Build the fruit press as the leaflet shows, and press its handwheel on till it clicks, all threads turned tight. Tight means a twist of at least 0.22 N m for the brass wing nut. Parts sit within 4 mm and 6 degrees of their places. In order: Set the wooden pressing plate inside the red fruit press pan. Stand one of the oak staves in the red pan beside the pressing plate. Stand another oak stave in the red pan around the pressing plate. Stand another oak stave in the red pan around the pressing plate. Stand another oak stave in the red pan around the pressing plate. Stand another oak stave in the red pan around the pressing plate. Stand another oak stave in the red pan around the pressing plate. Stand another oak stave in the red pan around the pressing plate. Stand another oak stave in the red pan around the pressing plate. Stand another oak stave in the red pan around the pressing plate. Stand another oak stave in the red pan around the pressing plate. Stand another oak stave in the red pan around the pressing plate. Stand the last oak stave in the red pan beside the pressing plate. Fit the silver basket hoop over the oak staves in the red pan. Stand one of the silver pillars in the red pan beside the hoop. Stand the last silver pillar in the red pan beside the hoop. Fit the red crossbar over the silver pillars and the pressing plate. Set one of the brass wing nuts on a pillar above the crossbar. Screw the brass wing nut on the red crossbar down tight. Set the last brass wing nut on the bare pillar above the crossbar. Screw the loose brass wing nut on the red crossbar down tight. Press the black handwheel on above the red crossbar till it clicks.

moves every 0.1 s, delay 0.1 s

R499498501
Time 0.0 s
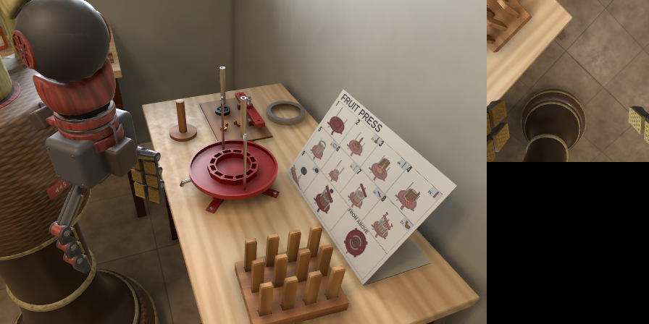C539 R454602337500600499459500409132e399457384

B502505500
B505518500
B510533500
R503499506 B513542500
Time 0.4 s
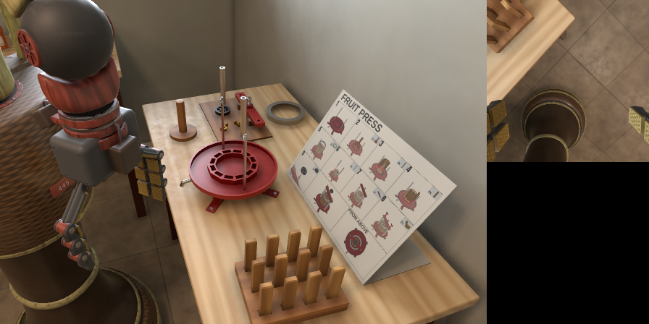C539 R456602339501600500459500409132e401457387

B514543501
B511536501
B506521500
hold
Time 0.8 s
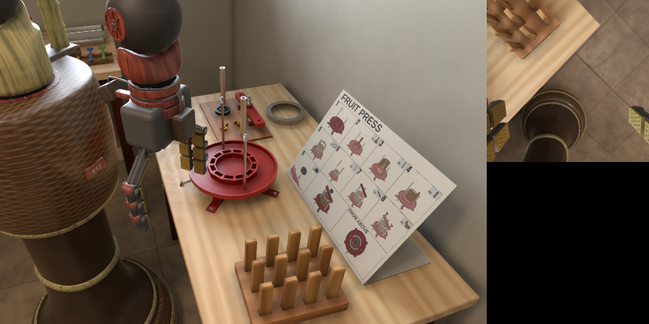C539 R470602355499600499459499409132e413457400

hold
hold
hold
hold
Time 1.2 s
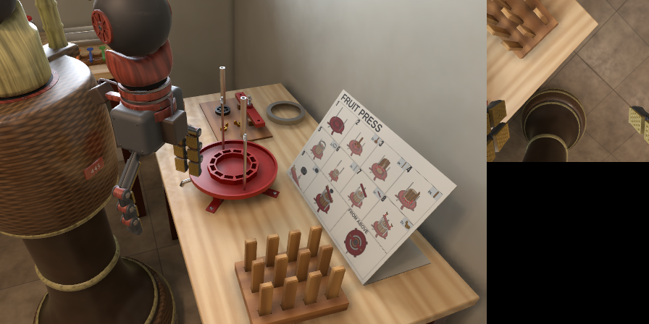C539 R468601353501600500459500409132e413457401

hold
hold
hold
R497498499
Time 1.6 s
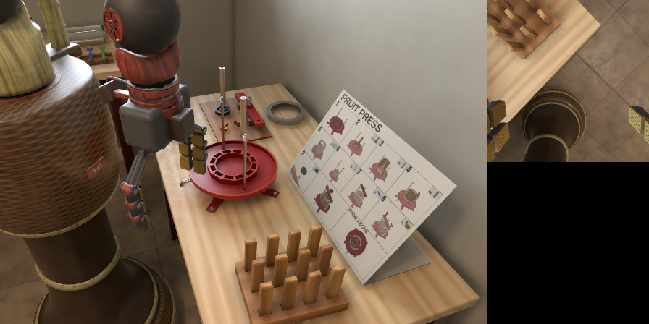C539 R469602354500600499459499409132e414457401

hold
R499499503
R500502515500499500500
R500504530500497500460
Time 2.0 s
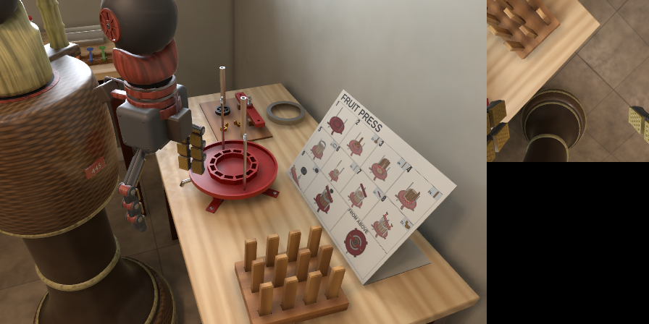C539 R469602355500600500459500409132e413457401

R500507547500495500460
R501509557500495500460
R500512563500494500500
R501512564501494500500
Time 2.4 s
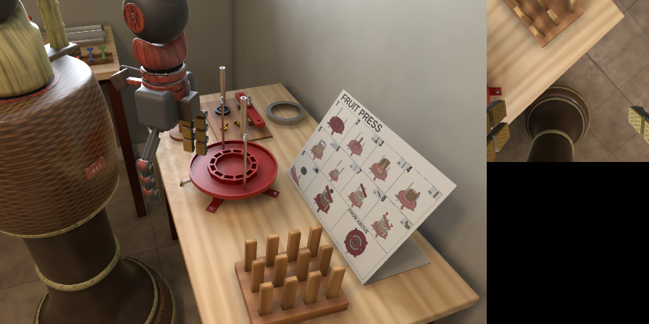C539 R469606375500600499465499406130e414456409

R501512564501494499460
R502512563501495499460
R501512563502495500460
R501513564502495500460
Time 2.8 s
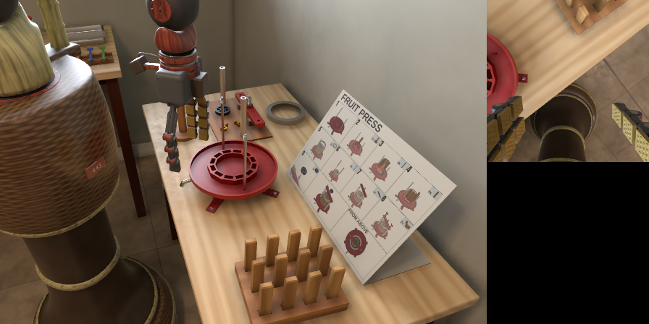C539 R470612402500600498472498404099e415455420

R502513564502496499462
R501513563502496499500
R499513563502497500500
R498513563501498500500
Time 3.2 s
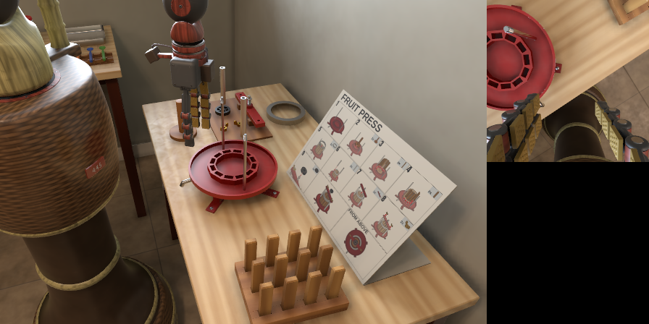C539 R471618428500600499479499402062e420457431

R495514563501498500500
R491515563
R487515562502499499500
R485515561502499499500
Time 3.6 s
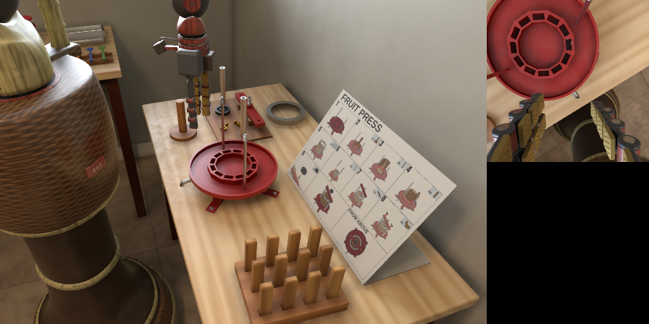C539 R468624455500600498481498402056e424461445

R483515560502499500500
R481515560
R480515560502499500500
R479516560
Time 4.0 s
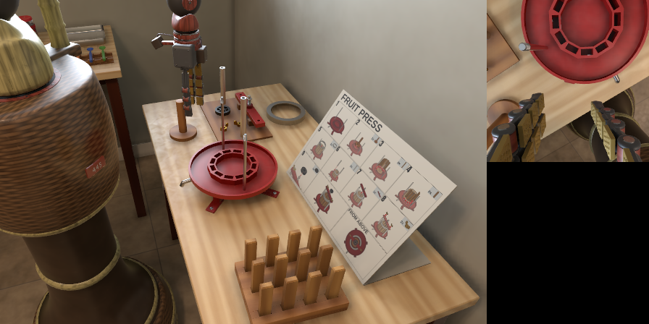C539 R461631480500600499482499402056e425466461

R479516560
R478516559501499500500
R478515557
R479515554502499500500
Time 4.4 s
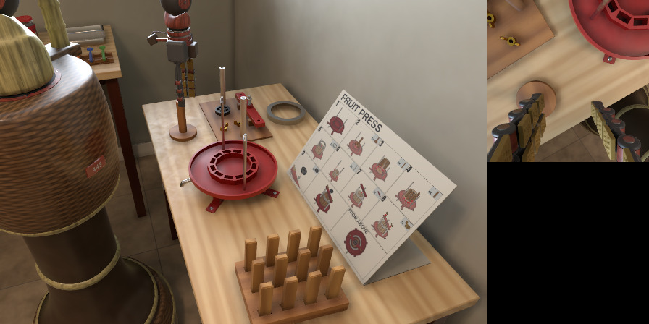C539 R453638505500600498483498401056e423472478

R482512543
R487509530
R494504515
hold
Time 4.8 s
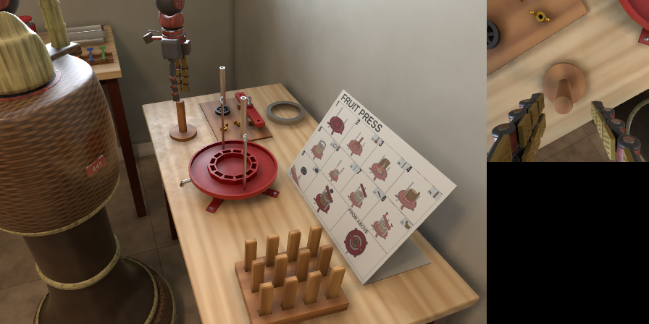C539 R446644522500600499484499401056e419478491

hold
hold
hold
hold
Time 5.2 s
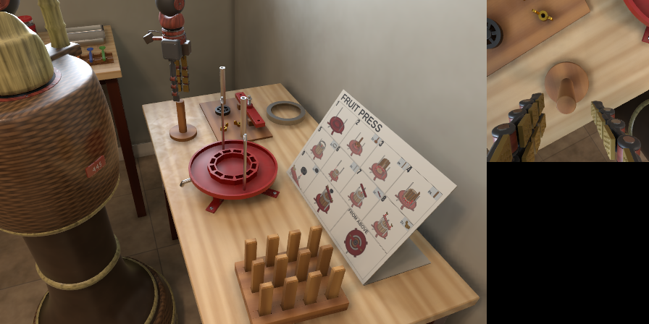C539 R446644522500600500484500401056e420478491

R497498500
R497497500
hold
hold
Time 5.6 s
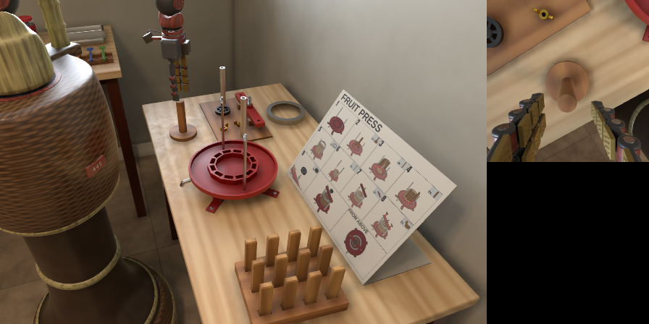C539 R446643522500600500484500401056e419478491

hold
R499510500
R498522501
R498527500
R499523501500499500460
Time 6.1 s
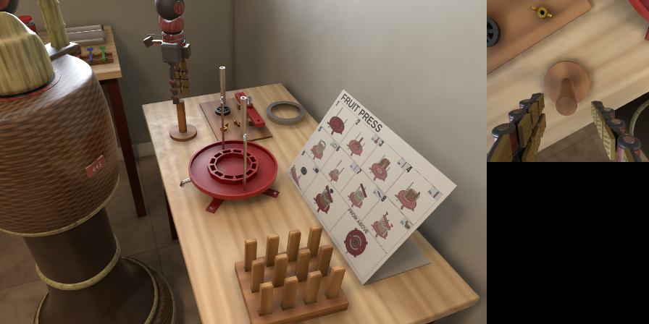C539 R446648522500600500484500401056e421482494

R499516500500499500460
R498508499500500499460
R498502499
R498499499501500500460
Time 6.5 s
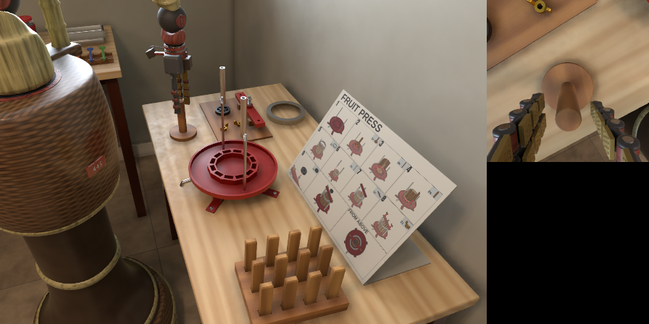C539 R446656523500600500485500401053e424488497

R499498499500500500460
R500498499500500500462
R499499500
hold
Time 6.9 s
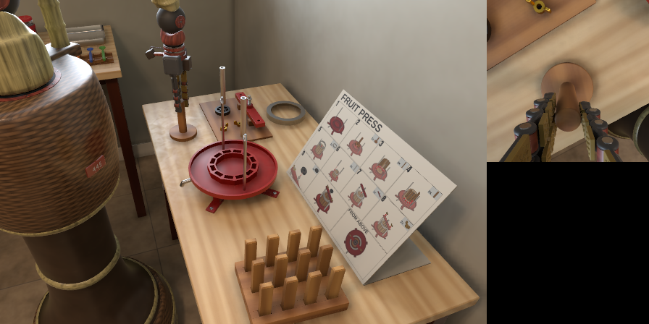C539 R446656522500600500485500401027e424488497

hold
hold
hold
R500487496
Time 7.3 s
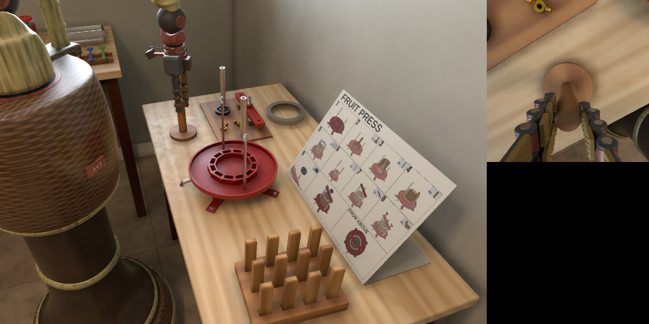C539 R446656522500600500485500401026e424488497

R501474490
R506465476500499500500
R510464460500497500500
R515467451500496500500
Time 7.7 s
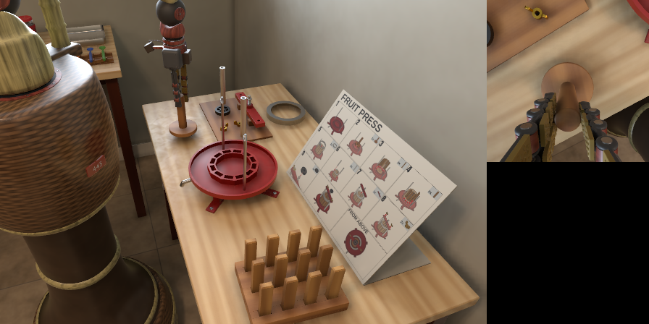C539 R447648518500600500485500401026e422481491

R517471447499496500500
R518476445499496500500
R520480445499495500500
R524485445499493500500
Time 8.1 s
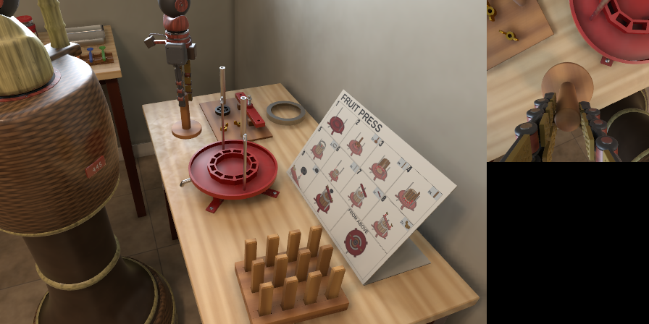C539 R454636496500600501491501400026e423470473

R530490447499492500500
R537496451499492500500
R544499457498493500500
R549501464498494499500
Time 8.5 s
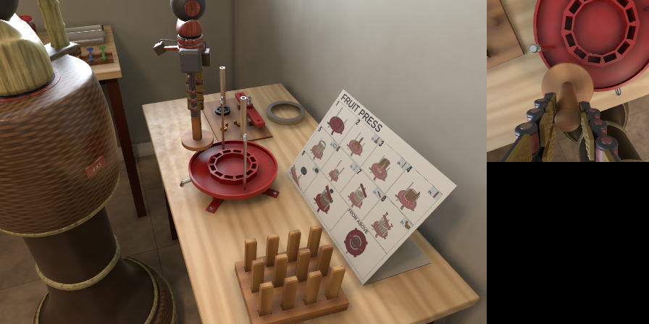C539 R467632474499600501502501400026e429468459

R551501471499495499500
R543501479499496499500
R532500485499497499500
R516499492
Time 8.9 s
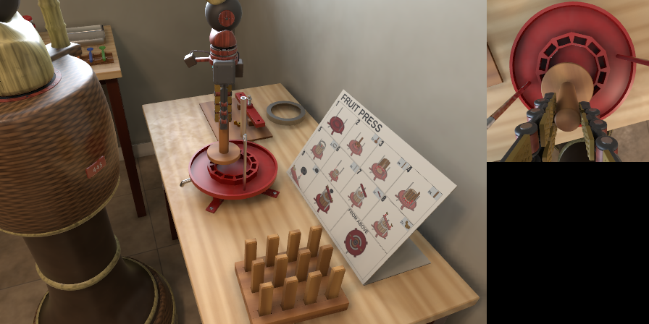C539 R487633462498600500509500400026e439473451

hold
R499498500
hold
hold
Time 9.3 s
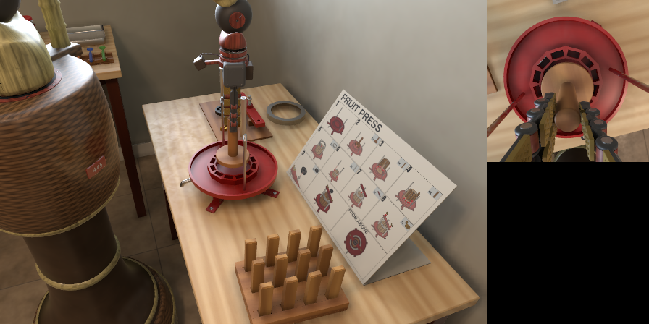C539 R491634460499600499510499401026e441474450

hold
hold
R500498499
hold
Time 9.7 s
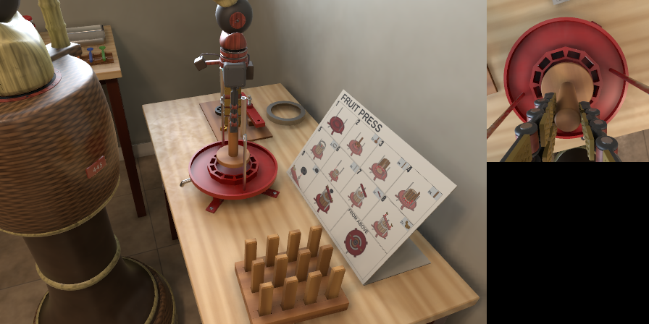C539 R492634460499600499510499401026e441474450

hold
hold
R497504501
R497511502500500499500
R497514501
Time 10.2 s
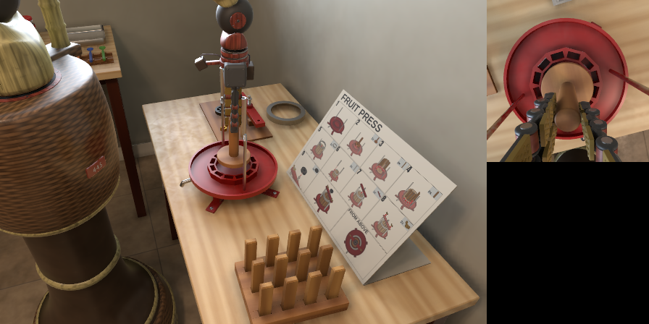C539 R492634460499600499510499401026e442475451

R498513500
R499512499
R498512499
R498508499
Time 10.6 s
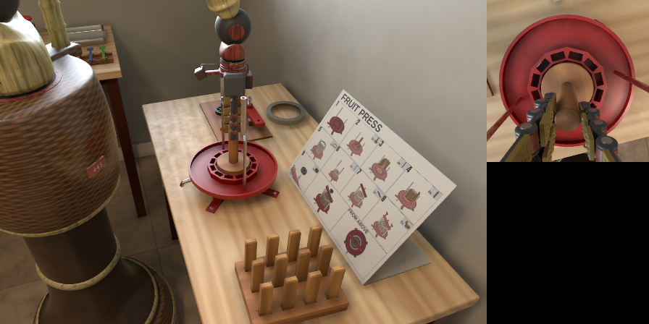C539 R491641461500600499510499401026e445479452

R499503500
hold
hold
R498499499500500500516
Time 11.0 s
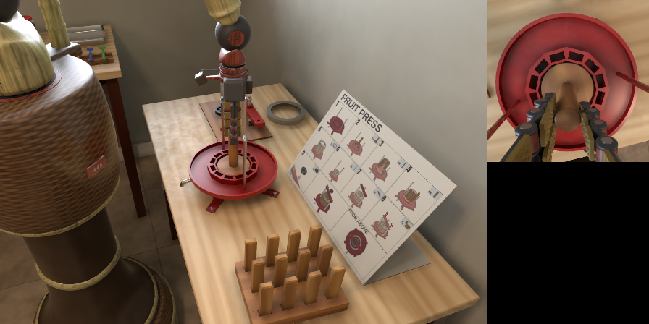C539 R492644461500600499510499401026e447481452

hold
hold
hold
hold
hold
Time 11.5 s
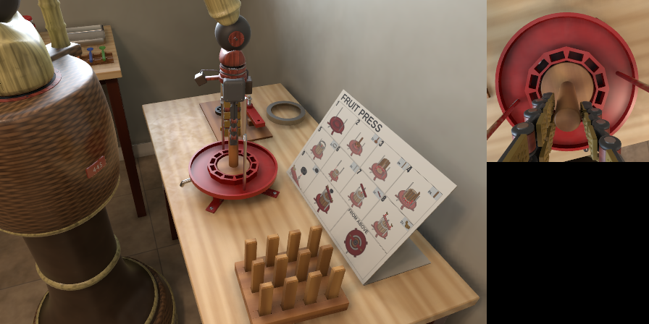C539 R491644460500600499510499401034e447481452

R499496500500500500492
R499484500
R499469497
R497458488
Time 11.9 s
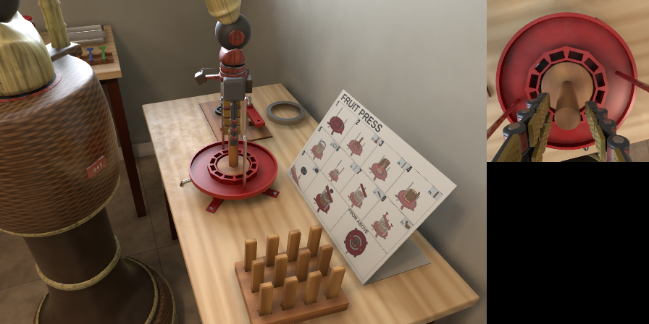C539 R491642460499600499510499401042e446480452

R494456476500499500500
R492464460500498500500
R492477446500498500500
R495492438500497501500
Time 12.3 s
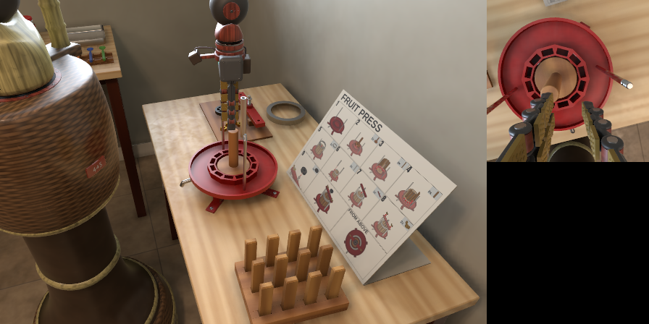C539 R490626451501600499512499401034e435468444

R500502437500496501500
R509511439500495501500
R516516442499495500500
R523521445499495500500
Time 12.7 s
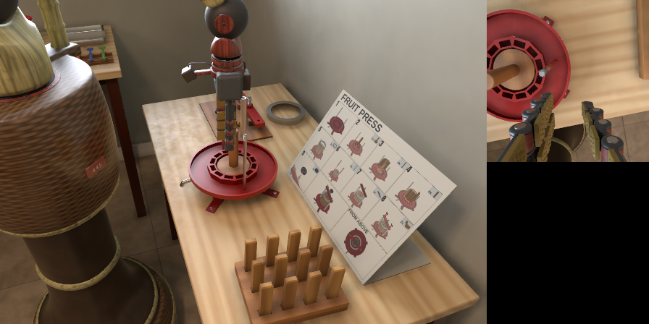C539 R490626426500600501517501402034e436468430

R527523447499496499500
R529524448499496499500
R528524448499497499500
R527524448499498499500
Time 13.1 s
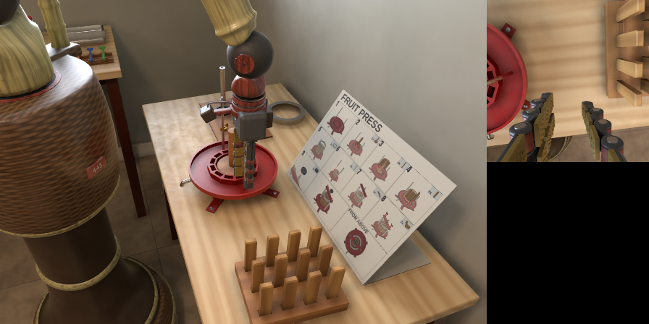C539 R502635404499600501524501403034e446479417

R526522451
R521518460499499499500
R515513471
R507506484
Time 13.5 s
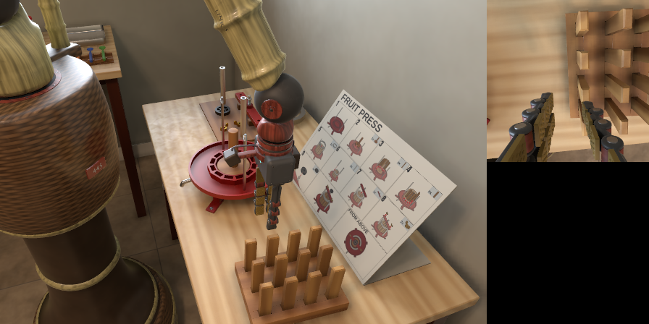C539 R513644384499600501526501403034e454491406

R501501495
hold
hold
hold
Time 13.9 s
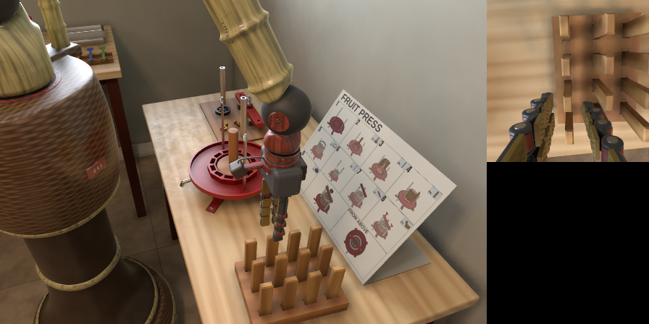C539 R515646380500600500526500403034e455494404

hold
R499508499
R499517499
R498523500
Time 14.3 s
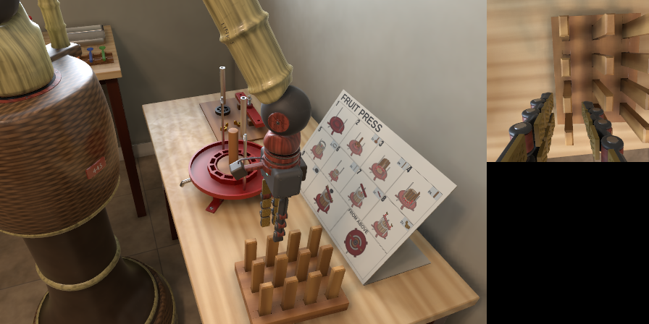C539 R515647380500600500526500403034e456495404

R499521499500500500466
R498515500
R498508500
hold
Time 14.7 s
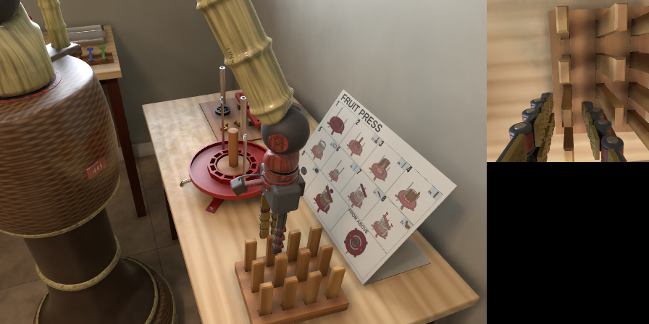C539 R515657380499600500526500403034e459502402

hold
hold
hold
hold
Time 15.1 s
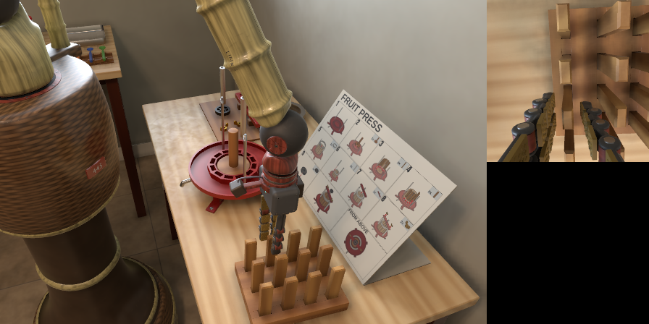C539 R515657380500600500526500403027e459502402

hold
hold
hold
hold
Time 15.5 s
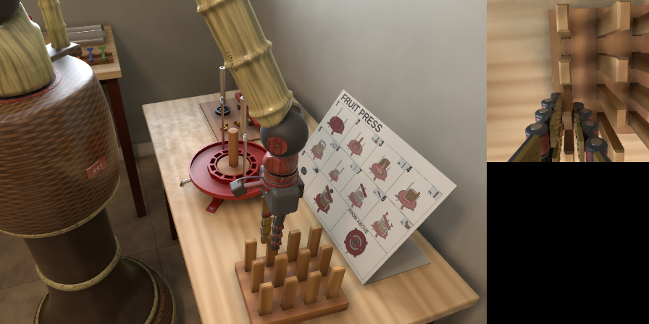C539 R515657380500600500526500403011e459503402

hold
R498498500
hold
hold
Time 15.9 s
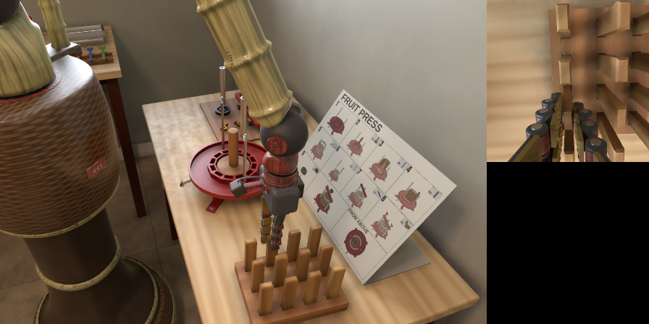C539 R515657380500600500526500403011e459502402

R498498499
hold
R499490499
R499477500
R499468503500501500500
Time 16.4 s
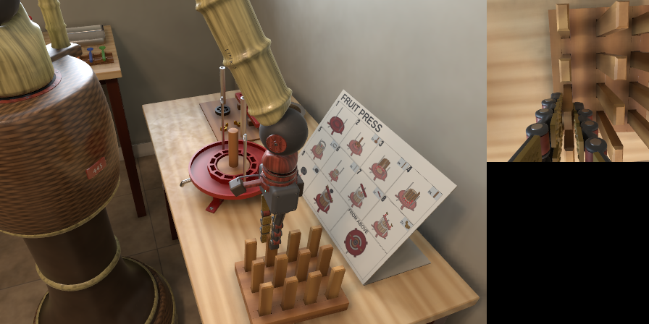C539 R515655380500600500526500403011e459502402

R498467509500504500500
R498471521500510500500
R498476539501518501500
R498482553501525501500
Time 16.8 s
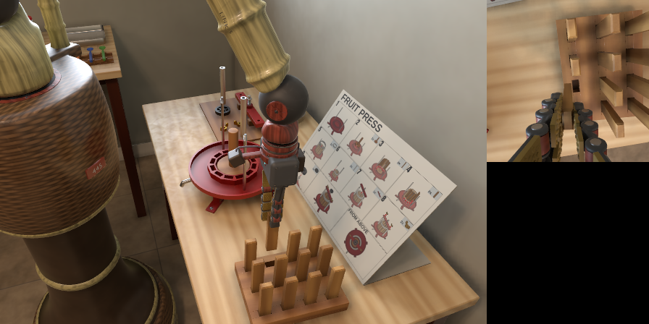C539 R515643386501600500516500401011e455492407

R498486559500528500500
R497489561500530500500
R496491562501531500500
R496493561502531500500
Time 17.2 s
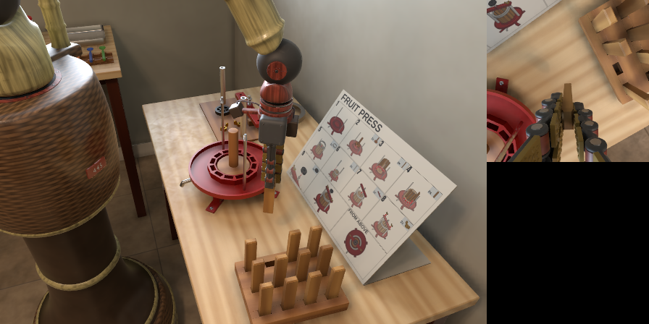C539 R514638412500600499475499403011e453485421

R495495561502532500500
R493497561501533500500
R490498562501533499500
R488499561501532499500
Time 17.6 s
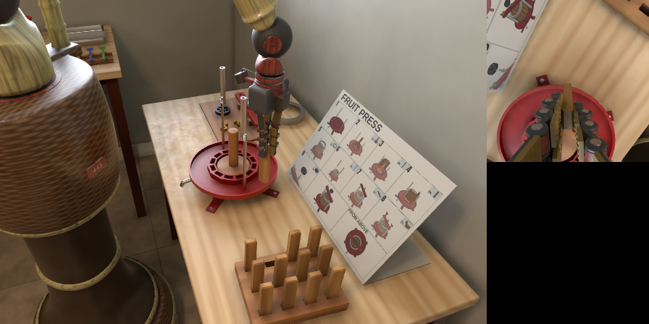C539 R512636438501600500434500425011e452482436

R486499559501531500500
R488499551501527500500
R490500540501521500500
R493500524501514500500
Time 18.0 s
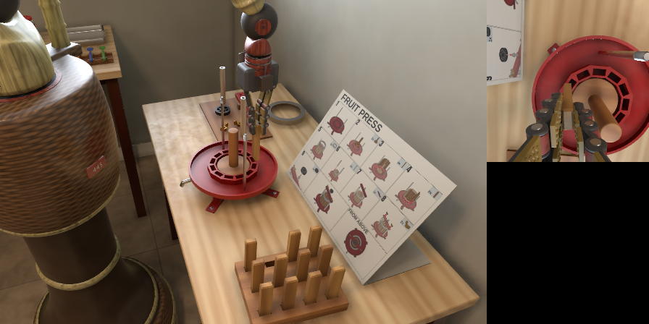C539 R507637461501600500409501458011e449481450

R496499510
hold
hold
hold
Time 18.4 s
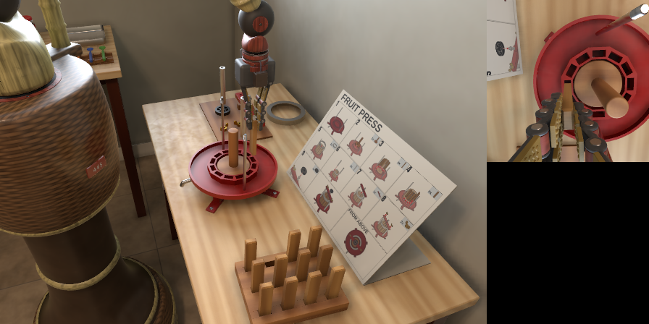C539 R506637466501600500406501466011e448481453

hold
R499504500
R499510500
R499514499
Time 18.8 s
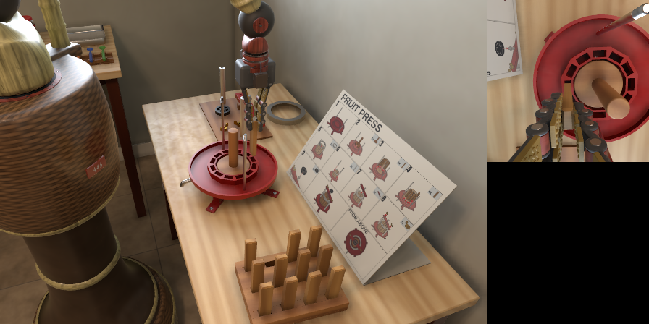C539 R505639466501600500406501466011e449481453

R499514499
R498513499
R497512499
R498508500
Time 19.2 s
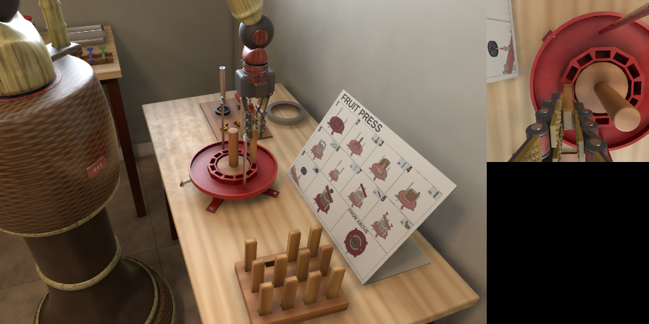C539 R506645466501600500406501466011e452486454

R499504500
hold
hold
R498499499500501500511
hold
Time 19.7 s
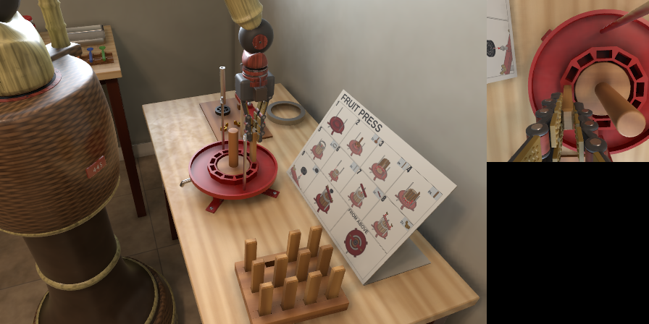C539 R506647466501600500406501466011e453488454

hold
hold
hold
R499498500
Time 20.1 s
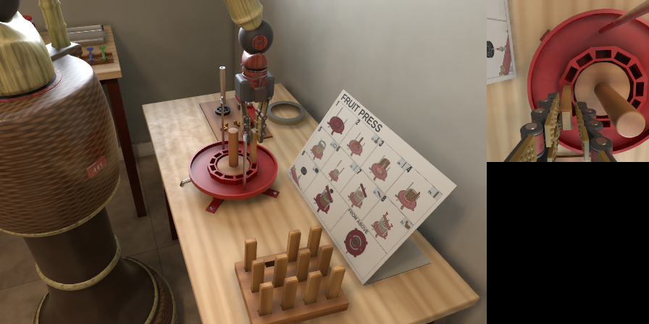C539 R505647466501600500406501467022e453488454

R499496500500500500512
R500483499
R501469497500498500500
R505460488501494499500
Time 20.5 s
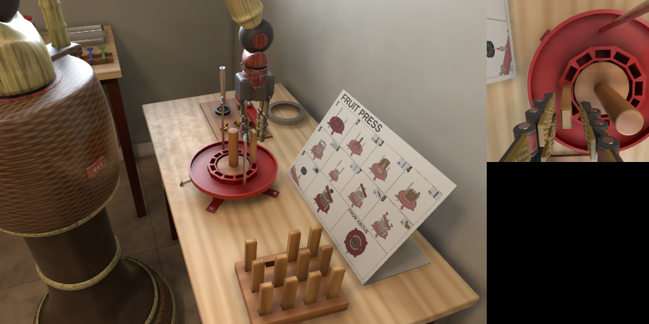C539 R506645466500600500406500467032e452486454

R508461475500489500500
R515469459500482500500
R518482447500476501500
R513494439500471501500
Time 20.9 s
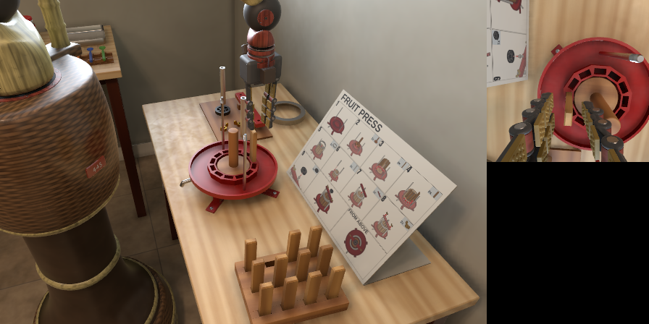C539 R510630456502600501412502452034e447477447

R506501437500468500500
R497507437499467500500
R491510437499467499500
R488512438499468499500
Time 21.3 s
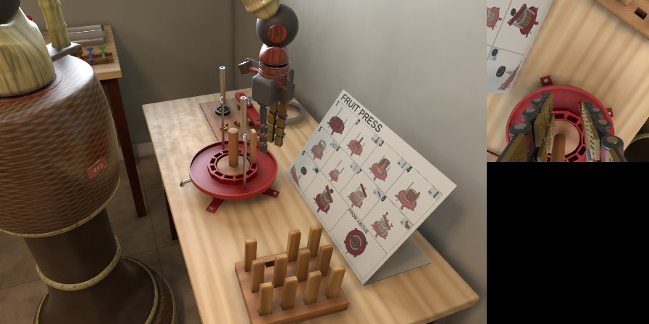C539 R514631430500600502441501419034e449479433

R486514439499469499500
R485515439499470500500
R485516439499471500500
R485517440499472500500
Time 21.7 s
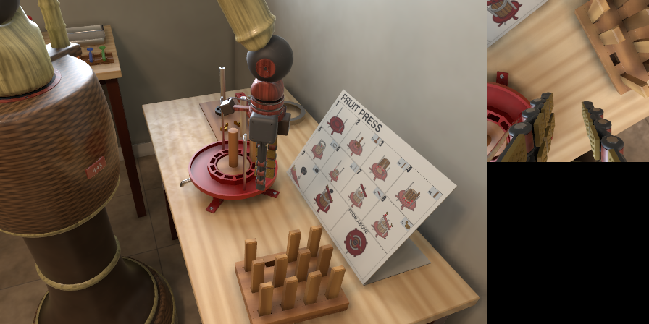C539 R509637404500600501483501402034e450482418

R485517444499474500500
R488515455499479499500
R491512468499485499500
R495506484
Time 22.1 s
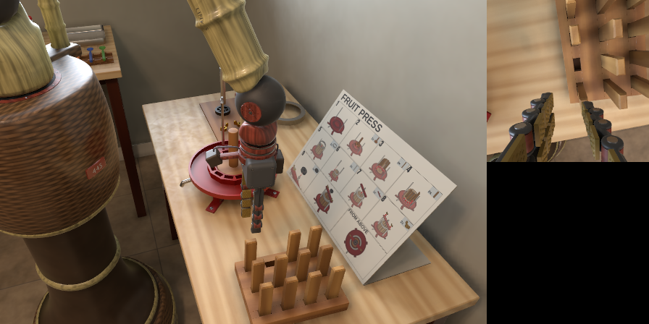C539 R504644381500600502519502402034e450488403

R498501495499498500500
hold
hold
hold
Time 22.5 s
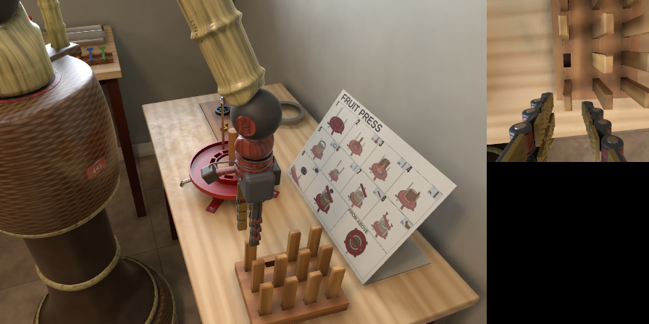C539 R503646377500600501526501403034e450490401

hold
R498509499
R498519499
R498524500
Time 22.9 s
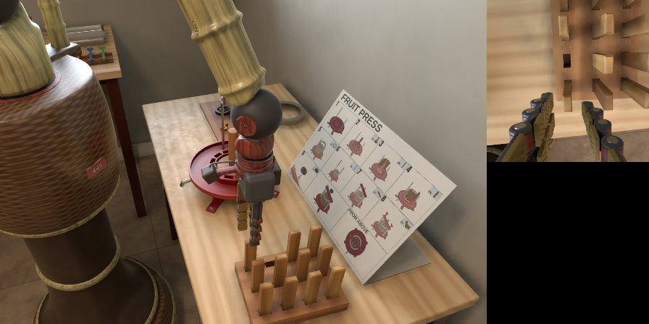C539 R503647377500600501526501403034e450491401

R500521500499500499466
R498514500
R497508500500500500500
hold
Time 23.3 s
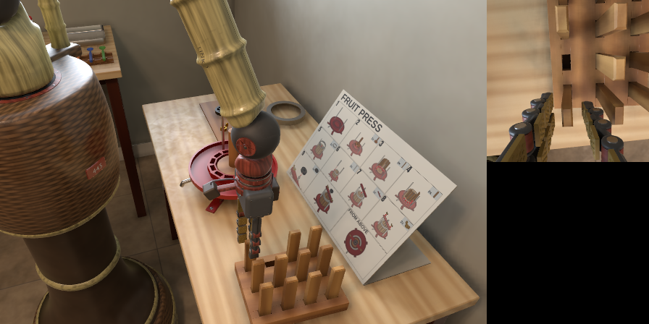C539 R503657377500600500526500403034e454498399

hold
hold
hold
hold
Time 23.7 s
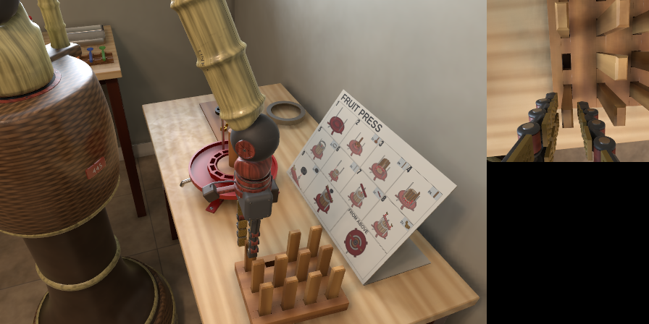C539 R503657377500600500526500403019e454498399

hold
R499483500
R499467501
R498453507500501499500
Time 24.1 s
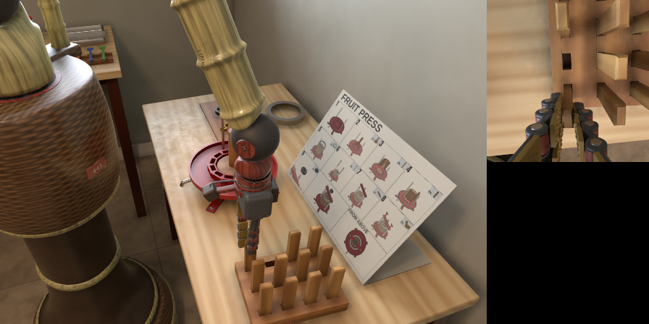C539 R503656377499600500526501403011e453497399

R494449517500504500500
R492450532500507500500
R489456544500510501500
R488463553501513501500
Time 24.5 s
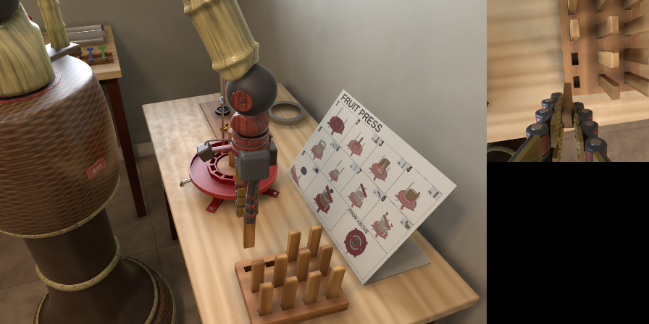C539 R501636384501600500520500402011e445481407

R487466556501515501500
R486470557501516501500
R487471557501517501500
R488473559502519500500
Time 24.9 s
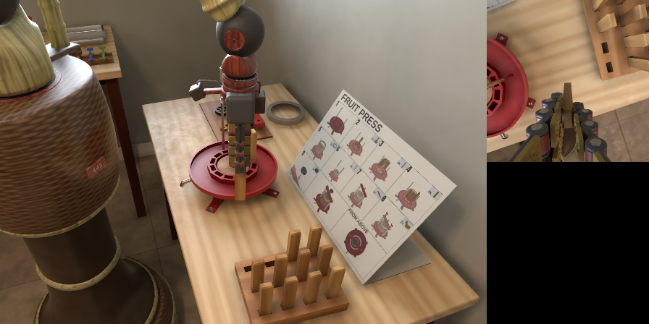C539 R496622407500600499500499400011e436468422

R489473560502520500500
R490475561501521501500
R494477562501522501500
R499481563501522500500
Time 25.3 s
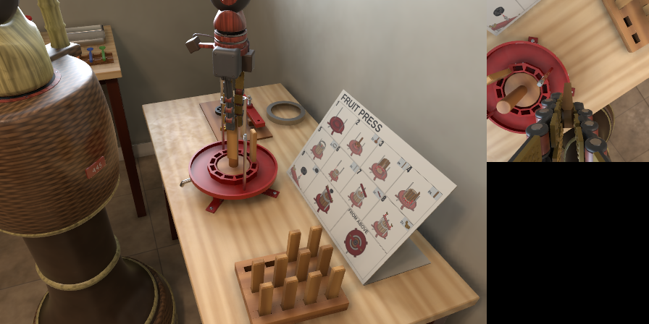C539 R491611432500600499472500404011e427460435

R504485562502521500500
R513494560502519500500
R520505556502516500500
R522523544501512500500
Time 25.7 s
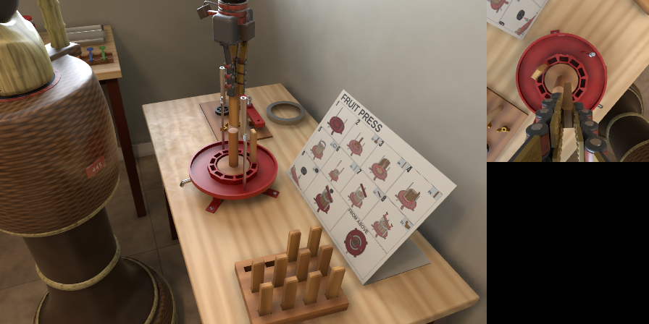C539 R493606458500600500445500416011e425459446

R518539530501508500500
R510552515
R503556505
R498549501
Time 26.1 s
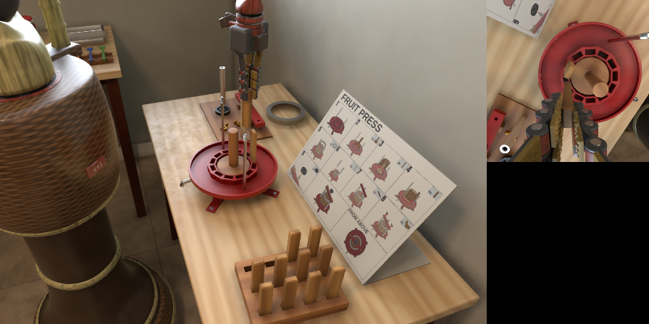C539 R501621472499600500435499424011e438470455

R498536500
R499519500
hold
hold
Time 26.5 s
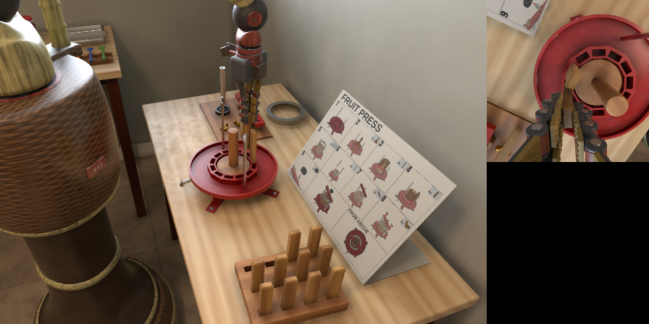C539 R501637472500600501435500424011e446480457

R498498499
hold
hold
R499505500
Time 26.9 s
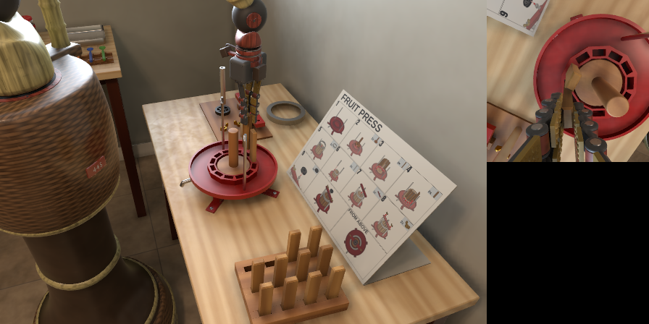C539 R501637472500600501435501424011e446480457

R498511500499500499500
R497514500
R498512500
R498512499
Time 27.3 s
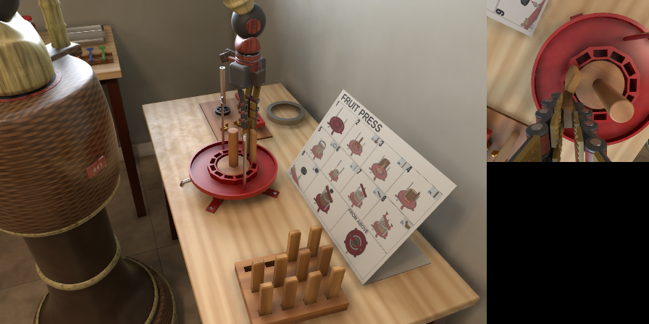C539 R501641472501600500435500424011e448483458

R498512499
R498509499
R499504499
hold
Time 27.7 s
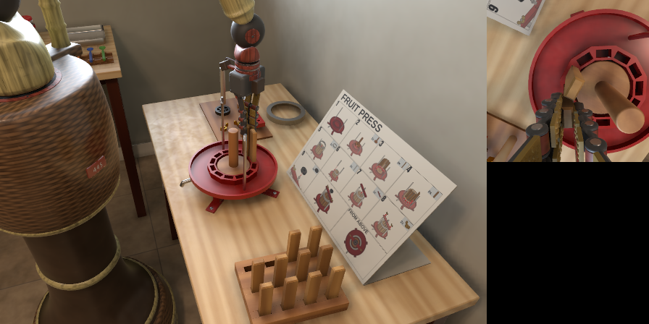C539 R501647472501600500435501424011e450487459

hold
R498500500500500500511
hold
hold
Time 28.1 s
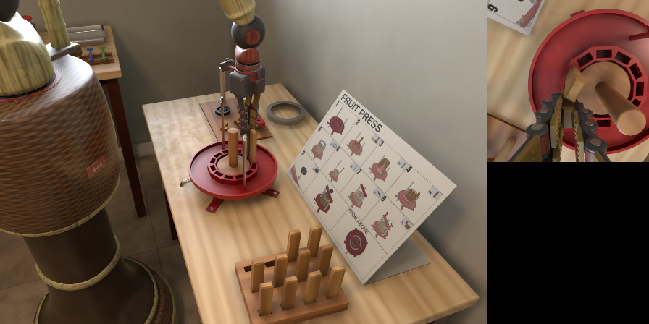C539 R501647472501600500435501424011e451487459

hold
hold
hold
R498495499500500500512
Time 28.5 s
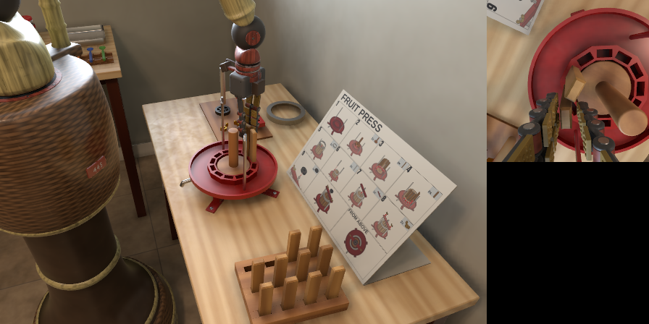C539 R501647473501600500435500424022e451487459

R499483498
R501469496
R505459487500497499500
R508458474500494500500
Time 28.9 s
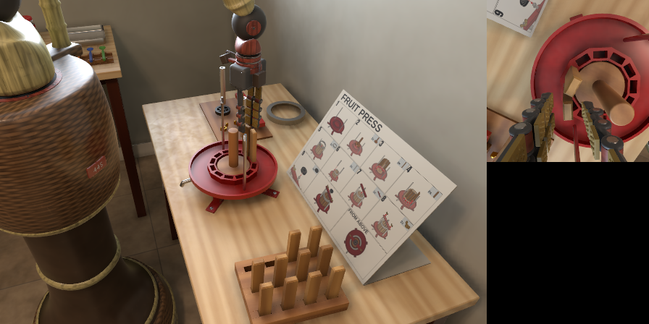C539 R501639471501600500436501423034e448483457

R515468458500490500500
R520481446500486501500
R522494440500482501500
R523501439500479500500
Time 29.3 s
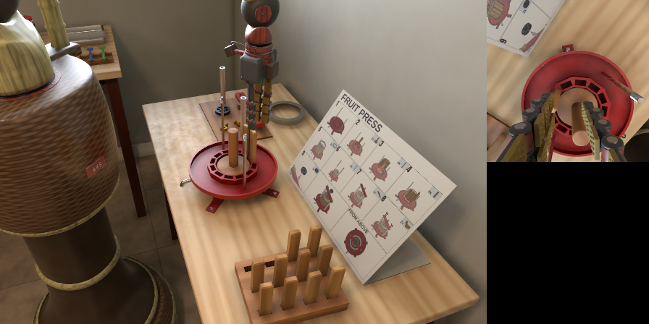C539 R508628453501600501449501414034e445476447

R518510439499477500500
R516514439499477499500
R514517439499478499500
R514517439499479500500
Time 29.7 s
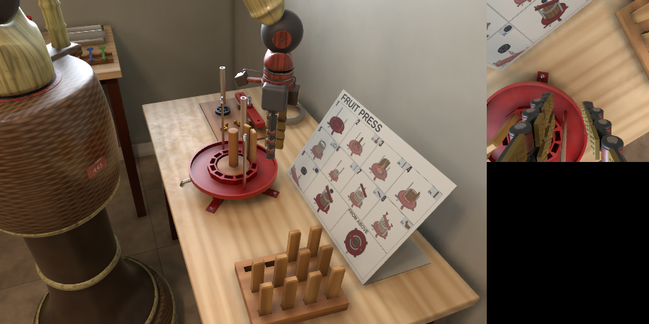C539 R517633427500600501479501402034e451481433

R512517439499480500500
R512517438499481499500
R511516439499482499500
R511515442499483499500
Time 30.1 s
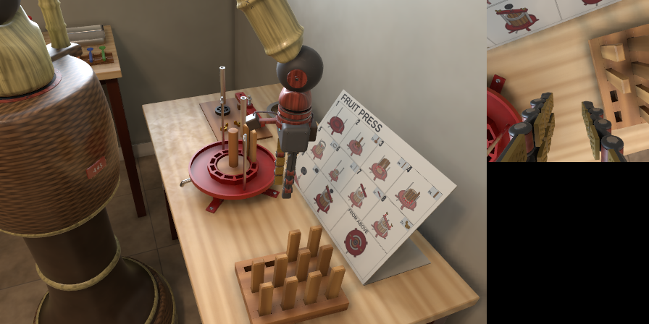C539 R523640402500600501508501400034e457490418

R509513452499487499500
R505511465499491499500
R502505482499495499500
hold
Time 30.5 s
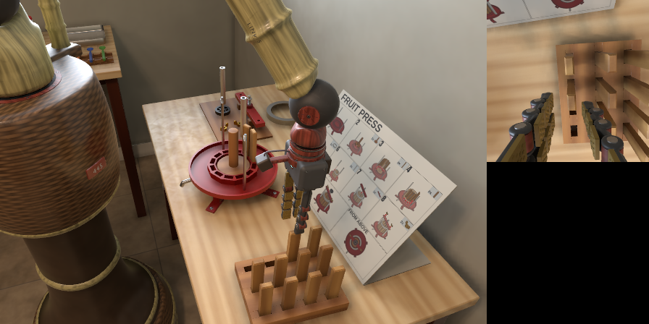C539 R527646384500600501525501403034e460498407

R499498500499499500500
R499499501
hold
hold
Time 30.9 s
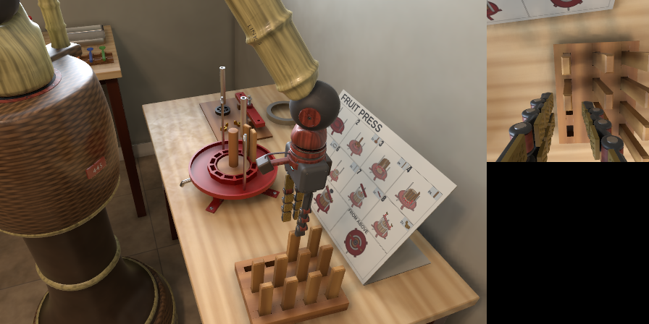C539 R527646383500600500526500403034e460499406

hold
hold
R498508500
R498518500
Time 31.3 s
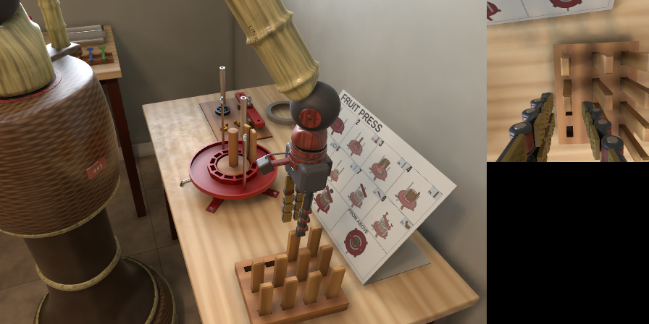C539 R527646383500600500526500403034e460499406

R498524500
R499521499500500499466
R499514500
R498507500
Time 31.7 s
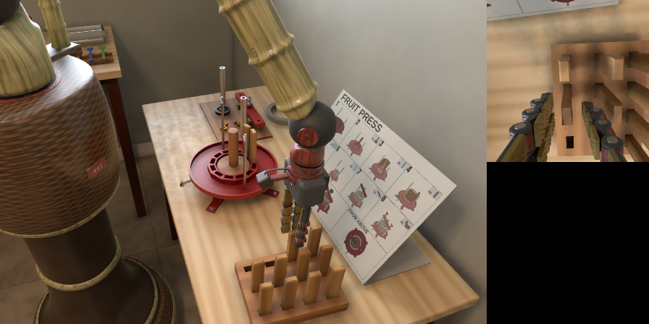C539 R527656383500600500526500403034e463506405

R498501500
hold
hold
hold
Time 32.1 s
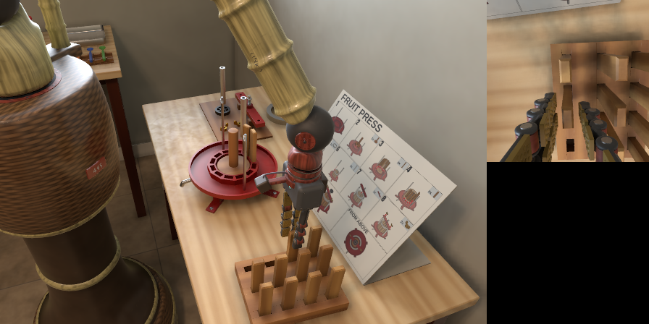C539 R527657383500600500526500403022e464507405

hold
hold
R499483500
R499467501
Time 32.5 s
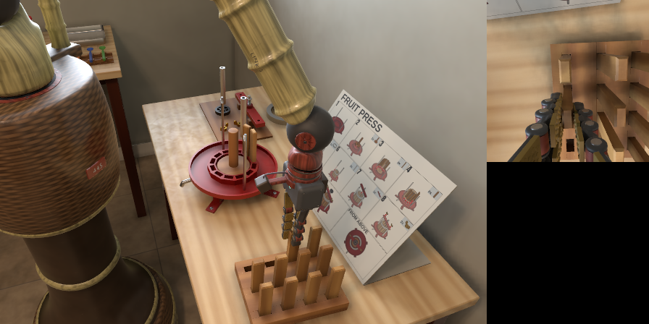C539 R527657383500600500526500403011e464507405

R498453508500502500500
R493449518500503501500
R490451532500504500500
R487456545500506501500
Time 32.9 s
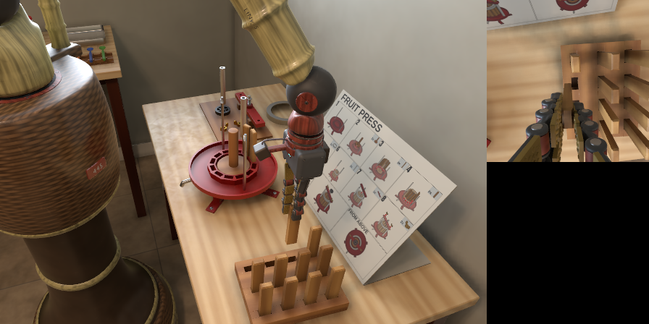C539 R526638389501600500523499403011e458494409

R484463553501507501500
R483467555501507501500
R481471555501507501500
R480472556501507501500
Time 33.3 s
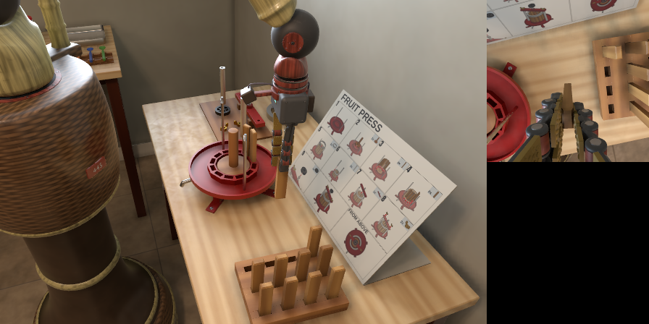C539 R519624411501600499514499401011e450479422

R478474557501507500500
R477475558501507500500
R475477558501507501500
R474479558501506501500
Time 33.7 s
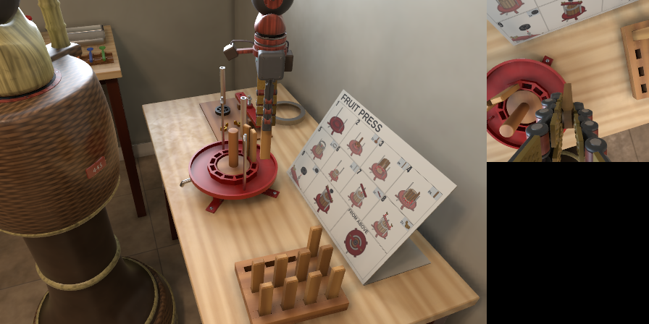C539 R510614435501600499503499400011e440469434

R473482558501506501500
R473486558501507501500
R475493557501508501500
R478502554502509500500
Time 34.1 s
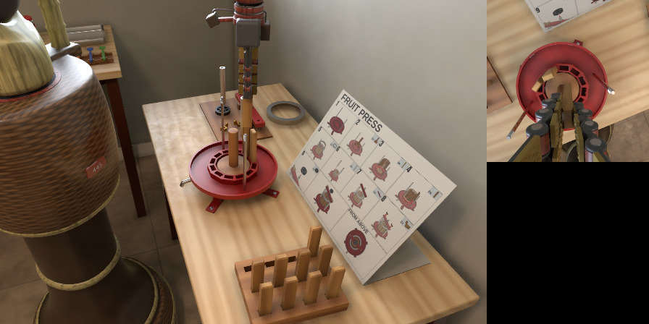C539 R499607459500600499494499400011e430462446

R484518542502508500500
R491534528501507500500
R497550514501505500500
R498558505
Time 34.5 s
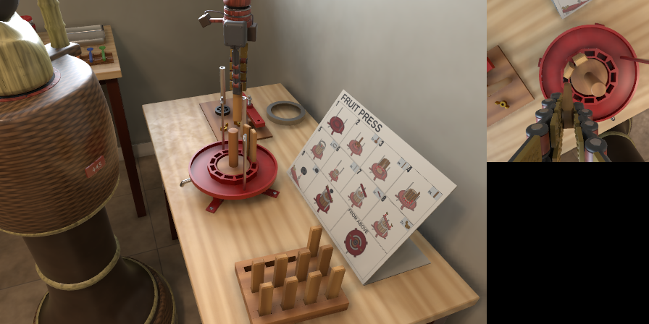C539 R494617475500600500483500401011e431465455

R499551500
R498536499
R498518499
hold
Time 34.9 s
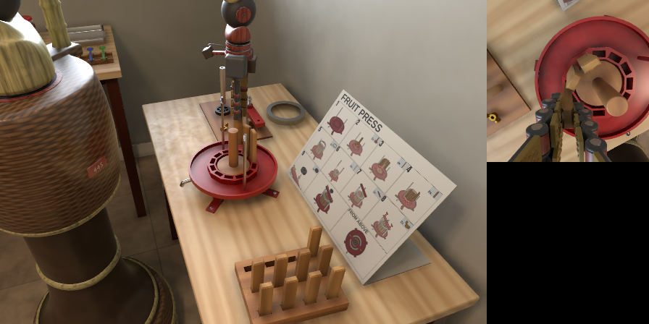C539 R494637476500600501482501402011e442477459

hold
hold
hold
hold
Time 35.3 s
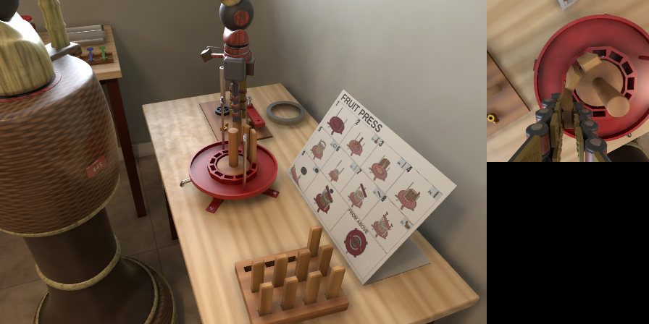C539 R494637476501600501482501402011e443478459

hold
R499499499
hold
hold
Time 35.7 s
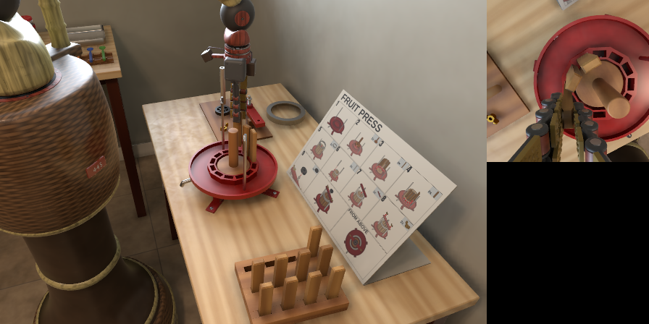C539 R494637475500600501482501402011e443478459

hold
R499503500
R498509500500501499500
R497513500
R498513499500500499500
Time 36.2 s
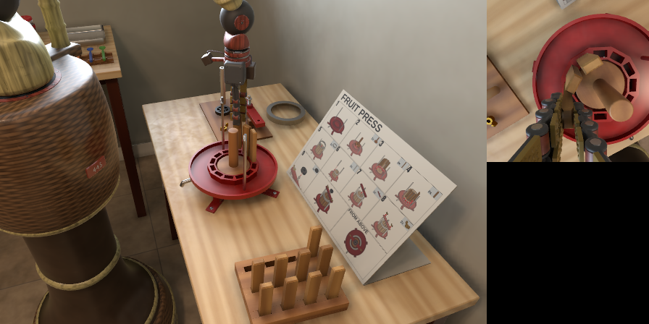C539 R494640476501600501481501402011e444480460

R498513499
R498512499
R498509499
R499504500
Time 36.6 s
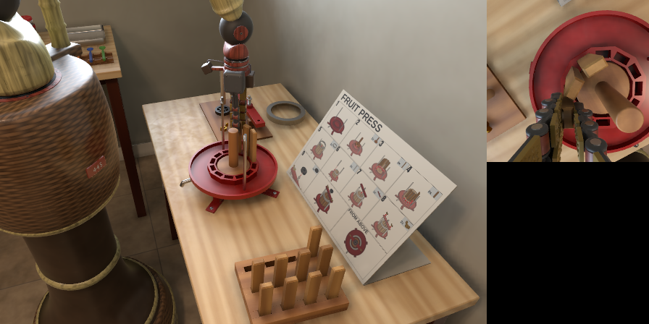C539 R494646475501600500482501402011e447484461

R499500500
hold
hold
R499498500
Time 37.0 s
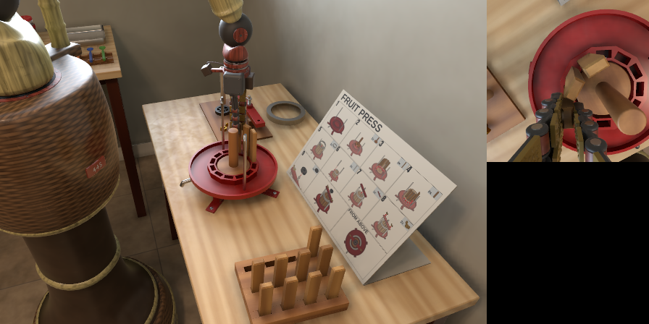C539 R494647476501600500482501402011e447485461

hold
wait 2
R499498499500500500511
hold
hold
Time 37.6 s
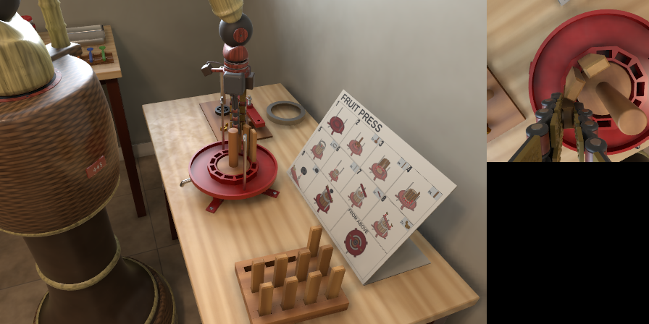C539 R494647476501600500482501402011e447485461

hold
hold
hold
R498498500500500500512
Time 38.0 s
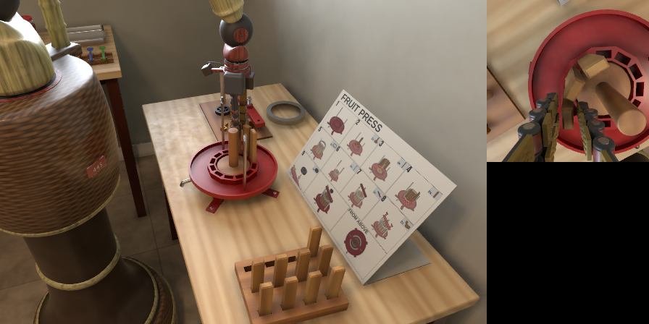C539 R494647476501600500482501402022e447485461

R499489500
R500476499
R506462493500497500500
R512455484500493500500
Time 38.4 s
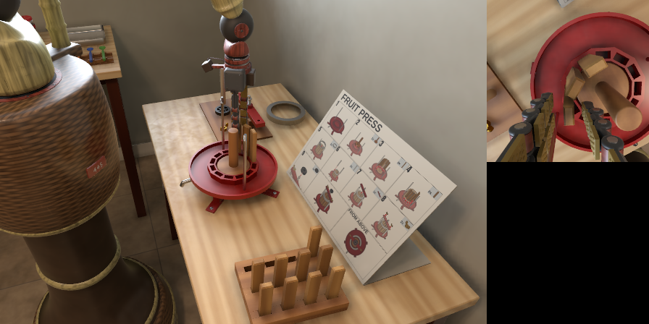C539 R495643476501600500482501402034e445482460

R523460472500489500500
R530471461500487501500
R532486452500488501500
R531497447500490500500
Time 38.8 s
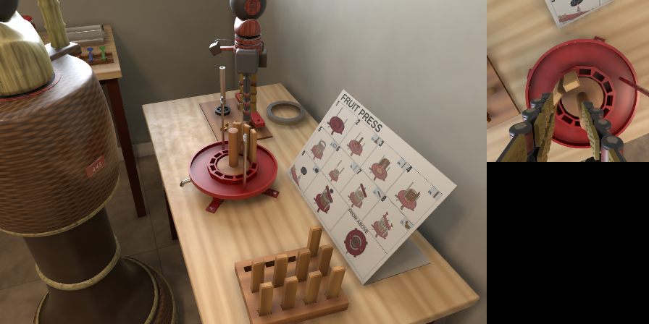C539 R503627465501600501495501400034e442474452

R527505445499491500500
R524509445499493500500
R522512445499494500500
R522514445499495499500
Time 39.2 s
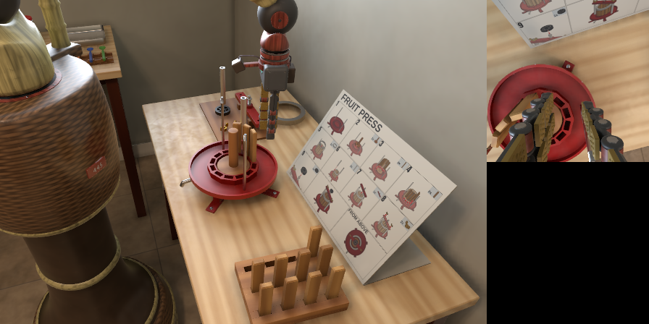C539 R516629443500600501509501400034e449479440

R522515444499495499500
R521516444499495499500
R521516444499495499500
R521515444499495500500
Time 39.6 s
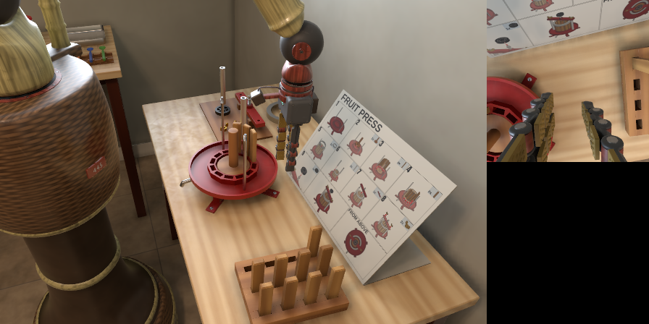C539 R526635419500600501516501401034e457488427

R520514445499495500500
R520514446499496499500
R517511454499496499500
R512508465499497499500
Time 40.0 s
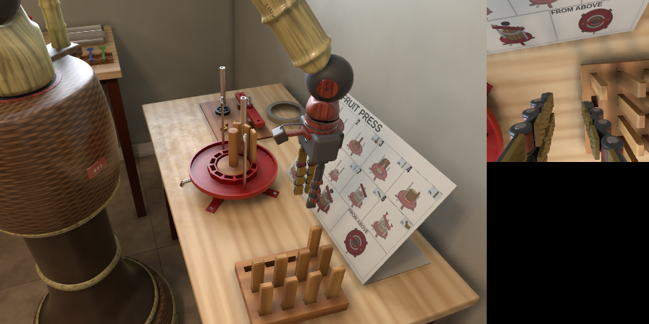C539 R536642396499600501523501403034e463499414

R506504480
R501501493
hold
hold
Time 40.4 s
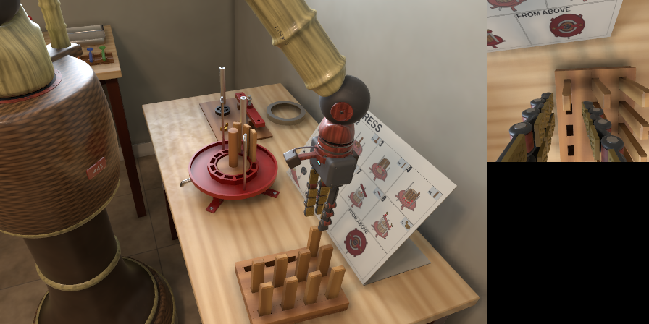C539 R539644386500600500525501403034e465504409

hold
hold
hold
R498498499
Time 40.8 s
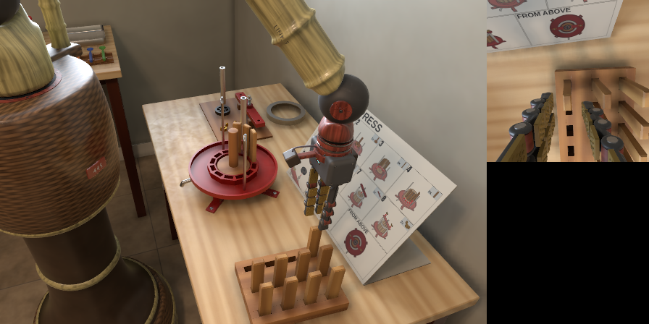C539 R539644387500600500525500403034e465504409

hold
hold
hold
R498509500
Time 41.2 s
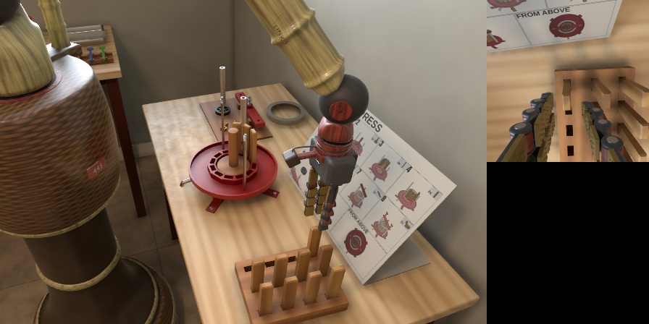C539 R539644386500600500525500403034e465504409

R498518500
R497524500
R499520500500500500466
R498515500
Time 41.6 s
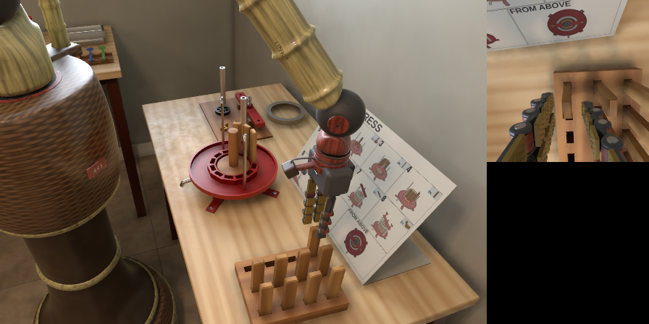C539 R539652387500600500525500403034e467509408

R499507500
R498501500
R498499500
hold
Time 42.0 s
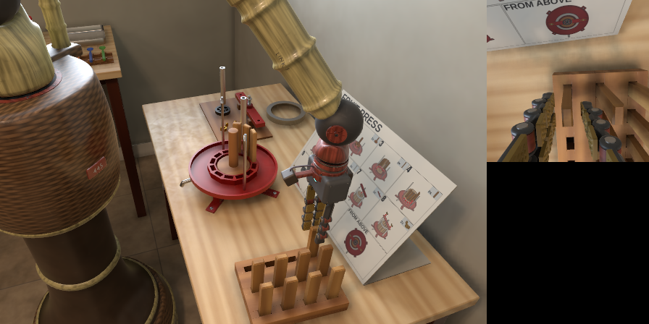C539 R539656387500600500525500403028e468512408

hold
hold
hold
hold
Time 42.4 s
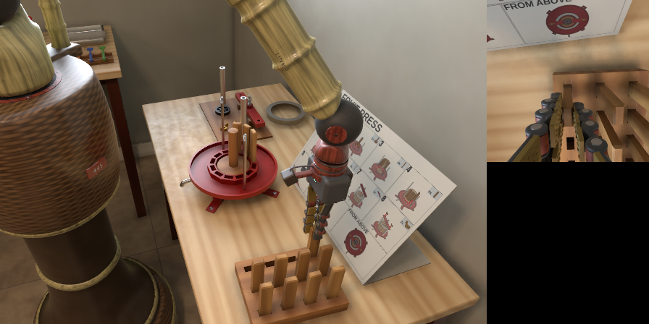C539 R539656387499600500525500403011e468513408

hold
R498497500
hold
hold
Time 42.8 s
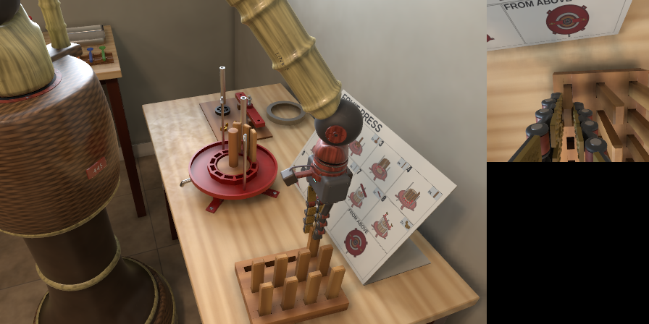C539 R539656387500600500525500403011e468512408

hold
R499483499
R498467501
R494455508
R487455519
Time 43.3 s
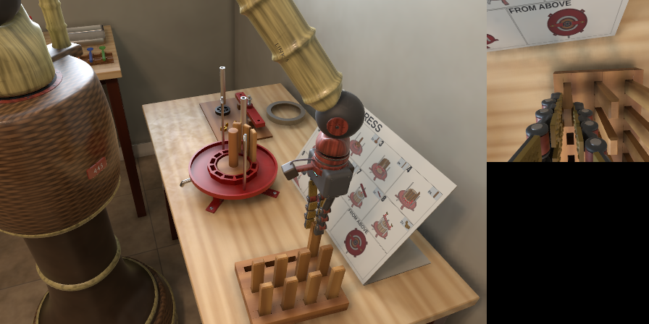C539 R539650387500600500525500403011e466507409

R481458532
R475461544
R471465551
R470468553501499501500
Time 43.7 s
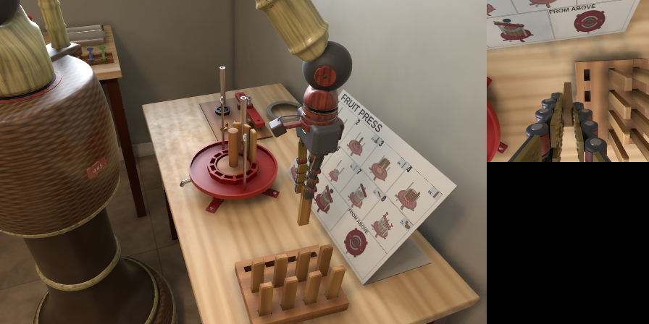C539 R532633399501600499525499403011e458490417

R469470553
R469471553501498501500
R469471553
R469472554501498501500
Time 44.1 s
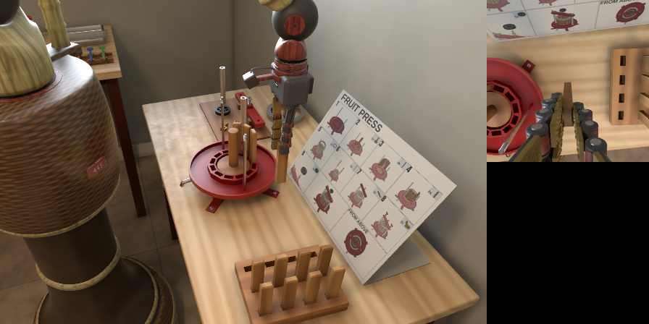C539 R519620422501600499527499404011e447475429

R467473554501498501500
R467475554501498501500
R466476554501498501500
R466479555501498501500
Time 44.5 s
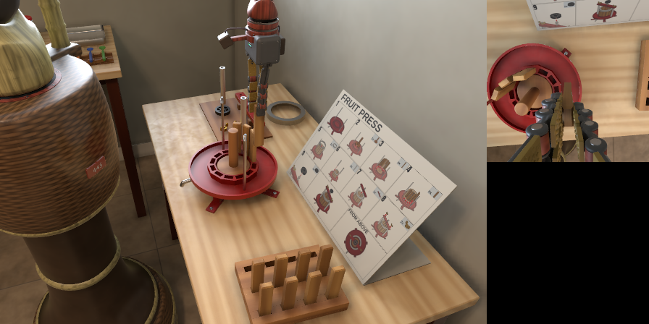C539 R506610444500600499529499404011e434464440

R465488554501498501500
R466499551501498501500
R472519541
R480537530501499500500
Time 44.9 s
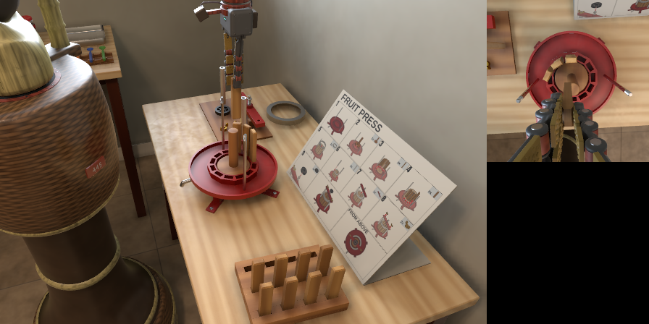C539 R491605466500600499532499405011e424459450

R488553516
R495559506
R497552500
R497538499
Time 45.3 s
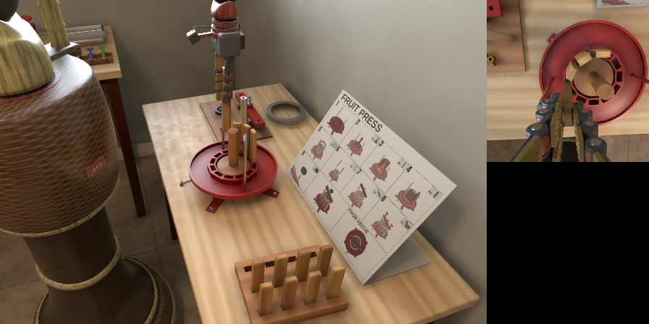C539 R486625475499600500533500406011e433469457

R498519500
hold
hold
hold
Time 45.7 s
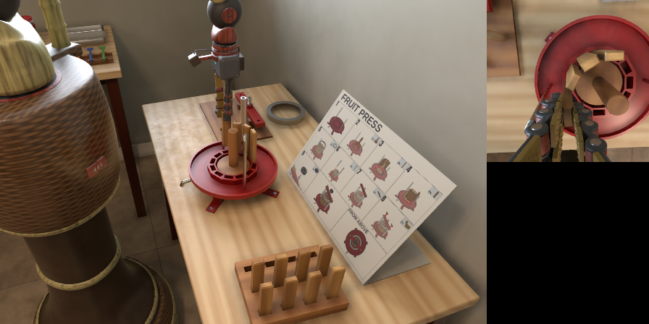C539 R486636475500600500533500406011e438475459

hold
hold
R500499499
R500499499
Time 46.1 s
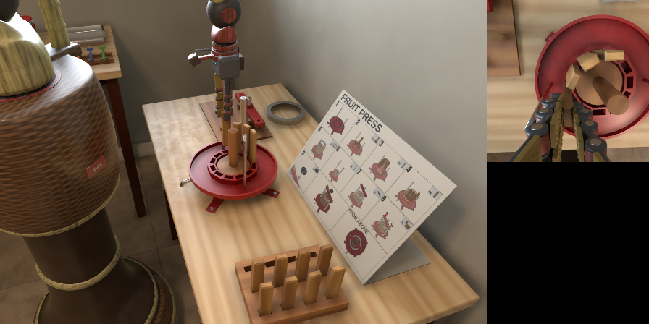C539 R486636475500600500533500406011e438475459

hold
hold
R498504499
R498510499
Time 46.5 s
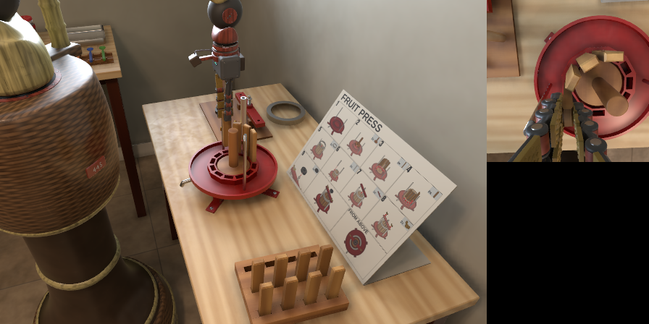C539 R487636475500600500533500406011e438476459

R498514499
R499513500
R498513499
R498512499
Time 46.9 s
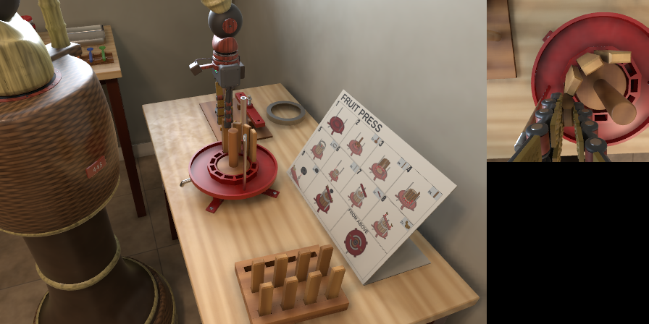C539 R486642475499600500533500406011e442479460

R498508500
R498504500
hold
hold
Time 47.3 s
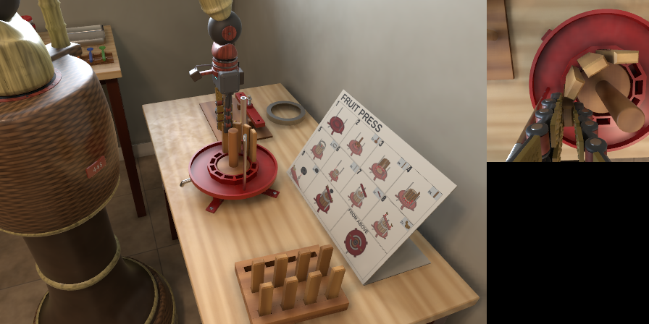C539 R486646475500600500533500406011e444482461

hold
R499498500
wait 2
R499498499500500500510
R498498499500500500508
hold
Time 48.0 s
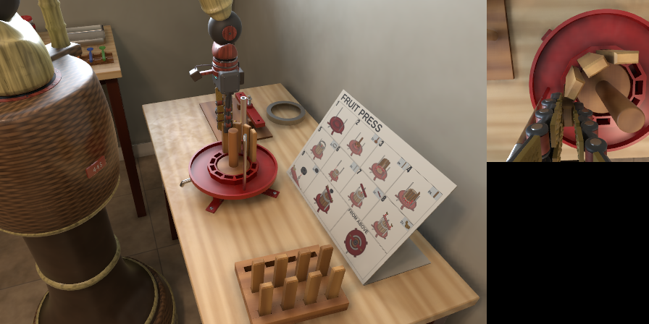C539 R486646475500600500533500406011e444483461

hold
hold
hold
R499493499
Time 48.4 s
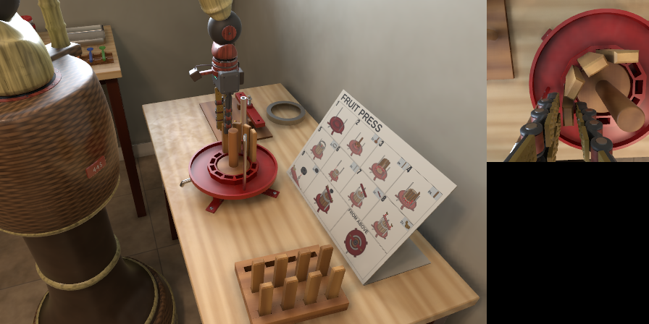C539 R486646475500600500533500406019e444482461

R500481499
R500468495
R499461486
R499464472500500500515
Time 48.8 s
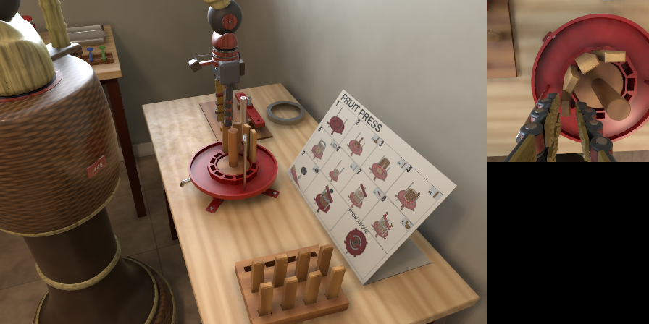C539 R486637474500600500533500406019e440477459

R500477456
R502491444
R503502439
R505508439500501500500
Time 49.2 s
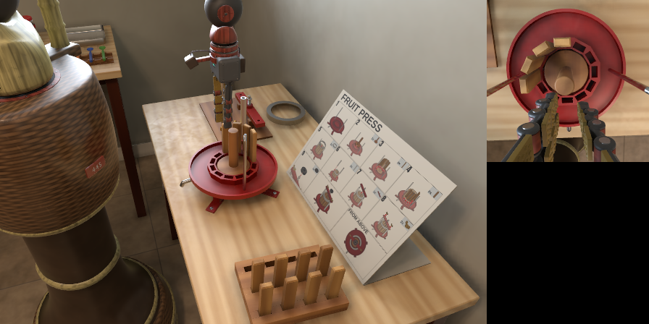C539 R487629454500600501533501406027e435470448

R506512440
R508513440499501500500
R511512439498501500500
R515511440498502500500
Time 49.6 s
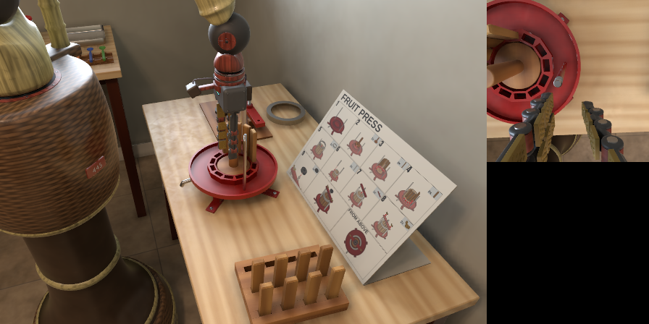C539 R491635429499600501532502405034e440473434

R519509441499502499500
R522508442499502499500
R524508442
R525508443499502500500
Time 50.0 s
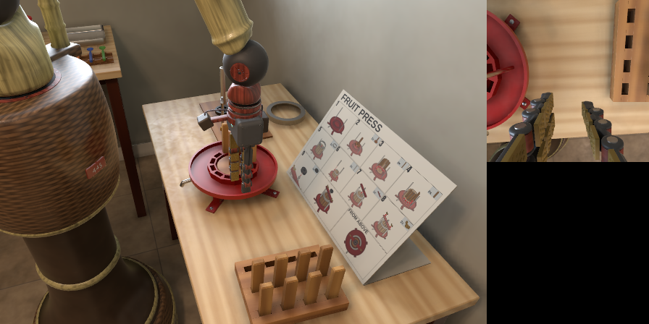C539 R500639405500600501529501404034e445480419

R526507443
R527507444499502499500
R527508446
R524509451499501499500
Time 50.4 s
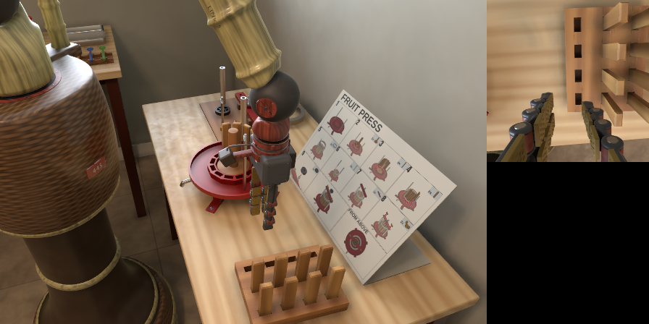C539 R511642381499600501527501404034e451489406

R518509462499501499500
R511507475
R505503490
R501500498
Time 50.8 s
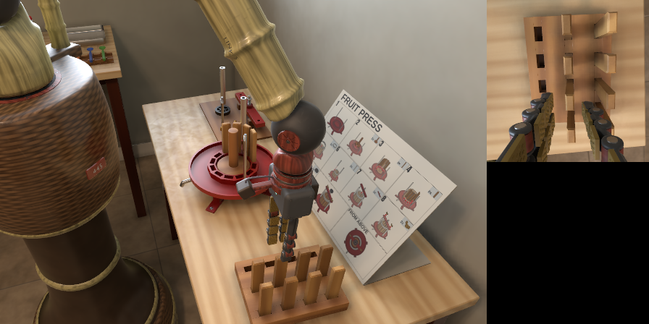C539 R518646367500600501526501403034e455498397

hold
hold
hold
R499509499
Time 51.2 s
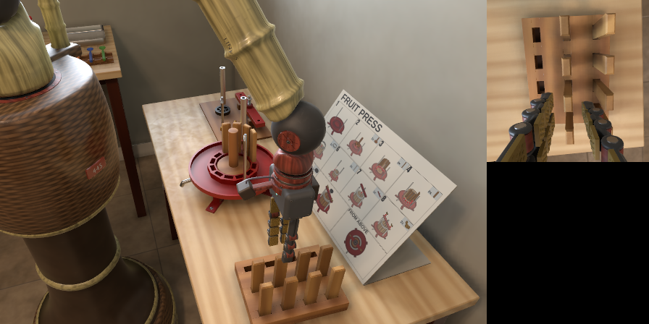C539 R519646367500600500526500403034e455499397

R499518499
R498524500
R499521500500500500466
R498515500
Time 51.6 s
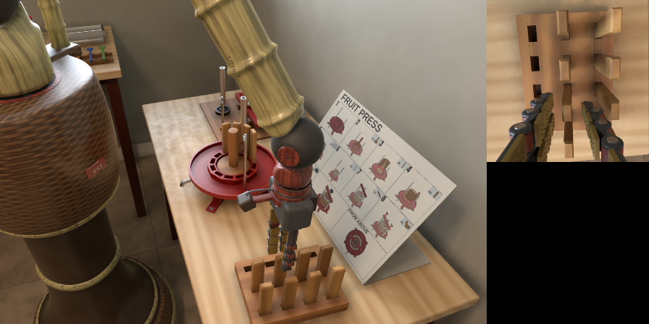C539 R519654367500600501526501403034e458504396

R498507500
R498501500
R498499500
hold
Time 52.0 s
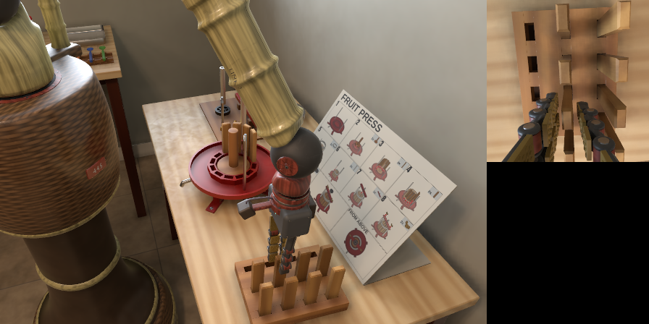C539 R519657367500600501526501403018e459507395

hold
hold
hold
hold
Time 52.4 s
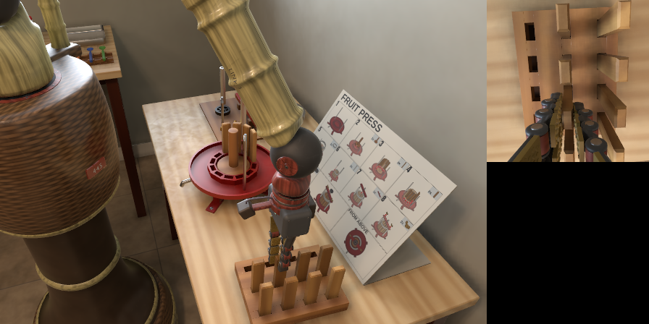C539 R519657367500600501526501403011e459507395

hold
hold
hold
R498485500
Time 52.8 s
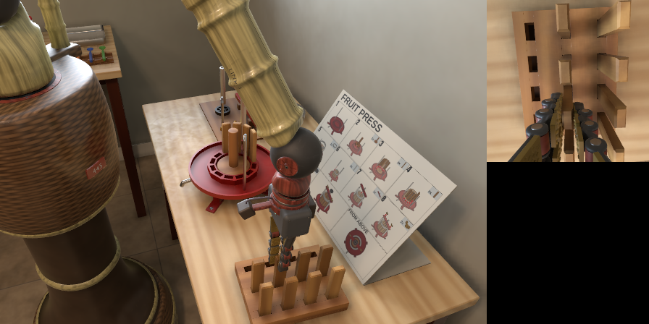C539 R519657367500600501526501403011e459507395

R498471501
R496464505
R491469513500498500500
R484477528500496500500
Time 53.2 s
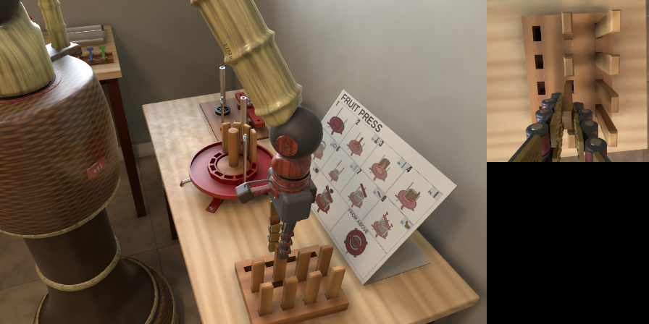C539 R518647368500600500526500403011e456500397

R477483542500494500500
R471488552500493501500
R469490555500492501500
R469492555501492501500
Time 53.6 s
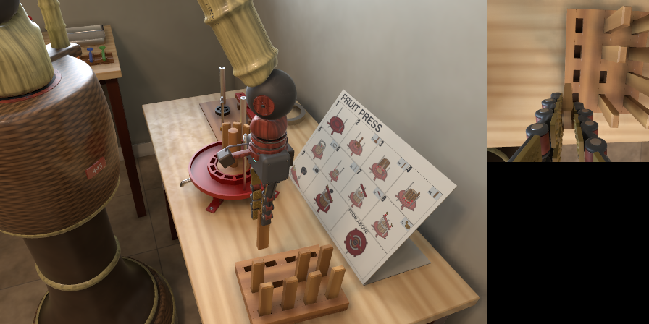C539 R508641387500600499535499406011e450488407

R469493553501492500500
R469493553501492500500
R469492554501492501500
R469492555501491501500
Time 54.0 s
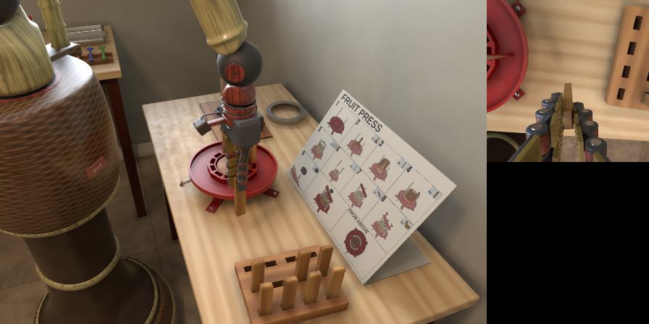C539 R495638410501600499546499411011e444480420

R470492555501491501500
R472493556501491500500
R476493557501491500500
R480496558501490501500
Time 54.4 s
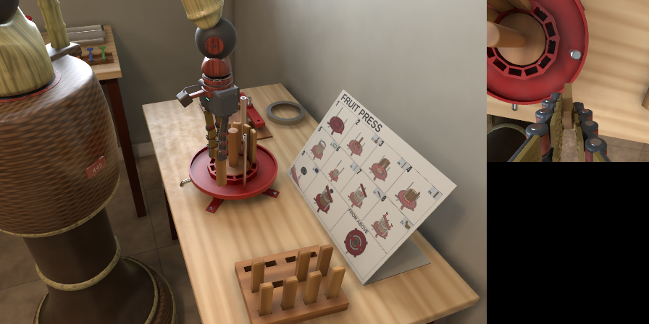C539 R483636433501600499557499418011e438473433

R485498560502489501500
R493501561502488500500
R500502558502488500500
R504503547501490500500
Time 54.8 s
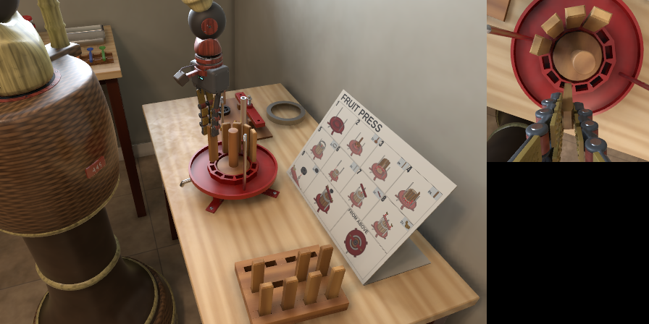C539 R478636458500600499570499428011e435472448

R505503534501493500500
R503502518501496500500
hold
hold
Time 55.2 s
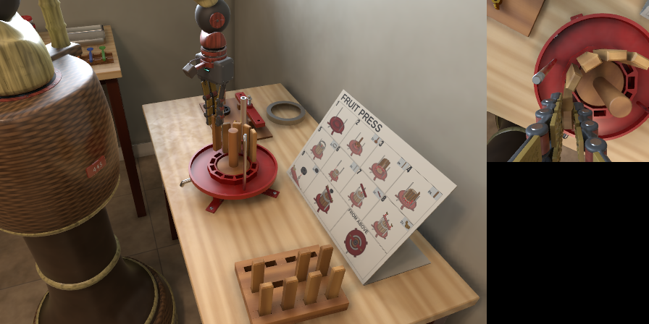C539 R479638471500600499576500435011e436474457

R499498499501500500500
hold
hold
hold
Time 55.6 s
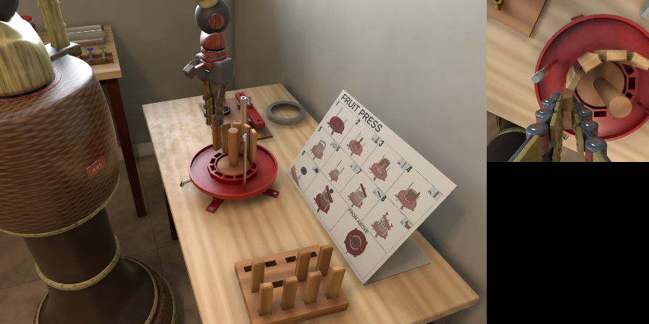C539 R479638470500600500576501435011e436475457

hold
R499504499
R499510498
R499514499
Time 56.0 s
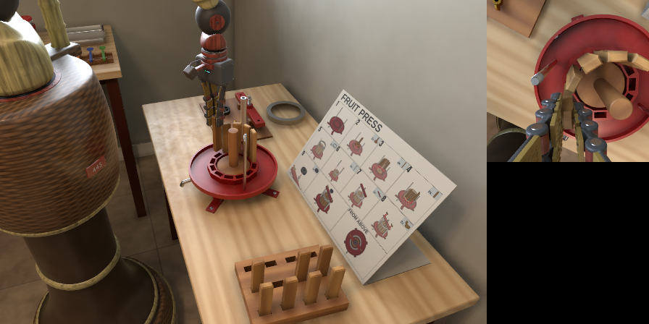C539 R480639471500600500576501435011e437475457

R499513500
R498512500
R498512499
R499508499
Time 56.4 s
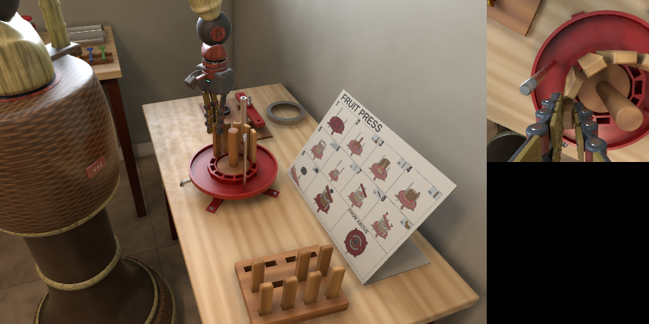C539 R480645470499600500576501435011e441480458

R499504499
hold
hold
R499498500
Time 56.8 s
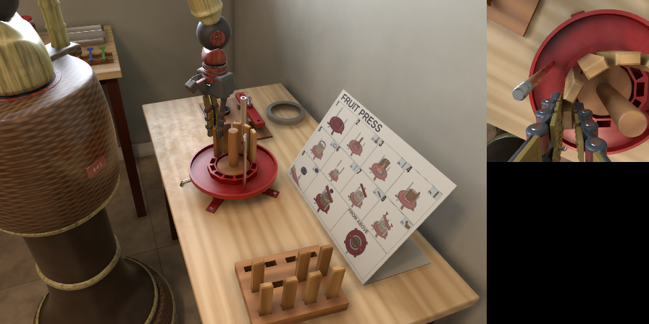C539 R480647470500600500576500435011e442482458

hold
hold
hold
R498498499500500500511
hold
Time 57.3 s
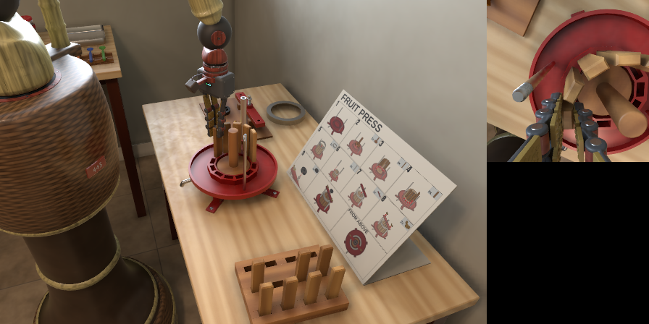C539 R480647470499600500576500435011e442482459

hold
hold
hold
hold
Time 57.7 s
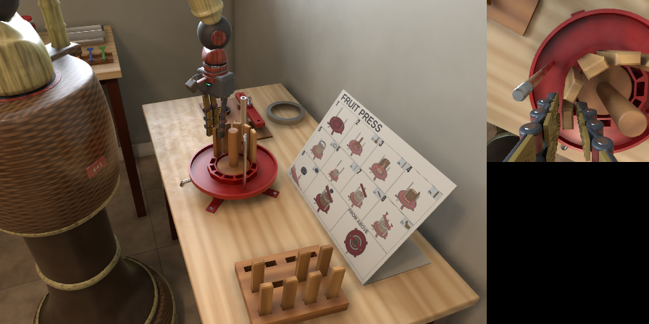C539 R480647470499600500576501435022e442482459

R499498500500500499512
R499489500
R498477499501500500500
R499464493
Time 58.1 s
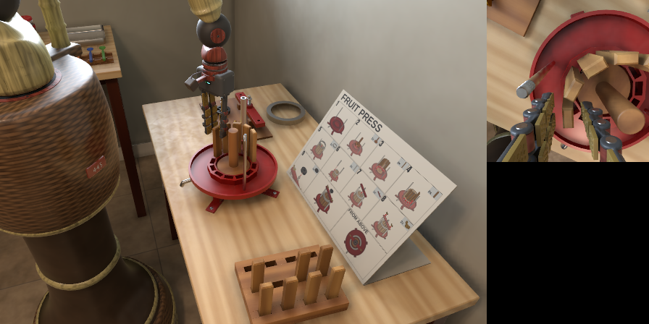C539 R480645471500600500576500435034e441481458

R500458484500502500500
R502464470500504500500
R504476455500507501500
R507488445500509501500
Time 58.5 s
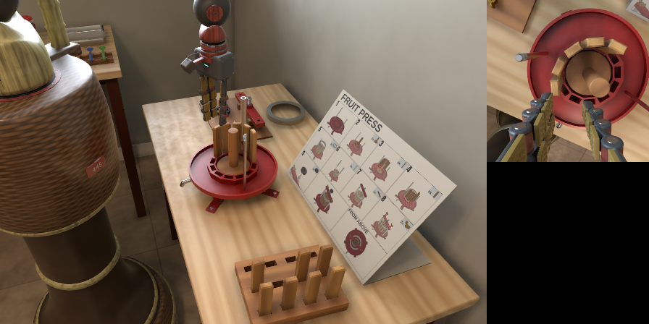C539 R480630462500600501574501432034e433470452

R510495441499511500500
R511500439499512500500
R512501439499513500500
R513503439499513500500
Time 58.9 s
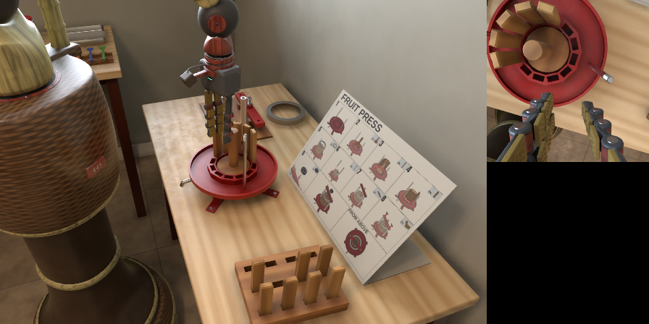C539 R485629437500600502562502421034e434468438

R514504440498513500500
R514506440498513500500
R516508440498513499500
R516510440499512499500
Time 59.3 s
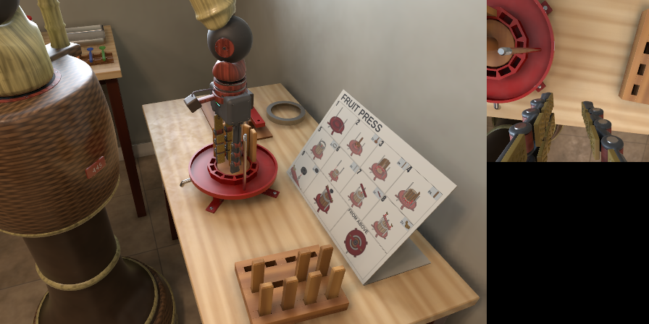C539 R492631412500600501546501411034e438472424

R516512441499511500500
R516514441499509500500
R516516442499507499500
R515519444499506499500
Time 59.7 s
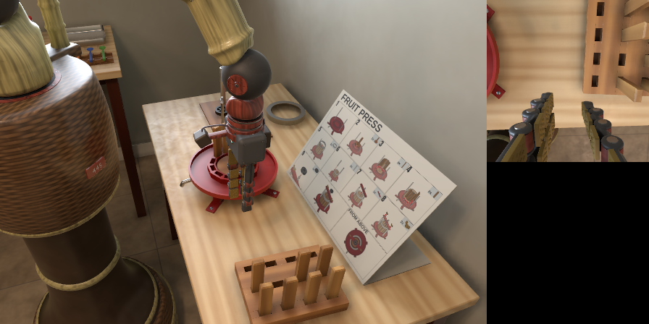C539 R499636388500600501532502405034e444480410

R514520446498505499500
R512518454498503500500
R509514465499502500500
R505508480
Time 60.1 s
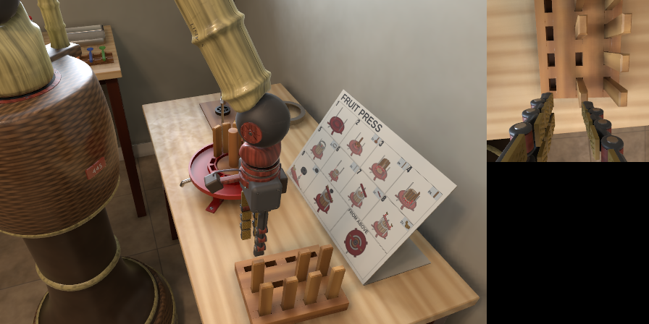C539 R505644367499600501527501404034e449491397

R501502493
hold
hold
R499499500
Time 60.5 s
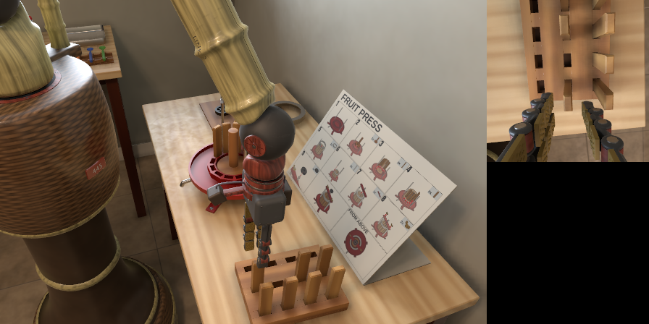C539 R506646364500600500526501403034e450494394

hold
hold
R499499500
R499499500
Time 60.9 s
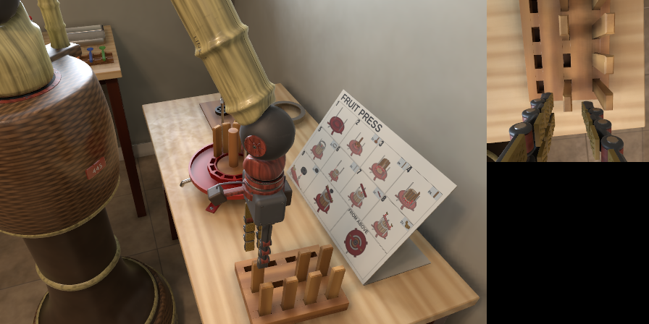C539 R507646364500600500526500403034e450494394

hold
hold
R499508500
R499518500
R498524500
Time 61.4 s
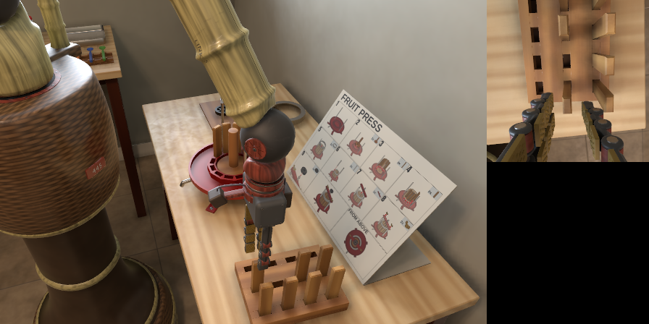C539 R507649364500600500526500403034e451495394

R499521499500500499466
R498514500
R498508500
hold
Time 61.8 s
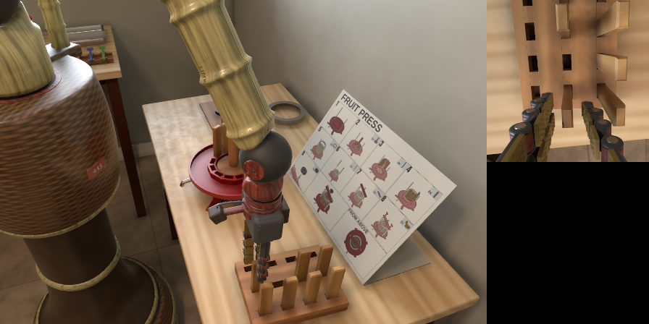C539 R507657364500600501526501403034e453502392

hold
R499498500
hold
hold
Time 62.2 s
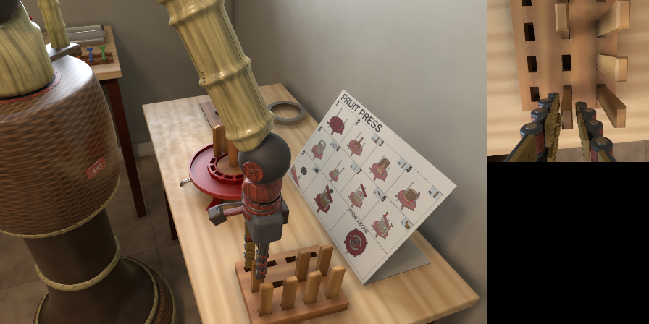C539 R507658363500600500526500403014e454503392

hold
hold
hold
hold
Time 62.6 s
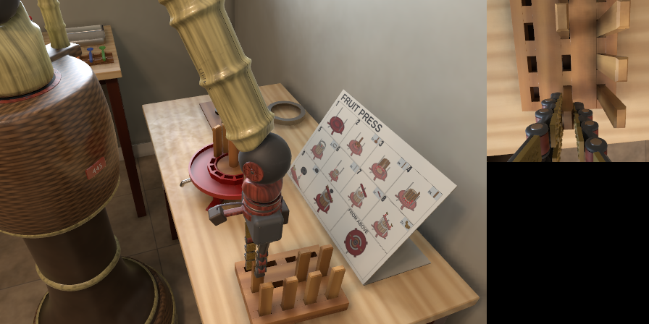C539 R507658363500600500526500403011e454503392

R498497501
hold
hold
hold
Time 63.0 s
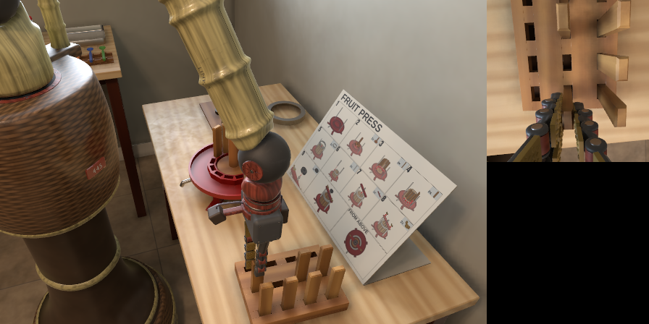C539 R506657364500600500526500403011e453503392

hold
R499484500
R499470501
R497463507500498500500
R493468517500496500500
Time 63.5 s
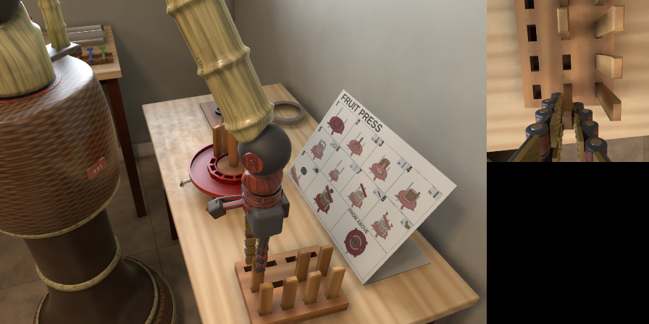C539 R507652364501600500526500403012e451498393

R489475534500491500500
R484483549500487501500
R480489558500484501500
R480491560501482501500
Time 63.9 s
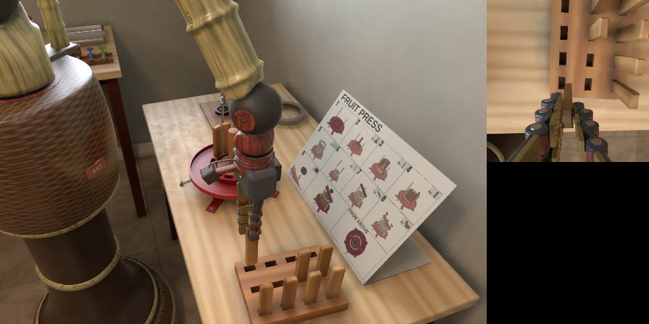C539 R502641377501600500537499407012e447487402

R479493561501481500500
R479494560501481500500
R479494560501480501500
R480493561501479501500
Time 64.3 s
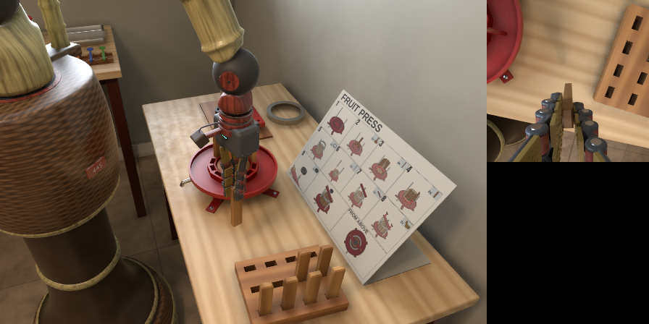C539 R494639403500600499561499421011e443479417

R481494562501478500500
R481495561501477500500
R482496561501477500500
R482498562502478501500
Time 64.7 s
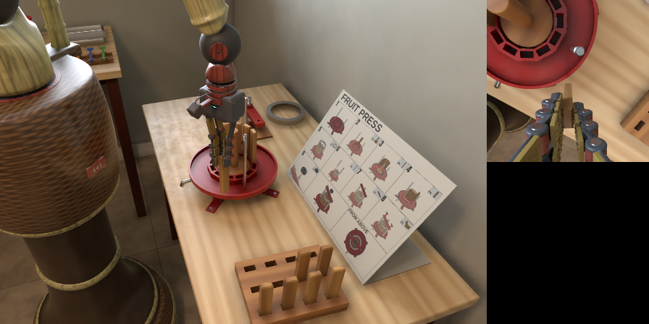C539 R486637428500600498583499444011e439474432

R483499561502479501500
R484500558501480500500
R487500548501484500500
R490500535501489500500
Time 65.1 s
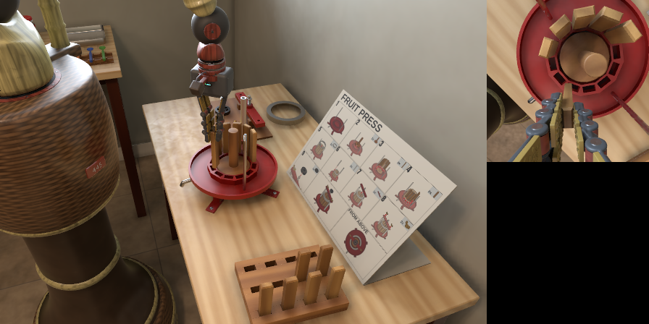C539 R479637454500600498596500472011e436473448

R495499518502494500500
R498499505
hold
hold
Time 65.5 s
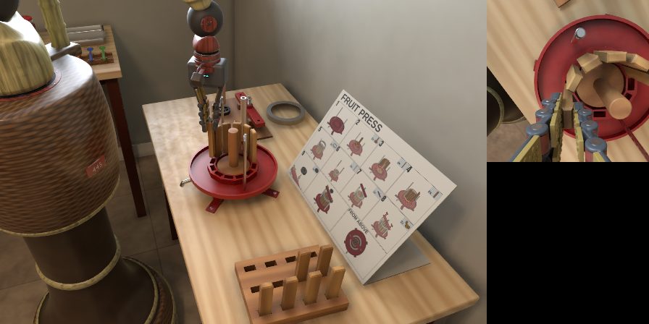C539 R476637464500600500598500482011e435473453

R499504500
R499510501501500501500
R499514500
R499514499
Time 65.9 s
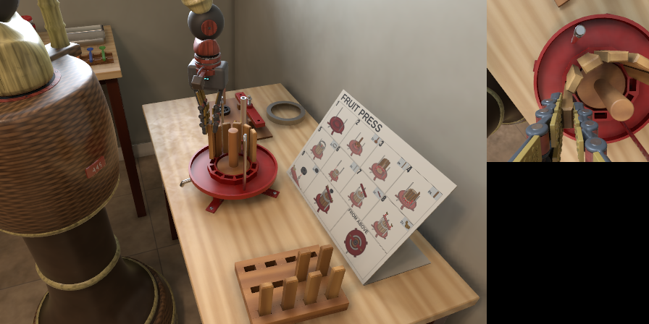C539 R476640464499600500598501482011e437475453

R499513499
R498512499
R498508499
R499504500
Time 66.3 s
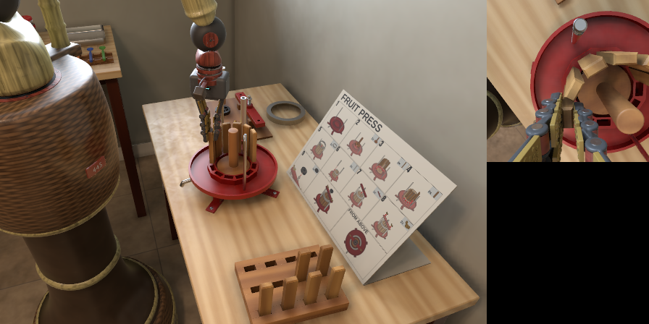C539 R476646463499600501598501482011e441480454

R499501500
hold
hold
R499499500
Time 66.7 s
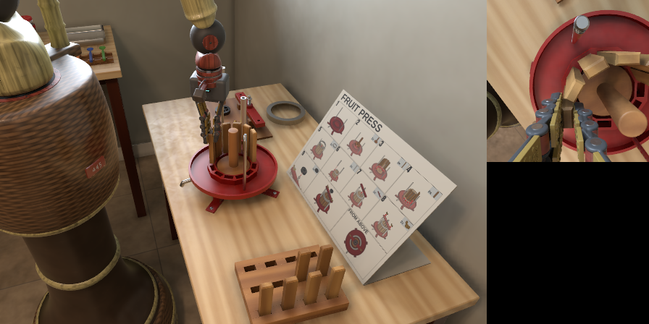C539 R476647463499600501598501482011e441480454

hold
hold
hold
R498498499
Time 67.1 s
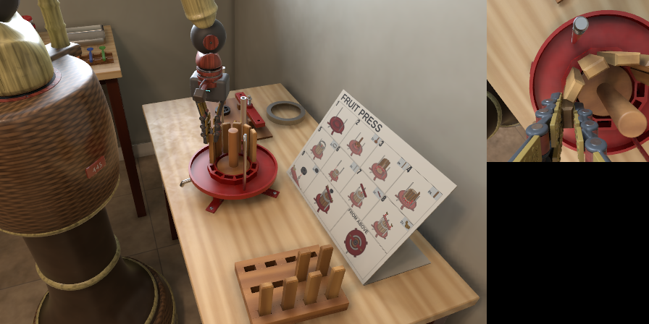C539 R477647463499600501598501482011e441480454

hold
hold
R499498500
R499498500500500500511
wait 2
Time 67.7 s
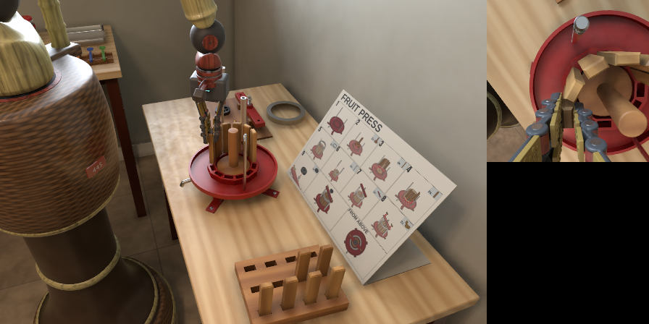C539 R476647463499600501598501482011e441480454

hold
hold
hold
R499495499500500500512
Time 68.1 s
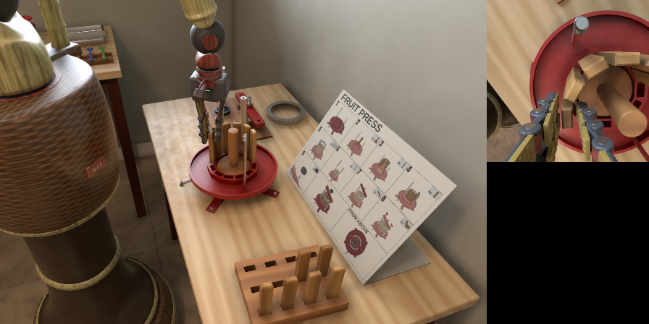C539 R476647463499600501598501482022e441480454

R499483499
R499470495
R500462483500502500500
R502463468500505500500
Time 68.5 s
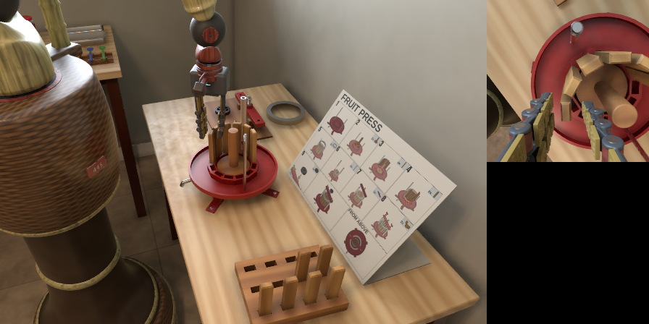C539 R477641463499600501598501482034e437475453

R508472453500510500500
R516483443500515500500
R524496440499519501500
R531503442499523501500
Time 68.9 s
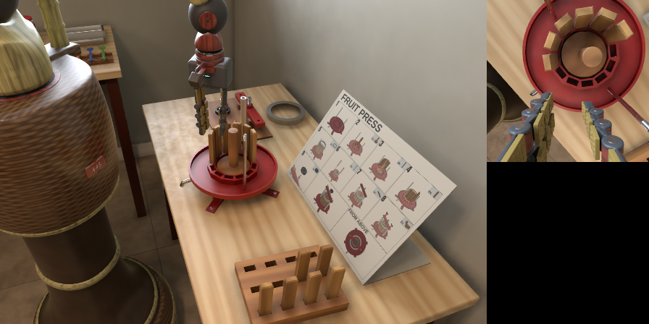C539 R480629445500600502595501469034e432468441

R534509445499525500500
R536511447498525499500
R536513447498524500500
R537513447499523500500
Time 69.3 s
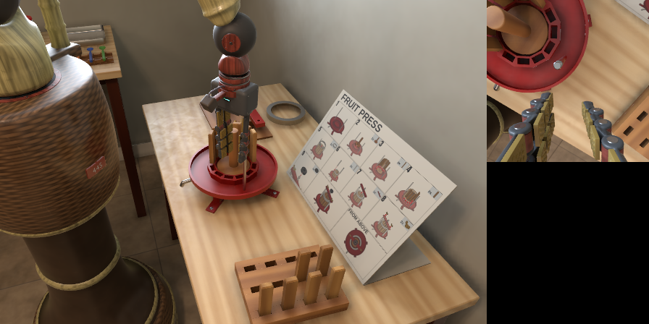C539 R495632422499600502579502439034e441474428

R536514446499522499500
R536514446498521499500
R535514446498520499500
R535513446499519499500
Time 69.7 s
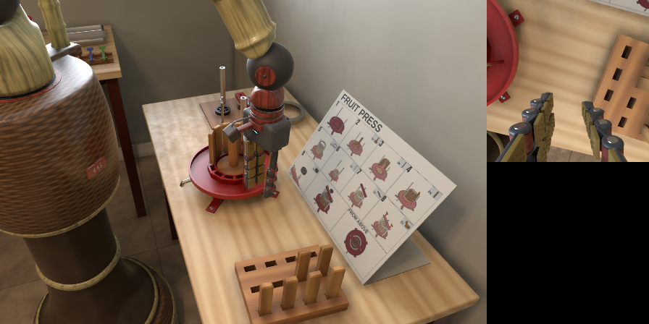C539 R511638400499600501556501417034e451485415

R534513446499517499500
R531512449499516499500
R525510459499513499500
R517507471499509499500
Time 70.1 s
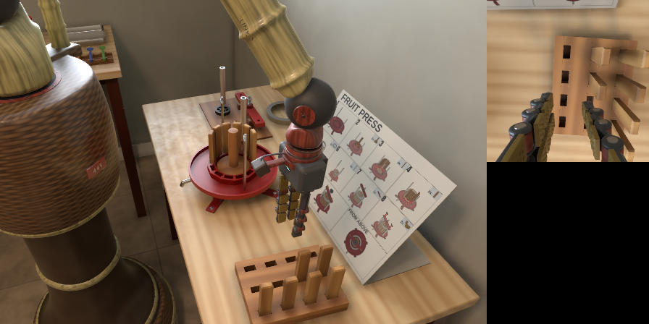C539 R526643378499600501534501406034e458498403

R508504485
hold
hold
hold
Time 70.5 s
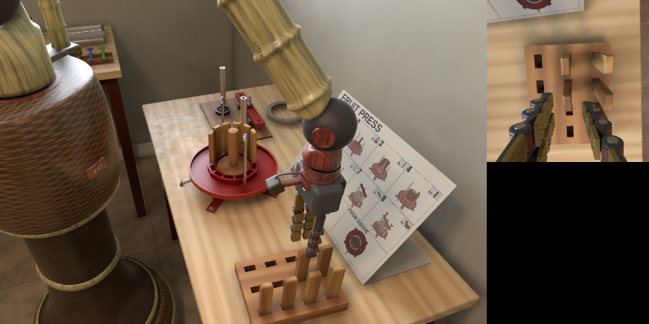C539 R531646370500600501526501403034e461504399

R499508500
R499518500
R499524500
R499522500500501500466
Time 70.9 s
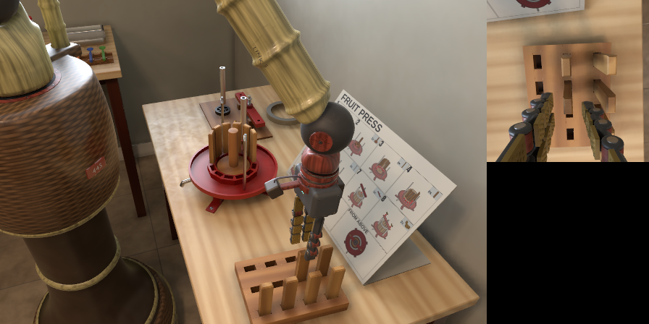C539 R531649370500600500526500403034e462507399

R498515500
R498507500
hold
R498499500
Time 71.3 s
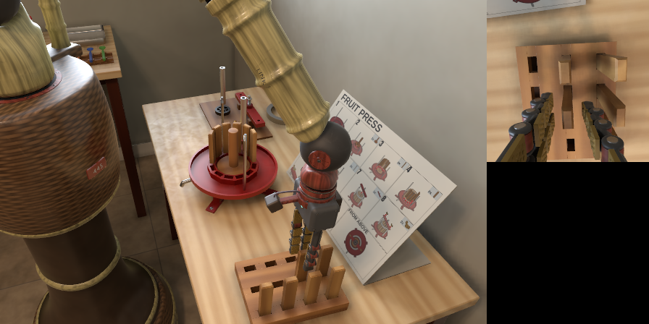C539 R531657370500600500525500403033e464512398

hold
hold
hold
hold
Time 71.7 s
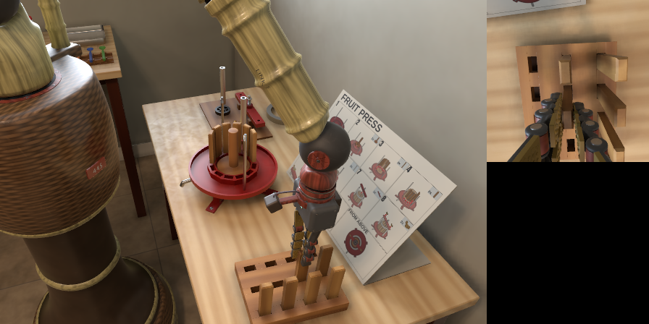C539 R531657370500600500525500403012e464512398

R498485500
R498471501500499500500
R496462505500497500500
R489465513500493500500
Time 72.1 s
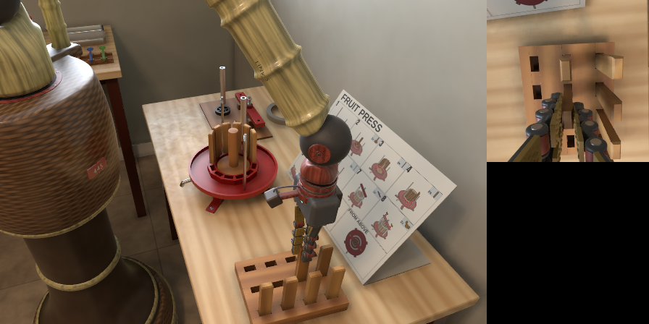C539 R531652370500600500526500403011e462508399

R480471526500486500500
R471478539500479500500
R465485548501475501500
R463489550501474501500
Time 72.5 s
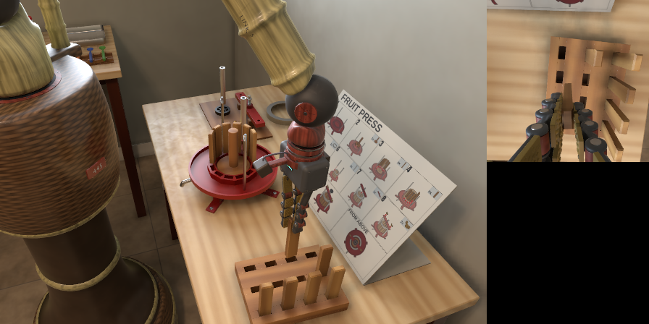C539 R523640381501600499544499410011e456494406

R463493550501474501500
R463494550501474501500
R463494550501474501500
R463493551501474500500
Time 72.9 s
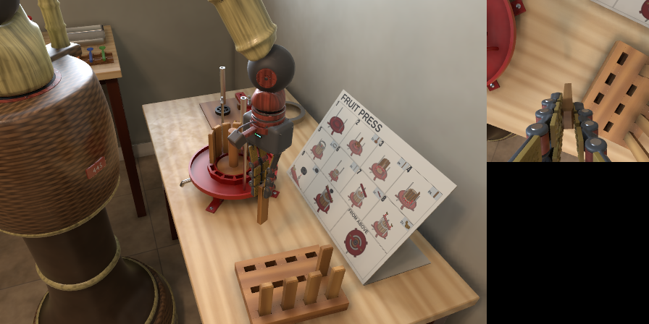C539 R508637402500600500574500433011e449483417

R463494552501473500500
R465495552501472501500
R468498553501470501500
R470500555501467501500
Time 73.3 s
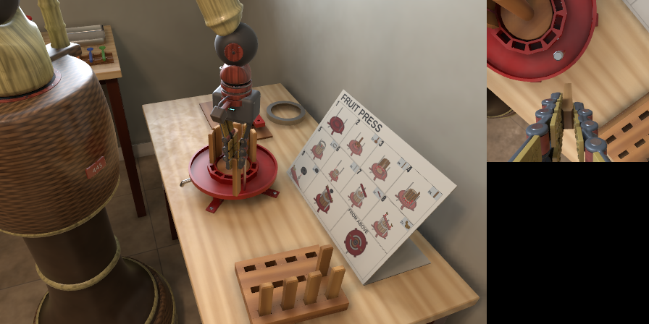C539 R493635424500600499594500467011e441475430

R472502555501466500500
R473502552501467500500
R478502543501472500500
R485501531501479500500
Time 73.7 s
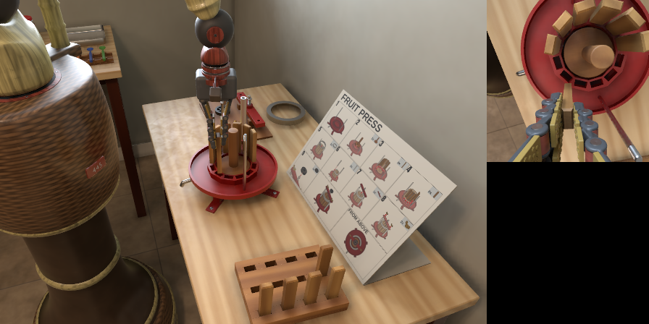C539 R481637447500600499599500514011e437473443

R492500516501489501500
R497500505501496501500
hold
hold
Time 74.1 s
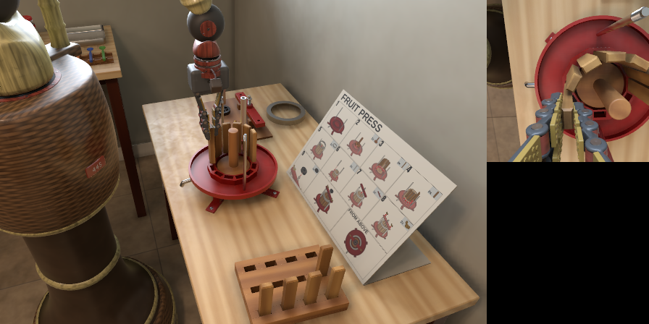C539 R477637456500600499594501533011e436473448

R499504500
R499510500
R499513500
R499513499
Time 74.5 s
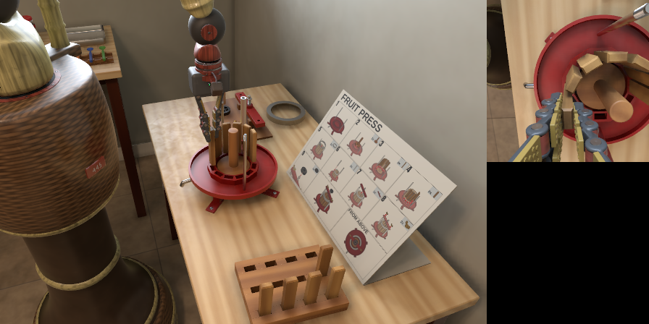C539 R477640456499600500594501533011e437475449

R499513499
R499512499
R498509500
R499504500
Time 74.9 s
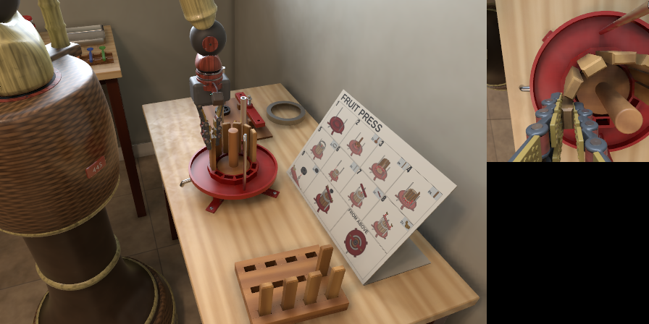C539 R477646456499600500594501533011e441479449

hold
hold
R499498500
hold
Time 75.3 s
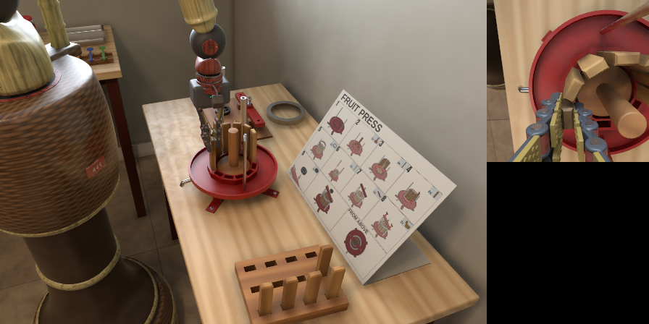C539 R477647456499600500594501533011e442480450

hold
hold
R498498499500500500511
hold
hold
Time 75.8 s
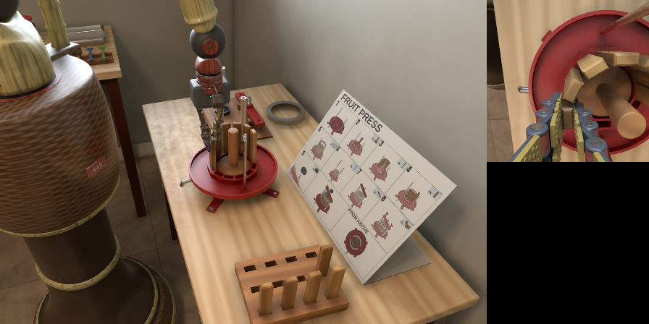C539 R477647456499600499594501533011e442480450

hold
hold
hold
R499498500500500500512
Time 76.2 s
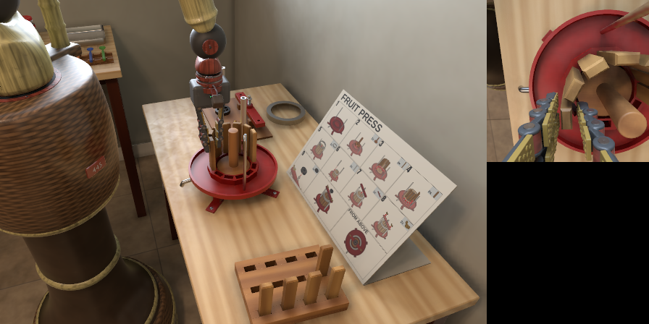C539 R477647456499600499594501533022e442480450

R499489499
R499475498
R502464490500506499500
R504460478500512500500
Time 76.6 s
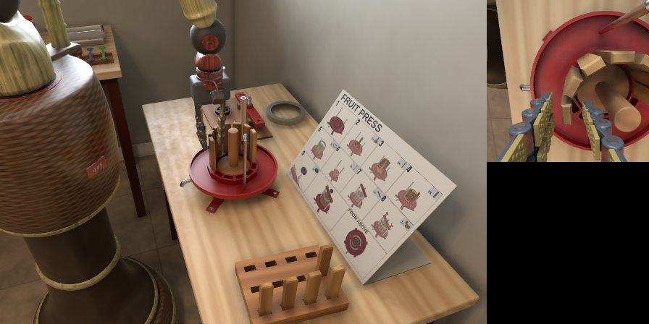C539 R477643455499600499594501533034e439477449

R511467462500521500500
R518478448500528500500
R525491442500532501500
R530499442500533500500
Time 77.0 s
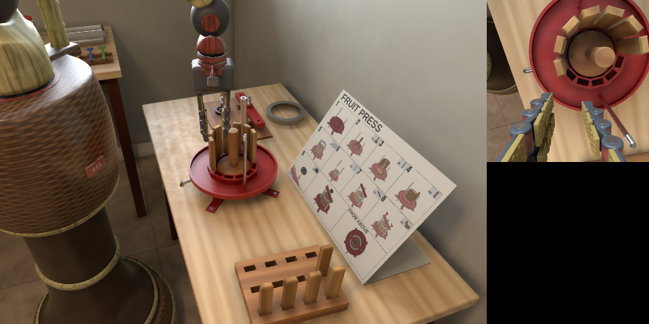C539 R482629441500600500600500506034e433469439

R534506446499532500500
R538511450499531500500
R542514453499530500500
R543515454499528500500
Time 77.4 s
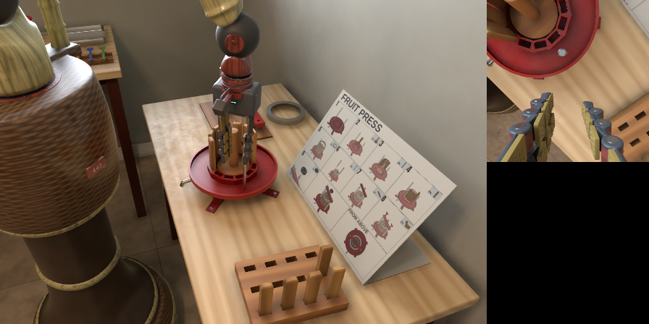C539 R497631419499600501592501461034e441474426

R544514455499527499500
R545514455499526499500
R545512455499526499500
R545511455499526499500
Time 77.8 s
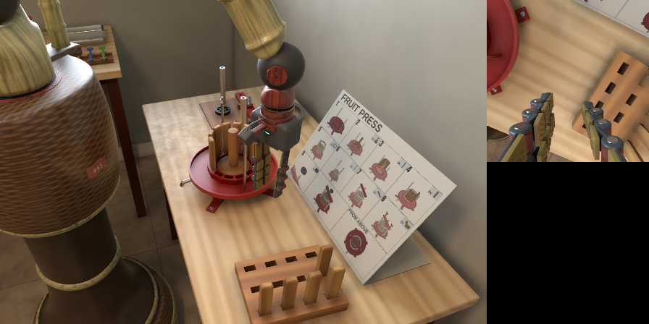C539 R516637400499600501570502428034e453487416

R544510456498525499500
R543511456499524499500
R536511463499520499500
R526511472499515499500
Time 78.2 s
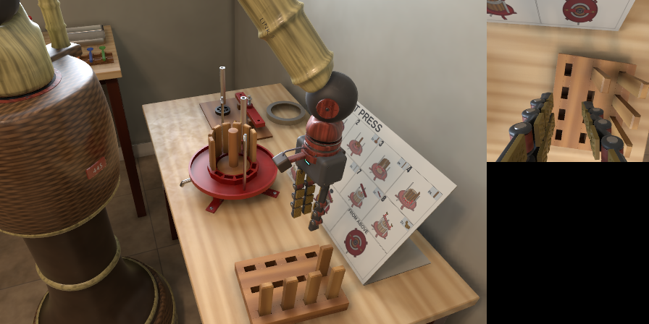C539 R535642381499600501540501408034e462502406

R514507485499509499500
R504502494
hold
hold
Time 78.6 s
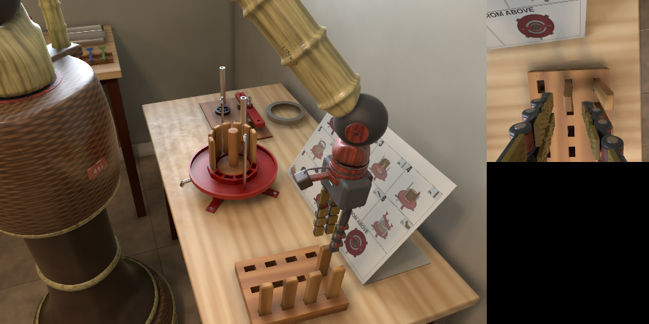C539 R543646373499600501525501403034e466511402

R499509500
R499519500
R498525500
R499521500500500499466
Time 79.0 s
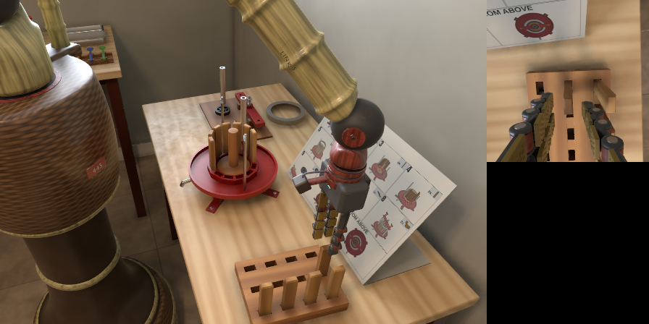C539 R543650374499600500526501403034e467514402

R498514500
R498506500
R498501500
R498500500
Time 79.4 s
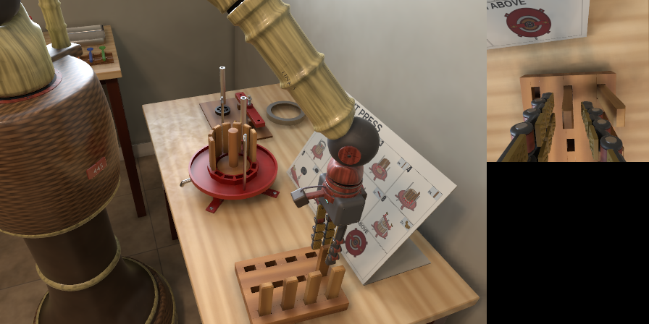C539 R543657374500600500526500403029e468518401

hold
hold
hold
hold
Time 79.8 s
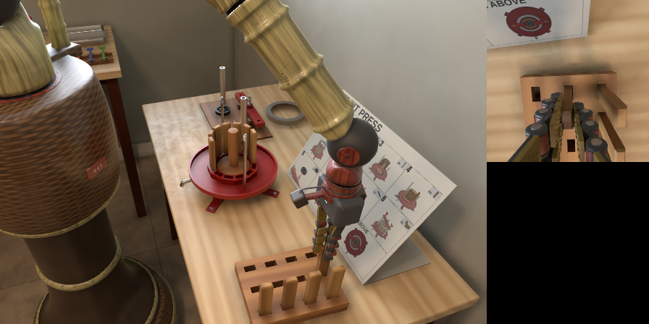C539 R543657374500600500526500403011e468519401

R499485499
R498471500
R495463504500497500500
R488466510500493500500
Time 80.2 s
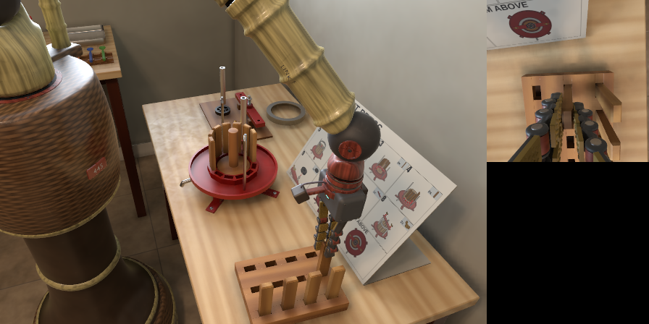C539 R543652373501600500526500403011e467514402

R477472521500485500500
R467477532500477501500
R459483540500471501500
R457486543500468501500
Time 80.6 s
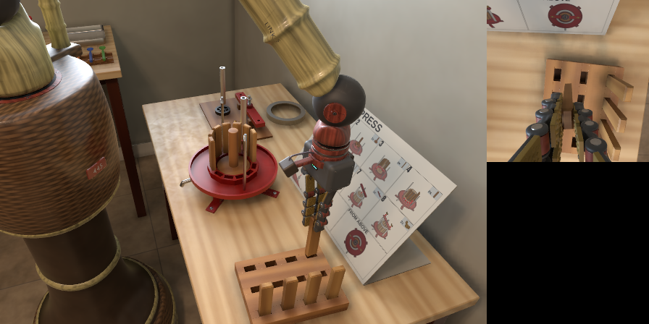C539 R534641382501600500545499411011e461499407

R456490544501465501500
R457492543501463501500
R456493543501461501500
R456494544501459501500
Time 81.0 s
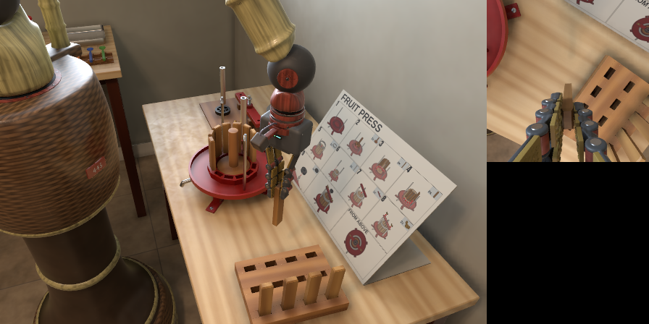C539 R516636400500600499582499443011e452486417

R457495545500457501500
R458497546500456501500
R461498548501455501500
R463500550501455501500
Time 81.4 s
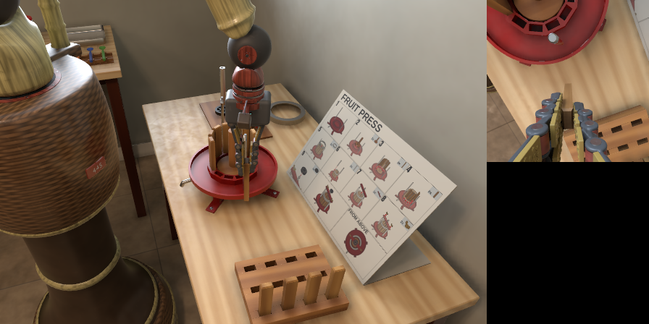C539 R498635419500600498600500502011e444477428

R468501551501457500500
R472503550501460500500
R481503541501468500500
R488503530501477501500
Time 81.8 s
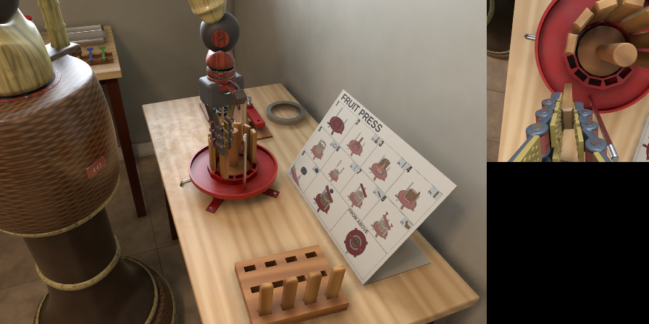C539 R485636441501600498580500560011e438474440

R494501516501488501500
R498499505501496500500
hold
hold
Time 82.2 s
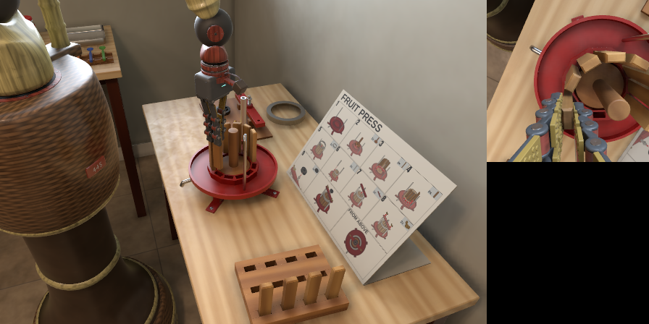C539 R481637449500600499565501576011e438474445

R499504499
R499510500500500501500
R499514500
R499513500
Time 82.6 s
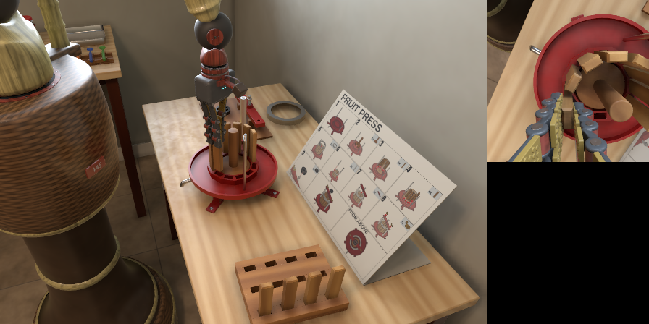C539 R481640449500600499565501576011e439476445

R499513499
R498511499
R498508499
R498504500
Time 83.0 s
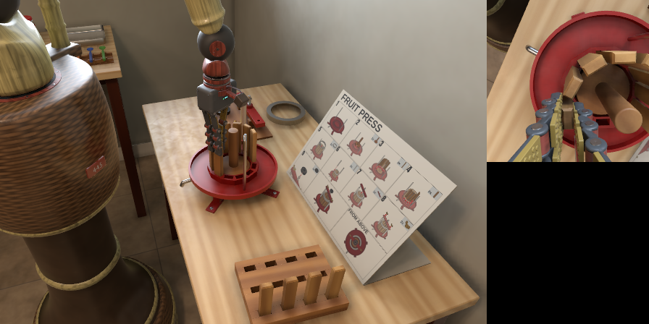C539 R482646449499600499565501576011e443480445

hold
hold
hold
R499499499501500500511
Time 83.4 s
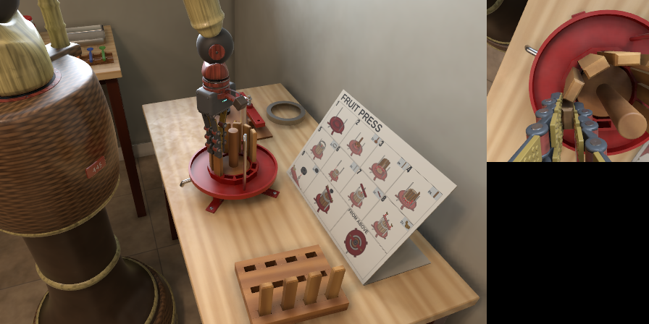C539 R482647449499600499565501576011e444481445

hold
hold
hold
hold
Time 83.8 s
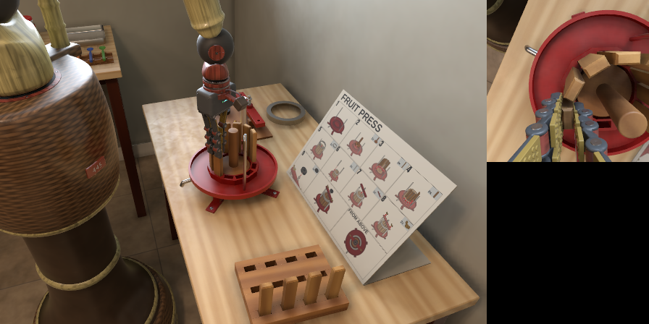C539 R482647449499600500565501576013e444481445

hold
R499496500500500499512
R499483500
R499469498500501500500
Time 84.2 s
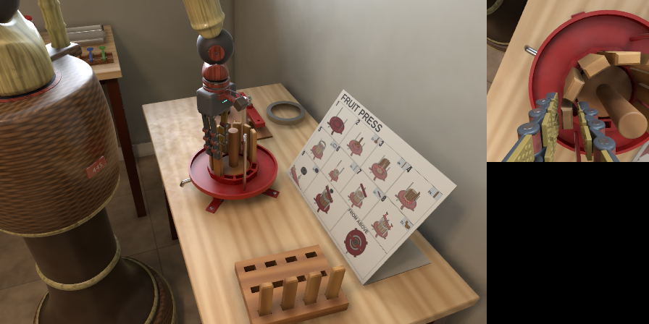C539 R482647449500600500565500576025e444481445

R501461490500506500500
R503462479500512500500
R508471463500521500500
R512482448500530501500
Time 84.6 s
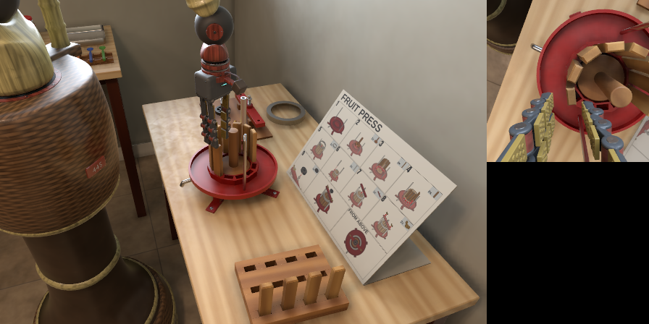C539 R482633445500600500571500570034e436471442

R515493440500536501500
R518500438499538500500
R519506438499541500500
R522509440499542500500
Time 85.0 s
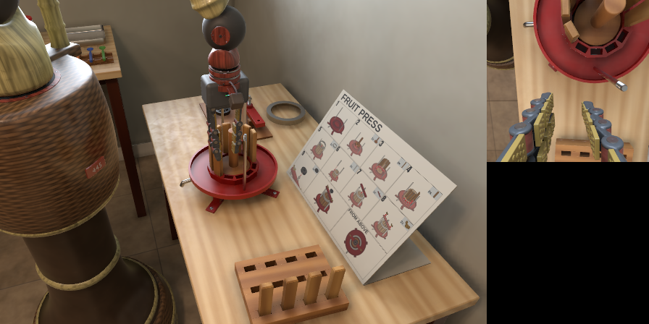C539 R489629422500600501596500529034e436471428

R524511441499543500500
R526513442499543500500
R528514443499542500500
R528515444498541500500
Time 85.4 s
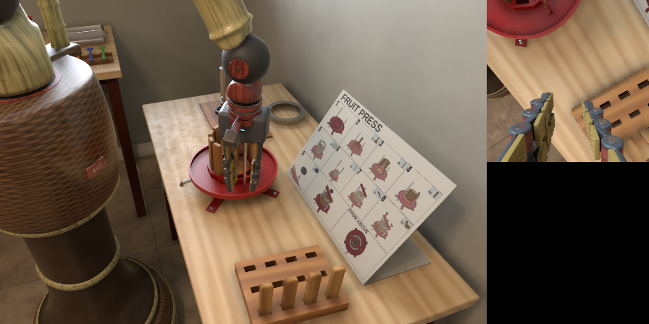C539 R500634397499600501595501469034e444479414

R528514444498539500500
R528513443498537499500
R527513443499535499500
R524514447499533499500
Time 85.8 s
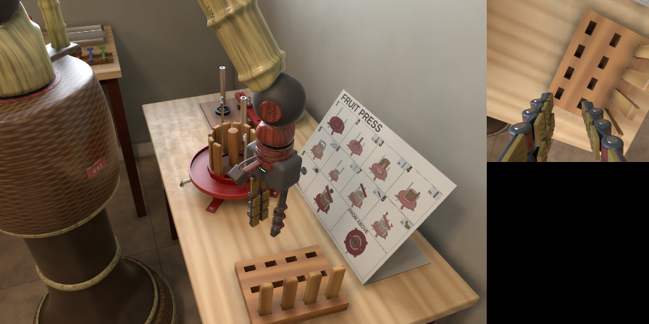C539 R512640374499600501563501422034e451491401

R520512457499527499500
R514510469499519499500
R507505484499510499500
R501501495
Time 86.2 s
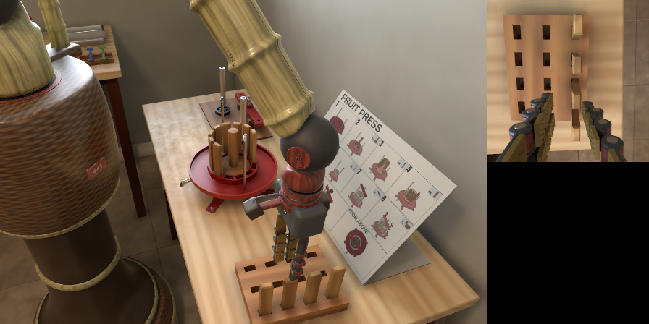C539 R522645355500600501528501404034e456503391

hold
hold
hold
hold
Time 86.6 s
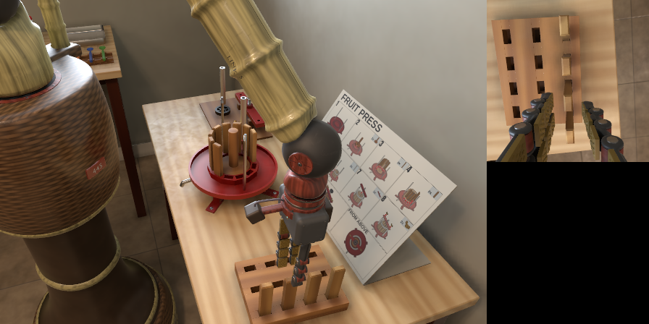C539 R522646354500600500525500403034e456503390

hold
R499499500
hold
hold
hold
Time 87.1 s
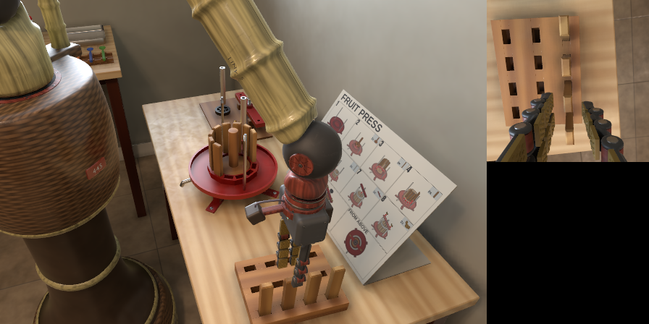C539 R522646354500600500526500403034e456504390

R499508500
R499518500
R498524500
R499521500499500500466
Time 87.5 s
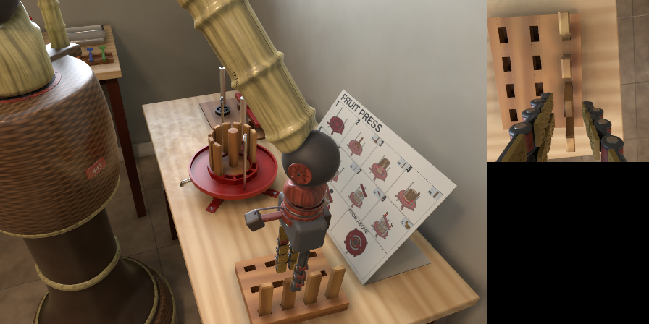C539 R522651354500600501526501403034e457507390

R499515500
R499508501
R499501500
hold
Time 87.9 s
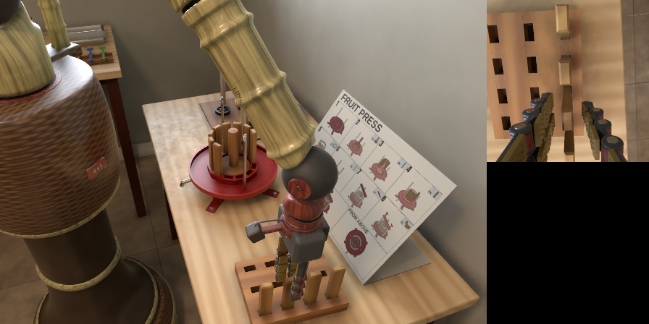C539 R522658354500600500526500403033e459512389

hold
hold
hold
hold
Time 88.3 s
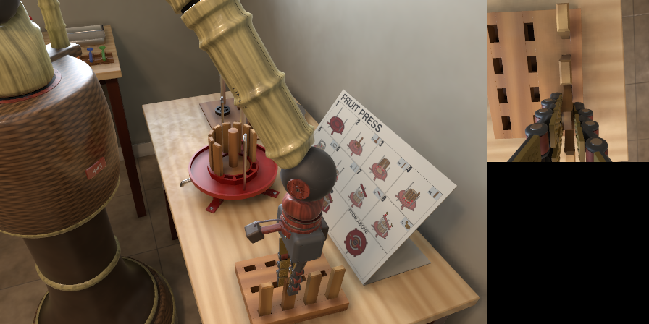C539 R522658354500600500526500403012e459512389

hold
hold
R498497500
hold
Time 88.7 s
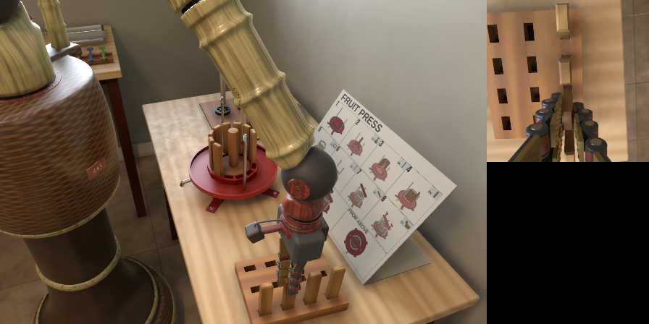C539 R522658354500600500526500403011e459512389

hold
hold
R499484500
R499471501500499500500
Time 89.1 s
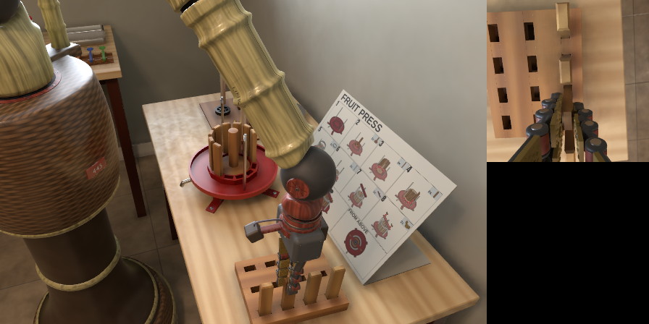C539 R522657354500600500526500403011e459512389

R498464505500495500500
R493468514501489500500
R488474529501475500500
R482480544500462501500
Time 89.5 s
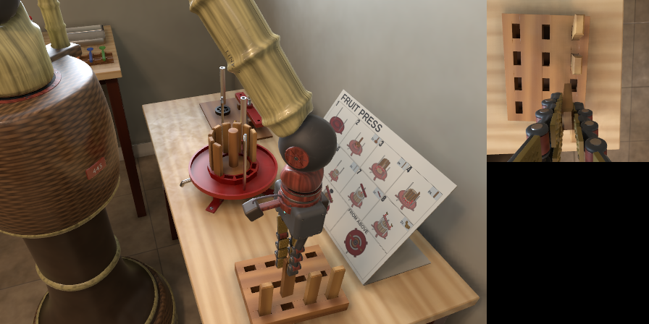C539 R521644358501600500537500407011e455502392

R477486554500455501500
R476489557500452500500
R474491557501451501500
R473492555501451501500
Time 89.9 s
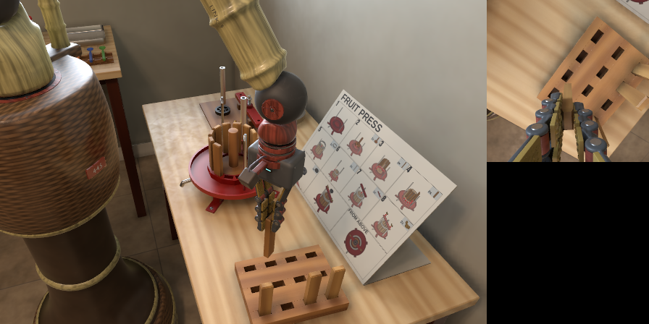C539 R511639380501600499586499450011e451489404

R472492554501452501500
R469492554501452500500
R469492554501453500500
R470492554501453500500
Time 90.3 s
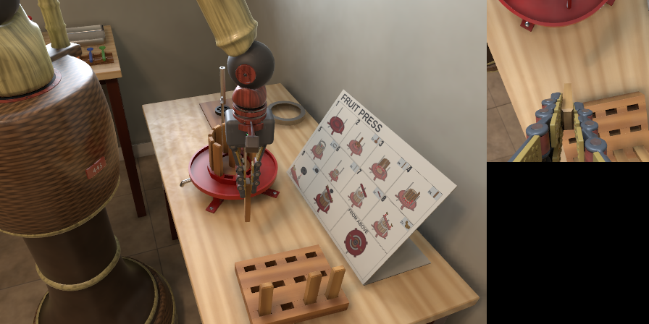C539 R499636403500600499598500518011e445480417

R475495556500452501500
R480498558501451501500
R487501559501452501500
R493503556501454500500
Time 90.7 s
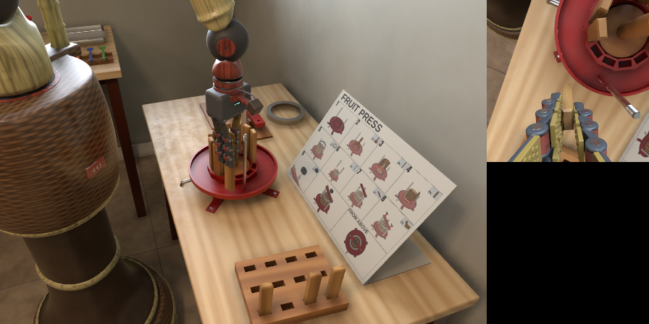C539 R489635427500600498564501577011e440474430

R497504546501463500500
R499504533502473500500
R500502517502486500500
R500500505
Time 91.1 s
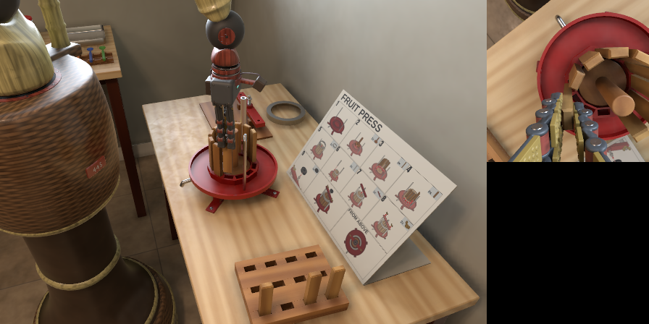C539 R488637445501600499520501598011e440475442

hold
R499498499500500499500
hold
hold
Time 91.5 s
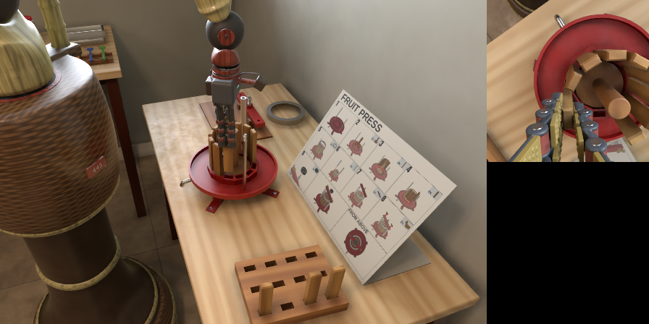C539 R489637445501600499518500598011e441475442

R499505500
R499511500500500501500
R499514500
R499513500
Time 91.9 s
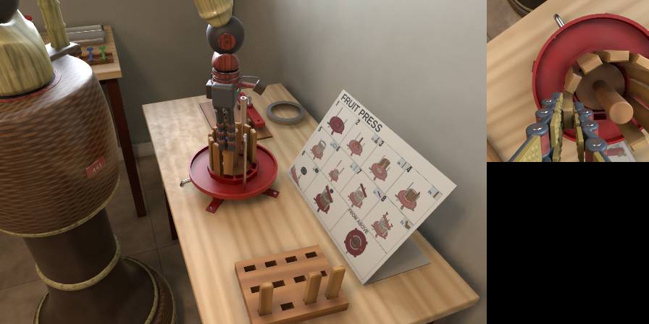C539 R489641446501600499518501598011e442477443

R498513500
R498511499
R498508499
R499504499
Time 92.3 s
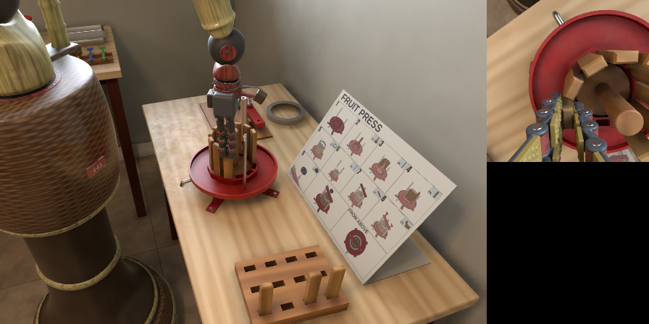C539 R489647446501600499518501598011e446482443

R499501500
hold
hold
R499499499
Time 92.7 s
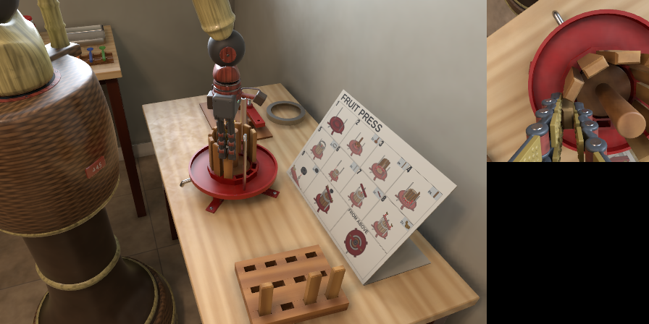C539 R489647446500600499518501598011e447483443

hold
hold
hold
R498498500
hold
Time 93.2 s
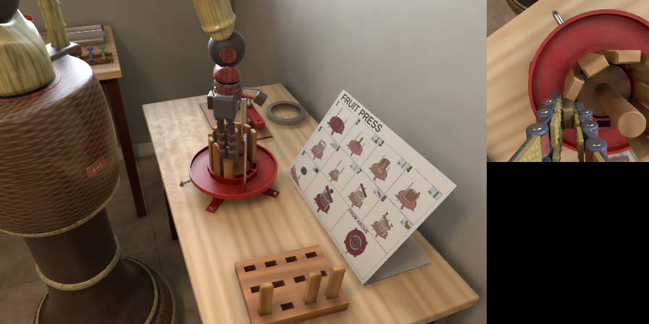C539 R489647446500600499518500598011e447483443

hold
R499498499
R499498499500500500511
hold
hold
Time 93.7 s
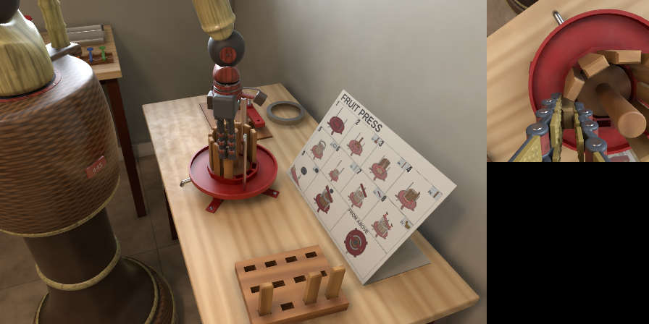C539 R489647446500600499518501598011e446483443

hold
hold
hold
R499495500500500500512
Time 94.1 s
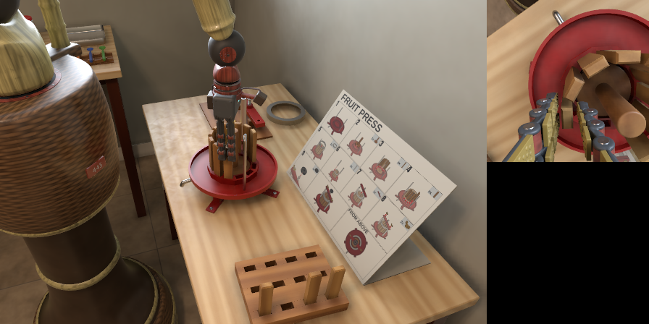C539 R489647446500600499518501598022e446483443

R499484500
R498471498501501499500
R498462492501505499500
R496461482500512500500
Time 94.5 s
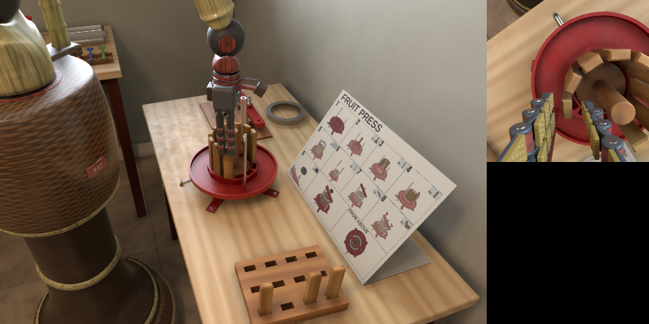C539 R489639445501600500520500598034e443478442

R496467466500525501500
R497477450500537501500
R499488440500545501500
R501497437500548501500
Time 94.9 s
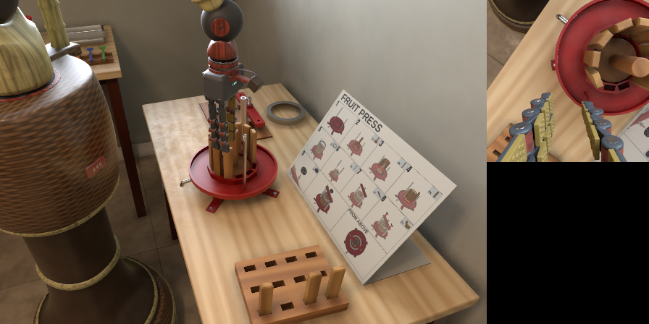C539 R488627429501600500557500582034e435469434

R505502437499549501500
R508505438499550501500
R513508439499550500500
R515512439498550500500
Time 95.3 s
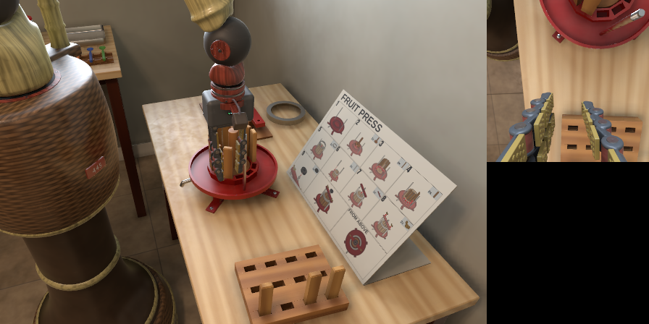C539 R491629404500600501597500525034e436471420

R518514440498550500500
R520515441499549500500
R520517442499549500500
R520518442499549500500
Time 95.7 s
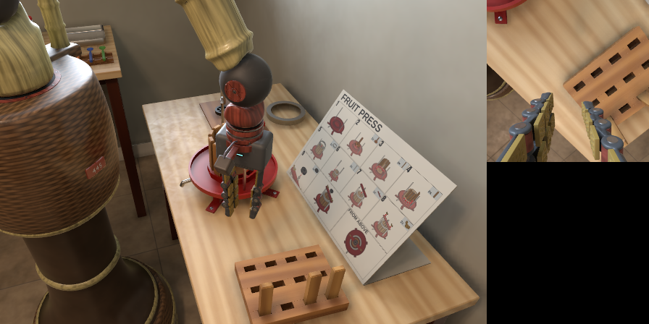C539 R499635379500600501589501455034e442480406

R519518444499548500500
R518517447499545500500
R514514457498537499500
R510509470498526499500
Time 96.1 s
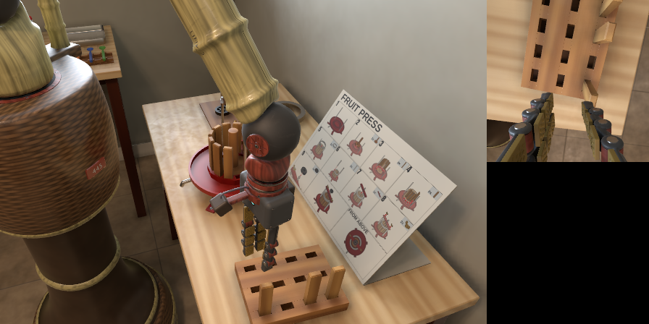C539 R508642356499600501542502409034e448493392

R504504485499514499500
hold
hold
hold
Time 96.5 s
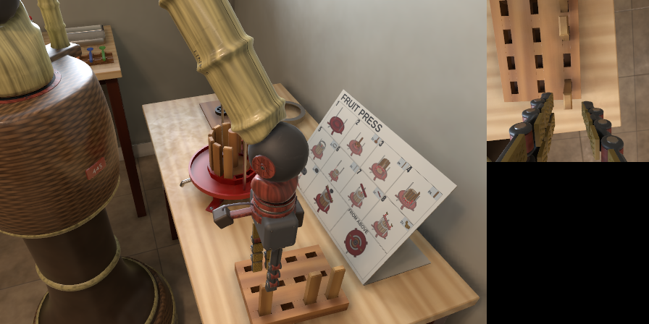C539 R510644350500600501525501403034e450498388

hold
hold
R500499500
R500499501
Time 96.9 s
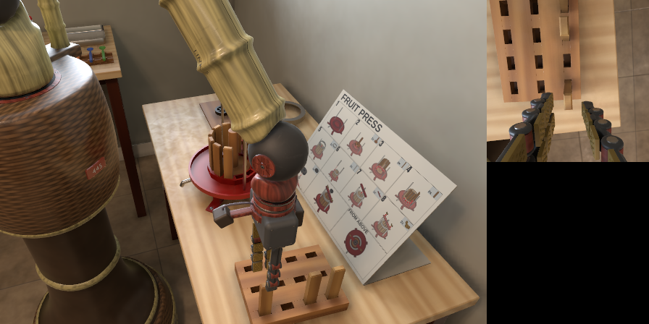C539 R510644350500600500525500403034e450498388

hold
hold
hold
R499508500
R499519500
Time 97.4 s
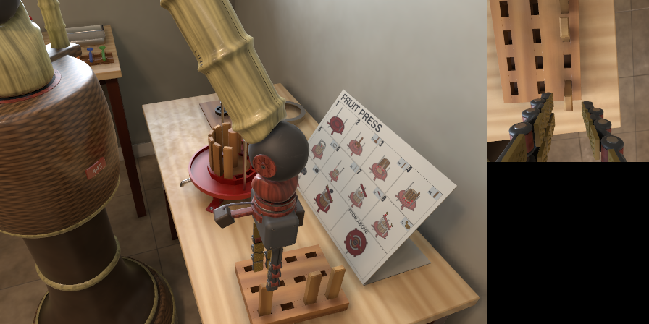C539 R510645351500600500526500403034e450498388

R498524500
R499521500500500500466
R499514500
R498508501
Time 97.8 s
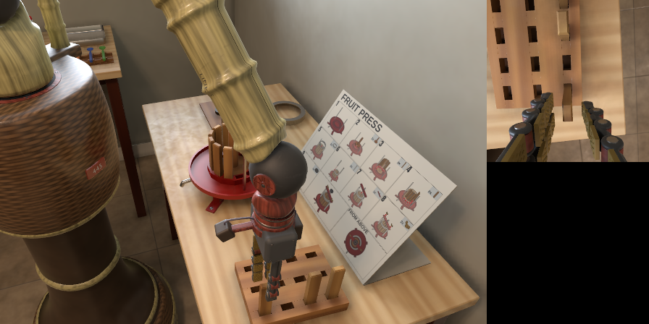C539 R511653350500600501526501403034e453505386

hold
hold
R499499500
hold
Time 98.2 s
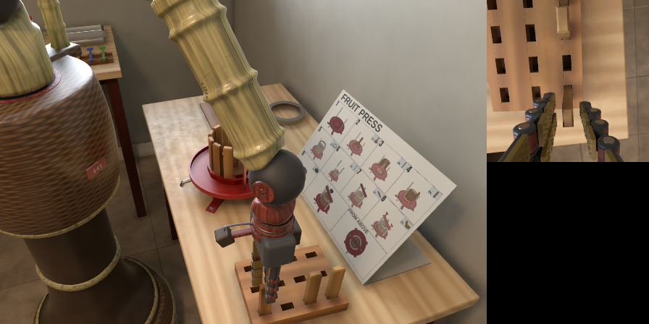C539 R510656350500600500526500403025e453506386

hold
hold
hold
hold
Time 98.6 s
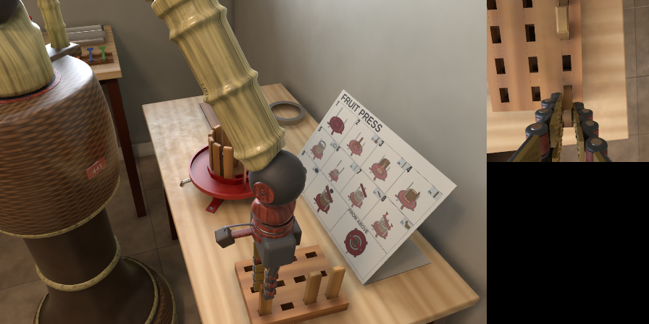C539 R510656350500600501526501403011e453506386

R498498501
hold
hold
R499498500
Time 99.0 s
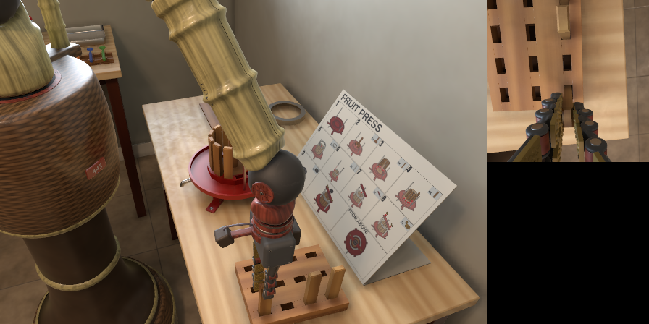C539 R510656350500600500526500403011e453506386

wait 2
R499484500
R499469501499501500500
R499457507499506500500
R497455516500514501500
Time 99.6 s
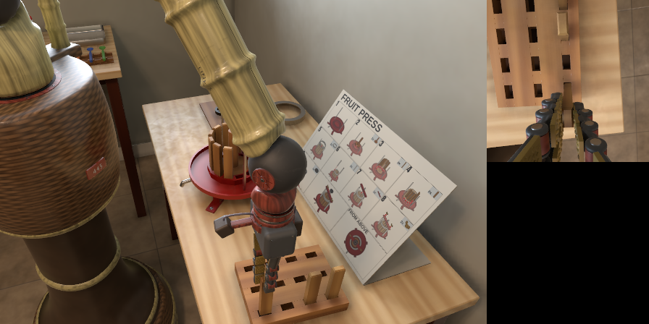C539 R510648351500600500524499403011e452502387

R497454529501527501500
R496455540501539501500
R495458547500546501500
R495460550500549501500
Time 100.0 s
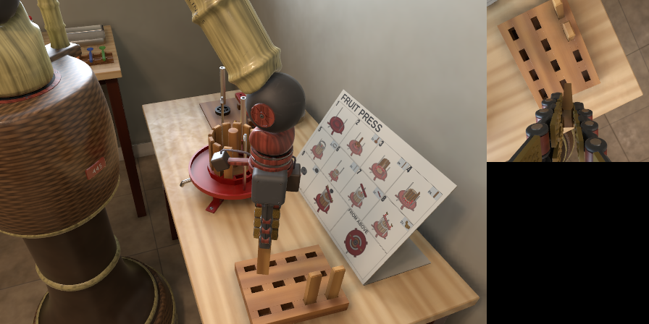C539 R509630364500600499481500402011e446486396

R494462551501550500500
R494462551501550500500
R493462551502550501500
R492462551502550501500
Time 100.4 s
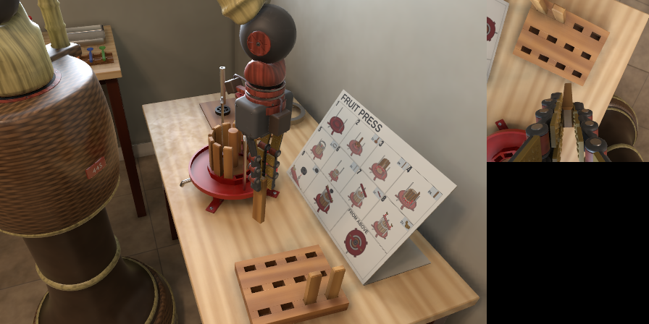C539 R506614385501600499421500439011e438472410

R492463551501550500500
R491464552501551500500
R490466554501551500500
R490469555501550500500
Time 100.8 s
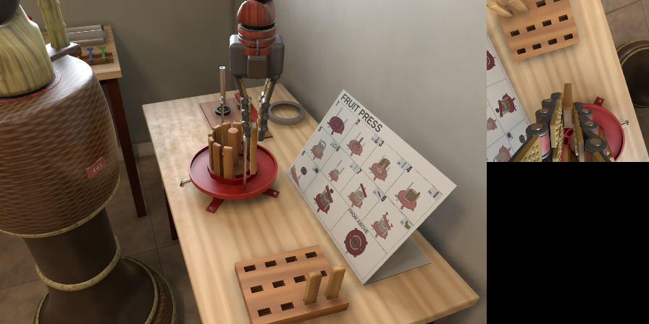C539 R503600407501600500400501507011e428461423

R490474557501550500500
R490481558501550500500
R491494556501547500500
R492508550502542500500
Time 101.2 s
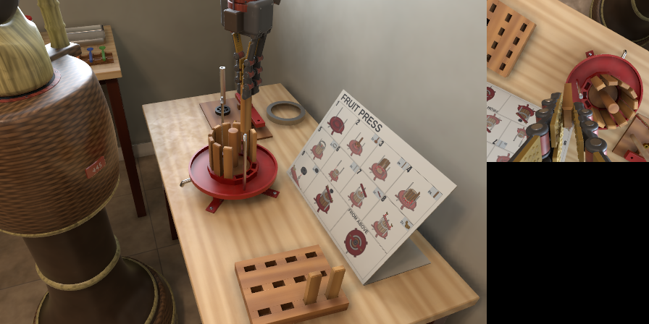C539 R499591431502600499430502571011e419454434

R494527539502532500500
R495543526501522500500
R496556514501512500500
R498560506501505499500
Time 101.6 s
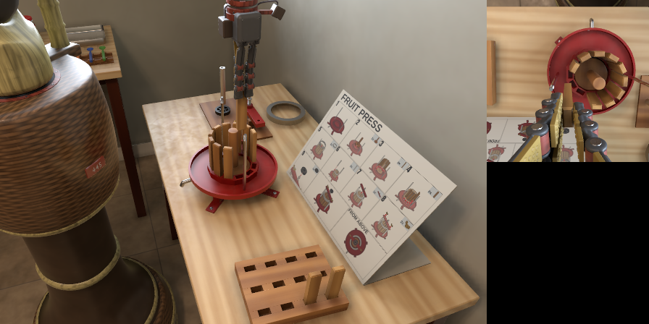C539 R497604446501600499464501593011e423458440

R497561501
R497557500500501499500
R497547499
R498535500
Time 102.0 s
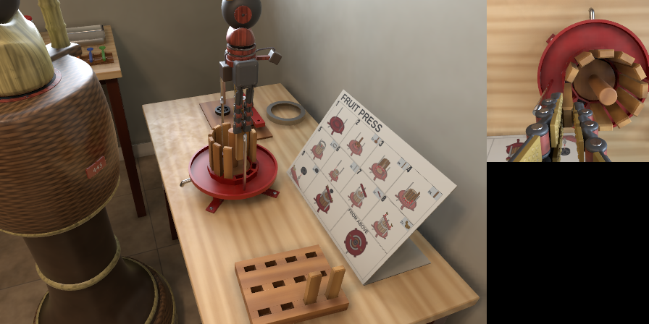C539 R497629446500600500467500594011e438471442

R498519499
hold
hold
hold
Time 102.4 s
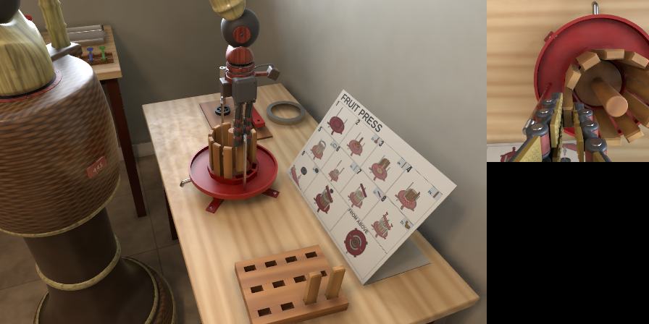C539 R497636446501600500467501594011e443477442

hold
hold
hold
hold
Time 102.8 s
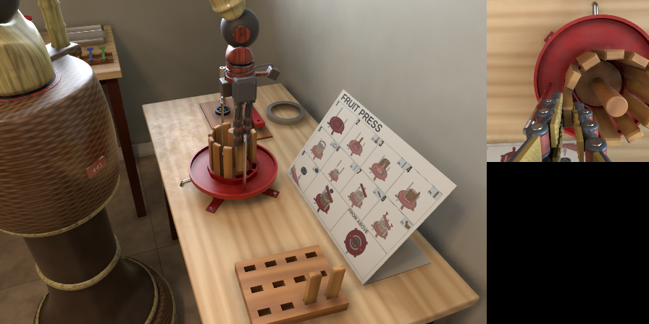C539 R497636446501600500467501594011e443477442

hold
R499504499
R498510499500500501500
R498514500
R498514500
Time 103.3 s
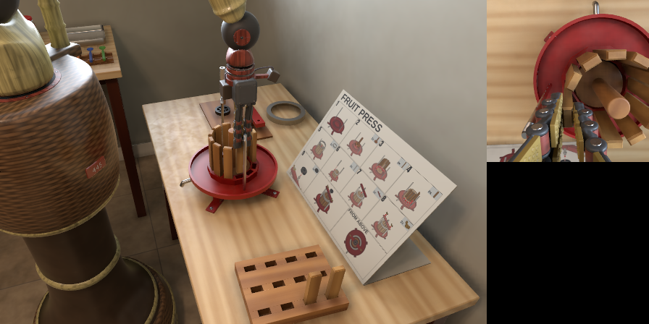C539 R497638446501600500467500594011e445479442

R499513500
R498512499
R498508499
R498504499
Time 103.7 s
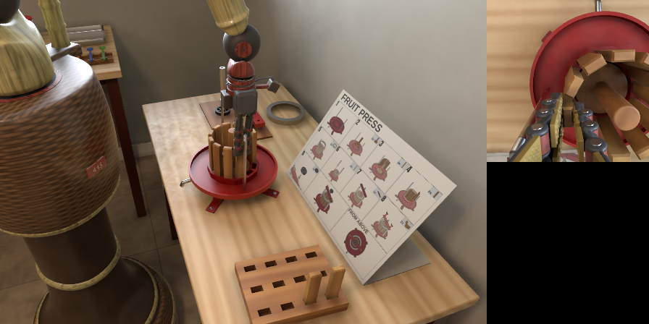C539 R497645446500600500467500594011e448483443

hold
R499500500
hold
hold
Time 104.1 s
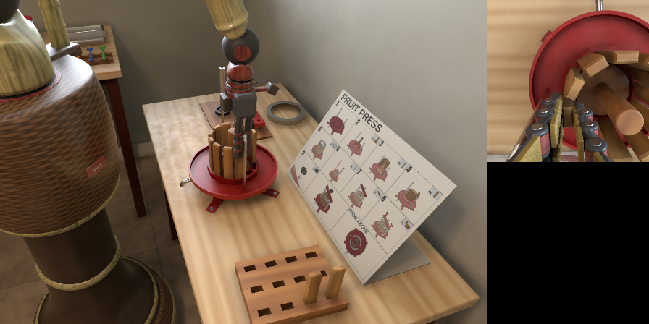C539 R497646446500600500467500594011e449484443

R499498499
hold
hold
hold
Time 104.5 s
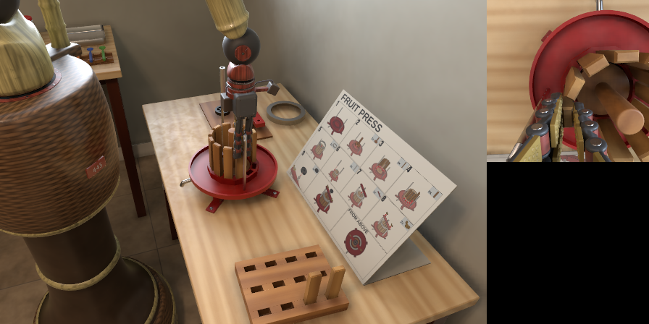C539 R497646446500600500467500594011e449484443

R498499500500500500510
R498499500500500500508
hold
hold
hold
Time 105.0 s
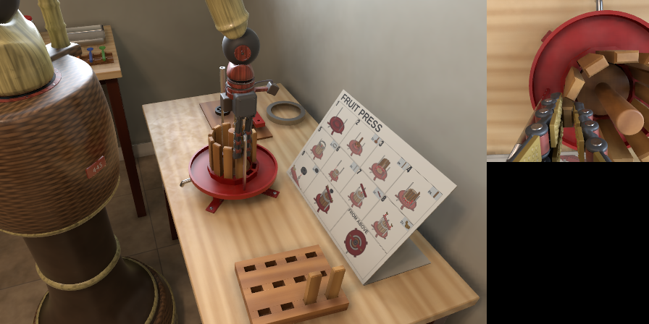C539 R496646446500600500467500594013e449484443

hold
R499497499
R499487500
R499474500
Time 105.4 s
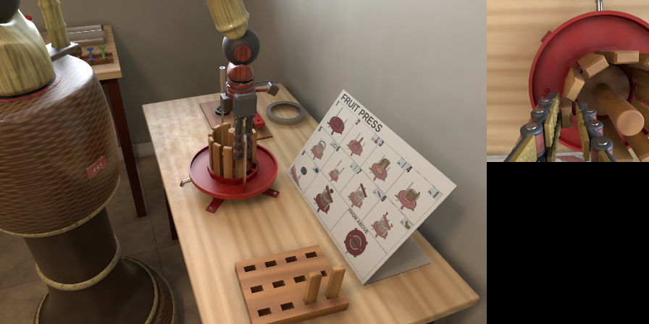C539 R497646446500600500467500594019e449484443

R499458500
R499446499500500500515
R500447496
R502456490
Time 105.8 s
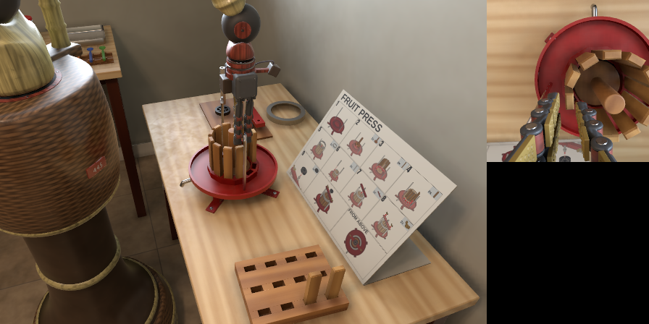C539 R497631446501600500467501594019e440473442

R507472475
R515485458500501501500
R518499445500502501500
R520506441500502500500
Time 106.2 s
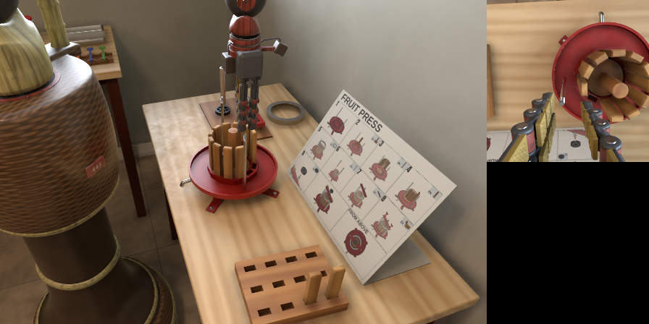C539 R500618437500600500468500595034e435467437

R520512441
R520515442499502500500
R521518443499502500500
R522520444499502499500
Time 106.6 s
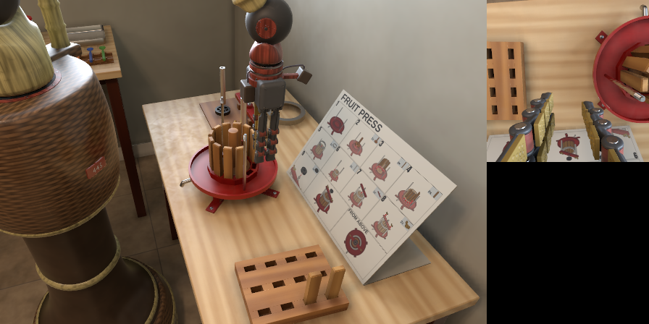C539 R509623412499600501470499595034e443474424

R523521445
R523522445499501499500
R523521444499501499500
R523521445499502499500
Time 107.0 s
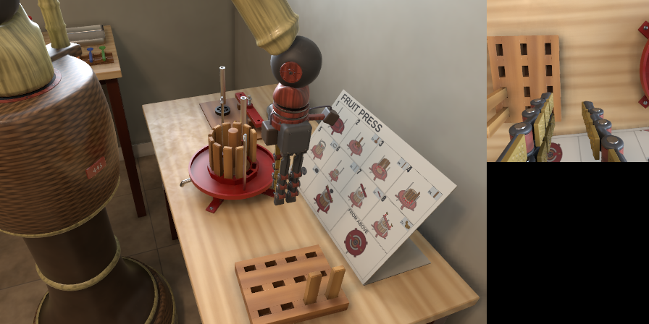C539 R520632389499600501472499596034e452486411

R523521446
R522521447
R519519455
R514516466
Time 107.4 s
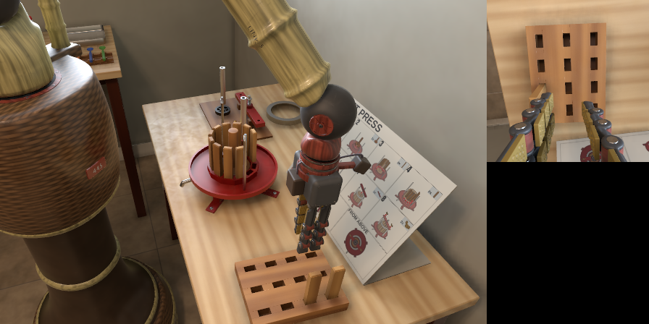C539 R530641366499600501474499597034e459502398

R507510481
hold
hold
hold
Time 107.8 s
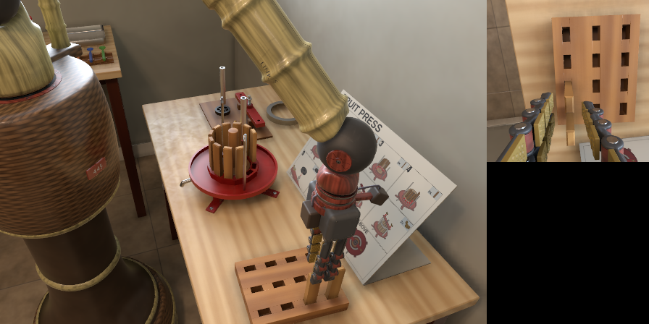C539 R534646356500600500474500597034e462510392

hold
hold
R500509500500501500500
R500518500
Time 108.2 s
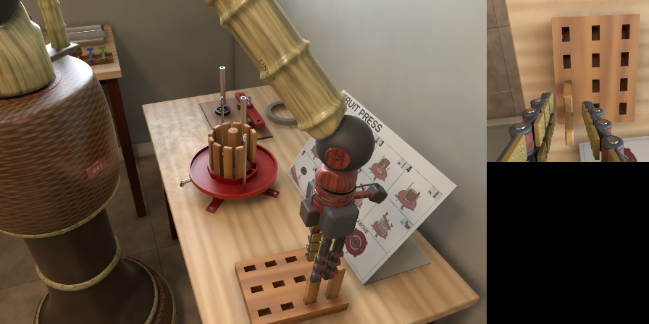C539 R534646357500600500474500597034e462510393

R498524501
R499521500500500500466
R498514500
R498507500
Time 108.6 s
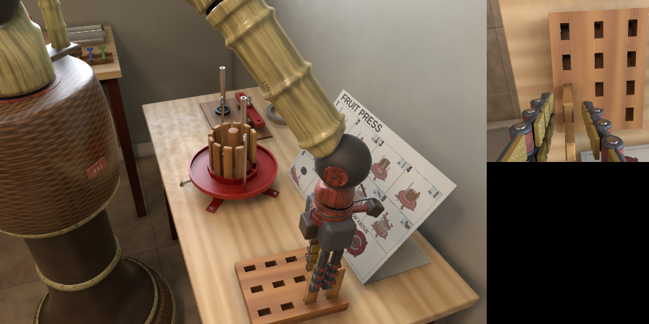C539 R535655357499600500475500597034e464517392

R498501500
hold
hold
hold
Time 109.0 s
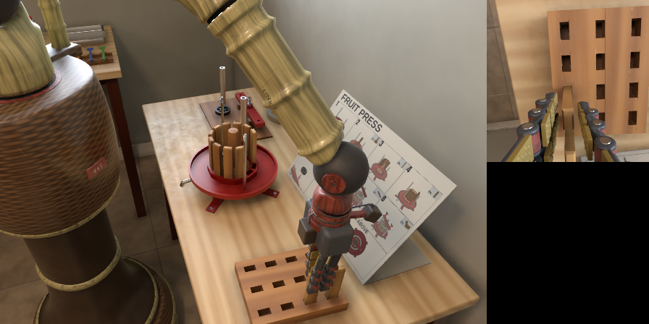C539 R534657357500600500475500597020e464518392

R499499500
hold
hold
R499485500
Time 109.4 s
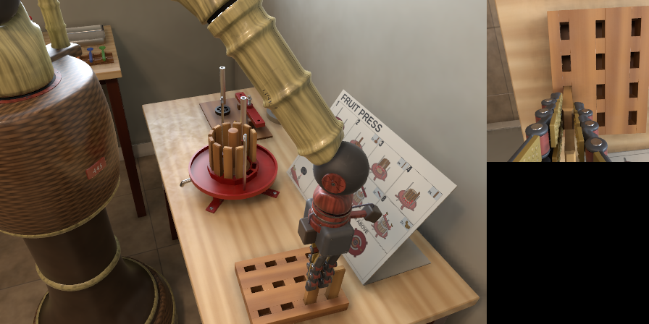C539 R535657357499600500475500597011e464518392

R499471501
R498462506500499499500
R494465515500497500500
R489471531500494500500
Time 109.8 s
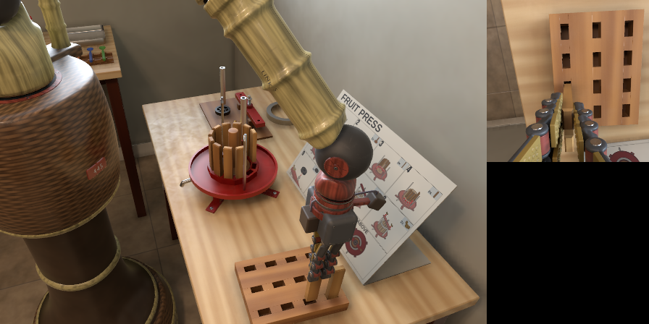C539 R535648358500600500474500597011e462511393

R486477546501492501500
R484483556501491501500
R484487559501490500500
R483491560501490500500
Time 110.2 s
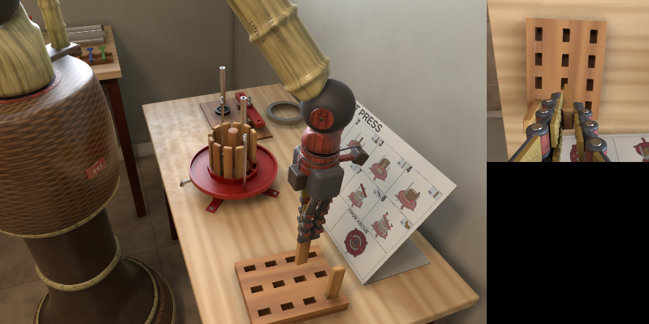C539 R529639375500600500464501593011e458497403

R483493559501489500500
R483493559501489500500
R483494559501488500500
R484494559501487500500
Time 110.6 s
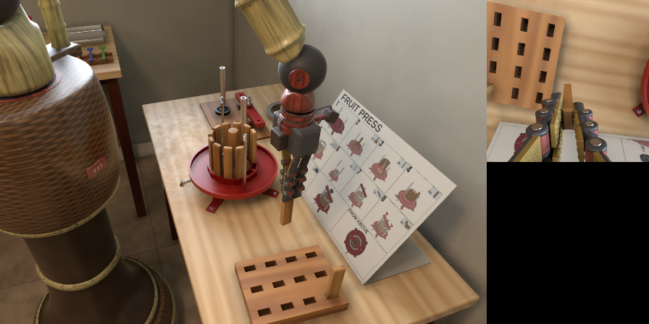C539 R522636401501600500450501587011e455488417

R484495560501487501500
R482496559501487500500
R480499558501487500500
R476502555501488500500
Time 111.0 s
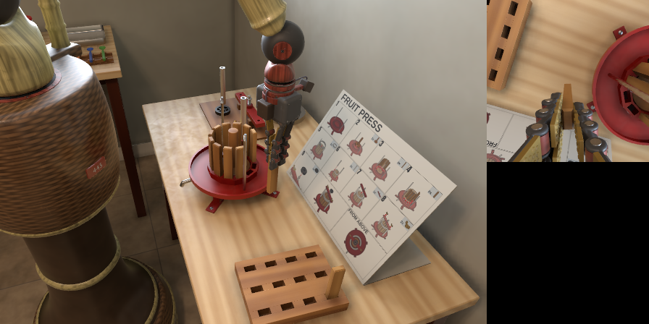C539 R516635426501600500435501576011e451483431

R473504551501491500500
R475504540501495500500
R481503528501497500500
R490501514
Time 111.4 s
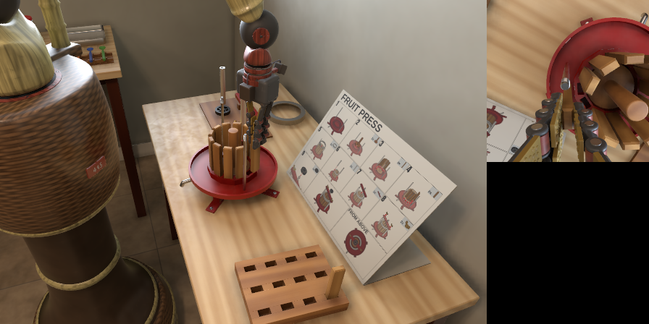C539 R505637447501600500425501566011e447480443

hold
hold
R499499499
hold
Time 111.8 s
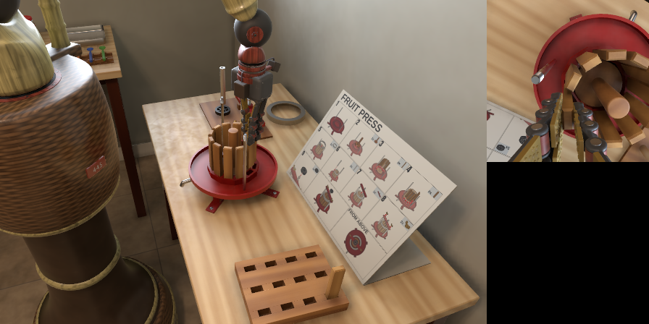C539 R503637451501600501424500565011e447480444

R498504500
R498510500499499501500
R498513499
R499513499
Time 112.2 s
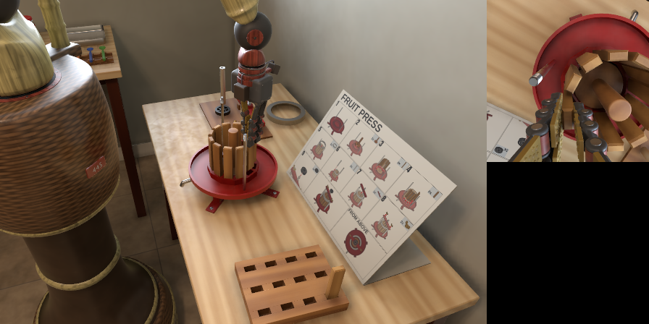C539 R503640451500600500424500565011e448482445

R499513500
R498512500
R499508500
R499503499
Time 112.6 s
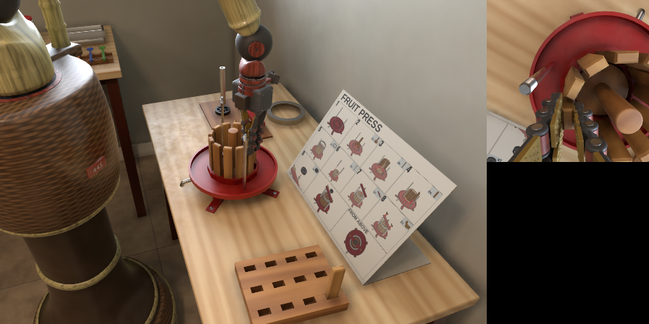C539 R503646451500600500424500565011e452486445

R499500499
hold
hold
R499498500
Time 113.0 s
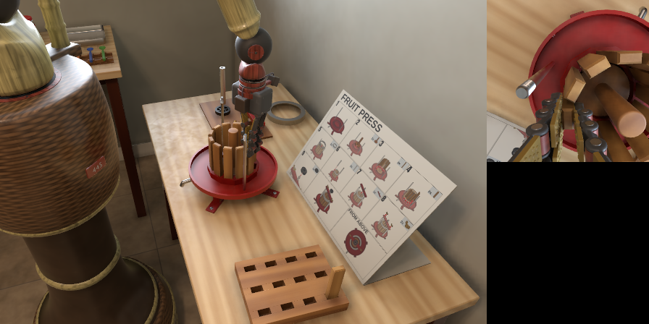C539 R503647451500600500424500565011e452487445

hold
hold
hold
R498498499500500500511
hold
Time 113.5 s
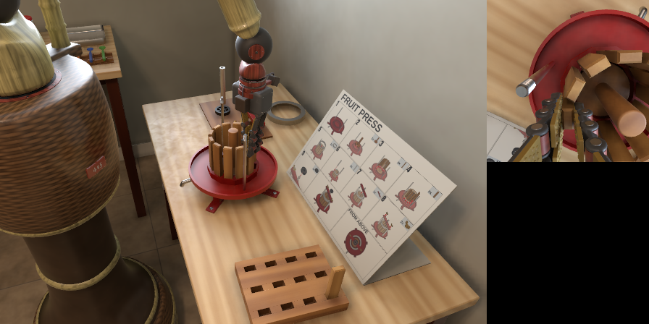C539 R503647451500600500424500565011e452487445

hold
hold
hold
hold
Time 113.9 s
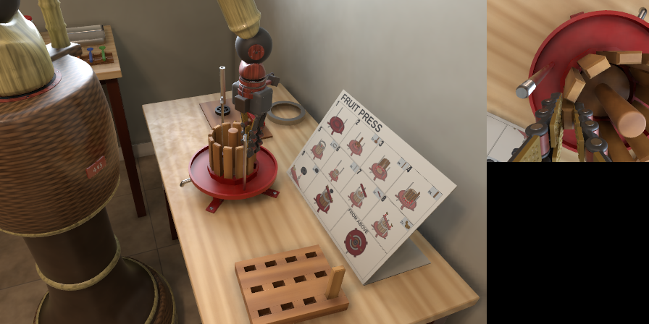C539 R503647451500600500424500565013e452487445

R499498500500500500515
R499489500
R499476499
R502464495500501499500
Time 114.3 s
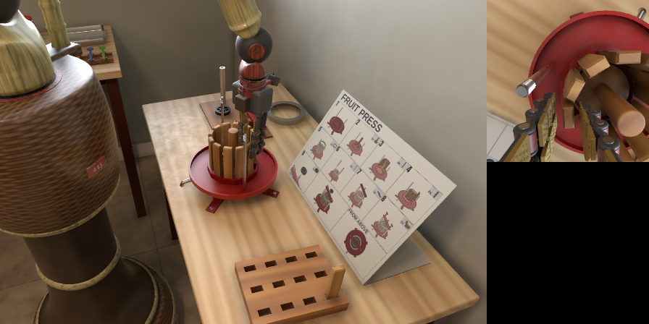C539 R503646451499600500424500565032e452486445

R505461488500503500500
R514468474500507500500
R522481459500510500500
R527494448500512501500
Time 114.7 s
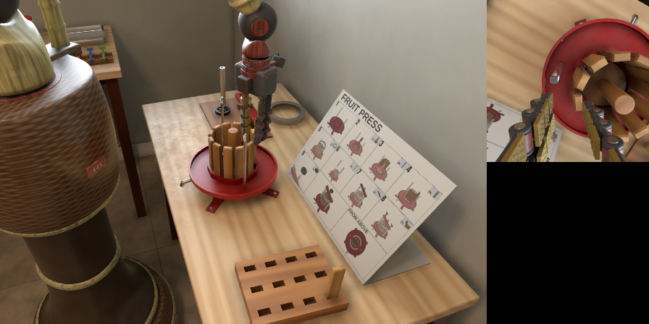C539 R506632446500600500427501568034e446477442

R527502444500512500500
R525506443500512500500
R523508444499511500500
R523509444499511499500
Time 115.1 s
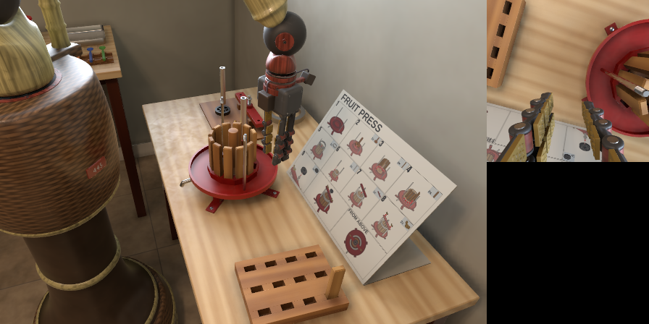C539 R518632423499600501440499580034e452482429

R522512443499510499500
R523512443499510499500
R523511443499510499500
R524510443499510499500
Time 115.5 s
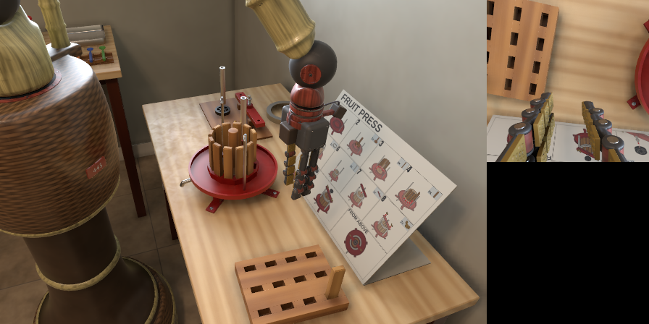C539 R529637399499600501453499588034e458492416

R524510443499510499500
R524511444499509499500
R523511446499509499500
R519510454499507499500
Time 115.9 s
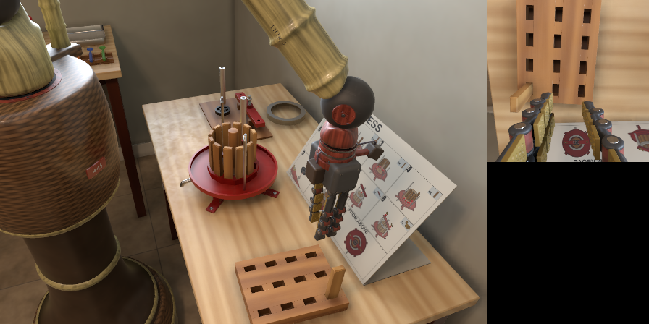C539 R540642375499600501466499594034e464505403

R514508466499505499500
R507505481499503499500
R502501493
hold
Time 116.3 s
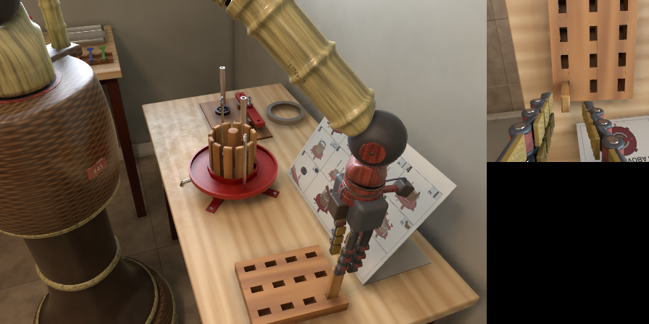C539 R546646360499600501474499597034e467517395

hold
hold
hold
R499508500
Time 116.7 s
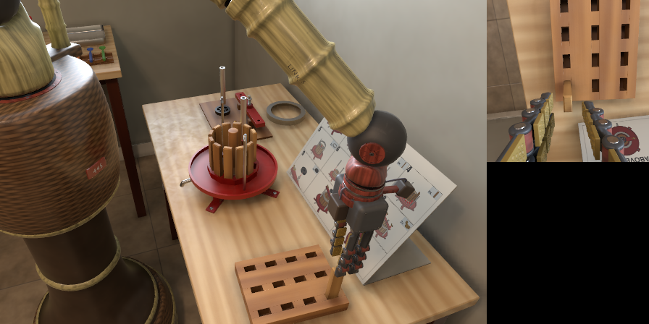C539 R546646360500600500474500597034e467517395

R498518500
R497524501
R499520500500500500466
R499514500
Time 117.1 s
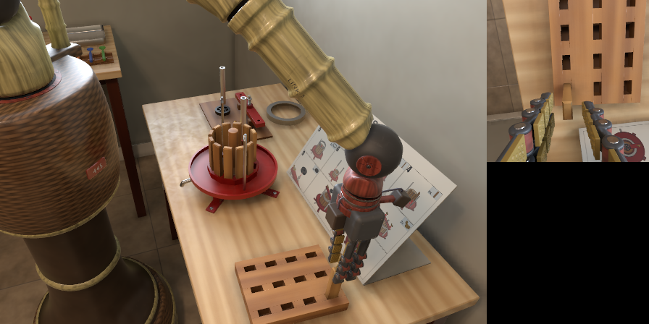C539 R547653360500600500474500597034e468522395

R498507500
R498502500
hold
hold
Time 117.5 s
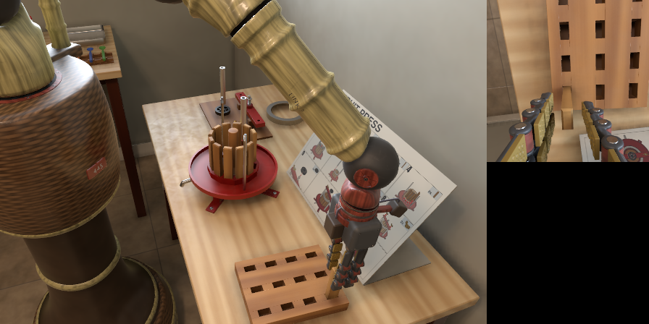C539 R547657360499600500474500597032e469525394

hold
hold
hold
hold
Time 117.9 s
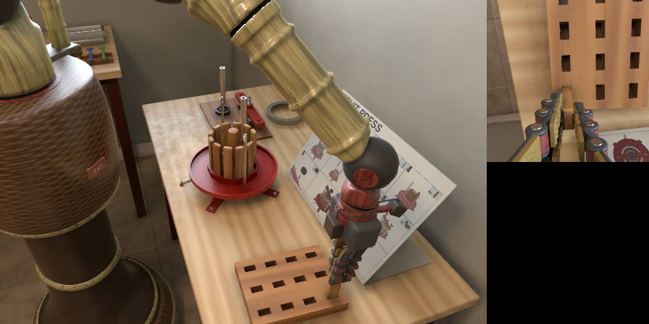C539 R547657360499600500474500597012e469526394

hold
R498497500
hold
R498497499
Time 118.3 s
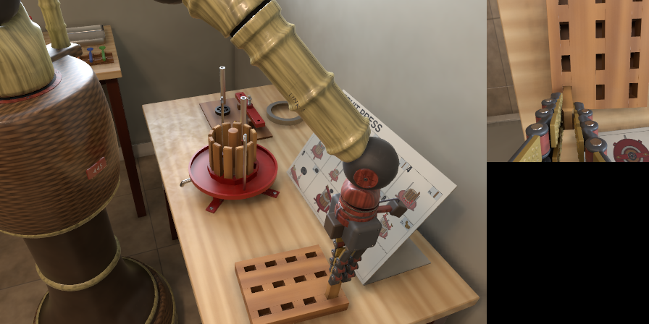C539 R547657360499600500474500597011e469526394

hold
hold
R498483500
R498469501
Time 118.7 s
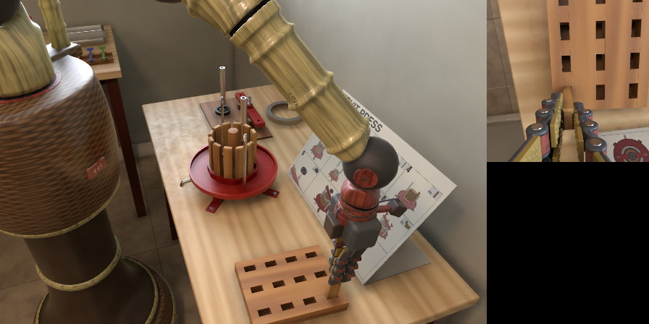C539 R546657360499600500474500597011e469525394

R497462508500498500500
R493468519500496500500
R489474536500491500500
R485479551500486500500
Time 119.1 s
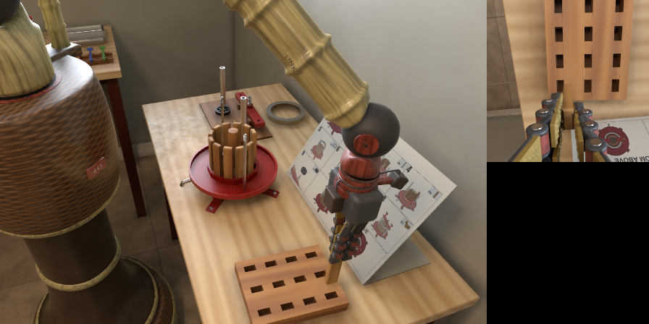C539 R545643365501600499470501595011e466514397

R483484561500484501500
R484487563501483501500
R485489563501481501500
R485490563501480500500
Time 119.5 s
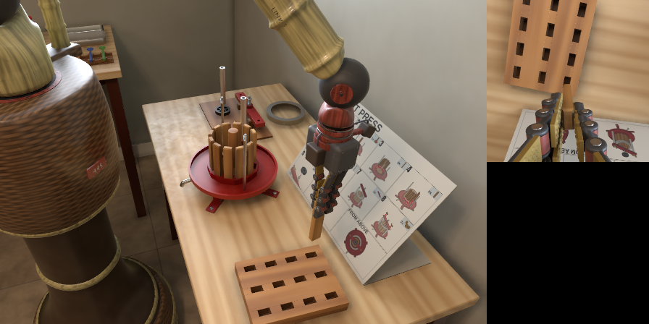C539 R538638391500600499448501586011e463500411

R486491564501479500500
R485492564501477501500
R483493563501476501500
R480495562502476500500
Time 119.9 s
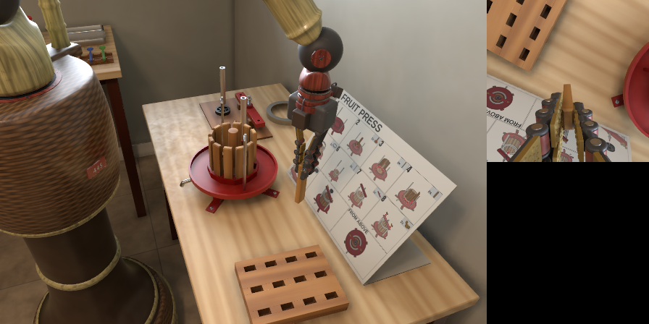C539 R532635418500600499424501565011e460491425

R473497560502477500500
R467500557501478500500
R461503553501480500500
R459504548501482501500
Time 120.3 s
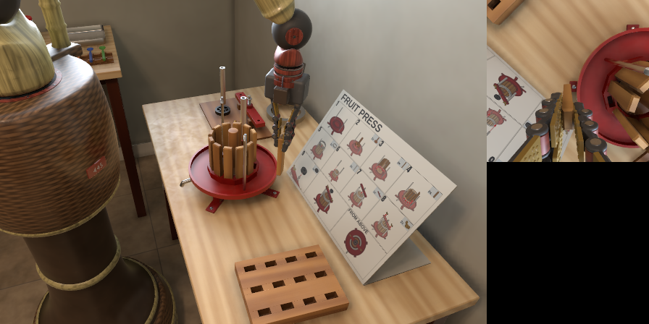C539 R521635443501600500407501536011e454485439

R465504537501486501500
R473504525501491501500
R486502512501496500500
R494500503
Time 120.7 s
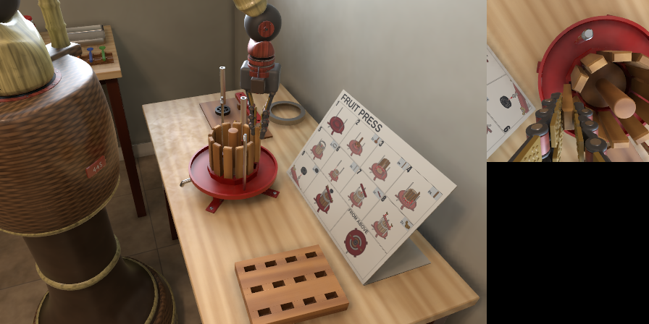C539 R508637458500600500402500519011e449482448

hold
hold
hold
hold
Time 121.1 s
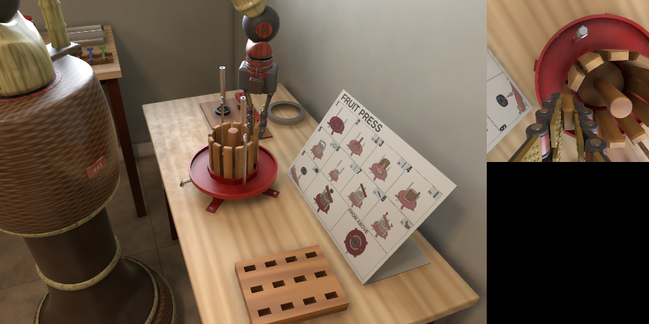C539 R507637458500600501402500519011e449482448

R497501500499499501500
R496504501
R496506501
R497506500499500500500
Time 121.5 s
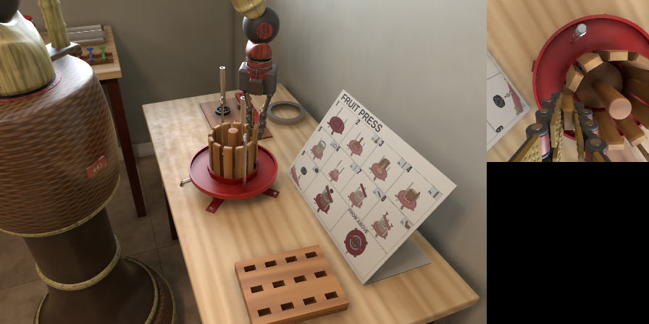C539 R507639458499600500402499518011e449483449

R498508500
R498511500
R498513499
R498513499
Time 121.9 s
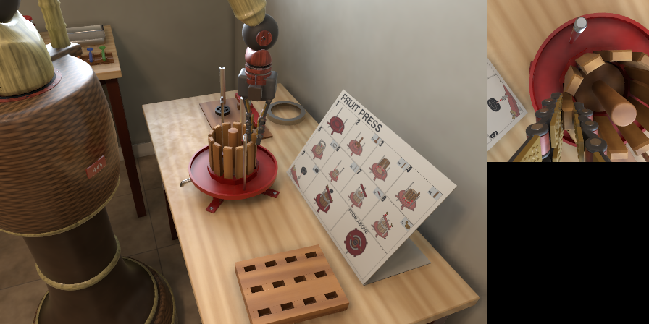C539 R506644458499600499402499518011e451486450

R498509500
R498504500
hold
hold
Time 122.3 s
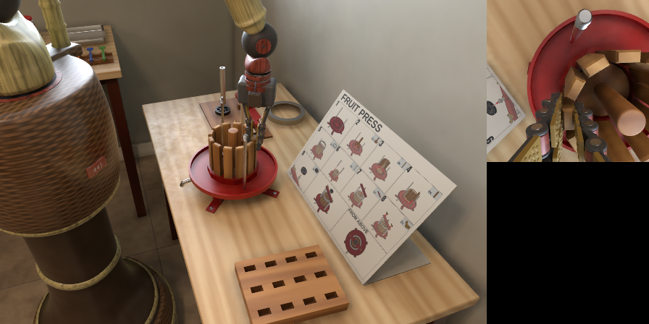C539 R506647458499600499402500518011e453489450

hold
R498498499500500501511
hold
hold
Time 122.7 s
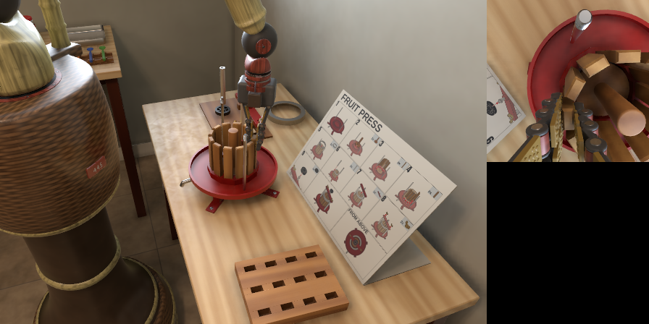C539 R506647458499600499402499518011e453489450

R498499500500500500500
hold
hold
hold
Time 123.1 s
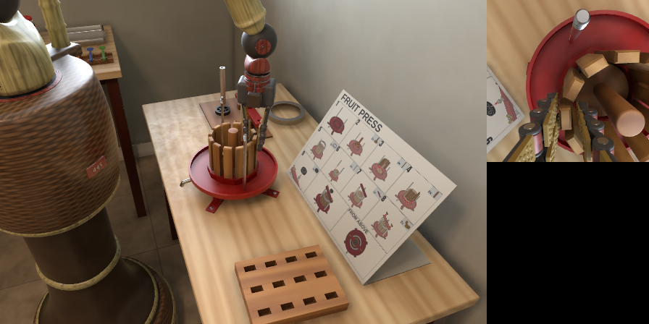C539 R506647458499600499402499518022e453489450

hold
R499490499500500500518
R499476499
R500467504500497500500
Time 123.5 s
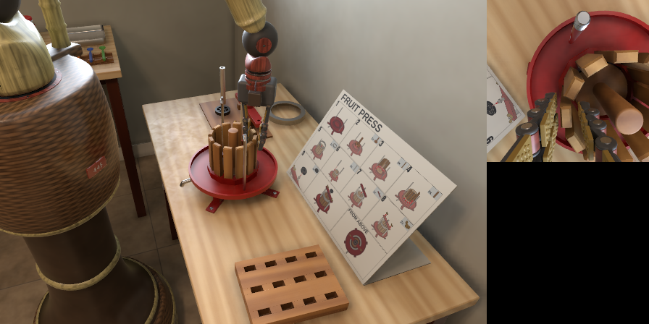C539 R506645458499600499402499518028e453488450

R501468513500493500500
R504478528500484500500
R508489545500474500500
R510500556501467500500
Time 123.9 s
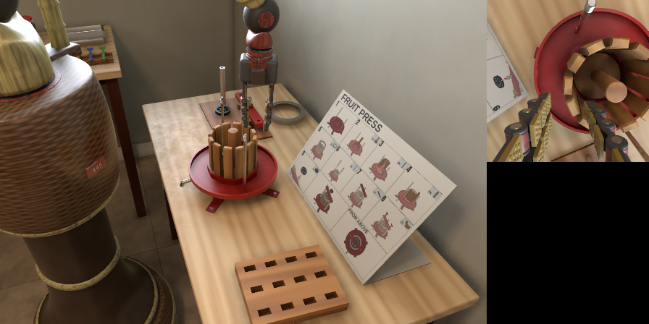C539 R508634466500600498400500502040e448481453

R511507560501464500500
R510512560501462500500
R509513560501460500500
R509515560501459500500
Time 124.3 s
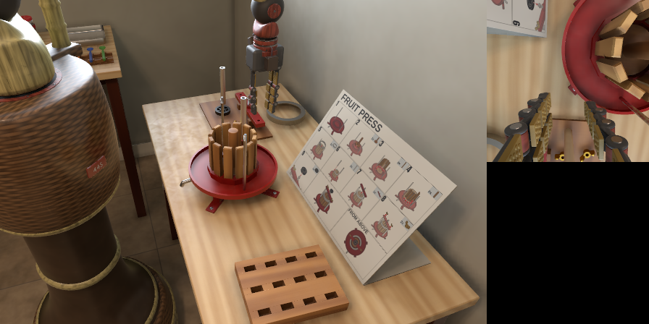C539 R513638492500600498413499450040e450487467

R509517559502458500500
R509519559502457500500
R509521558502456500500
R509522557502455499500
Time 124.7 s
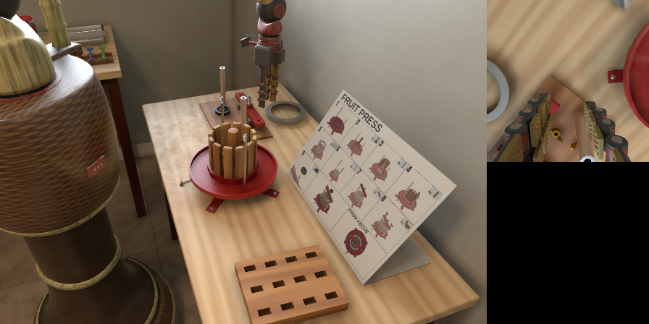C539 R517646517500600498458498409040e453499481

R510523557502455499500
R510524556502455500500
R511525556501456500500
R511526554502458499500
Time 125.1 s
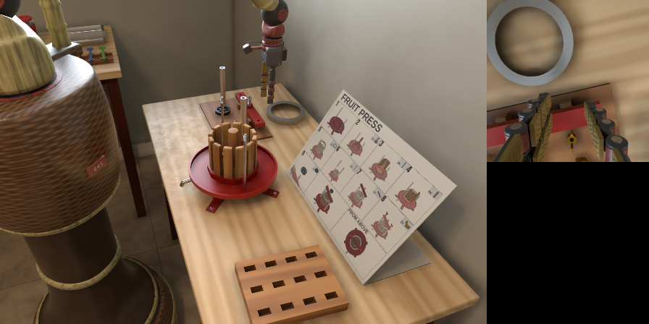C539 R521657542499600499522499403040e456517495

R510525552502459499500
R508522545502464500500
R506517534501473500500
R504511521501482499500
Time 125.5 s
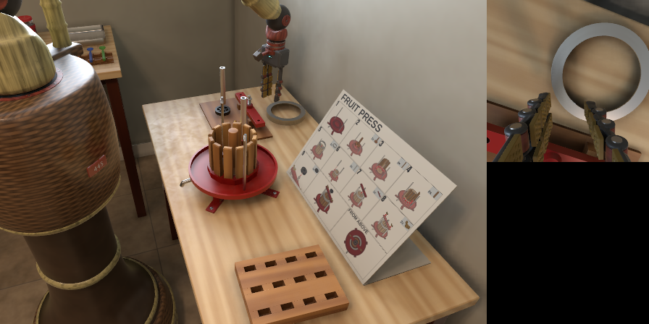C539 R526667563499600499570500429040e456540505

R501504508
hold
hold
hold
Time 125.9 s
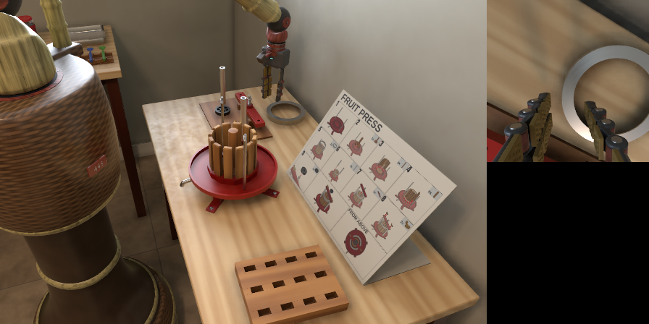C539 R527669567500600499578500437040e456549508

R499504500
R499511501
R497515500
R497514499501500500460
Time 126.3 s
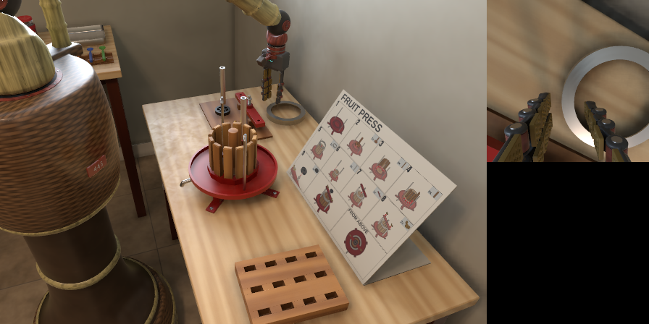C539 R527673567500600500578500437040e456552508

R498509498
R498505498
R499499499500500499500
hold
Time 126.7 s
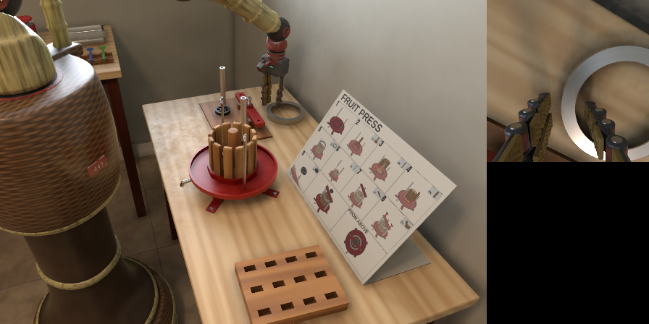C539 R527678567499600500578501437039e456557508

hold
hold
hold
hold
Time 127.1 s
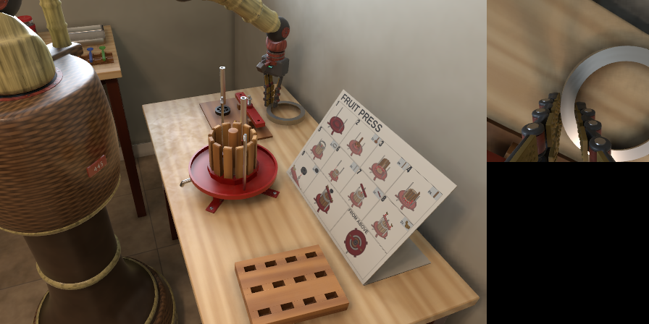C539 R527678567500600500578500437017e456557508

R496485494
R494473488
R492462477
R488460465
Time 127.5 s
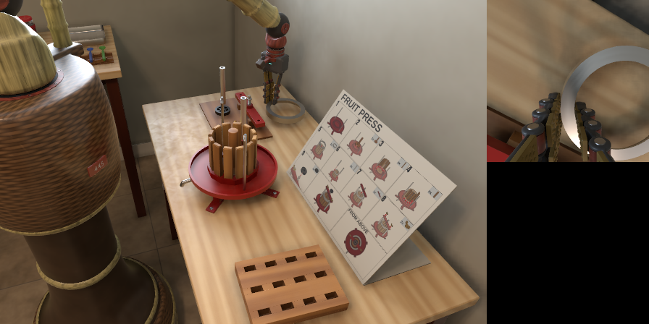C539 R526672564500600501578501437016e456549507

R486459457
R484458452
R483459449
R482459448
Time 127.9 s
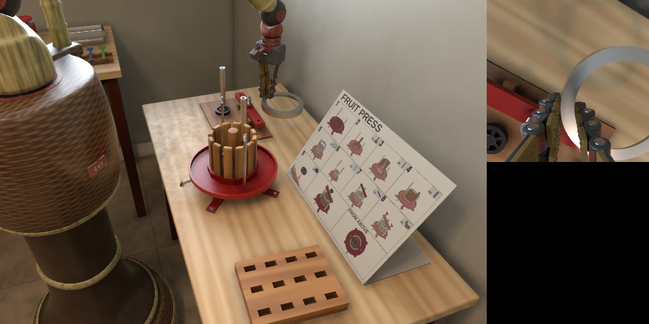C539 R520656546500600501578501437016e455521499

R482459448
R481459448498501501500
R481458448
R481459448
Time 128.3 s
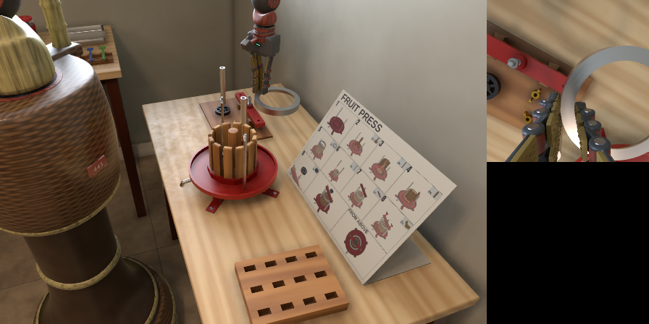C539 R512640524500600501577501436016e450498486

R480459448499500500500
R478460448
R476462448
R473465447498501501500
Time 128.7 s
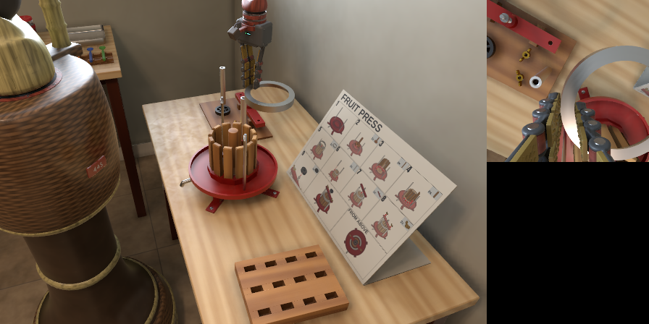C539 R504624502500600501577501436016e441480472

R469474448
R464484449
R459503454
R459520462
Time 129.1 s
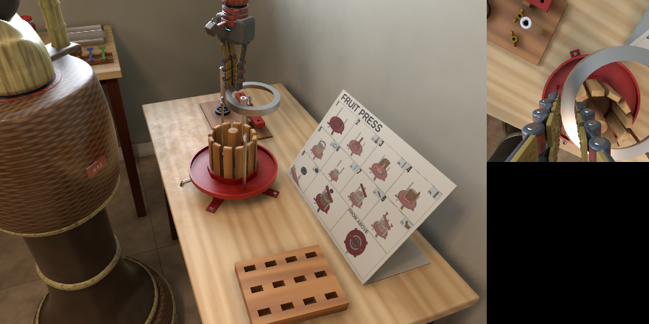C539 R490616481500600501576501435016e430467459

R467532475
R481532488499501500500
R492522496
R497509498
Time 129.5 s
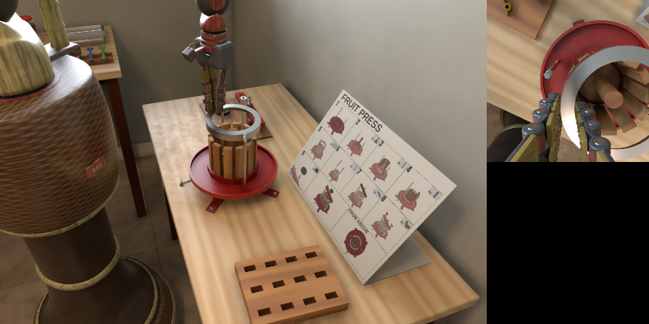C539 R479629472499600500576501435016e430469456

hold
R497496498
hold
hold
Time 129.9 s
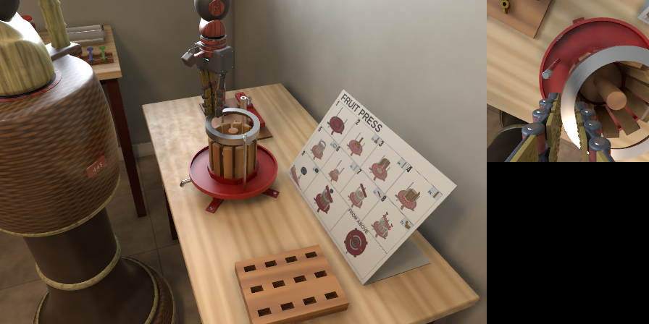C539 R479631471499600500576501435016e431470456

hold
R500498500
hold
hold
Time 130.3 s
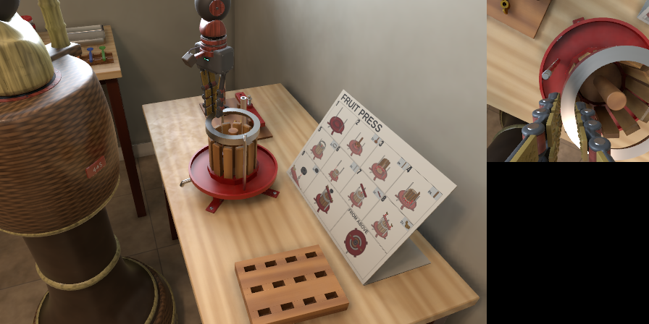C539 R479631472499600500576501435016e432470456

R499498499499500499500
R498504499498500497500
R498511499497500496500
R498512499
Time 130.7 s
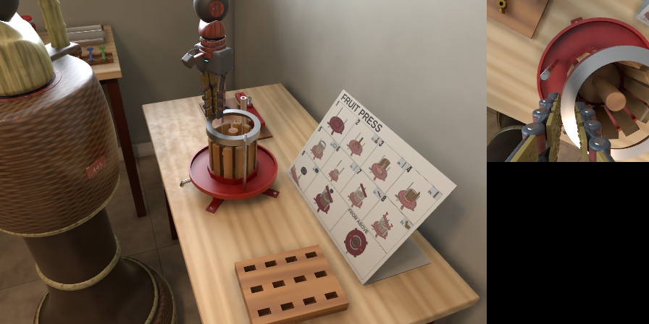C539 R479633471501600498576498435016e432471457

R499509500
R499508500
R498508499
R498505499
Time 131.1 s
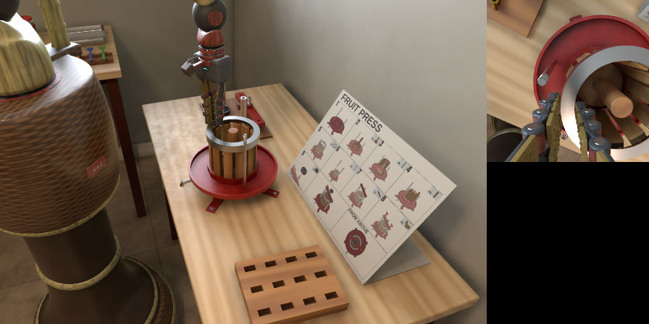C539 R479638471502600497576497435016e434474458

R498503500500500499510
R499500500500500499505
hold
hold
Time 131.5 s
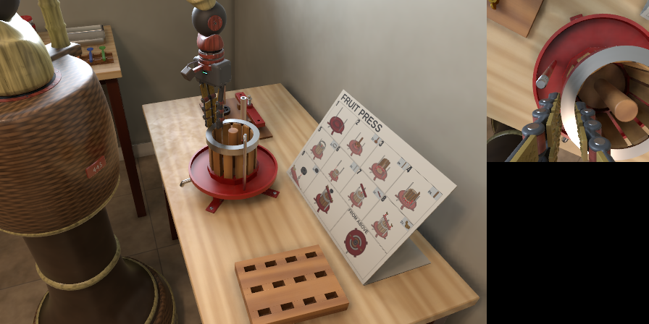C539 R479640471502600498576497435016e436476459

hold
hold
hold
hold
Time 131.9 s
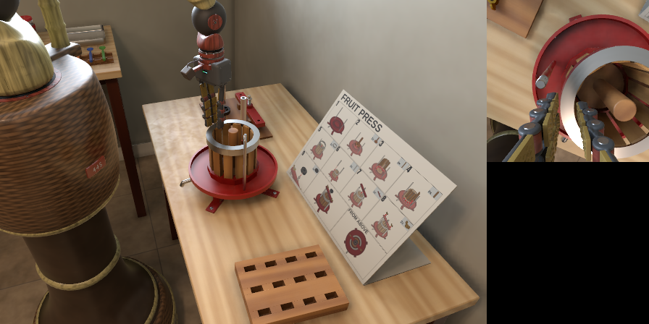C539 R479640471503600498576496435021e436476459

R497489501500500500523
R493479504
R484477516
R475483529
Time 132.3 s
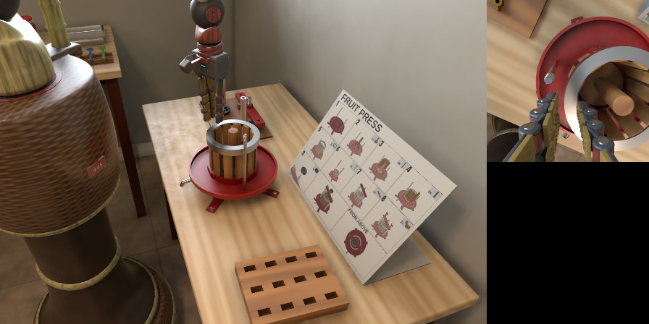C539 R478634473503600498576496435021e433473459

R473490544500501501500
R477495554
R486499560501502501500
R493500561
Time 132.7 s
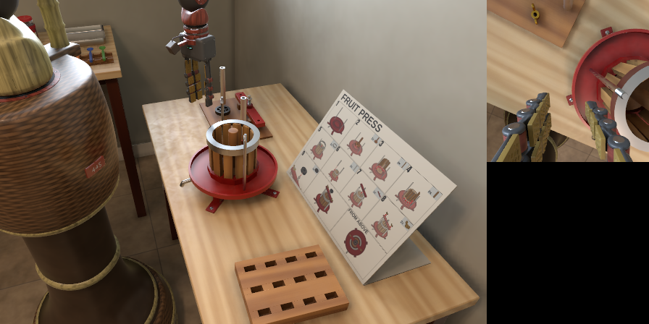C539 R468631492503600497575496434044e425470467

R500501561502502501500
R503502562502502501500
R506503562502502501500
R509503562
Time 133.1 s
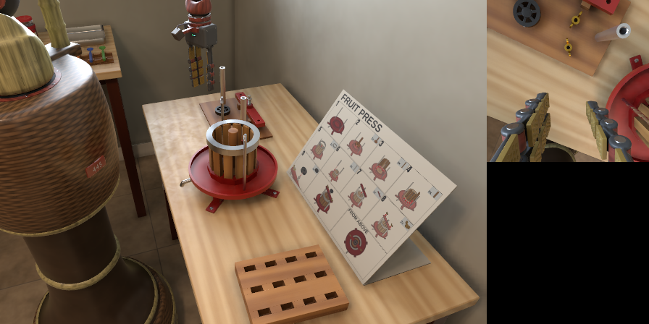C539 R468632518501600498573497432044e424474481

R511503561501502500500
R512503561502502500500
R512504561502502500500
R512505560502502500500
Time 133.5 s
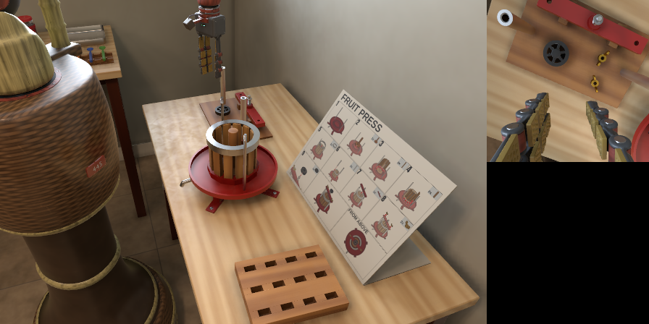C539 R473634544501600498571498430044e426483494

R512506559502502500500
R511505555
R508504544501501500500
R506503532
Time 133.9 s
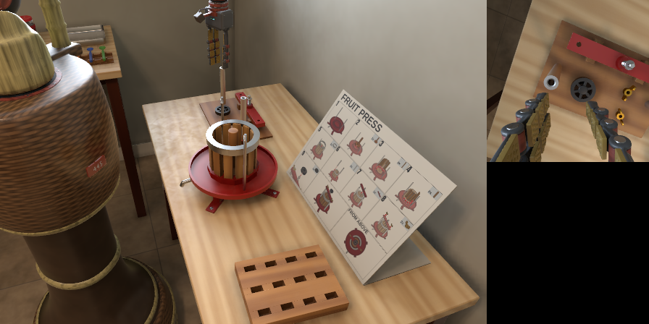C539 R478637568500600499569499428044e429495507

R502501516
R500499504
hold
hold
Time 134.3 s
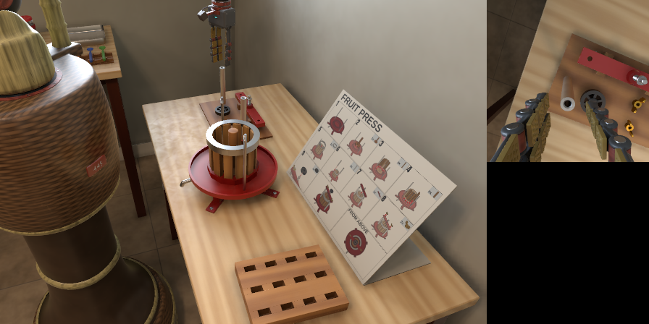C539 R479638574500600499569500428044e429501511

R499508500
R498517500
R498522500
R499519500501500500460
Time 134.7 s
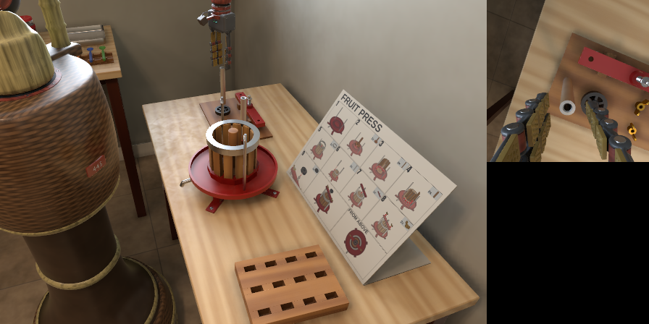C539 R479643574500600499569500428044e430503512

R498513498501500500460
R498507498501500500460
R498501499500500499500
R499499499500500499460
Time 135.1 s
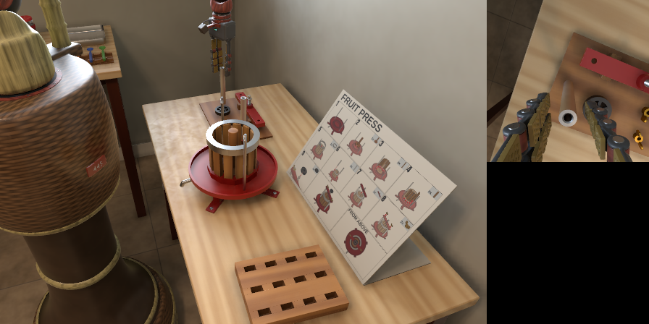C539 R479648574499600500569501428039e431507513

R499498500500500500464
hold
hold
hold
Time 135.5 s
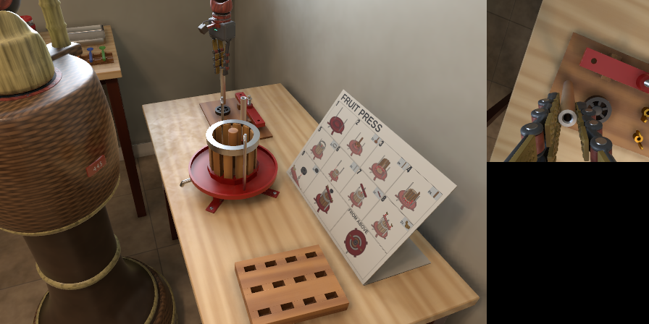C539 R479648575500600500569500428018e431508514

R498484499
R498468499
R499452498
R500447493
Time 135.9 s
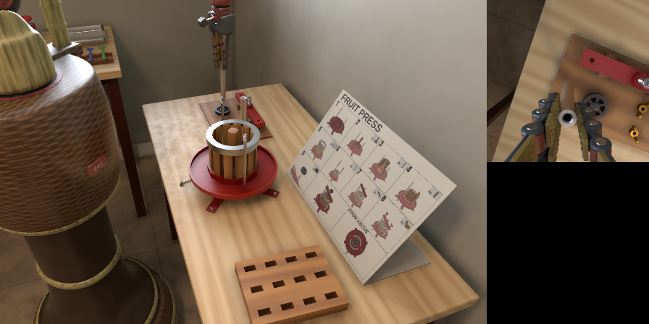C539 R479640574500600500569500428017e430503512

R502449479500501500500
R504455464
R504462451499502500500
R505466445499502500500
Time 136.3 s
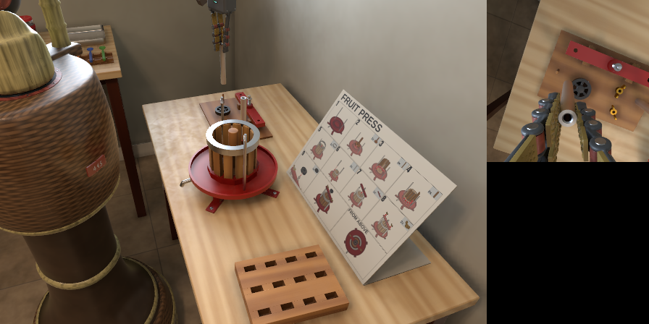C539 R480621564500600501568501427017e427487503

R505470443499502501500
R505472442499503501500
R505472442499503500500
R504472442499503500500
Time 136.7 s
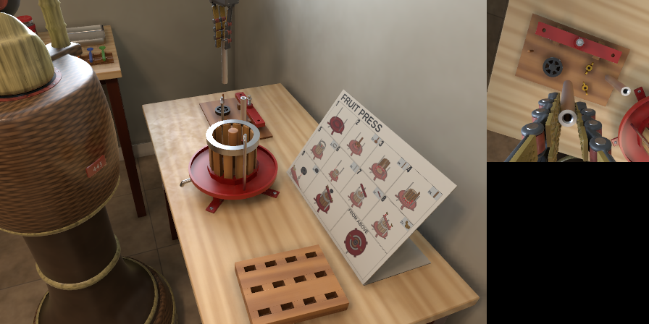C539 R483609540500600501565501424017e425473487

R503472441498503500500
R502473441498503500500
R501473441499503500500
R499473441499503501500
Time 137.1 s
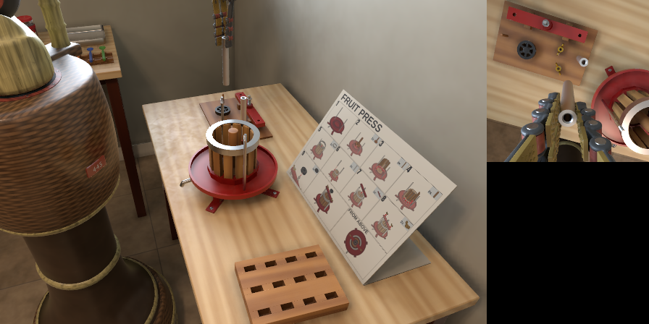C539 R485599515500600501562500422017e420462471

R499474441
R500476444499502500500
R499480454
R499485466
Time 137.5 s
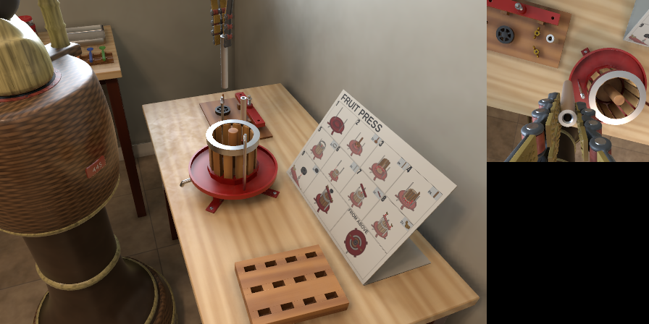C539 R485589492500600501559501419017e413454457

R499492481
hold
hold
R499498500
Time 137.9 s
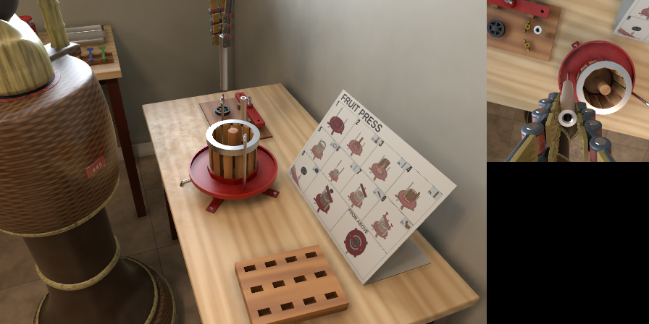C539 R485587485500600500559500419017e410452453

R498497499500501500500
hold
R497500498
R495503496
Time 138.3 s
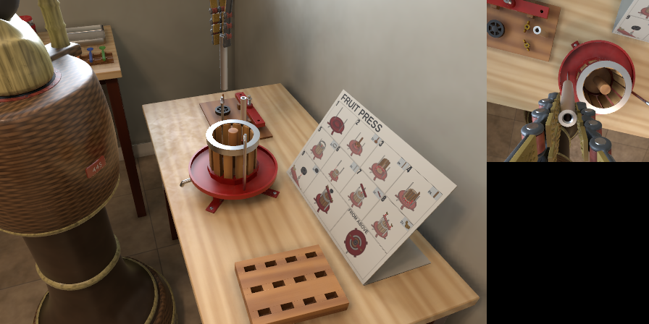C539 R485586485499600500559500419017e410452453

R494506496500500499500
R494506497
R495506498
R498507499
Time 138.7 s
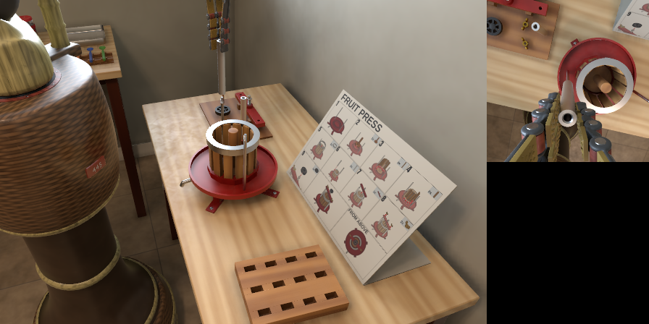C539 R483590484500600500559500419017e410452453

R499510499
R499510499
R498507499
R498502499
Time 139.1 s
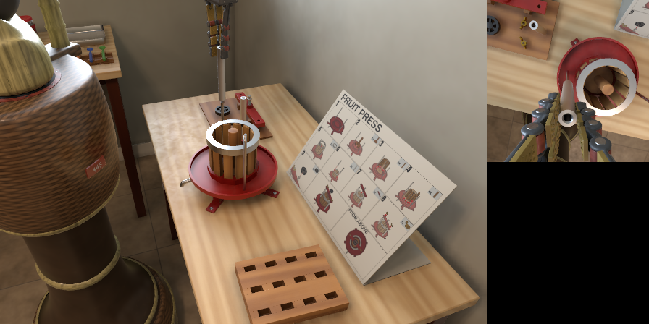C539 R483594484500600500559500419017e412454454

hold
hold
hold
R499512500
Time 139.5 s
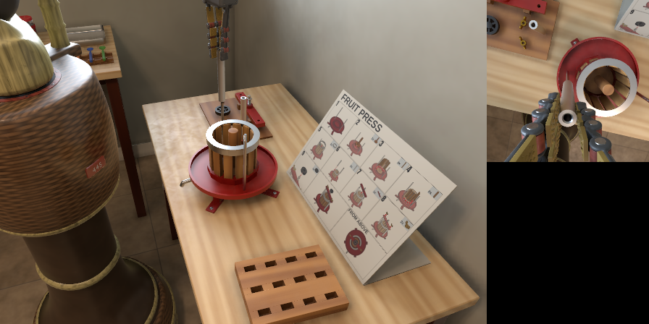C539 R483595483500600500559500419017e412454454

R499527500
R498539499
R498543499
R498544499
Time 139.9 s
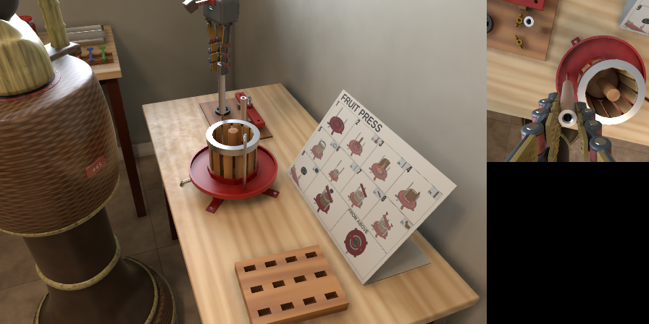C539 R483607484500600499559500419017e418459456

R498544499
R498544499
R497543499
R498537499
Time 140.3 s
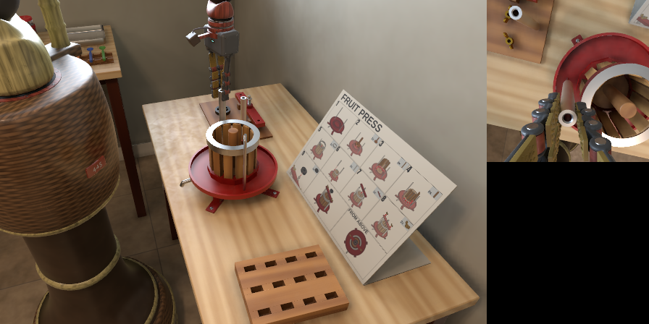C539 R483627484500600499559500419017e429469461

R498530499500500500515
R498517499500500500500
R498507499
hold
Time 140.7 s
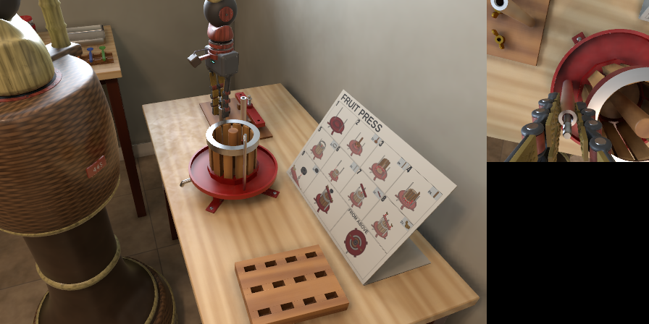C539 R483638484500600500559500419017e436478464

hold
hold
hold
R499499500
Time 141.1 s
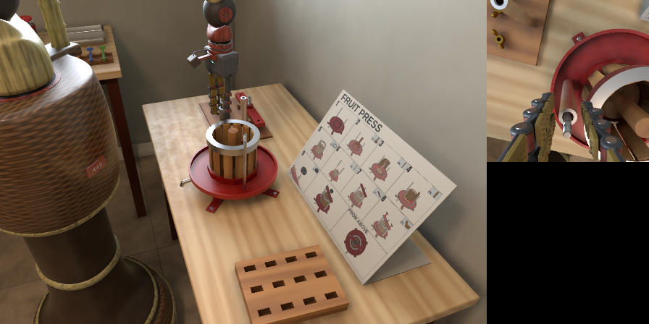C539 R483638483500600500559500419032e437478464

hold
hold
hold
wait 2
R500486500500500500512
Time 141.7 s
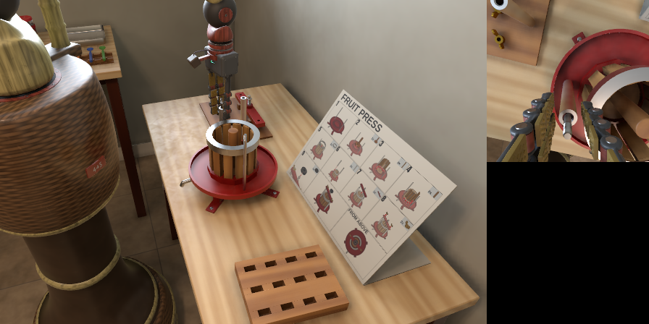C539 R483638483500600500559500419032e437478464

R503475503500499500500
R513470513501495499500
R521477525500491500500
R527488540500487500500
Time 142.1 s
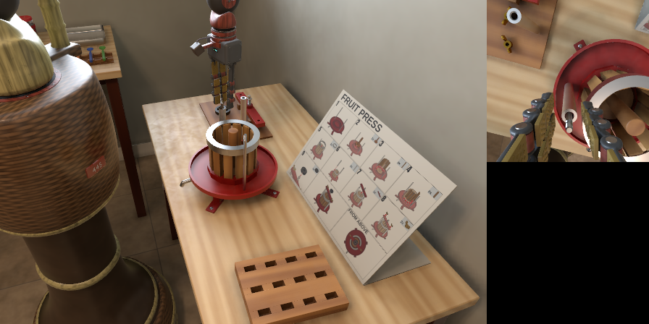C539 R487630487501600500562500422034e434474463

R525502549500484501500
R520512553500482500500
R514516551501483500500
R506517539501487499500
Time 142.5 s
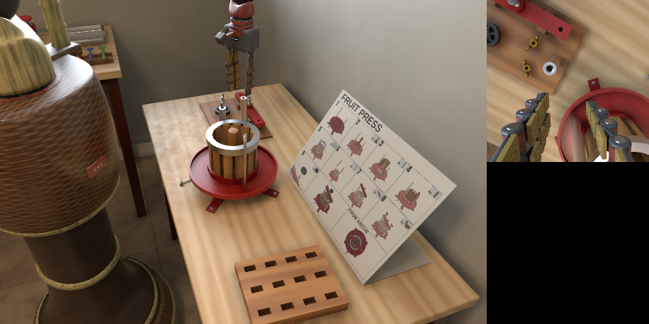C539 R497632508499600499579500438044e439480474

R502515525501491499500
R500509512
hold
hold
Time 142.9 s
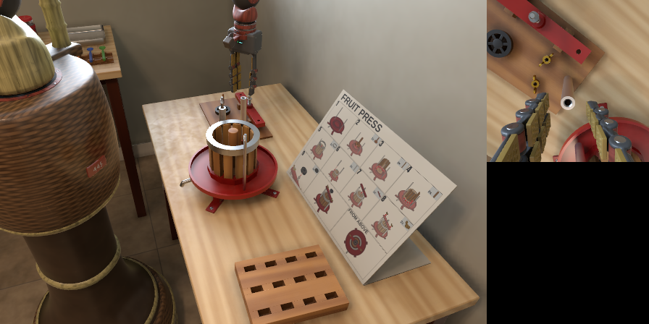C539 R499637518500600499585500447044e442488482

hold
hold
hold
R498508500
R498517499
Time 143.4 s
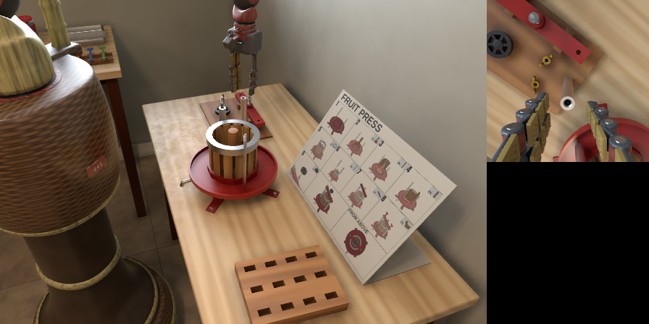C539 R499637518500600500585500447044e442488482

R498522499
R499519500501499499460
R498514499500499500460
R498507499500500500460
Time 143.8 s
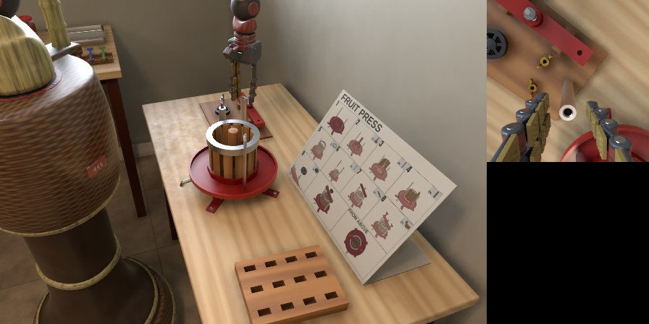C539 R499646518500600500585500448044e445494483

hold
hold
R499498499500500499460
hold
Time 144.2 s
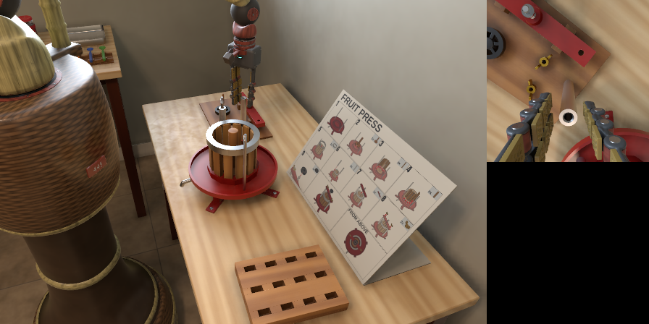C539 R499648518500600500585500448033e446495484

R499498499500500500500
hold
hold
R498498500
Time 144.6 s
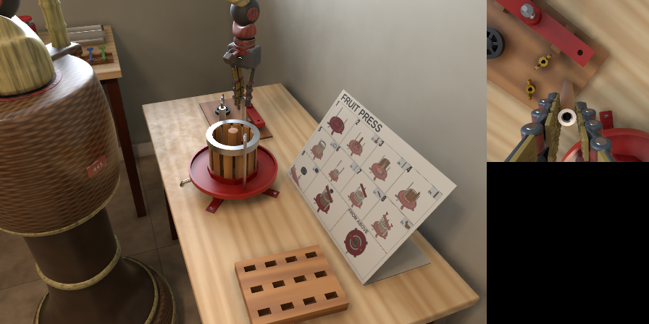C539 R499648517500600500585500448018e446495484

hold
hold
hold
hold
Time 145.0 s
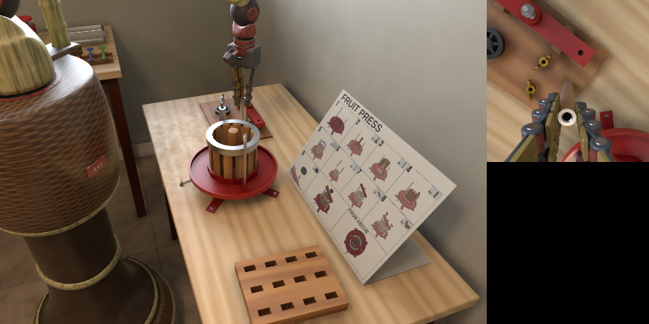C539 R499648518500600500585500448017e445495484

R498497499
hold
hold
hold
R498483500
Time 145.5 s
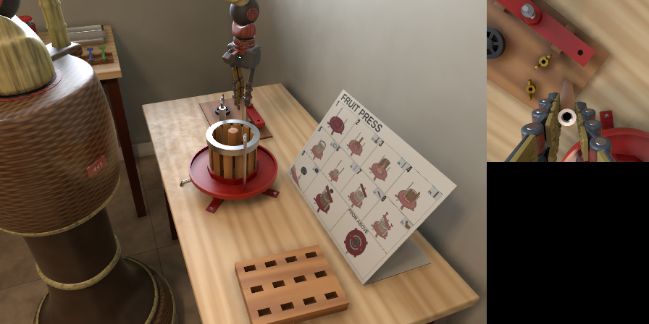C539 R498648518500600500585500448017e445495484

R499467499
R499450497
R499443491500499500500
R501441479500497500500
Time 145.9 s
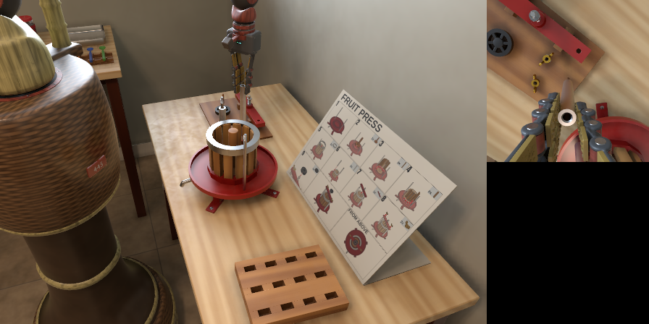C539 R498634517500600500585500448017e441487481

R502446465500496501500
R502453454500494501500
R503457448499493501500
R502461445499493500500
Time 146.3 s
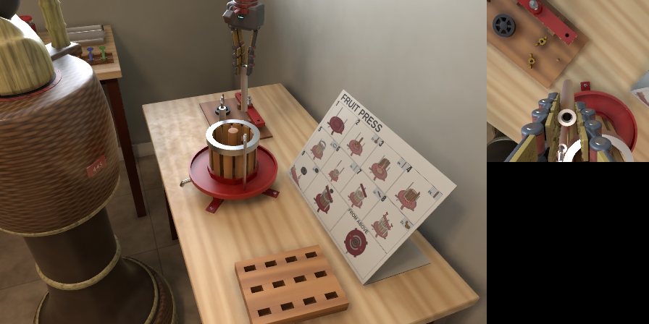C539 R499613501500600501589500454017e433472469

R502464444499492500500
R500467442499490500500
R500469441499489500500
R499473439499489500500
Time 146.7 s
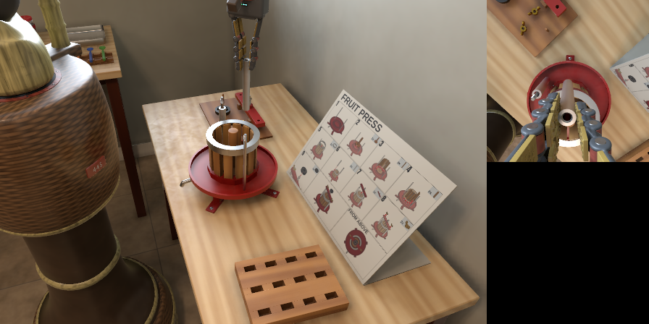C539 R500599478500600501594500466017e426461455

R498476437498489500500
R497479437498490500500
R497480439499492500500
R496484450499494500500
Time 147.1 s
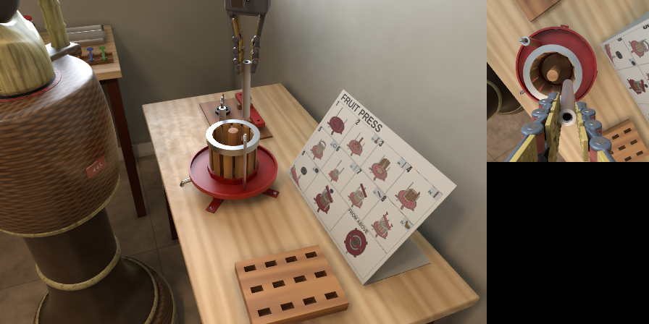C539 R500590453500600500598500480017e419455444

R497488463499496500500
R498493480
hold
hold
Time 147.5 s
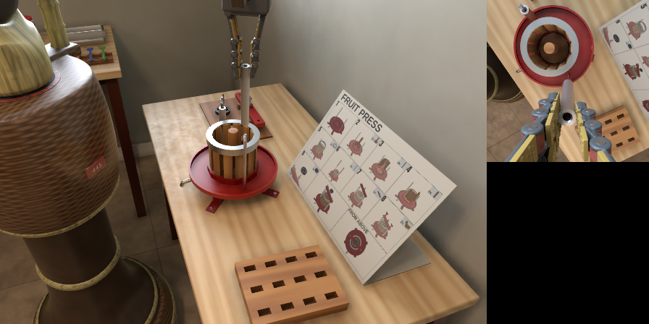C539 R499586440500600500599500484017e416453438

hold
R499500496
R499502493500500500500
R499504493
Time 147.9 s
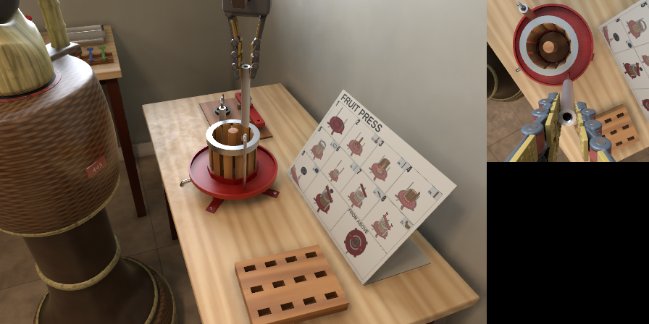C539 R499587439500600499599500484017e416453438

R499504495
R499504497
R499504498
R498506499
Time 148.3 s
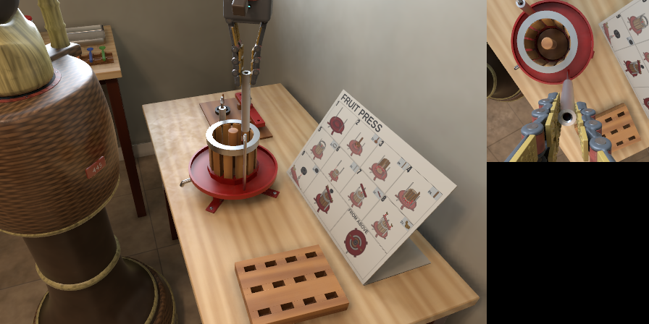C539 R499589437500600499599500484017e418454437

R498508499
R498510499
R499509499
R499505499
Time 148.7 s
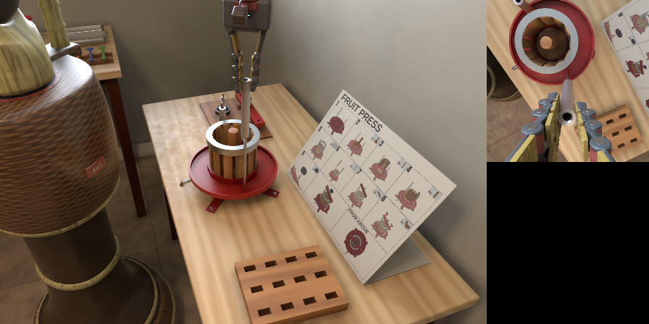C539 R499594437500600499599500484017e420456437

hold
hold
hold
R498512500
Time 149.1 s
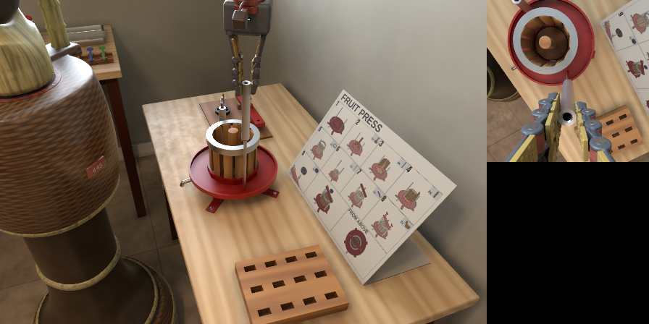C539 R499595437500600499599500484017e421456437

R498527500
R498539500
R499542499
R498544499500500500500
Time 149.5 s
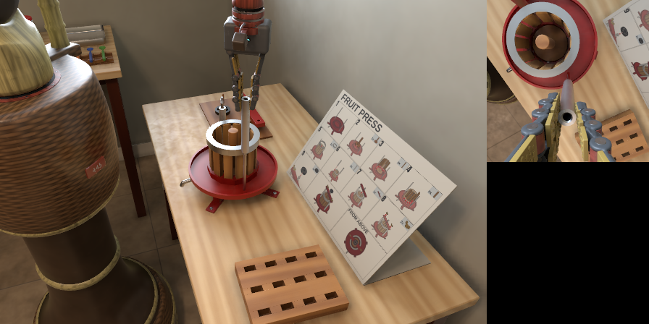C539 R500607437500600499599500484017e427461437

R498544499
R498543500
R497543500
R497537500
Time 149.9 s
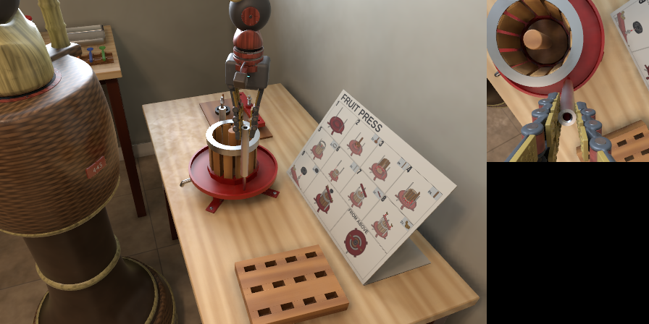C539 R500627437499600499599501484017e438471437

R498530499500500499515
R498517499
R498507499500500500500
hold
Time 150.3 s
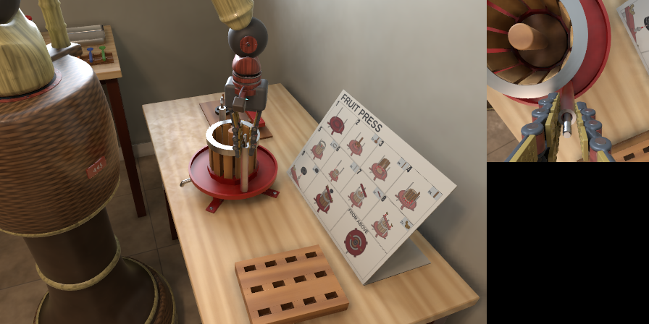C539 R500638437500600499599500484017e445480437

hold
hold
hold
hold
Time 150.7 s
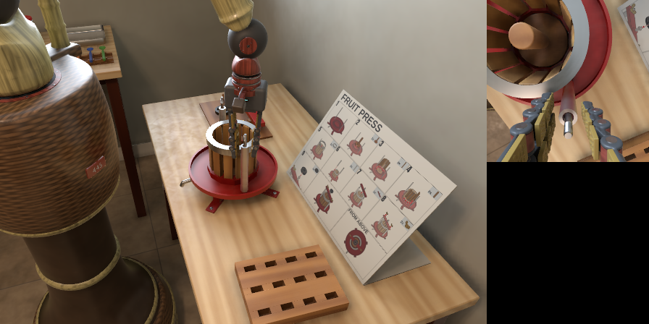C539 R499638437500600499599500484032e446480437

hold
hold
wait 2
R499486501500500500515
R500475505500498500500
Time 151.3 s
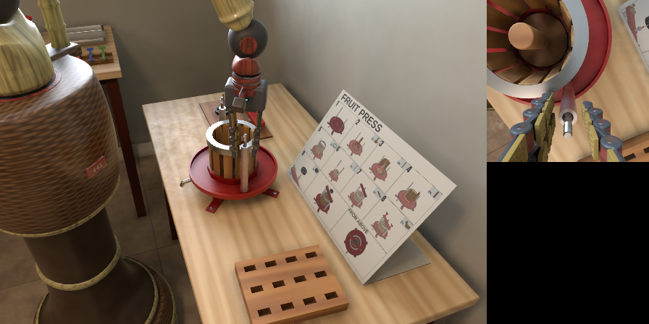C539 R499638437499600499599500484032e446480437

R502470518500494500500
R501476534500491500500
R504485548500489500500
R505493557500488500500
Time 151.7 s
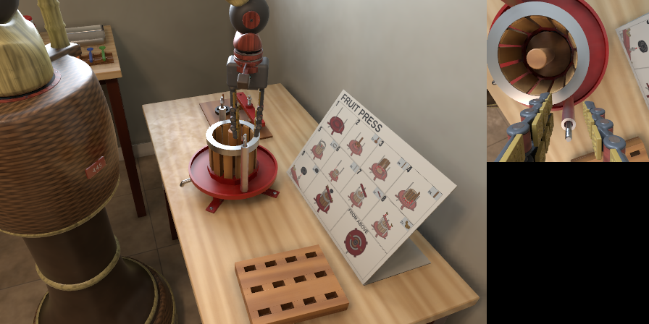C539 R500628447500600499600500494040e441474442

R506501560501489500500
R504506560501491500500
R503510559501493500500
R503512559501495500500
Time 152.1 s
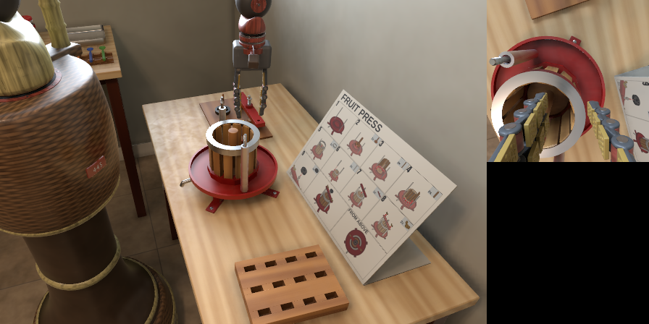C539 R503629473500600498600500509047e442476455

R502515559502495500500
R501516559502495500500
R500518558501495500500
R501518558501495499500
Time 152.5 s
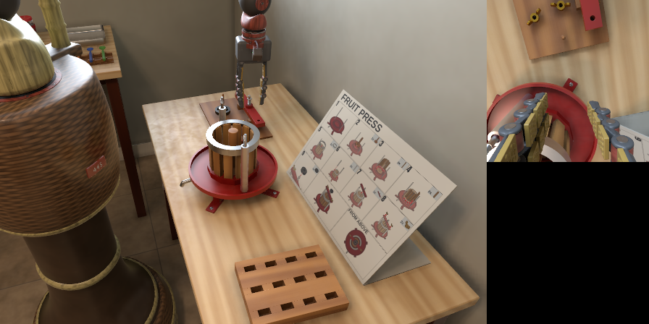C539 R504636498499600499599501516047e445484469

R500519558501495499500
R499520558502495500500
R499521557502495500500
R500520557502495499500
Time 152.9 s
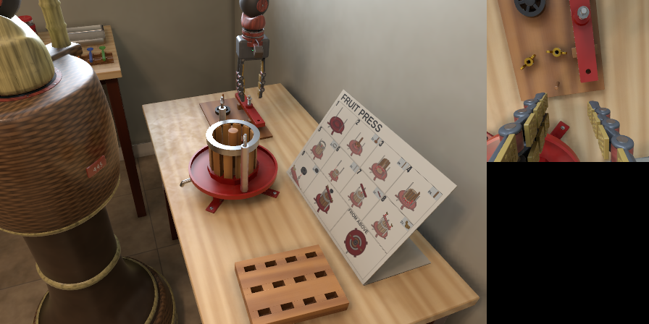C539 R504644522499600499597501523047e447495484

R498520556501495499500
R498520553501495499500
R498517542501495500500
R499512530
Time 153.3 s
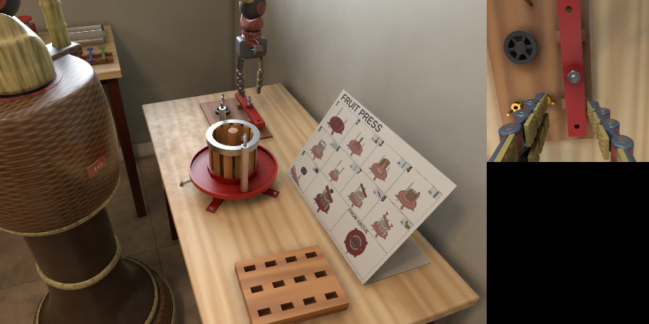C539 R504653546500600499595501531047e447508498

R499505515
R499500504502499499500
R499498499
hold
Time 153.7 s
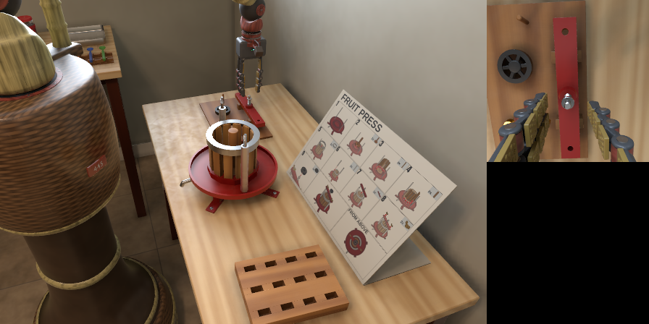C539 R504655552500600500594500533047e447513502

hold
hold
hold
R500499499
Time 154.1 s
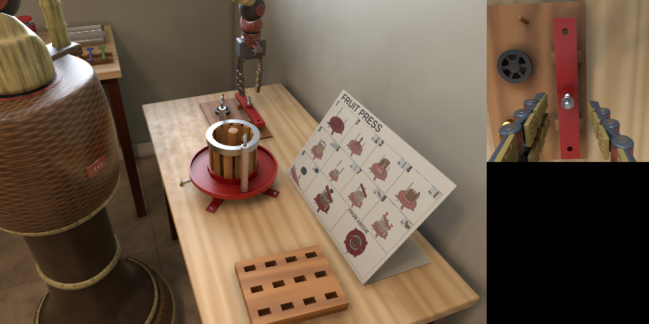C539 R504656552500600500594500533047e447513502

hold
hold
hold
R498515500
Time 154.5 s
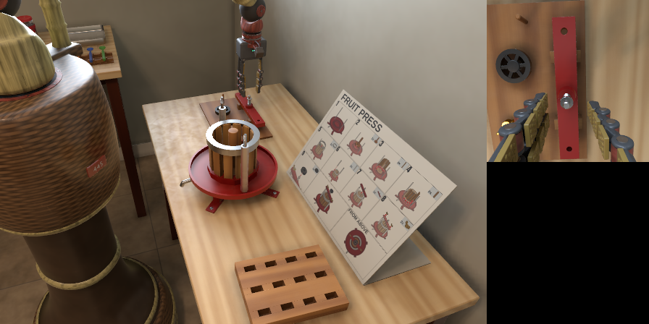C539 R505656551500600500594500533047e447514502

R497532500
R497542499
R499538500500500500460
R498527499500500500460
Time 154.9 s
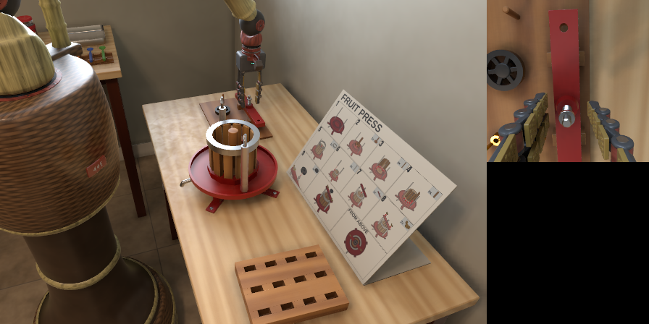C539 R505669552500600500594500533047e449523504

R498515498500500499460
hold
R498499499
R499498500500500500460
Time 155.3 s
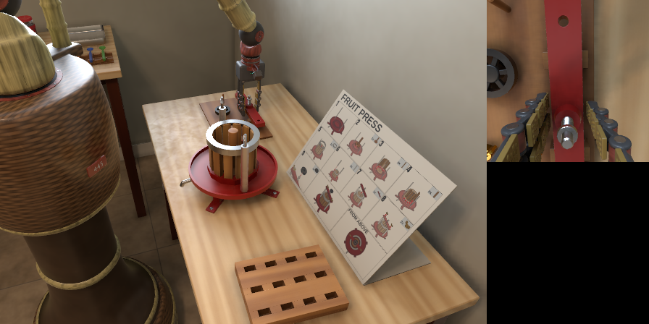C539 R504676552500600500594500533041e450529505

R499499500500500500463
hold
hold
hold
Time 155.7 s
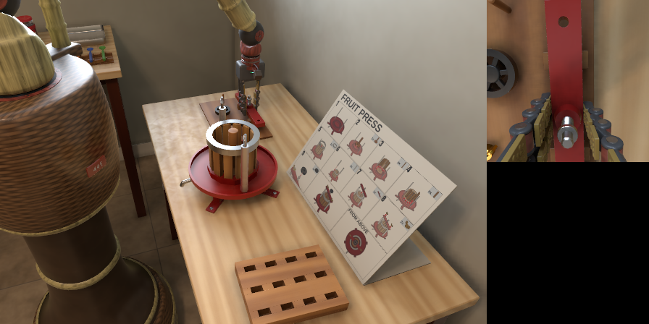C539 R504675552500600500594500533033e450530505

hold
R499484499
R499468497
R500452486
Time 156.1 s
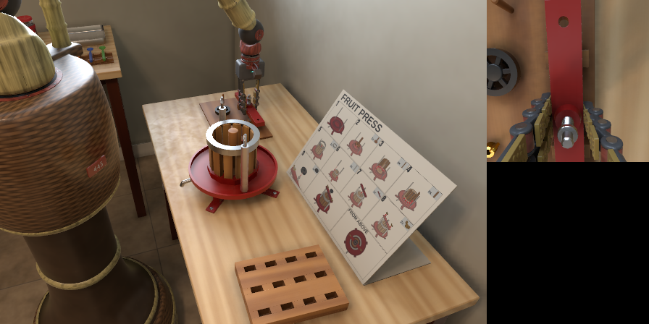C539 R504673551500600500594500533034e450528505

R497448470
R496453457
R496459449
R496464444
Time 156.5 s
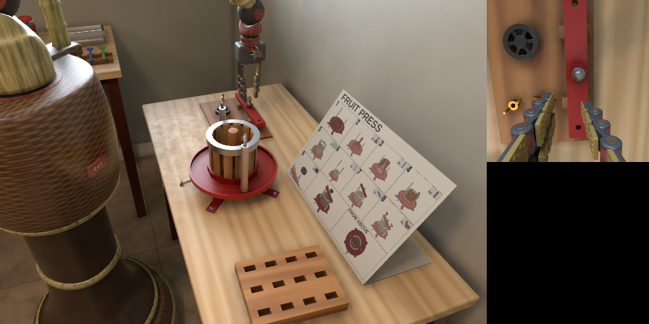C539 R504653538501600501594499533029e447508497

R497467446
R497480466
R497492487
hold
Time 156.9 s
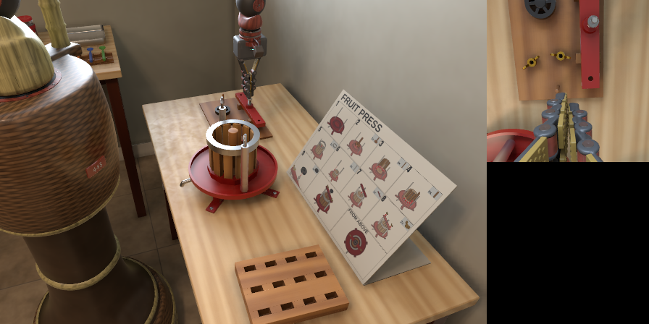C539 R503643520501600501594499533000e445494484

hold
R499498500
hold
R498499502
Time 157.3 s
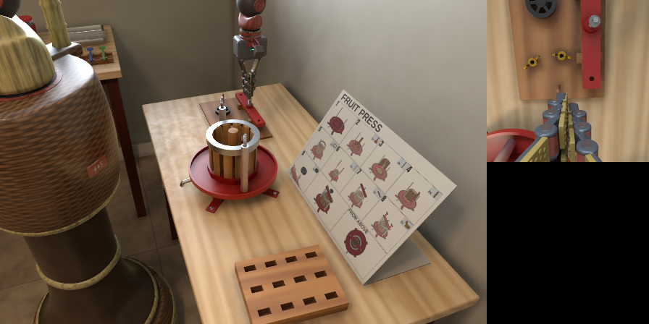C539 R503643521500600500594500533000e446494484

R498502512
R500507525500500500540
R501512538500500500540
R502516546500500500540
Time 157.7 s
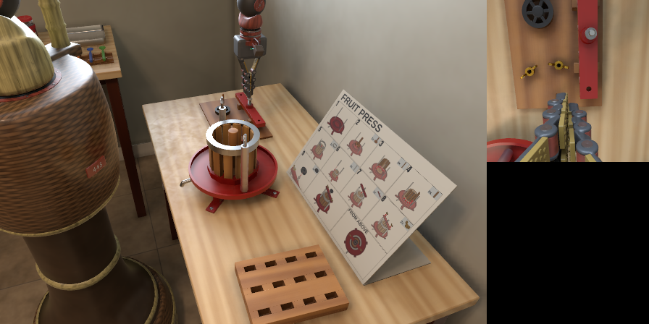C539 R503645528500600500594500533000e446497488

R502518549500500500540
R502517544501500499540
R501514532501500499540
R500508520501500499533
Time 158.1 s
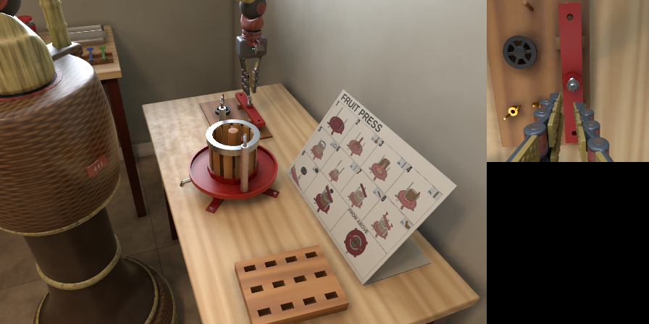C539 R505654548500600499594501533018e447509499

R499502509
hold
R499498498501500500500
hold
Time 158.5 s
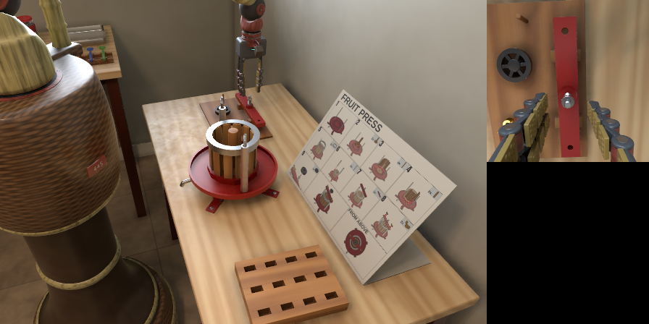C539 R505655551500600500594500533047e447513502

hold
R498516500
R498533500
R497543499
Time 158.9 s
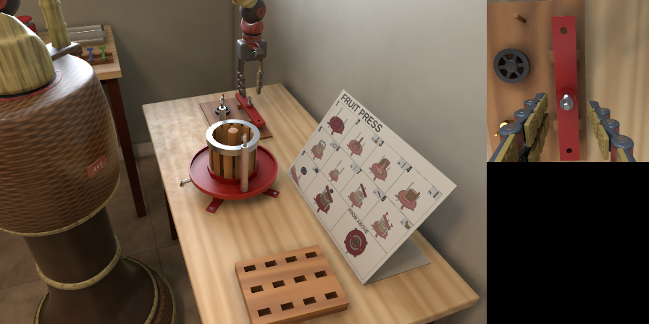C539 R505660551500600500594500533047e447515502

R499538500501500500460
R498527499501500499460
R498514498500500499460
R498504499
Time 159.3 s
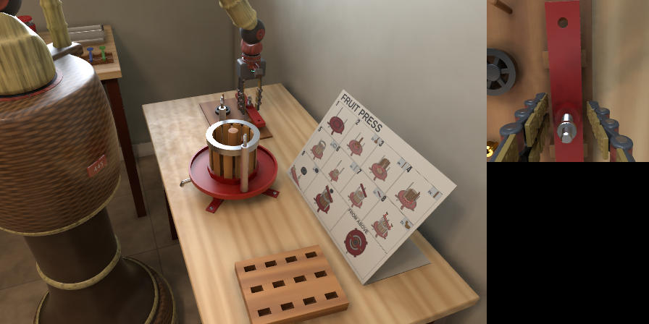C539 R505675552500600500594500533044e450528504

R498500499500500500460
hold
hold
hold
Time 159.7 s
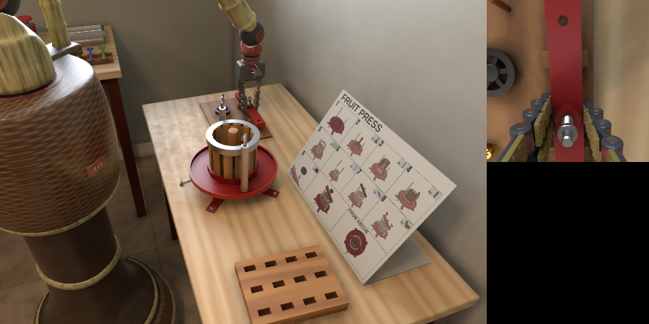C539 R505675551500600500594500533033e450529505

hold
hold
hold
R499483499
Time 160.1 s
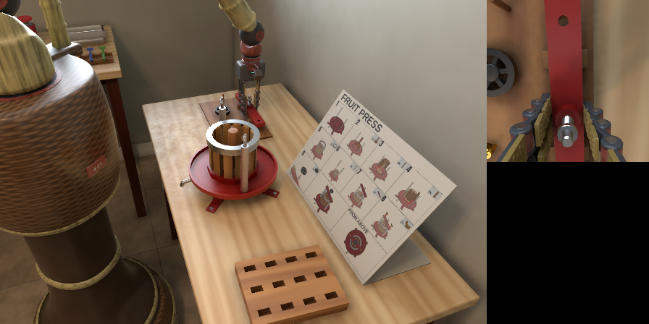C539 R505675551500600500594500533033e450529505

R500468496
R502454485
R502451469
R504452456
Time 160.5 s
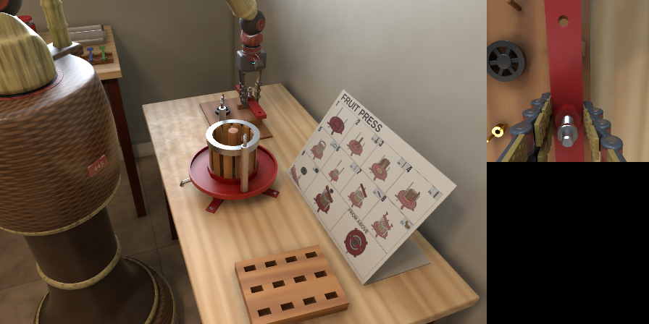C539 R505663547500600500594500533033e449520502

R505457448
R503463443
R501465442
R499466441
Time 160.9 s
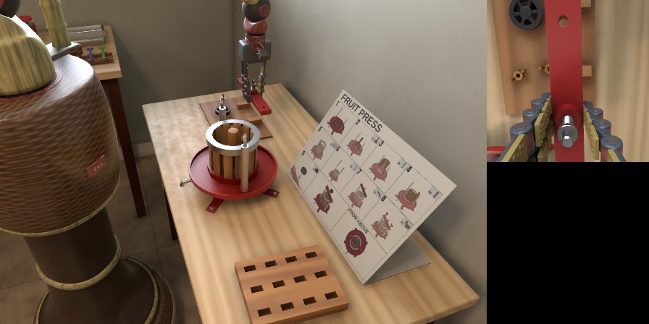C539 R507647525500600501594500533033e449501489

R496465441
R492466440
R490467440
R488470440
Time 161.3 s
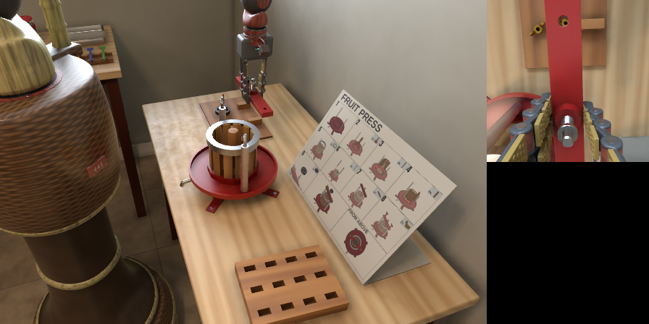C539 R505634500500600501594500533033e445486473

R487471440
R485473440
R484477441
R487482451
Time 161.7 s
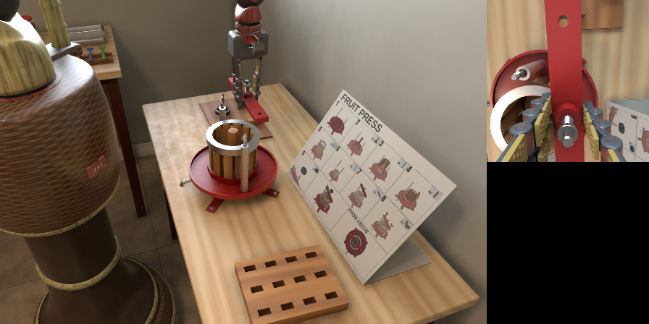C539 R500624475500600501594500533033e438474458

R491487463
R495492480
hold
hold
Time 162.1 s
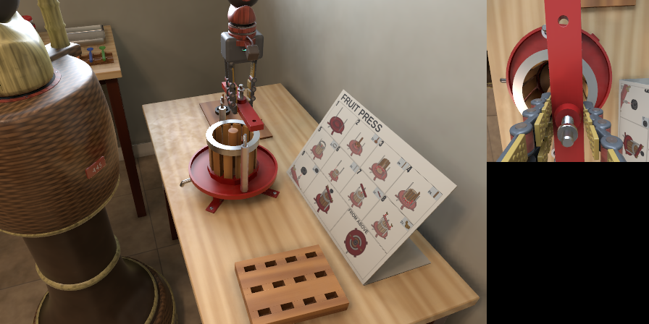C539 R497620462500600500594500533033e434468450

hold
hold
hold
R498496498
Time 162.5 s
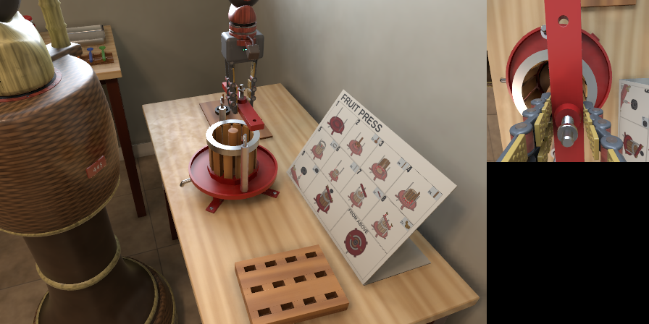C539 R497620463500600500594500533033e434468450

R498496498
hold
hold
R493498498
R488500496
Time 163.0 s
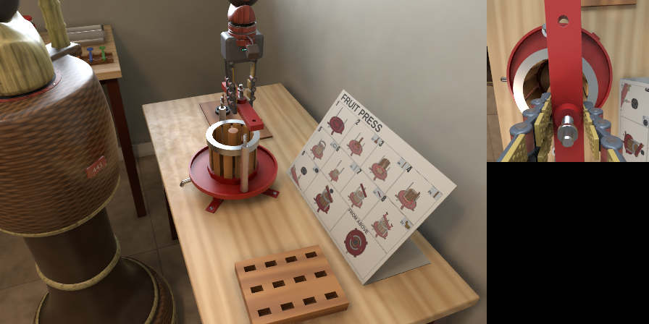C539 R497620462500600500594500533033e434468449

R486502495
R487502495
R491502496
R495502498
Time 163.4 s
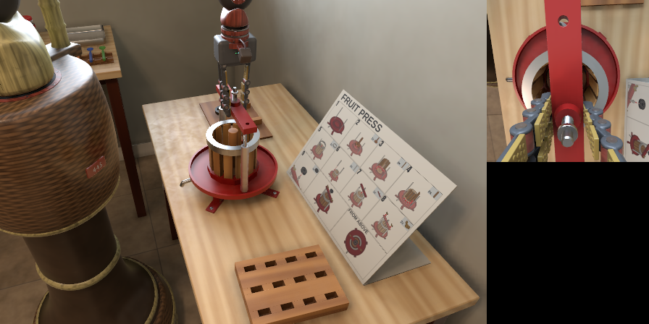C539 R492622460500600500594500533033e432468449

R497505499
R498508499
R498510499
R498510500
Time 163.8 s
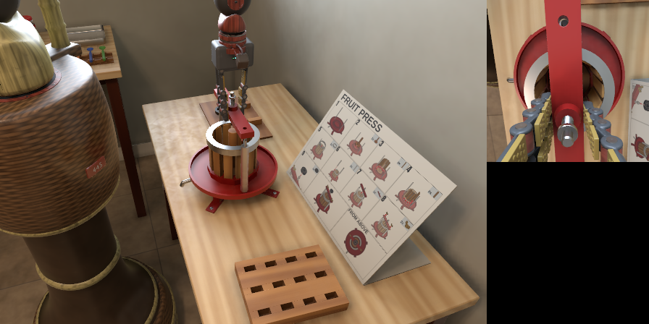C539 R491625460500600500594500533033e434469449

R498510499
R498506499
hold
R498499499
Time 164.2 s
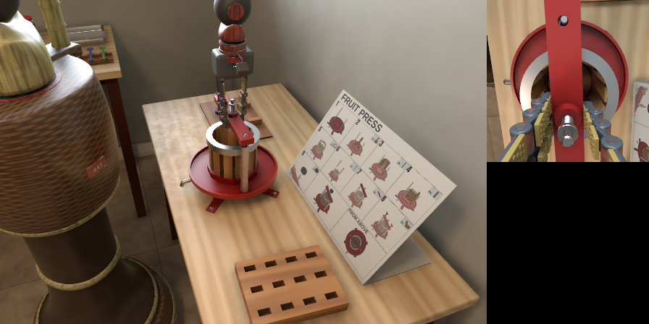C539 R491629460500600500594500533033e436472449

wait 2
R499499499
R500498499
R500498500
R500498501
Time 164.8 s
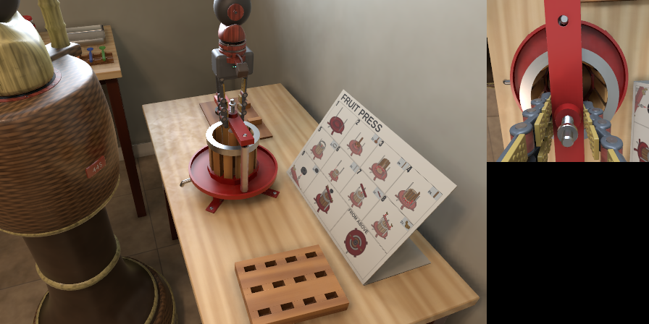C539 R491629460500600500594500533033e437472449

R498498501
R496498500
R496497499
R497496498
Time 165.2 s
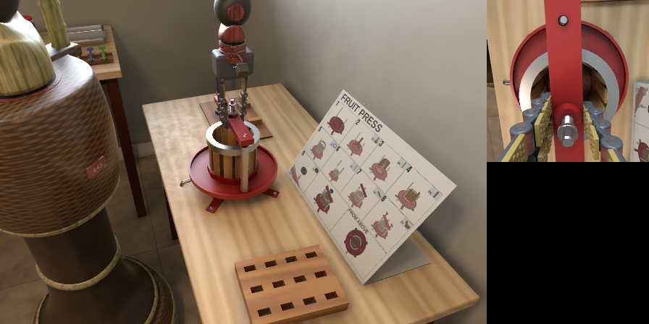C539 R491630460500600500594500533033e437472450

R498496497
R498497496
R499497498
R500497498
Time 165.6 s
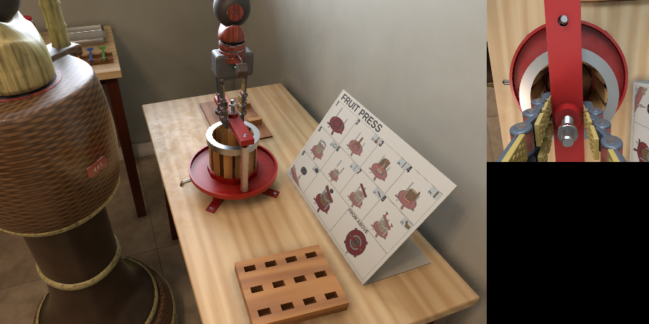C539 R491630460500600500594500533033e436472449

R499499499
R498500499
R498500499
hold
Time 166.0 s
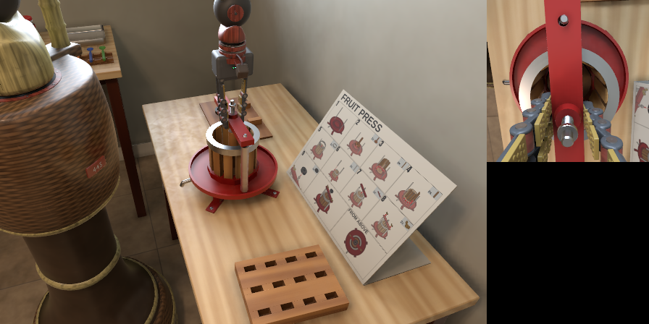C539 R491630460500600500594500533033e437472449

hold
hold
R498501499
R498506499500500500513
R498506499
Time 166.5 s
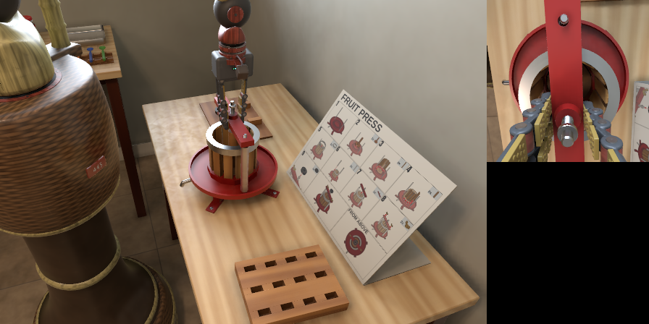C539 R491631460500600500594500533033e437473450

R498502499
R498499499
hold
hold
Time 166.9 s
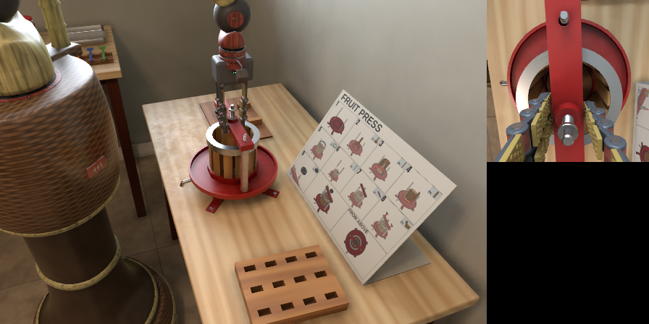C539 R491633460500600500594500533041e438474450

hold
hold
hold
hold
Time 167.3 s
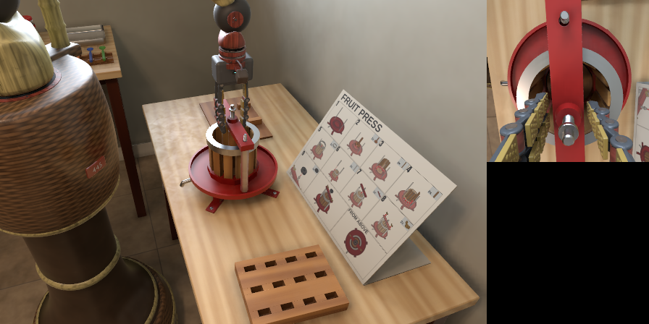C539 R491633460500600500594500533046e439474450

hold
hold
R499499500
hold
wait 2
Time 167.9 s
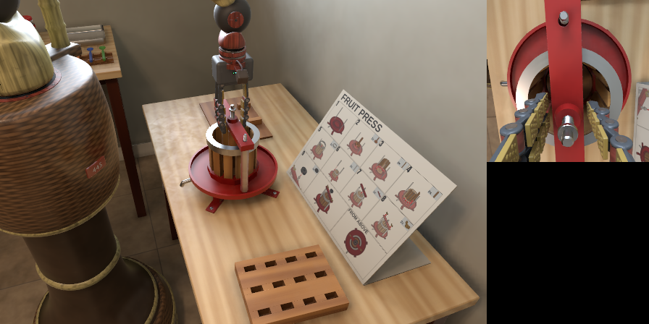C539 R491633460500600500594500533046e439475450

R497483503
R495468508500499500486
R491458523500498499500
R485459539500496500500
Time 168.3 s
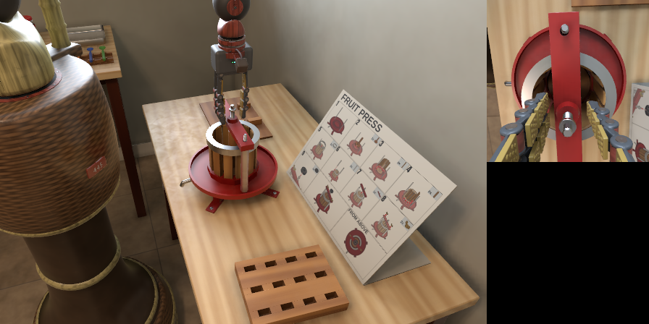C539 R490625463500600500594500534046e435470450

R485469554500491500500
R489484562500486501500
R494504564501480501500
R501519562501476501500
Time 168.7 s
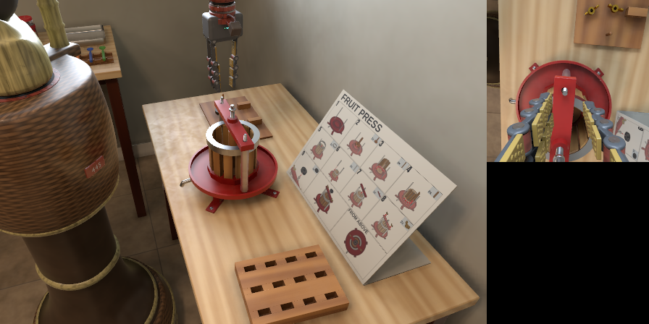C539 R485615486501600499588500548033e425464459

R504531557501472501500
R507539553502470500500
R508545549502468500500
R509548545502466500500
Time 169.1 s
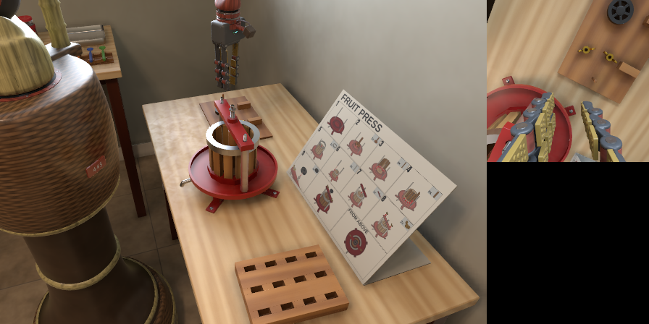C539 R488629509500600499562501579032e432475474

R511551541502465500500
R512554537502466499500
R511556533502467499500
R509556529502470499500
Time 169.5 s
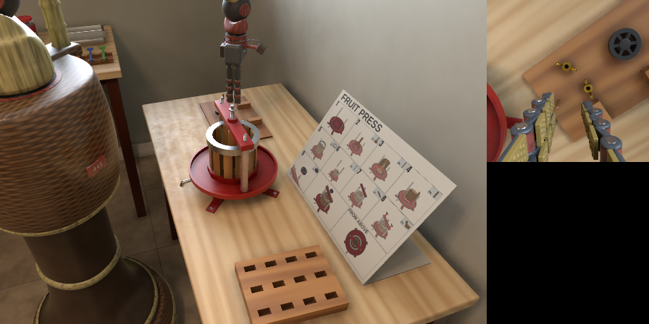C539 R493651527499600499517501598032e442495489

R506548520501479499500
R502537510501488499500
R500519503
R499506499
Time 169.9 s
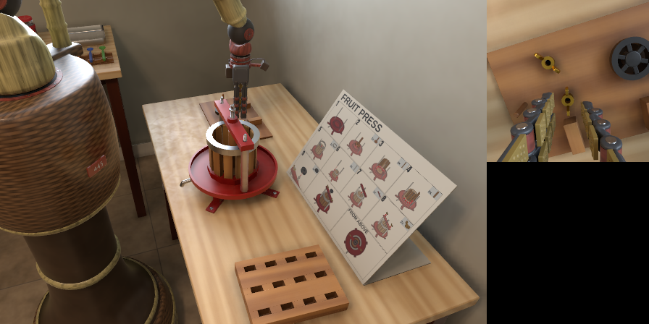C539 R495670534499600499491501600032e448514497

hold
hold
hold
hold
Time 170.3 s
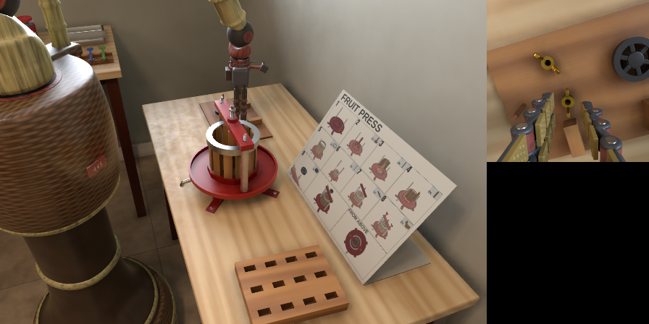C539 R495670534500600500491500600032e448515497

hold
R500499500
hold
hold
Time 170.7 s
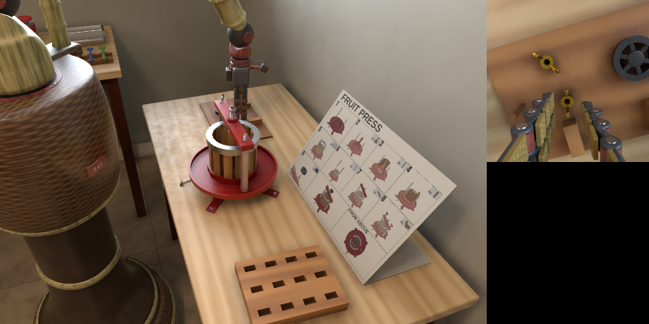C539 R496670534500600500491500600032e448515497

hold
R498506499500499500500
R497515499500498500500
R497520498
R499517499500500499468
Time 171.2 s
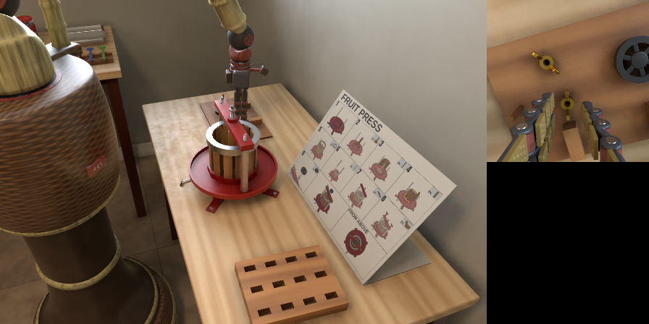C539 R495674534500600500489500599032e449518498

R499511499
R499505500
R498501500
hold
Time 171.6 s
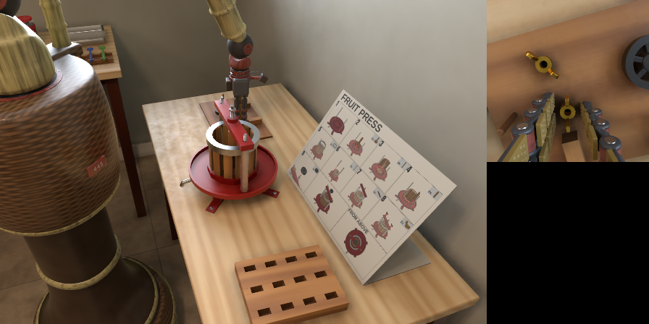C539 R496680534500600500489500599029e450523499

hold
hold
hold
hold
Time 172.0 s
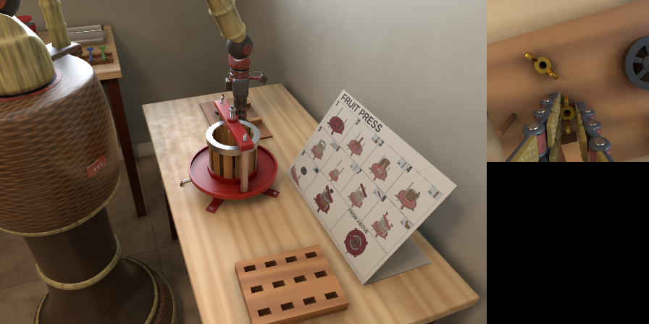C539 R495680534500600500489500599016e450523499

R499484497
R500468492
R505454481500501500500
R507451466500502501500
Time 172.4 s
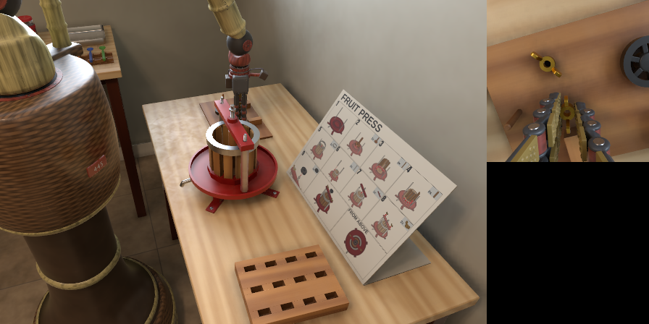C539 R496674533501600500489500599015e449518497

R510452456500503501500
R511456451500504500500
R511460449499504500500
R511462447499504500500
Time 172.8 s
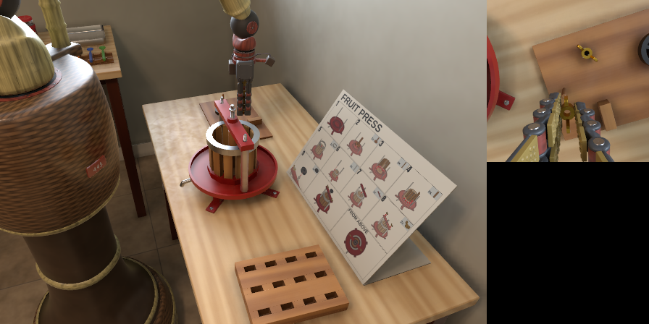C539 R499655516500600501493499600015e448500484

R510462446499505501500
R509462445499506501500
R508462445499506500500
R506463445499507500500
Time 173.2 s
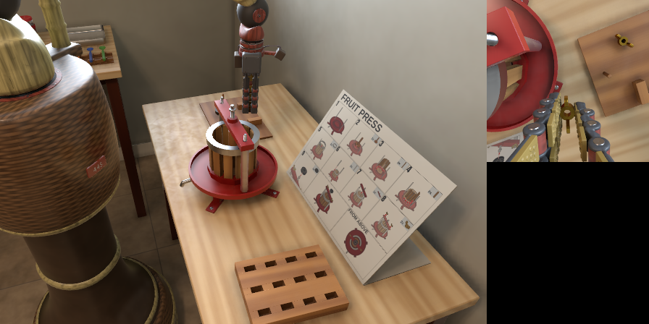C539 R504640494500600501500499600015e447487469

R504464444499508500500
R501465442499509500500
R497469440499509500500
R492474439499509500500
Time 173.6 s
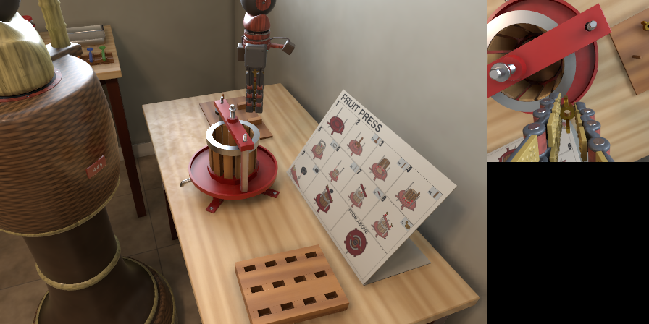C539 R506626471500600501512499599015e442475454

R486481439499509500500
R482488442499508500500
R481495453499507500500
R485499466499505500500
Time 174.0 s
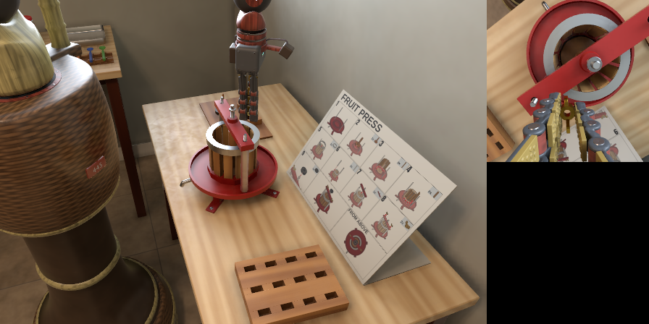C539 R501618446501600501524499597015e435468441

R492499482
R497499494
R499498499
hold
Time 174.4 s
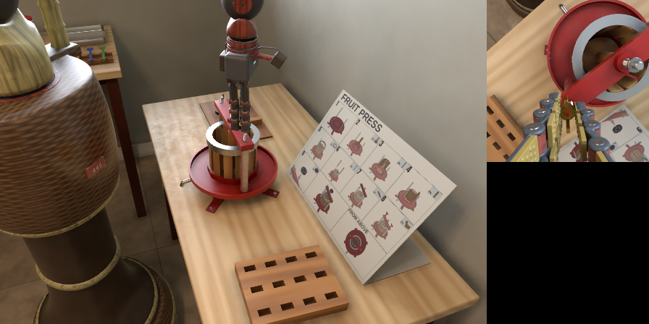C539 R497619437501600500528499596015e433467437

hold
hold
R498498498
hold
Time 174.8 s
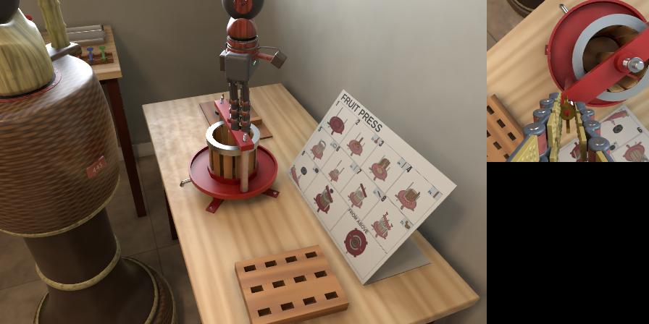C539 R497619437501600500528500596015e433467437

hold
hold
R501501500
R504503501
R504505502500500501500
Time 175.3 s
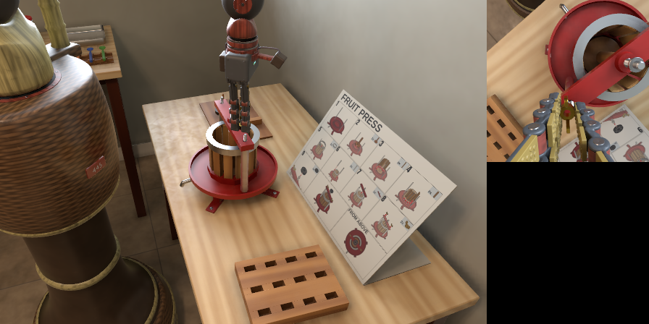C539 R498619437501600500528500596015e433467437

R502506501
R500507500
R499507500
R498507500
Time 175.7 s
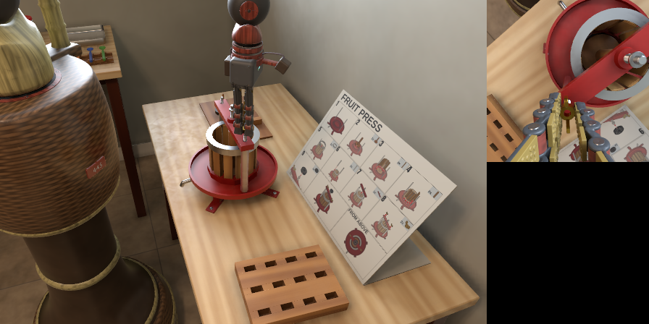C539 R500622437500600500528500596015e437469437

R498506499
R498506499
R498506499
hold
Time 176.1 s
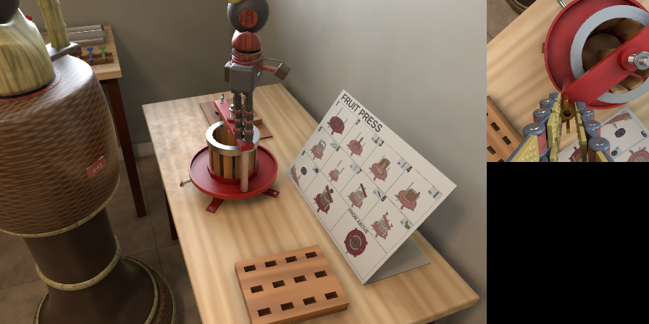C539 R499625437500600500528500596015e439472437

R498500499
R498498499
hold
R498498499500503500500
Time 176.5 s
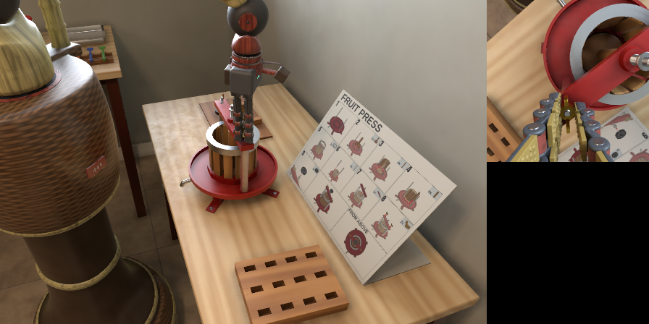C539 R499627438500600500528500596015e439472437

R498498499500518500500
R498498499500534500510
R498498499500545500506
R498498499500551500500
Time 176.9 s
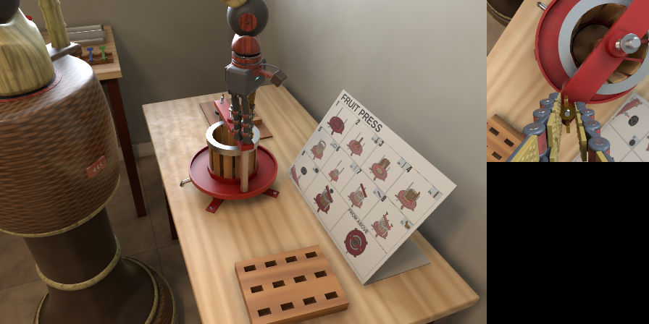C539 R500627438500600500557500582015e439472437

R498498499499553500500
R498498499499553500500
R499499500500553500500
R499499500500552500500
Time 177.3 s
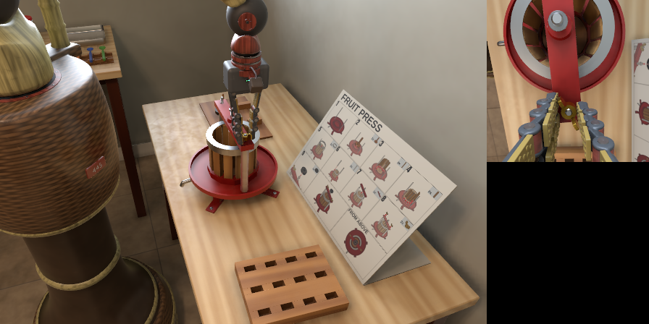C539 R499627437500600500598500519021e439472437

R500499500500549500500
R500496500500541500500
R499485499500517500500
R499474497500490500479
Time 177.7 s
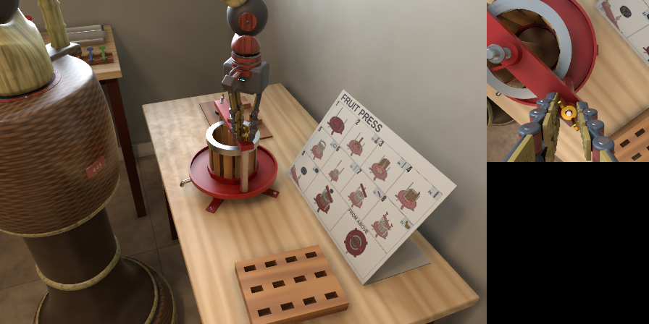C539 R499626438500600500590500457021e439472437

R500478494500467500500
R502490491500454500500
R508499491501450500500
R514500493501451500500
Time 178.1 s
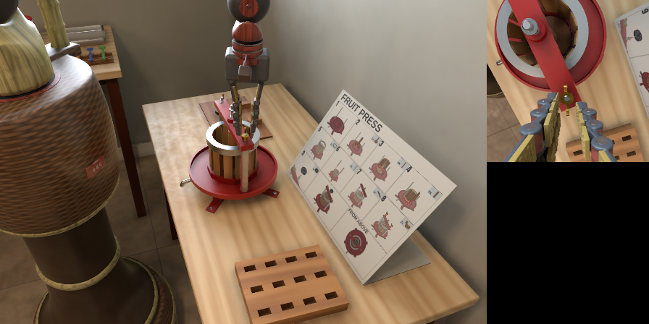C539 R500620435500600500600500506017e436468436

R515501497500454500500
R513502501500459499500
R507507501500468499500
R501509497500477499500
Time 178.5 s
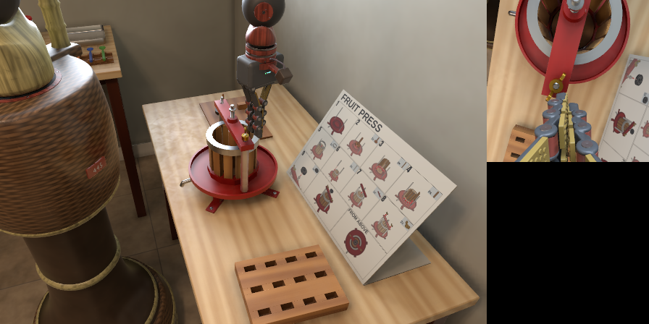C539 R507621434500600500577500564000e440471435

R490507491500488499500
R481501488
R472498495
R467498507
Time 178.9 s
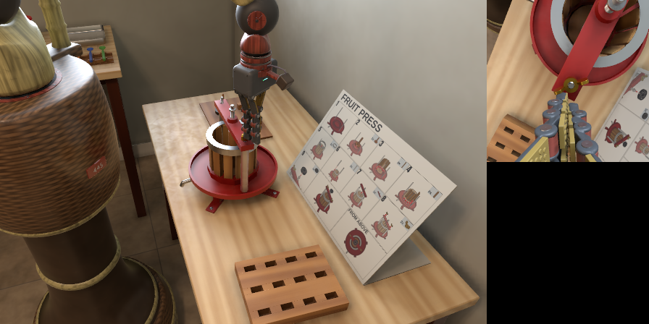C539 R503624431501600500566499575000e440472434

R470498521
R479498529
R494499529500500501500
R509499523
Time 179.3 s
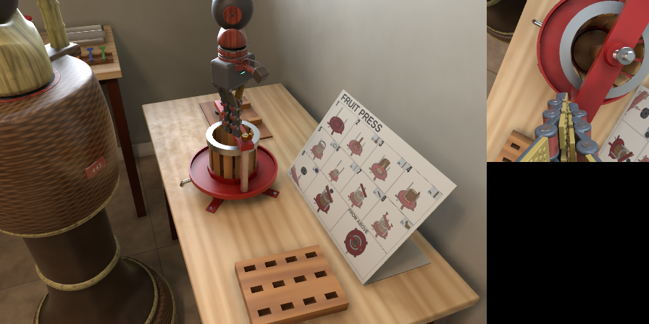C539 R492624440501600500566500575000e434468438

R522499510
R528499497
R529498483
R526498473
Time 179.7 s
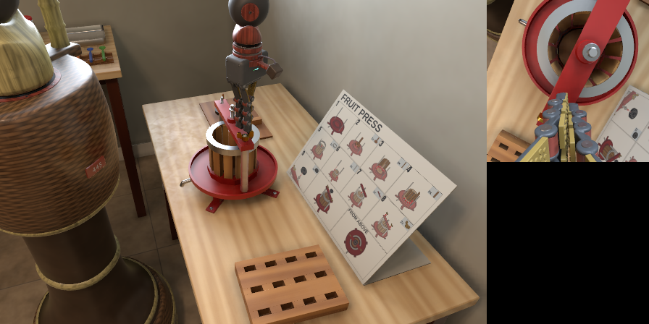C539 R501624443500600500566501575000e439471440

R512498470
R497498473
R482497482
R472498492
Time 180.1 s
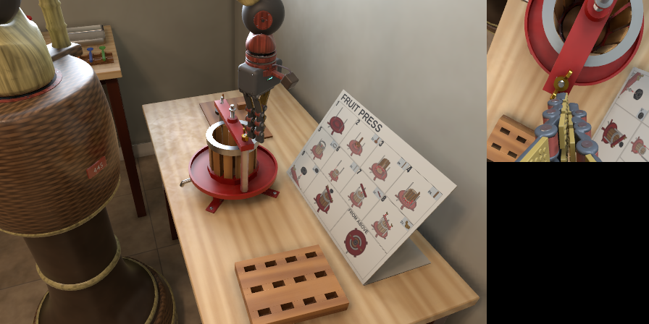C539 R506624432500600501567500575000e441473435

R467499507
R469499520
R479499528
R488500530
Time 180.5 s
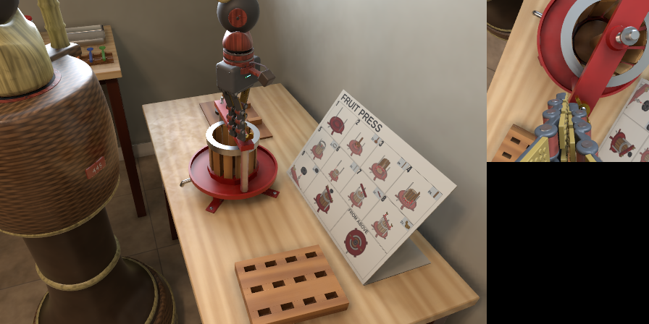C539 R494624436501600500567500575000e435469436

R508498523
R520499513
R528499498
R531498485
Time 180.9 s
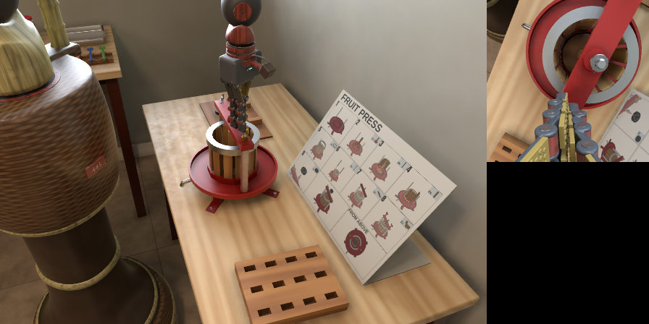C539 R498625445500600499566501575000e437470441

R526498474
R514499470
R497498473
R484497480
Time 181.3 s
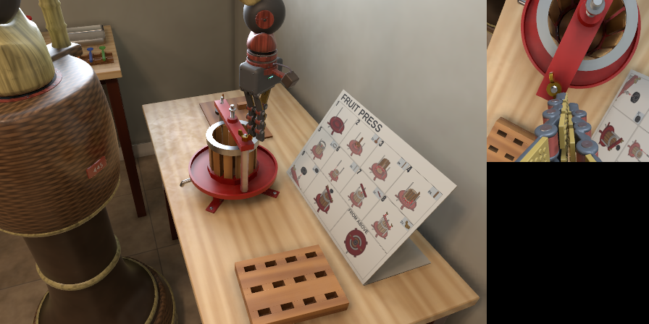C539 R507625435499600501567500575000e442474436

R472498492
R466499505
R469498519
R477499528
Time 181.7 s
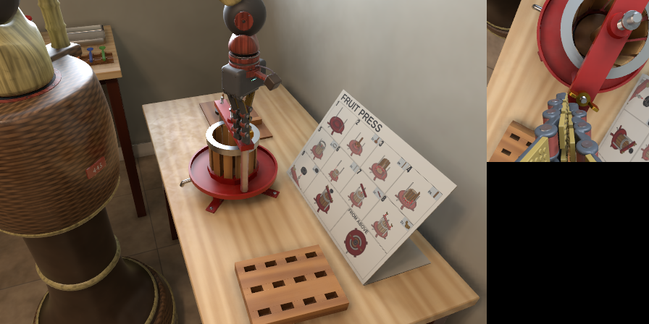C539 R497625433501600500567499575000e437470434

R491499529
R505499524
R519499512
R527499500
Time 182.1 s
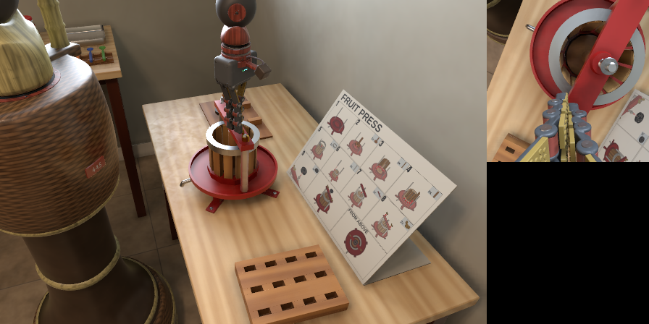C539 R494625444500600499566500575000e435469440

R530498486
R527498476
R514498470
R500498471
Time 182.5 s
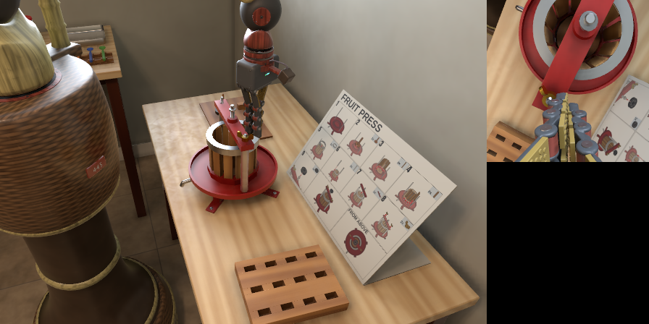C539 R507625438500600500566500575000e442473438

R484497480
R474498490
R468499505
R469498518
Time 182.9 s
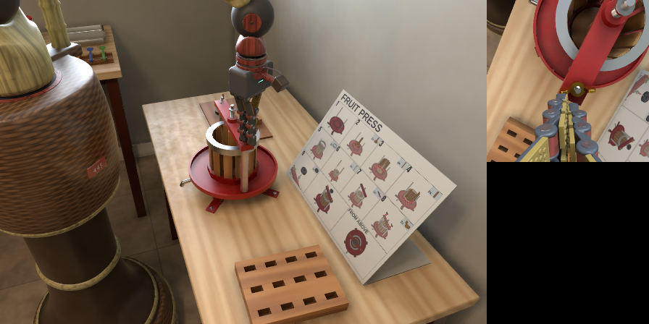C539 R500625431500600500567499575000e439472434

R477499527
R484499529
R495491519
R500484506501501500528
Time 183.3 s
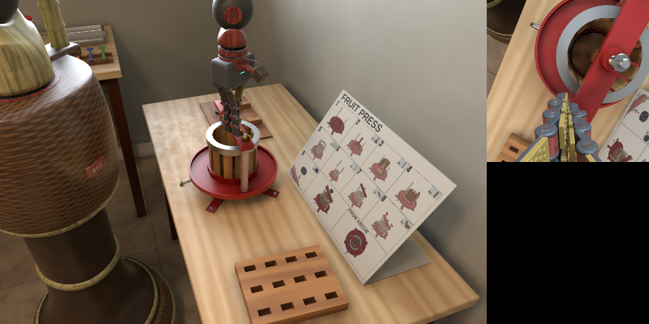C539 R492625442500600499566500575000e435469439

R509483494501508500500
R515487488501515500500
R515493487500517501500
R512496489500516500500
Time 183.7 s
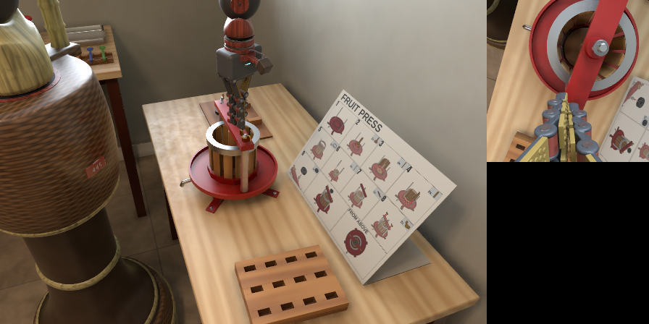C539 R497619439500600500576499565001e433467438

R506497494500510500500
hold
hold
R498498499
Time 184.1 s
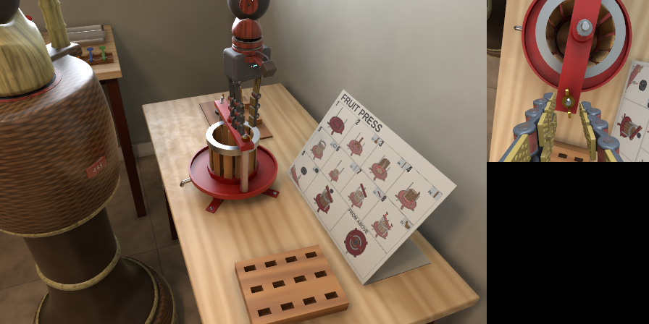C539 R499619437500600500584500555028e435467437

hold
hold
hold
hold
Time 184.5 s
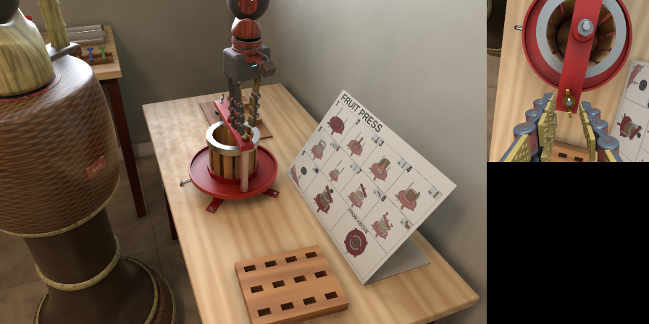C539 R499619437500600500583500555028e435467437

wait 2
R498499500
R498499501
hold
R499498500
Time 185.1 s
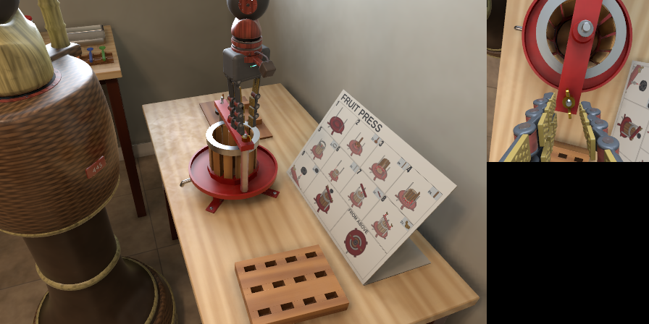C539 R499619438500600500583500555028e435467437

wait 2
R499508499500497500500
R499517499500494500500
R498520499
R499515500500502499472
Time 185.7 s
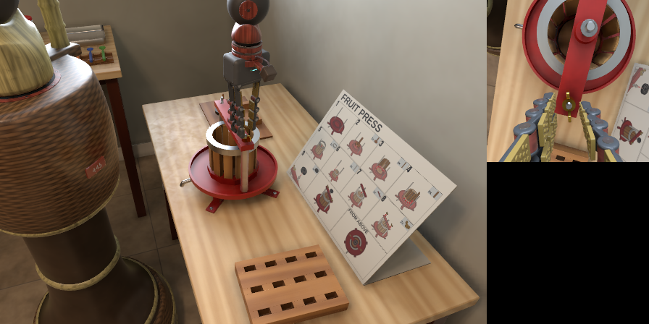C539 R499623437499600500581500559028e437470437

R498508500499521499500
R498502500499540500500
R498499499500550500500
R498498499500551500500
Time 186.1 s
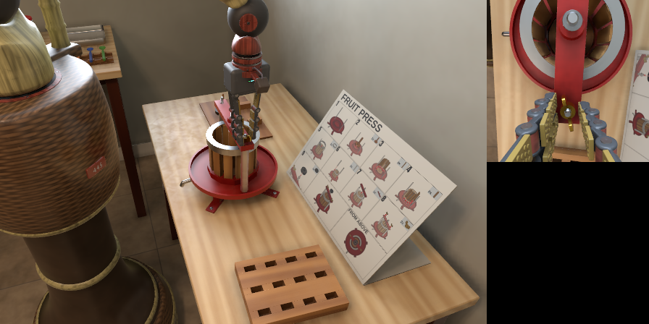C539 R499627438500600500594500534022e440472437

R498498499500552500500
R498498500500552500500
R498498500500552500500
R498498500500552500500
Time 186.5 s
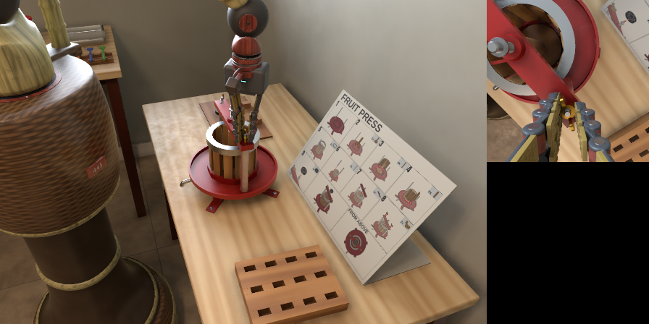C539 R500627437500600500592500460016e440472437

R498498500500552500500
R498498500500552501500
R498498500500552501500
R498498500500552500500
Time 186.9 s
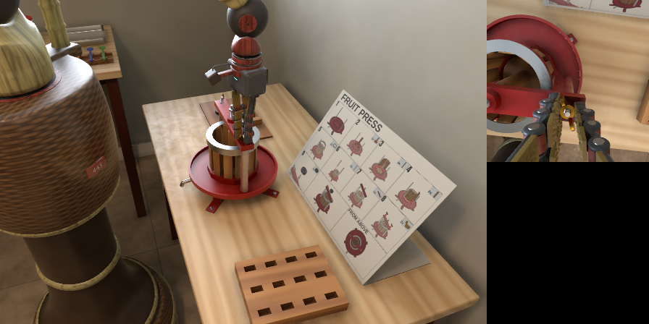C539 R500627437500600500540500408015e440472437

R498498500500552500500
R498498500500550500500
R498498500500541500500
R498498500500529501500
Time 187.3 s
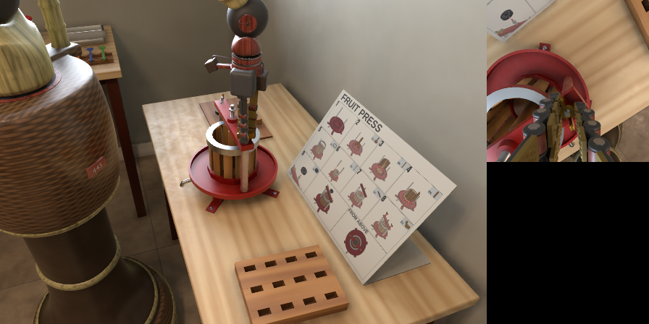C539 R500628437500600500467500406015e440472437

R498498500500515501500
R498498500500506500500
hold
hold
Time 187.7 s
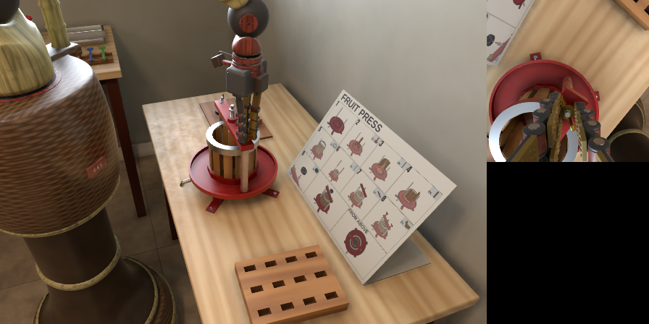C539 R500628437500600500444500417015e440472437

R498498500500501500511
hold
hold
hold
hold
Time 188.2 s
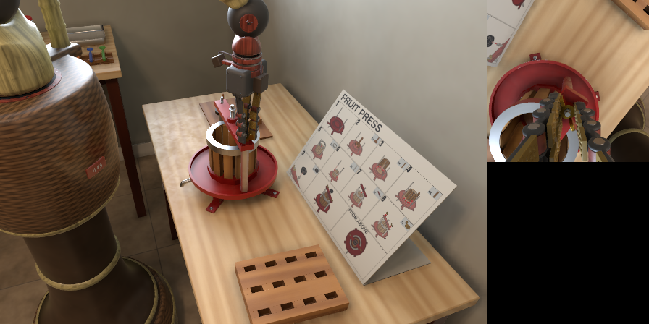C539 R500627437500600499443499418016e440472437

hold
R499496500501500500506
R500485501
R501473505500498500500
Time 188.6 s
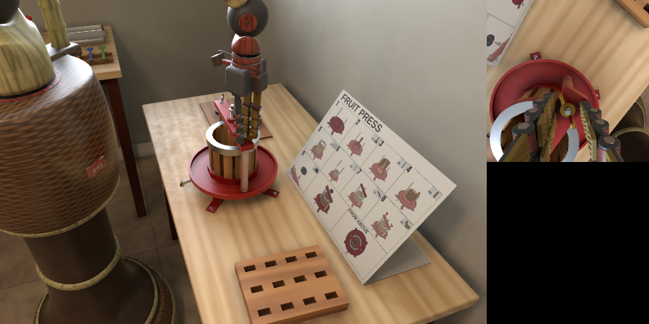C539 R499627438499600500443500418032e440472437

R503468520500493499500
R504473536500487500500
R505488551500478500500
R505502559500469500500
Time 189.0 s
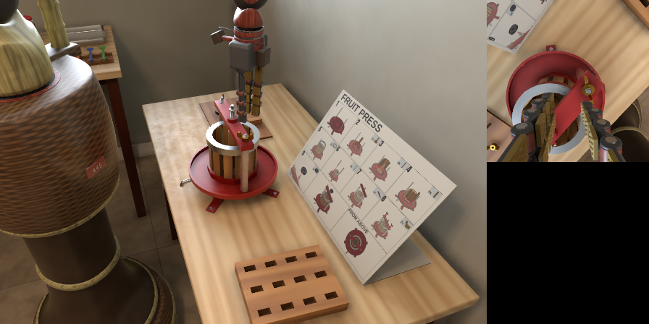C539 R501616448500600500454500411032e434467441

R500516560500463501500
R495524557501460500500
R490531554502461500500
R487533552502463500500
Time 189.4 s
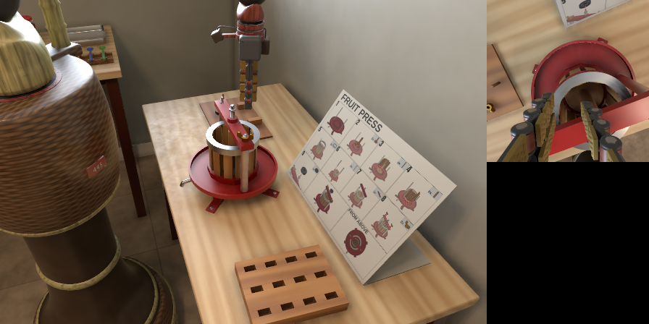C539 R501623473500600499506499400032e438471454

R485536550501466500500
R483537549501469499500
R481539548501474499500
R481538548501477500500
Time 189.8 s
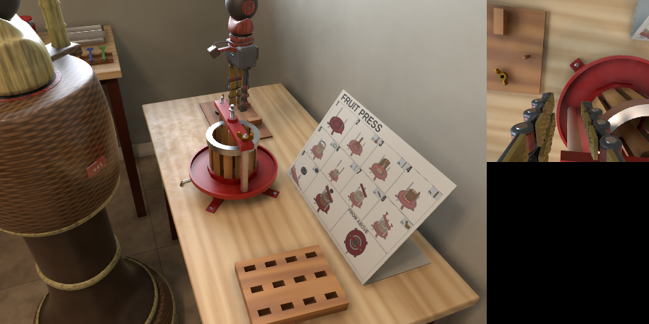C539 R495639495500600499551499414032e442482469

R480539547501479500500
R479539546502481500500
R479540544502484500500
R480540540501486499500
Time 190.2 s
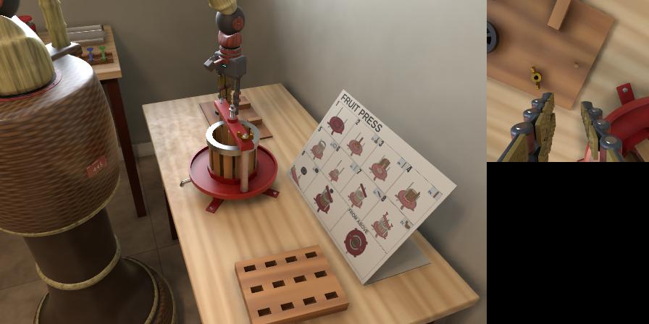C539 R487655515499600499574500432032e444495484

R484536529501490499500
R489528518501494500500
R495515507
hold
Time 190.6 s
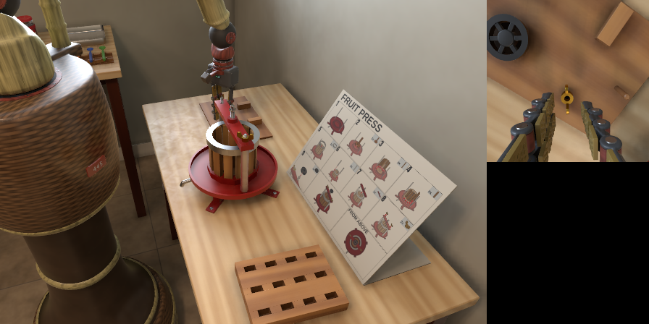C539 R482669527500600499582500443032e443507495

hold
hold
R499507500
R499516500
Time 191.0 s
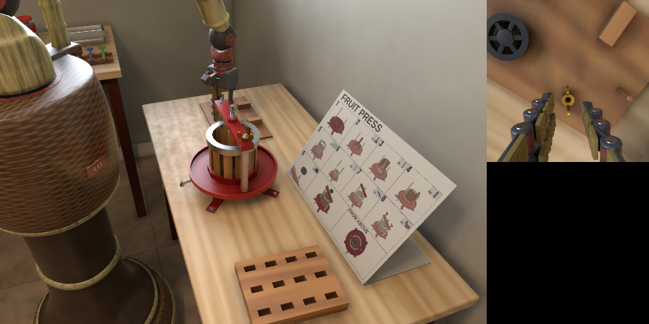C539 R482670527500600500582500442032e444509496

R499520499500501500500
R499517499501501499468
R499511499
R498506499
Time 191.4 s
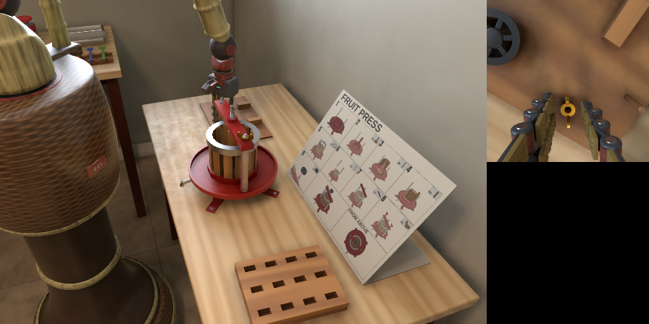C539 R482679527500600500581500442032e445515497

R499500500500500500500
R498499499
hold
hold
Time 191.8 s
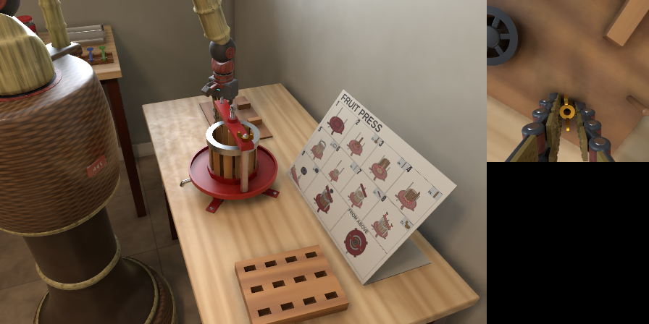C539 R482680527500600500581500442016e446517497

hold
hold
R499485498500497500500
R499471495500492500500
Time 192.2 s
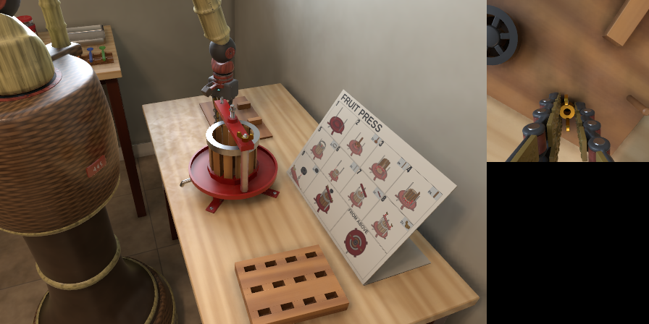C539 R482679526500600500581500442015e446517497

R499455489500479500500
R497447481500465500500
R498442477500456500500
R498443474499453501500
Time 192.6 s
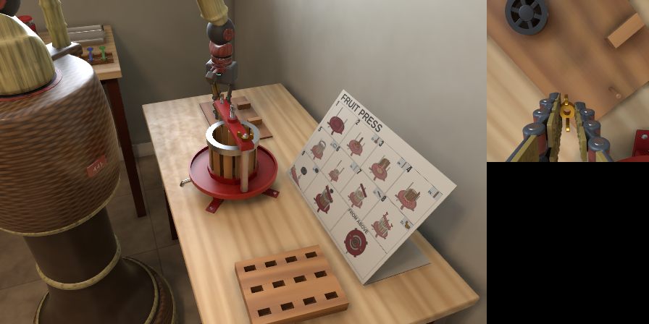C539 R481661521501600501597500475015e442502492

R499444473499451501500
R500444473499451500500
R500443471499451500500
R499444470499451500500
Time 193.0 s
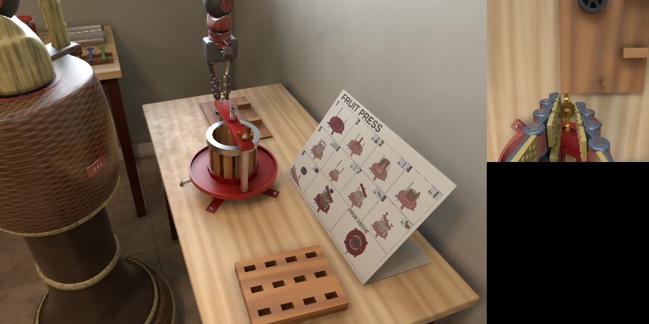C539 R481638509501600500590499544015e435483480

R499449468499450500500
R499457465499450500500
R500471463499451501500
R500484462499454500500
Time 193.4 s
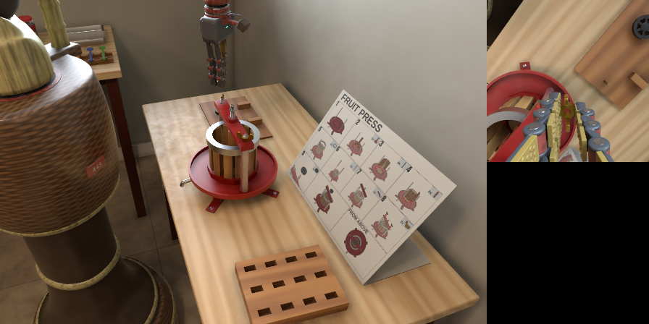C539 R481619495501600500539499592015e426467467

R499496466499463500500
R498503474499473500500
R499503486500485500500
hold
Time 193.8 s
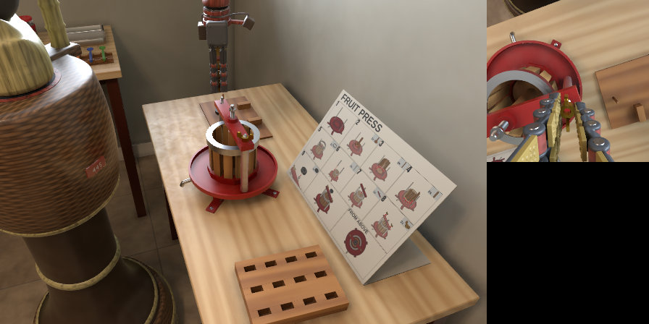C539 R481618483501600500491500600015e425464460

R498498499
hold
hold
hold
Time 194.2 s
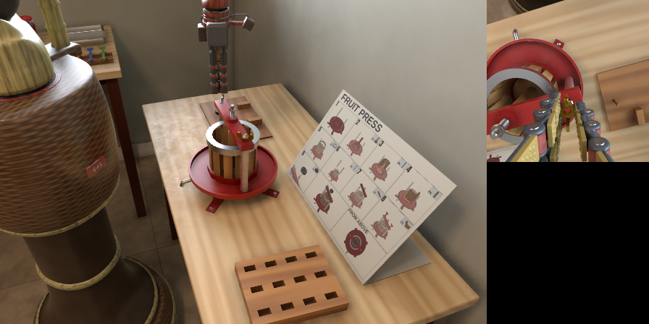C539 R481618483501600500490500599015e425464459

hold
R500498499
hold
hold
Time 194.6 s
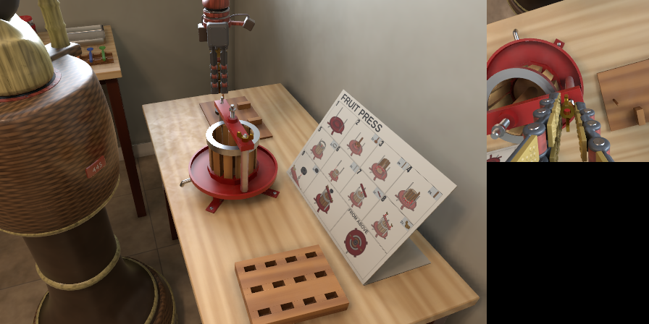C539 R482618482501600500490500599015e425464459

hold
R500501502
R502504503
R503506503
R502506502
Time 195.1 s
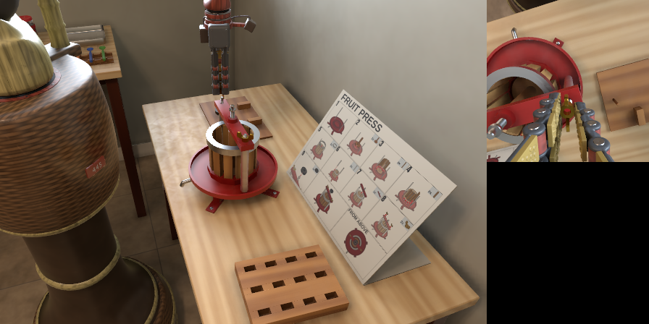C539 R483620483501600500490500599015e426465460

R500507501
R498508500
R498508499
R498507499
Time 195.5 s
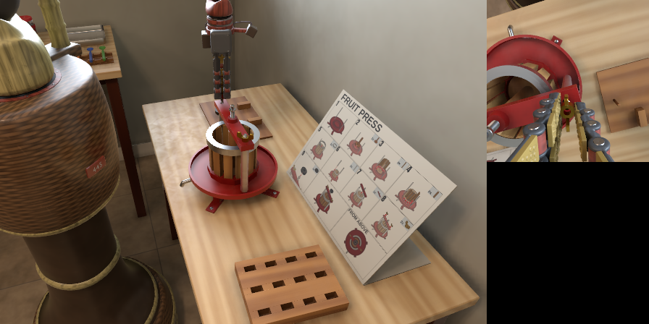C539 R483624484501600500490500599015e429467461

R498506499
R499506499
R499503500
hold
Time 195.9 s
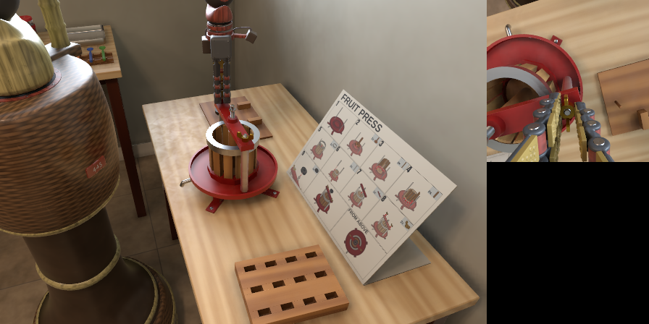C539 R483627484501600500490500599015e431470462

hold
R498500499500517500500
R498500499500535500510
R498500499500547500506
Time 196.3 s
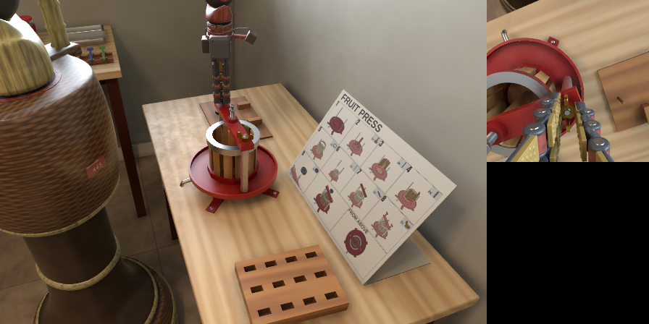C539 R483627484501600500506500600015e431470462

R498500499500551500500
R498500500500553500500
R499498500500553499500
R499497500500553499500
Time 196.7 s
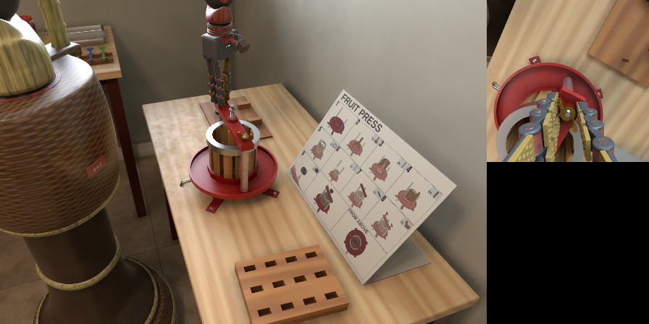C539 R483627484501600500571500570021e431470462

R499498500500552500500
R500498500500549500500
R500496500500541500500
R499485499500516499500
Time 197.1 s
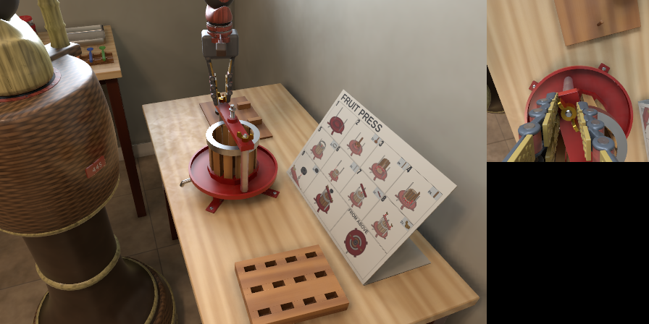C539 R483627484501600499600500505021e431470462

R499475498501489499479
R501479495500467500500
R503491492500454501500
R510499495500450501500
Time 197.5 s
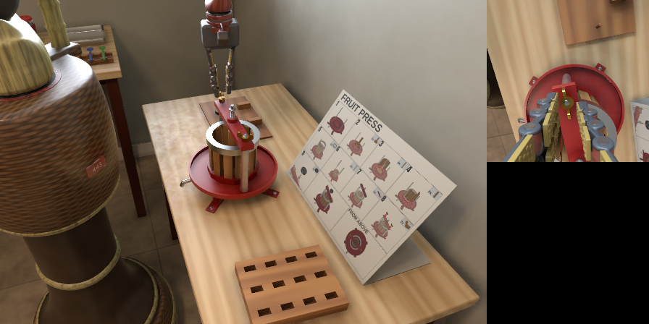C539 R484620483501600500596499527021e427466460

R515500499500452500500
R515501504499455499500
R511503506500459499500
R506506504500468500500
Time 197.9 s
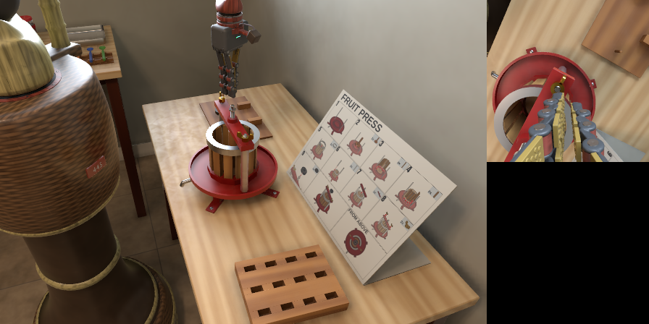C539 R490621483501600500558500582003e431468460

R501509497500477500500
R495506488500488499500
R487501482
R476498486
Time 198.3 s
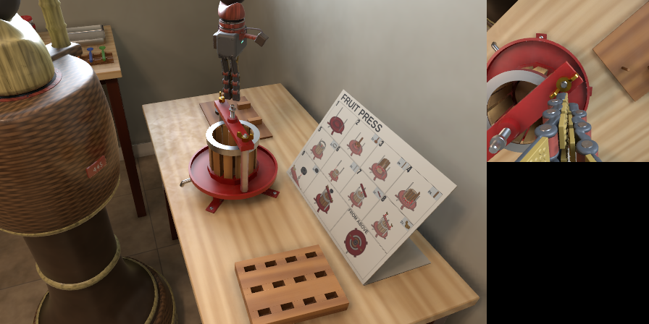C539 R490624481501600500532500595000e433470460

R466499496500500500500
R464499509
R470499519
R483499524
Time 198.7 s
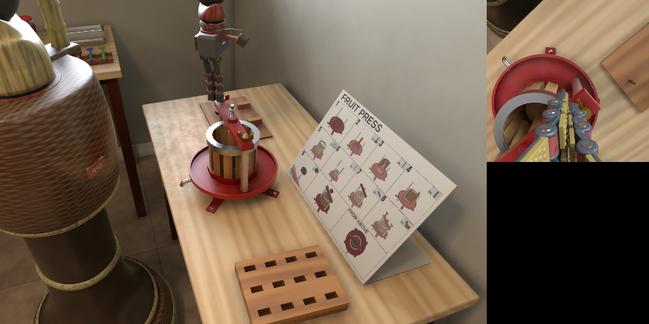C539 R478625481502600500532500595000e427467459

R499499525
R515499518
R527498509
R533498497
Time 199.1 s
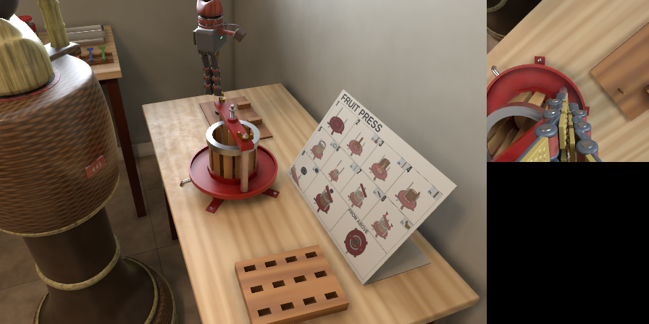C539 R479625490501600499532501595000e427468464

R533497486
R522498477
R508497474
R491498477
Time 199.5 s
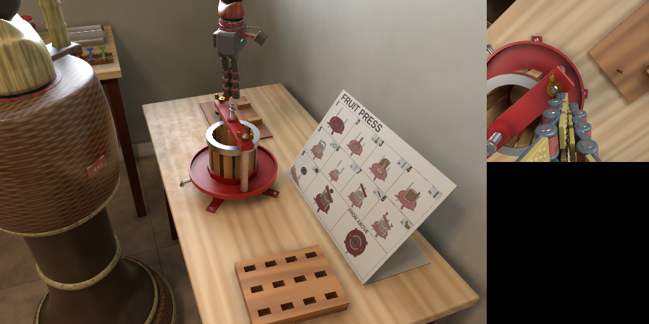C539 R491625484500600500533500595000e433471462

R477499482
R466499495
R463499507
R469499518
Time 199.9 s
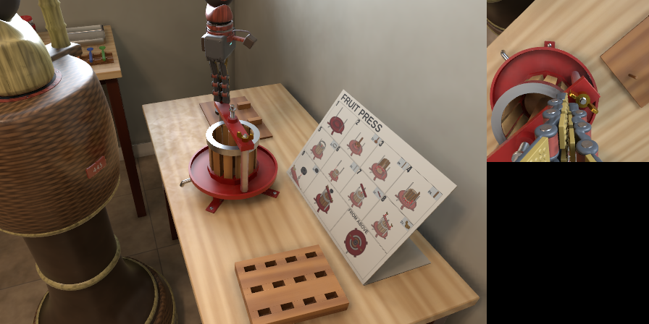C539 R482625479501600500533499595000e430468458

R477501523
R498499524
R513499520
R526498509
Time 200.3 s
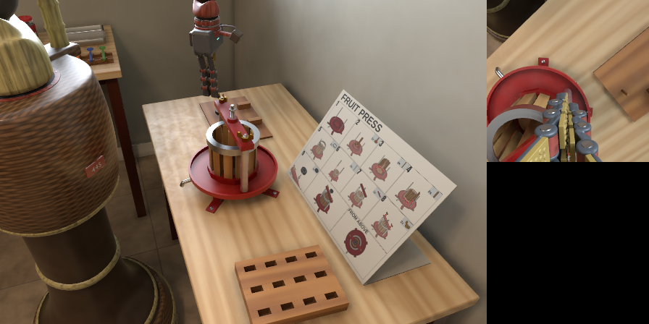C539 R476625488501600499532500595000e426467463

R534498499
R533498487
R524498478
R508498474
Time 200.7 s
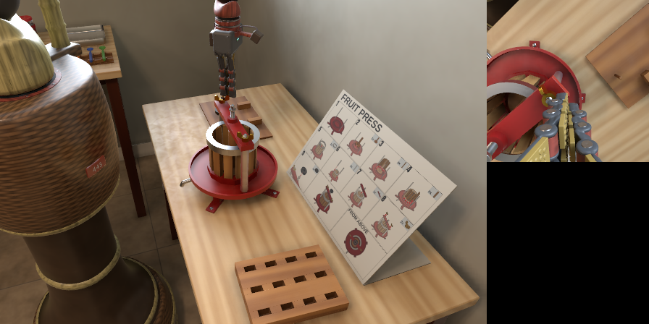C539 R489625487500600500532500595000e432471463

R493498476
R478499483
R467498493
R464499506
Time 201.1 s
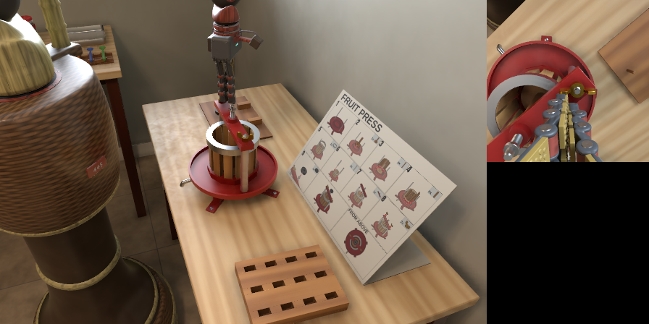C539 R486625478501600500533499595000e432469459

R467499517
R480499524
R496499525
R513499519
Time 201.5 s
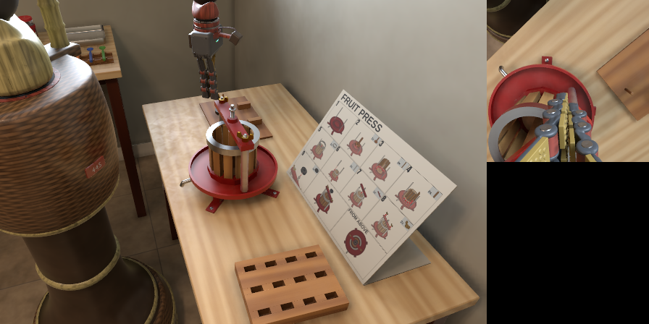C539 R475625486502600500532500595000e426467462

R525499511
R533498499
R534498488
R524498478
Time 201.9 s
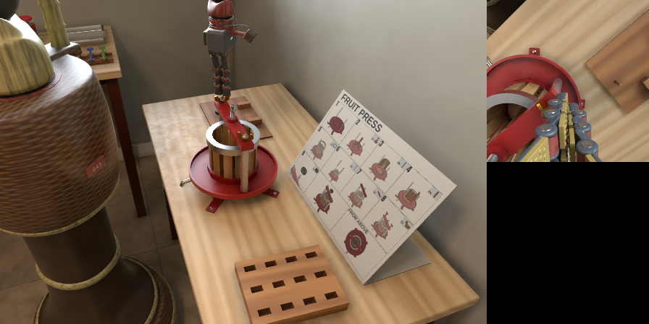C539 R486625489501600500532500595000e431470465

R510497474
R493497476
R479499481
R468499493
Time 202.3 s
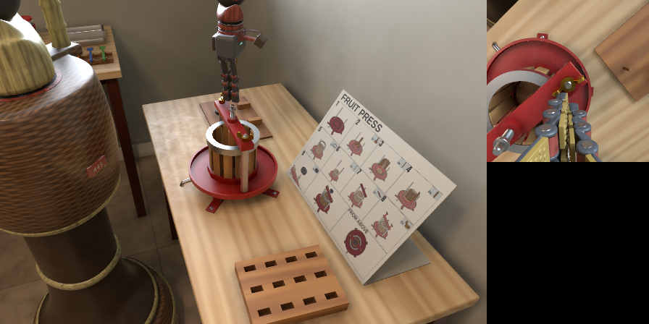C539 R489625480501600500533499595000e433470460

R464499505
R468500517
R473499520
R488491516
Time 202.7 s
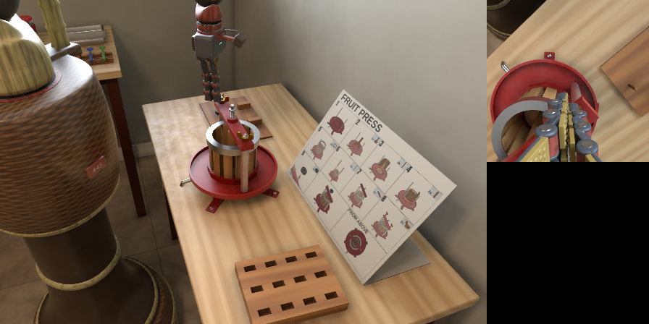C539 R476626483502600500533500595000e427467460

R498484506500501501528
R509483498501508501500
R517487495501515500500
R519493494500517500500
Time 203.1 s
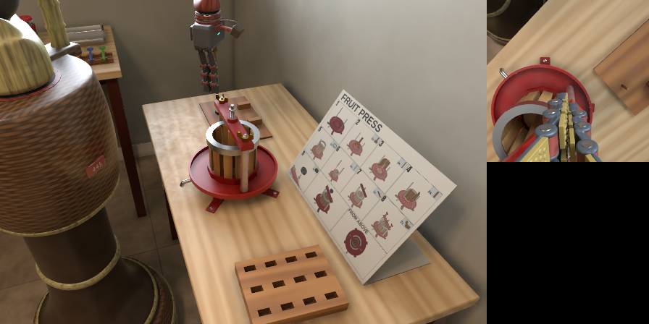C539 R477620485501600500539500592000e424464461

R515496495500516500500
R508497497500510500500
hold
hold
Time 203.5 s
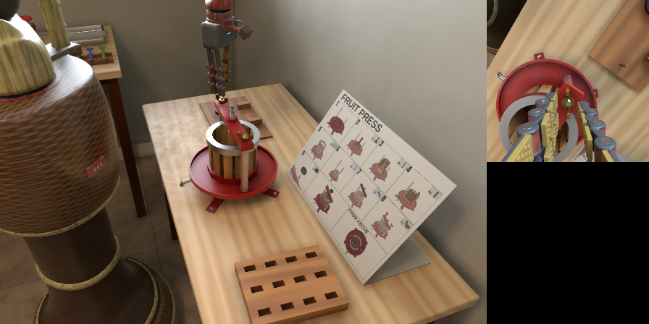C539 R483619483500600500556500583028e426465460

hold
R499508499500499500500
R499517500
R499520500500499501500
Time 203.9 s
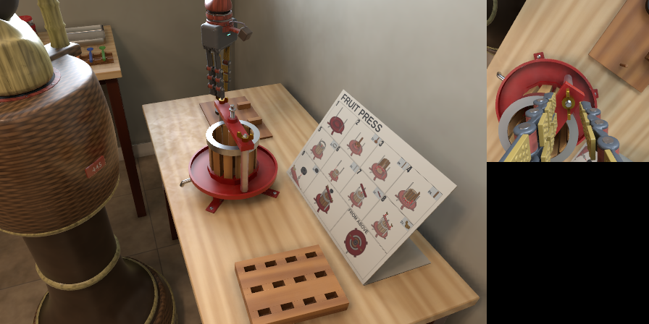C539 R483622483500600500555500583028e427466460

R499516500500503500472
R498509499500520500500
R497501499500539499500
R498498499500549499500
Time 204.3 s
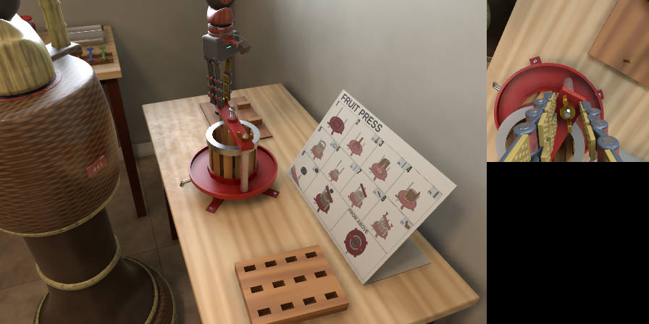C539 R483628484500600500570500572028e432470462

R498499499500551500500
R499499499500552500500
R499498499499552500500
R498498499499551500500
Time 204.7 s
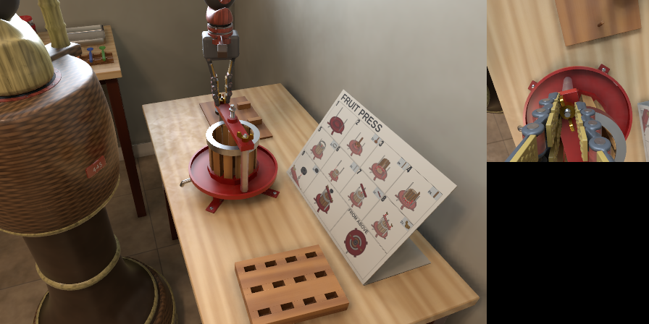C539 R483628484500600500600500505016e432470462

R498498499500551500500
R498498499500551500500
R498498499500552500500
R498498499500552500500
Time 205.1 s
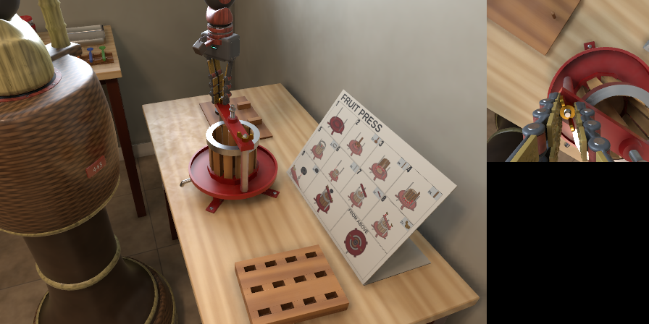C539 R483628484500600500577500436015e432470462

R498498499500551500500
R498498499500551500500
R498498499500550500500
R498498499500541500500
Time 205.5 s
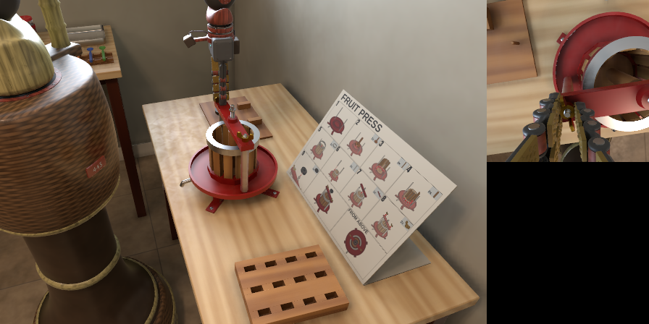C539 R483628484500600500513500401015e432470462

R498498499500529500500
R498498499500516500500
hold
hold
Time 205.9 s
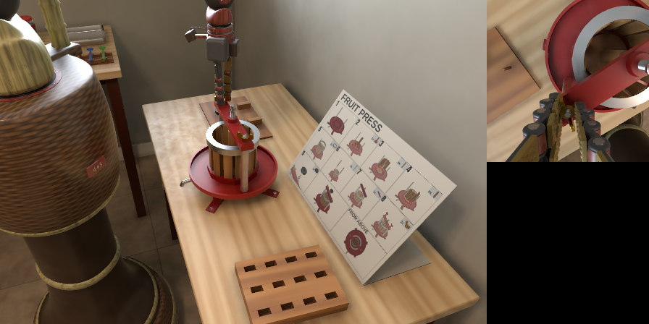C539 R483628484500600500478500402015e432470462

R498498499500501500511
hold
hold
hold
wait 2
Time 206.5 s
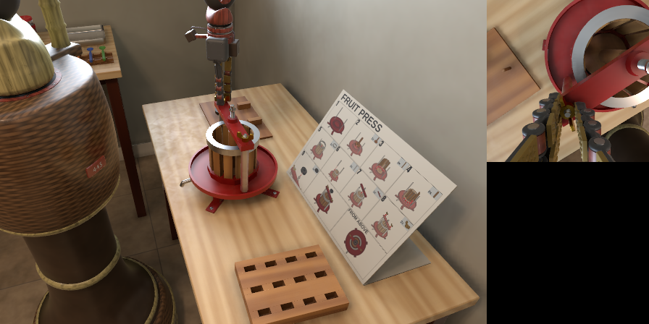C539 R483628483500600500478500403017e432470462

hold
hold
R500497500500500500540
R499486500500500500540
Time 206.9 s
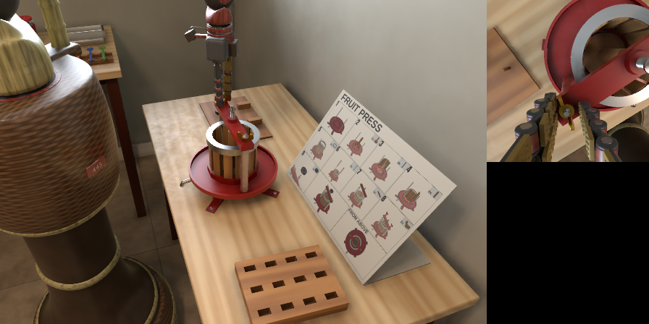C539 R483628483500600500477500403026e432470462

R499475503500500500540
R499471515500500500539
R498478528
R498494544500499500500
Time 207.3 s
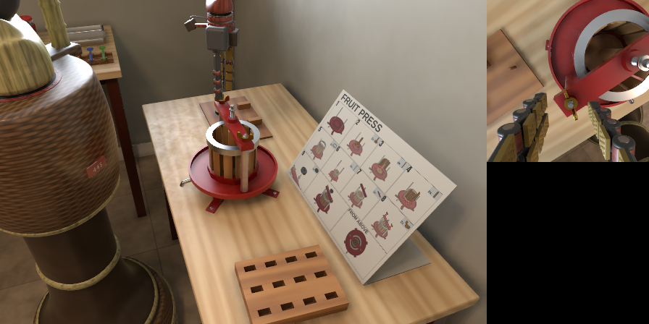C539 R483620486500600500477500403054e427466461

R497510553500498500500
R495525554
R494534550501498500500
R493540545501498500500
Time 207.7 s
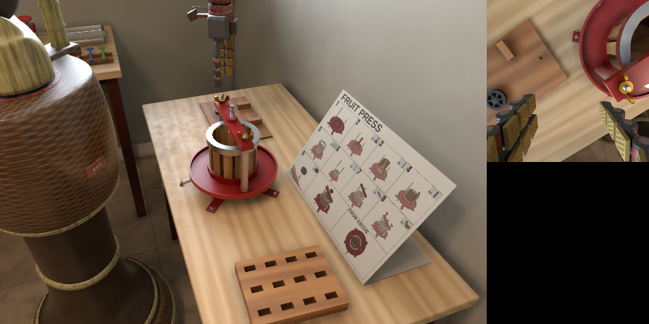C539 R482623507500600499479499402075e429471473

R494541544501498500500
R495542544
R496542545502498499500
R497542545
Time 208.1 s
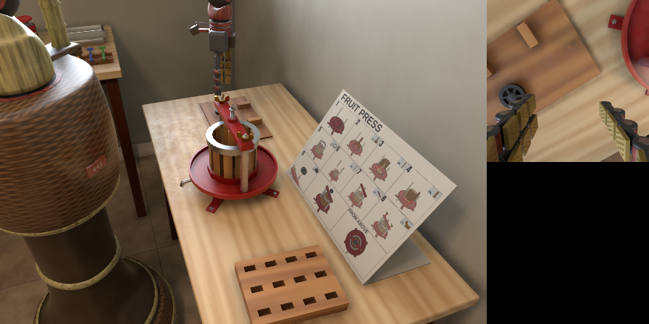C539 R480640526499600499481498402075e434486489

R498542544501499499500
R498542543501499500500
R498541540501498500500
R498535530
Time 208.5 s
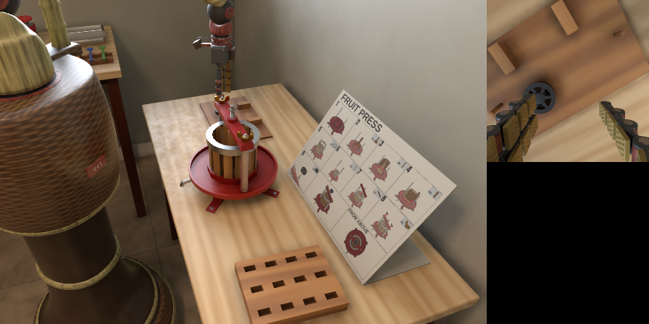C539 R480659545499600499483498401075e437504503

R498526520
R499513509502500499500
R499503502
hold
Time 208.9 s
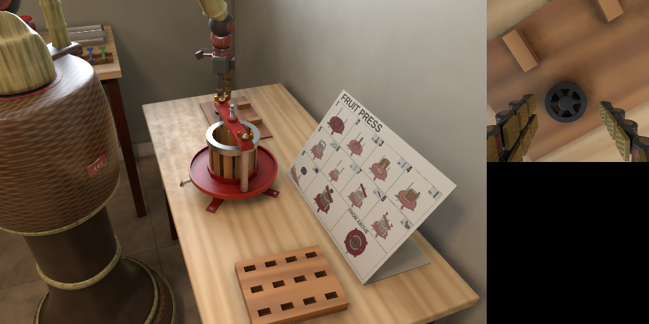C539 R479670555499600499484499401075e438516510

hold
R499507500
R498515500
R497519499
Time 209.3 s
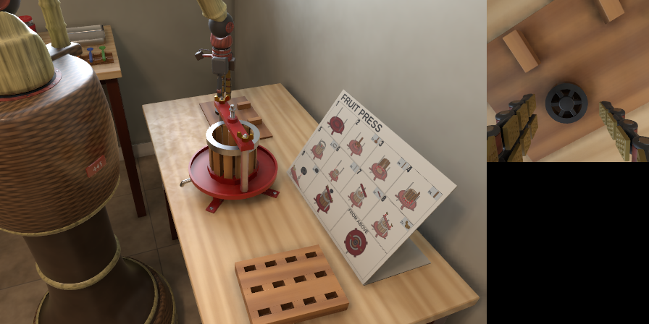C539 R480671555500600500484500401075e438517510

R499515500500500499460
R499510499500500499460
R499505499501500500460
hold
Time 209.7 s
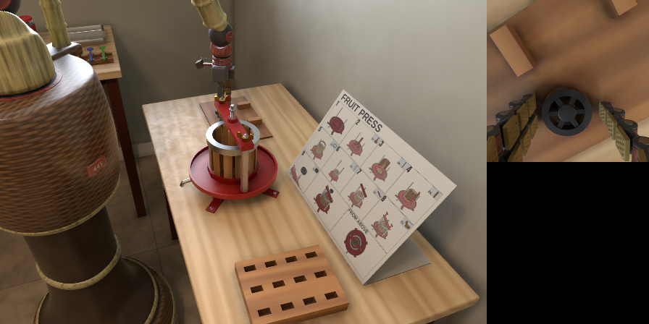C539 R479679555500600499484499401075e439523511

R498499499500500500460
R498498500500500500460
R499498500500500500490
R499498500500500500490
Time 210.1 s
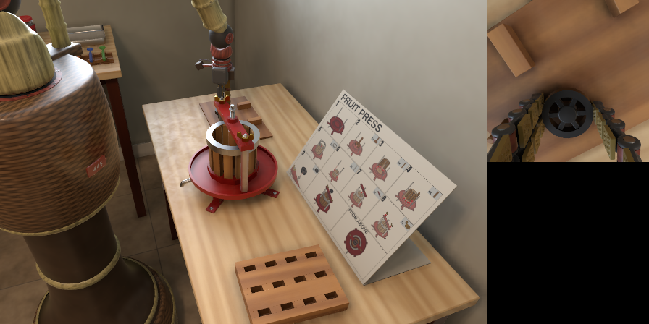C539 R479679555500600500484500401056e439524511

R499498499500500500490
hold
hold
hold
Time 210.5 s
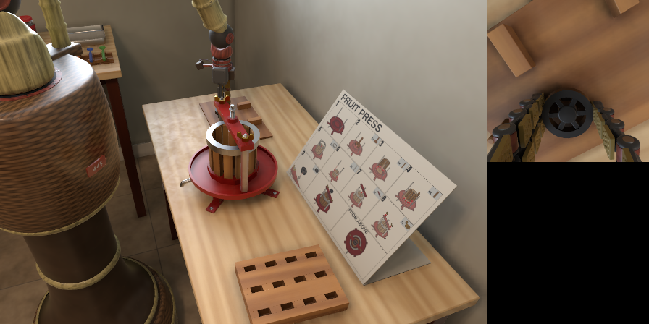C539 R479679555499600500484500401055e439524511

R499484496
R500468491
R502453479
R502449466
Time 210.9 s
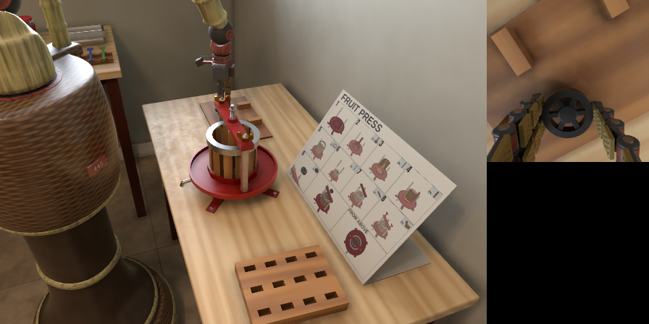C539 R480674554500600500484500401055e439518509

R504448458
R505450455499500500500
R505452453
R505452453
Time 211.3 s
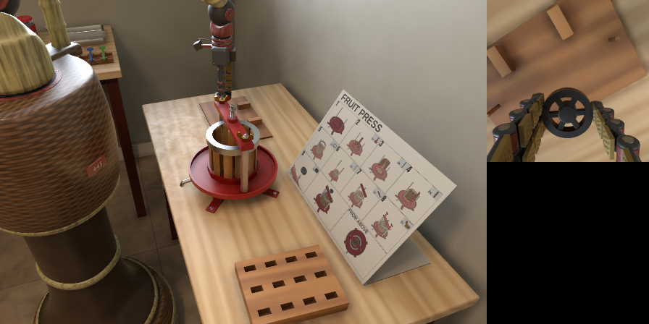C539 R481653537500600501484501401055e437498497

R505453452
R505454451
R505454450
R505455449
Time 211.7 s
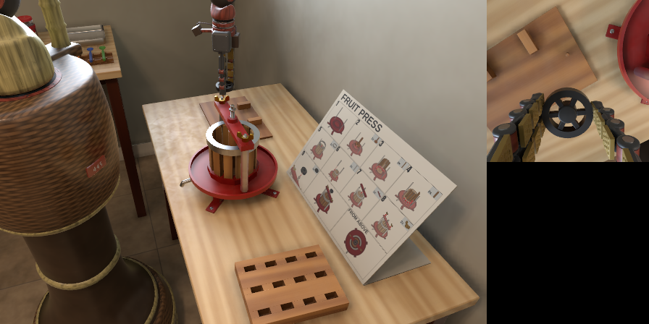C539 R484634517500600501484501401055e434480481

R506458447
R506461445
R507467442
R507474439
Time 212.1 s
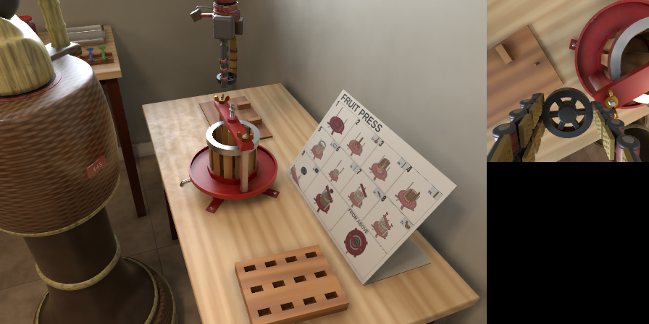C539 R486617496500600501484501401055e428467465

R507484437
R506493438
R504500448499500500500
R502503462
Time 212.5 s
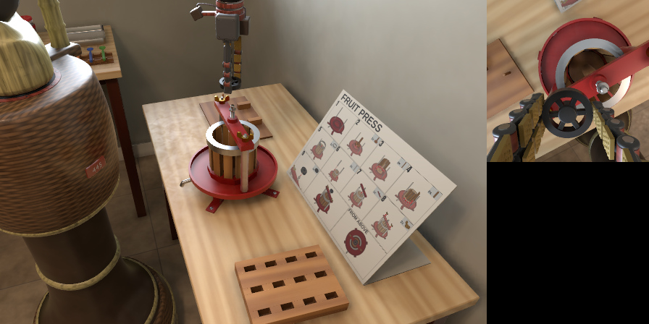C539 R490610470500600501484501401055e425461451

R501502480
R500500493
hold
hold
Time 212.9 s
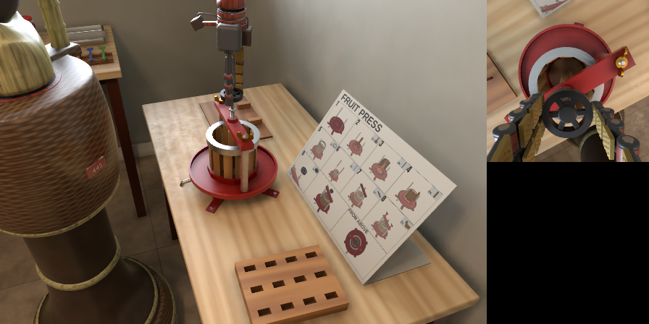C539 R491612460500600500484500401055e426461447

R499504499
R499509499500500501500
R499511499
R499509500
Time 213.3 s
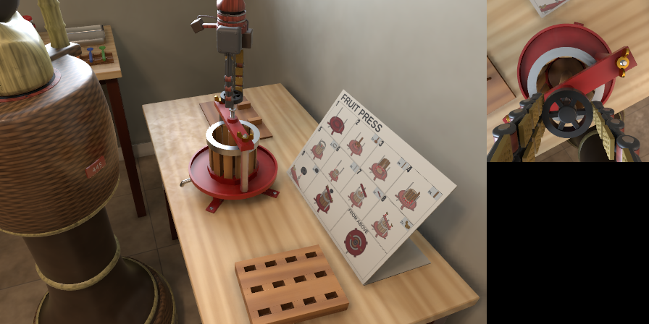C539 R491614460499600500484500401055e428463448

R498507500
R497506499
R498504499
hold
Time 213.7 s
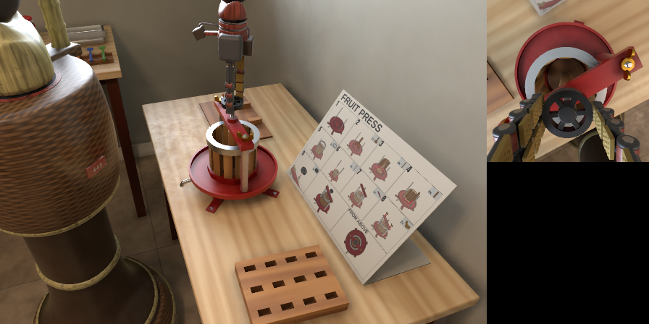C539 R491618460499600500484499401055e430465448

hold
hold
R498501499
R498504499
R498506499
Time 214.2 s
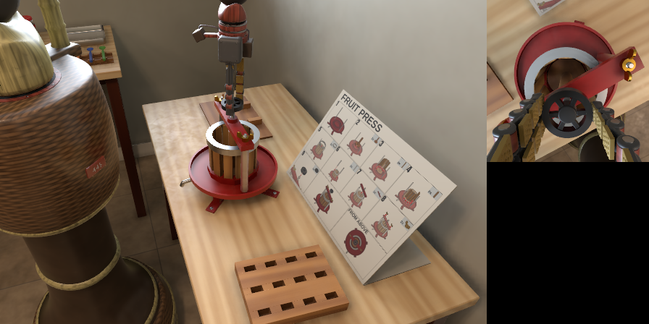C539 R491619460499600500484500401055e431465448

R498508500
R498510500
R498511499
R498512499
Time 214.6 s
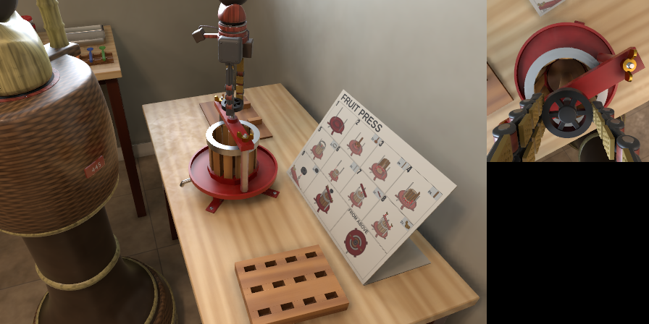C539 R491619460499600500484500401055e432466448

hold
R498512499499500500500
hold
hold
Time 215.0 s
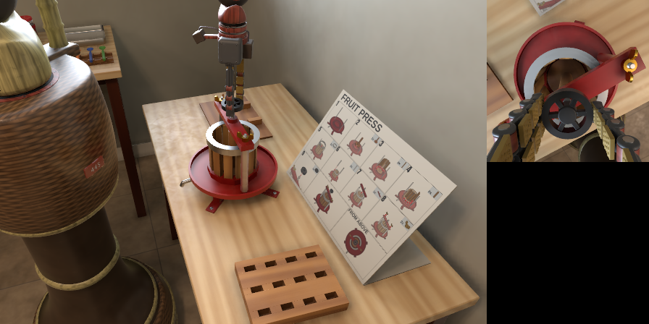C539 R491620460499600499485499401055e432467449

hold
R498504499
R498498499
R498496499
R498495499
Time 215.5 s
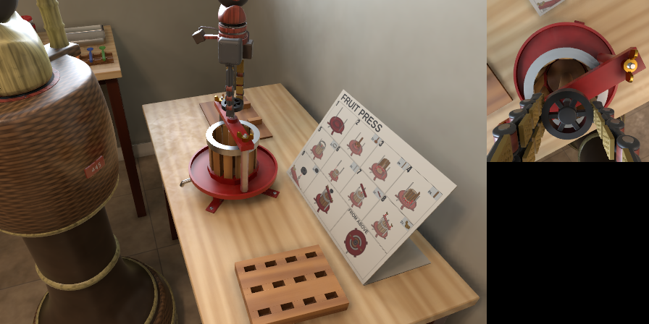C539 R491620460499600499485499401055e432466449

hold
hold
hold
R498496499500500500515
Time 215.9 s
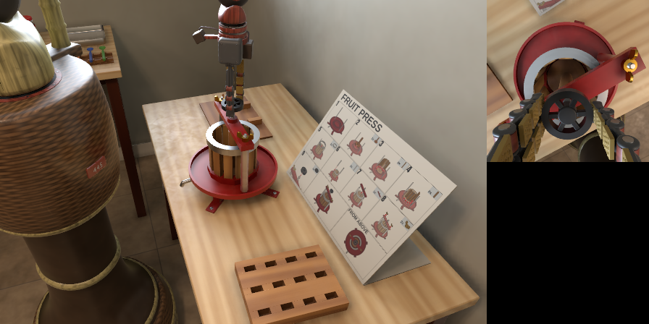C539 R491620460499600499485499401055e431466448

hold
hold
hold
hold
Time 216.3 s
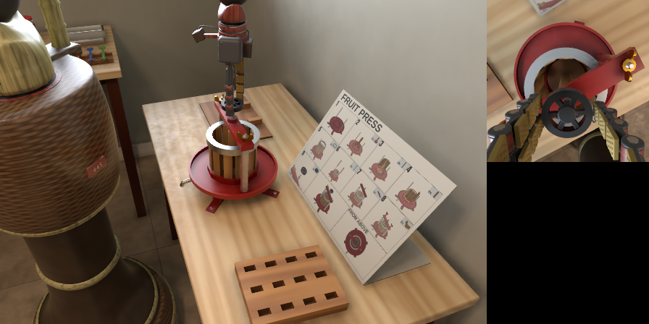C539 R491619460499600500485499401065e431465448

hold
R499497500
R499483500
R498467500
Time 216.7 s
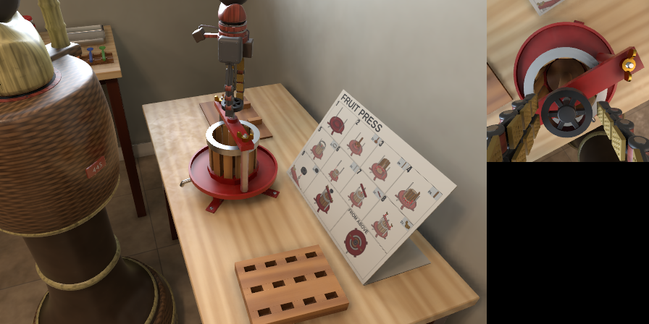C539 R491618460499600499485499401070e431465448

R493455498
R485453497
R475456495
R467461494
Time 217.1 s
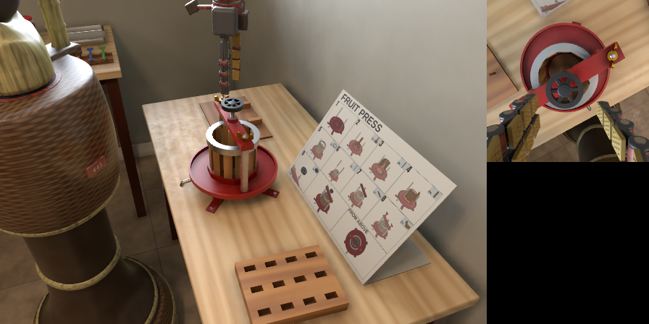C539 R487601459500600500485500401070e419457446

R465468493
R469476494
R481487496
hold
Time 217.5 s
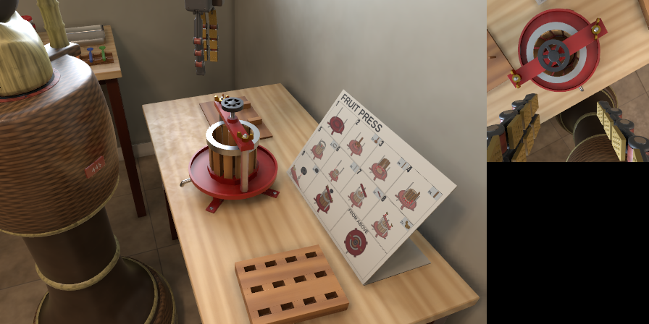C539 R474589457500600500485500401070e402448442

hold
R500499500
hold
hold
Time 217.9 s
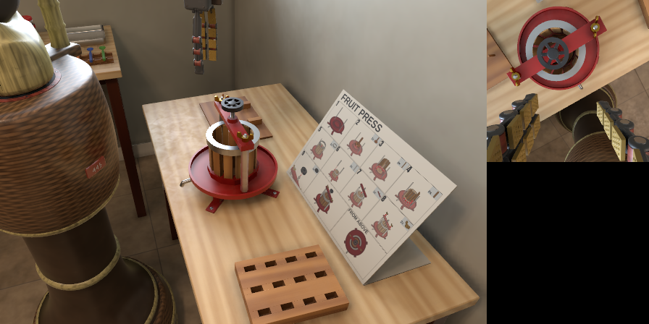C539 R474589457499600499485499401070e401448442

R496497499
R496497499
hold
hold
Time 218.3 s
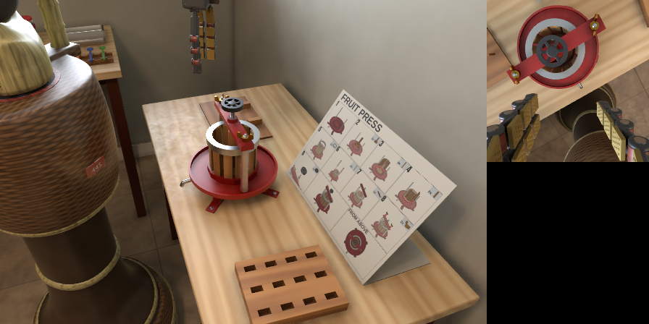C539 R473588457499600499485499401070e400448442

R499499500
hold
hold
hold
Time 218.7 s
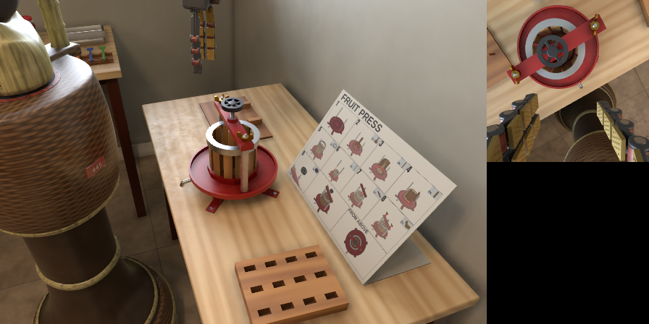C539 R473589457499600499485499401070e400448442

hold
hold
hold
hold
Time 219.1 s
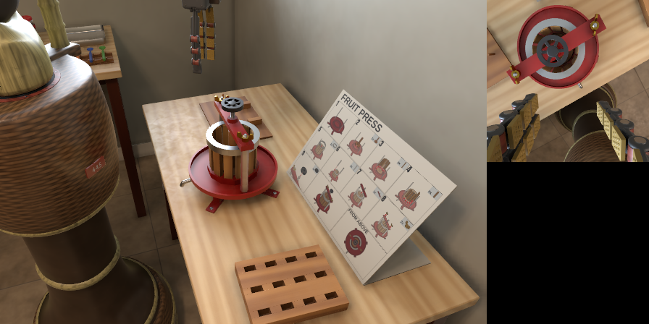C539 R473589457499600499485499401070e400448442

hold
hold
hold
hold
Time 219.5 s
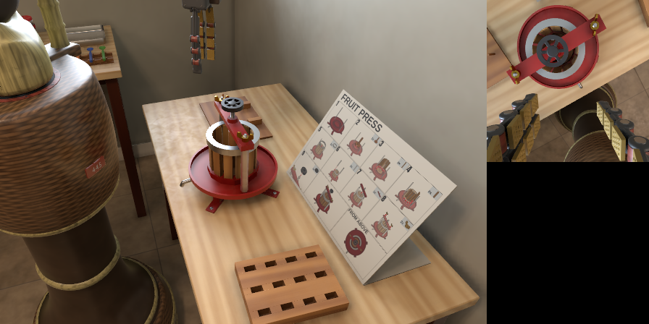C539 R473589457499600499485499401070e400448442

done
